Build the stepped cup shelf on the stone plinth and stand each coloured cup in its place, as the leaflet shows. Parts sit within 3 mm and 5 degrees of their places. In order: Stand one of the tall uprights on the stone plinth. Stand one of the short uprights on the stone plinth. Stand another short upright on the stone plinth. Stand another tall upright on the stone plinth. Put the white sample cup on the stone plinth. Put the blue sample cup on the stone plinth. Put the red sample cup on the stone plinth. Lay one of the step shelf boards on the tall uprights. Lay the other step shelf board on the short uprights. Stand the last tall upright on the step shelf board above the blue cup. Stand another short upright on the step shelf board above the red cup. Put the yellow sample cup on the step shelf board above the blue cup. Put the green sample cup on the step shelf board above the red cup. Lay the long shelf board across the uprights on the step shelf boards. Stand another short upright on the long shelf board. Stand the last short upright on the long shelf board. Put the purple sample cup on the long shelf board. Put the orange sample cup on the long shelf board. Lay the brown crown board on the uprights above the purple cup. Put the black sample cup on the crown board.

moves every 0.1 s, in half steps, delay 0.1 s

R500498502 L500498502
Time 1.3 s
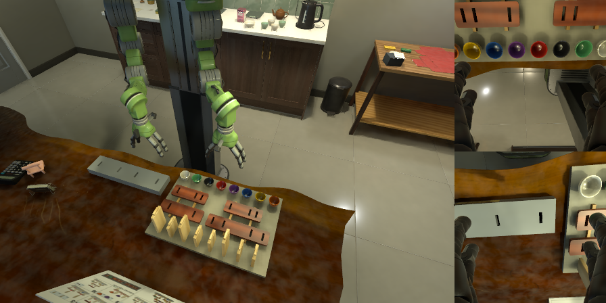C547 R412694440500600500592500462126t518426647i518574647m482574647r482426647e393647513 L498683413500600500408500538126t518574647i518426647m482426647r482574647e481638486

R492500497t500506500i500494500m500494500r500506500 L508498503500498500500
R482500485t500512500i500489500m500489500r500511500 L524498504500492500500
R465502468t500511500i500489500m500489500r500511500 L548498506500484500500
R448504449t500509499i500490499m500490499r500510499 L570498507500476500500
R432504434t500506500i500489500m500489500r500511500 L591498511500472500500
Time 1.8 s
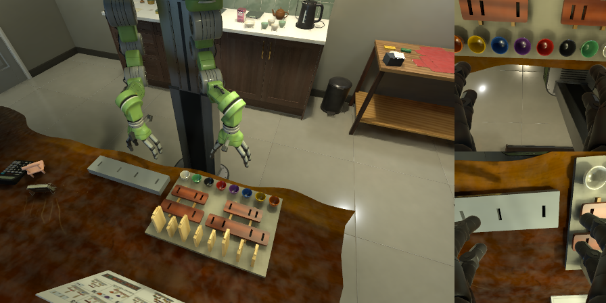C547 R407695435500600501592500462108t518438647i518562647m482562647r482438647e393646510 L505683414500600500405499531126t518574647i518426647m482426647r482574647e482638485

R423504425t500505500i500489500m500489500r500511500 L605500515500468498500
R423504425t500505500i500488500m500488500r500512500 L610500524498464498500
R426504429t500507500i500489500m500489500r500511500e488490462 L610498534498464498500e529504486
R438502443t500508500i500489500m500489500r500511500e480478446 L606496548500464498500e530504493
R454500460t500508500i500488500m500488500r500512500e484480459 L600498559500464498500e527502498
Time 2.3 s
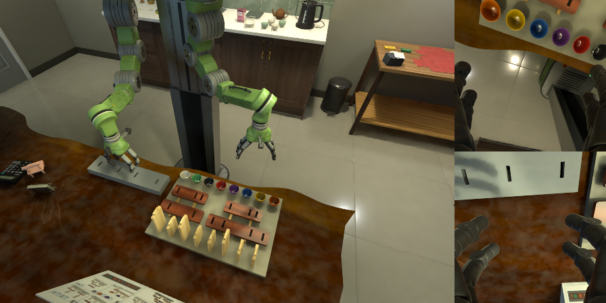C547 R389697416500600500592500462081t518448647i518545647m482545647r482455647e389643494 L532683419499600500400499501126t518574647i518426647m482426647r482574647e488637481

R474496475t500509500i500488500m500488500r500512500e490486474 L592496570500464498500e521498507
R489500494t500509500i500488500m500488500r500512500e497500491 L584498581500464498500e518502513
Rt500509500i500489500m500489500r500511500e500500500 L577498588500464498500e516504517
Rt500511500i500495500m500495500r500505500 L572498593500466498500
Rt500512500i500496500m500496500r500504500 L564498591500468498500
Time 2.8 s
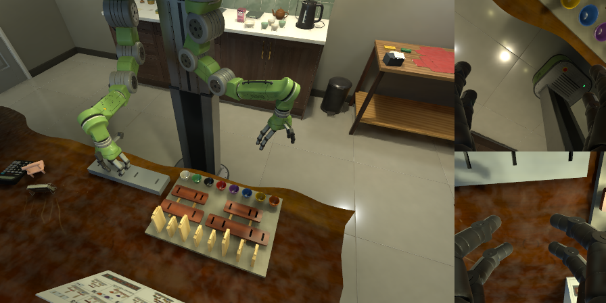C547 R384697411500600500592500462051t518462647i518529647m482529647r482471647e386640488 L554683438499600500405499469126t518574647i518426647m482426647r482574647e494637483

Rt500501499i500497499m500497499r500503499 L555498586500468498500
Rt500505498i500488497m500488497r500512497 L543498572502474498500
Rt500503500i500499500m500499500r500501500 L530498553502482498500
Ri500502501m500502501r500498501 L515500533502490498500
Rt500503501 L506498515
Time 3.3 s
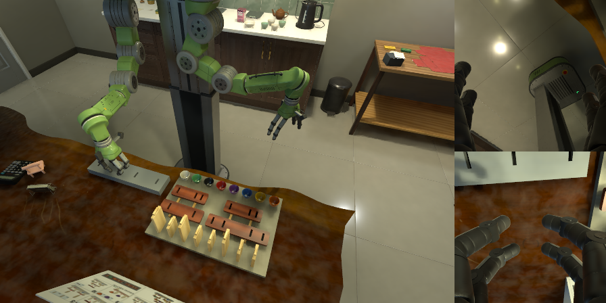C547 R384697411500600500592500462034t518472646i518522646m482522646r482478646e386640488 L566683456499600500414499449126t518574647i518426647m482426647r482574647e498636487

hold
hold
hold
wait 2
R497498504 L497498506
hold
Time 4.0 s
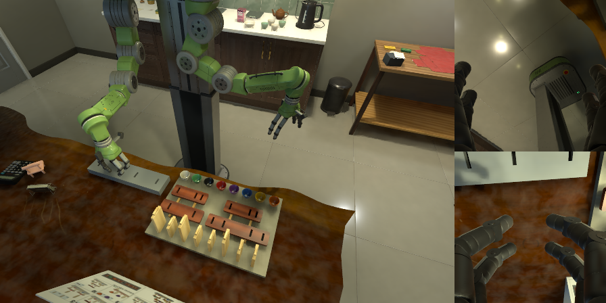C547 R384697411500600500592500462036t518474647i518525647m482525647r482475647e386640488 L567683457500600500414500448126t518574647i518426647m482426647r482574647e498637487

hold
hold
hold
B500504500
B501509500
R502498502 B502516501
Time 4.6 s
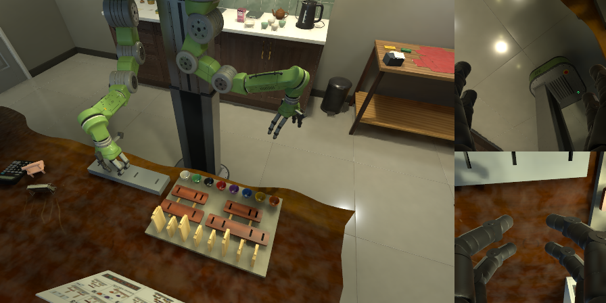C547 R384697411500600500592500462036t518474647i518525647m482525647r482475647e387640488 L567682457500600500414500448126t518574647i518426647m482426647r482574647e498637487

B502522501
B502529502
B503535502
B504540502
B504544502
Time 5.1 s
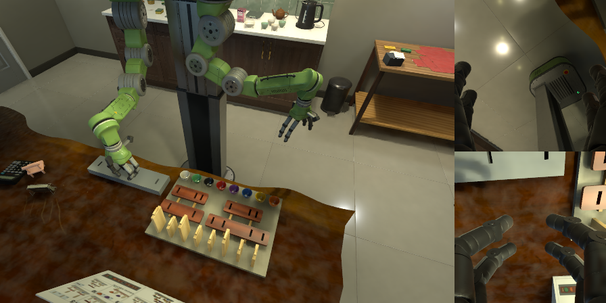C547 R398697404500600500593500462036t518474647i518525647m482525647r482475647e398640482 L580682451500600500415500448126t518574647i518426647m482426647r482574647e509637482

B504549503
B505553503
B505557503
B505559503
B505561503
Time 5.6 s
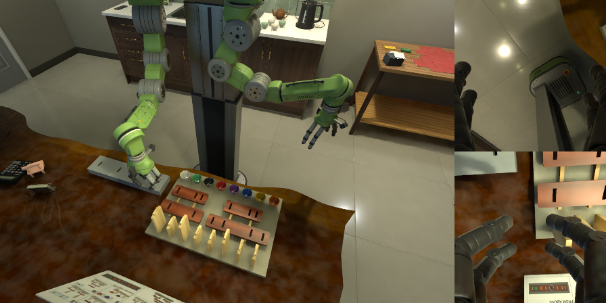C547 R423697391500600500593500463036t518474647i518525647m482525647r482475647e422640470 L605682440500600500415500447126t518574647i518426647m482426647r482574647e533637470

B506563503
B506564503
B506564503
B505564503
B505563503
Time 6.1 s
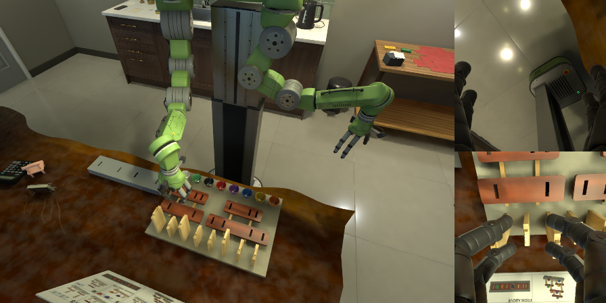C547 R454697376500600500593500464036t518474647i518525647m482525647r482475647e451640454 L635683426500600500416500446126t518574647i518426647m482426647r482574647e562637456

L499498504 B505561503
B506558503
B505555503
B505551503
B504547503
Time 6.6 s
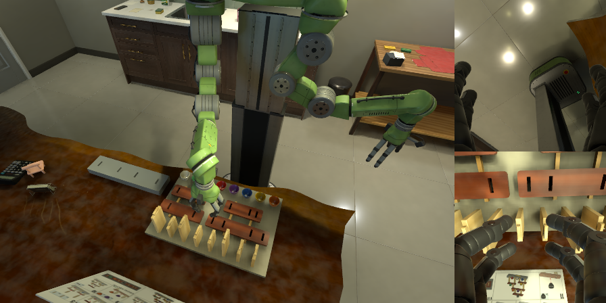C547 R483697362500600500594500465036t518474647i518525647m482525647r482475647e480640440 L664683415500600500416500445126t518574647i518426647m482426647r482574647e591636443

B504542502
B503537502
B503531502
B502525501
B502519501
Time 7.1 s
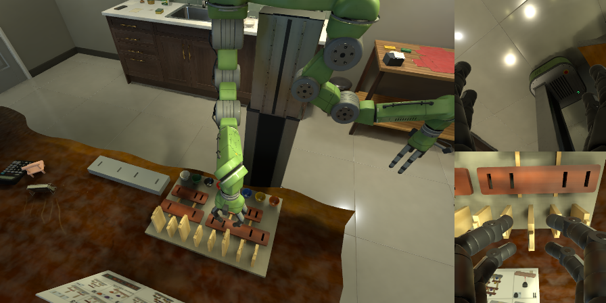C547 R502696353500600500594500466036t518474647i518525647m482525647r482475647e499640431 L682683407500600500417500444126t518574647i518426647m482426647r482574647e610636435

B501513501
B501507500
hold
hold
hold
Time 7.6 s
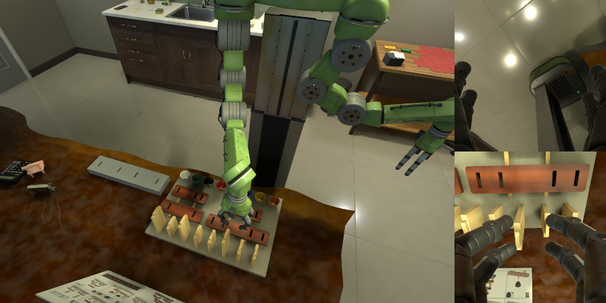C547 R506697351500600500594500466036t518474647i518525647m482525647r482475647e505640428 L686683405500600500417500444126t518574647i518426647m482426647r482574647e616636432

hold
hold
R493506495
R480512487
R466522474
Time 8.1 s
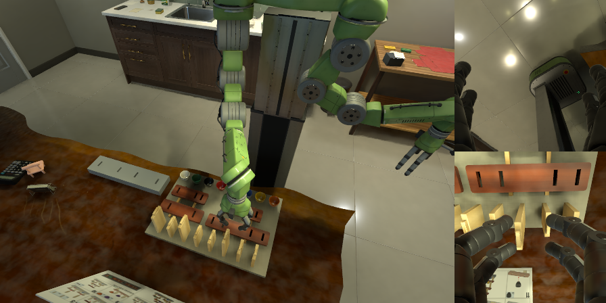C547 R505697350500600500594500466036t518474647i518525647m482525647r482475647e505640427 L687683405500600500417500444126t518574647i518426647m482426647r482574647e616637432

R458530469
R465532476
R480528489
R492518497
R498506502
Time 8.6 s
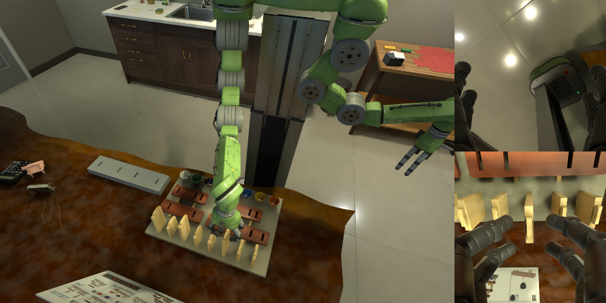C547 R498705344500600501594500466036t518474647i518525647m482525647r482475647e502639421 L686683405500600500417500444126t518574647i518426647m482426647r482574647e616637432

hold
hold
R497516504t500503500i500497500m500497500r500503500
R496532501t500505500i500495500m500495500r500505500
R496540501t500505500i500495500m500495500r500505500
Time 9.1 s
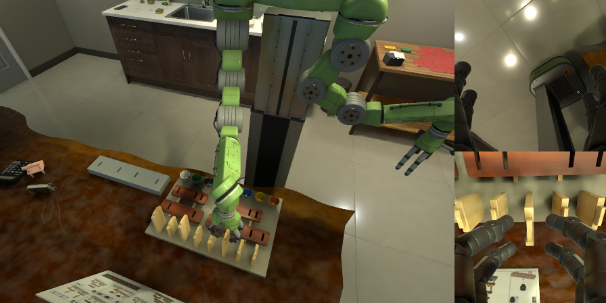C547 R498709344500600501594500466031t518476647i518523647m482523647r482477647e502640421 L686683405500600500417500444126t518574647i518426647m482426647r482574647e616637432

R498536502t500505500i500495500m500495500r500505500
R499528504t500505500i500495500m500495500r500505500
R501516504t500505500i500495500m500495500r500506500
R499508504t500505500i500494500m500494500r500506500
Rt500505500i500494500m500494500r500506500
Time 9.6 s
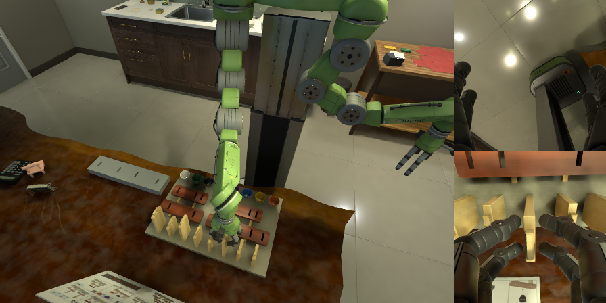C547 R498715344500600500594500466017t518484647i518517647m482517647r482484647e502642420 L686683405500600500417500444126t518574647i518426647m482426647r482574647e616637432

R498498502t500505500i500494500m500494500r500506500
Rt500505500i500494500m500494500r500506500
Rt500503499i500494498m500494498r500506498
Rt500511494i500482491m500482491r500518491
Rt500519489i500471483m500471483r500529483
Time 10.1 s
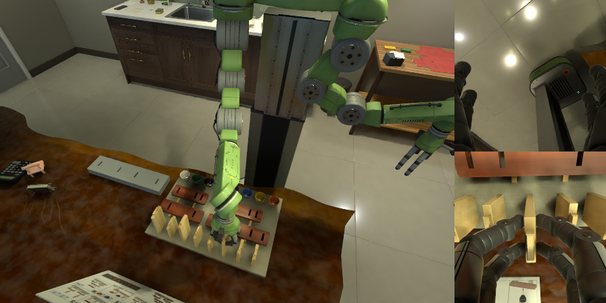C547 R497715344500600500594500466008t518488647i518512647m482512647r482488648e502642420 L686683405500600500417500444126t518574647i518426647m482426647r482574647e616637432

R500492502t500522488i500469481m500468481r500532481
R500484502t500521489i500470482
R499474504
R501466508
R510456528
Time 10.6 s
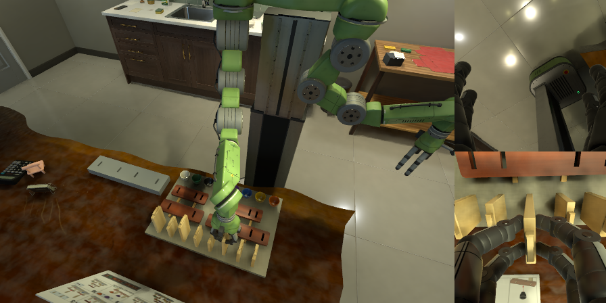C547 R498712344500600500594500466006t518489646i518511646m482511646r482489646e502642421 L686683405500600500417500444126t518574647i518426647m482426647r482574647e616637432

R517452556
R519452582
R509456595
R477460591
R440464581
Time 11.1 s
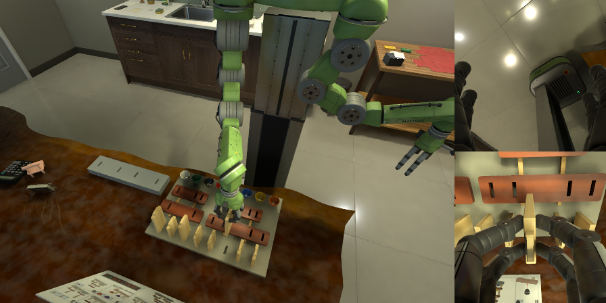C547 R500700361500600499594500466006t518489646i518511646m482511646r482489646e503645436 L686683405500600500417500444126t518574647i518426647m482426647r482574647e616637432

R416470567
R403474559
R400474555
R400474557
R402474557
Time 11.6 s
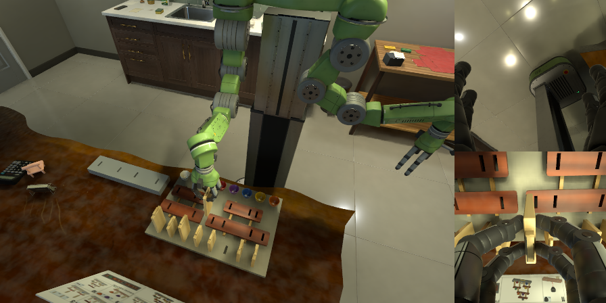C547 R475692378501600499594499466006t518489646i518511646m482511646r482489646e498644451 L686683405500600500417500444126t518574647i518426647m482426647r482574647e616637432

R401474559
R401474559
R400472557
R402474557
R400474557
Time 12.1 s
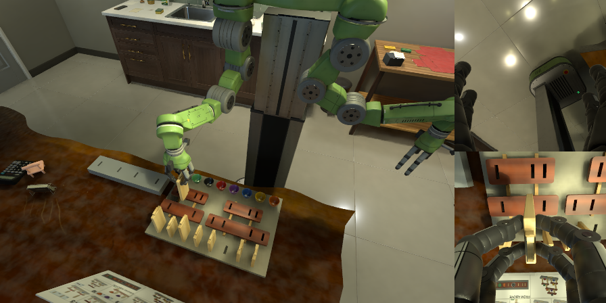C547 R453685391501600499594499466006t518489646i518511646m482511646r482489646e493641454 L686683405500600500417500444126t518574647i518426647m482426647r482574647e616637432

R402474557
R402472557
R402472557
R402472557
R402472557
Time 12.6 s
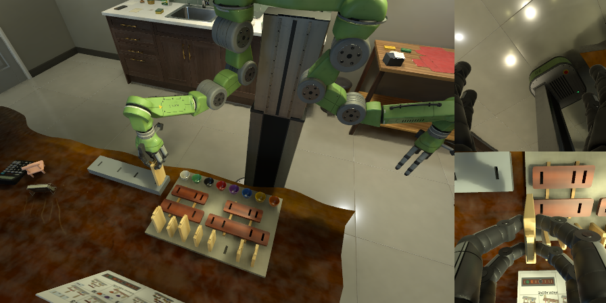C547 R427679405501600500594499466006t518489646i518511646m482511646r482489646e484635454 L686682405500600500417500444126t518574647i518426647m482426647r482574647e616637432

R402472557500502502500
R404472555
R404474555
R410474552
R419476548
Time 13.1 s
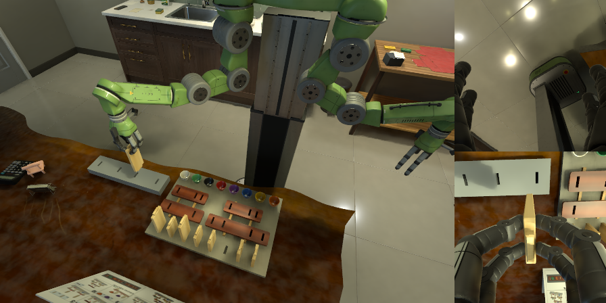C547 R402672418501600500594499465006t518489646i518511646m482511646r482489646e469628454 L686682405500600500417500444126t518574647i518426647m482426647r482574647e616636432

R439480537
R459486526
R482492513
hold
hold
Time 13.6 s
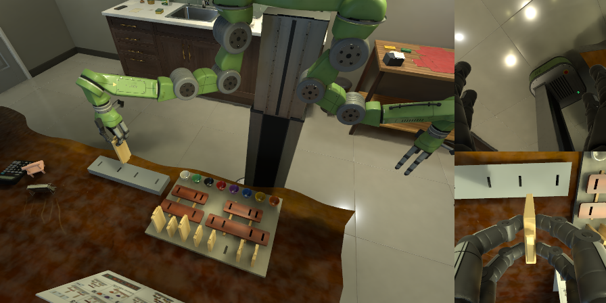C547 R389669425501600500594499465006t518489646i518511646m482511646r482489646e459623454 L686682405500600500417500444126t518574647i518426647m482426647r482574647e616636432

hold
hold
hold
R502500500
hold
hold
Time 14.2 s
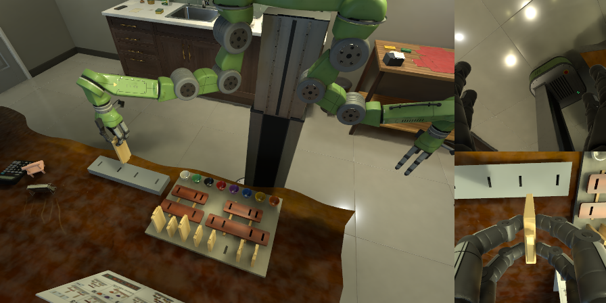C547 R390669425500600500594500465006t518489646i518511646m482511646r482489646e459623454 L686682405500600500417500444126t518574647i518426647m482426647r482574647e616637432

hold
R502500502 L502504502
R502512502e502498500 L502514502e500514500
R502528502e504510501 L502528502e500526500
R502534502e504524501 L502536502e500532500
R502530502e502530500 L502534502e500532500
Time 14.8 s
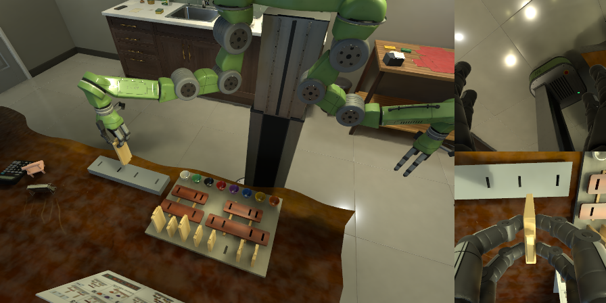C547 R390672425500600500594500465006t518489646i518511646m482511646r482489646e460624454 L686685405500600500417500444126t518574647i518426647m482426647r482574647e616639432

R502526502e500530498 L500530500e500530500
R502528502e500530500 L500528500e500530500
R502528502e498530498 L502528502e500528500
R500526502e500528500 L502526502e502528500
R500528502e500528500 L502530502e500530500
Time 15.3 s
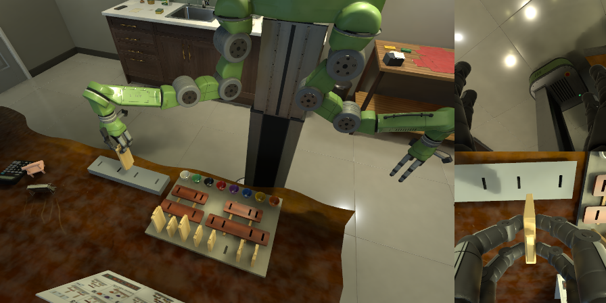C547 R390680425500600500594500465006t518489646i518511646m482511646r482489646e460632454 L686694405500600500417500444126t518574647i518426647m482426647r482574647e616647432

R502526502e500530498 L502530502e500530500
R502528502e500532498 L502532502e500530500
R502530500e500532498 L502530502e500530500
R502530500e500530498 L502530502e500530500
R502526502e500528500 L502528502e500530500
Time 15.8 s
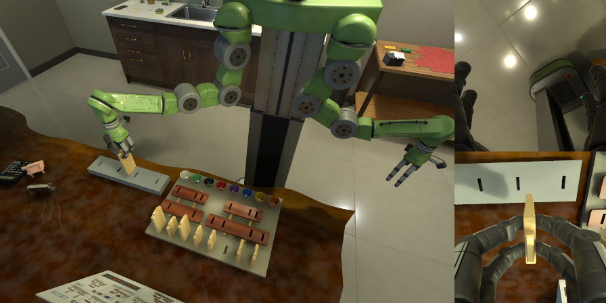C547 R390688425500600500594500465006t518489646i518511646m482511646r482489646e460640454 L686702405500600500417500444126t518574647i518426647m482426647r482574647e616655432

R502524502e500528500 L502528502e500528498
R502524502e498526498 L500526500e500528498
R502524502e498526498 L500526500e500528500
R500522502e498526498 L502524502e500526498
R500514502e498520498 L502516502e502520498
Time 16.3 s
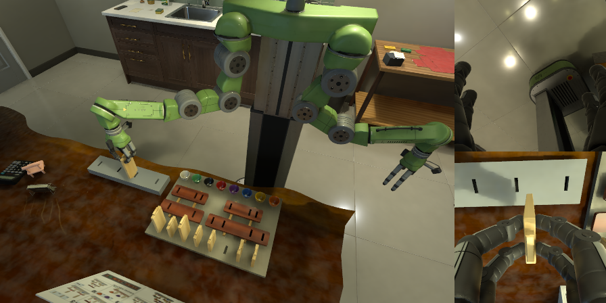C547 R390695425500600500594500465006t518489646i518511646m482511646r482489646e460647454 L686709405500600500417500444126t518574647i518426647m482426647r482574647e616663432

hold
hold
hold
hold
R490498511
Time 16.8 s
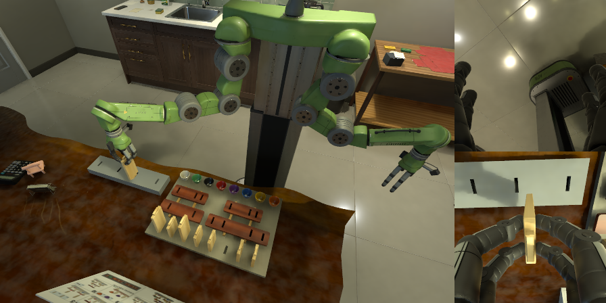C547 R390697425500600500594500465006t518489646i518511646m482511646r482489646e459650454 L686711405500600500417500444126t518574647i518426647m482426647r482574647e616665432

R476500522
R453500539
R437502551
R421502564
R416506569
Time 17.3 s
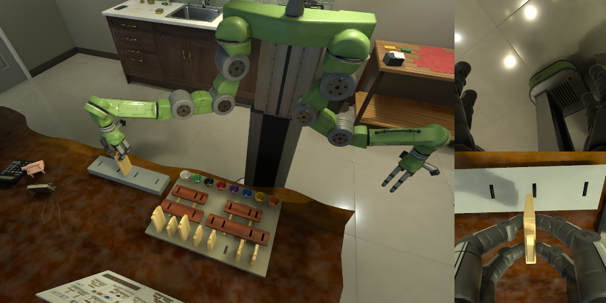C547 R377698435501600500594499465006t518489646i518511646m482511646r482489646e449647457 L686711405500600500417500444126t518574647i518426647m482426647r482574647e616665432

R421510564
R434518554
R462528532
R488532512
R502522500
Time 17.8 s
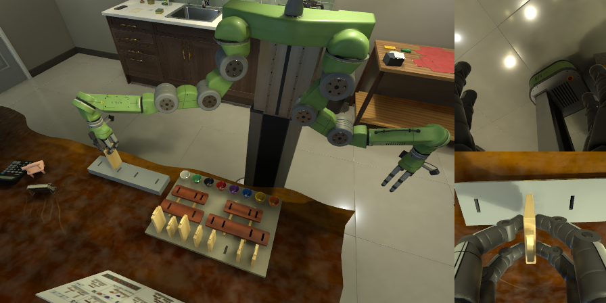C547 R363703445501600500594499465006t518489646i518511646m482511646r482489646e438643460 L686711405500600500417500444126t518574647i518426647m482426647r482574647e616665432

R502506500500500502500
R502498500
hold
R502500500
R502506502
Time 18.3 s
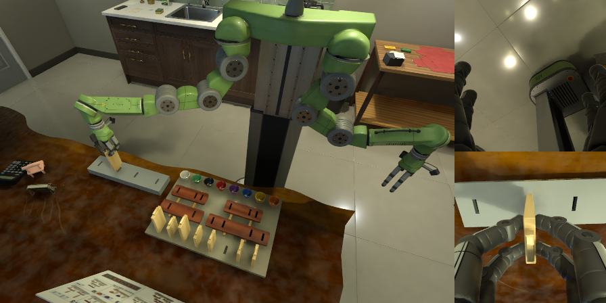C547 R363705445500600499594500465006t518489646i518511646m482511646r482489646e438645460 L686711405500600500417500444126t518574647i518426647m482426647r482574647e616665432

R502514502500500502500
R504518503
R504518501
R502516500
R502516500
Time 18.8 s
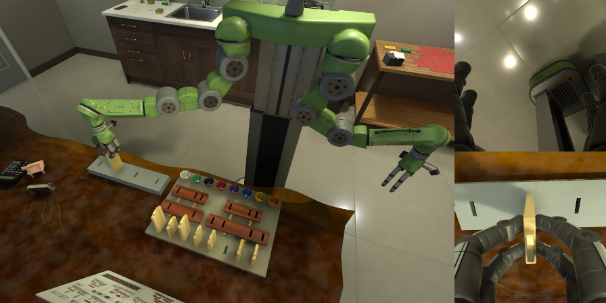C547 R363710445500600499594500465006t518489646i518511646m482511646r482489646e439647460 L686711405500600500417500444126t518574647i518426647m482426647r482574647e616665432

hold
R502502502t500520490i500471484m500469481r500531481
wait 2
Rt500515493i500477489m500476487r500525487
Rt500505498i500492497m500491497r500509497
Rt500499500i500501500m500501500r500499500
Rt500499500i500501500m500501500r500499500
Rt500498500i500501500m500501500r500499500
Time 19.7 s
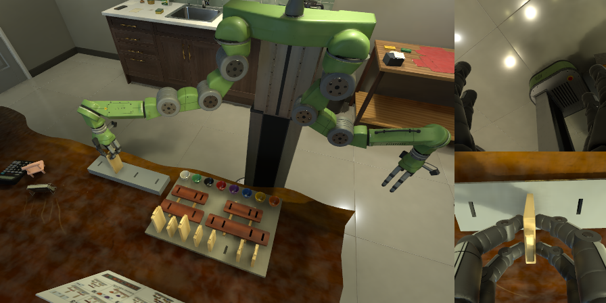C547 R362711445499600500594500465008t518488646i518512647m482512647r482488647e438648460 L686711405500600500417500444126t518574647i518426647m482426647r482574647e616665432

Rt500498500i500502500m500502500r500498500
Rt500495500i500506500m500506500r500494500
Rt500495500r500494499
R502498500
Rt500499500r500498500
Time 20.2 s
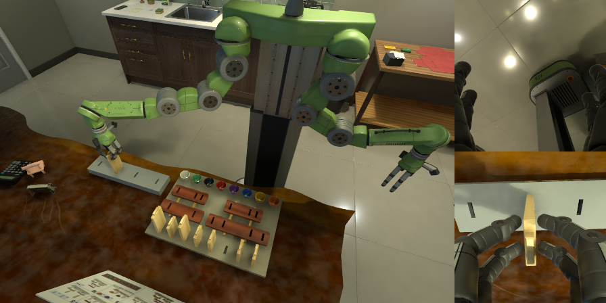C547 R362711445500600499594500465020t518482646i518518647m482518647r482482646e439648460 L686711405500600500417500444126t518574647i518426647m482426647r482574647e616665432

hold
hold
R502482502t500494500i500506500m500506500r500494500
R504464501t500493500i500507500m500507500r500493500
R511442496
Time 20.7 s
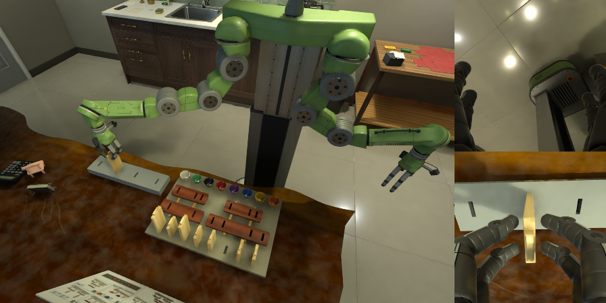C547 R362708445499600499594500465030t518477646i518523647m482523647r482477647e439647460 L686711405500600500417500444126t518574647i518426647m482426647r482574647e616665432

R525430486
R552444466r500499500
R579472448e560510481 Le500502500
R595496437
R598504433
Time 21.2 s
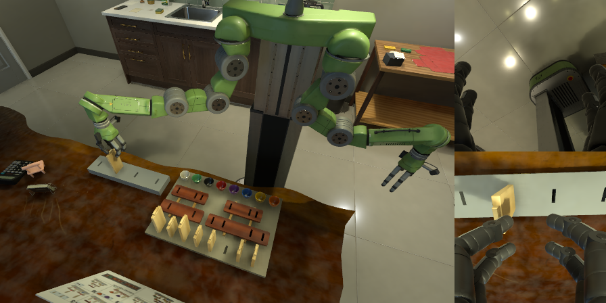C547 R374698437499600499594501465035t518474646i518526647m482526647r482474647e447646458 L686711405500600500417500444126t518574647i518426647m482426647r482574647e616665432

R600512433
R598512433
R598512435
R598510435
R598510435
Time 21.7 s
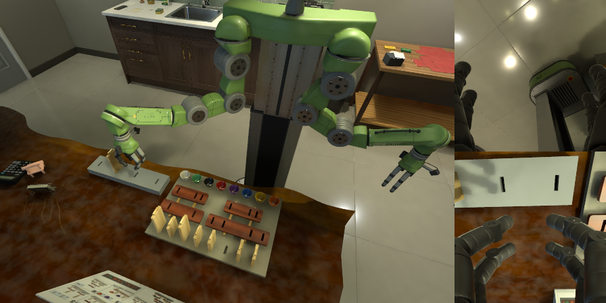C547 R399700420498600499594501465035t518474646i518526647m482526647r482474647e466654454 L686711405500600500417500444126t518574647i518426647m482426647r482574647e616665432

R598512433
R598512433
R596512435
R596512435
R596512435
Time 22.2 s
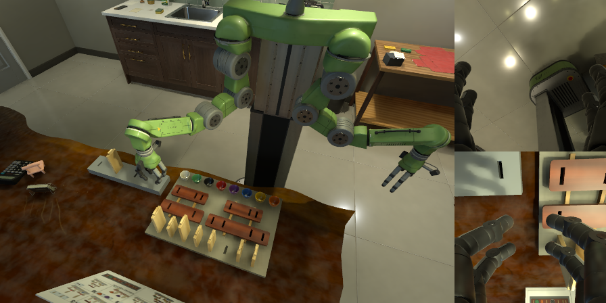C547 R427703401499600500594501465035t518474646i518526647m482526647r482474647e482660452 L686711405500600500417500444126t518574647i518426647m482426647r482574647e616665432

R596510435
R596510435
R596510435 L500498502
R596510435
R595510437
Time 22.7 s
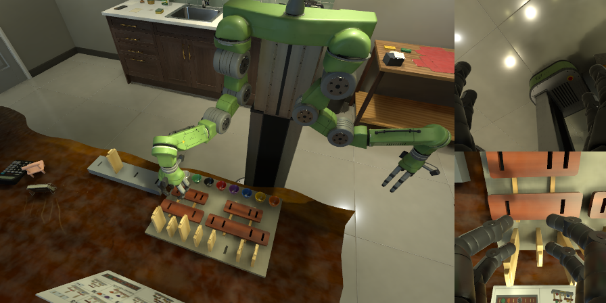C547 R450706385499600500594501465035t518474646i518526647m482526647r482474647e489663449 L686711405500600500417500444126t518574647i518426647m482426647r482574647e616665432

R595510437
R594510434
R594510434
R593510436
R595510437
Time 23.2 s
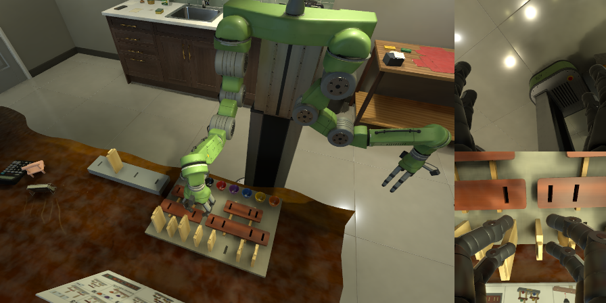C547 R477709367499600500594501465035t518474646i518526647m482526647r482474647e496666439 L686711405500600500417500444126t518574647i518426647m482426647r482574647e616665432

R596508435
R594508434
R593508436498498498500
R593510436
R594510434
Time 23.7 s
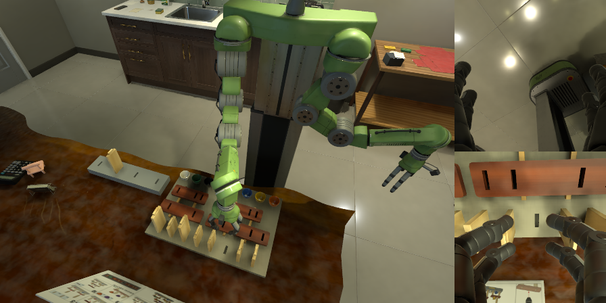C547 R502712350499600501594501466035t518474646i518526647m482526647r482474647e504665425 L686711405500600500417500444126t518574647i518426647m482426647r482574647e616665432

R591508436
R587506439
R578508446
R555514462
R530518480
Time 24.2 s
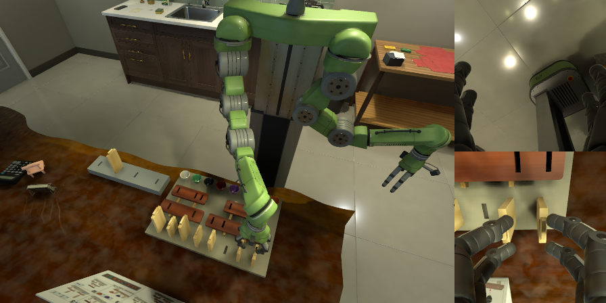C547 R523714336499600501594501466035t518474646i518526647m482526647r482474647e512660413 L686711405500600500417500444126t518574647i518426647m482426647r482574647e616665432

R509514493
hold
hold
R498498502500500500500
hold
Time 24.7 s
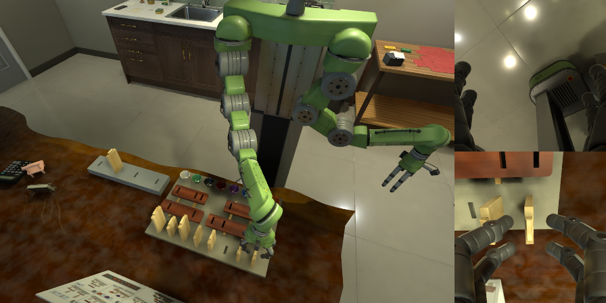C547 R525717334500600500594500466035t518474646i518526647m482526647r482474647e514659410 L686711405500600500417500444126t518574647i518426647m482426647r482574647e616665432

hold
hold
hold
R495496503
hold
R495498503
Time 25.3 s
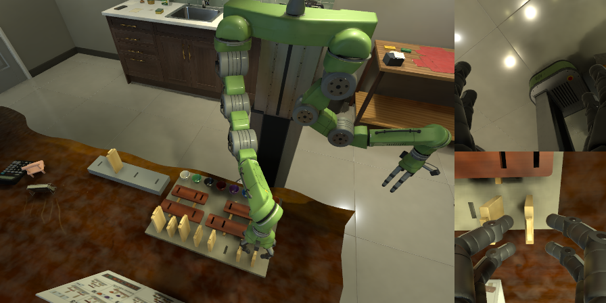C547 R525717334500600500594500466035t518474646i518526647m482526647r482474647e514659410 L686711405500600500417500444126t518574647i518426647m482426647r482574647e616665432

hold
hold
hold
R499514504t500504501i500494500m500494500r500505500
R500530502
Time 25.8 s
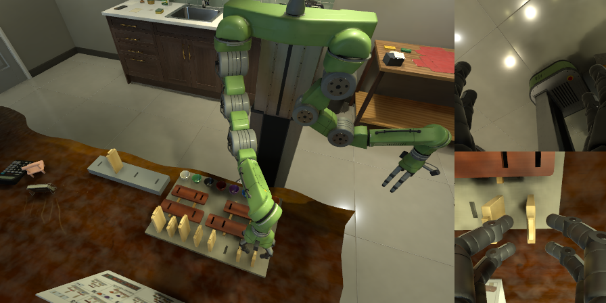C547 R525717334500600500594500466035t518474646i518526647m482526647r482474647e513659410 L686711405500600500417500444126t518574647i518426647m482426647r482574647e616665432

R500540502t500505500m500494500r500505500
R500536502t500506500i500494500m500494500r500505500
R499528504t500506500i500494500m500494500r500505500
R500518502t500506500i500494500m500494500r500505500
Rt500506500i500494500m500494500r500505500
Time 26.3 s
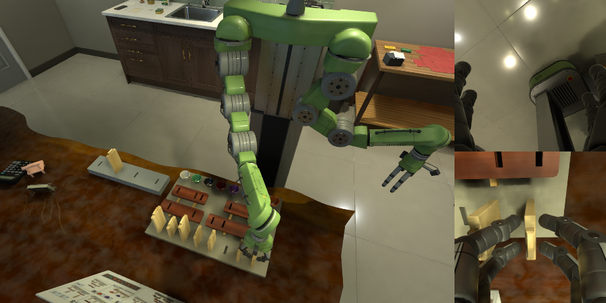C547 R525726334500600501594501466017t518483647i518516647m482516647r482482647e514661410 L686711405500600500417500444126t518574647i518426647m482426647r482574647e616665432

Rt500506500i500494500m500494500r500505500
Rt500506500i500494500m500494500r500505500
Rt500501500i500499500m500494500r500505500
Rt500506497i500492496m500492496r500507497
Rt500515493i500479490m500481490r500518491
Rt500522488i500469482m500471482r500529483
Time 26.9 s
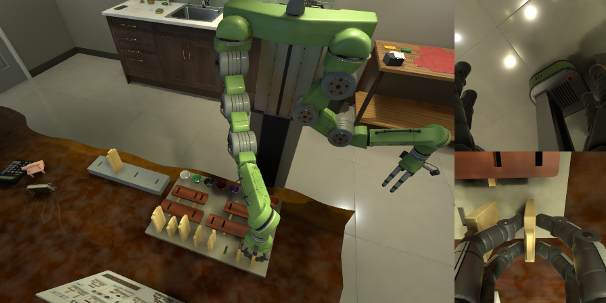C547 R525726334500600500594500466008t518488647i518512647m482511647r482487647e514661410 L686711405500600500417500444126t518574647i518426647m482426647r482574647e616665432

Rt500524487i500467481m500468481r500531482
R497494504
R497488504t500522488m500469481
R499478504
R500468502r500530483
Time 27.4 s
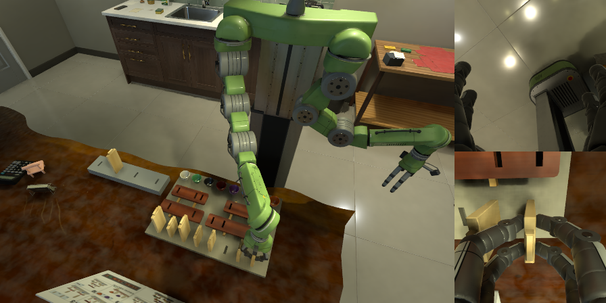C547 R525726334500600500594500466006t518490646i518511647m482510646r482488646e513661410 L686711405500600500417500444126t518574647i518426647m482426647r482574647e616665432

R497456504
R495440505
R486422512
R474406522
R458406536
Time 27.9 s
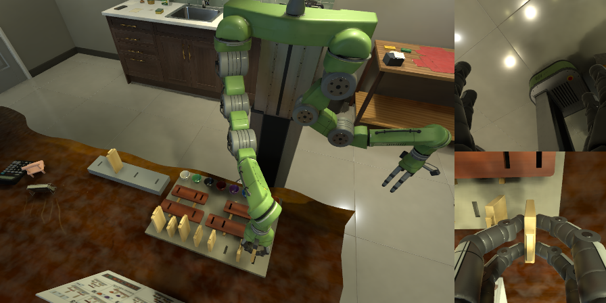C547 R524713335500600500594500466005t518489646i518511647m482510646r482488646e513659411 L686711405500600500417500444126t518574647i518426647m482426647r482574647e616665432

R437420553
R421446564
R411470573
R409490576
R407500576
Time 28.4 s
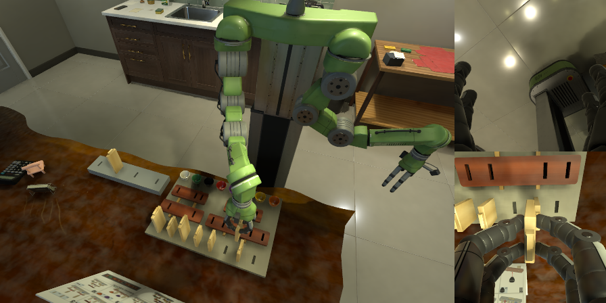C547 R507695348500600499594500466005t518490646i518511647m482510646r482488646e505657422 L686711405500600500417500444126t518574647i518426647m482426647r482574647e616665432

R405506576
R403508575
R405510576
R403512575
R403514573
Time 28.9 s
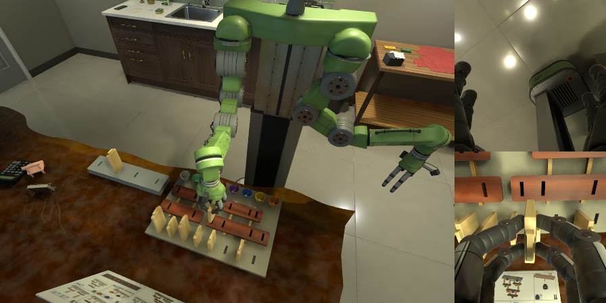C547 R483696366500600499594500466005t518490646i518511647m482510646r482488646e497660438 L686711405500600500417500444126t518574647i518426647m482426647r482574647e616665432

R403514573
R403514573
R403516573
R403518573
R405516574
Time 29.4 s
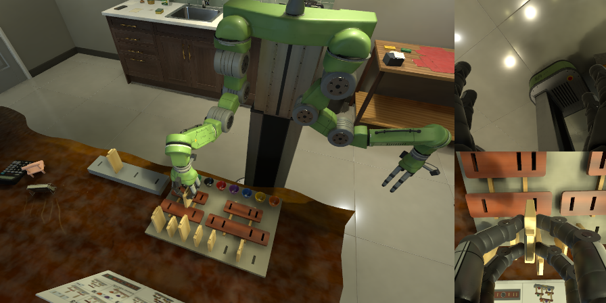C547 R458700384500600500594500466005t518490646i518511647m482510646r482488646e492662449 L686711405500600500417500444126t518574647i518426647m482426647r482574647e616665432

R403516573
R405514574
R405514574
R403512571
R403512571
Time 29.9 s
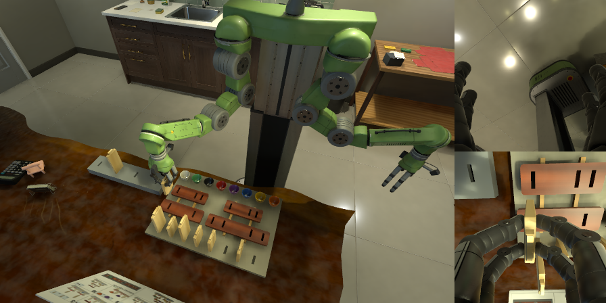C547 R433704402500600500594500466005t518490646i518511647m482510646r482488646e486663454 L686711405500600500417500444126t518574647i518426647m482426647r482574647e616665432

R403510573
R405508574
R405508572
R405508572
R405510574
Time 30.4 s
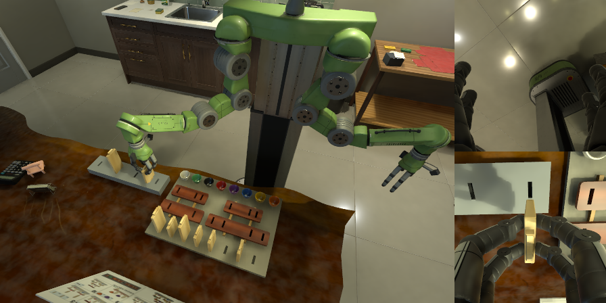C547 R408707420501600500594499466005t518490646i518511647m482510646r482488646e474662456 L686711405500600500417500444126t518574647i518426647m482426647r482574647e616665432

R410514570
R417520563
R440528545
R470536523
R493530507
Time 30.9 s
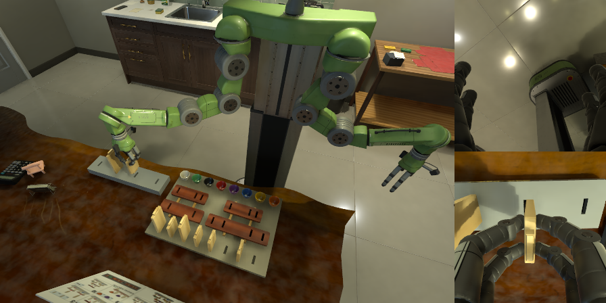C547 R386713437501600500594499466005t518490646i518511647m482510646r482488646e458661459 L686711405500600500417500444126t518574647i518426647m482426647r482574647e616665432

R502514500
hold
hold
hold
hold
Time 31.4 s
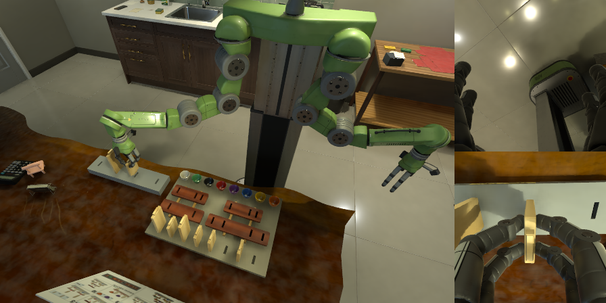C547 R386716437500600500594500466005t518490646i518511647m482510646r482488646e459662459 L686711405500600500417500444126t518574647i518426647m482426647r482574647e616665432

hold
R502500500
hold
hold
R502498500
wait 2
R502502502500498498500
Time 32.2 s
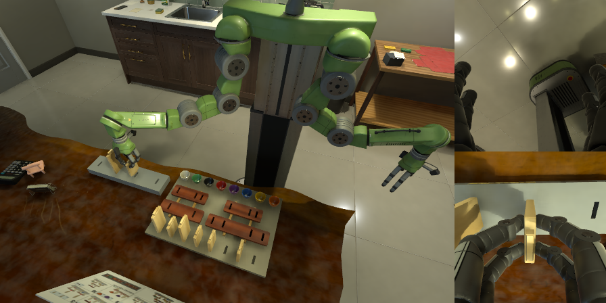C547 R386716437500600500594500466005t518490646i518511647m482510646r482488646e459662459 L686711405500600500417500444126t518574647i518426647m482426647r482574647e616665432

R502506502500496498500
R502510500500496498500
R502514500500496500500
R502516500
R502516502
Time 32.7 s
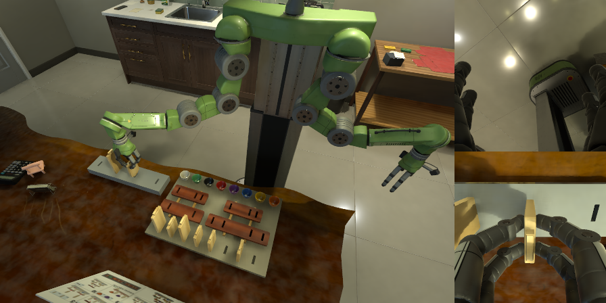C547 R386719436501600501595499469005t518490646i518511647m482510646r482488646e459663459 L686711405500600500417500444126t518574647i518426647m482426647r482574647e616665432

R502516502
R502514502
hold
hold
Rt500517492i500474487m500476488r500523489
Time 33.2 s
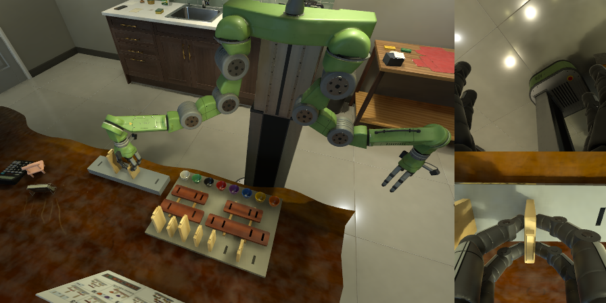C547 R386722437501600501595500469005t518490646i518511647m482510646r482488646e459664459 L686711405500600500417500444126t518574647i518426647m482426647r482574647e616665432

Rt500506498i500491497m500491497r500508497
Rt500499500i500501500m500501500r500499500
Rt500499500i500501500r500499500
R502504502t500499500i500501500m500501500r500499500
Rt500498500i500502500m500502500r500498500
Rt500495499i500506499m500507499r500495499
Rt500493499i500506499m500508499r500494499
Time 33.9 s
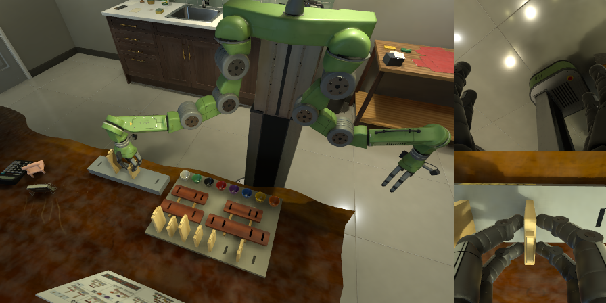C547 R386722437501600501595500469012t518486647i518514647m482513647r482485646e459664459 L686711405500600500417500444126t518574647i518426647m482426647r482574647e616665432

Rt500496500m500506500r500496500
Ri500502500r500499501
hold
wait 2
R500484500t500494500i500505500m500505500r500495500
R502464500t500493500i500507500m500507500r500493500
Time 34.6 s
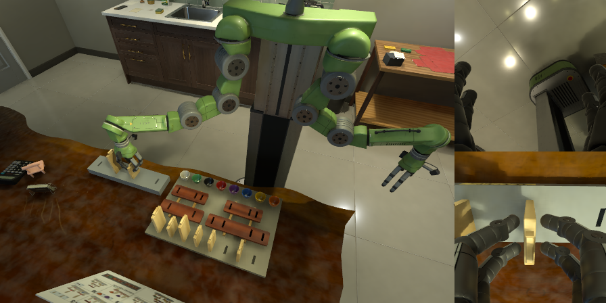C547 R386722437501600501595500469022t518481647i518519646m482520647r482481647e459664459 L686711405500600500417500444126t518574647i518426647m482426647r482574647e616665432

R509440495m500506500
R521428485m500503500
R546438465
R572458445
R588478433
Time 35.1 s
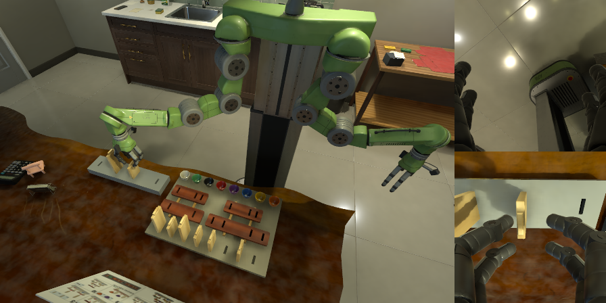C547 R390709433500600500595500469036t518474647i518526646m482526647r482474647e462660458 L686711405500600500417500444126t518574647i518426647m482426647r482574647e616665432

R591488428
R593494428500502498500
R593494428
R593494428
R593494428
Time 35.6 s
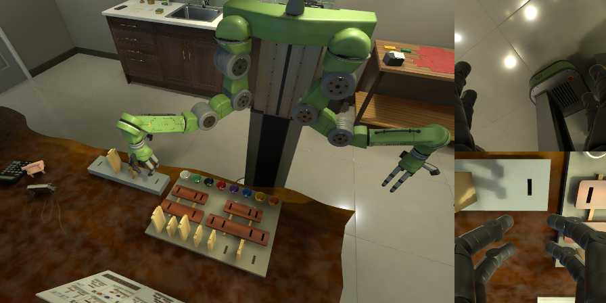C547 R414705415499600501595501468036t518474647i518526646m482526647r482474647e477663455 L686711405500600500417500444126t518574647i518426647m482426647r482574647e616665432

R593494428
R593494428
R593494428e531492485 Le500502500
R593494428e527488484
R591494428498502498500e524494480
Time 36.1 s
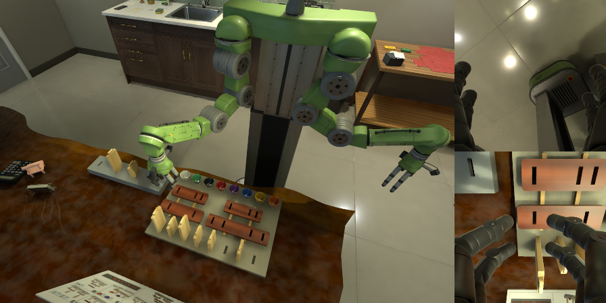C547 R438704396500600501595501468036t518474647i518526646m482526647r482474647e486663452 L686711405500600500417500444126t518574647i518426647m482426647r482574647e616665432

R591498428e520502475
R590500430
R590502430
R590504430498500500500
R590508430
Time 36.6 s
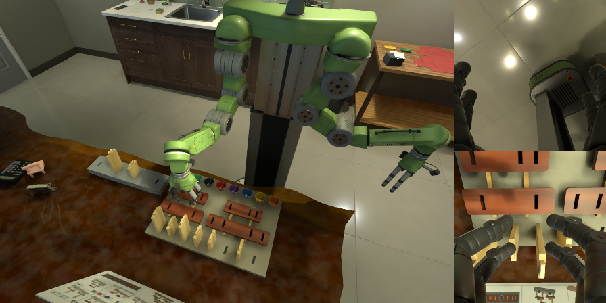C547 R461703378500600501594500467036t518474647i518526646m482526647r482474647e492663444 L686711405500600500417500444126t518574647i518426647m482426647r482574647e616666432

R590512430
R590514430
R590518430
R588520431498502500500
R588522431
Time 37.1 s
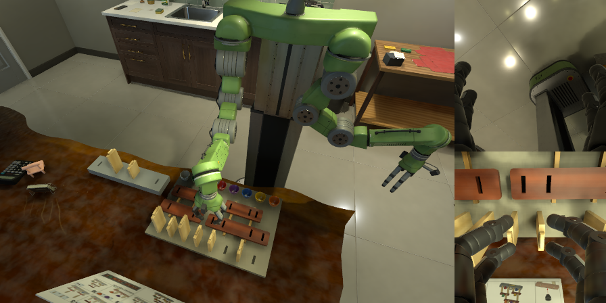C547 R488708357500600502594501467036t518474647i518526646m482526647r482474647e499665429 L686711405500600500417500444126t518574647i518426647m482426647r482574647e616666432

R586524431
R581522436
R572520443
R551522462
R526524478
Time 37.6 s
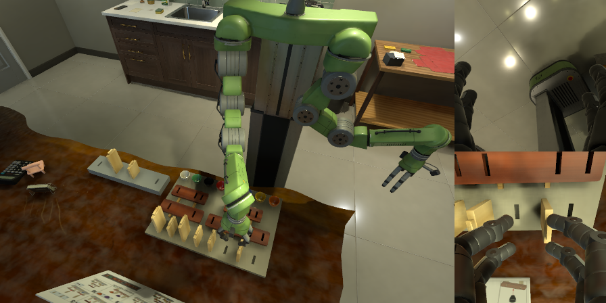C547 R507713342499600502594501466036t518474647i518526646m482526647r482474647e506663417 L686711405500600500417500444126t518574647i518426647m482426647r482574647e616666432

R509516493
R500504500
hold
hold
hold
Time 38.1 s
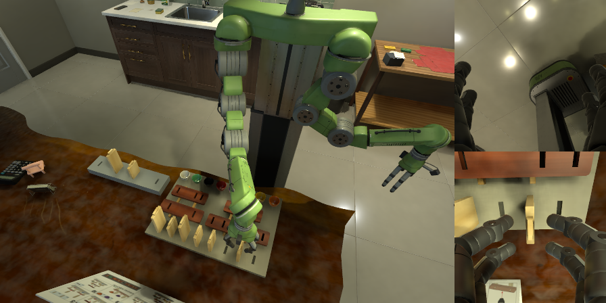C547 R511717339500600501594501466036t518474647i518526646m482526647r482474647e507663415 L686711405500600500417500444126t518574647i518426647m482426647r482574647e616666432

hold
hold
R497500504
hold
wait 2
R498514502t500505500i500495500m500495500r500505500
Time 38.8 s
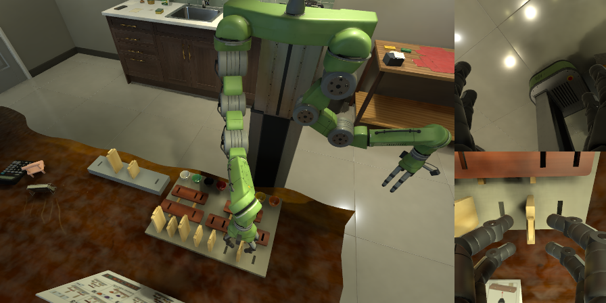C547 R511717339500600501594500466036t518474647i518526646m482526647r482474647e507663415 L686711405500600500417500444126t518574647i518426647m482426647r482574647e616666432

R498530502
R500540502t500505500m500495500r500505500
R500536502t500505500i500496500m500495500r500505500
R500528502t500505500i500496500m500495500r500505500
R497518504498500500500t500505500i500496500m500495500r500505500
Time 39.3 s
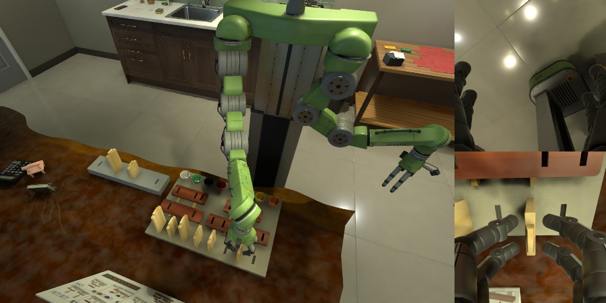C547 R511724339500600501594501466025t518480647i518521646m482520647r482479647e507665415 L686711405500600500417500444126t518574647i518426647m482426647r482574647e616666432

Rt500505500i500496500m500495500r500505500
Rt500505500i500496500m500495500r500505500
R500498502t500505500i500496500m500495500r500505500
Rt500505500i500496500m500495500r500505500
Rt500503500i500495500m500499500r500506500
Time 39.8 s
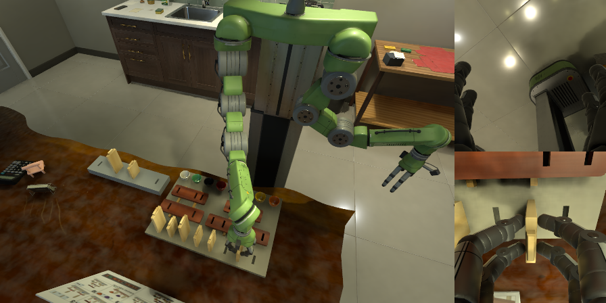C547 R511726339500600500594500466011t518488647i518515646m482513647r482487647e507666416 L686711405500600500417500444126t518574647i518426647m482426647r482574647e616666432

Rt500505498i500494498m500493497r500507497
Rt500513494i500482492m500480491r500518491
R498494502t500520489i500471484m500469483r500528483
R498484502t500522487i500469482m500467481r500530482
R497472504t500521488m500468481
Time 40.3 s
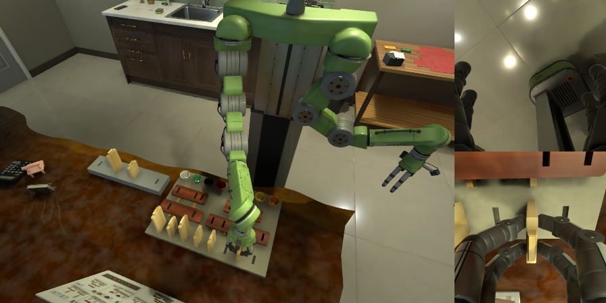C547 R511726339500600500594500466006t519491646i518513646m482512647r482489646e507666416 L686711405500600500417500444126t518574647i518426647m482426647r482574647e616666432

R497466508
R489462518
R480464535
R469466554
R460468571
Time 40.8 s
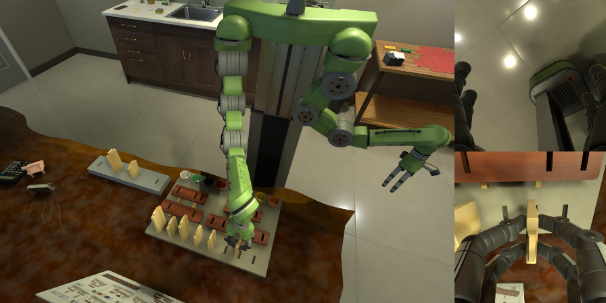C547 R509718342500600500594500466006t519492646i518513646m482511646r482490646e506666419 L686711405500600500417500444126t518574647i518426647m482426647r482574647e616666432

R450468583
R441470592
R430476592
R423482589
R414488581
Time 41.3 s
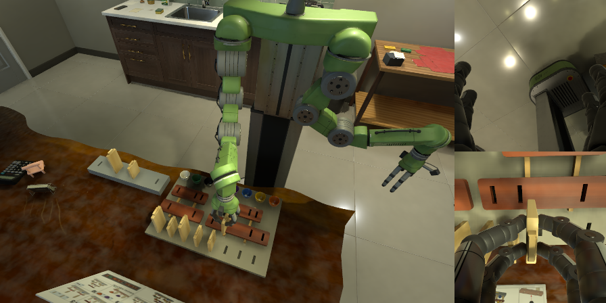C547 R495710363500600499594500466006t519492646i518513646m482511646r482490646e501670437 L686711405500600500417500444126t518574647i518426647m482426647r482574647e616666432

R409494576
R403500571
R400502567
R398504564
R398504564
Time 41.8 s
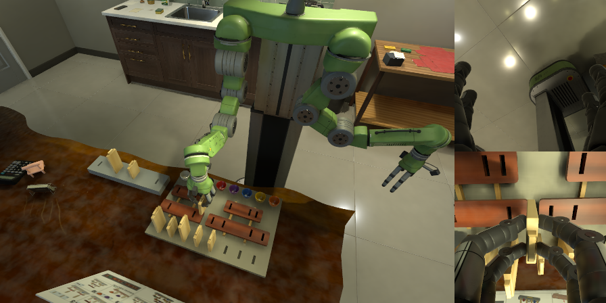C547 R472709381500600499594499466006t519492646i518513646m482511646r482490646e496670450 L686711405500600500417500444126t518574647i518426647m482426647r482574647e616666432

R398504566
R400502569
R403502571
R407502576
R408498578
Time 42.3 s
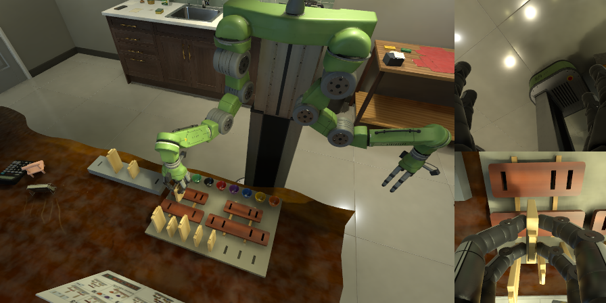C547 R446710398501600500594499466006t519492646i518513646m482511646r482490646e491669456 L686711405500600500417500444126t518574647i518426647m482426647r482574647e616666432

R410496581
R412498583
R415500584
R423506577
R435516564
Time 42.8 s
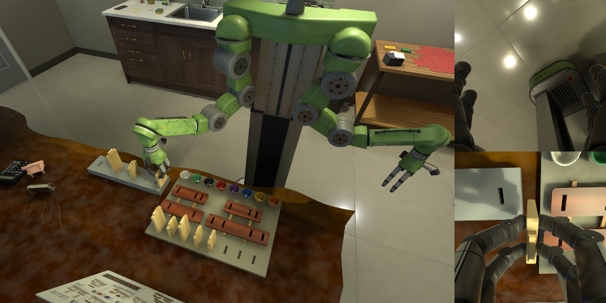C547 R423710418501600500594499466006t519492646i518513646m482511646r482490646e484668459 L686711405500600500417500444126t518574647i518426647m482426647r482574647e616666432

R461528540
R485534516
R499524504
hold
hold
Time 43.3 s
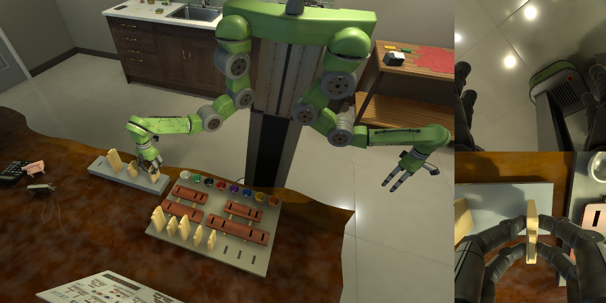C547 R414716427500600500594500466006t519492646i518513646m482511646r482490646e481670461 L686711405500600500417500444126t518574647i518426647m482426647r482574647e616666432

hold
R498504502500498500500
R498508502498496500500
R498512502498494500500
R500514500
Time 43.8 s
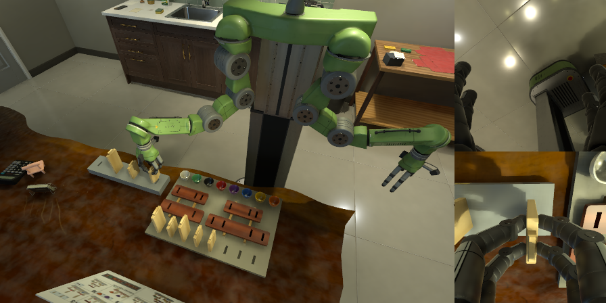C547 R414717427500600500595500467006t519492646i518513646m482511646r482490646e481670461 L686711405500600500417500444126t518574647i518426647m482426647r482574647e616666432

R500516500500498500500
R500516500
R502518502
R502516502
R500510502
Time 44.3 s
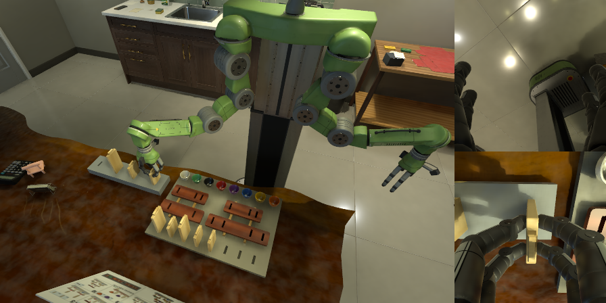C547 R414721426500600500595500469005t519491646i518513646m482511646r482490646e481672461 L686711405500600500417500444126t518574647i518426647m482426647r482574647e616666432

Re500480500
Re500480500
hold
Re500490500
hold
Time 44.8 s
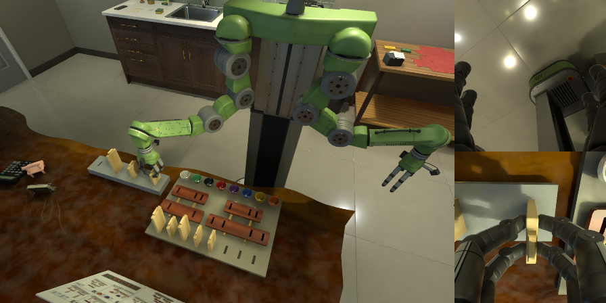C547 R414722426500600500595500469005t519492646i518513646m482511646r482490646e481671461 L686711405500600500417500444126t518574647i518426647m482426647r482574647e616666432

hold
Rt500515492i500476488m500475487r500523488
Rt500505498i500491497m500491497r500508497
Rt500499500i500501500m500501500r500499500
Rt500499500
Rt500499500i500502500m500502500r500499500
Rt500498500i500502500m500502500r500498500
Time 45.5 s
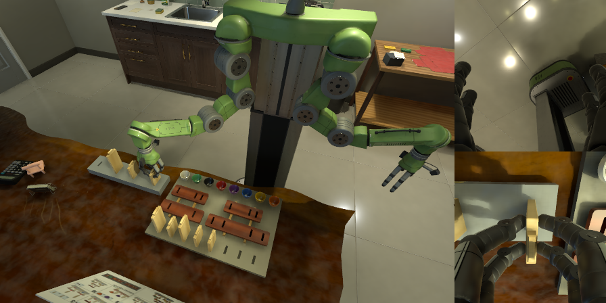C547 R414722426500600500595500469010t519489647i518515646m482513647r482487647e481671461 L686711405500600500417500444126t518574647i518426647m482426647r482574647e616666432

Rt500493500i500505500m500505500r500495500
Rt500492500i500506500m500505500r500494500
Ri500504500
Rt500498500i500501500
Ri500498500
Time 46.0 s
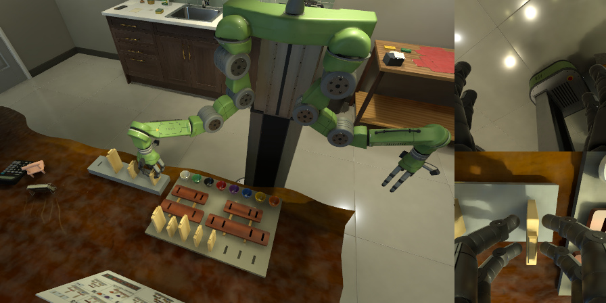C547 R414723426500600500595500469023t519481647i518520646m482519647r482481647e481671461 L686711405500600500417500444126t518574647i518426647m482426647r482574647e616666432

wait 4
R502500500
hold
hold
R502498502
hold
R500496502t500497500i500503500m500503500r500497500
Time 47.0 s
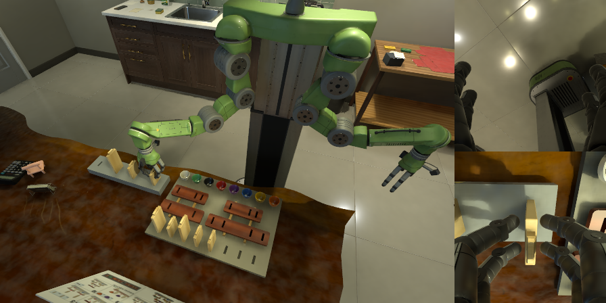C547 R414722426500600500595500469022t519481647i518519646m482519647r482481647e482671461 L686711405500600500417500444126t518574647i518426647m482426647r482574647e616666432

R500484502t500493500i500507500m500507500r500493500
R502468500
R507446495
R517430484500498498500
R539436460
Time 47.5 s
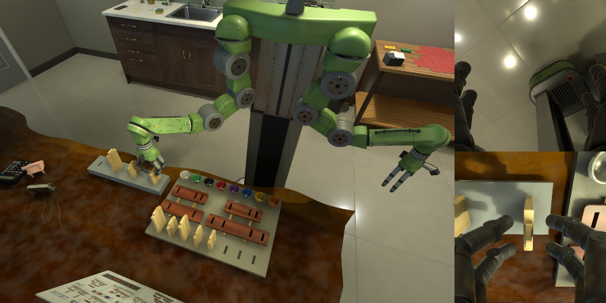C547 R415714425500600499595500469035t519474647i518525646m482526647r482474647e482669461 L686711405500600500417500444126t518574647i518426647m482426647r482574647e616666432

R563458437e524476488 Le500502500
R577478425500498500500
R582488420
R580492418500496498500
R580492418
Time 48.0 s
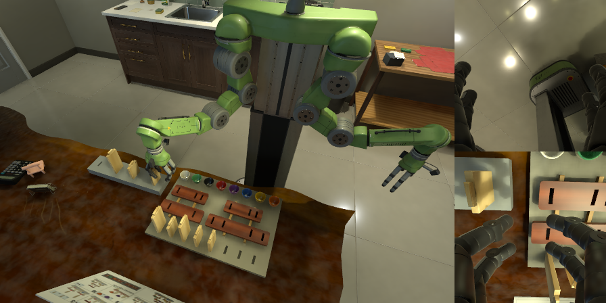C547 R434706406500600500596500472035t519474647i518526646m482526647r482474647e488664457 L686711405500600500417500444126t518574647i518426647m482426647r482574647e616666432

R580492420
R580492420498498500500
R580492418
R582492418498496500500
R582492420
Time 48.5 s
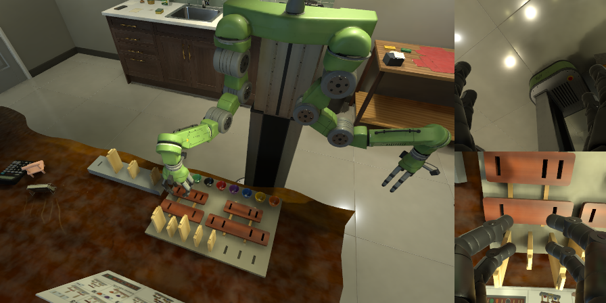C547 R456704385499600500596501474035t519474647i518526646m482526647r482474647e491664449 L686711405500600500417500444126t518574647i518426647m482426647r482574647e616666432

R580492420498498498500
R580492418498498498500
R580492418
R580492420498496500500
R580490420
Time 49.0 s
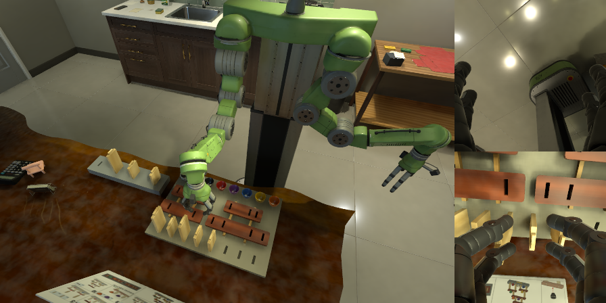C547 R475702366500600501597500475035t519474647i518526646m482526647r482474647e494663438 L686711405500600500417500444126t518574647i518426647m482426647r482574647e616666432

R580490420
R580490420498498498500
R580490420
R578490419498496500500
R573490425
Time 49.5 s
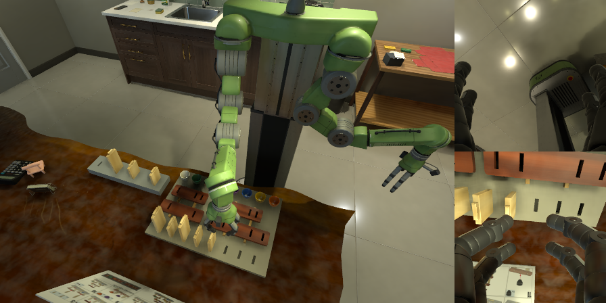C547 R499700342500600502598501478035t519474647i518526646m482526647r482474647e502657416 L686711405500600500417500444126t518574647i518426647m482426647r482574647e616666432

R566492432496498499500
R551492448
R534494465
R515496484
R503498496
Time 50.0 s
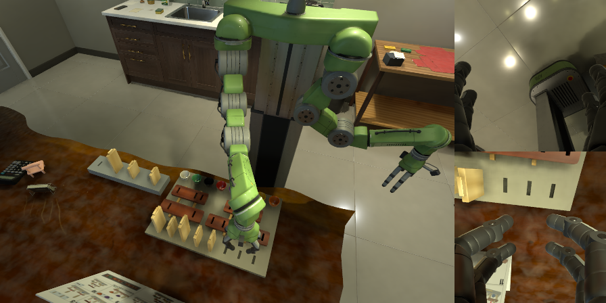C547 R511699330500600501598501479035t519474647i518526646m482526647r482474647e507651406 L686711405500600500417500444126t518574647i518426647m482426647r482574647e616666432

hold
hold
hold
hold
R497498504500498500500
hold
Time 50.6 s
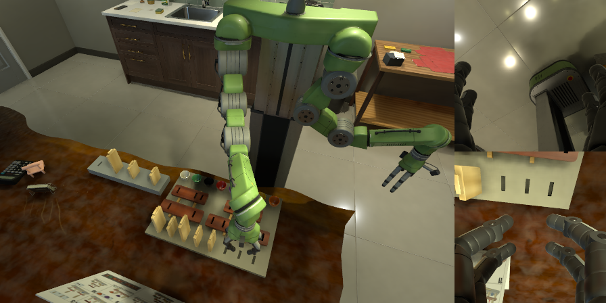C547 R511699330500600500598500479035t519474647i518526646m482526647r482474647e507651406 L686711405500600500417500444126t518574647i518426647m482426647r482574647e616666432

R495498503500500500500
hold
hold
hold
B499496498
B498485493
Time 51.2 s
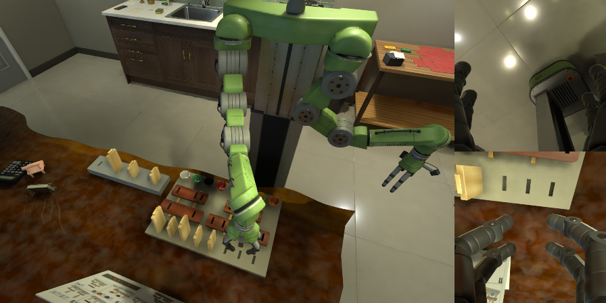C547 R510699330500600500598500479035t519474647i518526646m482526647r482474647e507651406 L686711405500600500417500444126t518574647i518426647m482426647r482574647e616666432

B496470485
B493456478
B491446473
B491441471
B491442471
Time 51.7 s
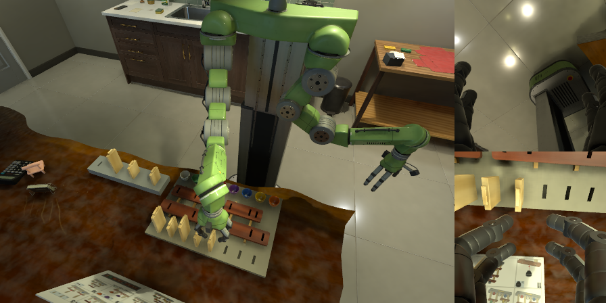C547 R483699343500600500596500473036t519474647i518526646m482526647r482474647e488651417 L663711406500600500413500450126t518574647i518426647m482426647r482574647e598666437

B492449474
R512498498 B493461480
B496476487
hold
hold
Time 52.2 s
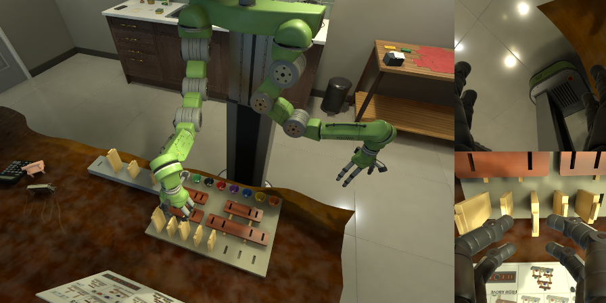C547 R455699361500600500594500466036t519474647i518526646m482526647r482474647e463651435 L639710410501600500410500457126t518574647i518426647m482426647r482574647e575666446

hold
hold
hold
hold
R495508507
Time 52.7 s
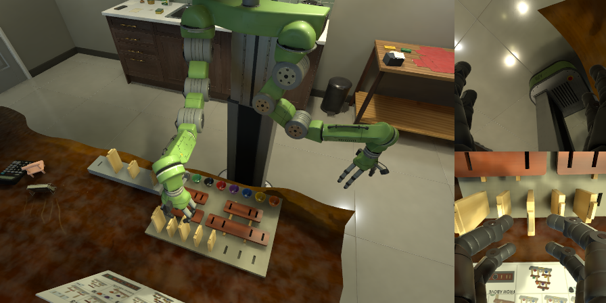C547 R456699359500600500594500466036t519474647i518526646m482526647r482474647e463651435 L641711409500600500410500457126t518574647i518426647m482426647r482574647e575666445

R500520502498500500500
R502530500
R502528500
R499516504
hold
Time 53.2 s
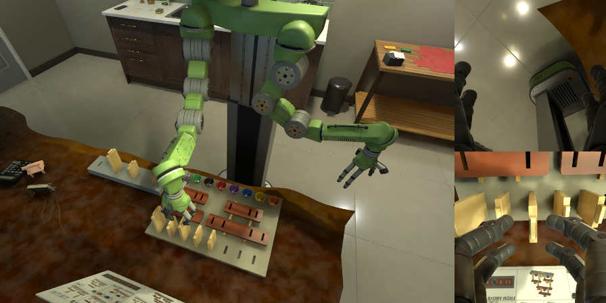C547 R456705359500600500594500466036t519474647i518526646m482526647r482474647e463654436 L641711409500600500410500457126t518574647i518426647m482426647r482574647e575666445

hold
hold
R500500502
hold
R502508500t500505500i500496500m500494500r500505500
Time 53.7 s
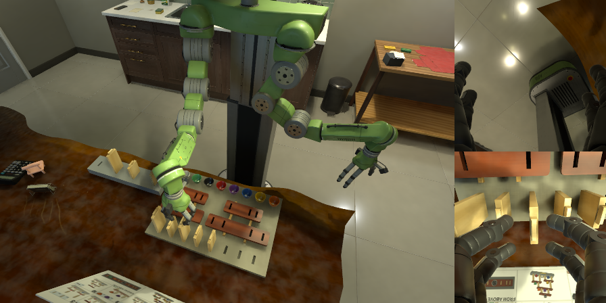C547 R456705360500600500594500466036t519474647i518526646m482526647r482474647e463654436 L640711409500600500410500457126t518574647i518426647m482426647r482574647e575666446

R502522500
R502534500t500505500i500496500m500494500r500505500
R502538500t500505500i500496500m500494500r500505500
R500534502t500505500i500496500m500494500r500505500
R499524504t500505500i500496500m500494500r500505500
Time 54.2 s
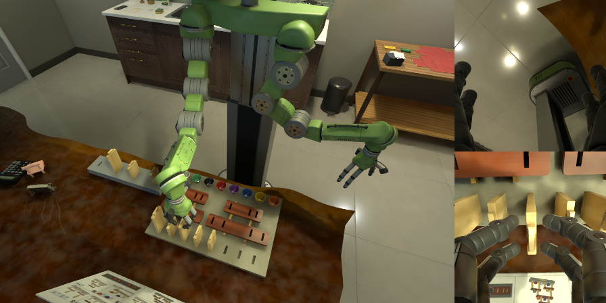C547 R456712359500600500594500466023t519481647i518521646m482518647r482480647e464656436 L640711409500600500410500457126t518574647i518426647m482426647r482574647e575666446

R500512502t500505500i500496500m500494500r500505500
Rt500505500i500496500m500494500r500505500
Rt500505500i500496501m500494500r500505500
Rt500505500i500496500m500497499r500505500
Rt500503500i500495500m500499499r500501500
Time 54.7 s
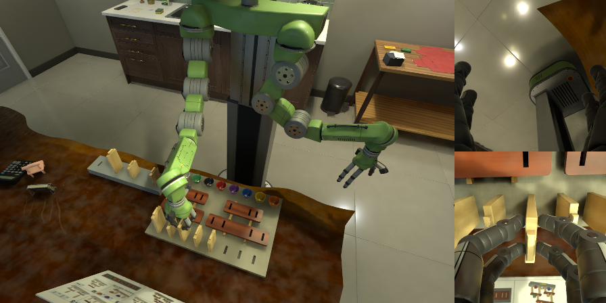C547 R456715359500600500594500466011t519489647i518515647m482512648r482486647e464657436 L641711409500600500410500457126t518574647i518426647m482426647r482574647e575666446

Ri500498499m500495498r500503499
Rt500509495i500486494m500483492r500515493
Rt500517490i500475487m500472485r500526486
Rt500522487i500468482m500466480r500533481
Ri500469483
Rt500521489r500531482
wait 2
R501492504
R501484504
R499472504
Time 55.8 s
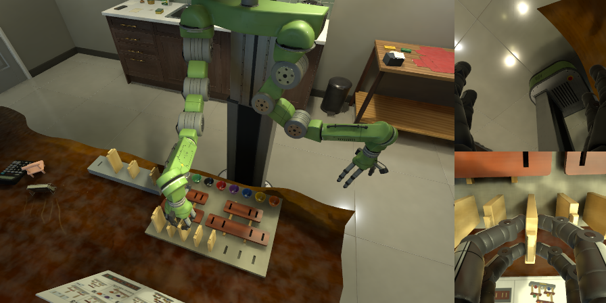C547 R456715359500600500594500466006t519491646i518513646m482510646r482489646e464657436 L640711409500600500410500457126t518574647i518426647m482426647r482574647e575666446

R499464506
R497456516
R495450530
R490442549
R485436566
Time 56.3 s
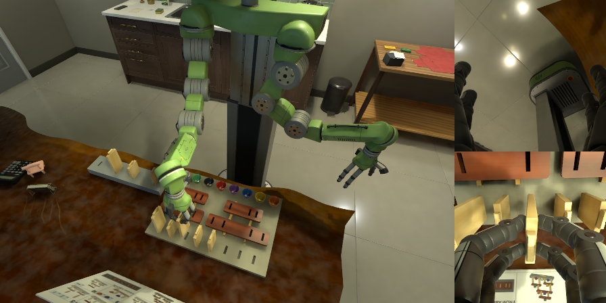C547 R456704363500600499594500466006t519491646i518513646m482510646r482489646e463657440 L641711409500600500410500457126t518574647i518426647m482426647r482574647e575666446

R477434581
R464438587
R439452585
R418468578
R404484567
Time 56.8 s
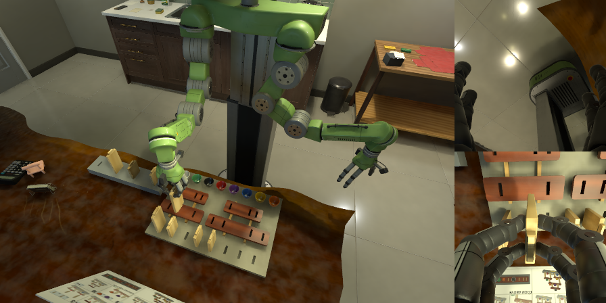C547 R448690381500600498594499466006t519491646i518513646m482510646r482489646e461655453 L641711409500600500410500457126t518574647i518426647m482426647r482574647e575666446

R397492560
R392498555
R390504553
R391506549
R389508545
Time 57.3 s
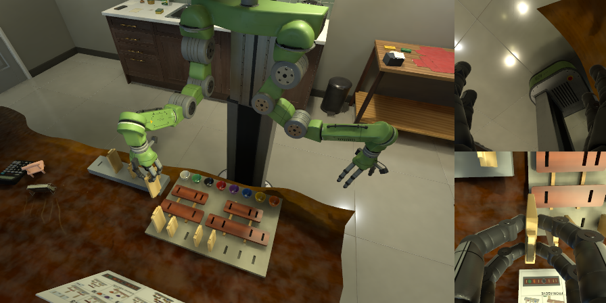C547 R421688396501600499594499466006t519491646i518513646m482510646r482489646e451653462 L640711409500600500410500457126t518574647i518426647m482426647r482574647e575666445

R390510543
R390512543
R391512545
R391510547
R392510551
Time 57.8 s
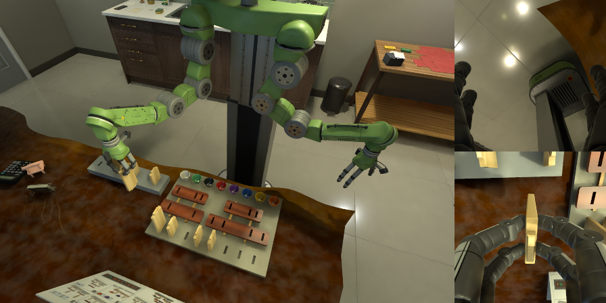C547 R393691406501600500594499466006t519491646i518513646m482510646r482489646e438653463 L640711409500600500410500457126t518574647i518426647m482426647r482574647e575666445

R394510554
R397510558
R401508561
R406508568
R409506574
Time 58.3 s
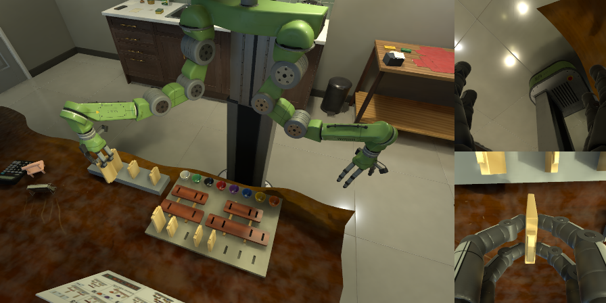C547 R365694420501600500594499466006t519491646i518513646m482510646r482489646e424651466 L640711409500600500410500457126t518574647i518426647m482426647r482574647e575666445

R417506584m500468482
R424504591
R432506596
R436506597
R445514590
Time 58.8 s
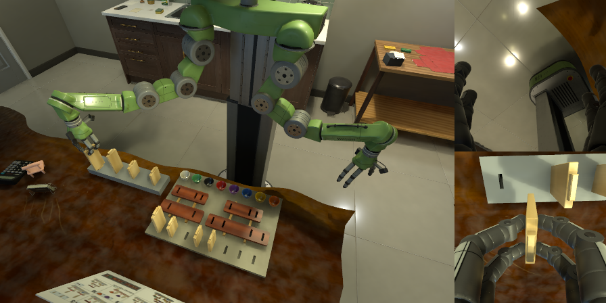C547 R343696441501600499594499466006t519491646i518513646m482510646r482489646e412648474 L640711409500600500410500457126t518574647i518426647m482426647r482574647e575666445

R455524578
R474532546
R491534517
R502524502
Re502462502
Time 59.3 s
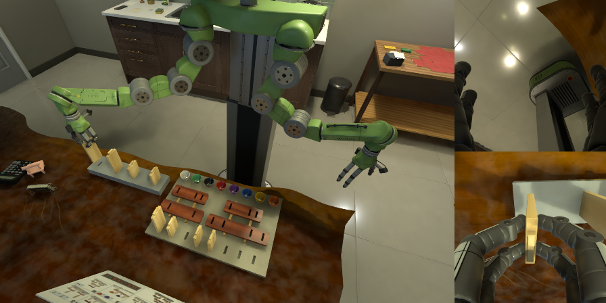C547 R333703457501600499594499466006t519491646i518513646m482510647r482489646e406648481 L640711409500600500410500457126t518574647i518426647m482426647r482574647e575666445

R502498500
hold
R502498500
R504500499500496500500
R505504497500494500500
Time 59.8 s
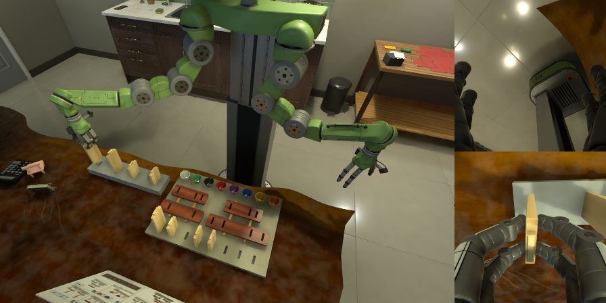C547 R333705457500600499594500466006t519491646i518513646m482510647r482489646e406649481 L640711409500600500410500457126t518574647i518426647m482426647r482574647e575666445

R505506497498492500500
R505510497498492500500
R504514499500494500500
R504518501
R502518502
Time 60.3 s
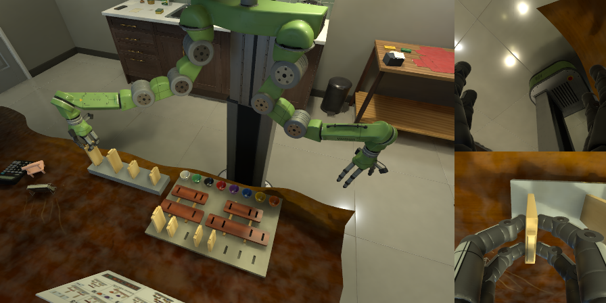C547 R334708456501600499596499472006t519491646i518513646m482510647r482489646e407650481 L640711409500600500410500457126t518574647i518426647m482426647r482574647e575666445

R502518502
hold
R502502500
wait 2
Rt500511495i500484493m500483492r500517492
Rt500499500i500499500m500499500r500501500
Ri500501500m500501500r500499500
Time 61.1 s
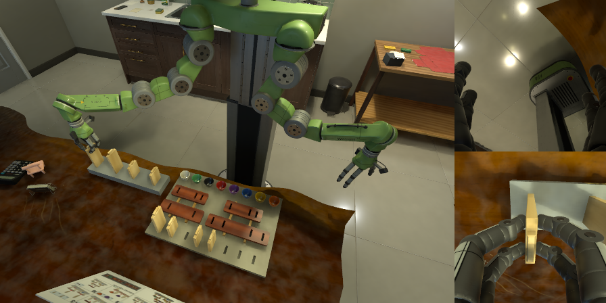C547 R334710456500600499596499472006t519490646i518513646m482511647r482488646e407652481 L640711409500600500410500457126t518574647i518426647m482426647r482574647e575666445

Rt500499500i500501500m500501500r500499500
Rt500499500i500502500m500501500r500499500
Rt500498500i500502500m500502500r500498500
R502500502t500493500i500506500m500507500r500494500
Ri500505500m500507499
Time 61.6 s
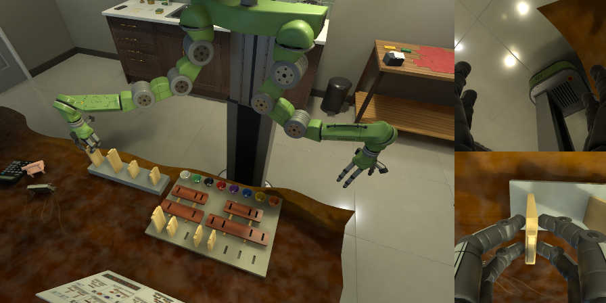C547 R334711456501600499596499472013t519487646i518516646m482514647r482485647e407652481 L640711409500600500410500457126t518574647i518426647m482426647r482574647e575666445

Ri500502500m500505500r500497500
Rm500502500
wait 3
R502498500
R504498501
hold
R502498500
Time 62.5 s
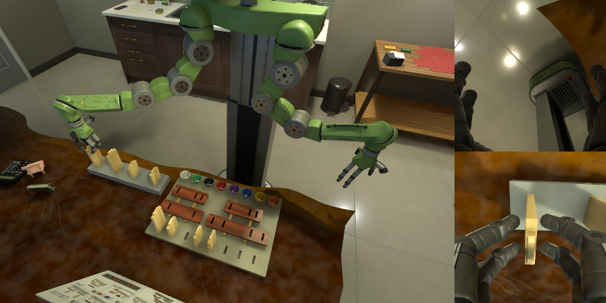C547 R334711456500600499596499472022t519481646i518519646m482519647r482481647e407652481 L640711409500600500410500457126t518574647i518426647m482426647r482574647e575666445

hold
R502498500
R502496500t500497500i500503500m500503500r500497500
R502484500t500491500i500508500m500508500r500491500
R504466501t500486500i500514500m500513500r500486500
R511442498500496500500t500485500i500515500m500515500r500485500
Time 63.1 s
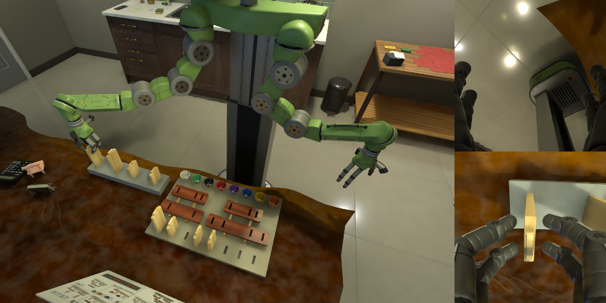C547 R334709455500600499596499472032t519476646i518524646m482524647r482476647e407652481 L640711409500600500410500457126t518574647i518426647m482426647r482574647e575666445

R524428492500490500500
R552442478502480500500
R578470466504468501500
R594492459504462501500
R598502457504460501500
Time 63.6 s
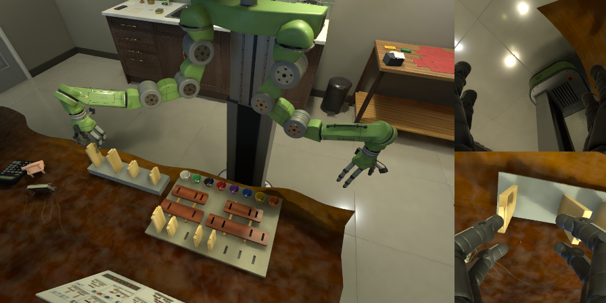C547 R346697450499600500599501489057t519463646i518536646m482537647r482464647e415651479 L640711409500600500410500457126t518574647i518426647m482426647r482574647e575666445

R598506457504458499500
R598506457504458499500
R598506457504460499500
R598508457504460499500
R598508457504458501500
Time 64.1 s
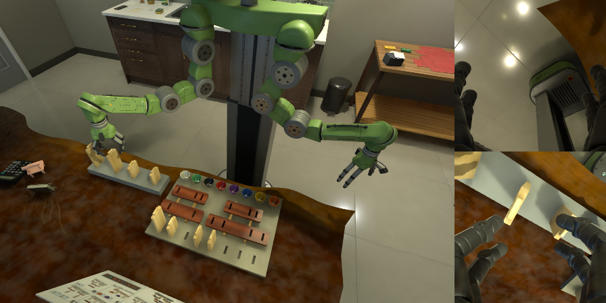C547 R371698439497600503597503524057t519463646i518536646m482537647r482464647e433656478 L640711409500600500410500457126t518574647i518426647m482426647r482574647e575666445

R598510459504458501500
R601512464504460499500
R602516470504460499500
R604520481502460498500
R607524489502460498500
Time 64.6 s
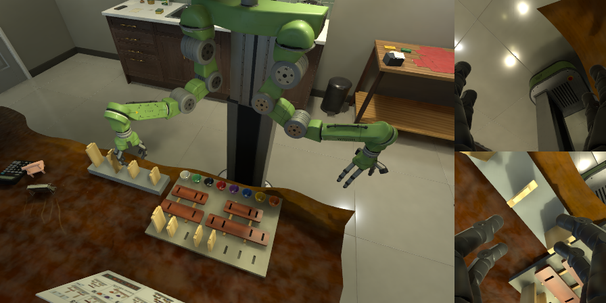C547 R400702429493600505580502560057t519463646i518536646m482537647r482463647e453660482 L640711409500600500410500457126t518574647i518426647m482426647r482574647e575666445

R610530498504460501500
R611534504504460501500
R610538512502462498500
R608542520502464498500
R608544522504464499500e538514563
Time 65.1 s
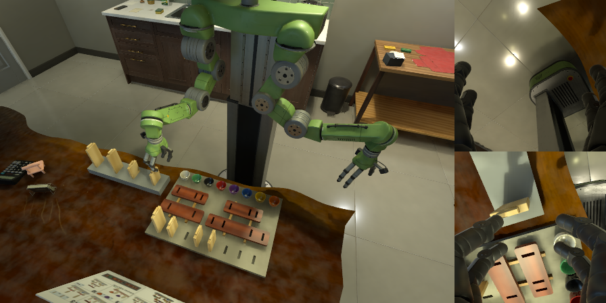C547 R426709430491599505557501582057t519463646i518536646m482537647r482463647e465665492 L641711409500600500410500457126t518574647i518426647m482426647r482574647e575666445

R602546523504466501500e529510559
R582556517502472498500
R561566514502480498500
R531560507500490498500
R510546504
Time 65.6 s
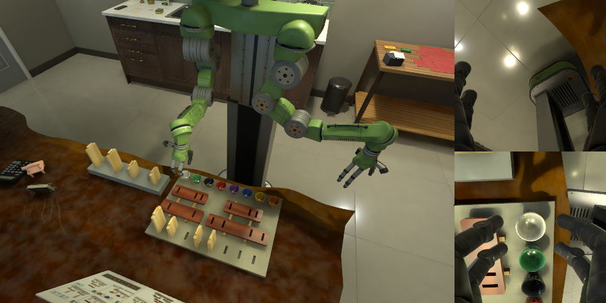C547 R447725435489599505535499594057t519463646i518536646m482537647r482463647e471671506 L641711409500600500410500457126t518574647i518426647m482426647r482574647e575666445

R500526502
hold
hold
hold
hold
hold
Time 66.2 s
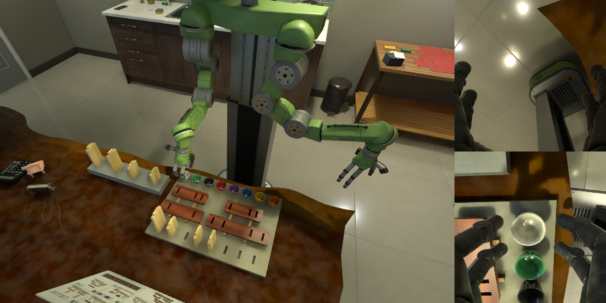C547 R448728435489599505535499594057t519463646i518536646m482537647r482463647e471672507 L641711409500600500410500457126t518574647i518426647m482426647r482574647e575666445

R496500501
hold
hold
hold
R500514498t500505500i500495500m500495500r500505500
R502526498
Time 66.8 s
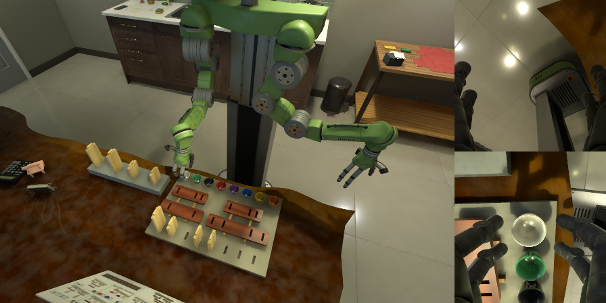C547 R447728435489599505535499594057t519463646i518536646m482537647r482463647e471672506 L641711409500600500410500457126t518574647i518426647m482426647r482574647e575666445

R502532498t500505500i500495500m500495500r500505500
R500528500t500505500i500495500m500495500r500505500
R500522502t500505500i500495500m500495500r500505500
R500514502t500505500i500495500m500494500r500505500
Rt500505500i500495500m500494500r500505500
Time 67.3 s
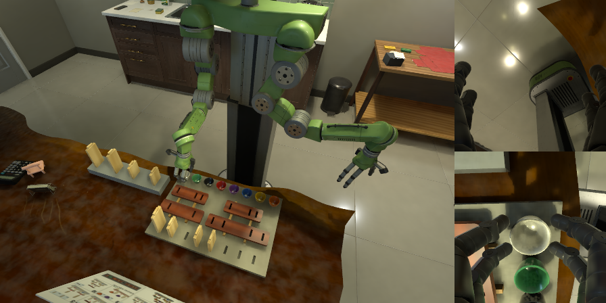C547 R448735434489599505535499594042t519471646i518529646m482530647r482470647e471675506 L640711409500600500410500457126t518574647i518426647m482426647r482574647e575666445

Rt500505500i500495500m500494500r500505500
Rt500505500i500496500m500494500r500505500
Rt500505500i500496500m500494500r500506500
R498500502t500499500i500499500m500499499r500501499
Rt500505498i500493498m500491497r500508497
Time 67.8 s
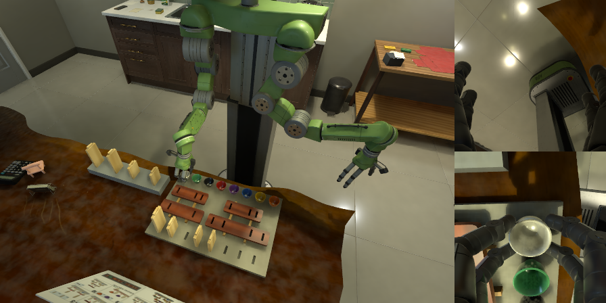C547 R448736434489599505535499594031t519477647i518524647m482524647r482476647e471675506 L641711409500600500410500457126t518574647i518426647m482426647r482574647e575666445

R498498502t500510496i500485495m500483494r500515494
R498486500t500515495i500480493m500478492r500521493
R496470499
R483452495
R464440486t499512496
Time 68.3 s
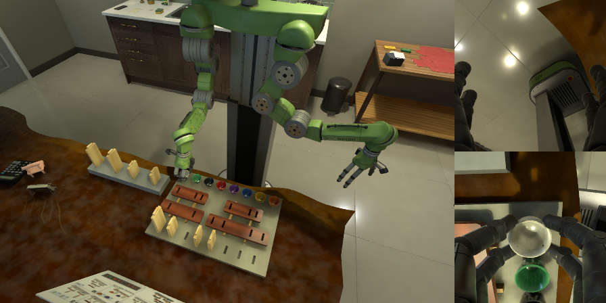C547 R447733434489599505535500594026t519479646i518521646m482521646r482478646e471674506 L640711409500600500410500457126t518574647i518426647m482426647r482574647e575666445

R443432477
R430430472
R422430471
R420432471
R414436480
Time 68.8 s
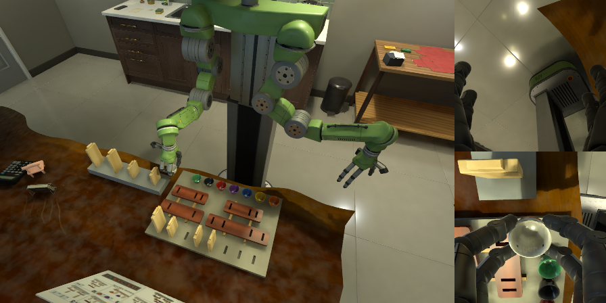C547 R431714427490599504535499594026t519479646i518521646m482521646r482478646e466666492 L641711409500600500410500457126t518574647i518426647m482426647r482574647e575666445

R409442489
R404452503
R400462516e458482471
R398478530
R399488538
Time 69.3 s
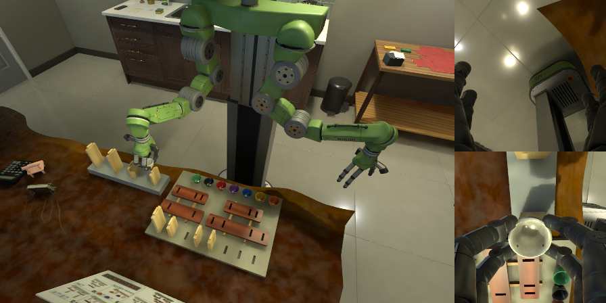C547 R409703426490599505535499594026t519479646i518521646m482521646r482478646e458660484 L640711409500600500410500457126t518574647i518426647m482426647r482574647e575666445

R401498547
R405506551
R411524548
R420542544
R440564535
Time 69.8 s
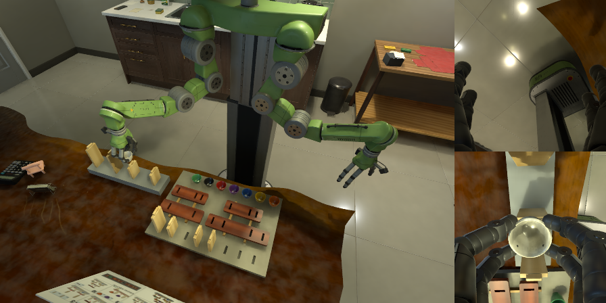C547 R383703437490599505535499594026t519479646i518521646m482521646r482478646e447659482 L640711409500600500410500457126t518574647i518426647m482426647r482574647e575666445

R460578524
R480584513
R493580505
R502566500
R504546501
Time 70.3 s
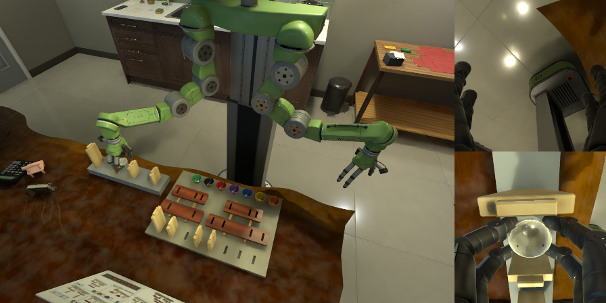C547 R373722442490599505535499594026t519479646i518521646m482521646r482478646e442666482 L640711409500600500410500457126t518574647i518426647m482426647r482574647e575666445

R504524501
hold
hold
hold
hold
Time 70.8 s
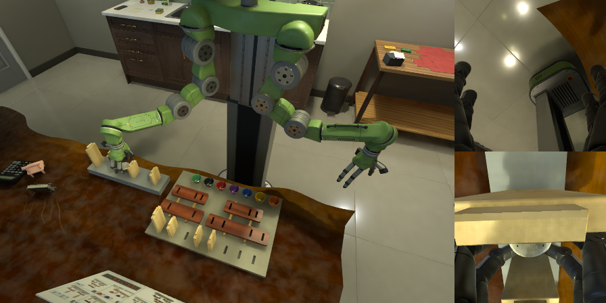C547 R373729442489599505535499594026t519479646i518521646m482521646r482478646e443669483 L640711409500600500410500457126t518574647i518426647m482426647r482574647e575666445

hold
hold
R502500500
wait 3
R504504501
R504510501
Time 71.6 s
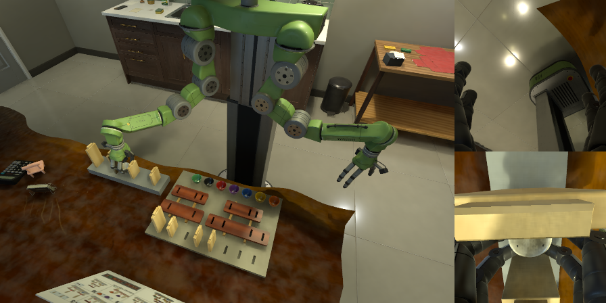C547 R374729441489599505535499594026t519479646i518521646m482521646r482478646e443669483 L640711409500600500410500457126t518574647i518426647m482426647r482574647e575666445

R504514501
R502512500
R502508502
hold
hold
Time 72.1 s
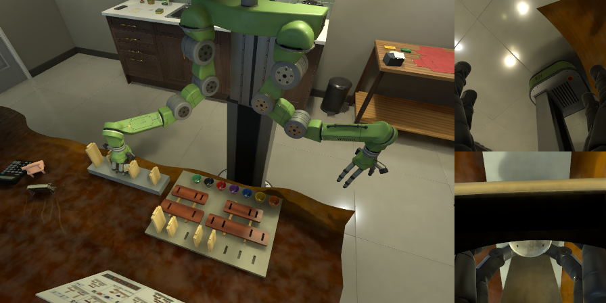C547 R374732441489599505535499594026t519479646i518521646m482521646r482478646e444670483 L640711409500600500410500457126t518574647i518426647m482426647r482574647e575666445

Rt500506498i500491497m500490497r500510497
Rt500501500i500499500m500499500r500501500
Rt500499500i500501500m500501500r500499500
Rt500499500i500501500m500501500r500499500
Rt500498500i500502500m500502500r500499500
Rt500498500i500503500m500503500r500498500
Rt499494500i500507500m500507500r500494500
Rt499494500r500493500
Ri500504500m500504500r500496500
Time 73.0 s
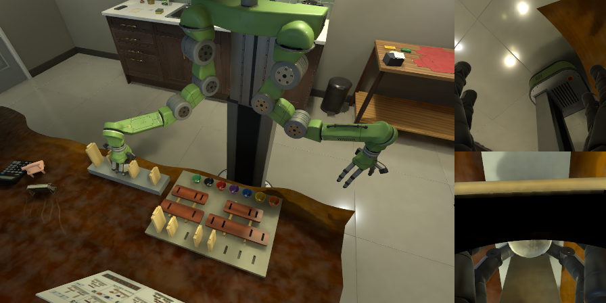C547 R374732441489599505535499594036t519474646i518526646m482526647r482474646e444670483 L640711409500600500410500457126t518574647i518426647m482426647r482574647e575666445

Rr500499500
hold
hold
R500484502t500494500i500506500m500506500r500494500
R500466500t500493500i500507500m500507500r500493500
R504440499
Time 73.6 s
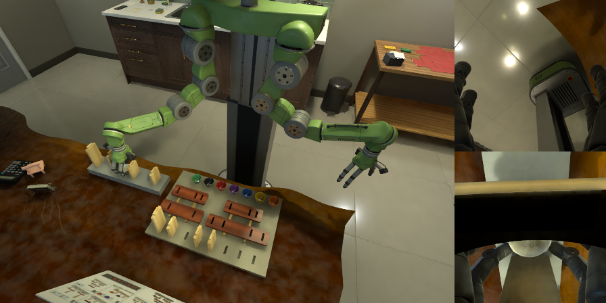C547 R374731441489599505535499594046t518469646i518531646m482531647r482469647e444670483 L640711409500600500410500457126t518574647i518426647m482426647r482574647e575666445

R511422496
R522412489
R534412479
R552418468501498496500
R568430458
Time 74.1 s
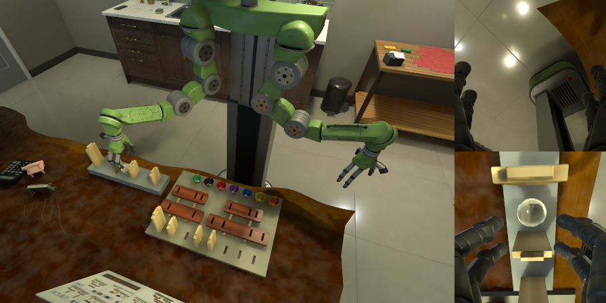C547 R378712439489599504535500594057t518463646i518537646m482537647r482463646e445664483 L640711409500600500410500457126t518574647i518426647m482426647r482574647e575666445

R583446451501500496500
R592462444
R596472443499500496500
R600478445499500496500
R603484450499500496500
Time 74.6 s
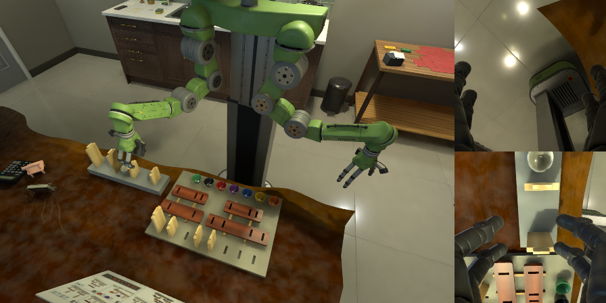C547 R399698426490599504534500594057t518463646i518537646m482537647r482463646e452658480 L640711409500600500410500457126t518574647i518426647m482426647r482574647e575666445

R607492455499500496500
R608500461499500494500
R611508467
R611516476499500496500
R612522482499500496500
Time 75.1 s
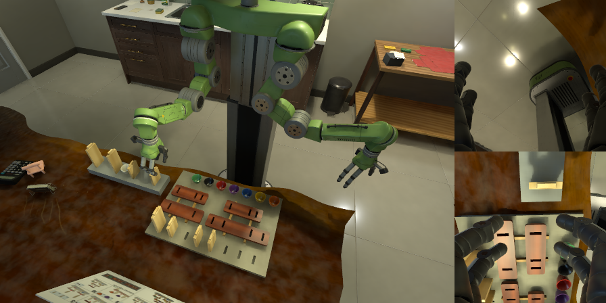C547 R427697414493600503534499594057t518463646i518537646m482537647r482463646e461658480 L640711409500600500410500457126t518574647i518426647m482426647r482574647e575666445

R611528488499500496500
R611532492499500496500
R610536496499500496500e524516514
R608536495499500496500e522512514
R608536495499500496500e519520505 Le500498500
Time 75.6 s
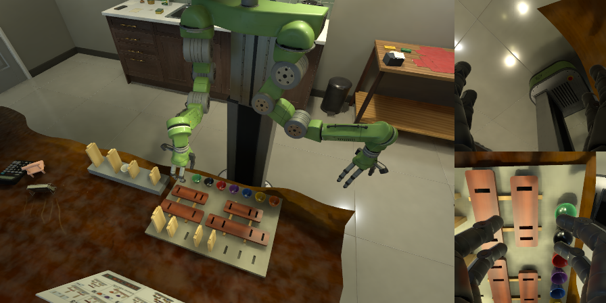C547 R456704411495600503534499594057t518463646i518537646m482537647r482463646e468664483 L640711409500600500410500457126t518574647i518426647m482426647r482574647e575666445

R610536496499500494500
R610534494
R608534493497500495500
R608536493497500495500
R608536495
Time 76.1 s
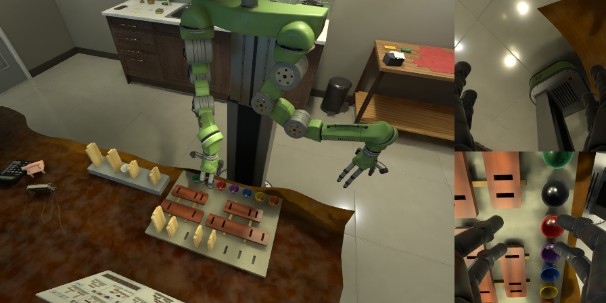C547 R485714409497600502534499594057t518463646i518537646m482537647r482463646e474670482 L641711409500600500410500457126t518574647i518426647m482426647r482574647e575666445

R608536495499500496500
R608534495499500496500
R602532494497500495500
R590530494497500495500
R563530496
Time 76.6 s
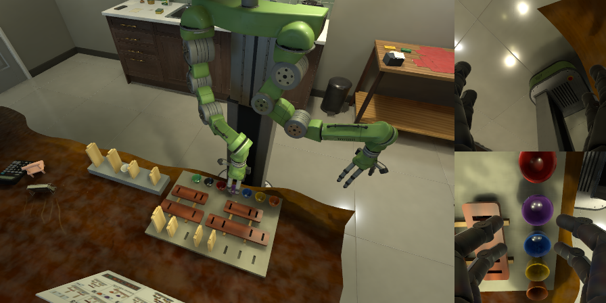C547 R515724407499600501534500594057t518463646i518537646m482537647r482463646e484675475 L641711409500600500410500457126t518574647i518426647m482426647r482574647e575666446

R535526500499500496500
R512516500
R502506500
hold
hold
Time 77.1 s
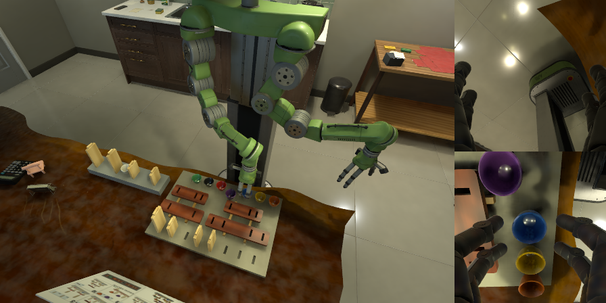C547 R522728407500600501535499594057t518463646i518537646m482537647r482463646e485676474 L640711409500600500410500457126t518574647i518426647m482426647r482574647e575666446

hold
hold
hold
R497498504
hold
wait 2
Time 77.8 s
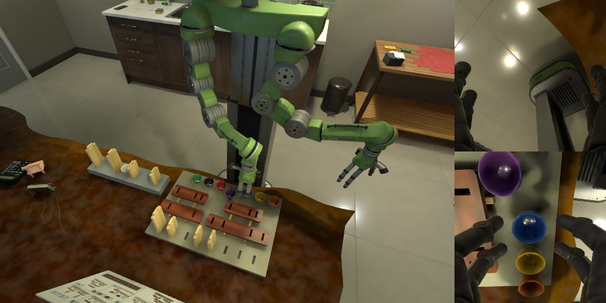C547 R522728407501600500534499594057t518463646i518537646m482537647r482463646e485676474 L641711409500600500410500457126t518574647i518426647m482426647r482574647e575666446

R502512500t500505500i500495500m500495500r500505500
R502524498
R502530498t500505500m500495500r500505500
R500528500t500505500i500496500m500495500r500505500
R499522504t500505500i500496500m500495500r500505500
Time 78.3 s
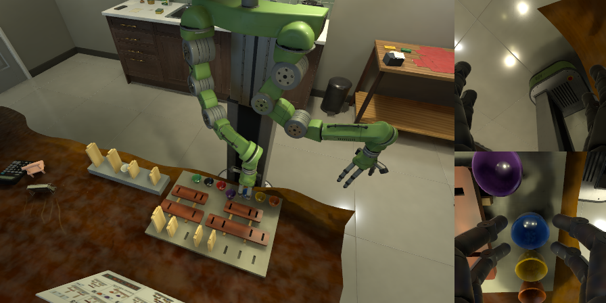C547 R523734406500600501534499594047t518469646i518532646m482531647r482468647e485678474 L641711409500600500410500457126t518574647i518426647m482426647r482574647e575666446

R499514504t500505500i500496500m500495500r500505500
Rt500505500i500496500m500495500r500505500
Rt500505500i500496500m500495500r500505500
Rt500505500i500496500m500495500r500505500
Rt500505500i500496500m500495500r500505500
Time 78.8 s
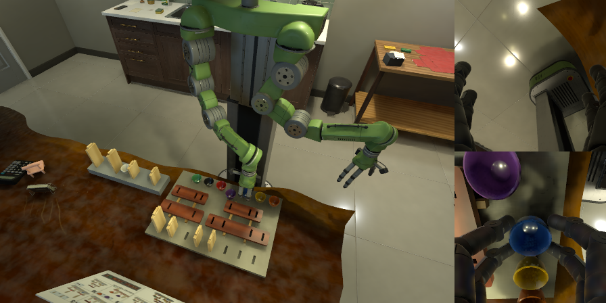C547 R523736407501600500534499594033t518477646i518526646m482525647r482475647e485679474 L641711409500600500410500457126t518574647i518426647m482426647r482574647e575666446

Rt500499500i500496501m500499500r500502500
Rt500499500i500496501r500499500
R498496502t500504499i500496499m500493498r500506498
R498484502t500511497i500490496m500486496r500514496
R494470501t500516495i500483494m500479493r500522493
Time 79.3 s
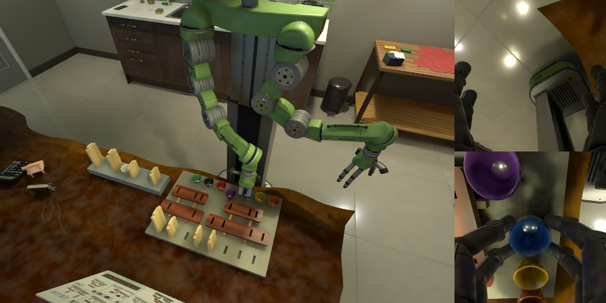C547 R522735407501600501535499594028t518479646i518523646m482523647r482477646e485678474 L641711409500600500410500457126t518574647i518426647m482426647r482574647e575666446

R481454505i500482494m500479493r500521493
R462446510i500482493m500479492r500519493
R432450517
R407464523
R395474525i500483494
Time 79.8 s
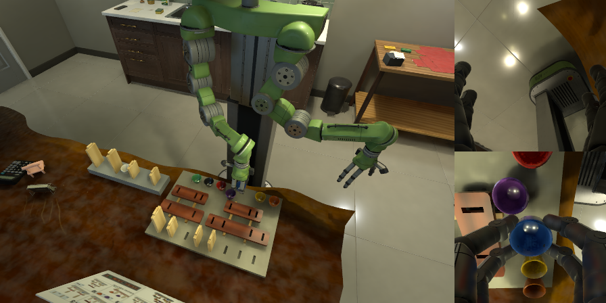C547 R509723409501600500535500594025t519480646i518522646m482522646r482479646e479676479 L641711409500600500410500457126t518574647i518426647m482426647r482574647e575666446

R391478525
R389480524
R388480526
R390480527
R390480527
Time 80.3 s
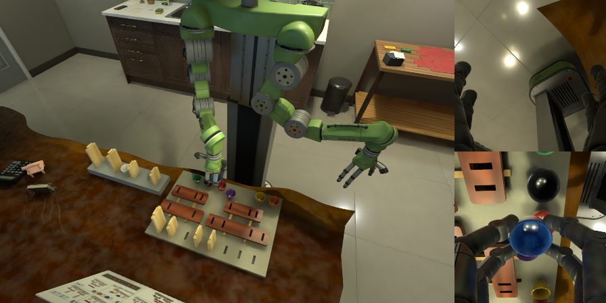C547 R484718415502600500535500594025t519480646i518522646m482522646r482479646e473675488 L640711409500600500410500457126t518574647i518426647m482426647r482574647e575666445

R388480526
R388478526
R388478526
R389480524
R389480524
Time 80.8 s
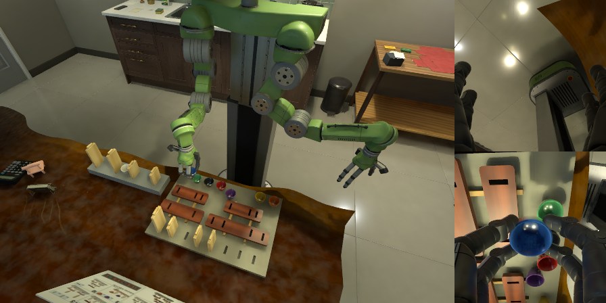C547 R456713420502600500535499594025t519480646i518522646m482522646r482479646e469671493 L641711409500600500410500457126t518574647i518426647m482426647r482574647e575666445

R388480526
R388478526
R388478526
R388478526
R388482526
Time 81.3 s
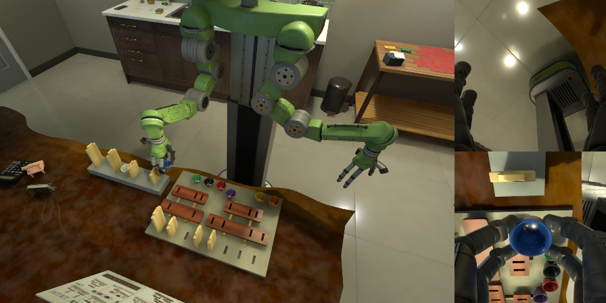C547 R427708426502600500535499594025t519480646i518522646m482522646r482479646e464666491 L640711409500600500410500457126t518574647i518426647m482426647r482574647e575666445

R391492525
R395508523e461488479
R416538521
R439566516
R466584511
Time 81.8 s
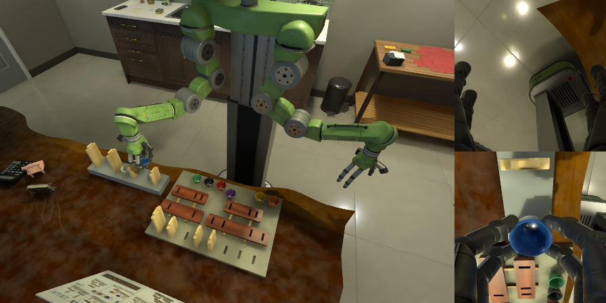C547 R403711431502600501535499594025t519480646i518522646m482522646r482479646e455662485 L640711409500600500410500457126t518574647i518426647m482426647r482574647e575665445

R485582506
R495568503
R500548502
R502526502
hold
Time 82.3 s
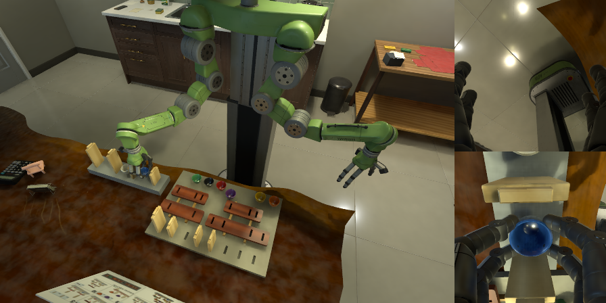C547 R399728432501600501534499594025t519480646i518522646m482522646r482479646e453671485 L640711409500600500410500457126t518574647i518426647m482426647r482574647e575665445

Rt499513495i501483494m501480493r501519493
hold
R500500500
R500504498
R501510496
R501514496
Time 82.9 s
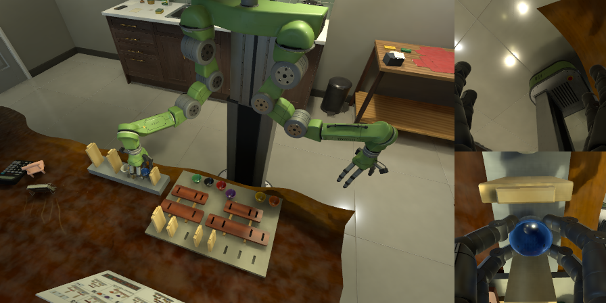C547 R399729432501600500535499594025t519480646i518522646m482522646r482479646e454671486 L640711409500600500410500457126t518574647i518426647m482426647r482574647e575665445

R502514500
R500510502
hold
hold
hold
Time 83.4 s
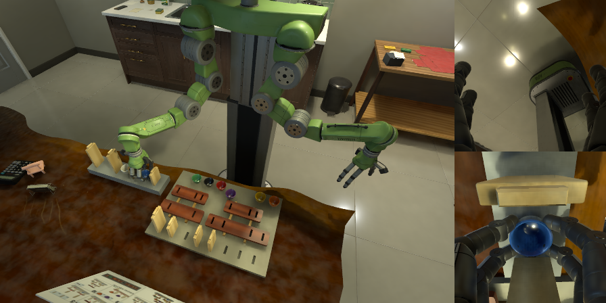C547 R399732431501600500534499594025t519480646i518522646m482522646r482479646e453672485 L640711409500600500410500457126t518574647i518426647m482426647r482574647e575665445

Rt500510496i501487495m501485495r501514495
Rt500503499i500495499m500495499r500505499
Rt500499500i500501500m500501500r500499500
Rt500499500i500501500m500501500r500499500
Rt500498500i500501500m500501500r500499500
Rt500498500i500502500m500502500r500498500
Rt500493500i500506500m500505500r500494500
Rt499492500i500508500m500507500r500492500
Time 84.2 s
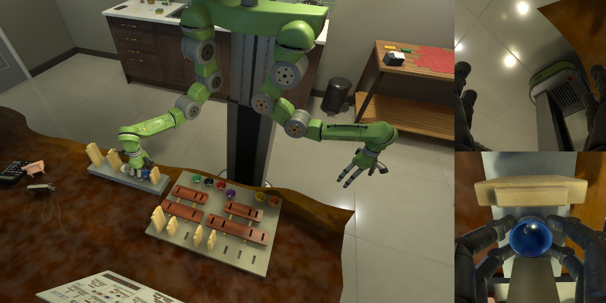C547 R399732431501600500535499594032t519477646i518525646m482525647r482476647e454672485 L640711409500600500410500457126t518574647i518426647m482426647r482574647e575666445

Rt499494500i500505500m500504500r500495500
Ri500501500
hold
hold
R502484502t500494500i500506500m500506500r500494500
R502466502t500493500i500507500m500507500r500493500
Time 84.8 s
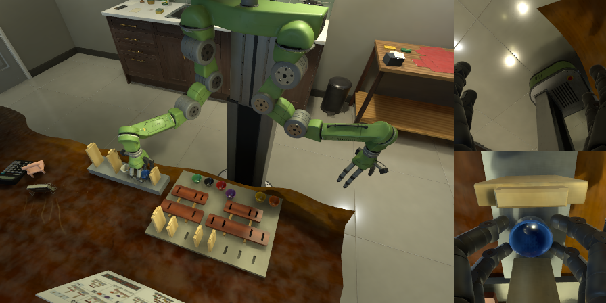C547 R399732431501600500535499594044t518470646i518530646m482530647r482470647e453672485 L640711409500600500410500457126t518574647i518426647m482426647r482574647e575665445

R504442501
R512426500
R529416497500502500500m500501500
R548416494500504500500
R568424491500506498500
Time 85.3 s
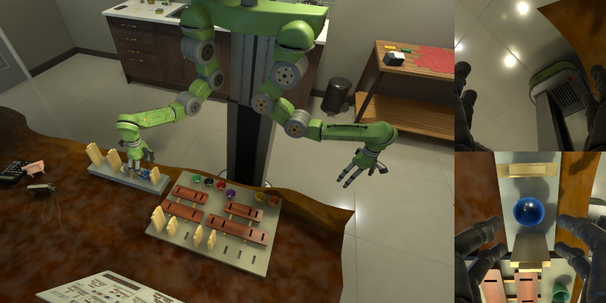C547 R404715431500600500535500594058t518463646i518537646m482537647r482463647e455667486 L640711409500600500410500457126t518574647i518426647m482426647r482574647e575665445

R585434488500508498500
R599450488502508498500
R606464485502508498500
R610484485500508498500
R610500483500510498500
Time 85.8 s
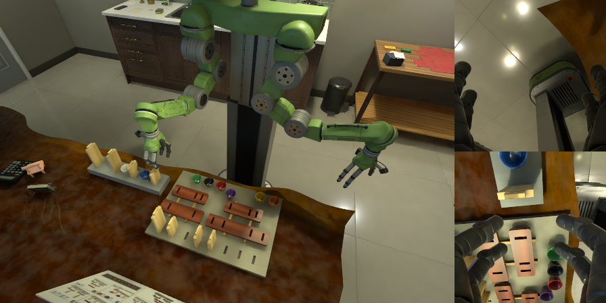C547 R427701427499600500542500591058t518463646i518537646m482537647r482463647e463661490 L641711409500600500410500457126t518574647i518426647m482426647r482574647e575666445

R610520485500510498500
R608534485501508496500
R605544487501508496500e514524514
R602548486500508498500
R602552486500508498500
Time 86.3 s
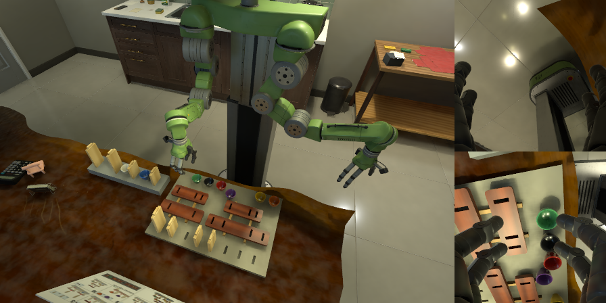C547 R458709423500600501549500587058t518463646i518537646m482537647r482463647e469668496 L640711409500600500410500457126t518574647i518426647m482426647r482574647e575666445

R602550486498508498500
R602550486498508498500
R602548486500508498500
R593546487500508498500
R583542489498508498500
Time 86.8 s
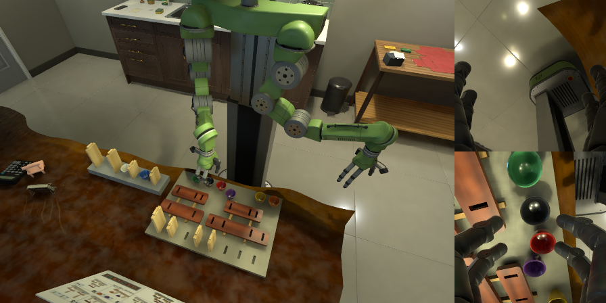C547 R481721419500600501555499584058t518463646i518537646m482537647r482463647e471675494 L641711409500600500410500457126t518574647i518426647m482426647r482574647e575666445

R558538493
R533532497
R512520500
hold
R500500502
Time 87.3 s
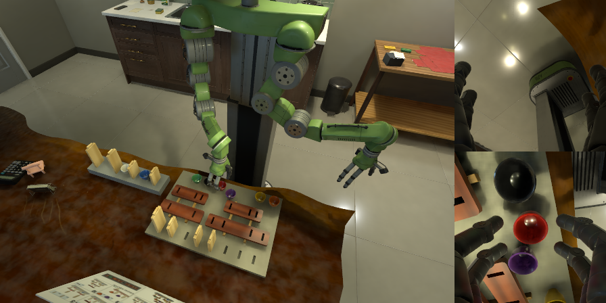C547 R492728418500600500557499582058t518463646i518537646m482537647r482463647e473680491 L640711409500600500410500457126t518574647i518426647m482426647r482574647e575666446

hold
R500502502t500503500i500498500m500497500r500503500
R502512500t500505500i500495500m500495500r500505500
R504522499m500495500
R502530500500502500500t500505500i500496500m500495500r500505500
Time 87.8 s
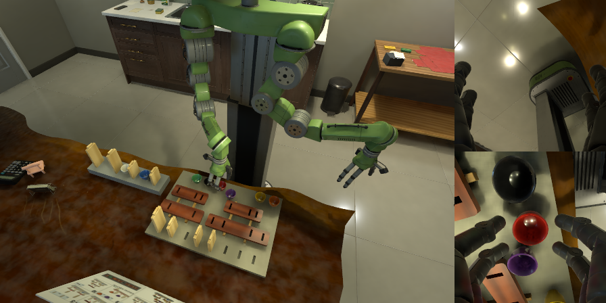C547 R492731418501600500557499582050t518467646i518533646m482533647r482467647e473681491 L641711409500600500410500457126t518574647i518426647m482426647r482574647e575666446

R500530502t500505500i500496500m500495500r500505500
R500522502t500505500i500496500m500495500r500505500
R500512502t500505500i500496500m500495500r500505500
Rt500505500i500496500m500495500r500505500
Rt500504500i500496500m500495500r500505500
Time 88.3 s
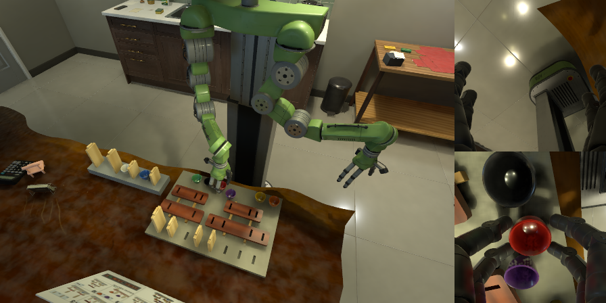C547 R493736418500600500558499582037t518475646i518528646m482526647r482474647e473682492 L641711409500600500410500457126t518574647i518426647m482426647r482574647e575666446

Rt500504500i500496500m500495500r500505500
R500500502t500504500i500496500m500499500r500502500
Rt500499500i500496500r500500499
Ri500496501
R498498502t500504499i500497499m500493498r500506498
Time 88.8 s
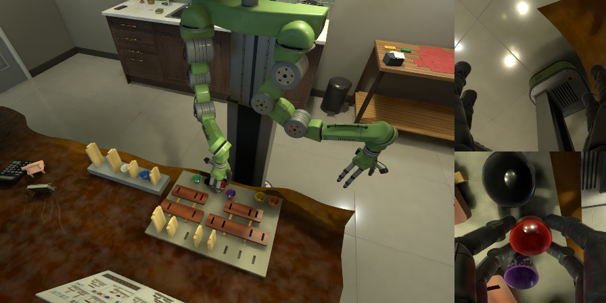C547 R493736418501600500558499582031t518477647i518524646m482525647r482475647e473682492 L641711409500600500410500457126t518574647i518426647m482426647r482574647e575666445

R498484502t500511497i500489496m500486495r500514496
R493468503t500515495i500482493m500479493r500521493
R479448503t500514495i500481493m500479493r500521493
R461438504500502500500
R430442505500504500500
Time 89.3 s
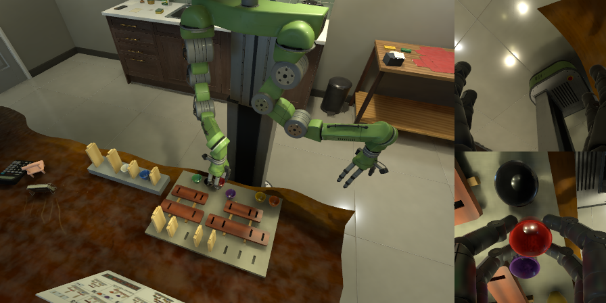C547 R490728418501600500558500582026t518479646i518522646m482523646r482478646e473681492 L641711409500600500410500457126t518574647i518426647m482426647r482574647e575666445

R406452507500504500500
R389458508502504500500
R385460510502506500500
R385462510502506502500
R387462508500506502500
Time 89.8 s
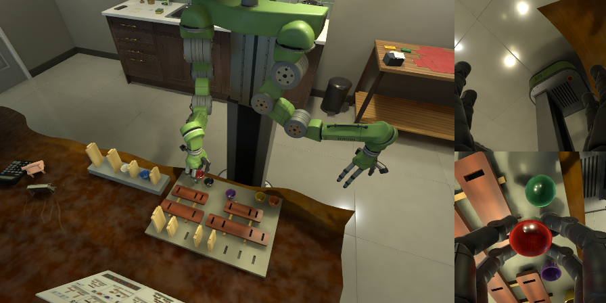C547 R465716419502600500561499579026t518479646i518522646m482523646r482478646e470675493 L640711409500600500410500457126t518574647i518426647m482426647r482574647e575665445

R387462508500506502500
R385460508500506502500
R385460510502504502500
R385460510502504502500
R385462510500506502500
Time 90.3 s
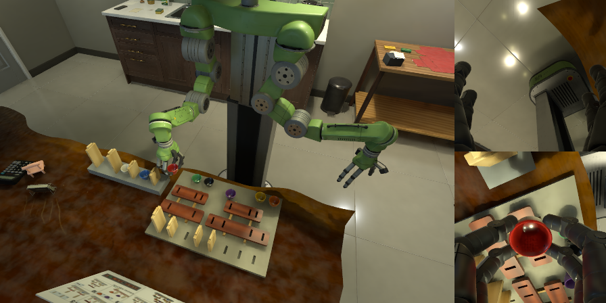C547 R436706421502600500565499576026t518479646i518522646m482523646r482478646e465667489 L641711409500600500410500457126t518574647i518426647m482426647r482574647e575665445

R385460508500506502500
R385460512500506502500
R386462516500506502500
R387466522500506502500
R386468526500506502500
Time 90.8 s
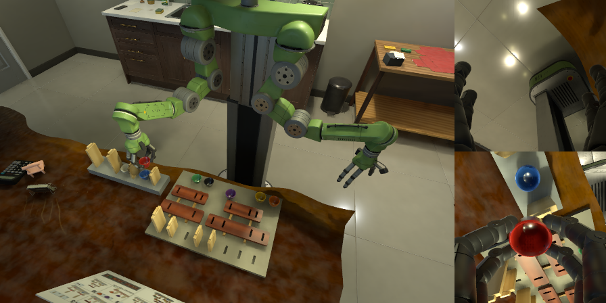C547 R407697423502600500569499572026t518479646i518522646m482523646r482478646e453658481 L640711409500600500410500457126t518574647i518426647m482426647r482574647e575665445

R389472535500506502500
R390476543500506502500
R393482549499506504500
R394484556499506504500
R397492560500506502500
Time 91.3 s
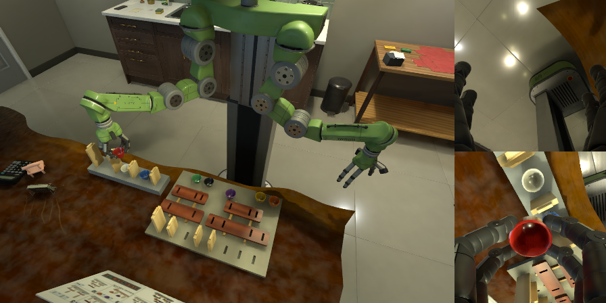C547 R378691432502600500573499569026t518479646i518522646m482523646r482478646e438651477 L640711409500600500410500457126t518574647i518426647m482426647r482574647e575665445

R400500565500506502500
R407518562500506502500
R414536557e451500512
R429560547500504502500
R448578536
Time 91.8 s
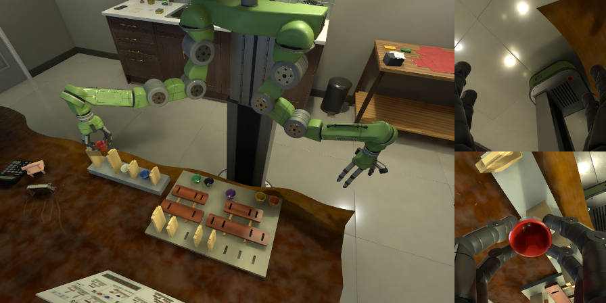C547 R352698448502600500576498565026t518479646i518522646m482523646r482478646e420649479 L640711409500600500410500457126t518574647i518426647m482426647r482574647e575665445

R470592523499502504500
R484594512499502504500
R495596505
R500590502
R502572500
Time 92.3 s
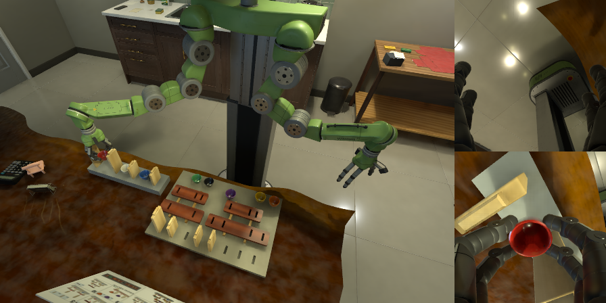C547 R347719451502600500577498564026t518479646i518522646m482523646r482478646e417657480 L640711409500600500410500457126t518574647i518426647m482426647r482574647e575665445

R502550498
R502526498
R502510500
hold
Ri501483494
hold
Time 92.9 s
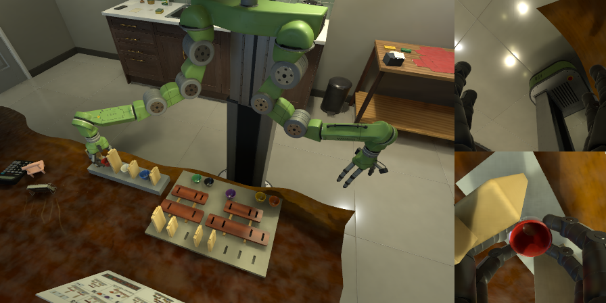C547 R347729451501600500577499564026t518479646i518522646m482523646r482478646e418661481 L640711409500600500410500457126t518574647i518426647m482426647r482574647e575665445

hold
R504498501
hold
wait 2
R502504500
R504510499
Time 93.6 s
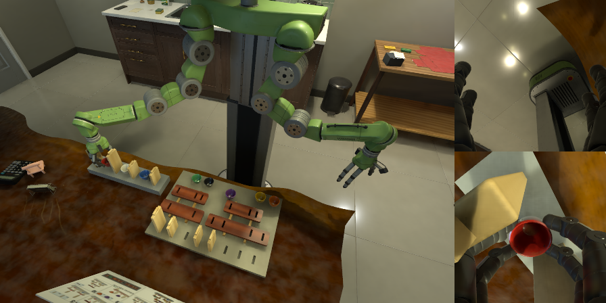C547 R348729451501600500577499564026t518479646i518522646m482523646r482478646e418661481 L640711409500600500410500457126t518574647i518426647m482426647r482574647e575665445

R504512499
R502512500
hold
R502502502
Ri501483494m501480493r501521492
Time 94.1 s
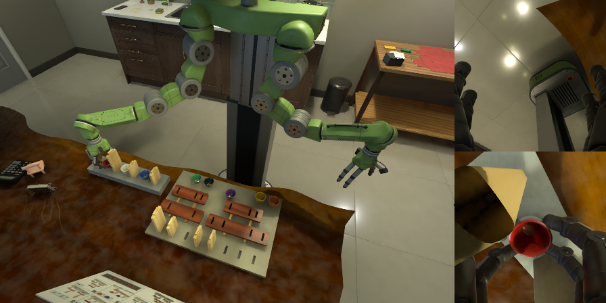C547 R348731451501600500577499564026t518479646i518522646m482523646r482478646e418662480 L640711409500600500410500457126t518574647i518426647m482426647r482574647e575665445

hold
Rt500510497i501487496m501484495r501516495
Rt500503499i500495499m500495499r500505499
Rt500499500i500501500m500501500r500499500
Rt500499500i500501500m500501500r500499500
Rt500498500i500502500m500501500r500499500
Rt500498500i500502500m500502500r500498500
Rt500494500i500505500m500505500r500495500
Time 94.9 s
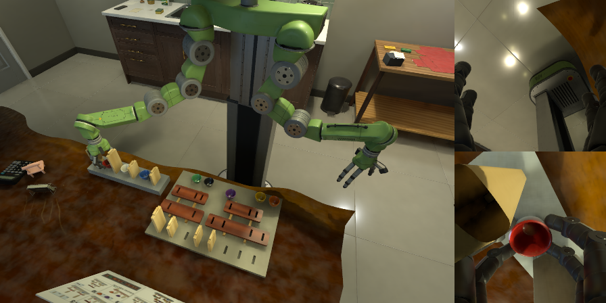C547 R348732451501600500577499564032t519477646i518524646m482525646r482475646e419662480 L640711409500600500410500457126t518574647i518426647m482426647r482574647e575665445

Rt500494500i500505500m500505500r500494500
Rm500503500r500496500
hold
hold
hold
R502484500t500494500i500506500m500506500r500494500
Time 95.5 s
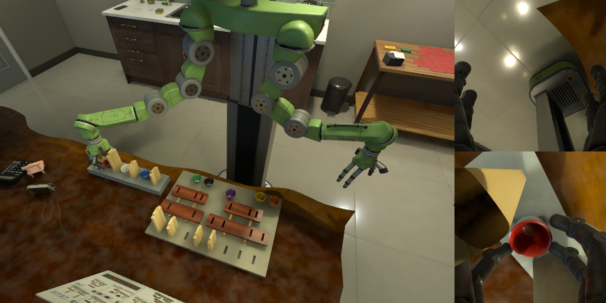C547 R348732451501600500577499564043t519470646i518529646m482530647r482470646e419662480 L640711409500600500410500457126t518574647i518426647m482426647r482574647e575665445

R502464500t500488500i500512500m500512500r500488500
R500436502t500484500i500517500m500517500r500484500
R500414502t500486500i500515500m500515500r500486500
R502396500m500509500
R511388498i500504500
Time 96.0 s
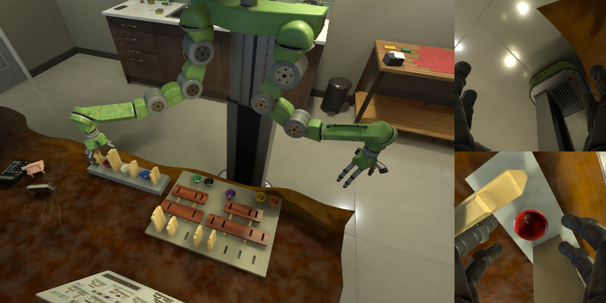C547 R348720451500600500577500564074t519455646i518545646m482545647r482455646e419659481 L640711409500600500410500457126t518574647i518426647m482426647r482574647e575665446

R539402486500494498500
R571428475500490498500
R595462467502488498500
R607490463502488498500
R612512459500486498500
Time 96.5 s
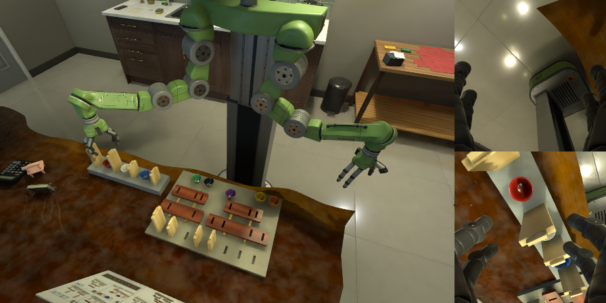C547 R360699446500600499573501568082t519451646i518549646m482548647r482452646e428654480 L640711409500600500410500457126t518574647i518426647m482426647r482574647e575665446

R612520459500486498500
R610522459501486496500
R610524459501488496500
R610524459500488498500
R610522459500488498500
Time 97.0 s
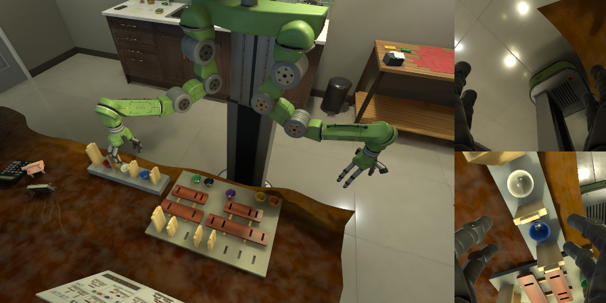C547 R389703436500600500565500576082t519451646i518549646m482548647r482452646e447660483 L640711409500600500410500457126t518574647i518426647m482426647r482574647e575665445

R610522459500490498500
R608522459500490498500
R608524457498490498500
R608522457499490496500
R608522457500490498500
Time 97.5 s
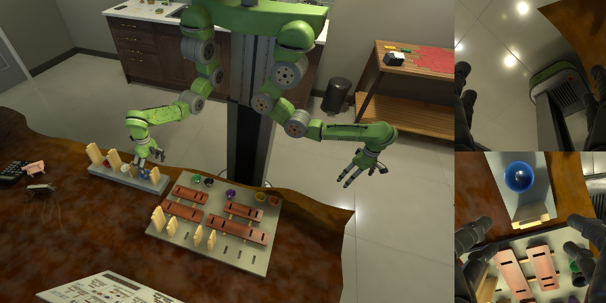C547 R417709425499600500557500582082t519451646i518549646m482548647r482452646e459666486 L640711409500600500410500457126t518574647i518426647m482426647r482574647e575665445

R608522459500490498500
R608522457498490498500
R608520457498490498500e518508491
R608520457498490498500
R608520459498492498500
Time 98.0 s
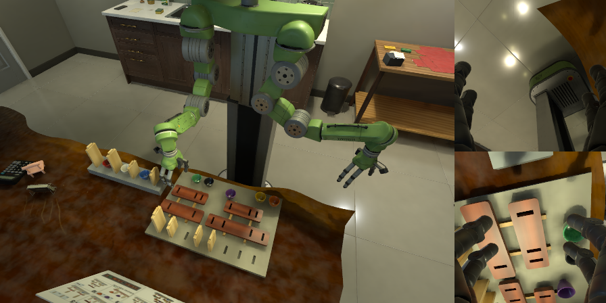C547 R445714413500600501550500587082t519451646i518549646m482548647r482452646e465670485 L640711409500600500410500457126t518574647i518426647m482426647r482574647e575665445

R608520457498492498500
R608518457498492498500
R606518457498492498500
R608518457498492498500
R608518457498492498500
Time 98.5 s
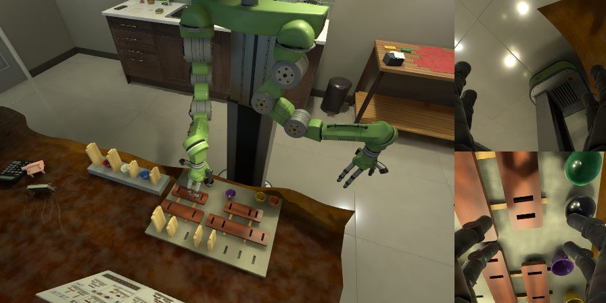C547 R473720402500600501543499590082t519451646i518549646m482548647r482452646e471672478 L641711409500600500410500457126t518574647i518426647m482426647r482574647e575665446

R608518457498494498500
R606518457498494498500
R606518459498492498500
R600520460498492500500
R591522464
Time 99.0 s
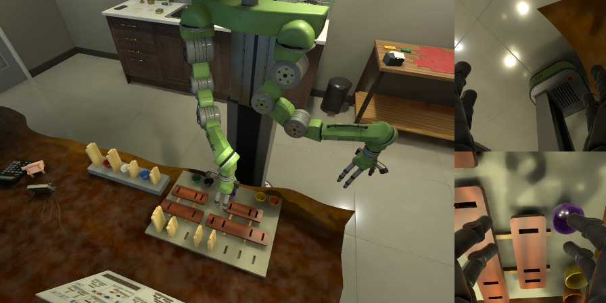C547 R501725391500600501537499593082t519451646i518549646m482548647r482452646e481671464 L641711409500600500410500457126t518574647i518426647m482426647r482574647e575665446

R567522474498496498500
R541520486
R517512495
hold
hold
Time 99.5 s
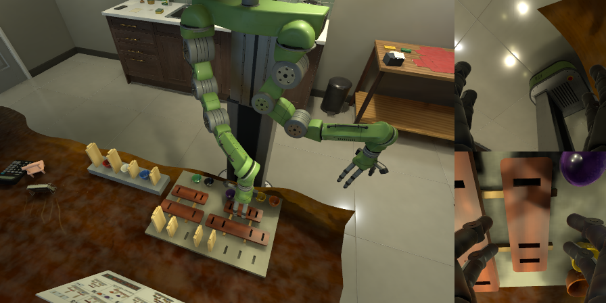C547 R517730385500600502534499594082t519451646i518549646m482548647r482452646e488669456 L641711409500600500410500457126t518574647i518426647m482426647r482574647e575665446

hold
hold
R500500502
R500506502t500507500i500494500m500495500r500505500
R500518500
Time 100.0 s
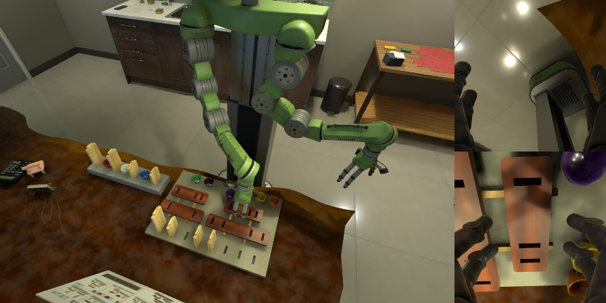C547 R517730385500600501534499594081t519451646i518549646m482548647r482452646e488669456 L641711409500600500410500457126t518574647i518426647m482426647r482574647e575665446

R502528500r500505500
R500532500t500505500i500495500m500495500r500505500
R500526502498500500500t500504500i500495500m500495500r500505500
R500518502t500505500i500495500m500495500r500505500
R500508502t500505500i500495500m500495500r500505500
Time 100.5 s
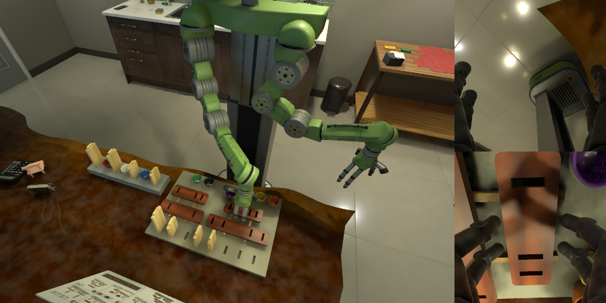C547 R517738385500600501534499594062t519461646i518539646m482540647r482460646e488671456 L640711409500600500410500457126t518574647i518426647m482426647r482574647e575665446

Rt500505500i500495500m500495500r500505500
Rt500505500i500495500m500495500r500505500
Rt500499500i500495500m500495500r500505500
Rt500500501i500499500m500499500r500501500
Rt500511498i500485497m500485497r500515497
Rt500523494i500470491m500470491r500530491
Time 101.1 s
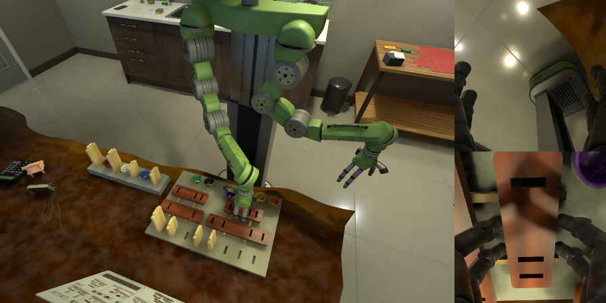C547 R517738385500600501534499594056t519464647i518536647m482536647r482464647e488671456 L640711409500600500410500457126t518574647i518426647m482426647r482574647e575665446

Rt500530490i500460485m500460485r500540485
hold
R497498504
Rr500538486
Rt500527491
hold
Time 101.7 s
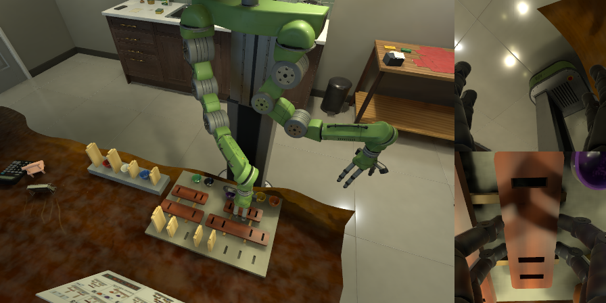C547 R517738385501600500534499594051t519467646i518534646m482534646r482467646e488671456 L640711409500600500410500457126t518574647i518426647m482426647r482574647e575665446

hold
R500490502
R500484502
R497474504
R491468507
R466464513
R436464522
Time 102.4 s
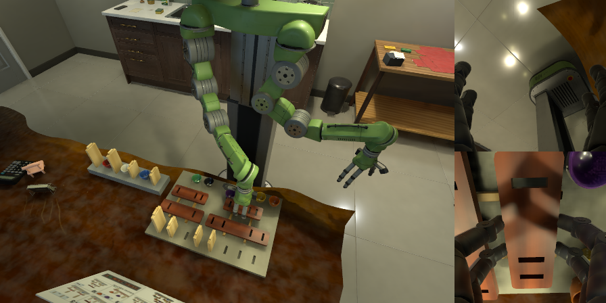C547 R516733385501600500534500594051t519467646i518534646m482534646r482467646e486671458 L641711409500600500410500457126t518574647i518426647m482426647r482574647e575665446

R412464530
R401462533
R397460534
R398460532
R398460532
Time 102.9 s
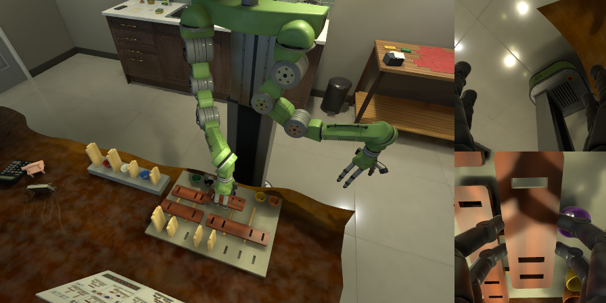C547 R492723392501600500535500594051t519467646i518534646m482534646r482467646e476672468 L640711409500600500410500457126t518574647i518426647m482426647r482574647e575665446

R397462534
R397462534
R395464534
R395466534
R393468533
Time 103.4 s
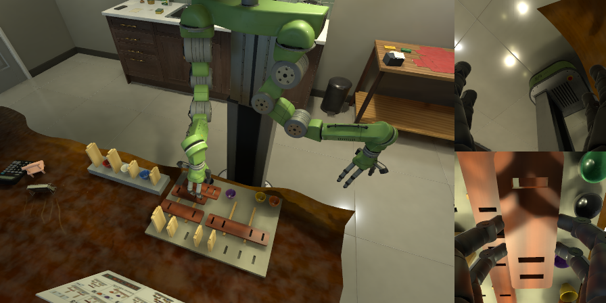C547 R465713400501600500534500594051t519467646i518534646m482534646r482467646e468669476 L640711409500600500410500457126t518574647i518426647m482426647r482574647e575665446

R393470533
R393474535
R391476535
R391478535
R391480535
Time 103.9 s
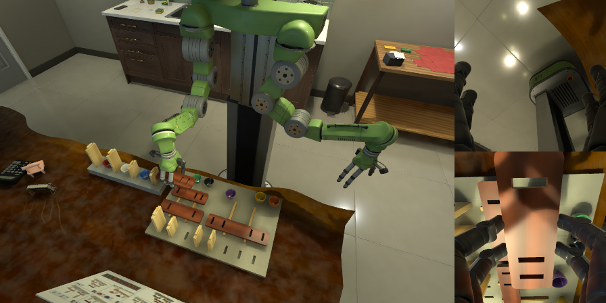C547 R441707407501600500534500594051t519467646i518534646m482534646r482467646e463665478 L640711409500600500410500457126t518574647i518426647m482426647r482574647e575665445

R391482537e468474499 Le500502500
R391482537e464474496 Le500504500
R393484535
R393484535
R391484535
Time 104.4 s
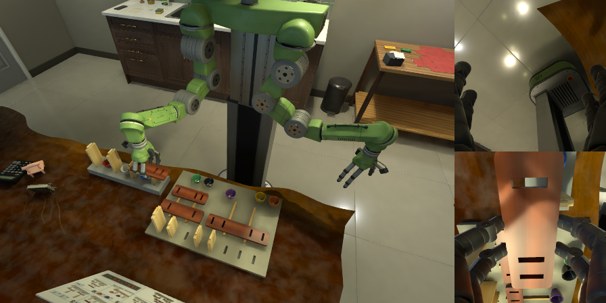C547 R410702416501600500534499594051t519467646i518534646m482534646r482467646e451658477 L640711409500600500410500457126t518574647i518426647m482426647r482574647e575666445

R391484535
R393484535
R393482535
R393482535
R393482535
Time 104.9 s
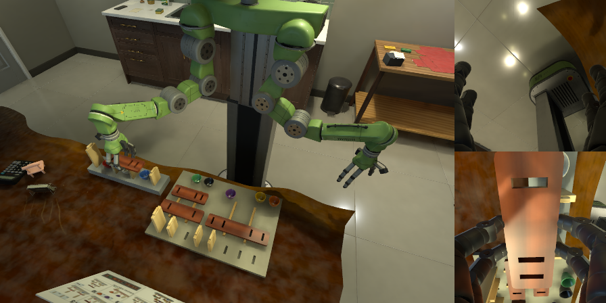C547 R385699424501600500534499594051t519467646i518534646m482534646r482467646e439654474 L640711409500600500410500457126t518574647i518426647m482426647r482574647e575666445

R393482533
R393482533
R393482533
R393482535
R395484534
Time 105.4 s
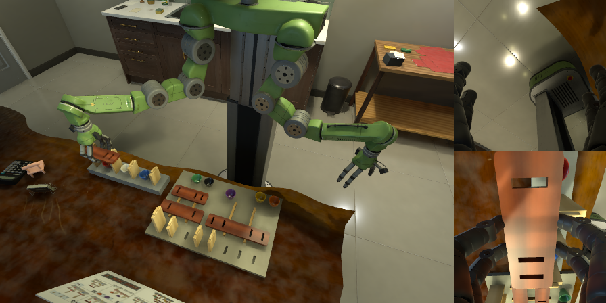C547 R357695432502600501534499594051t519467646i518534646m482534646r482467646e420645472 L640711409500600500410500457126t518574647i518426647m482426647r482574647e575666445

R406492529
R425504524
R457520515
R485528504
R500522500
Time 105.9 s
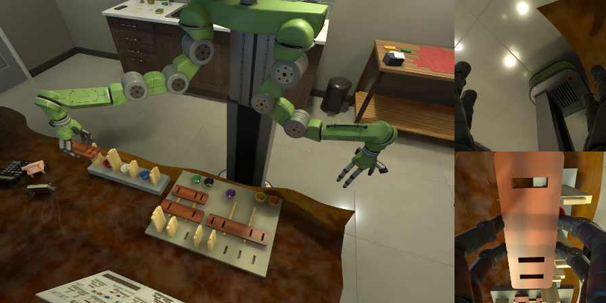C547 R335695439502600501534499594051t519467646i518534646m482534646r482467646e404636471 L640711409500600500410500457126t518574647i518426647m482426647r482574647e575666445

hold
hold
hold
hold
hold
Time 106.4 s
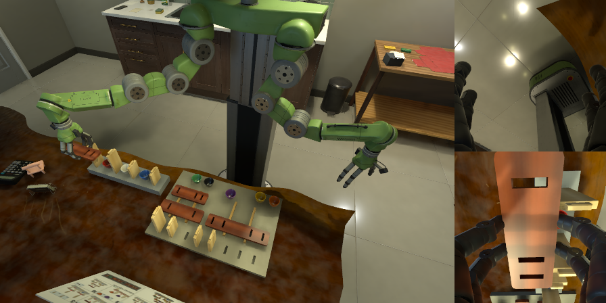C547 R335698439501600500534499594051t519467646i518534646m482534646r482467646e404637471 L640711409500600500410500457126t518574647i518426647m482426647r482574647e575666445

R504498501
hold
R504498501
hold
hold
R513498510
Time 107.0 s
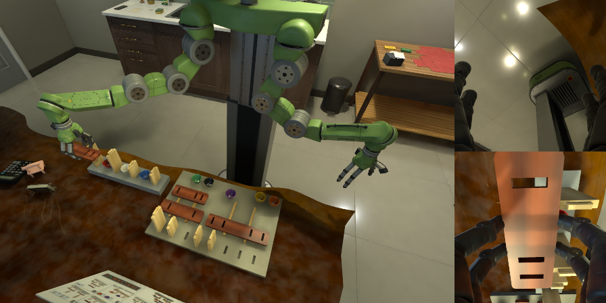C547 R335698439501600500534499594051t519467646i518534646m482534646r482467646e405638471 L640711409500600500410500457126t518574647i518426647m482426647r482574647e575666446

R523498520
R539500535
R549498545
R555500547
R550500543
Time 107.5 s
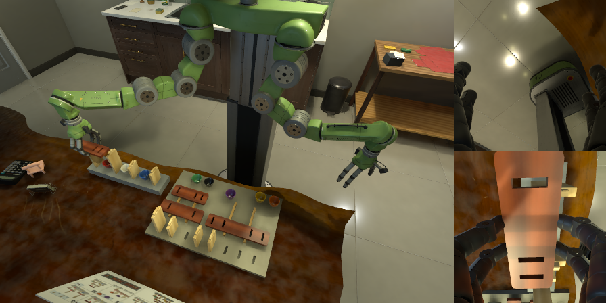C547 R344698447500600500534500594051t519467646i518534646m482534646r482467646e415646478 L640711409500600500410500457126t518574647i518426647m482426647r482574647e575666446

R530508527
R511514510
R500516500
R500512500 L500500500
R502506502500500498500
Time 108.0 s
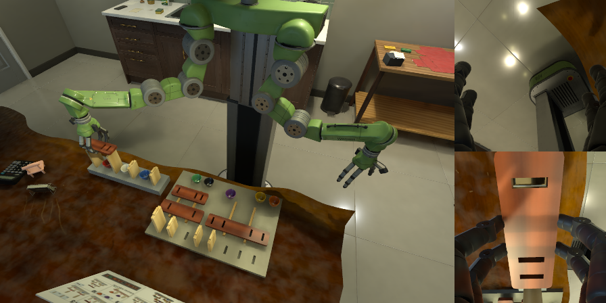C547 R348702450501600500534499594051t519467646i518534646m482534646r482467646e418649480 L640711409500600500410500457126t518574647i518426647m482426647r482574647e575666445

hold
hold
hold
R500500500500498502500
hold
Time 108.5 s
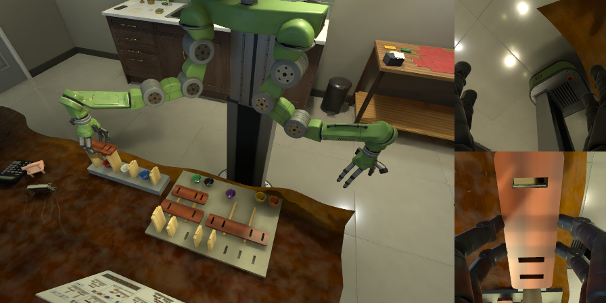C547 R348702450501600501534499594051t519467646i518534646m482534646r482467646e418649480 L640711409500600500410500457126t518574647i518426647m482426647r482574647e575666445

R502504500
R502508502
R502514502
R502516502
hold
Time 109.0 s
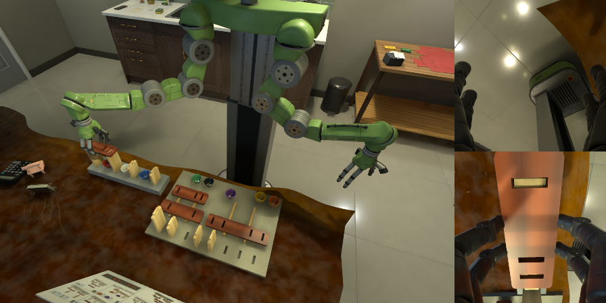C547 R348705450500600500534499594051t519467646i518534646m482534646r482467646e418650480 L640711409500600500410500457126t518574647i518426647m482426647r482574647e575666445

hold
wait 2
R500502500t500521494i500469491m500469491r500529491
Rt500507498i500489498m500489498r500510498
Rt500499500i500500501m500501500r500499500
Rt500499500i500501500m500501500r500499500
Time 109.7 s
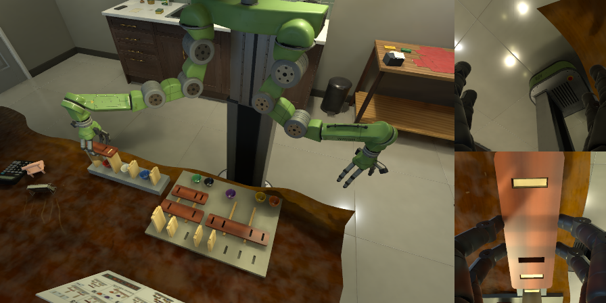C547 R348705450500600501534499594052t519467646i518535646m482535646r482467646e418651480 L640711409500600500410500457126t518574647i518426647m482426647r482574647e575666445

Rt500499500i500501500m500501500r500499500
Rt500498500i500501500m500501500r500498500
Rt500494500i500505500m500505500r500494500
R502498502t500494500i500506500m500506500r500493500
Rm500504500r500495500
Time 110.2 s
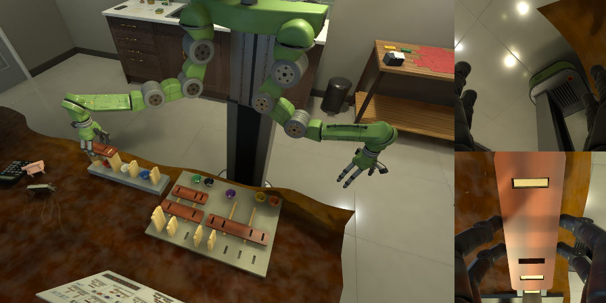C547 R348706450501600501534499594060t519463646i518538646m482538646r482463646e418651480 L640711409500600500410500457126t518574647i518426647m482426647r482574647e575666445

Ri500501500
hold
hold
R502484502t500494500i500505500m500505500r500495500
R506470501t500492500i500507500m500507500r500493500
R526466492
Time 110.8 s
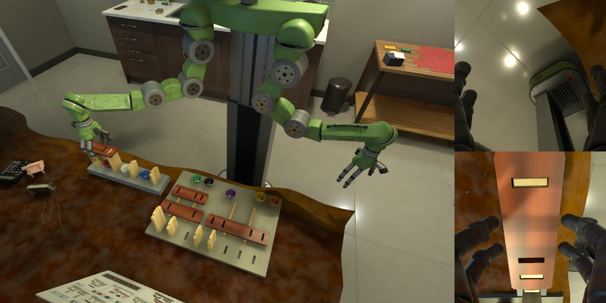C547 R348705450500600500534499594069t519457646i518543646m482543646r482457646e418651480 L640711409500600500410500457126t518574647i518426647m482426647r482574647e575666445

R554470480
R580480468
R598488461
R606494459
R606494459
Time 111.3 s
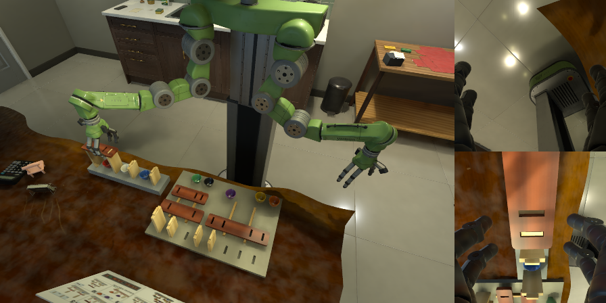C547 R366698443499600500534500594082t519451646i518549646m482549646r482452646e433653480 L640711409500600500410500457126t518574647i518426647m482426647r482574647e575666445

R604496458
R604498458
R604504458
R602512460
R601524462
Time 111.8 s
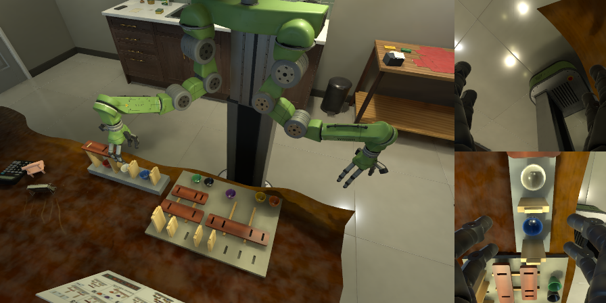C547 R390698434499600500534500594082t519451646i518549646m482549646r482452646e447656482 L640711409500600500410500457126t518574647i518426647m482426647r482574647e575666445

R599534461500502498500e545520511 Le500502500
R593546464
R587556465
R582566469
R578570470
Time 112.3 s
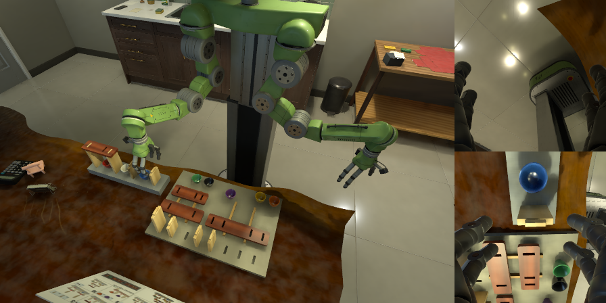C547 R417709423500600501535499594082t519451646i518549646m482549646r482452646e459665485 L641711409500600500410500457126t518574647i518426647m482426647r482574647e575666445

R571568473
R563560476
R547546483
R532530489
R515514496
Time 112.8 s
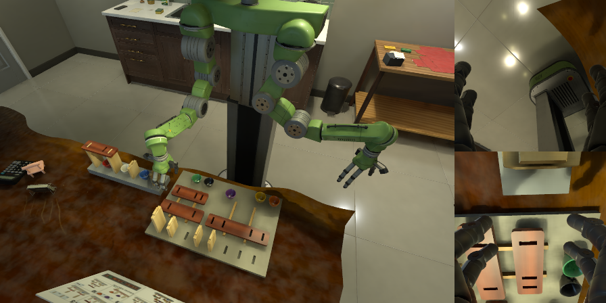C547 R433724417500600501534499594082t519451646i518549646m482549646r482452646e463672486 L641711409500600500410500457126t518574647i518426647m482426647r482574647e575666445

hold
R500500502
hold
R500498502 L500498502
R500490502 L500488502
R500474502e500476500 L500474502e500474500
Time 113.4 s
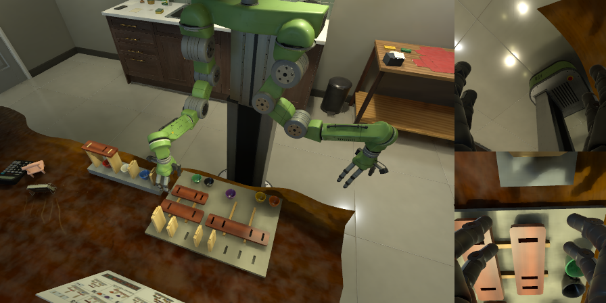C547 R434726416500600501535499594082t519451646i518549646m482549646r482452646e464673486 L640711409500600500410500457126t518574647i518426647m482426647r482574647e575666445

R500456502e500456500 L500458502e500456500
R500446502e500446500 L500444502e500446500
R499442504e500448500 L499440504e500446500
R500444502e498448500 L499444504e500448500
R498450502e500450500 L500450502e500452500
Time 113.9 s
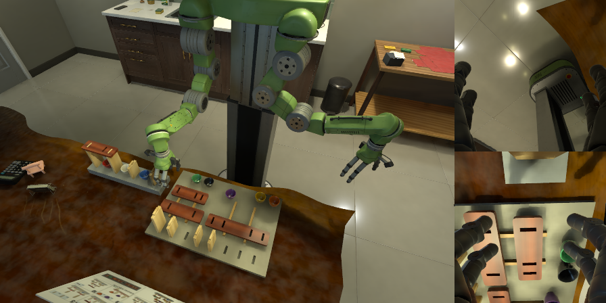C547 R434713416500600501535499594082t519451646i518549646m482549646r482452646e464660486 L641698409500600500410500457126t518574647i518426647m482426647r482574647e575653445

R500462502e500456500 L500460502e500458500
R500476502e500470500 L500474502e498470500
hold
hold
hold
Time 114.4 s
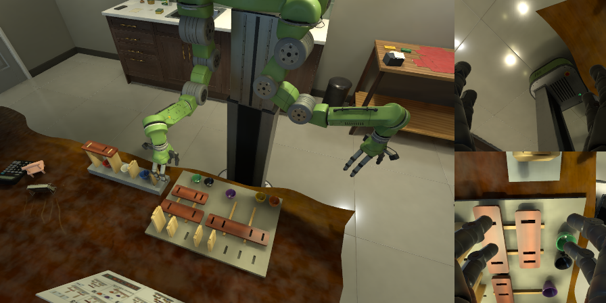C547 R434707416500600501534499594082t519451646i518549646m482549646r482452646e464654486 L641692409500600500410500457126t518574647i518426647m482426647r482574647e575646445

hold
hold
R508506499
R519518495
R533532487
R546544481
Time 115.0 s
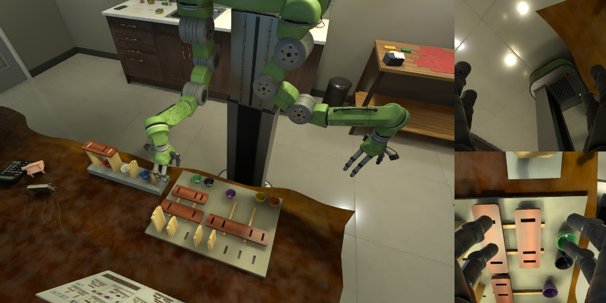C547 R437709415500600501535499594082t519451646i518549646m482549646r482452646e464655486 L641692409500600500410500457126t518574647i518426647m482426647r482574647e575647445

R558558477498500500500
R565564474
R563562476
R554554478
R536546488
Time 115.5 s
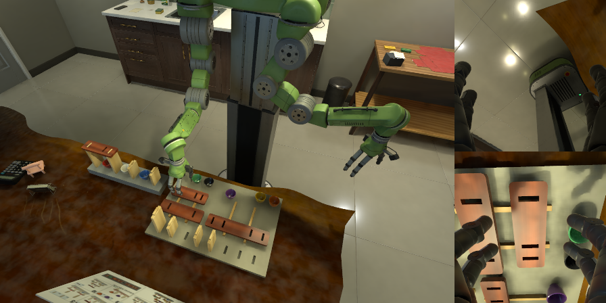C547 R451723409500600501534499594082t519451646i518549646m482549646r482452646e466660484 L641692409500600500410500457126t518574647i518426647m482426647r482574647e575647445

R519534495
R506518501
R502506502
hold
hold
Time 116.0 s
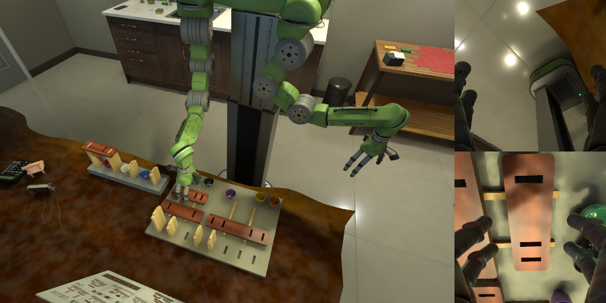C547 R456730407500600500534500594082t519451646i518549646m482549646r482452646e467662483 L641692409500600500410500457126t518574647i518426647m482426647r482574647e575647445

hold
R498498502
R496498501
R495498503
hold
hold
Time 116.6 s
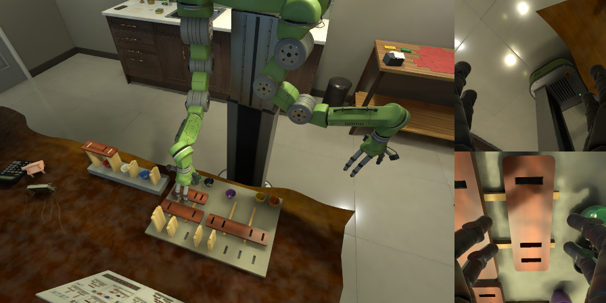C547 R456730407500600500534500594082t519451646i518549646m482549646r482452646e467662483 L641692409500600500410500457126t518574647i518426647m482426647r482574647e575647445

hold
R500512500t500507500i500495500m500494500r500506500
R500526500
R500532502i500495500r500506500
R500530502t500505500i500495500m500495500r500506500
R500522502498500500500t500504500i500495500m500495500r500506500
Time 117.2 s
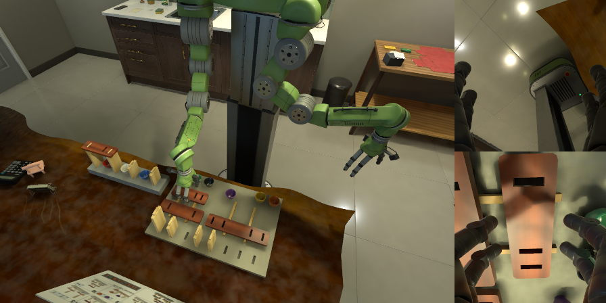C547 R456735407500600501534499594071t519457646i518545646m482544646r482457646e467663482 L641692409500600500410500457126t518574647i518426647m482426647r482574647e575647445

R500514502t500505500i500495500m500495500
R500506502t500505500i500495500m500495500r500505500
Ri500495500m500495500r500505500
Rt500504500i500495500m500495500
Rt500504500i500495500m500495500r500505500
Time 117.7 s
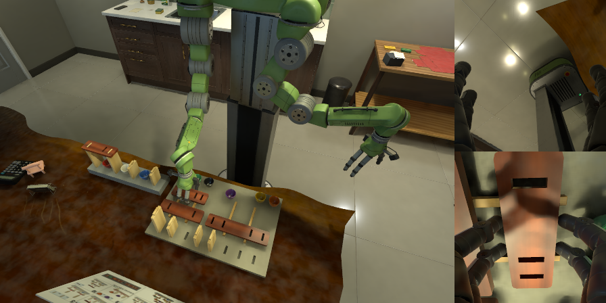C547 R456738407500600500534500594057t519464646i518538646m482537646r482464646e467663482 L641692409500600500410500457126t518574647i518426647m482426647r482574647e575647445

Rt500501500i500499500m500499500r500501500
Rt500510498i500484497m500484497r500516497
Rt500521495i500469491m500469491r500531491
Rt500528491i500460485m500459485r500540485
hold
hold
R502498502
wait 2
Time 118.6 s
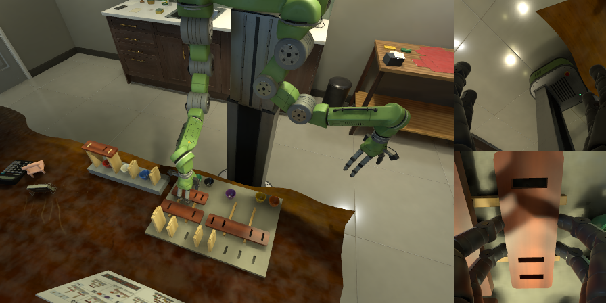C547 R456738407500600500534500594051t519467646i518534646m482534646r482467646e467663482 L641692409500600500410500457126t518574647i518426647m482426647r482574647e575646445

hold
R498492502
R498486502
R499476504
R497468504
R491452503
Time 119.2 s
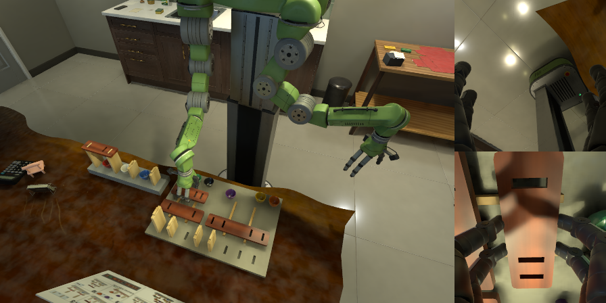C547 R456735407500600500535500594051t519467646i518534646m482534646r482467646e467663483 L641692409500600500410500457126t518574647i518426647m482426647r482574647e575647445

R481440505
R458432509
R435432514
R420434517
R412438518
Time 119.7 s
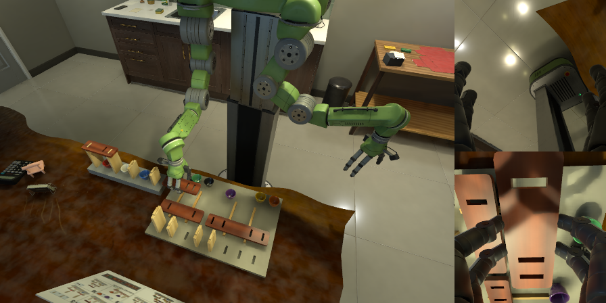C547 R446719409501600499534501594051t519467646i518534646m482534646r482467646e466660484 L641692409500600500410500457126t518574647i518426647m482426647r482574647e575646445

R406448519
R401456520
R397466522
R395474521
R393480521
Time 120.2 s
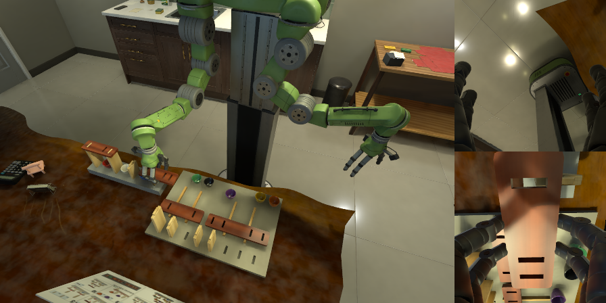C547 R421708413501600499534500594051t519467646i518534646m482534646r482467646e459654481 L641692409500600500410500457126t518574647i518426647m482426647r482574647e575646445

R393484521
R393486521
R397488522
R410498520
R430510517
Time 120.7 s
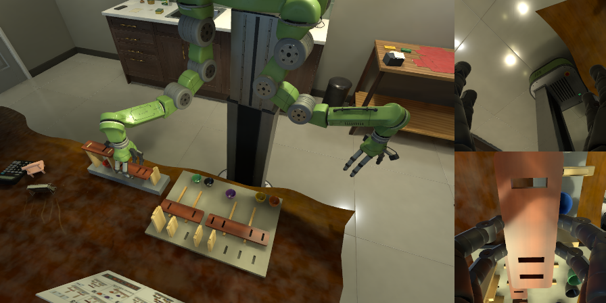C547 R392705418501600500534500594051t519467646i518534646m482534646r482467646e444649474 L640691409500600500410500457126t518574647i518426647m482426647r482574647e575646445

R462522510
R487528504
R500520502
hold
hold
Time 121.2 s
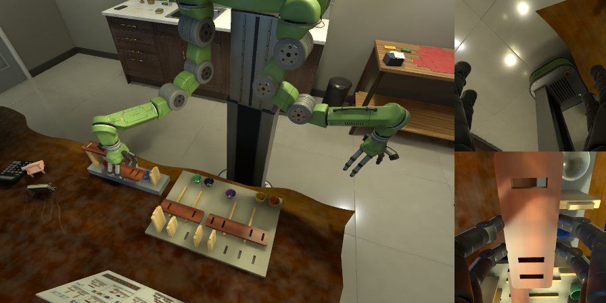C547 R387710419501600500534500594051t519467646i518534646m482534646r482467646e441650473 L640691409500600500410500457126t518574647i518426647m482426647r482574647e575646445

L500500502
R504500503
R511500510
R521500522
R537498536498500500500e535508534
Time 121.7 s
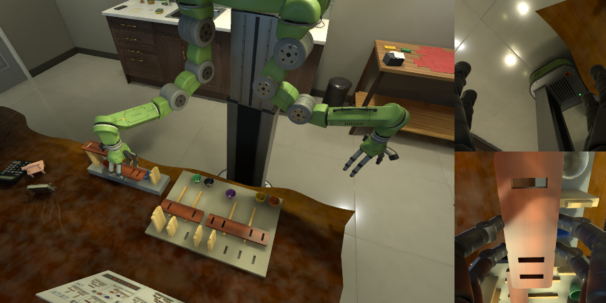C547 R388710420500600500534500594051t519467646i518534646m482534646r482467646e442650474 L640692409500600500410500457126t518574647i518426647m482426647r482574647e575647445

R549498548e545508546 Le500498500
R552500551
R546504544
R528506525
R509512510
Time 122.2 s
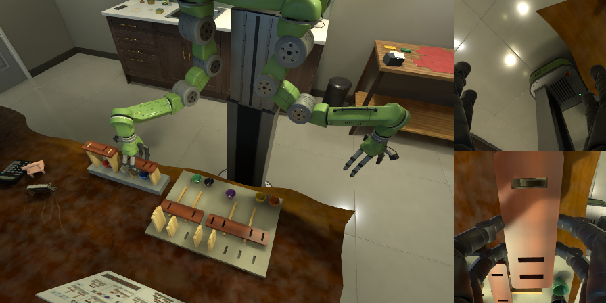C547 R399710431500600499534501594051t519467646i518534646m482534646r482467646e453653485 L641692409500600500410500457126t518574647i518426647m482426647r482574647e575646445

R500514502
R498514502
R500508502
R500502502
hold
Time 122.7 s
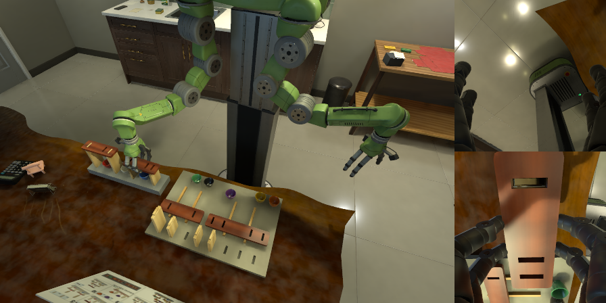C547 R400714431501600499535501594051t519467646i518534646m482534646r482467646e454654486 L640692409500600500410500457126t518574647i518426647m482426647r482574647e575646445

hold
hold
R500500502
R500506502
R500510502
R500514502
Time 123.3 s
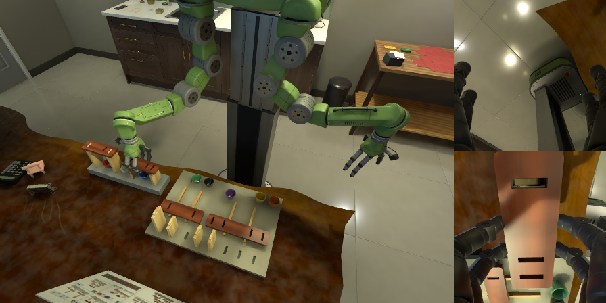C547 R400714431501600499534501594051t519467646i518534646m482534646r482467646e454655486 L640692409500600500410500457126t518574647i518426647m482426647r482574647e575646445

R500516502
hold
R500502502500500500500
hold
hold
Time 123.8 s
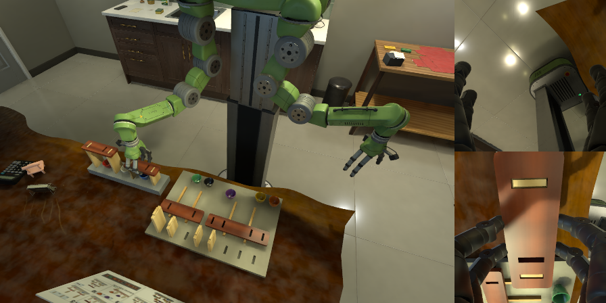C547 R400717431501600499534501594051t519467646i518534646m482534646r482467646e454655486 L640692409500600500410500457126t518574647i518426647m482426647r482574647e575646445

Rt500514497i500479495m500479495r500521495
Rt500499500i500499500m500499500r500501500
Ri500501500m500501500r500499500
Rt500499500i500501500m500501500r500499500
Rt500499500i500501500m500501500r500499500
Rt500498500i500502500m500502500r500498500
Rt500491500i500509500m500509500r500491500
Rt500491500r500490500
R500500502i500506500m500506500r500493500
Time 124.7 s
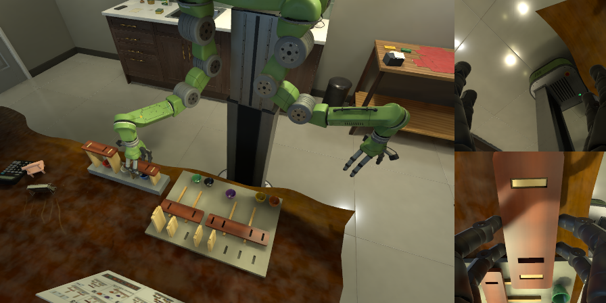C547 R400717431501600499534500594062t519461646i518539646m482539646r482462646e454655486 L640692409500600500410500457126t518574647i518426647m482426647r482574647e575646445

hold
hold
hold
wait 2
R500484502t500506500i500494500m500494500r500506500
R502466500500502500500t500512500i500488500m500488500r500512500
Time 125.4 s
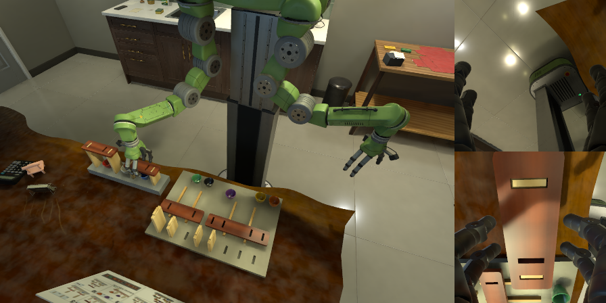C547 R400717431501600499534500594074t519455646i518545646m482545646r482455646e454655486 L640692409500600500410500457126t518574647i518426647m482426647r482574647e575646445

R506450491500508500500t500512500i500488500m500488500r500512500
R511448480500518500500t500512500i500488500m500488500r500512500
R516462462500528500500t500502500i500497500m500497500r500503500
R522482451500536498500t500509498i500486497m500486497r500514497
R525496445500540498500t500503500i500497500m500496500r500503500
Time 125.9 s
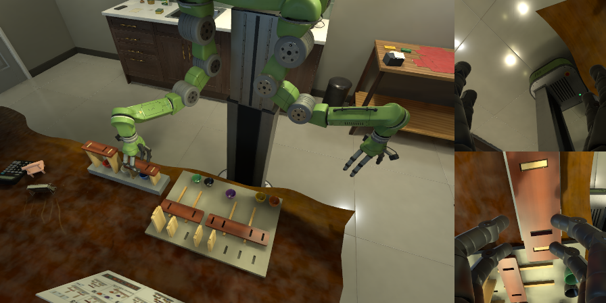C547 R403706424501600499551500586043t519470646i518529646m482529646r482471646e453652482 L641692409500600500410500457126t518574647i518426647m482426647r482574647e575646445

R525496443500540500500t500503501i500497501m500497501r500503501
R527496446500540500500t500503500i500495500m500495500r500505500
R527494446500542500500t500512497i500482495m500482495r500519495
R527494446498542500500t500500501i500501500m500501500r500499500
R525494445498540500500
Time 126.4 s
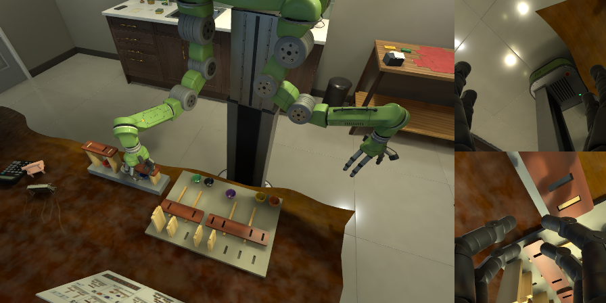C547 R409706411500600500577500564020t519480644i518516644m482516644r482484644e452652475 L640692409500600500410500457126t518574647i518426647m482426647r482574647e575646445

R525494447498540500500t500494502
R525494445500540500500
R525494445500540500500
R525494445498542500500
R525494445498542500500
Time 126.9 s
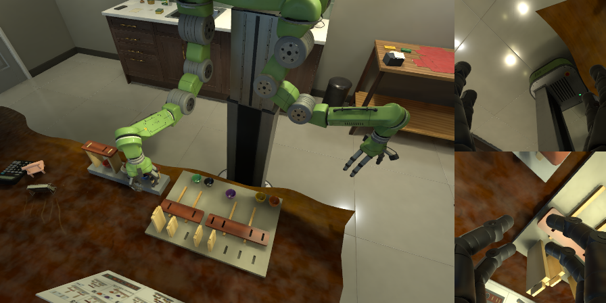C547 R416705396500600500595500532035t519474647i518526646m482525646r482474646e451651465 L640692409500600500410500457126t518574647i518426647m482426647r482574647e575646445

R527494448498540500500
R525494447498540500500
R525494447498540500500
R525494445498542500500
R525494445498540500500
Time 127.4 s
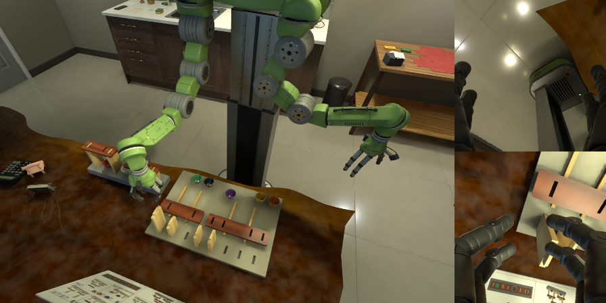C547 R423703381500600500600500496035t519474647i518526646m482526646r482474646e451647454 L641692409500600500410500457126t518574647i518426647m482426647r482574647e575646445

R524494449500538500500
R521496457500534500500
R515506470498524500500
R507514483498514500500
R503510494498506500500
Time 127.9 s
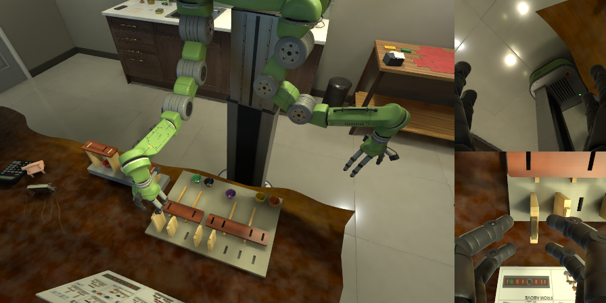C547 R429704370500600500595500467035t519474647i518526646m482526646r482474646e452642444 L641692409500600500410500457126t518574647i518426647m482426647r482574647e575646445

hold
hold
R499500504
R499502504t500503500i500498500m500498500r500502500
R502516502t500505500i500496500m500496500r500504500
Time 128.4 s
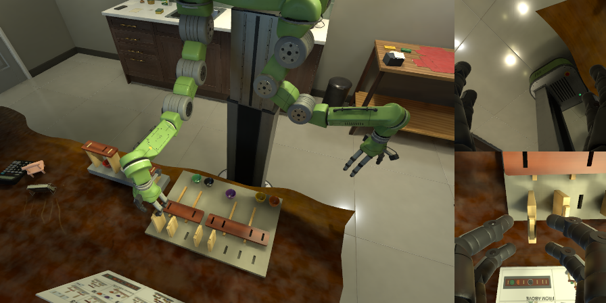C547 R429705369500600500594500466035t519474647i518526646m482526646r482474646e452642443 L641692409500600500410500457126t518574647i518426647m482426647r482574647e575646446

R502530502t500505500m500496500
R502538502t500505500i500496500m500496500r500504500
R500536502t500505500i500496500m500496500r500504500
R500526502t500505500i500496500m500496500r500504500
R499518504t500505500i500496500m500496500r500504500
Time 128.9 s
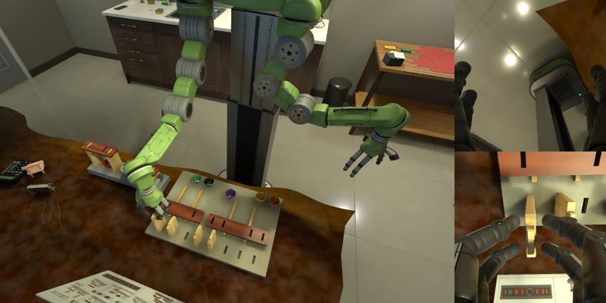C547 R429713369500600500594500466021t519483647i518520646m482520646r482480646e452643443 L641692409500600500410500457126t518574647i518426647m482426647r482574647e575646446

Rt500505500i500496500m500496500r500504500
Rt500505500i500496500m500496500r500504500
Rt500505500i500496500m500496500r500504500
Rt500505500i500496500m500496500r500504500
Rt500500499i500501500m500496500r500504500
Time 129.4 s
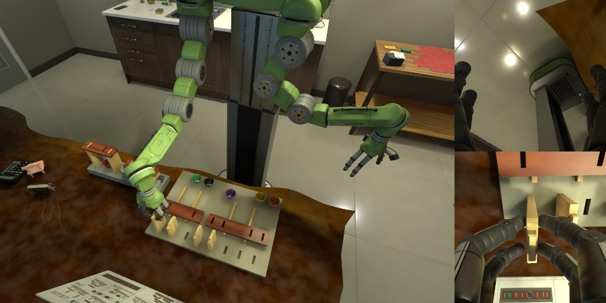C547 R429715369500600500594500466009t519490647i518515647m482514646r482486646e452643443 L641692409500600500410500457126t518574647i518426647m482426647r482574647e575646445

Rt500499499m500498500r500504500
R500498502m500501500r500504500
R500492502t500506498i500492497m500493497r500506497
R500486502t500515494i500480492m500480491r500518491
R497476504t500522489i500470485m500469483r500527484
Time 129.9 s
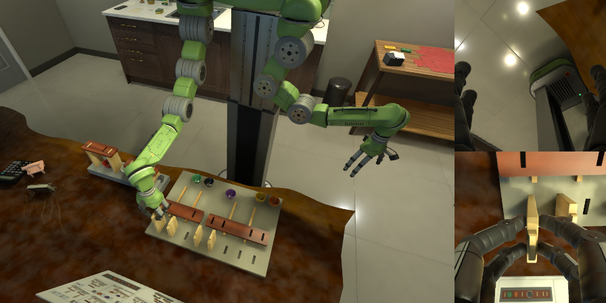C547 R429714369500600500594500466007t519491646i518514646m482513646r482489646e452643443 L641692409500600500410500457126t518574647i518426647m482426647r482574647e575646445

R497466508t500522488i500469483m500469482r500529483
R492452527i500470484m500470483
R484442548
R477432565
R472426574
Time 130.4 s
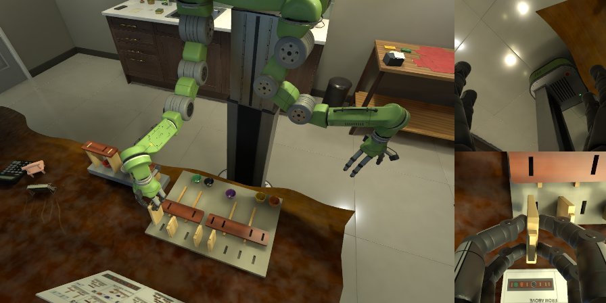C547 R427703375500600499594500466006t519492646i518514646m482512646r482490645e452645448 L641692409500600500410500457126t518574647i518426647m482426647r482574647e575646445

R470428582
R467434588
R465442592
R465450594
R464460599
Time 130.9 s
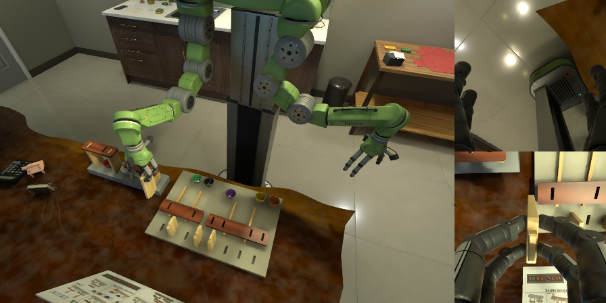C547 R419686397500600498594500466006t519492646i518514646m482512646r482490645e451646462 L641692409500600500410500457126t518574647i518426647m482426647r482574647e575646445

R463466601
R461468603
R461470601
R467482592
R474498575502502500500
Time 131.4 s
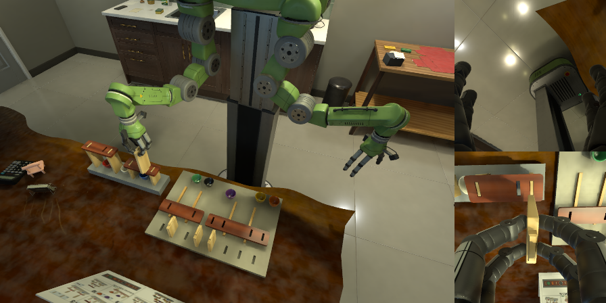C547 R409677422500600498594500466006t519492646i518514646m482512646r482490645e453642479 L640692409500600500410500457126t518574647i518426647m482426647r482574647e575646445

R483518544
R493530517
R497522504
R500508502
R500500502
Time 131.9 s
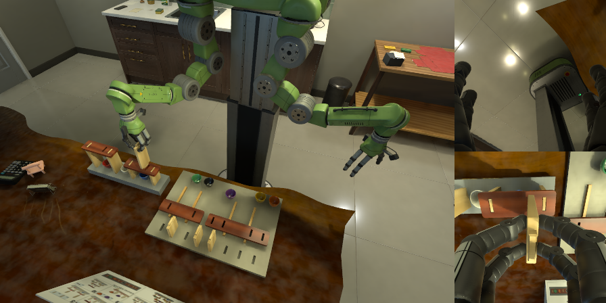C547 R406681429500600499594500465006t519492646i518514646m482512646r482490645e455645484 L640692409500600500410500457126t518574647i518426647m482426647r482574647e575646445

hold
hold
R499502504502496500500
R500504502502492498500r500528484
R500508502502492498500
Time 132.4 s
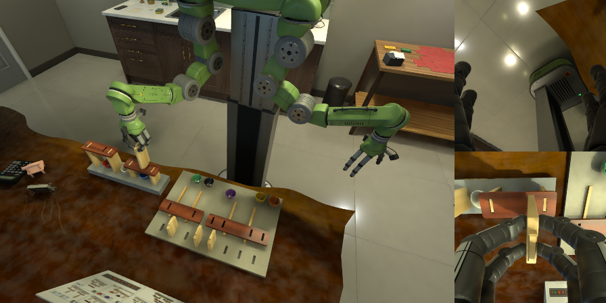C547 R407682429500600500594500467006t519492646i518514646m482512646r482490645e455645484 L640692409500600500410500457126t518574647i518426647m482426647r482574647e575646445

R500510502502494498500e500492500 Le500502500
R502514502502496498500e502496502
R502518502e504502503
R502522502e503508505
R500518502e503506505
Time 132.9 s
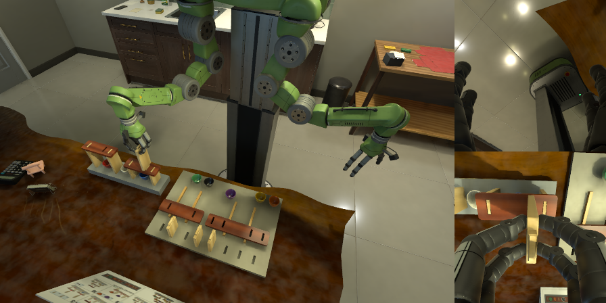C547 R407686429501600502596499471006t519492646i518514646m482512646r482490645e454644484 L640692409500600500410500457126t518574647i518426647m482426647r482574647e575647445

R500510502e504504503
Re502502502
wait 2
R500504502t500511494i500484493m500484493r500515493
Rt500499500i500499500m500499500r500501500
Ri500501500m500501500r500499500
Rt500499500i500501500m500501500r500499500
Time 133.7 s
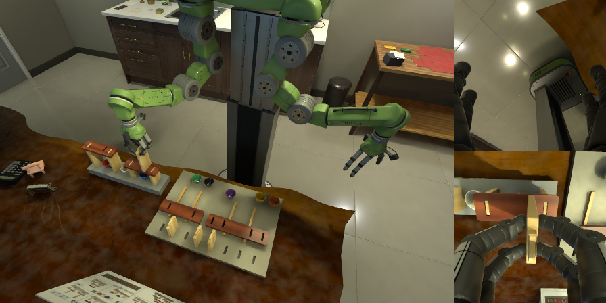C547 R407687429501600501596500471007t519491646i518514646m482512646r482489646e455645484 L641692409500600500410500457126t518574647i518426647m482426647r482574647e575647445

Rt500499500i500502500m500502500r500499500
Rt500498500i500502500m500502500r500498500
Rt500492500i500506500m500506500r500494500
Rm500505500
Ri500503500m500503500
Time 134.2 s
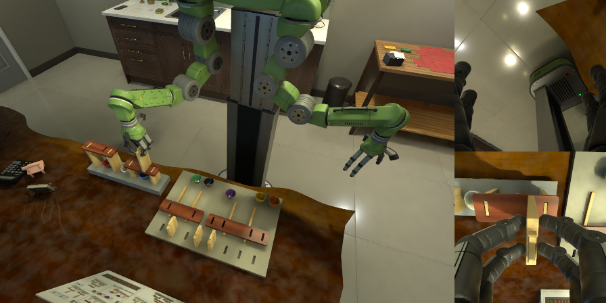C547 R407688429501600502596499471015t519487646i518518646m482516646r482486646e455645484 L640692409500600500410500457126t518574647i518426647m482426647r482574647e575647445

Ri500499500
hold
hold
R500484502t500493501i500506501m500507501r500493501
R498468498
R490456476t500494500m500506500
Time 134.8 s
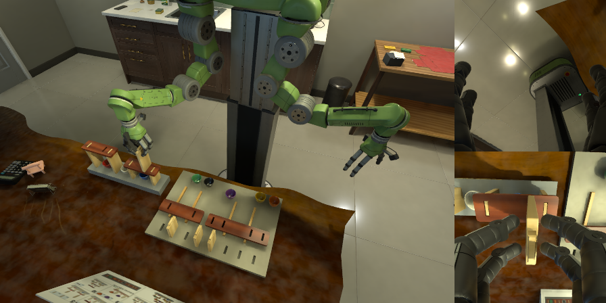C547 R407686429501600502596499471028t519478647i518522646m482522647r482479646e455643484 L640692409500600500410500457126t518574647i518426647m482426647r482574647e575647445

R482454450r500497500
R478458421e462452437 Le500502500
R485470402
R514492401498502502500
R545514408
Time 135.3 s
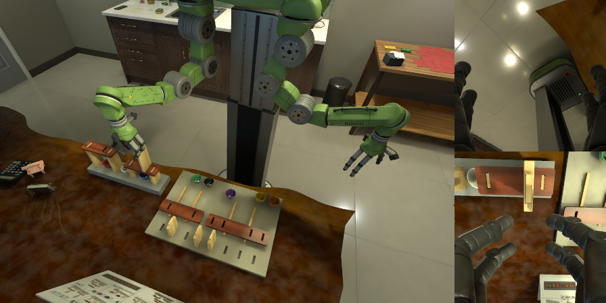C547 R403677411501600502596499471036t519474646i518526647m482526647r482474647e446634468 L640692409500600500410500457126t518574647i518426647m482426647r482574647e575647445

R568528420496502501500
R579534426496504501500
R581538428
R579538428496504501500
R574538433
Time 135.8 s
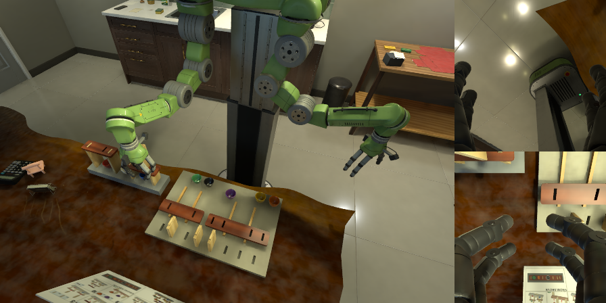C547 R419683392500600502595500468036t519474646i518526647m482526647r482474647e450639459 L641692409500600500410500457126t518574647i518426647m482426647r482574647e575647445

R567534440496504499500
R552526454
R535516471
R518508489
hold
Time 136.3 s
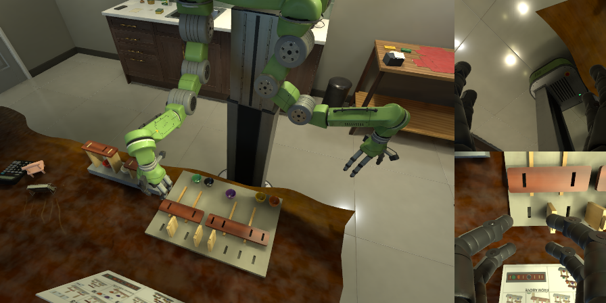C547 R435691378500600501594500466036t519474646i518526647m482526647r482474647e455641451 L641692409500600500410500457126t518574647i518426647m482426647r482574647e575647445

R500500502
R500500502
R500500502
R500510502e500508500 L500508502e500506500
R500524502e500520500 L500524502e500518500
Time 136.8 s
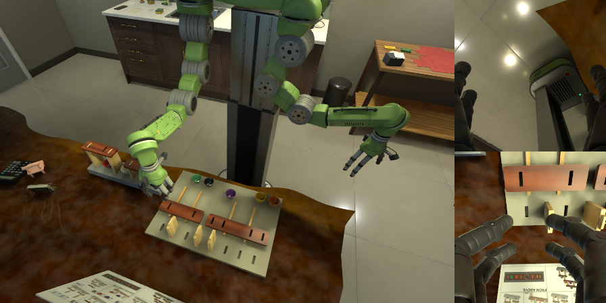C547 R435692377500600500594500466036t519474646i518526647m482526647r482474647e456641451 L640692409500600500410500457126t518574647i518426647m482426647r482574647e575647445

R499536504e500530500 L500538502e498528500
R499534504e500532500 L500534502e500530500
R499530504e500530500 L497528504e500530500
R500526502e500528500 L497526504e500530500
R500526502e500528498 L499528504e500530500
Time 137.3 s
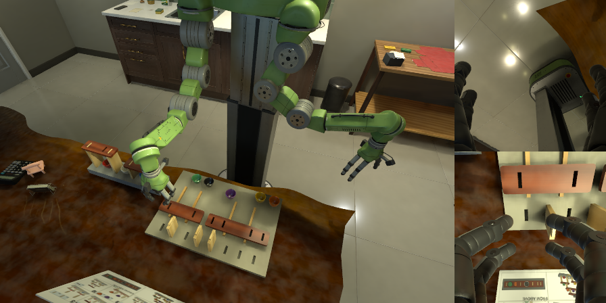C547 R435700377500600500594500466036t519474646i518526647m482526647r482474647e456648451 L641700409500600500410500457126t518574647i518426647m482426647r482574647e575653446

R500526502e500528498 L500526502e502528498
R499526504e500528500 L500524502e502528498
R499526504e500528500 L500526502e500528498
R500522502e500526498 L499524504e500526498
R498512502e500520498 Le502518498
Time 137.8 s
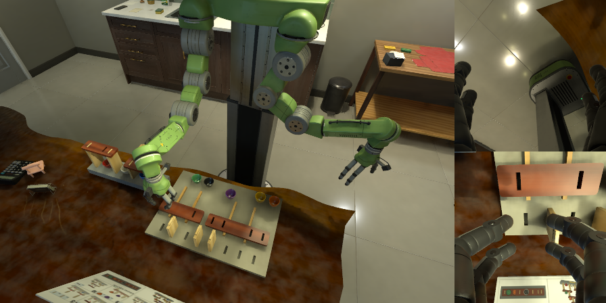C547 R436707377500600500594500466036t519474646i518526647m482526647r482474647e456656451 L641707409500600500410500457126t518574647i518426647m482426647r482574647e575661445

Re500508498
hold
hold
hold
R505502495
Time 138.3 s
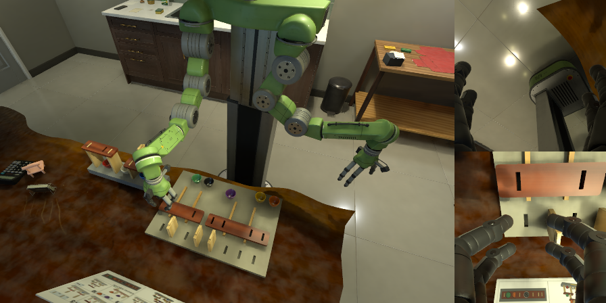C547 R435708377500600500594500466036t519474646i518526647m482526647r482474647e456658451 L640709409500600500410500457126t518574647i518426647m482426647r482574647e575663446

R511506484500500502500
R517512470
R525518461
R528522454
R527522456
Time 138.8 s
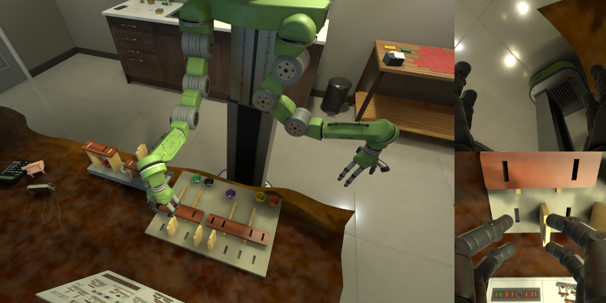C547 R440712369499600500594501466036t519474646i518526647m482526647r482474647e457656444 L640709409500600500410500457126t518574647i518426647m482426647r482574647e575663445

R517522470498502500500
R508522487
R502514498
hold
hold
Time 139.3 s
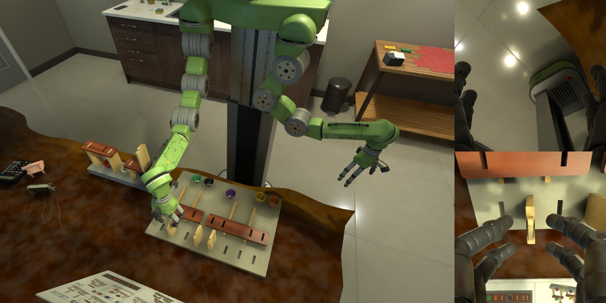C547 R443717364499600500594501465036t519474646i518526647m482526647r482474647e458654440 L640709409500600500410500457126t518574647i518426647m482426647r482574647e575663446

hold
R500516502t500502500i500496500m500497500r500503500
R498532502t500504500i500494500m500495500r500505500
R498540502t500504500r500505500
R500536502t500504500i500494500m500495500r500505500
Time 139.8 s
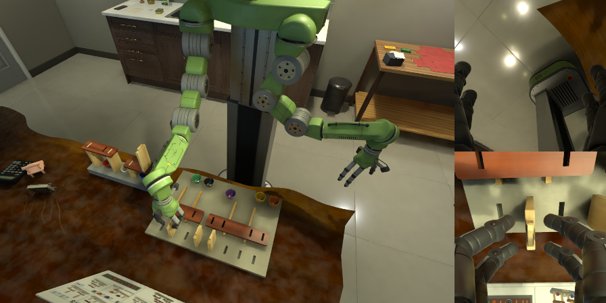C547 R443721364499600500594500465029t519477646i518522647m482523647r482477647e458655440 L641709409500600500410500457126t518574647i518426647m482426647r482574647e575663446

R499528504t500504500i500494500m500495500r500505500
R500516502t500504500i500494500m500495500r500505500
Rt500504500i500494500m500495500r500505500
Rt500504500i500494500m500495500r500505500
Rt500504500i500494500m500495500r500505500
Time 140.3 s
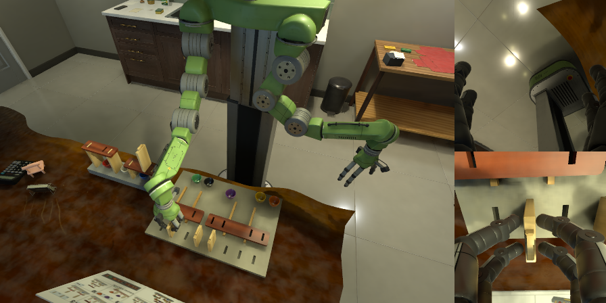C547 R443726364499600500594500465015t519483646i518514647m482516647r482484647e458656439 L640709409500600500410500457126t518574647i518426647m482426647r482574647e575663446

Rt500504500i500494499m500495500r500505500
Rt500504500i500499499m500495500r500505500
Rt500503499i500493497m500495498r500506498
Rt500511495i500480491m500483492r500518492
R499494504t500519491i500469483m500472484r500528484
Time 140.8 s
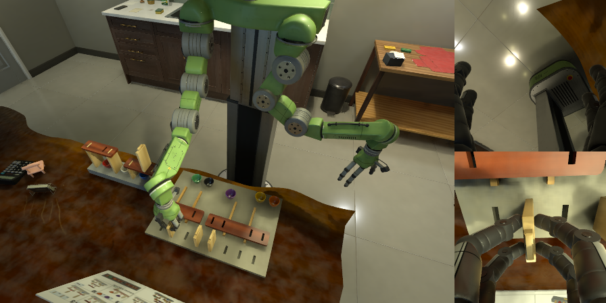C547 R443726364499600500594500465008t519486647i518511647m482512647r482488647e458656440 L640709409500600500410500457126t518574647i518426647m482426647r482574647e575663446

R500486502t500522489i500467481m500469482r500531481
R500472502i500469481
R495462507
R475456526
R454452547
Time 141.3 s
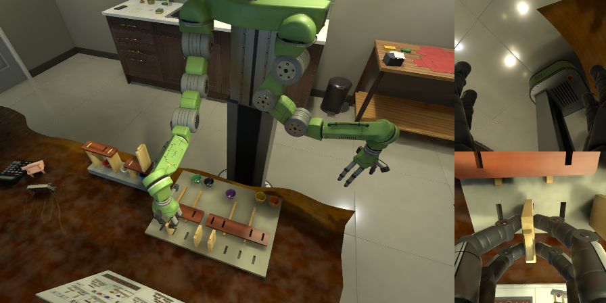C547 R442721365499600499594500465006t519487646i518509646m482511646r482489646e458656440 L641709409500600500410500457126t518574647i518426647m482426647r482574647e575663446

R437454565
R425458577
R420460582
R418458582
R418460580
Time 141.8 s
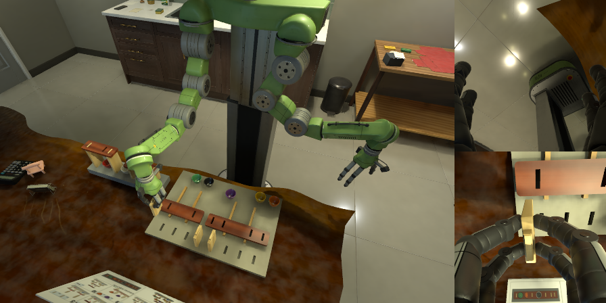C547 R422708384500600499594500465006t519487646i518509646m482511646r482489646e451660455 L640709409500600500410500457126t518574647i518426647m482426647r482574647e575663446

R418460580
R420460580
R420460582
R418460582 L500498502
R418460582
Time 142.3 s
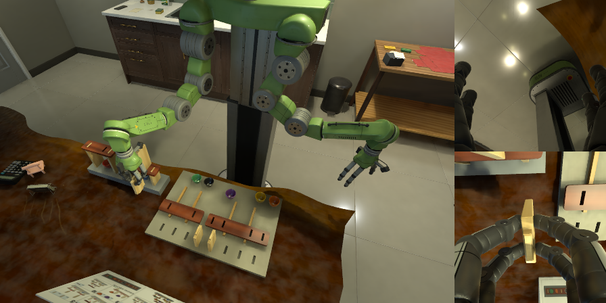C547 R404699402500600499594500465006t519487646i518509646m482511646r482489646e446658463 L640709409500600500410500457126t518574647i518426647m482426647r482574647e575663445

R418460582
R420460582
R420458580
R420458580
R418460580
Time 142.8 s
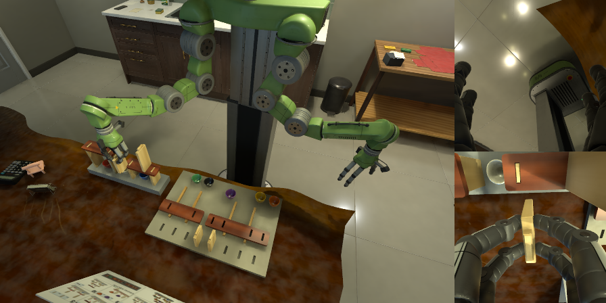C547 R383689422500600499594500465006t519487646i518509646m482511646r482489646e438651471 L640708409500600500410500457126t518574647i518426647m482426647r482574647e575663445

R420460580
R420460580
R422460579
R429470574
R441484561
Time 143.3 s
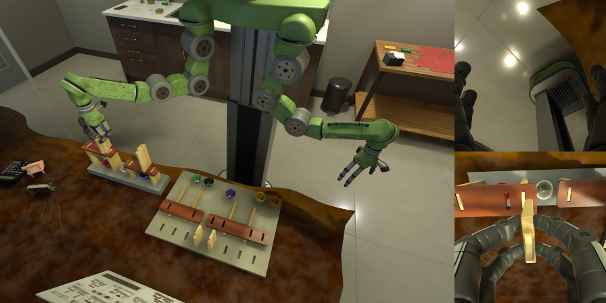C547 R362679442500600499594500465006t519487646i518509646m482511646r482489646e427641477 L640708409500600500410500457126t518574647i518426647m482426647r482574647e575663445

R466508537e486484514 Le500502500
R488526514
R502524502
hold
hold
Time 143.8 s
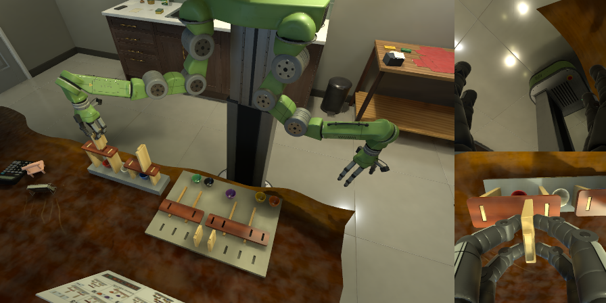C547 R355682448500600500594500465006t519487646i518509646m482511646r482489646e423639480 L640708409500600500410500457126t518574647i518426647m482426647r482574647e575663445

hold
hold
hold
R502502500502502500500
R502506500502506500500
R502510498502506500500
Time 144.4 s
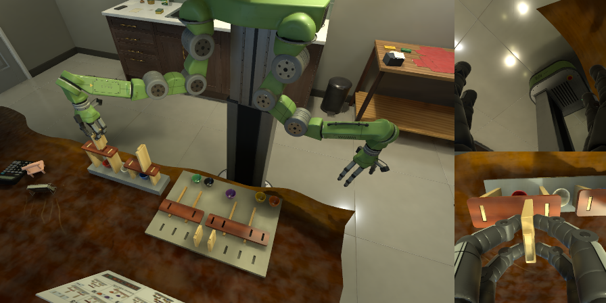C547 R355682448499600501593501463006t519487646i518509646m482511646r482489646e423640480 L640708409500600500410500457126t518574647i518426647m482426647r482574647e575663445

R502512498502504502500
R502516500
R502518502500502500500
R502518502
R502514502t500521488i500469482m500471483
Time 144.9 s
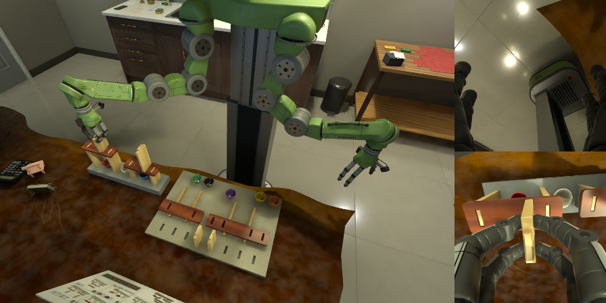C547 R356686448499600502592502461006t519487646i518509646m482511646r482489646e424642479 L640708409500600500410500457126t518574647i518426647m482426647r482574647e575663445

R502510500
hold
hold
hold
Rt500516492i500476487m500477488r500523488
Rt500506498i500491497m500492497r500508497
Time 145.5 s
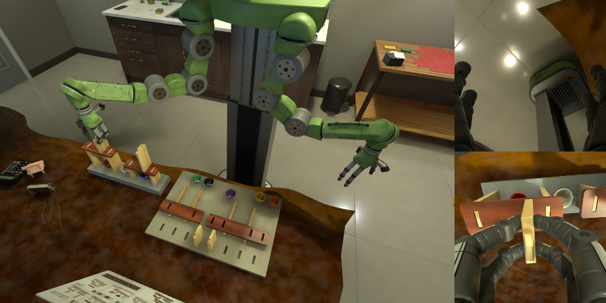C547 R356688448499600501592502461005t519487646i518509646m482511646r482489646e424643479 L640708409500600500410500457126t518574647i518426647m482426647r482574647e575663445

Rt500499500i500501500m500501500r500499500
Rt500499500
Rt500499500i500502500m500502500r500499500
Rt500498500i500502500m500502500r500499500
Rt500496500i500504500m500504500r500496500
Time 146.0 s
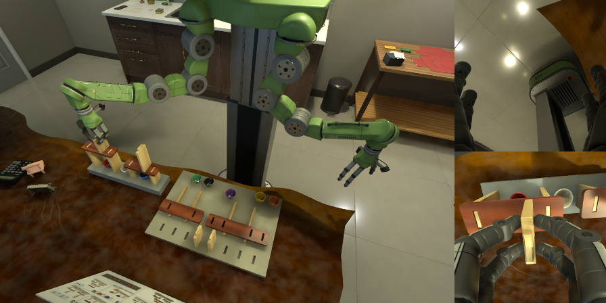C547 R356688447499600501592502461011t519485646i518512647m482513646r482487647e424643479 L640708409500600500410500457126t518574647i518426647m482426647r482574647e575663445

hold
Rt500499500i500505500m500503500r500496500
Ri500505500m500502500
Rm500502500r500498500
Rt500499500
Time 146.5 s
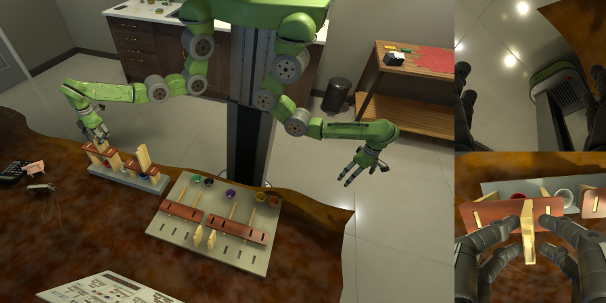C547 R356688448499600501592502461019t519482646i518518647m482517646r482482647e424644479 L640708409500600500410500457126t518574647i518426647m482426647r482574647e575663445

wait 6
R502498502
hold
hold
R502484502t500497500i500503499m500504500r500496500
R504466501t500491500i500509499m500509500r500491500
R509444493500498500500t500486500i500514500m500514500r500486500
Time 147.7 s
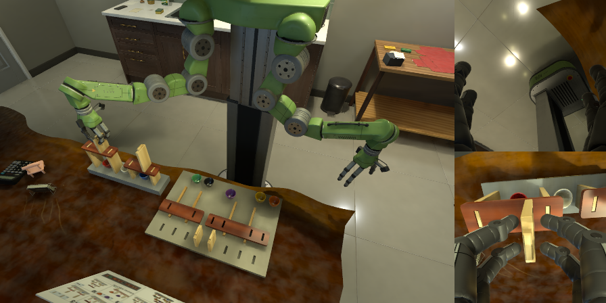C547 R356685448499600501592502461028t519477646i518522646m482522646r482478647e424642479 L640708409500600500410500457126t518574647i518426647m482426647r482574647e575663445

R519432483500494500500t500486500i500515500m500515500r500485500
R543446460498488500500
R567474440498482498500i500506500
R581498426498478498500
R584508422498478498500
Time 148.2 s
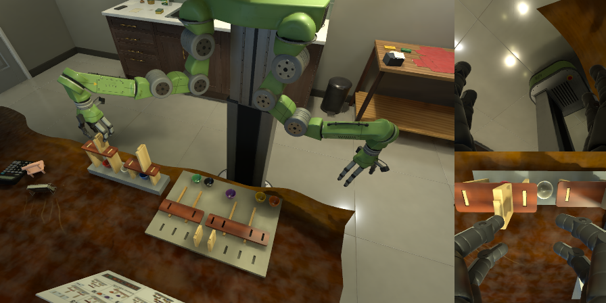C547 R366675438499600500596501470056t519464646i518536646m482536646r482464647e428636477 L640708409500600500410500457126t518574647i518426647m482426647r482574647e575663445

R584514420498478498500
R582514422498478498500
R583514424496478497500
R585514427496478497500
R588516433496478499500
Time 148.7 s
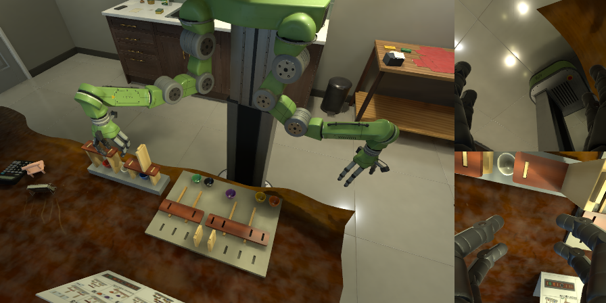C547 R388678417500600499599500490057t519464646i518537646m482537646r482463647e438640471 L640708409500600500410500457126t518574647i518426647m482426647r482574647e575663445

R593520438496478499500
R598522447496478497500
R600524456496478497500
R603528464496476497500
R603530474496476497500
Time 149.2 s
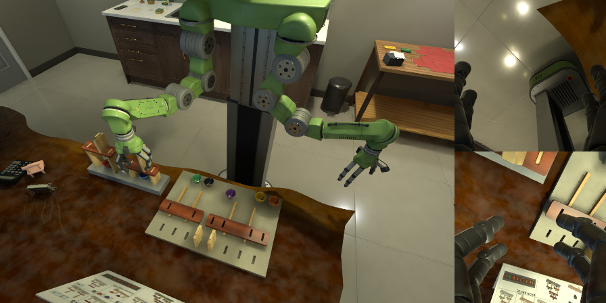C547 R413684402501600497599500510057t519464646i518537646m482537646r482463647e449646467 L640709409500600500410500457126t518574647i518426647m482426647r482574647e575663445

R606532483496478497500
R609534491498478498500
R608536499498478498500
R607536503496478497500
R607536503496480497500
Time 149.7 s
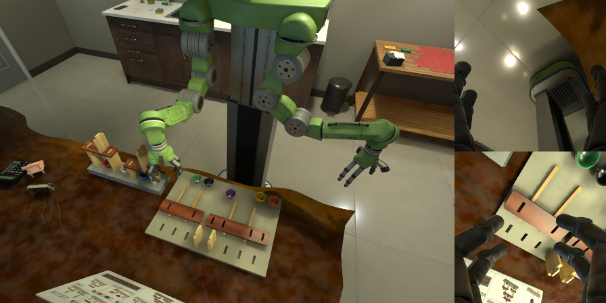C547 R441693399502600495595499530057t519464646i518537646m482537646r482463647e460654472 L641709409500600500410500457126t518574647i518426647m482426647r482574647e575663445

R607536503498480498500
R609536504498480498500
R607536503498478498500
R607538505496478497500
R607536503496478497500
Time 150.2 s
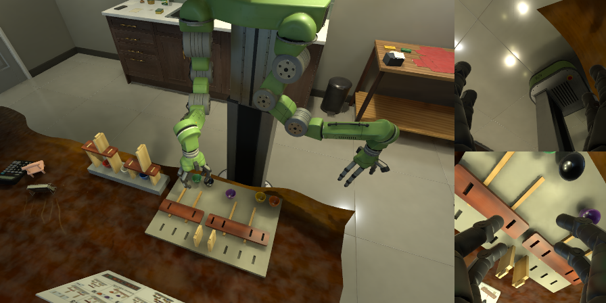C547 R470703400504600494588499548057t519464646i518537646m482537646r482463647e469662477 L641709409500600500410500457126t518574647i518426647m482426647r482574647e575663445

R607536503496480497500
R607534503497480495500
R607536505499478496500
R607534503498478498500
R607536501496480497500
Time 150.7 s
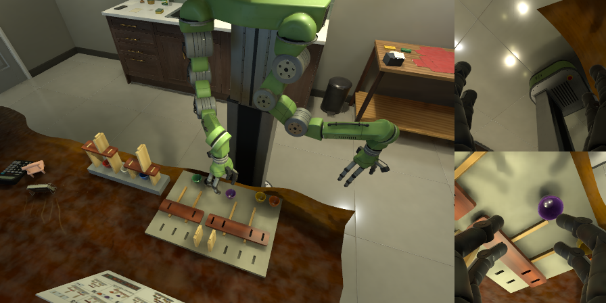C547 R498713400506600494577499564057t519464646i518537646m482537646r482463647e475668478 L641709409500600500410500457126t518574647i518426647m482426647r482574647e575663445

R607536501496480497500
R607536503496478497500
R607534503496478497500
R599532502496480497500
R589530502497484495500
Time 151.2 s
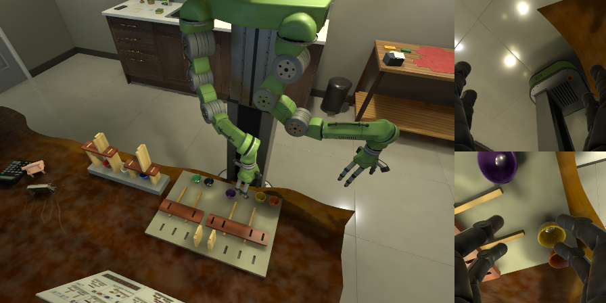C547 R526722401508599493564500577057t519464646i518537646m482537646r482463647e484670474 L641709409500600500410500457126t518574647i518426647m482426647r482574647e575663445

R561528502497488495500
R532526501498494498500
R510516500
hold
hold
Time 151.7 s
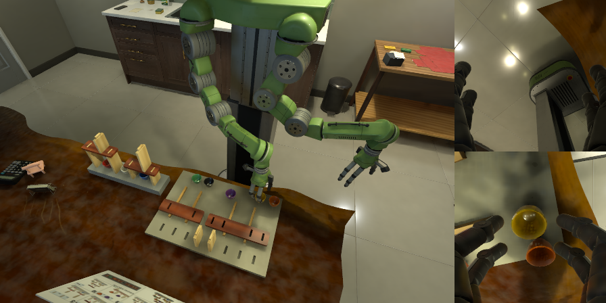C547 R538729401510599493558500581057t519464646i518537646m482537646r482463647e490670471 L641709409500600500410500457126t518574647i518426647m482426647r482574647e575663446

hold
R500498502
hold
R500506502t500505500i500495500m500495500r500505500
R498518500
R498526500i500495500r500505500
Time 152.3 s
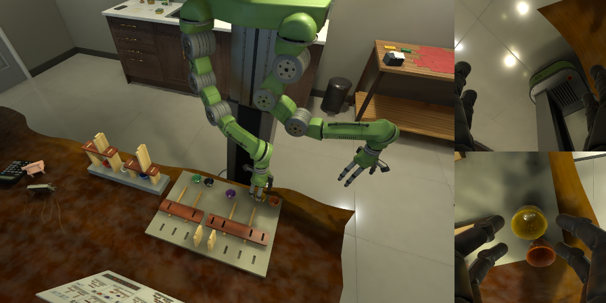C547 R538730401510599493558500581053t519466646i518535646m482535646r482465647e490670471 L641709409500600500410500457126t518574647i518426647m482426647r482574647e575663445

R498528502t500504500i500495500m500495500r500505500
R497526504t500504500i500495500m500495500r500505500
R500518502t500504500i500495500r500505500
R500510502t500504500i500495500m500495500r500505500
Rt500504500i500495500m500496500r500505500
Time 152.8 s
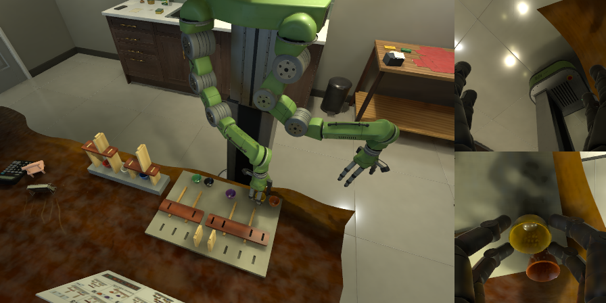C547 R538736401510599493558500581039t519472646i518528647m482528646r482472647e490672471 L641709409500600500410500457126t518574647i518426647m482426647r482574647e575663445

Rt500504500i500495500m500496500r500505500
Rt500504500i500495500m500496500r500505500
Rt500504500i500495500m500496500r500505500
Rt499500500i500498499m500499500r500502499
R500498502t500505499i500491497m500492498r500509497
R498492502t500510497i500483494m500484495r500517494
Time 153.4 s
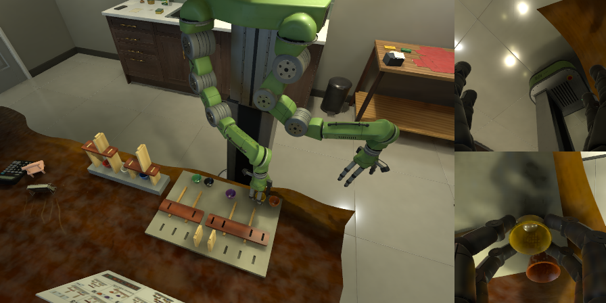C547 R538736401510599493558500581031t518476647i518523647m482524647r482477647e490672471 L641709409500600500410500457126t518574647i518426647m482426647r482574647e575663445

R492480501t500514495i500480492m500480492r500521492
R480470501i500481493m500481493
R465466500m500482494
R449462500
R435460500t500512496
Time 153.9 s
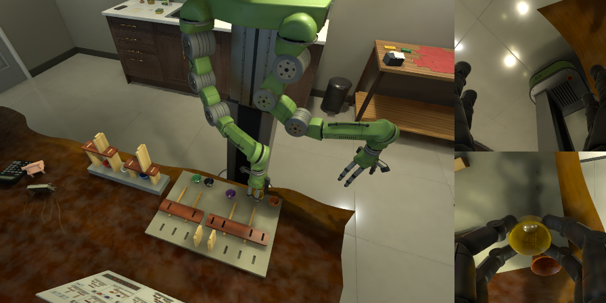C547 R534731401510599492558500581027t519478646i518521646m482522646r482478646e488672472 L641709409500600500410500457126t518574647i518426647m482426647r482574647e575663445

R419454497
R407450497
R399446496
R397446497
R397448497
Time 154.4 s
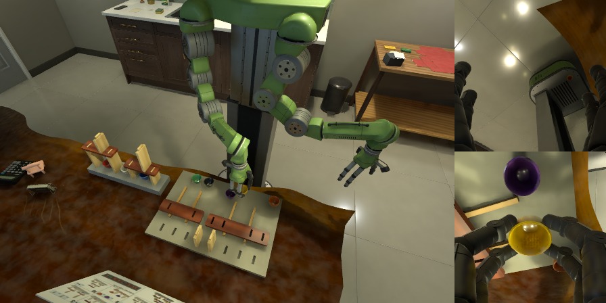C547 R511717399511599492558500581027t519478646i518521646m482522646r482478646e478670476 L641709409500600500410500457126t518574647i518426647m482426647r482574647e575663445

R397448497
R397450495
R397450497
R395450499
R395450499
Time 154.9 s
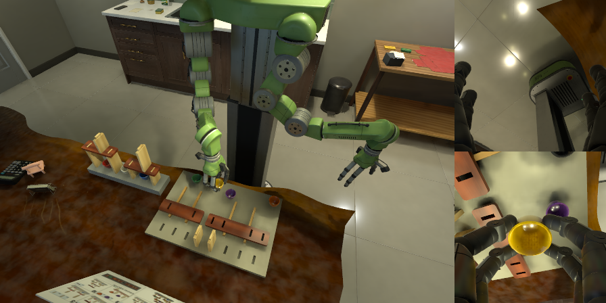C547 R487706398511599492558500581027t519478646i518521646m482522646r482478646e473666477 L641709409500600500410500457126t518574647i518426647m482426647r482574647e575663445

R394452501
R394452503
R393454507
R393456509
R395456513
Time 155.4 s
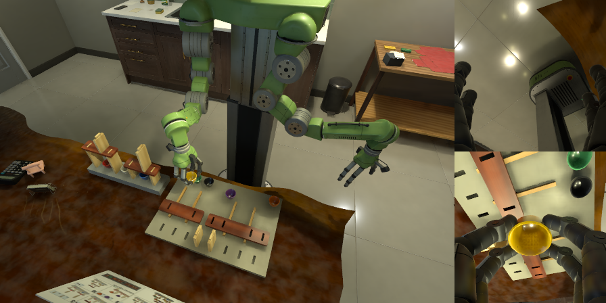C547 R460693398511599492558500581027t519478646i518521646m482522646r482478646e465657474 L641709409500600500410500457126t518574647i518426647m482426647r482574647e575663445

R394458517
R393460521
R393462525
R394464529
R395470536
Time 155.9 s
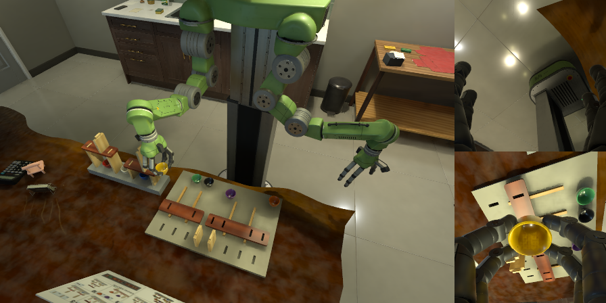C547 R429682402511599492558500581027t519478646i518521646m482522646r482478646e454645472 L640709409500600500410500457126t518574647i518426647m482426647r482574647e575663445

R396474542
R399478546
R400484553
R401494559
R412510565
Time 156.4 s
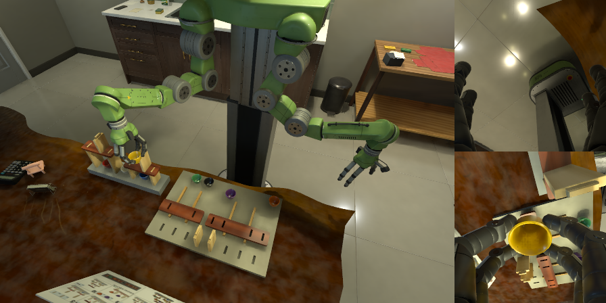C547 R403677413511599492558500581027t519478646i518521646m482522646r482478646e443638473 L640709409500600500410500457126t518574647i518426647m482426647r482574647e575663445

R430532570500498502500
R462556569
R500578561500500502500
R526590549
R530590537
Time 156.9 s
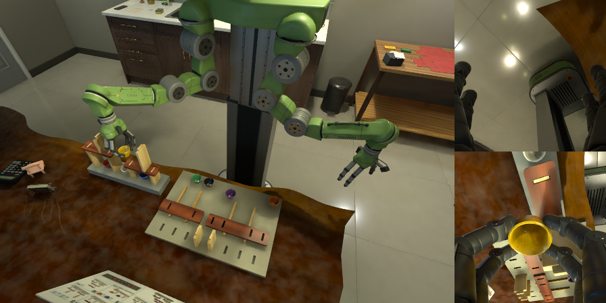C547 R392690429510599492558501582027t519478646i518521646m482522646r482478646e445649482 L640708409500600500410500457126t518574647i518426647m482426647r482574647e575663445

R520576524
R508558511
R501536504
R500516502
hold
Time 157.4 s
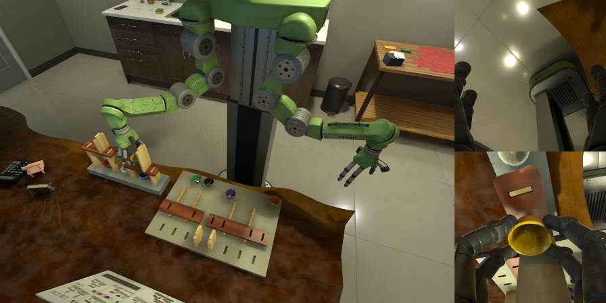C547 R395705433510599492558501582027t519478646i518521646m482522646r482478646e449656485 L640708409500600500410500457126t518574647i518426647m482426647r482574647e575663445

hold
hold
R500506502
R500512500
R500514500
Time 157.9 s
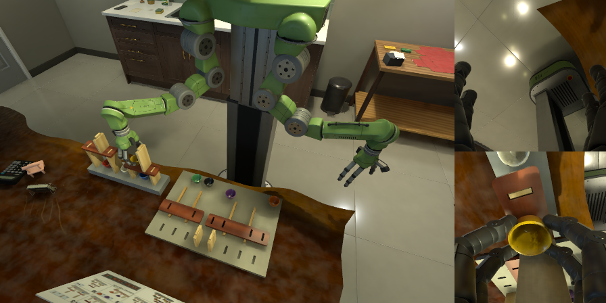C547 R395707433510599492558501582027t519478646i518521646m482522646r482478646e449657485 L640708409500600500410500457126t518574647i518426647m482426647r482574647e575663445

R500512502
R499508504
hold
R500500502
hold
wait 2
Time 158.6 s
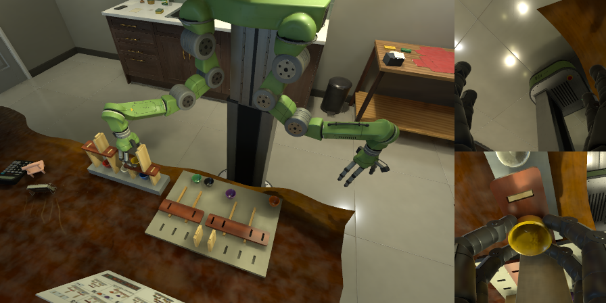C547 R395709433510599492558501582027t519478646i518521646m482522646r482478646e449658485 L640708409500600500410500457126t518574647i518426647m482426647r482574647e575663445

R500502502t499513495i500482494r500519494
hold
hold
Rt500509497i500486496m500486496r500514496
Rt500503499i500495499m500495499r500505499
Rt500499500i500501500m500501500r500499500
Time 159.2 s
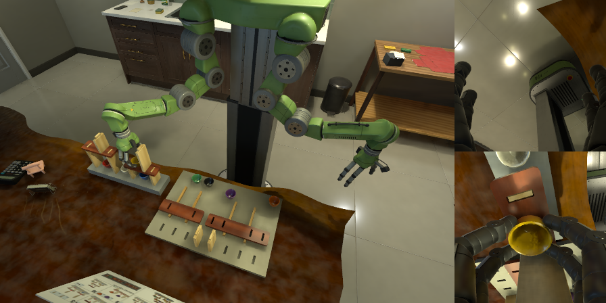C547 R395709433510599492558501582027t519478646i518522646m482522646r482478646e449658485 L640709409500600500410500457126t518574647i518426647m482426647r482574647e575663445

Rt500499500i500501500r500499500
Rt500498500i500501500m500501500r500499500
Rt500498500i500502500m500502500r500498500
Rt500495500i500506500m500505500r500494500
Rt500495500i500506500m500506500r500494500
Rm500504500
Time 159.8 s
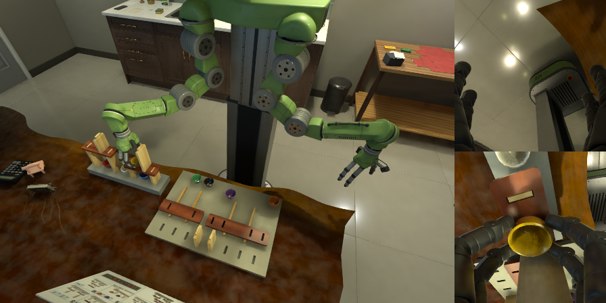C547 R395709433510599492558501582035t519474646i518525646m482526646r482474647e449658485 L640708409500600500410500457126t518574647i518426647m482426647r482574647e575663445

hold
hold
hold
R500486502t500494501i500506500m500506500r500494500
R498470500t500492501i500507500m500507500r500493500
R486456488500498500500
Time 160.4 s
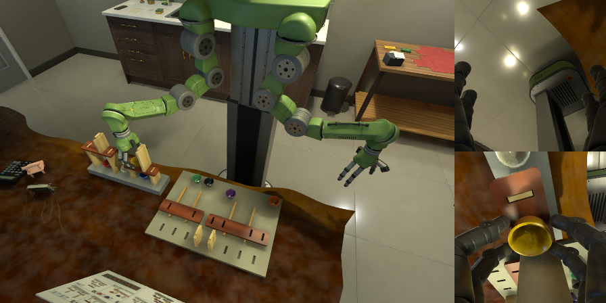C547 R395708433510599492558501582045t519469646i518531646m482531646r482469647e449658485 L640708409500600500410500457126t518574647i518426647m482426647r482574647e575663445

R470452471502496502500t500497500
R451464450502492502500
R443484430501490504500
R462502413503488507500
R497514404503486507500
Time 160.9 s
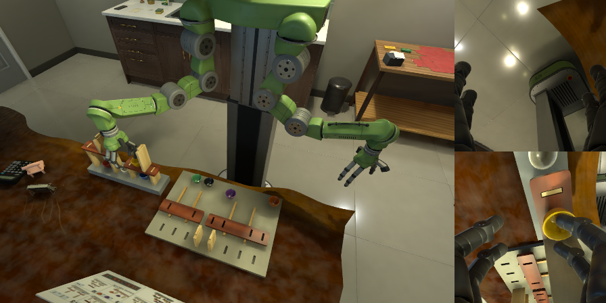C547 R386699423509599494554500584057t519463647i518536646m482536646r482463647e439651476 L641708409500600500410500457126t518574647i518426647m482426647r482574647e575663445

R539520411501488506500
R569522424499490506500
R590524444499490506500
R599526463501492504500
R602530486501492504500
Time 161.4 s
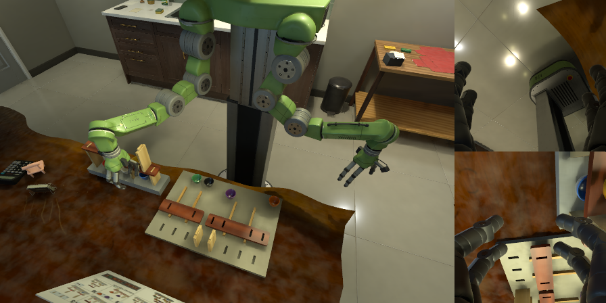C547 R397705402505600497544500590057t519463647i518536646m482536646r482463647e441652464 L640708409500600500410500457126t518574647i518426647m482426647r482574647e575663445

R602532507500494502500
R601532525500494500500
R597530536500496500500
R596530546500496500500e553524561
R593530552502496500500e550522567
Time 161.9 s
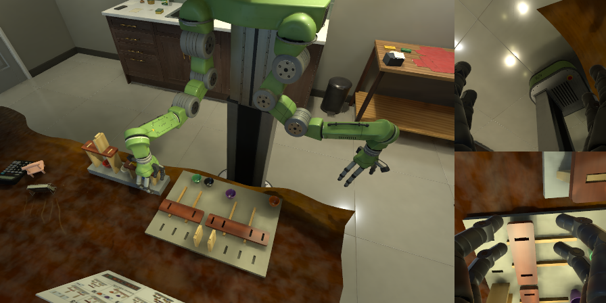C547 R423712404502600498539501592057t519463647i518536646m482536646r482463647e456661474 L640709409500600500410500457126t518574647i518426647m482426647r482574647e575663445

R590530555502496500500e546520568
R588532557e539520571
R588530557500498498500
R588532557502496498500
R580532554502496500500
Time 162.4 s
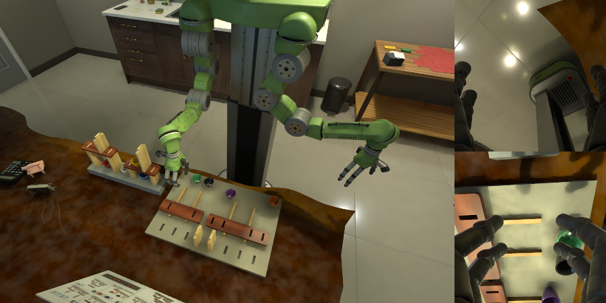C547 R449721419500600498537501593057t519463647i518536646m482536646r482463647e469667496 L641709409500600500410500457126t518574647i518426647m482426647r482574647e575663445

R569532548
R549528534
R529526521
R513516510
R504506503500498498500
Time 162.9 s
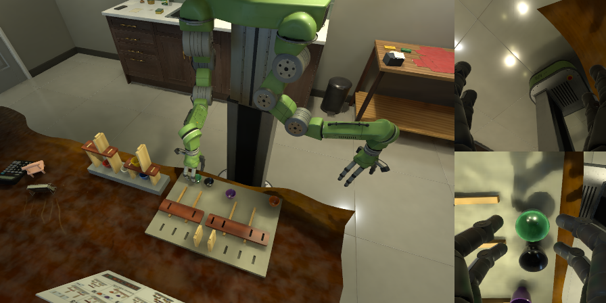C547 R462728428500600499535501594057t519463647i518536646m482536646r482463647e471669505 L641709409500600500410500457126t518574647i518426647m482426647r482574647e575663445

hold
hold
R498512502t500503500i500497500m500497500r500503500
R496524501t500505500i500495500m500495500r500505500
R498530502t500505500r500505500
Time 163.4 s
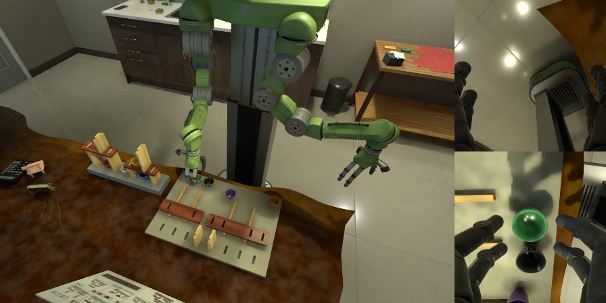C547 R463730428500600499534500594057t519463647i518536646m482536646r482464647e471669505 L641709409500600500410500457126t518574647i518426647m482426647r482574647e575663445

R498528500t500505500i500495500m500495500r500505500
R498522500t500506500i500495500m500495500r500505500
R500514502t500506500i500495500m500495500r500505500
Rt500506500i500495500m500495500r500505500
R500502502t500506500i500495500m500495500r500505500
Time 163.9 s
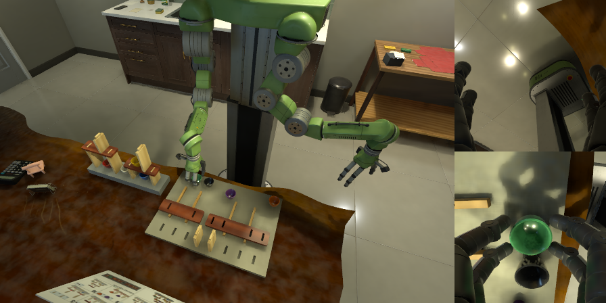C547 R463736428500600500535500594040t519472647i518529646m482529646r482471647e471671505 L641709409500600500410500457126t518574647i518426647m482426647r482574647e575663445

Rt500506500i500496500m500495500r500505500
Rt500506500i500496500m500495500r500505500
Rt500501500i500495500m500501500r500505500
Ri500501500m500501500r500506500
R498498502t500506498i500495498m500493498r500506498
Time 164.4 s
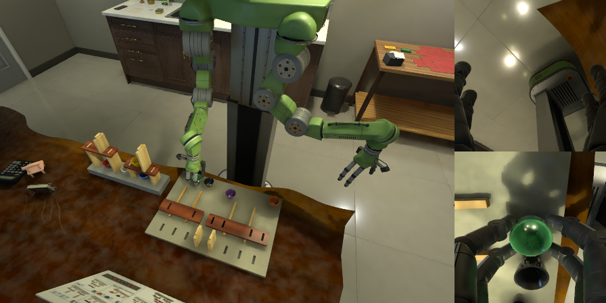C547 R463736428500600500534500594030t519478647i518524647m482525647r482477647e471671505 L641709409500600500410500457126t518574647i518426647m482426647r482574647e575663445

R494486499t500512496i500487496m500484496r500512496
R490472496t500514495i500481494m500479494r500516494
R478462488t500510496i500485495m500484495r500512495
R465458480i500487496
R447450467r500513496
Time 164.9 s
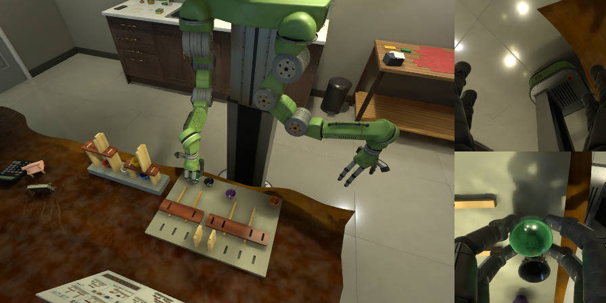C547 R461732427500600499534500594026t519481646i518522646m482522646r482479646e470670504 L641709409500600500410500457126t518574647i518426647m482426647r482574647e575663445

R434442459t499510497
R423438453
R417436450
R417436450
R417436452t500511496i500486496r500514495
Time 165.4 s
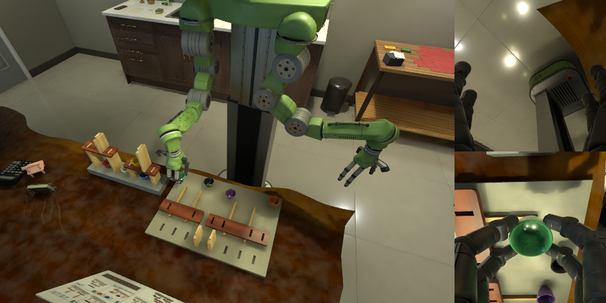C547 R441715415501600499534500594026t519480647i518522646m482522646r482479646e464663485 L641709409500600500410500457126t518574647i518426647m482426647r482574647e575663445

R414436456m500485495
R411436461
R408436469t499512496i500484495m500483494r500516494
R406438479t499513496i500483494m500482494r500517494
R402438494t499514495i500482493m500481493
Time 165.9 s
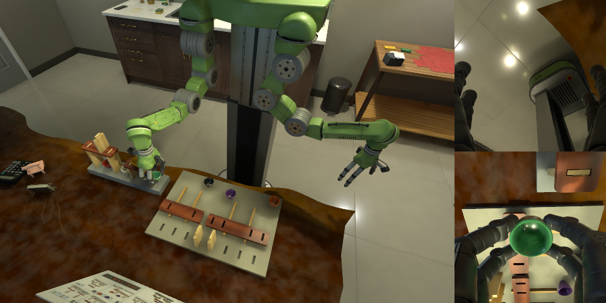C547 R421701404501600500534500594026t519480646i518522646m482522646r482479646e455654472 L640709409500600500410500457126t518574647i518426647m482426647r482574647e575663445

R401440508i500481493m500480493r500518493
R402444527
R406448543
R409454558
R412460567
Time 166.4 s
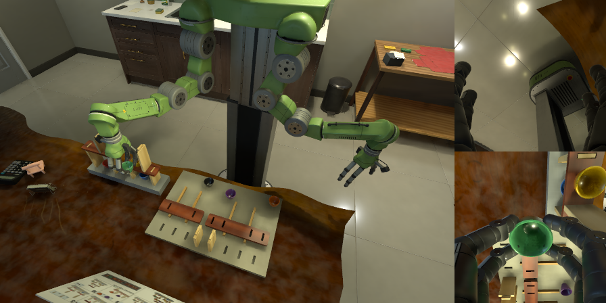C547 R396686407501600500534500594025t519481646i518522646m482522646r482480646e442642466 L640709409500600500410500457126t518574647i518426647m482426647r482574647e575663445

R415462571
R417464574
R417466574
R417468576
R416468578
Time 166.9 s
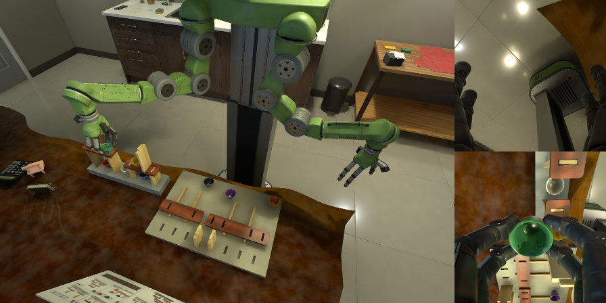C547 R373677425501600499534501594025t519481646i518522646m482522646r482480646e431634471 L640708409500600500410500457126t518574647i518426647m482426647r482574647e575663445

R418470578
R418482578
R420500578
R430532570
R444564556
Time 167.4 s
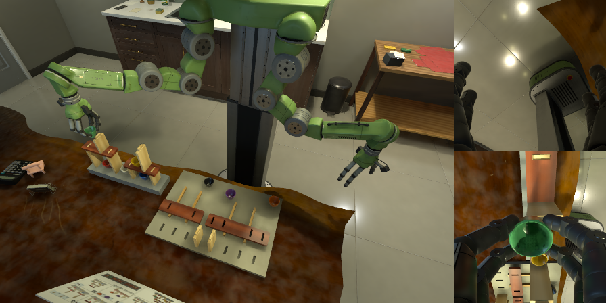C547 R349672446501600499534500594025t519481646i518522646m482522646r482480646e416628478 L640708409500600500410500457126t518574647i518426647m482426647r482574647e575663445

R466586535
R483590517
R495574505
R502552500
R504526499
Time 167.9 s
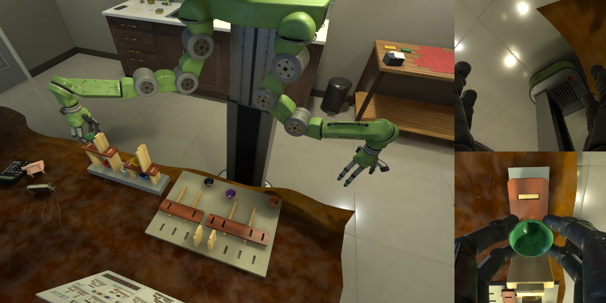C547 R342692453501600500534500594025t519481646i518522646m482522646r482480646e413638480 L640708409500600500410500457126t518574647i518426647m482426647r482574647e575663445

hold
hold
hold
hold
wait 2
R504496501
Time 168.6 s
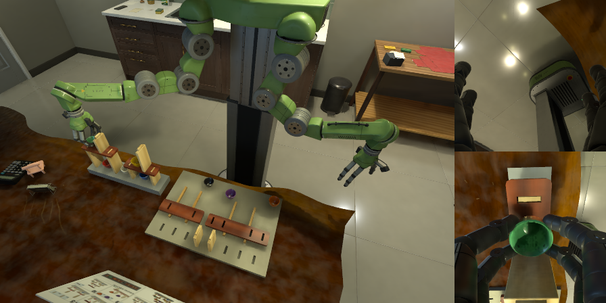C547 R342695453500600499534500594025t519481646i518522646m482522646r482480646e414639480 L640708409500600500410500457126t518574647i518426647m482426647r482574647e575663445

hold
hold
hold
R500506502
R498512502
R498514502
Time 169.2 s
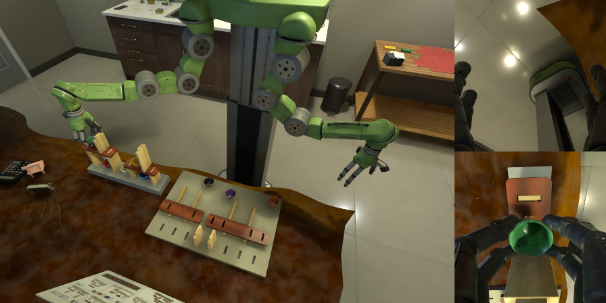C547 R343695453500600499534500594025t519481646i518522646m482522646r482480646e414640480 L640708409500600500410500457126t518574647i518426647m482426647r482574647e575663445

R500512500
R502508500
hold
hold
Rt500507498i500490497m500490497r500509497
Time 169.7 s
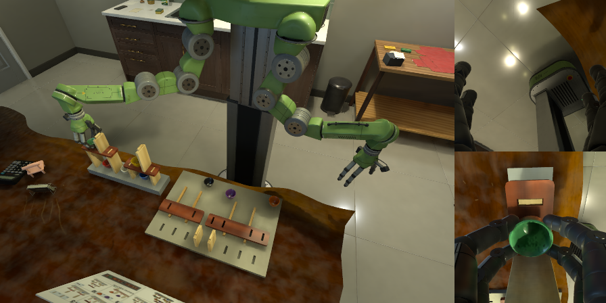C547 R342697452500600499534500594025t519481646i518522646m482522646r482480646e414641480 L640708409500600500410500457126t518574647i518426647m482426647r482574647e575663445

Rt500501500i500499500m500499500r500501500
Rt500499500i500501500m500501500r500499500
Rt500499500i500501500m500501500r500499500
Rt500498500i500502500m500502500r500498500
Rt500497500i500502500m500502500r500498500
Rt499491499i500508500m500508500r500492500
Rm500507500r500493500
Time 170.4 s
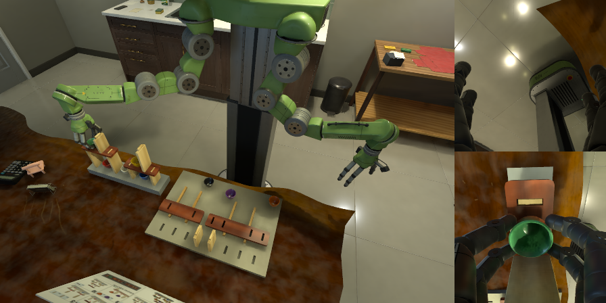C547 R342698452501600500534500594032t519477647i518525646m482525646r482477646e414641480 L640708409500600500410500457126t518574647i518426647m482426647r482574647e575663445

Ri500505500m500503500r500495500
Rt500499500i500500501
Ri500499500
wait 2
R502484502t500497500i500503500m500503500r500496500
R502466500t500491500i500509500m500509500r500491500
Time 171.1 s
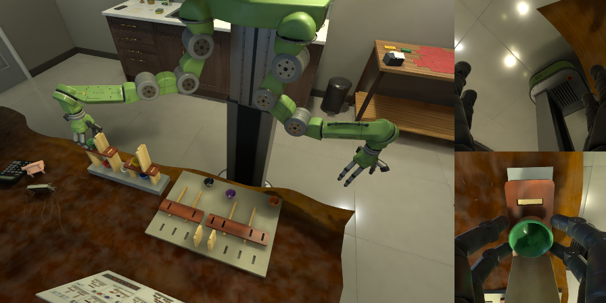C547 R342698452500600499534500594044t518470646i518530646m482530647r482470646e414641480 L640708409500600500410500457126t518574647i518426647m482426647r482574647e575663445

R505440497t500486500i500514500m500514500r500486500
R511422492t500484500i500516500m500516500r500484500
R530414475
R551422458
R568444440
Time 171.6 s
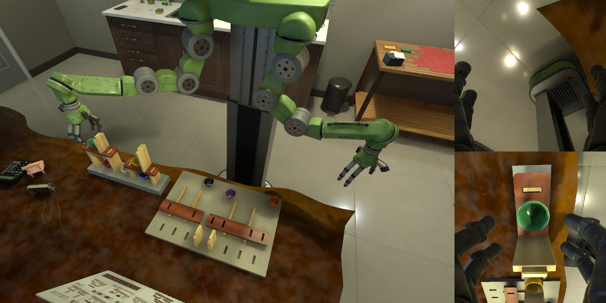C547 R345683450500600499535501594078t518453646i518547647m482547647r482453647e415634479 L640708409500600500410500457126t518574647i518426647m482426647r482574647e575663445

R580470430
R586490423
R586502423
R586510423
R584516422
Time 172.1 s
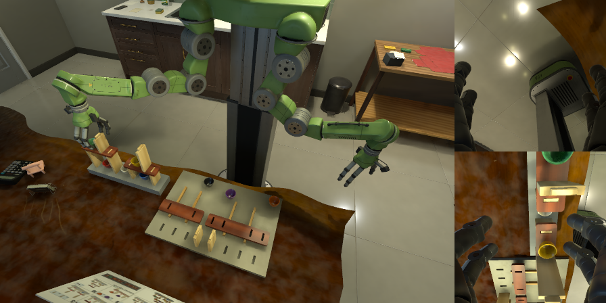C547 R364675432500600499534501594082t518451646i518549646m482549647r482451647e427633473 L640708409500600500410500457126t518574647i518426647m482426647r482574647e575663445

R582520422
R580524422
R577526423
R579530428
R583536437
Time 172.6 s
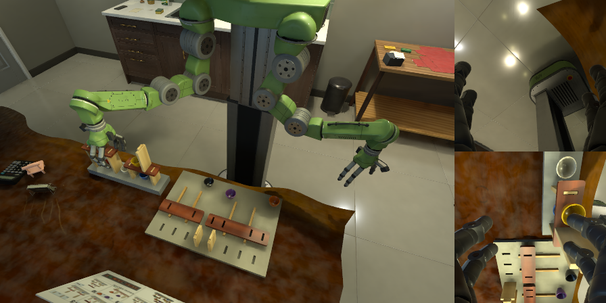C547 R386680412500600500534500594082t518451646i518549646m482549647r482451647e436639466 L640708409500600500410500457126t518574647i518426647m482426647r482574647e575663445

R588542443
R591544452
R594548461
R594550469
R595554477
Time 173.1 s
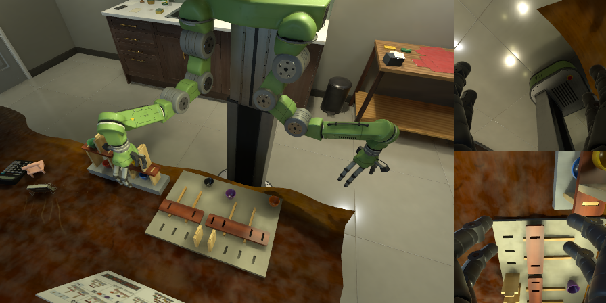C547 R409691397500600500535500594082t518451646i518549646m482549647r482451647e447648462 L640708409500600500410500457126t518574647i518426647m482426647r482574647e575663445

R596554483
R598556485
R595556487
R595556489
R588552492
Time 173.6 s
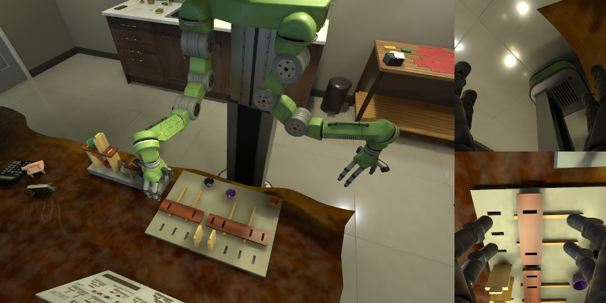C547 R434706392500600500534500594082t518451646i518549646m482549647r482451647e458658464 L641709409500600500410500457126t518574647i518426647m482426647r482574647e575663445

R580548495
R561536496
R541524497
R520512499
hold
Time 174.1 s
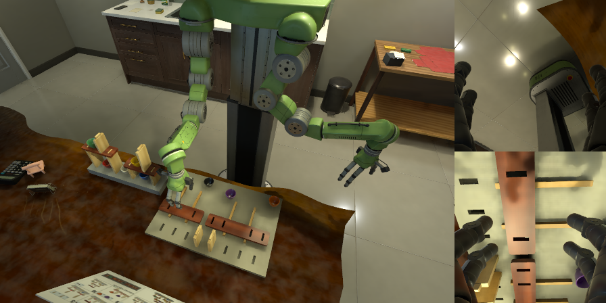C547 R453717390500600500534500594082t518451646i518549646m482549647r482451647e464664466 L641709409500600500410500457126t518574647i518426647m482426647r482574647e575663445

hold
hold
hold
hold
R497498504
hold
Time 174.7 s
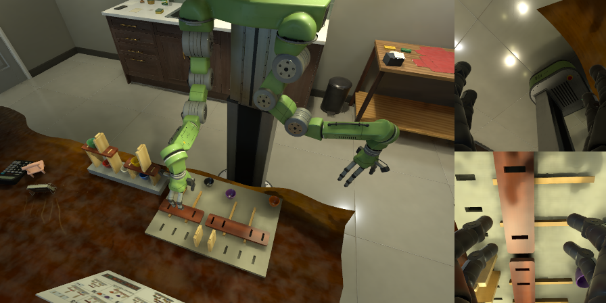C547 R453718390500600500534500594082t518451646i518549646m482549647r482451647e465665466 L641709409500600500410500457126t518574647i518426647m482426647r482574647e575663445

hold
hold
B500504500
B498514500
B496527500
B495539499
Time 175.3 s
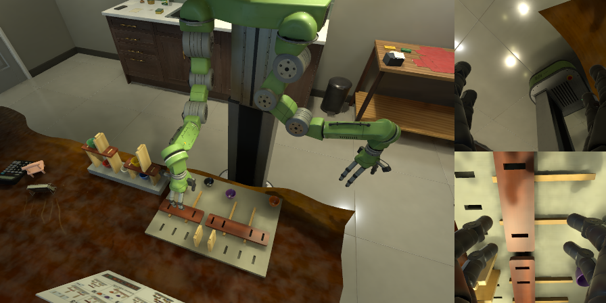C547 R455718389501600499534500594082t518451646i518549646m482549647r482451647e467665465 L643708408501600500410501457126t518574647i518426647m482426647r482574647e577663445

B494547499
B493550499
B494546500
B496536500
B497522500
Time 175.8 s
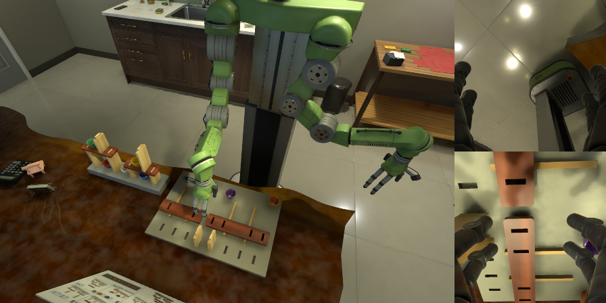C547 R480717380500600500535500594082t518451646i518549646m482549647r482451647e488665457 L667709399499600501410500457126t518574647i518426647m482426647r482574647e598663437

hold
R489500506
hold
hold
hold
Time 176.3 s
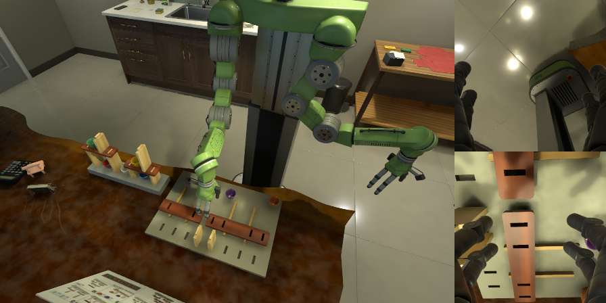C547 R480718380501600499535500594082t518451646i518549646m482549647r482451647e493665455 L668708398500600500410500457126t518574647i518426647m482426647r482574647e603663435

hold
hold
hold
hold
hold
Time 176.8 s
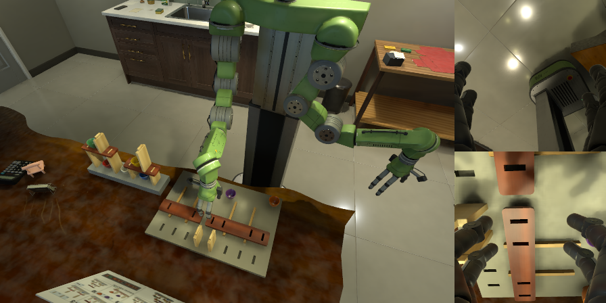C547 R482718379500600500535500594082t518451646i518549646m482549647r482451647e493665455 L669709398500600500410500457126t518574647i518426647m482426647r482574647e604663435

R511500496
R531502485
R553504472
R569506461
R583508453
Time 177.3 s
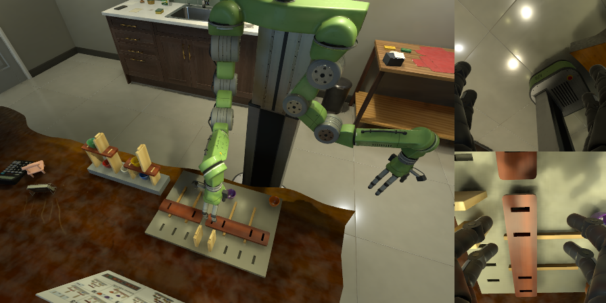C547 R489719375500600500535500594082t518451646i518549646m482549647r482451647e495664453 L669709398500600500410500457126t518574647i518426647m482426647r482574647e604663435

R589512450
R578528456
R560544467
R533550483
R511542496
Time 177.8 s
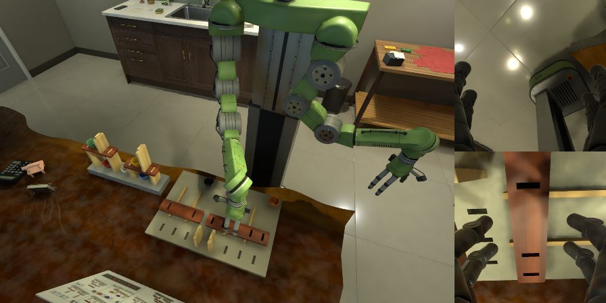C547 R508726364500600501535499594082t518451646i518549646m482549647r482451647e502662441 L669709398500600500410500457126t518574647i518426647m482426647r482574647e603663435

R500524502
hold
hold
R499500504500500500500
hold
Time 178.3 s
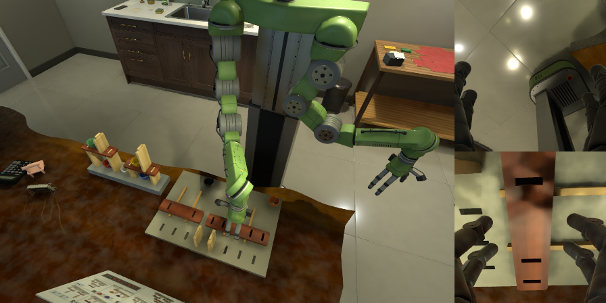C547 R509730364500600500535500594082t518451646i518549646m482549647r482451647e503663441 L669708398500600500410500457126t518574647i518426647m482426647r482574647e603663435

R500502502t500504500i500497500m500497500r500503500
R502510500t500507500i500495500m500495500r500505500
R502522500i500495500m500495500r500505500
R502530502i500495500m500495500r500505500
R500530502t500504500i500495500m500495500r500505500
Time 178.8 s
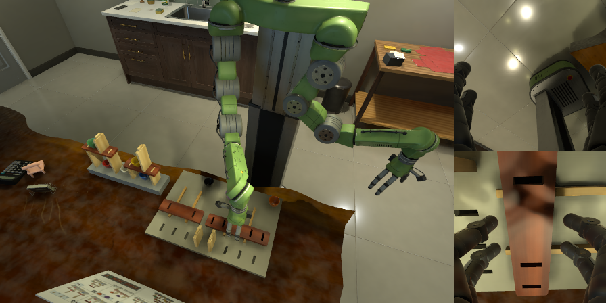C547 R509734363500600500535500594071t518457646i518544646m482544647r482455647e503664440 L669709398500600500410500457126t518574647i518426647m482426647r482574647e604663435

R499524504t500504500i500495500m500495500r500505500
R498514502t500505500i500495500m500495500r500505500
R500504502t500505500i500495500m500495500r500505500
Rt500505500i500495500m500495500r500505500
Rt500504500i500495500m500495500r500505500
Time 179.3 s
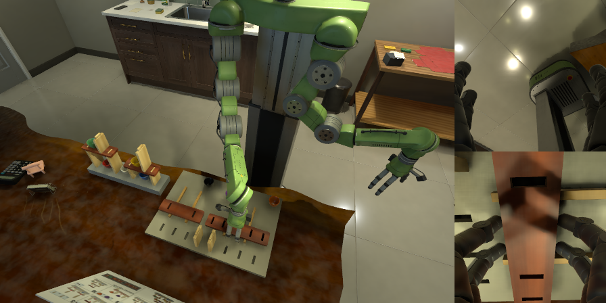C547 R509739363500600500535500594058t518464646i518537646m482537647r482463647e503664439 L669709398500600500410500457126t518574647i518426647m482426647r482574647e604663435

Rt500499500i500495500m500495500r500505500
Rt500505499i500493499m500493499r500507499
Rt500516497i500478495m500478495r500522495
Rt500527493i500465488m500464488r500536488
R498492502t500529491i500461485m500460485r500540485
R500484502i500461485
R500472502
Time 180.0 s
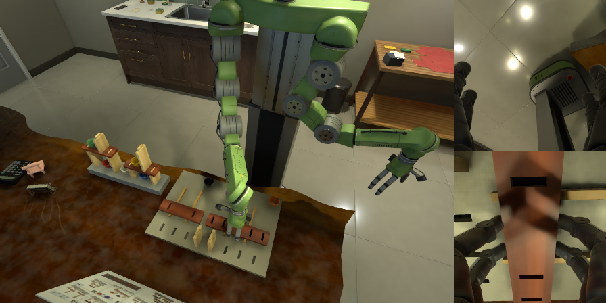C547 R509738363500600500535500594051t518467646i518534646m482534646r482467646e503664440 L669709398500600500410500457126t518574647i518426647m482426647r482574647e603663435

R497462504
R487448508
R473438514
R447436526
R423442538
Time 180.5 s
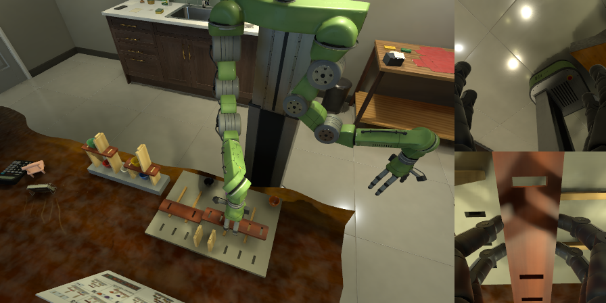C547 R506726365500600499535500594051t518467646i518534646m482534646r482467646e502664442 L669709398500600500410500457126t518574647i518426647m482426647r482574647e604663435

R410446544
R405450545
R404450545
R404450545
R404450543
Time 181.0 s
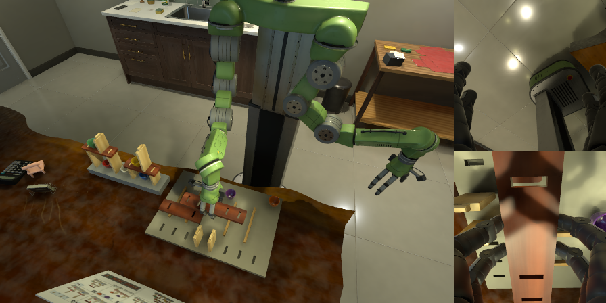C547 R482713375501600499535501594051t518467646i518534646m482534646r482467646e494663451 L669708398500600500410500457126t518574647i518426647m482426647r482574647e604663435

R405450545
R404450545
R404450545
R404450545
R403450547
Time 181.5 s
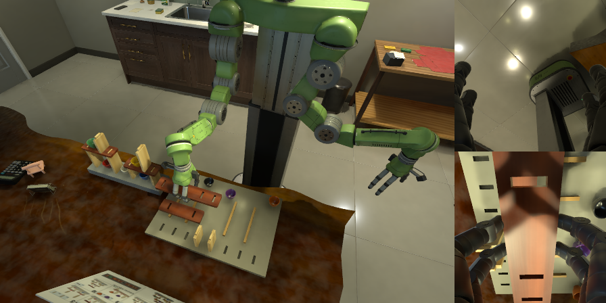C547 R458700386501600499535500594051t518467646i518534646m482534646r482467646e486657456 L669709398500600500410500457126t518574647i518426647m482426647r482574647e604663435

R403450547
R405450545
R405450545
R404452545
R403456547
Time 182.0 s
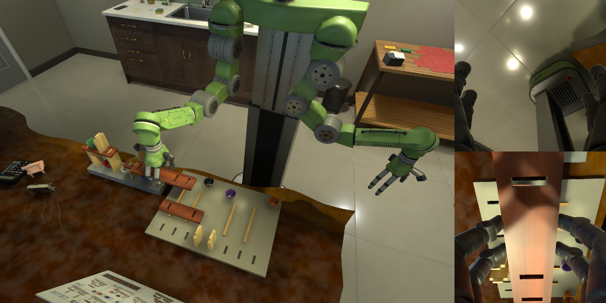C547 R431686398501600500535500594051t518467646i518534646m482534646r482467646e474646458 L669709398500600500410500457126t518574647i518426647m482426647r482574647e604663435

R403460547
R401462547
R401464547
R399466548
R399470548
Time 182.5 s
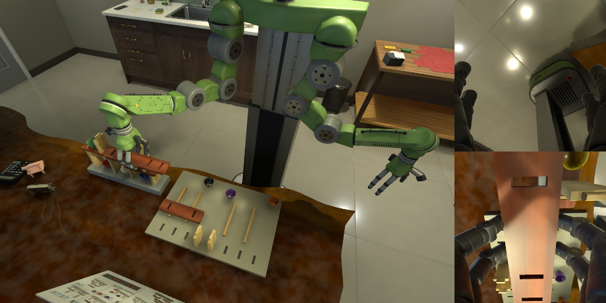C547 R407678408501600500535500594051t518467646i518534646m482534646r482467646e463638458 L669708398500600500410500457126t518574647i518426647m482426647r482574647e604663435

R401474549
R401476549
R399476548
R401478547
R412486542
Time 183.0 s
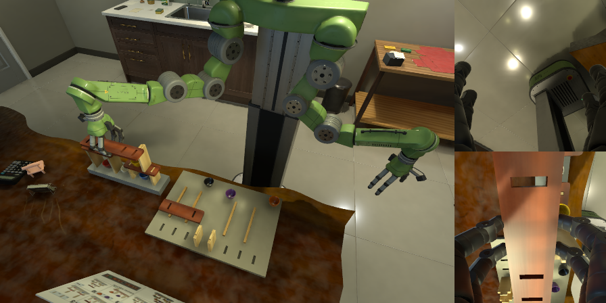C547 R381672420501600500535499594051t518467646i518534646m482534646r482467646e446629459 L669708398500600500410500457126t518574647i518426647m482426647r482574647e604663435

R427500535
R458518520
R487528506
R502522500
hold
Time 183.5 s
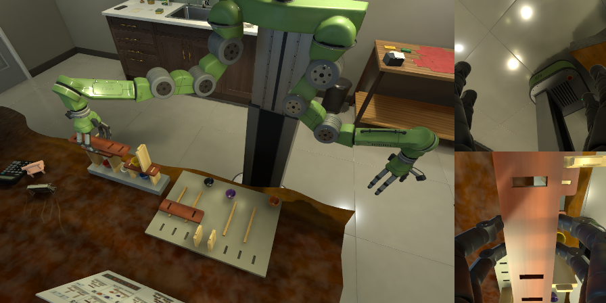C547 R368675426501600500535499594051t518467646i518534646m482534646r482467646e435625460 L669708398500600500410500457126t518574647i518426647m482426647r482574647e604663435

hold
hold
hold
hold
R504498501
hold
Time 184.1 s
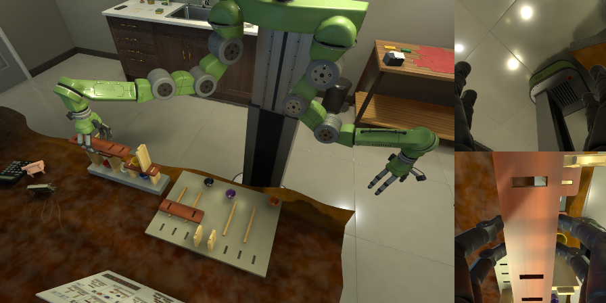C547 R368676426500600500535500594051t518467646i518534646m482534646r482467646e436627460 L669708398500600500410500457126t518574647i518426647m482426647r482574647e604663435

hold
hold
R512498512
R523498522
R539498537
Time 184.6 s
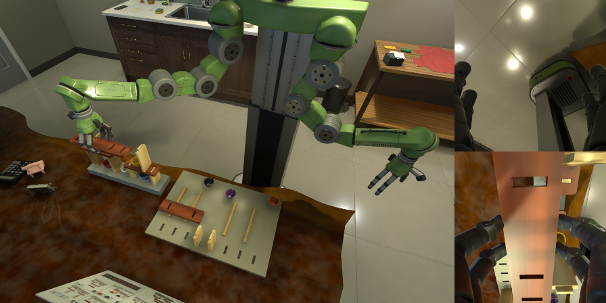C547 R369676427500600500535500594051t518467646i518534646m482534646r482467646e437627460 L669708398500600500410500457126t518574647i518426647m482426647r482574647e604663435

R551498547
R555498549
R549500545
R530504529
R510512512
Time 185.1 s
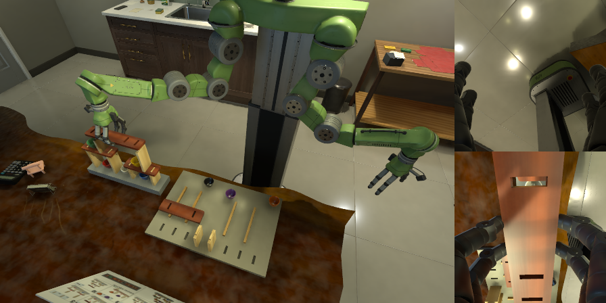C547 R381676438499600499535501594051t518467646i518534646m482534646r482467646e449634469 L669708398500600500410500457126t518574647i518426647m482426647r482574647e604663435

R500514502
R500514500
hold
hold
hold
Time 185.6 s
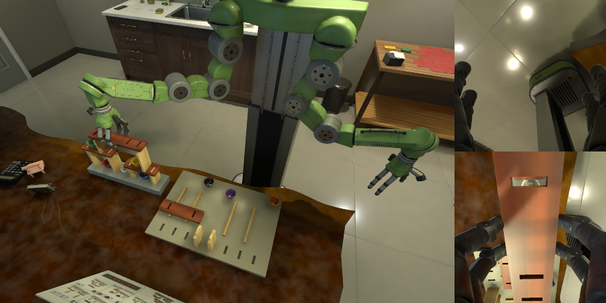C547 R381679438500600500535500594051t518467646i518534646m482534646r482467646e449635469 L669708398500600500410500457126t518574647i518426647m482426647r482574647e604663435

hold
R502502500
R500504500
R500506500
R500508502
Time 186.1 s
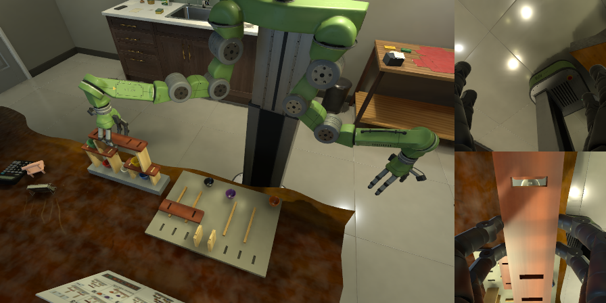C547 R381680438500600500535500594051t518467646i518534646m482534646r482467646e449636469 L669708398500600500410500457126t518574647i518426647m482426647r482574647e604663435

R502514502
R504516503
R504510503500498502500
hold
R502502500500500500500
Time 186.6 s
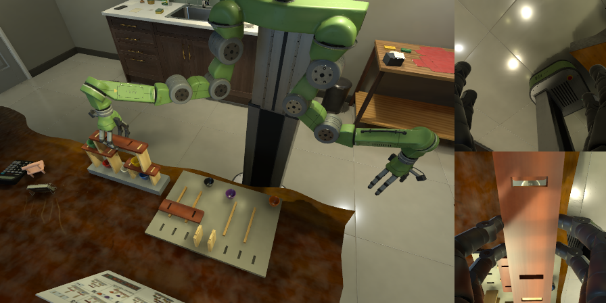C547 R381682438499600500534500594051t519467646i518534646m482534646r482467646e450638469 L669708398500600500410500457126t518574647i518426647m482426647r482574647e604663435

hold
R500502502
Rt500521494i500469491m500469491r500530491
Rt500507498i500489498m500489498r500511498
Rt500499500i500501500m500501500r500499500
Rt500499500i500501500m500501500r500499500
Rt500499500i500501500m500501500r500499500
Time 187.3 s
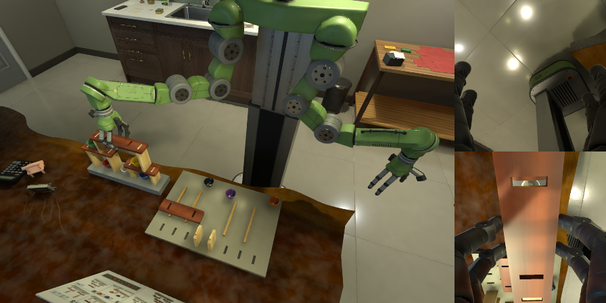C547 R381682438500600500534500594054t519466646i518535646m482535646r482465646e450638469 L669708398500600500410500457126t518574647i518426647m482426647r482574647e604663435

Rt500498500i500501500m500501500r500498500
Rt500495500i500505500m500505500r500494500
R502500502t500490500i500510500m500510500r500490500
Rt500492500i500508500m500508500r500492500
Ri500504500m500504500
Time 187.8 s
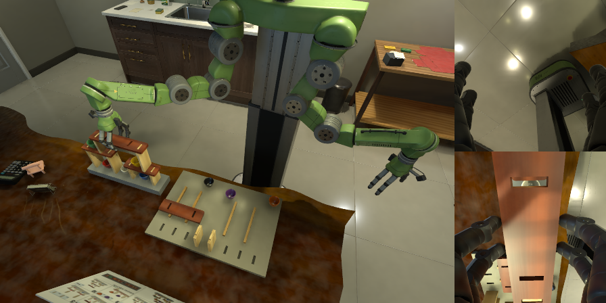C547 R381683438500600500534500594066t519459646i518541646m482541647r482459646e450638469 L669708398500600500410500457126t518574647i518426647m482426647r482574647e604663435

hold
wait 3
R502484502t500506500i500494500m500494500r500506500
R504466499t500512500i500488500m500489500r500512500
R514448488500506500500t500512500i500488500m500488500r500512500
R529444474500514500500t500512500i500488500m500488500r500512500
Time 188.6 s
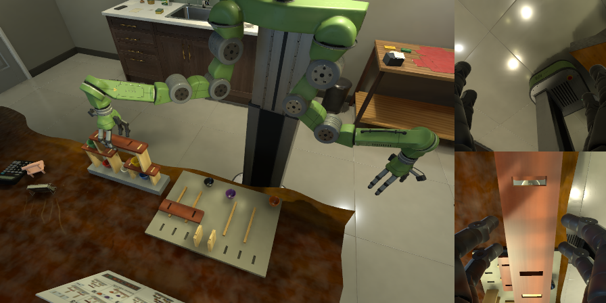C547 R381680438500600500534500594064t519460646i518540646m482540647r482460646e450636469 L669708398500600500410500457126t518574647i518426647m482426647r482574647e604663435

R550456453500526500500t500502500i500497500m500497500r500503500e525476484
R569474436500536500500t500509498i500486497m500486497r500514497
R579484428500540498500t500503500i500496500m500496500r500504500
R581488426500540498500t500504501i500497501m500497501r500503501
R579494426500540498500t500504500i500494499m500493499r500506499e537500474 Le500502500
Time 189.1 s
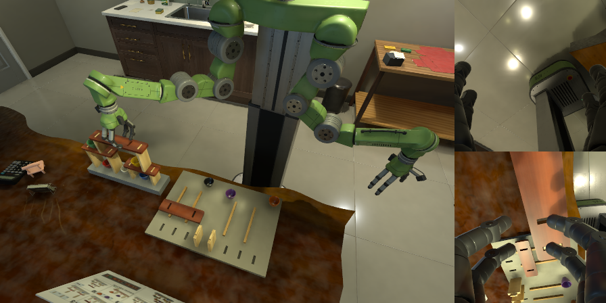C547 R395671425499600500556501583035t519474645i518525645m482525645r482475645e457633465 L669708398500600500410500457126t518574647i518426647m482426647r482574647e604663435

R577502425498540498500t500513496i500481494m500480494r500519494e534506475
R577514427498538498500t500499500i500501500m500501500r500499500e534512475
R577522427500538500500e532516475
R576534429500540500500e532516475
R576542429498540500500e530518477
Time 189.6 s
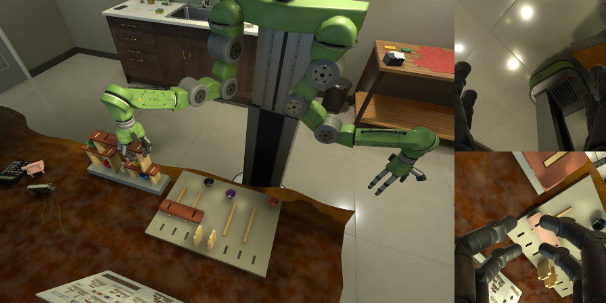C547 R415672406499600500581500558029t519476646i518521645m482521645r482479645e466635458 L669708398500600500410500457126t518574647i518426647m482426647r482574647e604664435

R574550431498538498500
R572554433498538498500
R569556434498538500500
R571558435498536500500
R569556434498536500500
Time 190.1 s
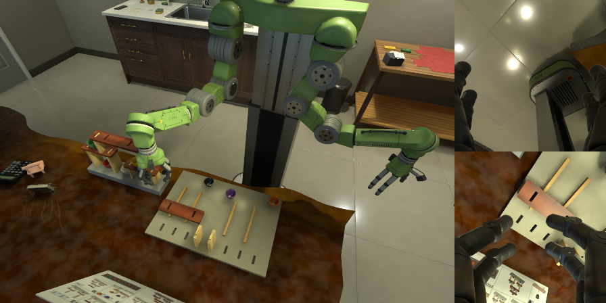C547 R435686387500600501596500527036t519474646i518526646m482526646r482474646e474643450 L669708398500600500410500457126t518574647i518426647m482426647r482574647e604664435

R569556434498536500500e524532465 Le500498500
R569556434498538500500
R569558434498538500500
R569556434496536499500
R569556434496536499500
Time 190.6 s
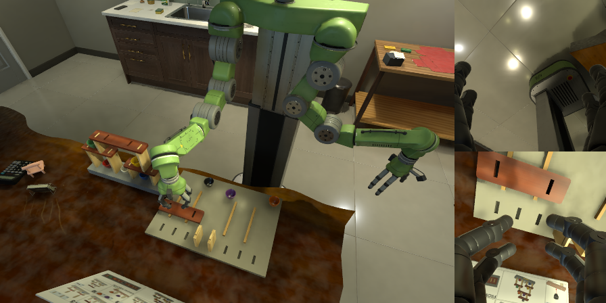C547 R453701370500600501600500494036t519474646i518526646m482526646r482474646e480652440 L669709398500600500410500457126t518574647i518426647m482426647r482574647e604664435

R565552438496534501500
R557546447498530502500
R538540464498522500500
R519532481496512499500
R505518495
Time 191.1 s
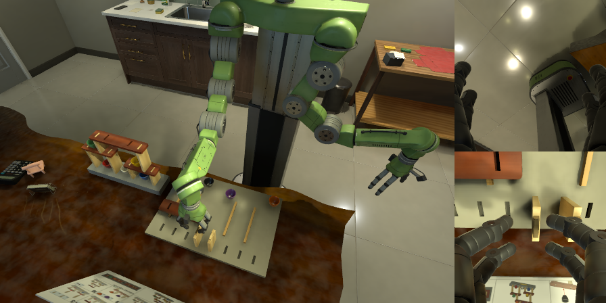C547 R469714355499600501595501467036t519474646i518526646m482526646r482474646e486653430 L669709398500600500410500457126t518574647i518426647m482426647r482574647e604664435

R500506502
hold
hold
hold
hold
R495498503
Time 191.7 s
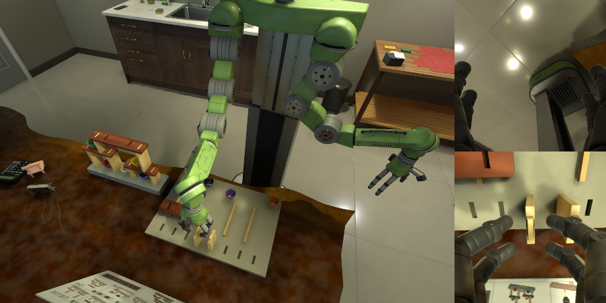C547 R470717354500600500594500466036t519474646i518526646m482526646r482474646e486654430 L669709398500600500410500457126t518574647i518426647m482426647r482574647e604664435

hold
hold
hold
R500514502t500502500i500498500m500498500r500502500
R502530502t500504500i500496500m500496500r500504500
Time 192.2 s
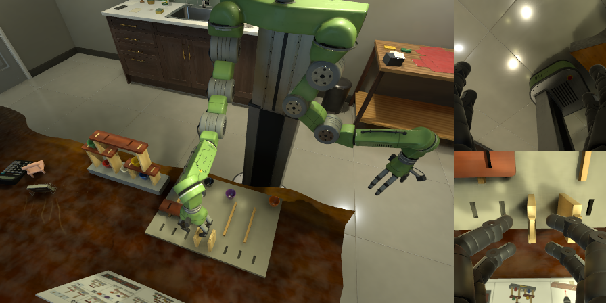C547 R470717354500600500594500466036t519474646i518526646m482526646r482474646e486654430 L669709398500600500410500457126t518574647i518426647m482426647r482574647e604664435

R501540504t500504500m500496500
R502538502t500504500i500496500m500496500r500504500
R500528502t500504500i500496500m500496500r500504500
R500516502t500504500i500496500m500496500r500504500
R499506504t500504500i500496500m500496500r500504500
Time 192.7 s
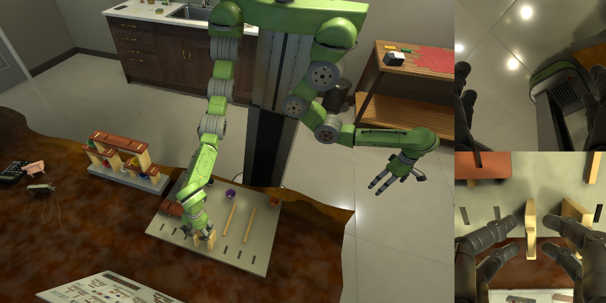C547 R470726354500600500594500466025t519480646i518521646m482521646r482479646e486656429 L669709398500600500410500457126t518574647i518426647m482426647r482574647e604664435

Rt500504500i500496500m500496500r500504500
R500498502t500504500i500496500m500496500r500504500
Rt500504500i500496500m500496500r500504500
Rt500504500i500496500m500496500r500504500
Rt500504500i500496500m500496500r500504500
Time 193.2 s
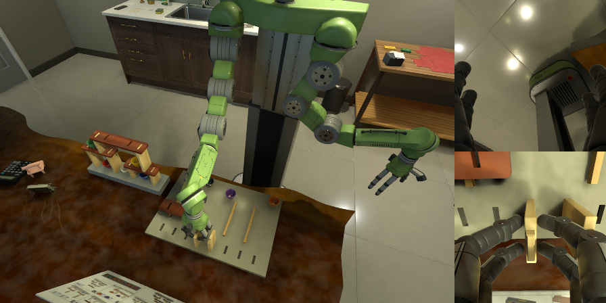C547 R470727354500600500594500466013t519486646i518515646m482515646r482485646e486656429 L669709398500600500410500457126t518574647i518426647m482426647r482574647e604664435

Rt500504500i500496500m500496500r500504500
R499492504t499500500i500499500m500499500r500499500
R499486504t500508496i500488495m500488495r500511495
R497476504t500516492i500476488m500476488r500523488
R493468507t500522488i500469482m500469482r500531482
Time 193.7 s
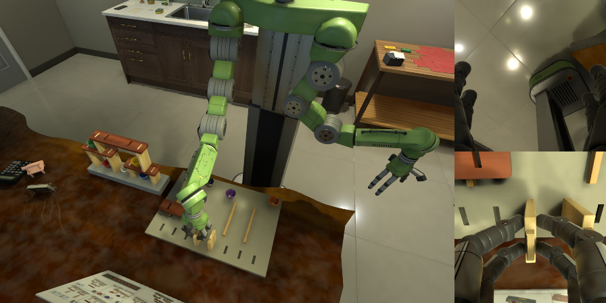C547 R470725354500600499594500466008t518488646i518513647m482512647r482487646e486656430 L669709398500600500410500457126t518574647i518426647m482426647r482574647e604664435

R476456522m500471483r500529484
R459448540r500529484
R445440554
R435436560
R429432561
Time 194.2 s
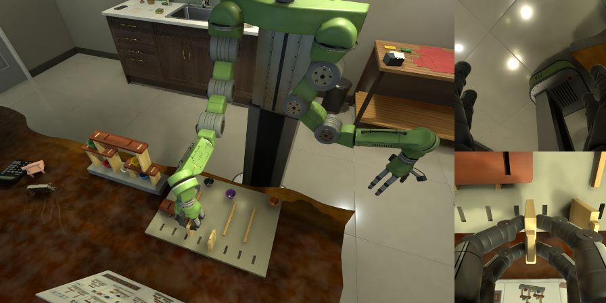C547 R463714360500600499594500466006t518490646i518511646m482511646r482489645e483657436 L669709398500600500410500457126t518574647i518426647m482426647r482574647e604664435

R429434563
R431432562
R431434564
R431432564
R431434564
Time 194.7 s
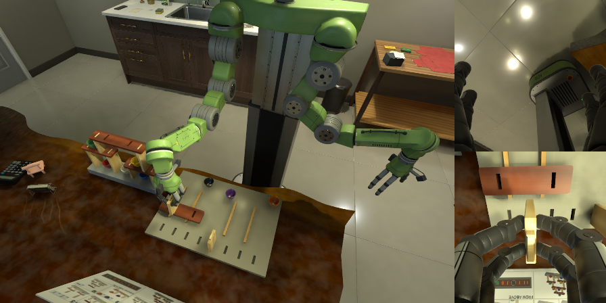C547 R445697376500600498594500466006t518490646i518511646m482511646r482489645e477654444 L669709398500600500410500457126t518574647i518426647m482426647r482574647e604664435

R431434562e472442524 Le500502500
R429434563
R429432563
R433436564
R431432562
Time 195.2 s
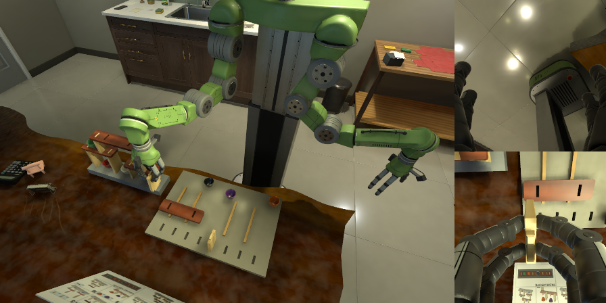C547 R427680391500600499594500466006t518490646i518511646m482511646r482489645e470641451 L669709398500600500410500457126t518574647i518426647m482426647r482574647e604664435

R431434564
R429438565
R428442567
R426448569
R424454571
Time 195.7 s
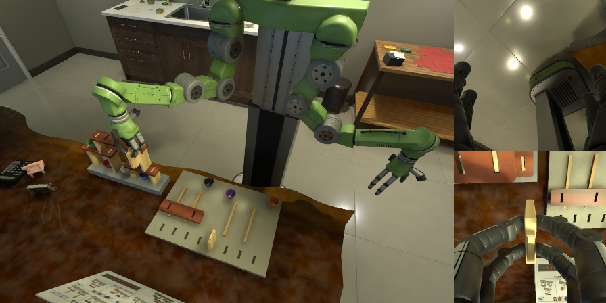C547 R409664407500600499594500466006t518490646i518511646m482511646r482489645e462628457 L669709398500600500410500457126t518574647i518426647m482426647r482574647e604664435

R421464572
R419472572
R419478574
R417482576
R419488576
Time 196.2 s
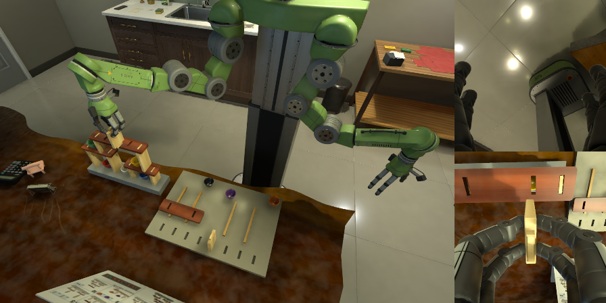C547 R388655425500600499594500466006t518490646i518511646m482511646r482489645e450618463 L669708398500600500410500457126t518574647i518426647m482426647r482574647e604664435

R421490574
R430500568
R443510553
R467524531
R490530511
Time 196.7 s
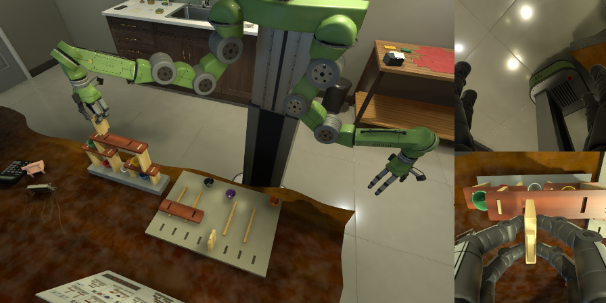C547 R368654443501600500594499466006t518490646i518511646m482511646r482489645e437614468 L669708398500600500410500457126t518574647i518426647m482426647r482574647e604664434

R502522500
R504508499
hold
hold
hold
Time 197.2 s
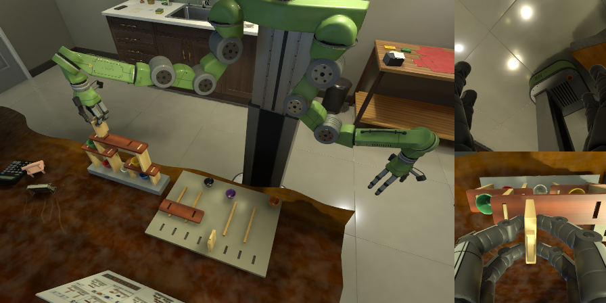C547 R366659444500600500594500466006t518490646i518511646m482511646r482489645e436618469 L669708398500600500410500457126t518574647i518426647m482426647r482574647e604664435

hold
R504498501
hold
hold
hold
R504506501500500498500
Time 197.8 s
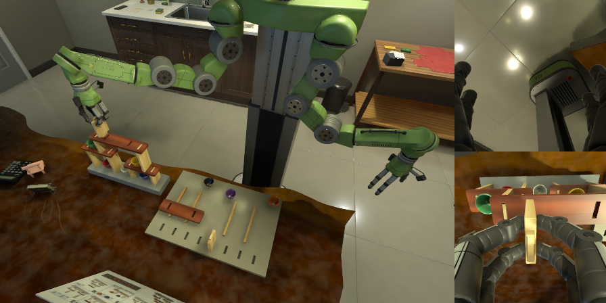C547 R367659444500600500594500466006t518490646i518511646m482511646r482489645e436618469 L669708398500600500410500457126t518574647i518426647m482426647r482574647e604664435

R506514501
R506520501
R504518501
R502518502
R502516502
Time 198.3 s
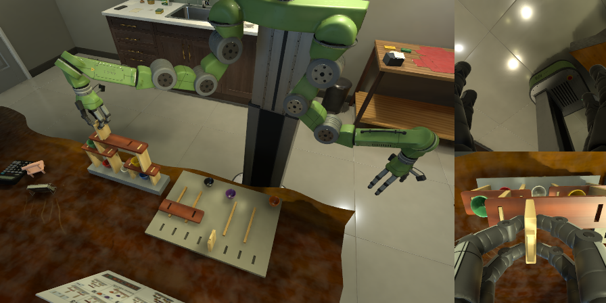C547 R367663443501600500594499466006t518490646i518511646m482511646r482489645e437621469 L669708398500600500410500457126t518574647i518426647m482426647r482574647e604664435

R502510502
Rt501520490i499470483m499471483r499528485
hold
hold
R502502502500500498500t500515493i499477488m499477488r499522489
Rt500505498i500492497m500492497r500508497
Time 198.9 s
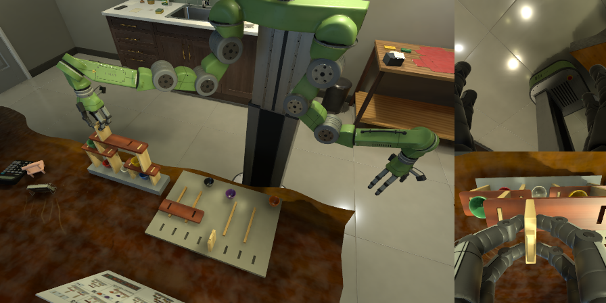C547 R367665444500600500594500466006t519490646i518511646m482511646r482489645e437623469 L669708398500600500410500457126t518574647i518426647m482426647r482574647e604664435

Rt500499500i500501500m500501500r500499500
Rt500499500i500501500m500501500r500499500
Rt500498500i500501500m500501500r500499500
Rt500498500i500502500m500502500r500498500
Rt500496500i500504500m500505500r500496500
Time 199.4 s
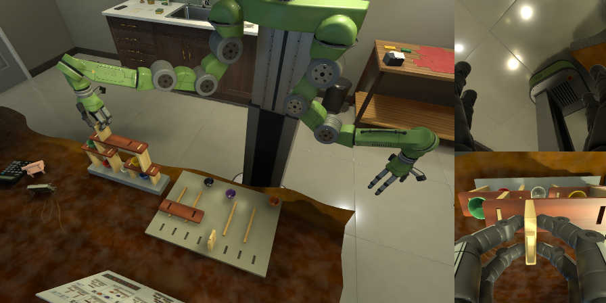C547 R367665444501600500594499466011t519487646i518514646m482513646r482486646e437623469 L669708398500600500410500457126t518574647i518426647m482426647r482574647e604664435

Rt500495500i500505500m500505500r500494500
Rr500496500
hold
Rm500501500
Rr500500501
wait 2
R502482500t500493500i500506500m500507500r500494500
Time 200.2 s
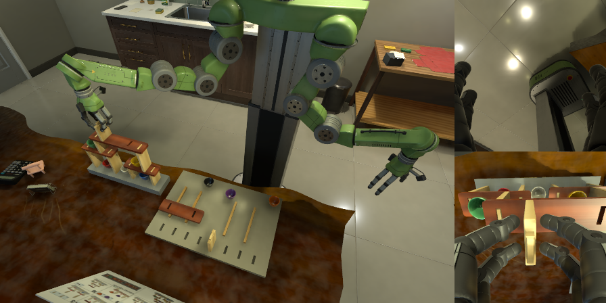C547 R367665444501600500594499466021t519482646i518519646m482519646r482481647e437623469 L669708398500600500410500457126t518574647i518426647m482426647r482574647e604664435

R504464499i500507500r500493499
R511442492m500506500r500494499
R527434482r500497500
R553450460
R579486440
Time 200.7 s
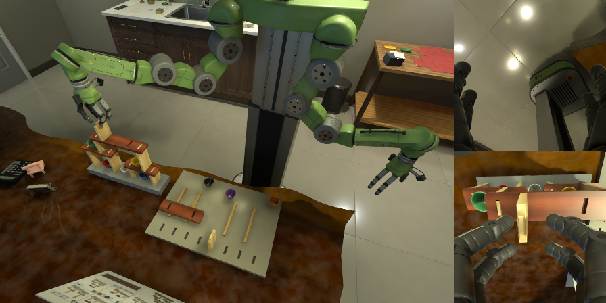C547 R373653439501600500594499466035t519475646i518526646m482525646r482474646e440614467 L669708398500600500410500457126t518574647i518426647m482426647r482574647e604664435

R590518432
R590534432
R588544431
R586548433
R586550433500500500500
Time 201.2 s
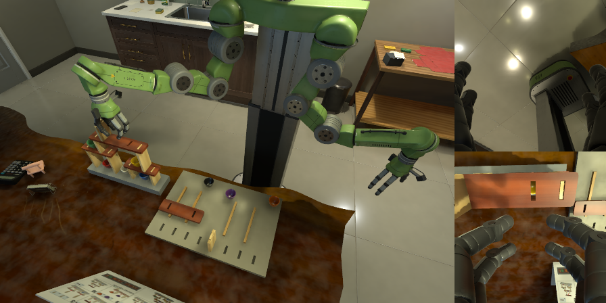C547 R395661421500600500594500466035t519475646i518526646m482526646r482474646e455625462 L669708398500600500410500457126t518574647i518426647m482426647r482574647e604664435

R584550435
R584550435e541540482
R584550435e541534482
R582550434e539532482 Le500496500
R582550434e535530481
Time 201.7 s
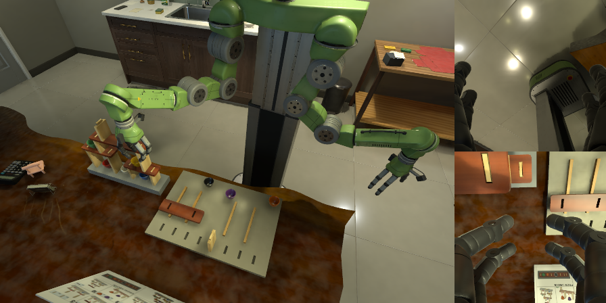C547 R415673406500600500594500466035t519475646i518526646m482526646r482474646e465634458 L669708398500600500410500457126t518574647i518426647m482426647r482574647e604664434

R582550434e535524481
R581552436
R579550436
R580550434
R582548434
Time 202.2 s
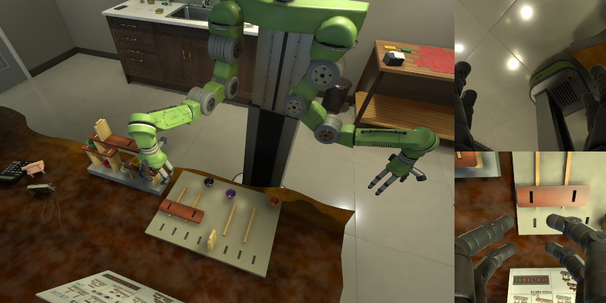C547 R436686388500600501594500466035t519475646i518526646m482526646r482474646e474642453 L669708398500600500410500457126t518574647i518426647m482426647r482574647e604664435

R582546434
R582546434
R580546434
R580546434
R582546432
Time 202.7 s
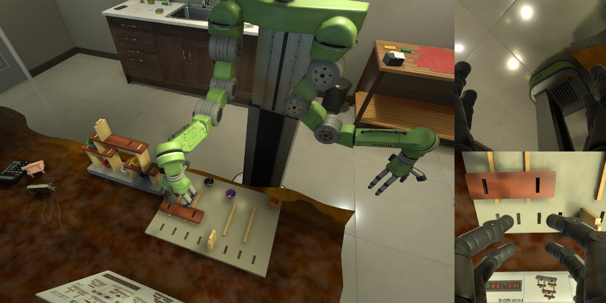C547 R458699371500600501594500466035t519475646i518526646m482526646r482474646e481649443 L669709398500600500410500457126t518574647i518426647m482426647r482574647e604664435

R582544432
R580544434
R573544439
R564544446
R545538461
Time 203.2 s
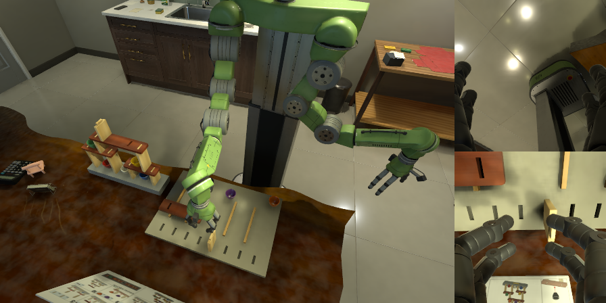C547 R479711354500600501594501466035t519475646i518526646m482526646r482474646e489650431 L669709398500600500410500457126t518574647i518426647m482426647r482574647e604664435

R526528478
R510514491
R500504500
hold
hold
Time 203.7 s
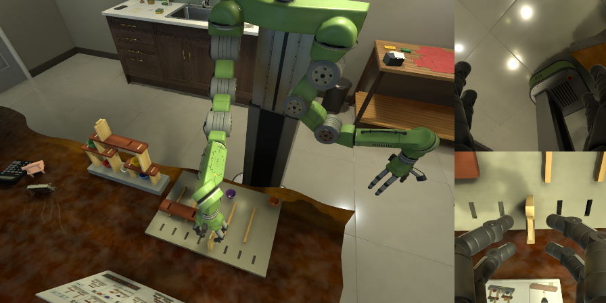C547 R484717349500600500594500466035t519475646i518526646m482526646r482474646e492649425 L669708398500600500410500457126t518574647i518426647m482426647r482574647e604664435

hold
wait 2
R497498504
hold
R497498504
hold
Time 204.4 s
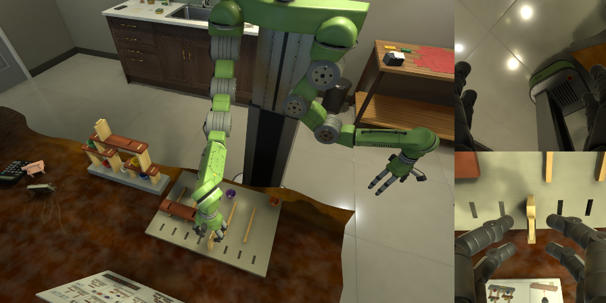C547 R483717349500600500594500466035t519475646i518526646m482526646r482474646e492649426 L669709398500600500410500457126t518574647i518426647m482426647r482574647e604664435

hold
R500514502t500504500i500496500m500496500r500505500
R502530502
R502540502i500496500m500496500r500505500
R500536502t500504500i500496500m500496500r500505500
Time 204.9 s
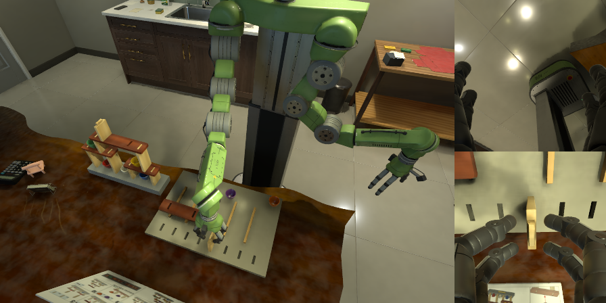C547 R484721349500600500594500466029t519478646i518523646m482523646r482478646e492650425 L669709398500600500410500457126t518574647i518426647m482426647r482574647e604664435

R499528504i500496500m500496500r500505500
R499516504t500504500i500496500m500496500r500505500
R500506502t500504500i500496500m500496500r500505500
Ri500496500m500496500r500505500
Rt500504500i500496500m500496500r500505500
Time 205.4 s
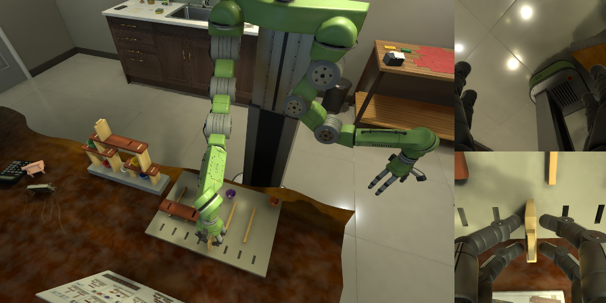C547 R484726349500600500594500466016t519484646i518517646m482517646r482486647e492650425 L669709398500600500410500457126t518574647i518426647m482426647r482574647e604664435

Rt500504500i500496500m500496500r500505500
Ri500496500m500496500r500505500
Rt500504501i500496500m500500501r500501500
Rt500499500i500499500m500499500r500502499
R499494504t500507497i500488495m500487495r500514494
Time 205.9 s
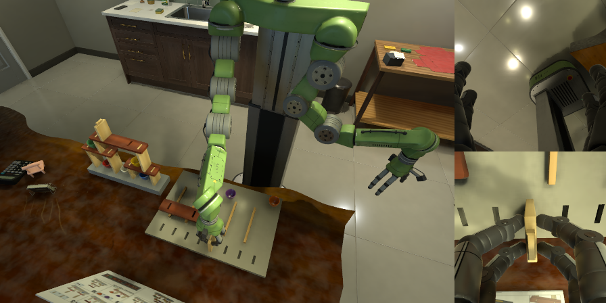C547 R484726349500600500594500466009t519488647i518514647m482515647r482489647e492651425 L669709398500600500410500457126t518574647i518426647m482426647r482574647e604664435

R499486504t500515492i500476488m500475487r500525487
R497474504t500522488i500470482m500468481r500532481
R493464507i500471483m500469482
R472458522
R449454538t500520490i500472484
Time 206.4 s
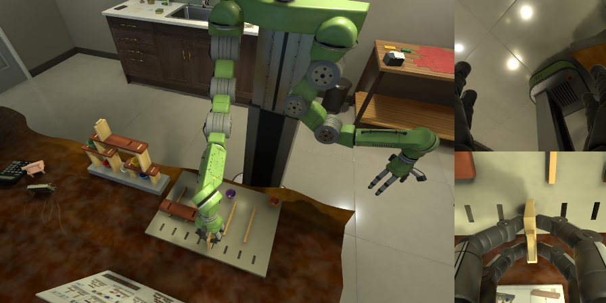C547 R481720350500600500594500466006t519489645i518511645m482512646r482491646e491651427 L669709398500600500410500457126t518574647i518426647m482426647r482574647e604664435

R431450552
R422446558
R417444561
R417442559e470484536 Le500502500
R417444559
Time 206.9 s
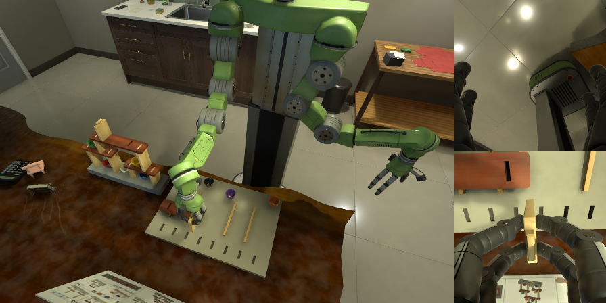C547 R464708363500600499594499466006t519489645i518511646m482512646r482491646e485654436 L669708398500600500410500457126t518574647i518426647m482426647r482574647e604664435

R417444559
R417446561
R417442561
R417442561
R417444561
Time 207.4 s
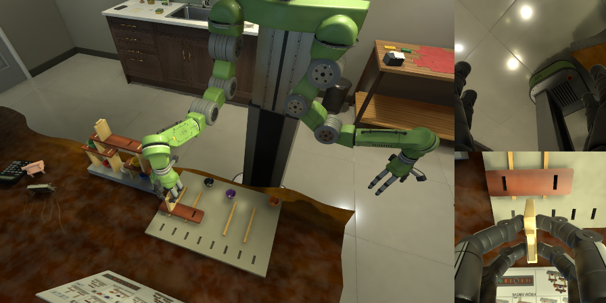C547 R443693377500600499594499466006t519489645i518511646m482512646r482491646e477649445 L669709398500600500410500457126t518574647i518426647m482426647r482574647e604664435

R417444561
R417444561
R417442559
R419444560
R424446557
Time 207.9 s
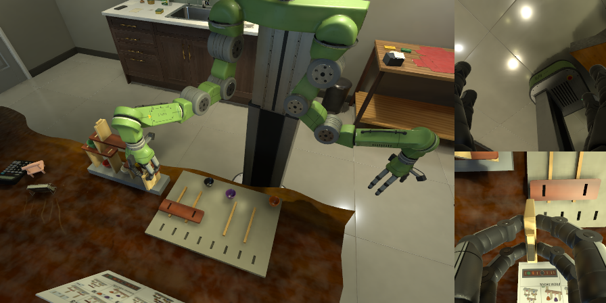C547 R422679392500600499594499466006t519489645i518511646m482512646r482491646e468639450 L669709398500600500410500457126t518574647i518426647m482426647r482574647e604664435

R433452552
R449462540
R465476527500502502500
R482486513
hold
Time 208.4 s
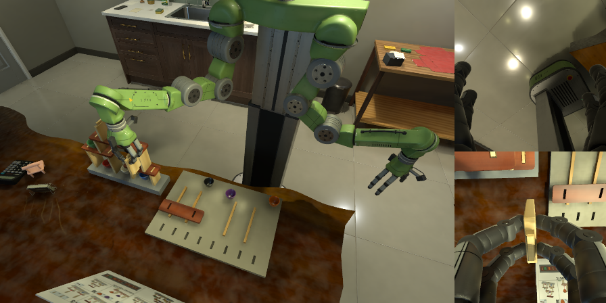C547 R408669402500600499594500465006t519489645i518511646m482512646r482491646e460631454 L669708398500600500410500457126t518574647i518426647m482426647r482574647e604664435

hold
hold
hold
hold
R504498503
hold
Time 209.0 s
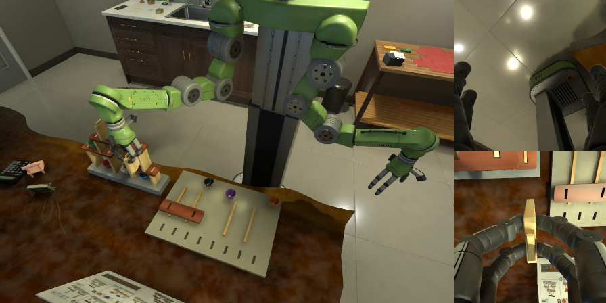C547 R407669402500600500594500465006t519489645i518511646m482512646r482491646e460630454 L669708398500600500410500457126t518574647i518426647m482426647r482574647e604664435

hold
hold
R500496502e500486500 L500496502
R500484502e500474500 L500482502
R499466504e500484500 L502466502e500464500
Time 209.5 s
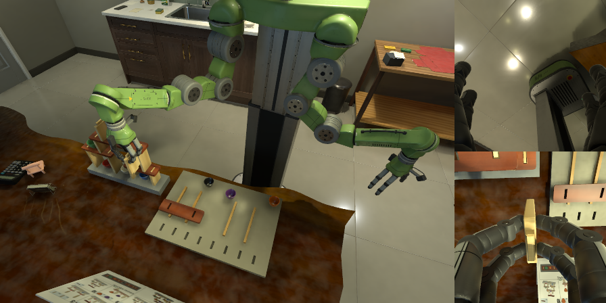C547 R408668402500600500594500465006t519489645i518511646m482512646r482491646e460629454 L669708398500600500410500457126t518574647i518426647m482426647r482574647e604663435

R501452504e498454500 L502454502e500452500
R500442502e500434500 L500444502e500444500
R500436502e500430498 L500438502e500442500
R502442502e498444498 L500442502e500448500
R502450502e498452498 L500450502e500452500
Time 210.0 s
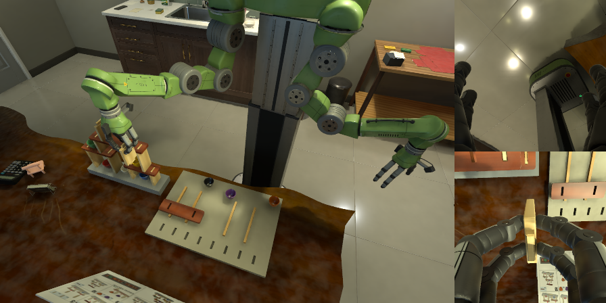C547 R408655402499600499594500465006t519489645i518511646m482512646r482491646e461617454 L669694398500600500410500457126t518574647i518426647m482426647r482574647e604651435

R502462502e498462498 L500464502e500460500
R500480502e500478500 L500482502e500474500
L502494502
hold
R501498504
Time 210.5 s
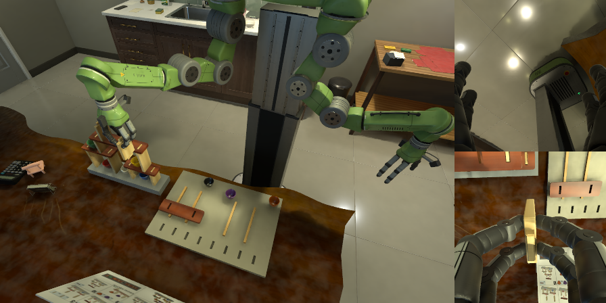C547 R408649402500600499594500465006t519489645i518511646m482512646r482491646e461609454 L669688398500600500410500457126t518574647i518426647m482426647r482574647e604643435

hold
hold
R496498512
R492500525 L500498502
R482504550
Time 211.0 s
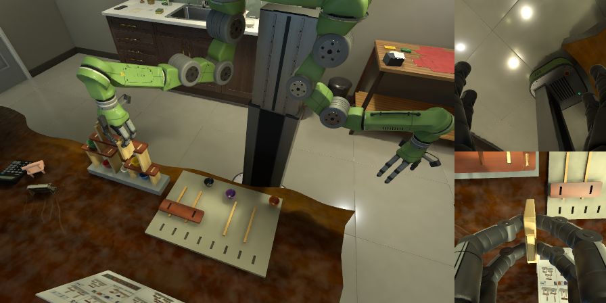C547 R407649404500600500594500465006t519489645i518511646m482512646r482491646e461609454 L669688398500600500410500457126t518574647i518426647m482426647r482574647e604643435

R474506573502502500500
R465508592
R461510601502502500500
R464516597502502500500
R468522586502504500500
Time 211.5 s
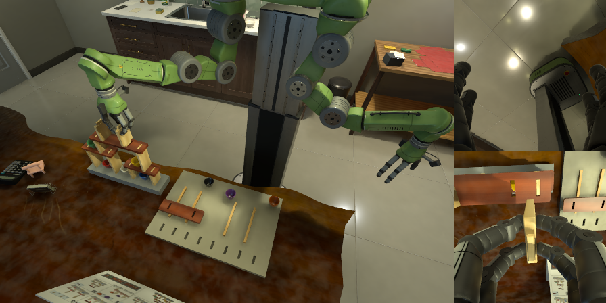C547 R399651424499600500593501464006t519489645i518511646m482512646r482491646e460611464 L669688398500600500410500457126t518574647i518426647m482426647r482574647e604643435

R479530555
R492536523
R499528504
hold
R502500500500500502500
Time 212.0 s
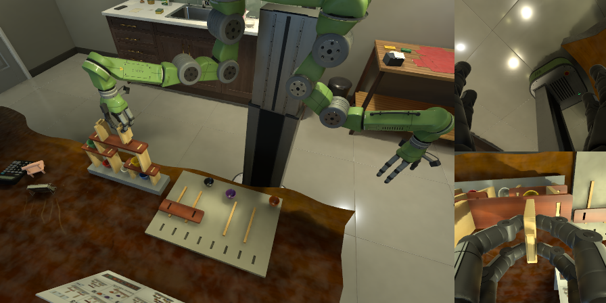C547 R395659433499600501593501462006t519489645i518511646m482512646r482491646e460616469 L669688398500600500410500457126t518574647i518426647m482426647r482574647e604643435

hold
hold
R502506502
R500516502
R500520502
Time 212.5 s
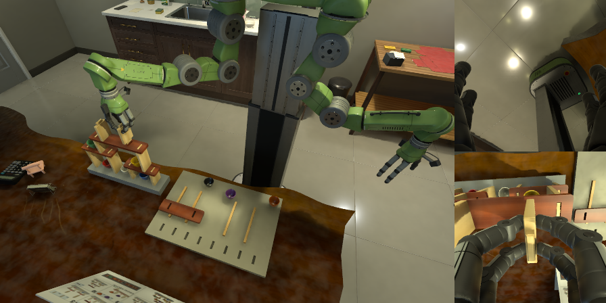C547 R395660433499600501593501462006t519489645i518511646m482512646r482491646e461618470 L669688398500600500410500457126t518574647i518426647m482426647r482574647e604643435

R502518502
R502518502
R502516502
R502510502
hold
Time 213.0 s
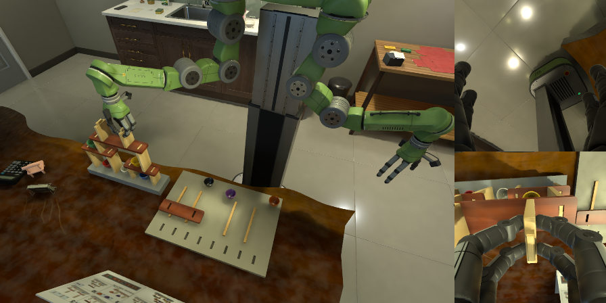C547 R395664433499600501593501462006t519489645i518511645m482512646r482491646e461620470 L669688398500600500410500457126t518574647i518426647m482426647r482574647e604643435

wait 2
Rt500516492i500479489m500476488r500524487
Rt500505498i500492497m500492497r500509497
Rt500499500i500501500m500501500r500499500
Rt500499500i500501500m500501500r500499500
Rt500498500i500501500m500501500r500498500
Rt500498500i500502500m500502500r500498500
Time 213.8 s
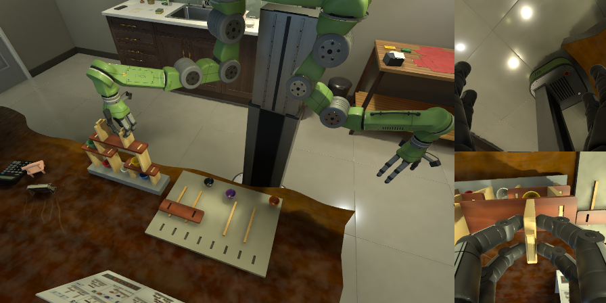C547 R395665433499600501593502462010t519487646i518513646m482515646r482488647e461620470 L669688398500600500410500457126t518574647i518426647m482426647r482574647e604643435

Rt500495500i500504500m500504500r500494500
Rt500495500i500505500m500504500r500493500
hold
Rr500497500
Rt500499501
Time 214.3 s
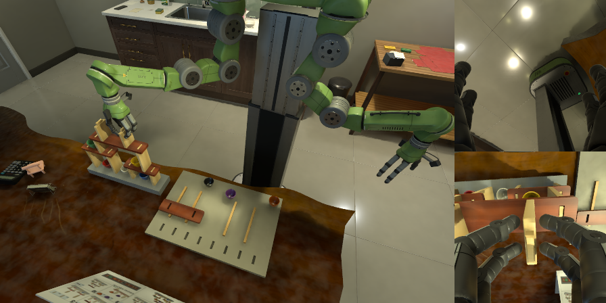C547 R395665433499600501593501462021t519481646i518518646m482519646r482481647e461621470 L669688398500600500410500457126t518574647i518426647m482426647r482574647e604643435

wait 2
R500484502t500494500i500506500m500506500r500494500
R502466502t500488500i500512501m500512500r500488500
R509444497500498500500t500484500i500517501m500516500r500484500
R520434487500494500500t500488500m500513500r500487500
R544448465500484500500i500508500
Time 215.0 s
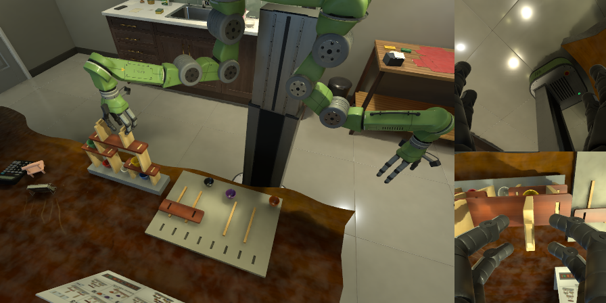C547 R397655432498600501593502464052t519465647i518534647m482533646r482467647e461615469 L669688398500600500410500457126t518574647i518426647m482426647r482574647e604643435

R568478446500476498500
R584502435500472498500
R588514431500472498500
R589524438500470498500
R590532446500470498500
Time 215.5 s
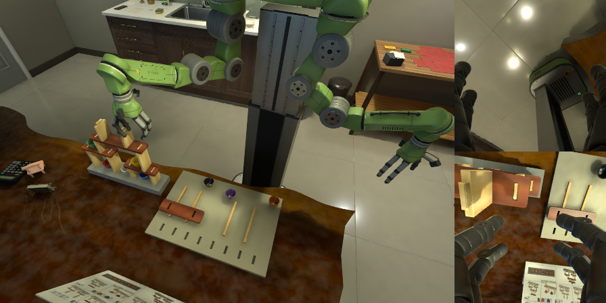C547 R415654417498600501599502485057t519463647i518537647m482536646r482463647e470614466 L669688398500600500410500457126t518574647i518426647m482426647r482574647e604643435

R590542456498472498500
R591552464498472498500
R589560476498474498500
R587566486500476500500
R586572494500478500500
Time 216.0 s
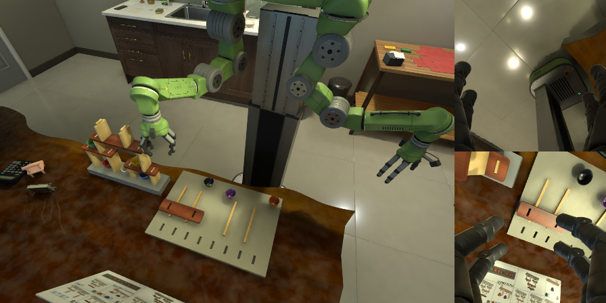C547 R439667407499600501600501510057t519463647i518537647m482536646r482463647e481624467 L669688398500600500410500457126t518574647i518426647m482426647r482574647e604643435

R583576499500478498500
R583576501498478498500
R583576501498478498500
R583574501500478498500
R581574499500478498500
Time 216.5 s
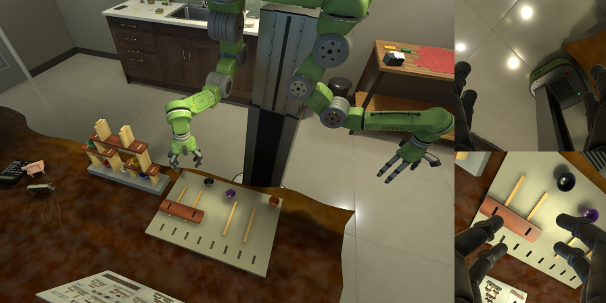C547 R461687407499600501596501529057t519463647i518537647m482536646r482463647e491636475 L669688398500600500410500457126t518574647i518426647m482426647r482574647e604643435

R581574499498478498500
R583576499498478498500
R583576501498478500500
R581574501498478500500
R581574501498478498500
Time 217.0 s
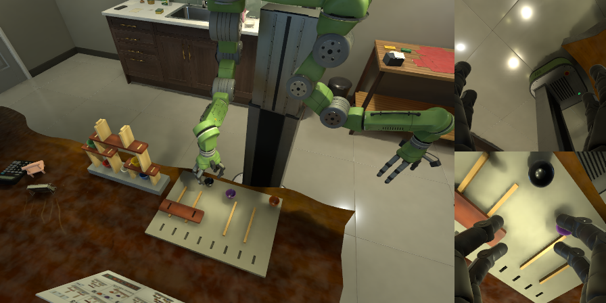C547 R483707406499600501588501548057t519463647i518537647m482536646r482463647e497645481 L669688398500600500410500457126t518574647i518426647m482426647r482574647e604643435

R581574499498478498500
R577570498498480498500
R567562499498482498500
R545550499498488498500
R522538500498494498500
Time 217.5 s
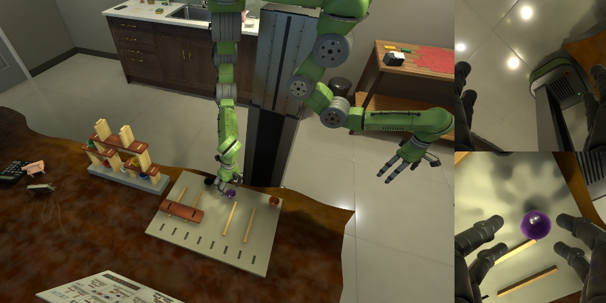C547 R502725406499600501578500563057t519463647i518537647m482536646r482463647e499652482 L669688398500600500410500457126t518574647i518426647m482426647r482574647e604643435

R508520501
hold
hold
Re500520500
hold
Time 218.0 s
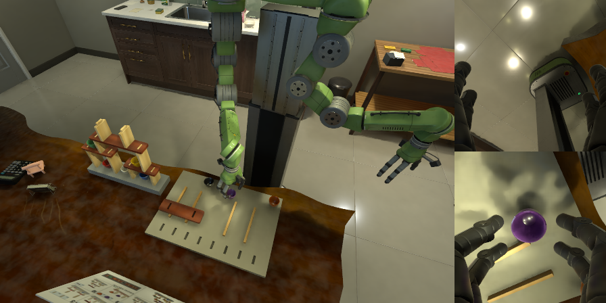C547 R504729406500600500577500564057t519463647i518537647m482536646r482463647e499653482 L669688398500600500410500457126t518574647i518426647m482426647r482574647e604643435

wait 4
R498498502
hold
R498500502
R498500502
hold
hold
R498512502t500505500i500495500m500495500r500505500
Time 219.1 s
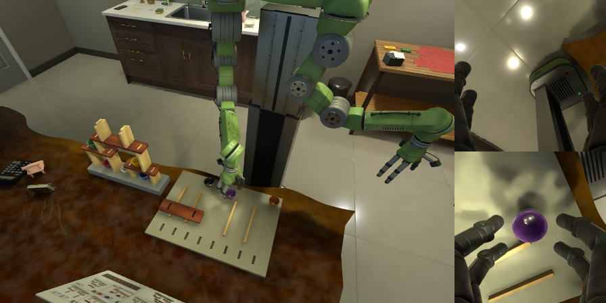C547 R504728406500600500577500564057t519463647i518537647m482536646r482463647e499654482 L669688398500600500410500457126t518574647i518426647m482426647r482574647e604643435

R498524500
R500530500t500505500i500495500m500495500r500505500
R500530502t500506500i500494500m500495500r500505500
R500522502t500506500i500494500m500495500r500505500
R498514502t500506500i500494500m500495500r500505500
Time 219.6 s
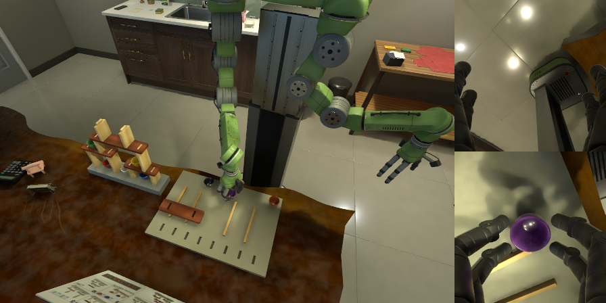C547 R504735405500600501577499564043t519471647i518530647m482530646r482470647e499656481 L669688398500600500410500457126t518574647i518426647m482426647r482574647e604643435

Rt500506500i500494500m500495500r500505500
Rt500506500i500494500m500495500r500505500
Rt500506500i500494500m500495500r500505500
Rt500501500i500494500m500499500r500505500
Rt500502499i500497499r500502499
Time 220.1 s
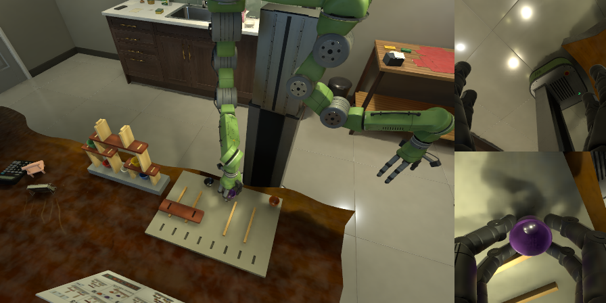C547 R504736405500600500577500564029t519478647i518523647m482525647r482476647e499656480 L669688398500600500410500457126t518574647i518426647m482426647r482574647e604643435

Rt500507497i500490496m500491497r500509497
R500498502t500513495i500483493m500483494r500516494
R495486503t500516495i500478492m500479493r500520493
R489472504500498500500i500480493e499502508 Le500498500
R477462506t499512496i500483494m500484495r500516495
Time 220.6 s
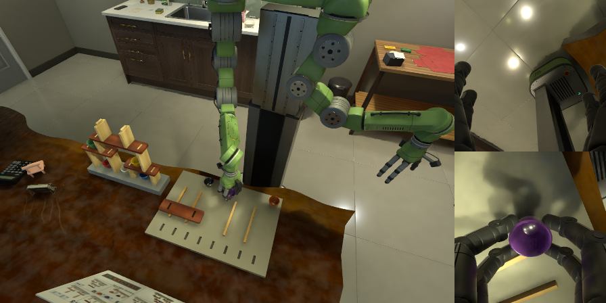C547 R503733406500600500577500564024t519481646i518521646m482522646r482478646e499656481 L669688398500600500410500457126t518574647i518426647m482426647r482574647e604643435

R466458507500498500500t499510496i500485495m500487496r500514495
R450452510500498500500t499511496i500483494m500484495r500516495
R435446512500496500500t500513495i500481493m500482494r500518494
R420440515t500514495i500480493m500481494
R412436516502496502500
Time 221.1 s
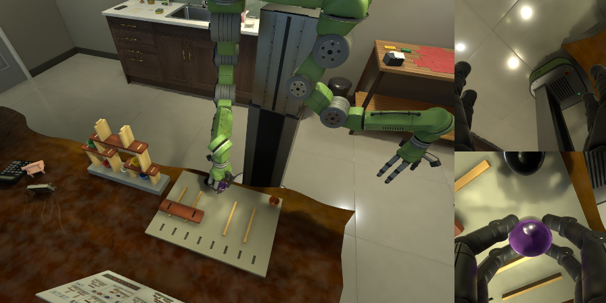C547 R491722407500600500575500566024t519480646i518521646m482522646r482478646e498654484 L669688398500600500410500457126t518574647i518426647m482426647r482574647e604642435

R406432517502494502500
R406432517
R406432517502496500500
R406432517502494500500
R408430517
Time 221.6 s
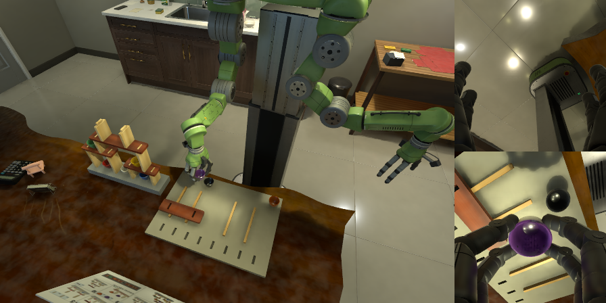C547 R467704411500600500572500569024t519480646i518521646m482522646r482478646e496649483 L669688398500600500410500457126t518574647i518426647m482426647r482574647e604642435

R410428518502496502500
R410426518502494502500
R412424518502494500500
R412422518500494500500
R414422518
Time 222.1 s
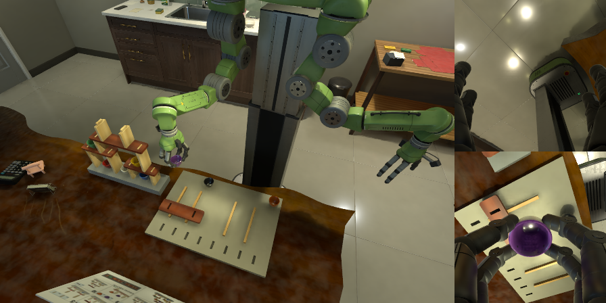C547 R442684416500600500569500573024t519480646i518521646m482522646r482478646e487637476 L669688398500600500410500457126t518574647i518426647m482426647r482574647e604642435

R416420521502496502500t499512496i500483494m500485495r500516495
R418420521502494502500t499510496i500486495m500487496r500514495e452448474
R418420521e448454473
R418420521500496500500t499510497i501486496m501488496r501513496e445452475 Le500498500
R415424525500494500500
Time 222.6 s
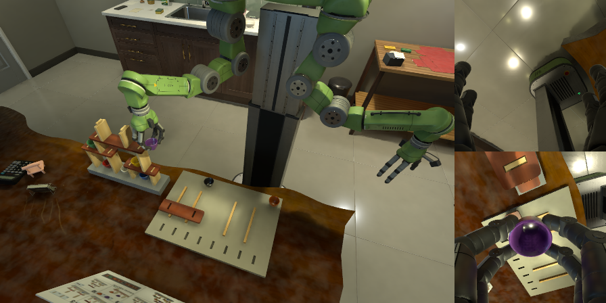C547 R420663420500600500566500575025t519480646i518521646m482523646r482478646e474625469 L669688398500600500410500457126t518574647i518426647m482426647r482574647e604642435

R412428528500494502500m501487496
R409436534500494502500
R406444539500494502500t500511496i501484494m501485495r501515495
R405466549500492502500t500513495i501482493m501483494r501517494
R408492556500492502500t500514494i501480492m501481493r501519493
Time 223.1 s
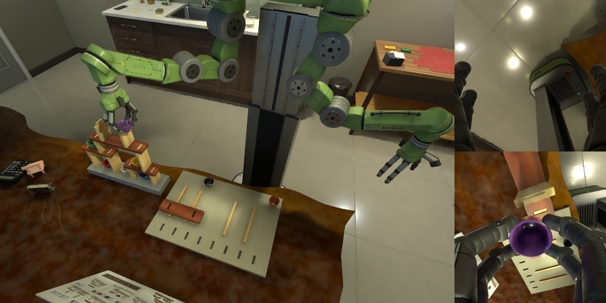C547 R399649428500600500562500579025t519480646i518521646m482523646r482478646e462612467 L669688398500600500410500457126t518574647i518426647m482426647r482574647e604642435

R418532554500494502500t499514495
R436566546500494502500
R460588532
R481590517
R495576507e503546505
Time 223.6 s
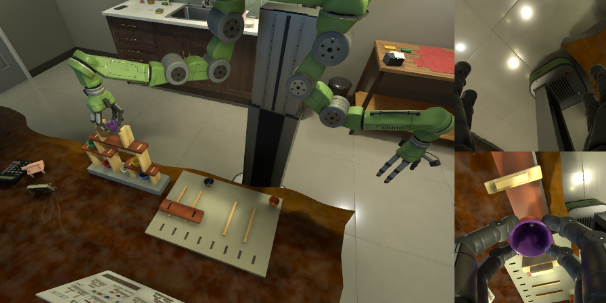C547 R381662438501600500558499582024t519481646i518521646m482522646r482479646e449615469 L669688398500600500410500457126t518574647i518426647m482426647r482574647e604642435

R502552502e506530503
R504526501e504518501
R504510501t499511496i501483494m501484495r501515495e502510500
Rt499509497i501486496m501487497r501512497e500502498
Ri501486496
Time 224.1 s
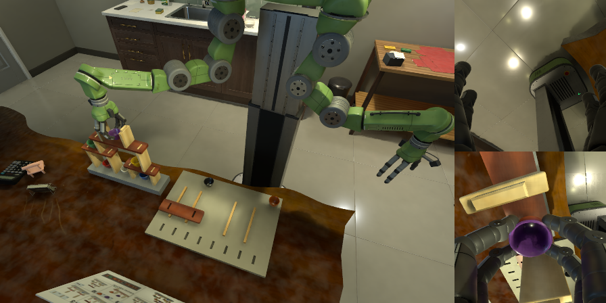C547 R381671439500600500558500582024t519480646i518521646m482522646r482478646e450622470 L669688398500600500410500457126t518574647i518426647m482426647r482574647e604642435

R502500500i501486496m501487496r501513496
R502506500m501487496r501513496
R502512498
R502516500
R502514500
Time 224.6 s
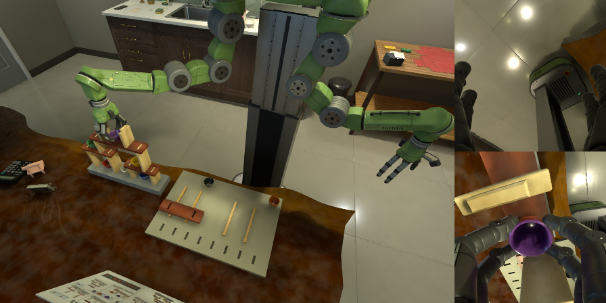C547 R381673438500600500558500582025t519480646i518521647m482523646r482478646e450623470 L669688398500600500410500457126t518574647i518426647m482426647r482574647e604642435

R502508502
hold
Rt500511496i501484494m501485495r501515495
Rt500513495i501482493m501483494r501517494
Rt500510496i500485495m500486495r500514495
Rt500503499i500495499m500495499r500505499
Rt500499500i500501500m500501500r500499500
Rt499498500i500501500m500502500r500499500
Rt499498500i500502500m500502500r500498500
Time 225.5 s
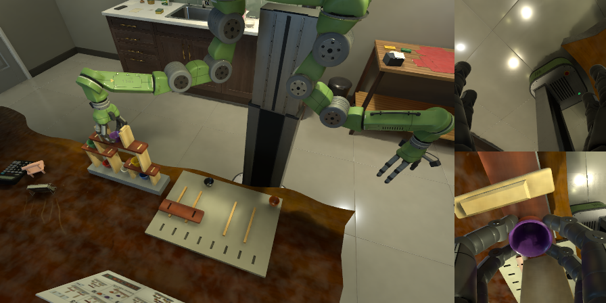C547 R381674438499600500558500582027t519479646i518522647m482523646r482477646e451624470 L669688398500600500410500457126t518574647i518426647m482426647r482574647e604642435

Rt500498500i500502500m500502500r500498500
Rt500494500i500506500m500506500r500494500
Rt500492500i500507500m500507500r500493500
R502498502t500494500i500505500m500505500r500496500
Rm500501500
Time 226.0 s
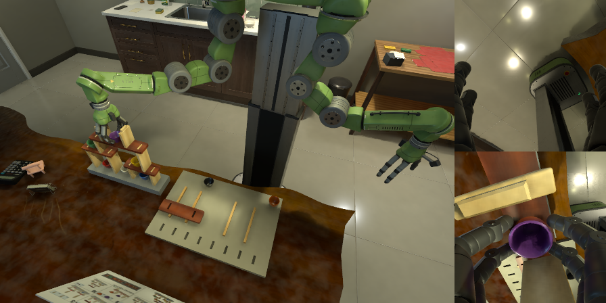C547 R381675438500600500558500582042t519471647i518529647m482530646r482471646e451624470 L669688398500600500410500457126t518574647i518426647m482426647r482574647e604642435

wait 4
R502498500
hold
hold
hold
R502484502t500494500i500506500m500505500r500494500
R502466502t500493500i500507500m500506500r500493500
R504442501
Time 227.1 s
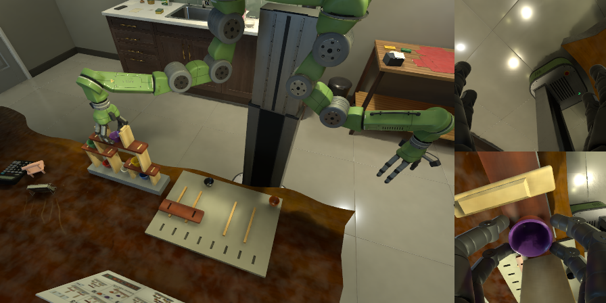C547 R381674438500600500558500582046t519469647i518531647m482531646r482469646e451624470 L669688398500600500410500457126t518574647i518426647m482426647r482574647e604642435

R510424500
R524412492500498500500
R541418484
R565442474502496498500
R587470465
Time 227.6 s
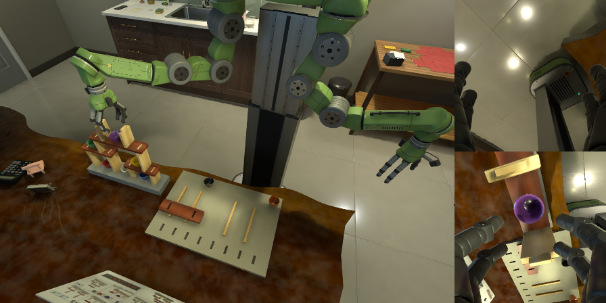C547 R385655436499600500557501582057t519463647i518537647m482536646r482463646e453614469 L669688398500600500410500457126t518574647i518426647m482426647r482574647e603642435

R598504461500496498500
R600528460500496498500
R600544460500494498500e561548502 Le500498500
R598550459
R598552461500496498500
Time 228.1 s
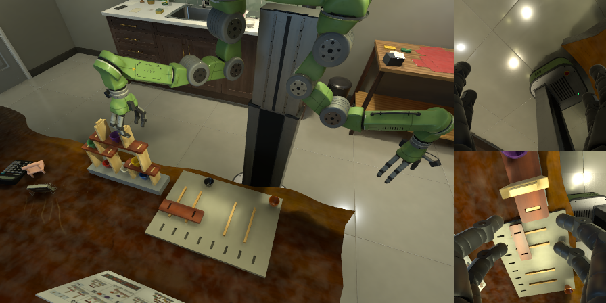C547 R409656426498600500554501584058t519463647i518537647m482536646r482463646e469619469 L669688398500600500410500457126t518574647i518426647m482426647r482574647e603642435

R598550461500496498500
R598552461500494498500
R598552461
R595550463500496498500
R595550463498496498500
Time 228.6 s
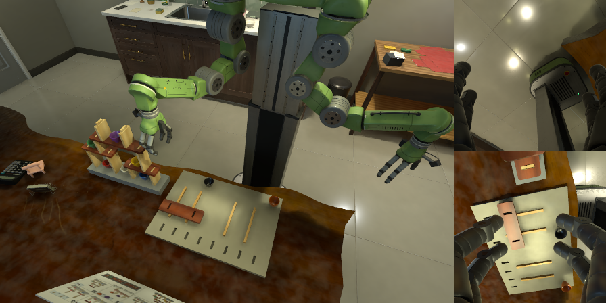C547 R434669416498600501550500586058t519463647i518537647m482536646r482463646e482631472 L669688398500600500410500457126t518574647i518426647m482426647r482574647e603642435

R596550461498494498500
R594550461
R594548461498496498500
R595548463498496498500
R597548467500494498500
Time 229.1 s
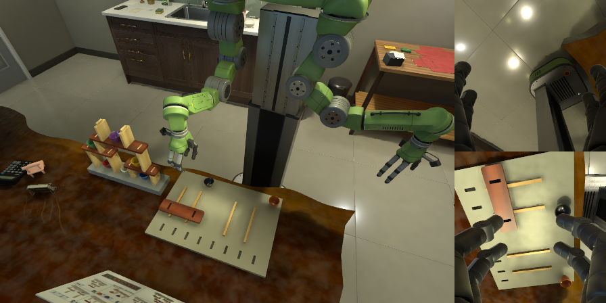C547 R459682405499600501547500588058t519463647i518537647m482536646r482463646e491641473 L669688398500600500410500457126t518574647i518426647m482426647r482574647e603642435

R596548469e521522497
R598548473498496498500
R599548478498496498500
R601548480498494500500
R602548484
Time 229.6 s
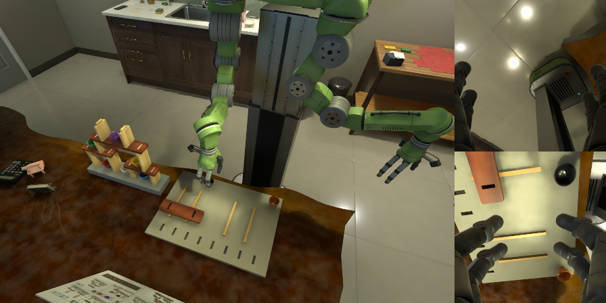C547 R485695397499600501543499590058t519463647i518537647m482536646r482463646e496648472 L669688398500600500410500457126t518574647i518426647m482426647r482574647e603642435

R601546490496496497500
R602546494496496497500
R602546498498496498500
R603546501498496498500
R603546503498496498500
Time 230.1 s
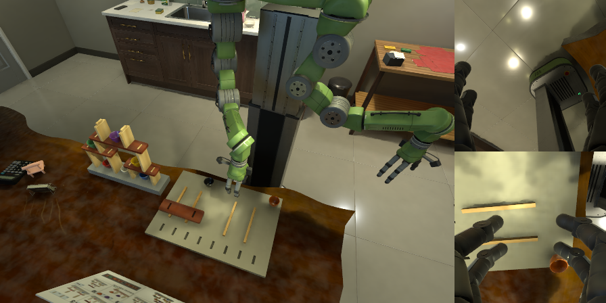C547 R512708395499600501540500592058t519463647i518537647m482536646r482463646e502653470 L669688398500600500410500457126t518574647i518426647m482426647r482574647e603642435

R603546503498494498500
R603544503
R603544503498496498500
R597540502498496498500
R585538502498496498500
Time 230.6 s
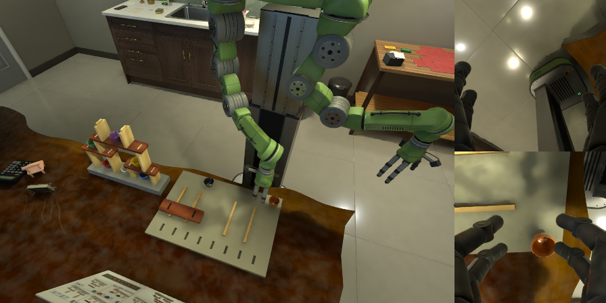C547 R542721395499600501536500593058t519463647i518537647m482536646r482463646e512656465 L669688398500600500410500457126t518574647i518426647m482426647r482574647e603642435

R559534501
R532530501
R510516502
R502506502
hold
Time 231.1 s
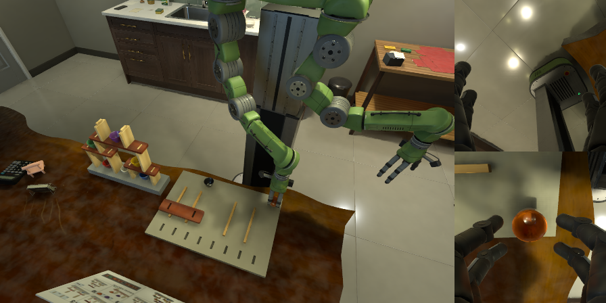C547 R553728396499600500535500594058t519463647i518537647m482536646r482463646e515656462 L669688398500600500410500457126t518574647i518426647m482426647r482574647e603642435

hold
hold
hold
R498498502
hold
hold
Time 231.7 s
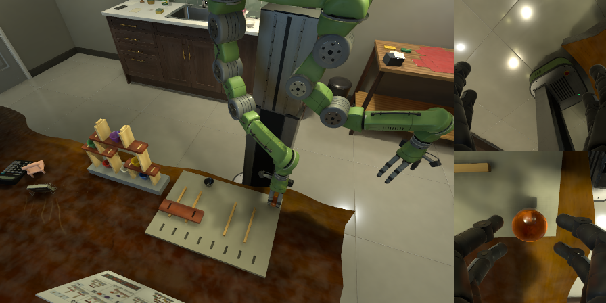C547 R553728395500600500535500594058t519463647i518537647m482536646r482463646e515656462 L669688398500600500410500457126t518574647i518426647m482426647r482574647e603642435

R498500502
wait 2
R500510502t500505500i500495500m500495501r500505500
R500524502
R500530502t500505500i500495500r500505500
R500528500t500505500i500495500m500495500r500505500
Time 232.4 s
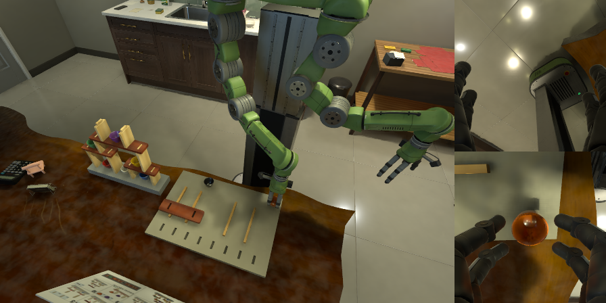C547 R553732395499600500535500594050t519467647i518533647m482533647r482467646e516656461 L669688398500600500410500457126t518574647i518426647m482426647r482574647e603642435

R498522502t500505500i500495500m500494500r500505500
R498512502t500505500i500495500m500494500r500505500
Rt500505500i500495500m500494500r500505500
R500500502t500505500i500495500m500494500r500505500
Rt500505500i500495500m500494500r500505500
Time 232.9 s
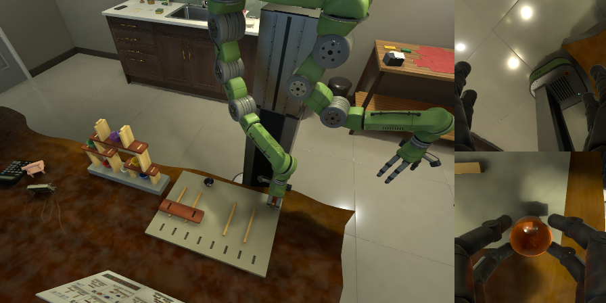C547 R553736395500600500535500594037t519474647i518527647m482526647r482473646e516656461 L669688398500600500410500457126t518574647i518426647m482426647r482574647e603642435

Rt500505500i500495500m500498500r500505500
Rt500499500i500495500m500499499r500499500
Rt500503499i500495499m500493498r500505499
R497498504t500509497i500488496m500484495r500512496
R493486503t500515495i500482493m500479493r500520493
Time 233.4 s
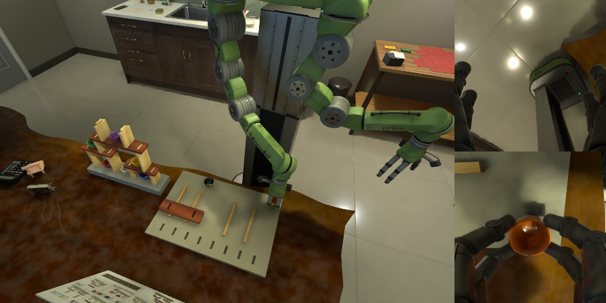C547 R553736395500600500535500594030t519476647i518522647m482523647r482475647e516656461 L669688398500600500410500457126t518574647i518426647m482426647r482574647e603642435

R487474504t500515494i500481492m500479492r500521492
R475466506t499514495i500482493r500520493
R458464509
R437456512
R422452516
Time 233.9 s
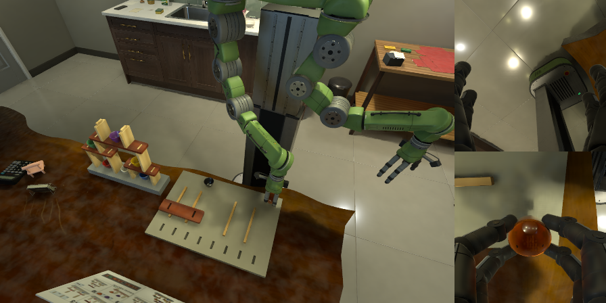C547 R548730396500600500535500594026t519479646i518521646m482521646r482478646e512657465 L669688398500600500410500457126t518574647i518426647m482426647r482574647e603642435

R410448516
R402446516
R398448518
R398448518
R400448518
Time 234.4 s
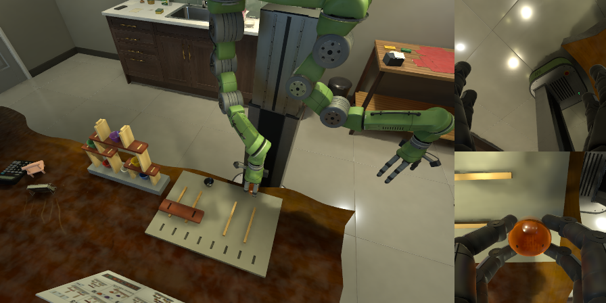C547 R525716400500600499535500594026t519479646i518520646m482521646r482478646e503657474 L669688398500600500410500457126t518574647i518426647m482426647r482574647e603642435

R398448518
R398448518
R398448518
R398448518
R398446518
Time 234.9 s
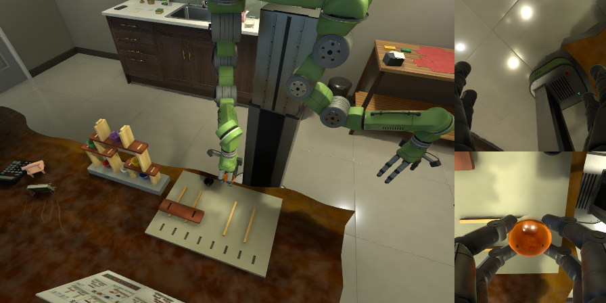C547 R499703404501600499535500594026t519479646i518520646m482521646r482478646e499653480 L669688398500600500410500457126t518574647i518426647m482426647r482574647e603642435

R397446520
R397446520
R399446520
R400444518
R400442518
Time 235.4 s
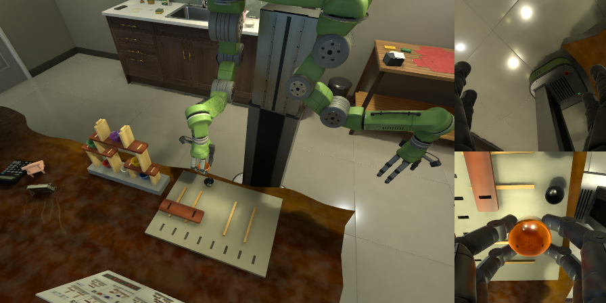C547 R473689408500600499535500594026t519479646i518520646m482521646r482478646e495646479 L669688398500600500410500457126t518574647i518426647m482426647r482574647e604642435

R400442518
R399442520
R399442520
R402442518
R402442518
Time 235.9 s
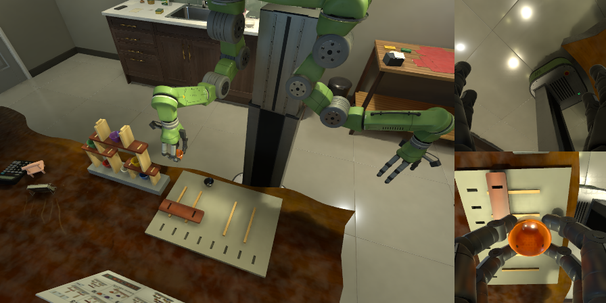C547 R447674412500600500535500594026t519479646i518520646m482521646r482478646e487635474 L669688398500600500410500457126t518574647i518426647m482426647r482574647e604642435

R401442520
R401442524
R402444527
R402448529
R402450531
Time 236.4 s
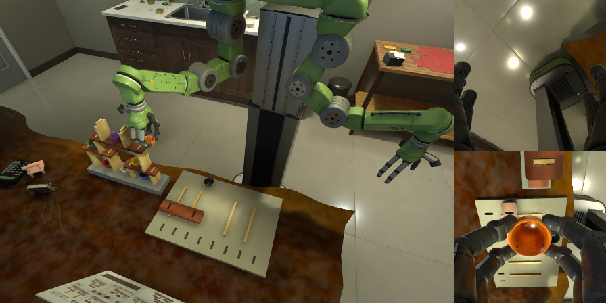C547 R421660417500600500535500594026t519479646i518520646m482521646r482478646e474622467 L669688398500600500410500457126t518574647i518426647m482426647r482574647e604642435

R399454534
R399458538
R400462542
R401470547
R401476551
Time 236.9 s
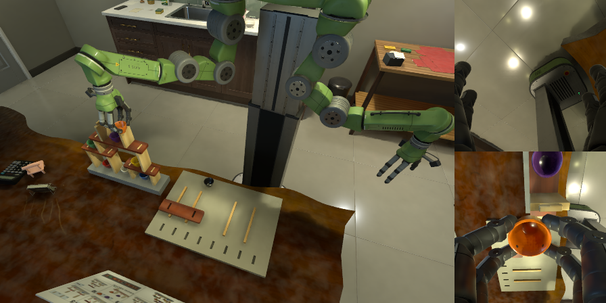C547 R393648427501600500535500594026t519479646i518520646m482521646r482478646e453608465 L669688398500600500410500457126t518574647i518426647m482426647r482574647e604642435

R402484555
R403494559
R407510562
R411526561
R425552551
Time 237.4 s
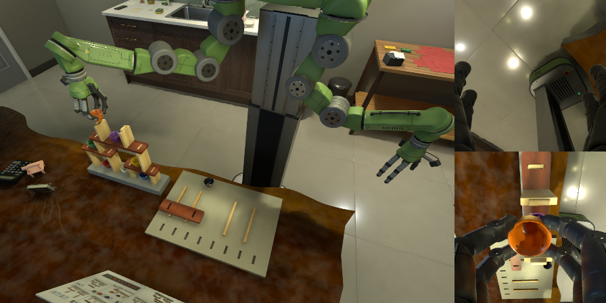C547 R369646440501600500535499594026t519479646i518520646m482521646r482478646e438603467 L669688398500600500410500457126t518574647i518426647m482426647r482574647e604642435

R441576537
R466590521
R489590508
R500574500
R504552499
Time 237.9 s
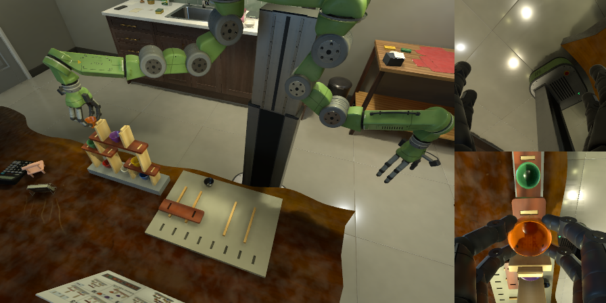C547 R356664448501600500535499594026t519479646i518520646m482521646r482478646e429610470 L669688398500600500410500457126t518574647i518426647m482426647r482574647e604642435

R504526499
hold
hold
hold
hold
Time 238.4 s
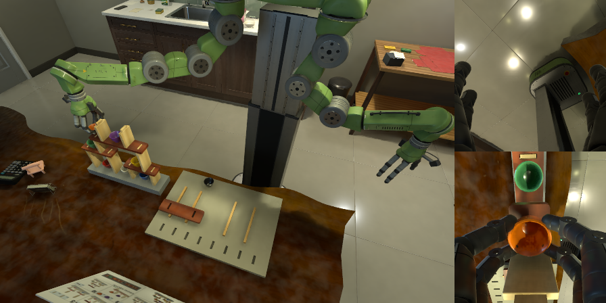C547 R356671448500600500535500594026t519479646i518520646m482521646r482478646e430614470 L669688398500600500410500457126t518574647i518426647m482426647r482574647e604642435

hold
R504498501
R506498501
hold
R504498501
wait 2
R502504502
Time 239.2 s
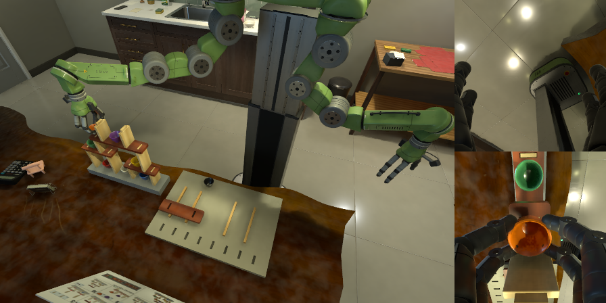C547 R357671448500600500535500594026t519479646i518520646m482521646r482478646e430615470 L669688398500600500410500457126t518574647i518426647m482426647r482574647e604642435

R502510502
R502514502
R502512500
hold
hold
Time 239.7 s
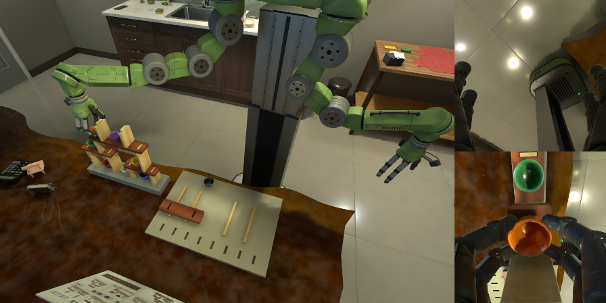C547 R356674447500600500535500594026t519479646i518520646m482521646r482478646e430616470 L669688398500600500410500457126t518574647i518426647m482426647r482574647e604642435

hold
R502500502t500507498i500491497m500490497r500510497
Rt500501500i500499500m500499500r500501500
Rt500499500i500501500m500501500r500499500
Rt500498500i500501500m500501500r500499500
Rt500498500i500502500m500502500r500498500
Rt500498500i500502500m500502500r500498500
Rt499494500i500507500m500508500r500493500
Rt499494500m500507500
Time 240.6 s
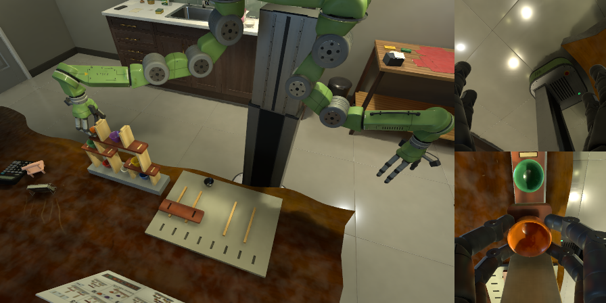C547 R356674448500600500535500594035t519474646i518525646m482526647r482474646e430616470 L669688398500600500410500457126t518574647i518426647m482426647r482574647e603642435

Rm500505500r500496500
Rt500499500m500501500r500499500
hold
hold
R502482500t500494500i500506500m500506500r500494500
R504464501t500488500i500512500m500511500r500489500
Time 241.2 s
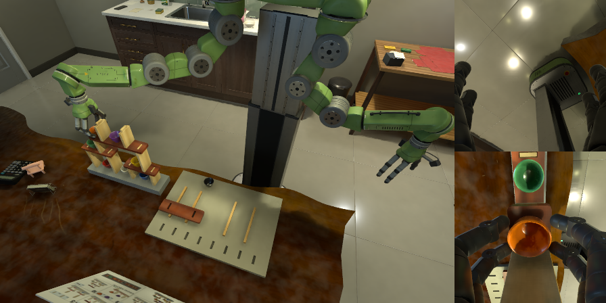C547 R356674448500600500535500594044t518470646i518530646m482530647r482469646e430616470 L669688398500600500410500457126t518574647i518426647m482426647r482574647e604642435

R508438499t500484500i500516500m500516500r500484500
R519422497t500487500i500514500m500514500r500486500
R547420485t500492500i500509500
R579432474
R602454468
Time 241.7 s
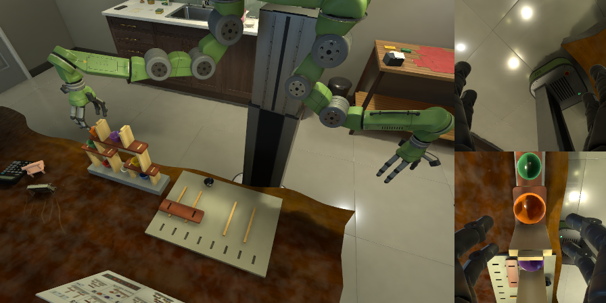C547 R363658445499600500535501594080t518452647i518548647m482548647r482452646e433611470 L669688398500600500410500457126t518574647i518426647m482426647r482574647e603642435

R611472463
R614490462e584502497
R612500459e583500499 Le502504498
R610514457e579512499
R607530455e569534497 Le502506498
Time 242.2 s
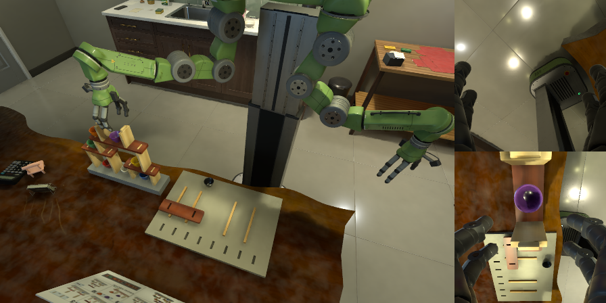C547 R391653436498600500535501594081t518451647i518549647m482548647r482451646e455613470 L669688398500600500410500457126t518574647i518426647m482426647r482574647e603642435

R595542451
R587556449
R575570449
R567580448
R559588447
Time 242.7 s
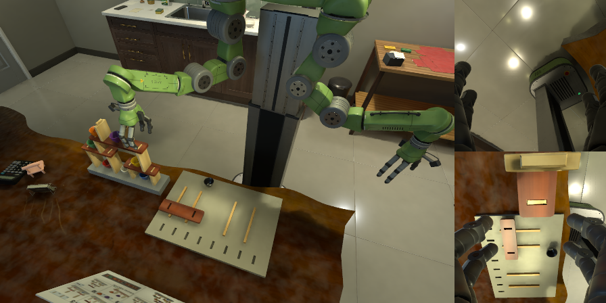C547 R415669421499600500535500594081t518451647i518549647m482548647r482451646e472628469 L669688398500600500410500457126t518574647i518426647m482426647r482574647e604643435

R555588448
R553590448
R551588448
R551588448
R551586446
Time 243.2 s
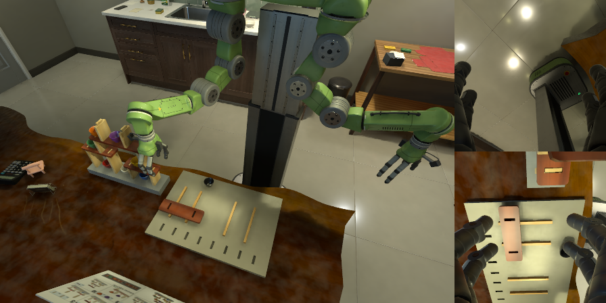C547 R428690409500600501535499594081t518451647i518549647m482548647r482451646e477639466 L669688398500600500410500457126t518574647i518426647m482426647r482574647e604643435

R553588446
R551586446
R551586446
R549586445
R547584451
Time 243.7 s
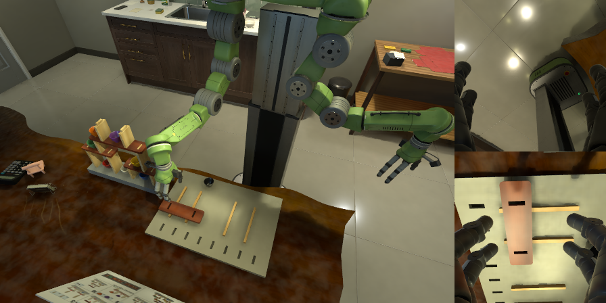C547 R443716393500600501535499594081t518451647i518549647m482549647r482451646e481649459 L669688398500600500410500457126t518574647i518426647m482426647r482574647e604643435

R539578458
R527562472
R512544486
R503522496
hold
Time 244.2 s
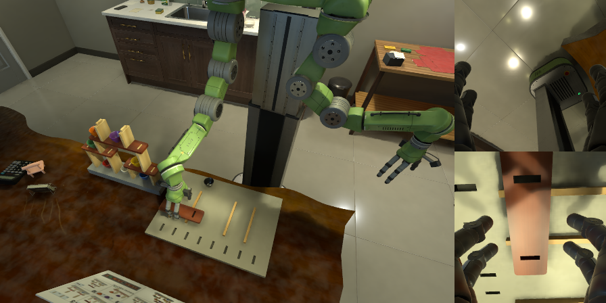C547 R449730386500600501535499594081t518451647i518549647m482549647r482451646e481651454 L669688398500600500410500457126t518574647i518426647m482426647r482574647e604643435

R500500502
hold
R498500502t500504500i500497500m500498500r500503500
R496510501t500506500i500495500m500496500r500505500
R496524501m500496500r500505500
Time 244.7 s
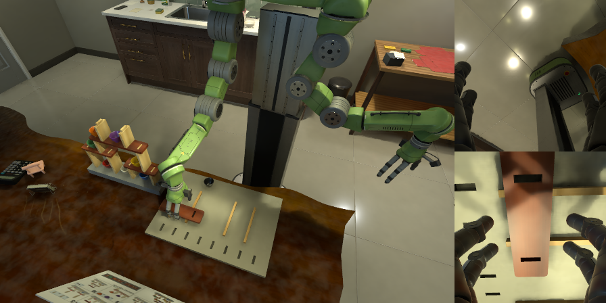C547 R449731386500600500535500594078t518453647i518547647m482548647r482452646e481651454 L669688398500600500410500457126t518574647i518426647m482426647r482574647e604643435

R498532502t500503500i500495500m500495500r500505500
R500530502t500504500i500495500m500495500r500505500
R499522504t500504500i500495500m500495500r500505500
R500512502t500505500i500495500m500495500r500505500
R500506502t500505500i500495500m500495500r500505500
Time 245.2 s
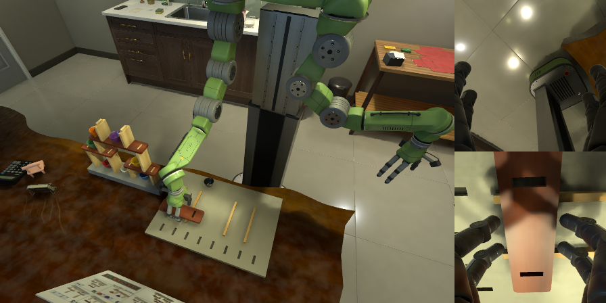C547 R449738386500600500535500594064t518460647i518540647m482541647r482460646e480651452 L669688398500600500410500457126t518574647i518426647m482426647r482574647e604643435

Rt500505500i500495500m500495500r500505500
Rt500505500i500495500m500495500r500505500
Rt500505500i500495500m500495500r500505500
Rt500501500i500499500m500499500r500501500
Rt500511498i500484497m500484497r500515497
Rt500522494i500468491m500468491r500530491
Rt500529490i500459484m500459484r500540485
R497498504
hold
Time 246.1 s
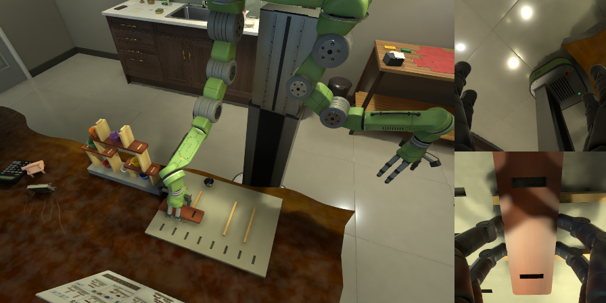C547 R449738386500600500535500594051t518467646i518534646m482534646r482467646e480651452 L669688398500600500410500457126t518574647i518426647m482426647r482574647e604643435

R497498504i500461485m500461485
hold
hold
hold
R500492502
R500484502
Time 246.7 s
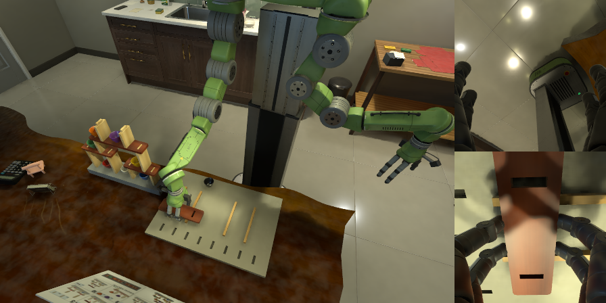C547 R448738386500600500535500594051t518467646i518534646m482534646r482467646e480651452 L669688398500600500410500457126t518574647i518426647m482426647r482574647e604643435

R499474504
R493464503
R470448507
R447438512
R429428513
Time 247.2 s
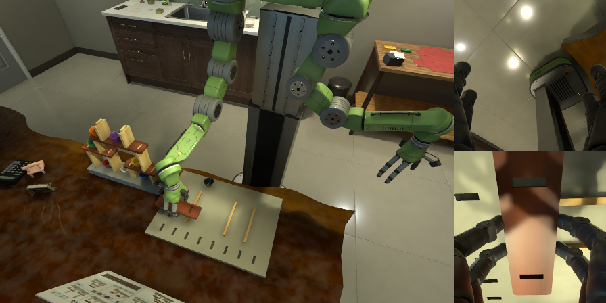C547 R443727387499600500535501594051t518467646i518534646m482534646r482467646e479650454 L669688398500600500410500457126t518574647i518426647m482426647r482574647e604643435

R420422515
R416418517
R416418517
R416416517
R416416517
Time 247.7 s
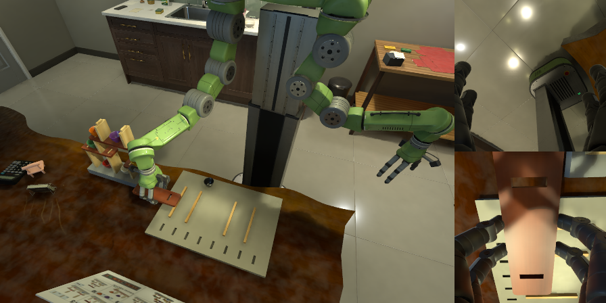C547 R424709390500600499535501594051t518467646i518534646m482534646r482467646e471644453 L669688398500600500410500457126t518574647i518426647m482426647r482574647e604643435

R416418517
R418418517
R420416519
R421416526
R424416532
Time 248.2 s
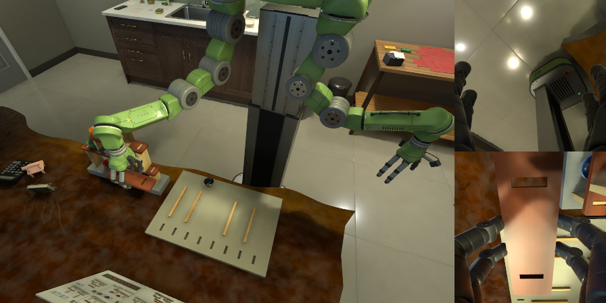C547 R402688394500600500535500594051t518467646i518534646m482534646r482467646e458631449 L669688398500600500410500457126t518574647i518426647m482426647r482574647e604643435

R427416541
R431418550
R434420556
R441420563
R444422570
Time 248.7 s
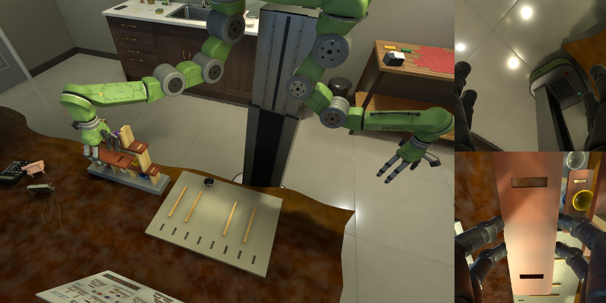C547 R384667405500600500535500594051t518467646i518534646m482534646r482467646e446617451 L669688398500600500410500457126t518574647i518426647m482426647r482574647e604643435

R448424573
R450428573
R456440570
R462458559
R478492535e486482512
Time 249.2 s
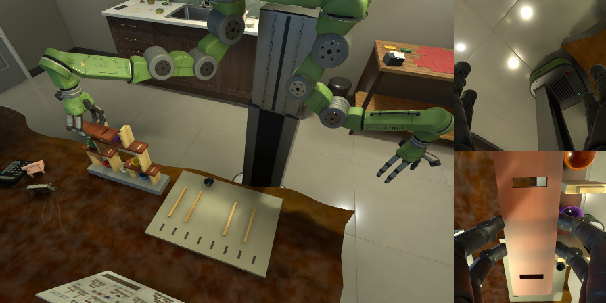C547 R369649425500600500535500594051t518467646i518534646m482534646r482467646e437603459 L669688398500600500410500457126t518574647i518426647m482426647r482574647e604643435

R494520513
R504524503
hold
hold
hold
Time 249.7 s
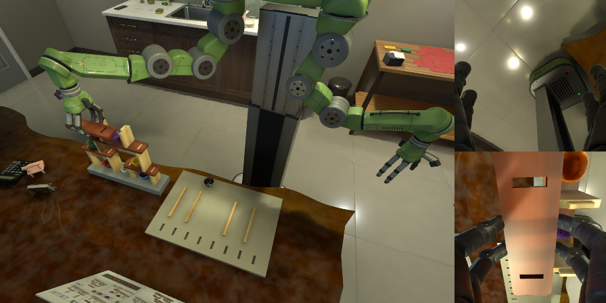C547 R368652426500600500535500594051t518467646i518534646m482534646r482467646e436603460 L669688398500600500410500457126t518574647i518426647m482426647r482574647e604642435

R502498502
hold
R507498507
R516498515
R530498529
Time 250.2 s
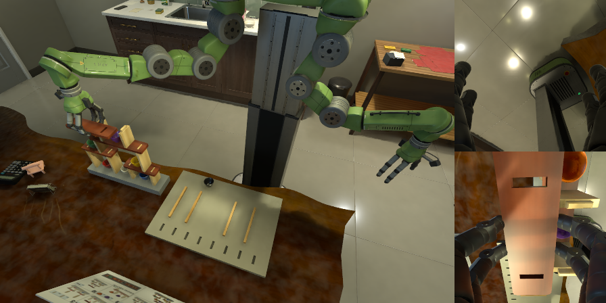C547 R369653427500600500535500594051t518467646i518534646m482534646r482467646e437604460 L669688398500600500410500457126t518574647i518426647m482426647r482574647e604642435

R546498542
R553498549
R553498549
R539502537
R519510519
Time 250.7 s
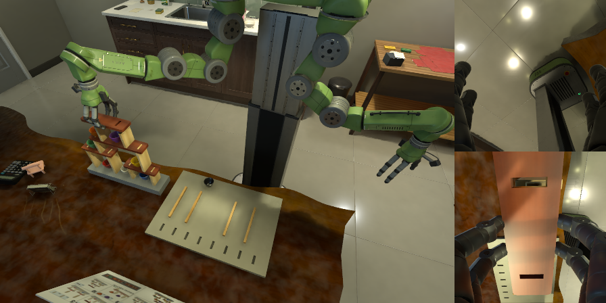C547 R380653437499600499535501594051t518467646i518534646m482534646r482467646e447609468 L669688398500600500410500457126t518574647i518426647m482426647r482574647e604642435

R505514505
R500516500
R500510500
hold
hold
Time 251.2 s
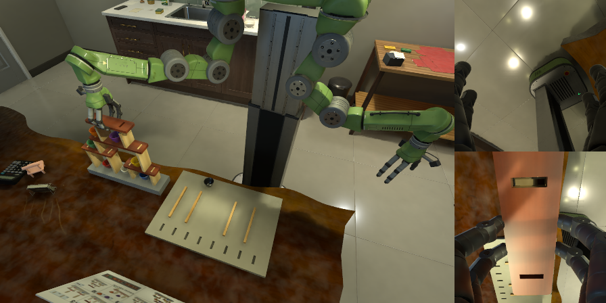C547 R381656438500600500535500594051t518467646i518534646m482534646r482467646e450612469 L669688398500600500410500457126t518574647i518426647m482426647r482574647e604642435

hold
hold
R502498500
R502498500
hold
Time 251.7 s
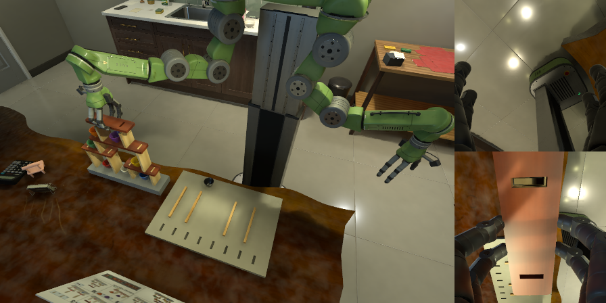C547 R381656438500600500535500594051t518467646i518534646m482534646r482467646e450612469 L669688398500600500410500457126t518574647i518426647m482426647r482574647e604642435

R504498503
hold
hold
R502500502
R500502502
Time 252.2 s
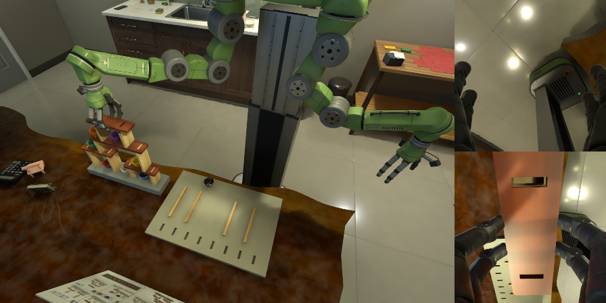C547 R381656438500600500535500594051t518467646i518534646m482534646r482467646e450612469 L669688398500600500410500457126t518574647i518426647m482426647r482574647e604642435

R500506502
R500510502
R502514502
R502514502
R502508500
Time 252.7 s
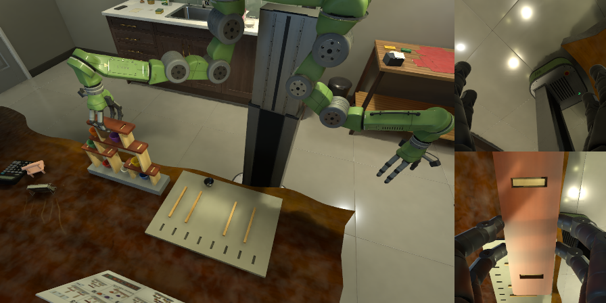C547 R381659438500600500535500594051t518467646i518534646m482534646r482467646e450613469 L669688398500600500410500457126t518574647i518426647m482426647r482574647e604642435

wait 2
R502502502
Rt500521494i500469491m500469491r500530491
Rt500507498i500489498m500489498r500511498
Rt500499500i500501500m500501500r500499500
Rt500499500i500501500m500501500r500499500
Rt500499500i500501500m500501500r500499500
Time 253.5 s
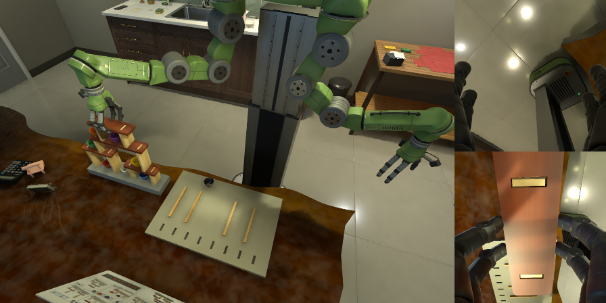C547 R381659438500600500535500594054t518465646i518535646m482535647r482466646e450614469 L669688398500600500410500457126t518574647i518426647m482426647r482574647e604642435

Rt500498500i500502500m500502500r500498500
Rt500495500i500505500m500505500r500495500
Rt500490500i500510500m500510500r500490500
Rt500492500i500507500m500507500r500492500
hold
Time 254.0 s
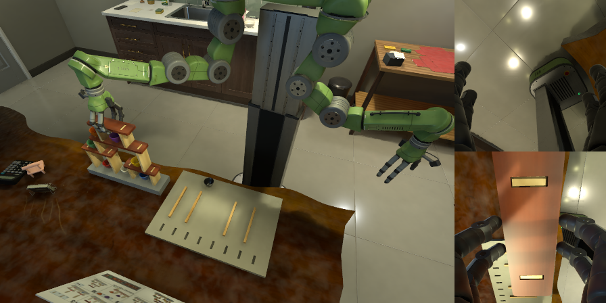C547 R381660438500600500535500594070t518457646i518543647m482543647r482458646e450614469 L669688398500600500410500457126t518574647i518426647m482426647r482574647e604642435

Rt500499500
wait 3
R502484502t500505500i500495500m500495500r500506500
R506468499
R522456487t500505500i500495500m500495500
R543456473t500505500i500495500m500495500r500504500
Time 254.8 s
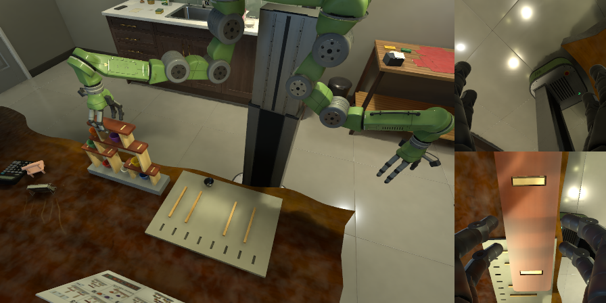C547 R381657438500600500535500594067t518458646i518542646m482542647r482459646e450613469 L669688398500600500410500457126t518574647i518426647m482426647r482574647e604642435

R566466456i500494500m500494500r500506500
R584478443t500501500i500498500m500498500r500502500
R595494438t500503500i500495500m500495500r500505500
R597506439t500500501i500501500m500501500r500499500e553522486 Le500498500
R596524447i500501500m500501500
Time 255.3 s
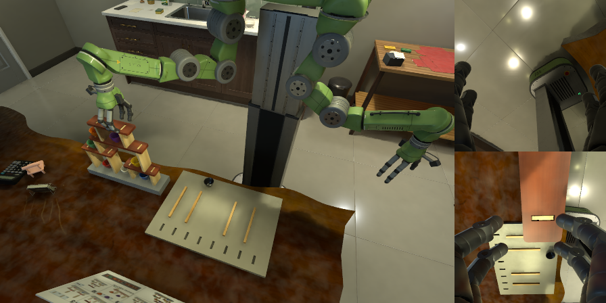C547 R399650427499600500535501594057t518463646i518536646m482536647r482464646e461611467 L669688398500600500410500457126t518574647i518426647m482426647r482574647e603642435

R594542457t500499500
R588560468
R585572475
R580580483
R575586488
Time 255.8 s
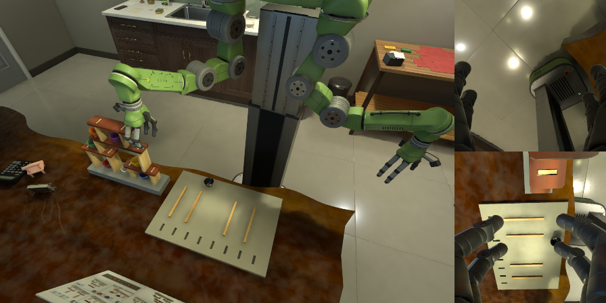C547 R422662416499600500535500594058t518463647i518537646m482537647r482463646e475623467 L669688398500600500410500457126t518574647i518426647m482426647r482574647e603642435

R570590493
R569590497
R571588501
R570588505
R571586510e540540539
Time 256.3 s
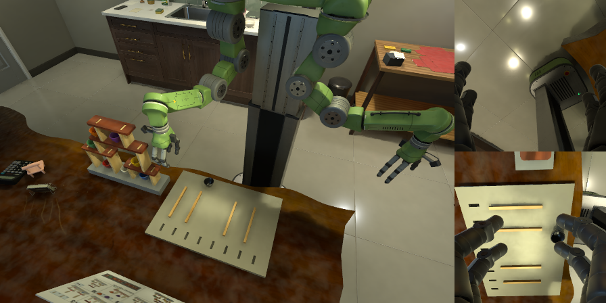C547 R441685413499600500535500594058t518463647i518537646m482537647r482463646e486640474 L669688398500600500410500457126t518574647i518426647m482426647r482574647e603642435

R573586512
R576584516
R575582522
R575580526
R572580528
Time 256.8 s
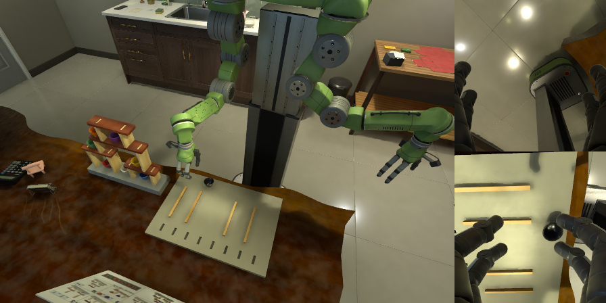C547 R463709417499600500535500594058t518463647i518537646m482537647r482463646e497651488 L669688398500600500410500457126t518574647i518426647m482426647r482574647e603642435

R567576527
R559570526
R540554517
R523542510
R509522506
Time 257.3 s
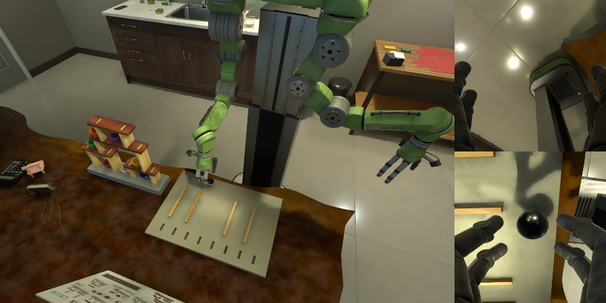C547 R477725423499600500535500594058t518463647i518537646m482537647r482463646e500655496 L669688398500600500410500457126t518574647i518426647m482426647r482574647e603642435

hold
hold
hold
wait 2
R496500499
hold
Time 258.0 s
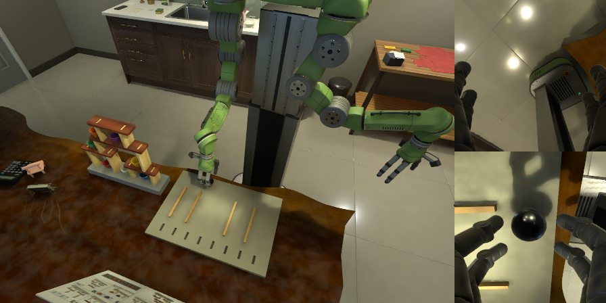C547 R478728423500600500535500594058t518463647i518537646m482537647r482463646e501656496 L669688398500600500410500457126t518574647i518426647m482426647r482574647e603642435

hold
R498500502
hold
R500502502t500503500i500497500m500497500r500503500
R500512502t500505500i500495500m500495500r500505500
R500524502t500505500m500495500
R500530502t500505500i500495500m500495500r500505500
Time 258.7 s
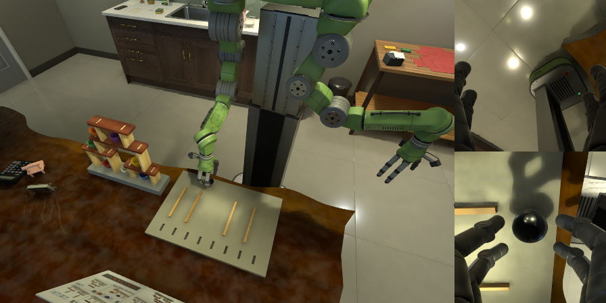C547 R478729423500600500535500594053t518465647i518535646m482535647r482465646e500656496 L669688398500600500410500457126t518574647i518426647m482426647r482574647e603642435

R500530502t500505500i500495500m500495500r500504500
R498522500t500505500i500495500m500495500r500504500
R500514502t500505500i500495500m500495500r500504500
R500506502t500505500i500495500m500495500r500504500
Rt500505500i500495500m500495500r500504500
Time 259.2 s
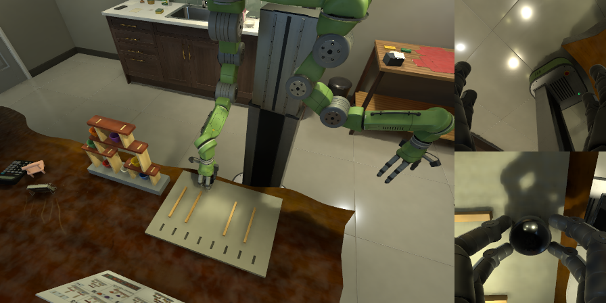C547 R477736423500600500535500594039t518473647i518528647m482528647r482471646e500657495 L669688398500600500410500457126t518574647i518426647m482426647r482574647e603642435

Rt500505500i500495500m500495500r500504500
Rt500505500i500495500m500495500r500504500
Rt500499500i500495500m500500499r500504500
Rt500503499i500497499m500495498r500503499
R498498502t500509497i500490496m500487496r500510497
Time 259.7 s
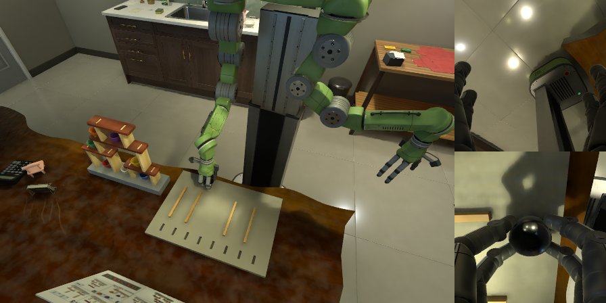C547 R478736423500600500535500594029t518478647i518522647m482524647r482475647e500658495 L669688398500600500410500457126t518574647i518426647m482426647r482574647e603642435

R496486499t500515495i500483494m500480494r500518494
R488470498t500515494i500481493m500479493r500520493
R469454493
R449442488
R433428479t499513495r500518494
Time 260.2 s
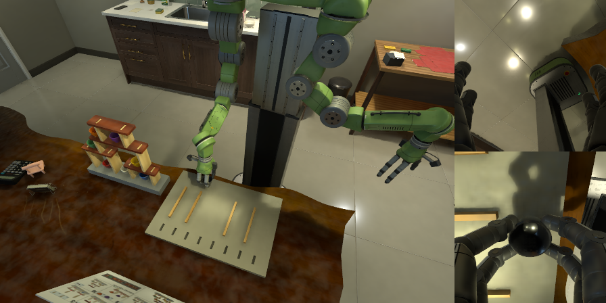C547 R473729422500600500535500594024t519480646i518520646m482522646r482478646e500656493 L669688398500600500410500457126t518574647i518426647m482426647r482574647e603642435

R425422478
R423420477
R420418479
R420418479
R422418479
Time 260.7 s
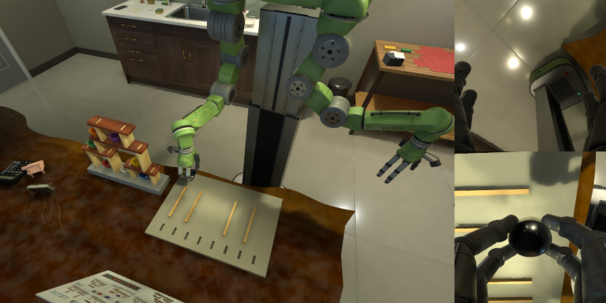C547 R456711416500600499535501594024t519480646i518520646m482522646r482478646e495652484 L669688398500600500410500457126t518574647i518426647m482426647r482574647e604642435

R422418479
R422418479
R422418479
R422418479
R422416479
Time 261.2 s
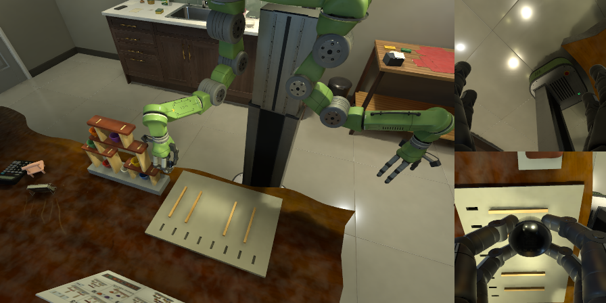C547 R436690410500600500535500594024t519480646i518520646m482522646r482478646e483642470 L669688398500600500410500457126t518574647i518426647m482426647r482574647e604642435

R422416479
R422418481
R421418485
R421418497
R421420513
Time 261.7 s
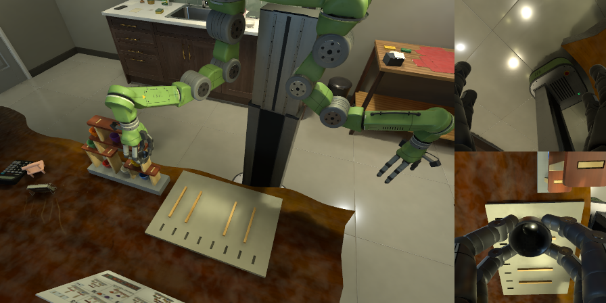C547 R416669404500600500535500594024t519480646i518520646m482522646r482478646e467626458 L669688398500600500410500457126t518574647i518426647m482426647r482574647e604642435

R422428534
R425436553
R432446572
R437456587
R444464594
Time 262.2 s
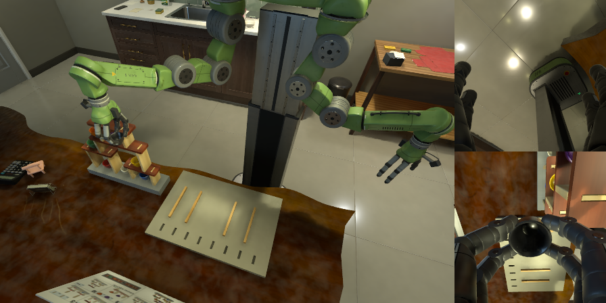C547 R396651414500600500535500594024t519480646i518520646m482522646r482478646e455611458 L669688398500600500410500457126t518574647i518426647m482426647r482574647e604642435

R448468595
R453476590
R459486578
R476510549
R491526519
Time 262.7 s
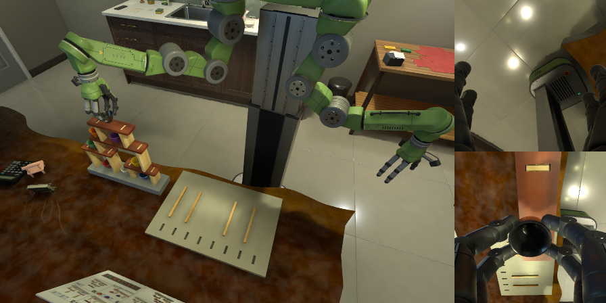C547 R382644437500600500535500594024t519480646i518520646m482522646r482478646e449605468 L669688398500600500410500457126t518574647i518426647m482426647r482574647e604642435

R502522502
hold
hold
R502498500
hold
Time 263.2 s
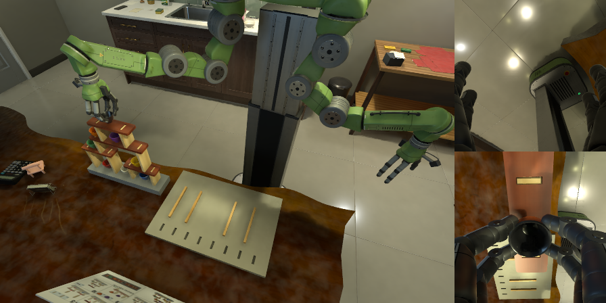C547 R381648439500600500535500594024t519480646i518520646m482522646r482478646e449607469 L669688398500600500410500457126t518574647i518426647m482426647r482574647e603642435

hold
hold
hold
R504498503
hold
R504498503
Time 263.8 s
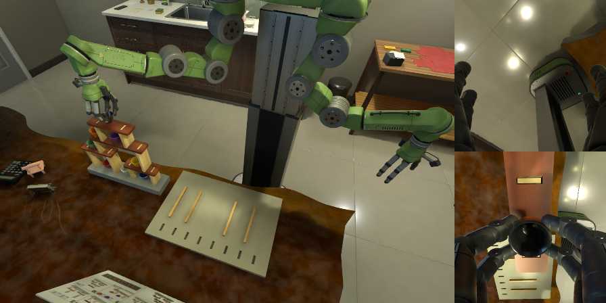C547 R381648439500600500535500594024t519480646i518520646m482522646r482478646e449607469 L669688398500600500410500457126t518574647i518426647m482426647r482574647e603642435

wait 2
R500506502
R500512502
R500514502
R502514502
R502508502
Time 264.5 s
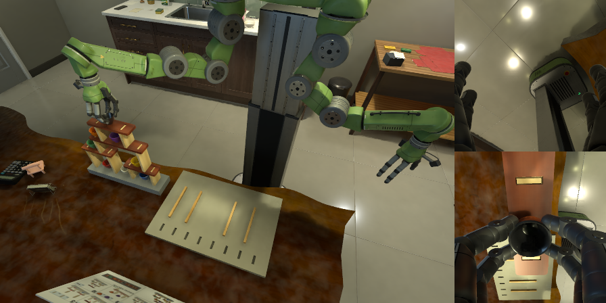C547 R381651439500600500535500594024t519480646i518520646m482522646r482478646e449609469 L669688398500600500410500457126t518574647i518426647m482426647r482574647e603642435

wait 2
Rt500506498i500491497m500490497r500509497
Rt500501500i500499500m500499500r500501500
Rt500499500i500501500m500501500r500499500
Rt500499500i500501500m500501500r500499500
Rt500498500i500502500m500502500r500498500
Rt500498500i500502500m500502500r500498500
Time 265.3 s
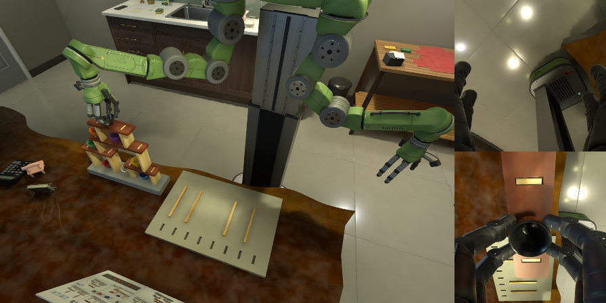C547 R381651439500600500535500594028t519478646i518522646m482524646r482476646e449610469 L669688398500600500410500457126t518574647i518426647m482426647r482574647e603642435

Rt500492500i500507500m500506500r500493500
Ri500507500m500506500
Ri500505500m500504500r500497500
Rm500501500
hold
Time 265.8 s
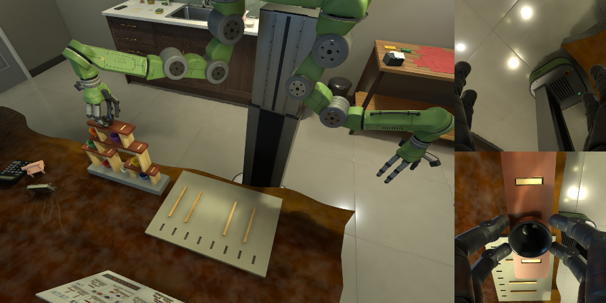C547 R381651439500600500535500594044t519470646i518530646m482530646r482470646e449610469 L669688398500600500410500457126t518574647i518426647m482426647r482574647e603642435

hold
R502486502t500494500i500507500m500506500r500494500
R502474498t500489500i500512500m500512500r500488500
R507462481t500484500i500517500m500517500r500483500
R515460460t499483500i500518500m500518500r500482500
R523460435
R530466416t500494500r500493500
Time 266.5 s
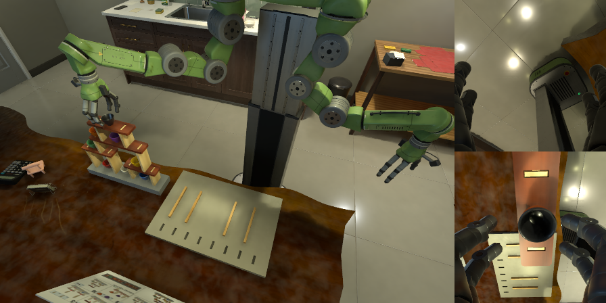C547 R382645435500600500535500594076t519453647i518546647m482546647r482454646e449605467 L669688398500600500410500457126t518574647i518426647m482426647r482574647e603642435

R531470408t500498500
R532470406
R531470408
R533470410
R530472418
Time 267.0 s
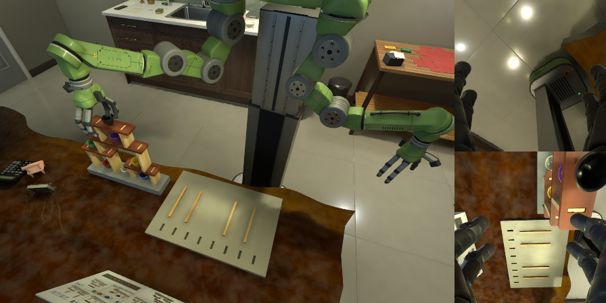C547 R390637411500600501535500594089t518447647i518553646m482553647r482447646e449598454 L669688398500600500410500457126t518574647i518426647m482426647r482574647e603642435

R526476427
R519482446
R514486466
R507492485
R503496496
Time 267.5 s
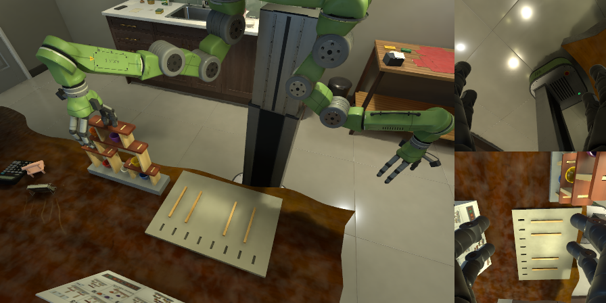C547 R396632393500600501535500594089t518447647i518553646m482553647r482447646e449593444 L669688398500600500410500457126t518574647i518426647m482426647r482574647e604642435

hold
hold
hold
hold
hold
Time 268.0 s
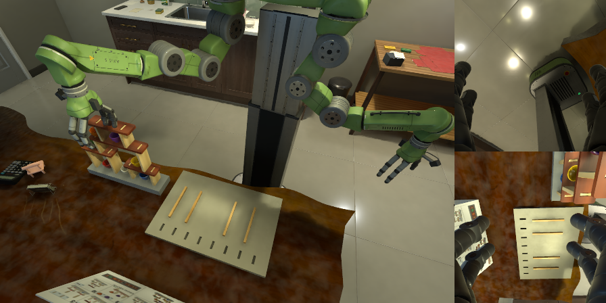C547 R396631393500600500535500594089t518447647i518553646m482553647r482447646e449593444 L669688398500600500410500457126t518574647i518426647m482426647r482574647e604642435

hold
hold
hold
hold
hold
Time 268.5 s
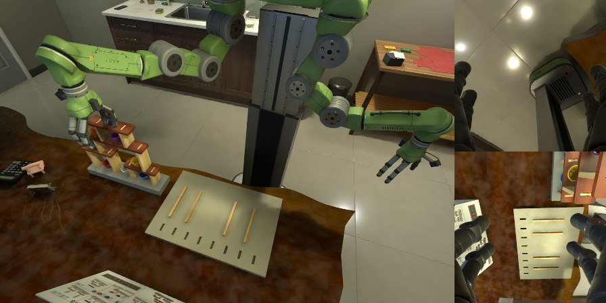C547 R396631393500600500535500594089t518447647i518553646m482553647r482447646e449593444 L669688398500600500410500457126t518574647i518426647m482426647r482574647e604642435

done
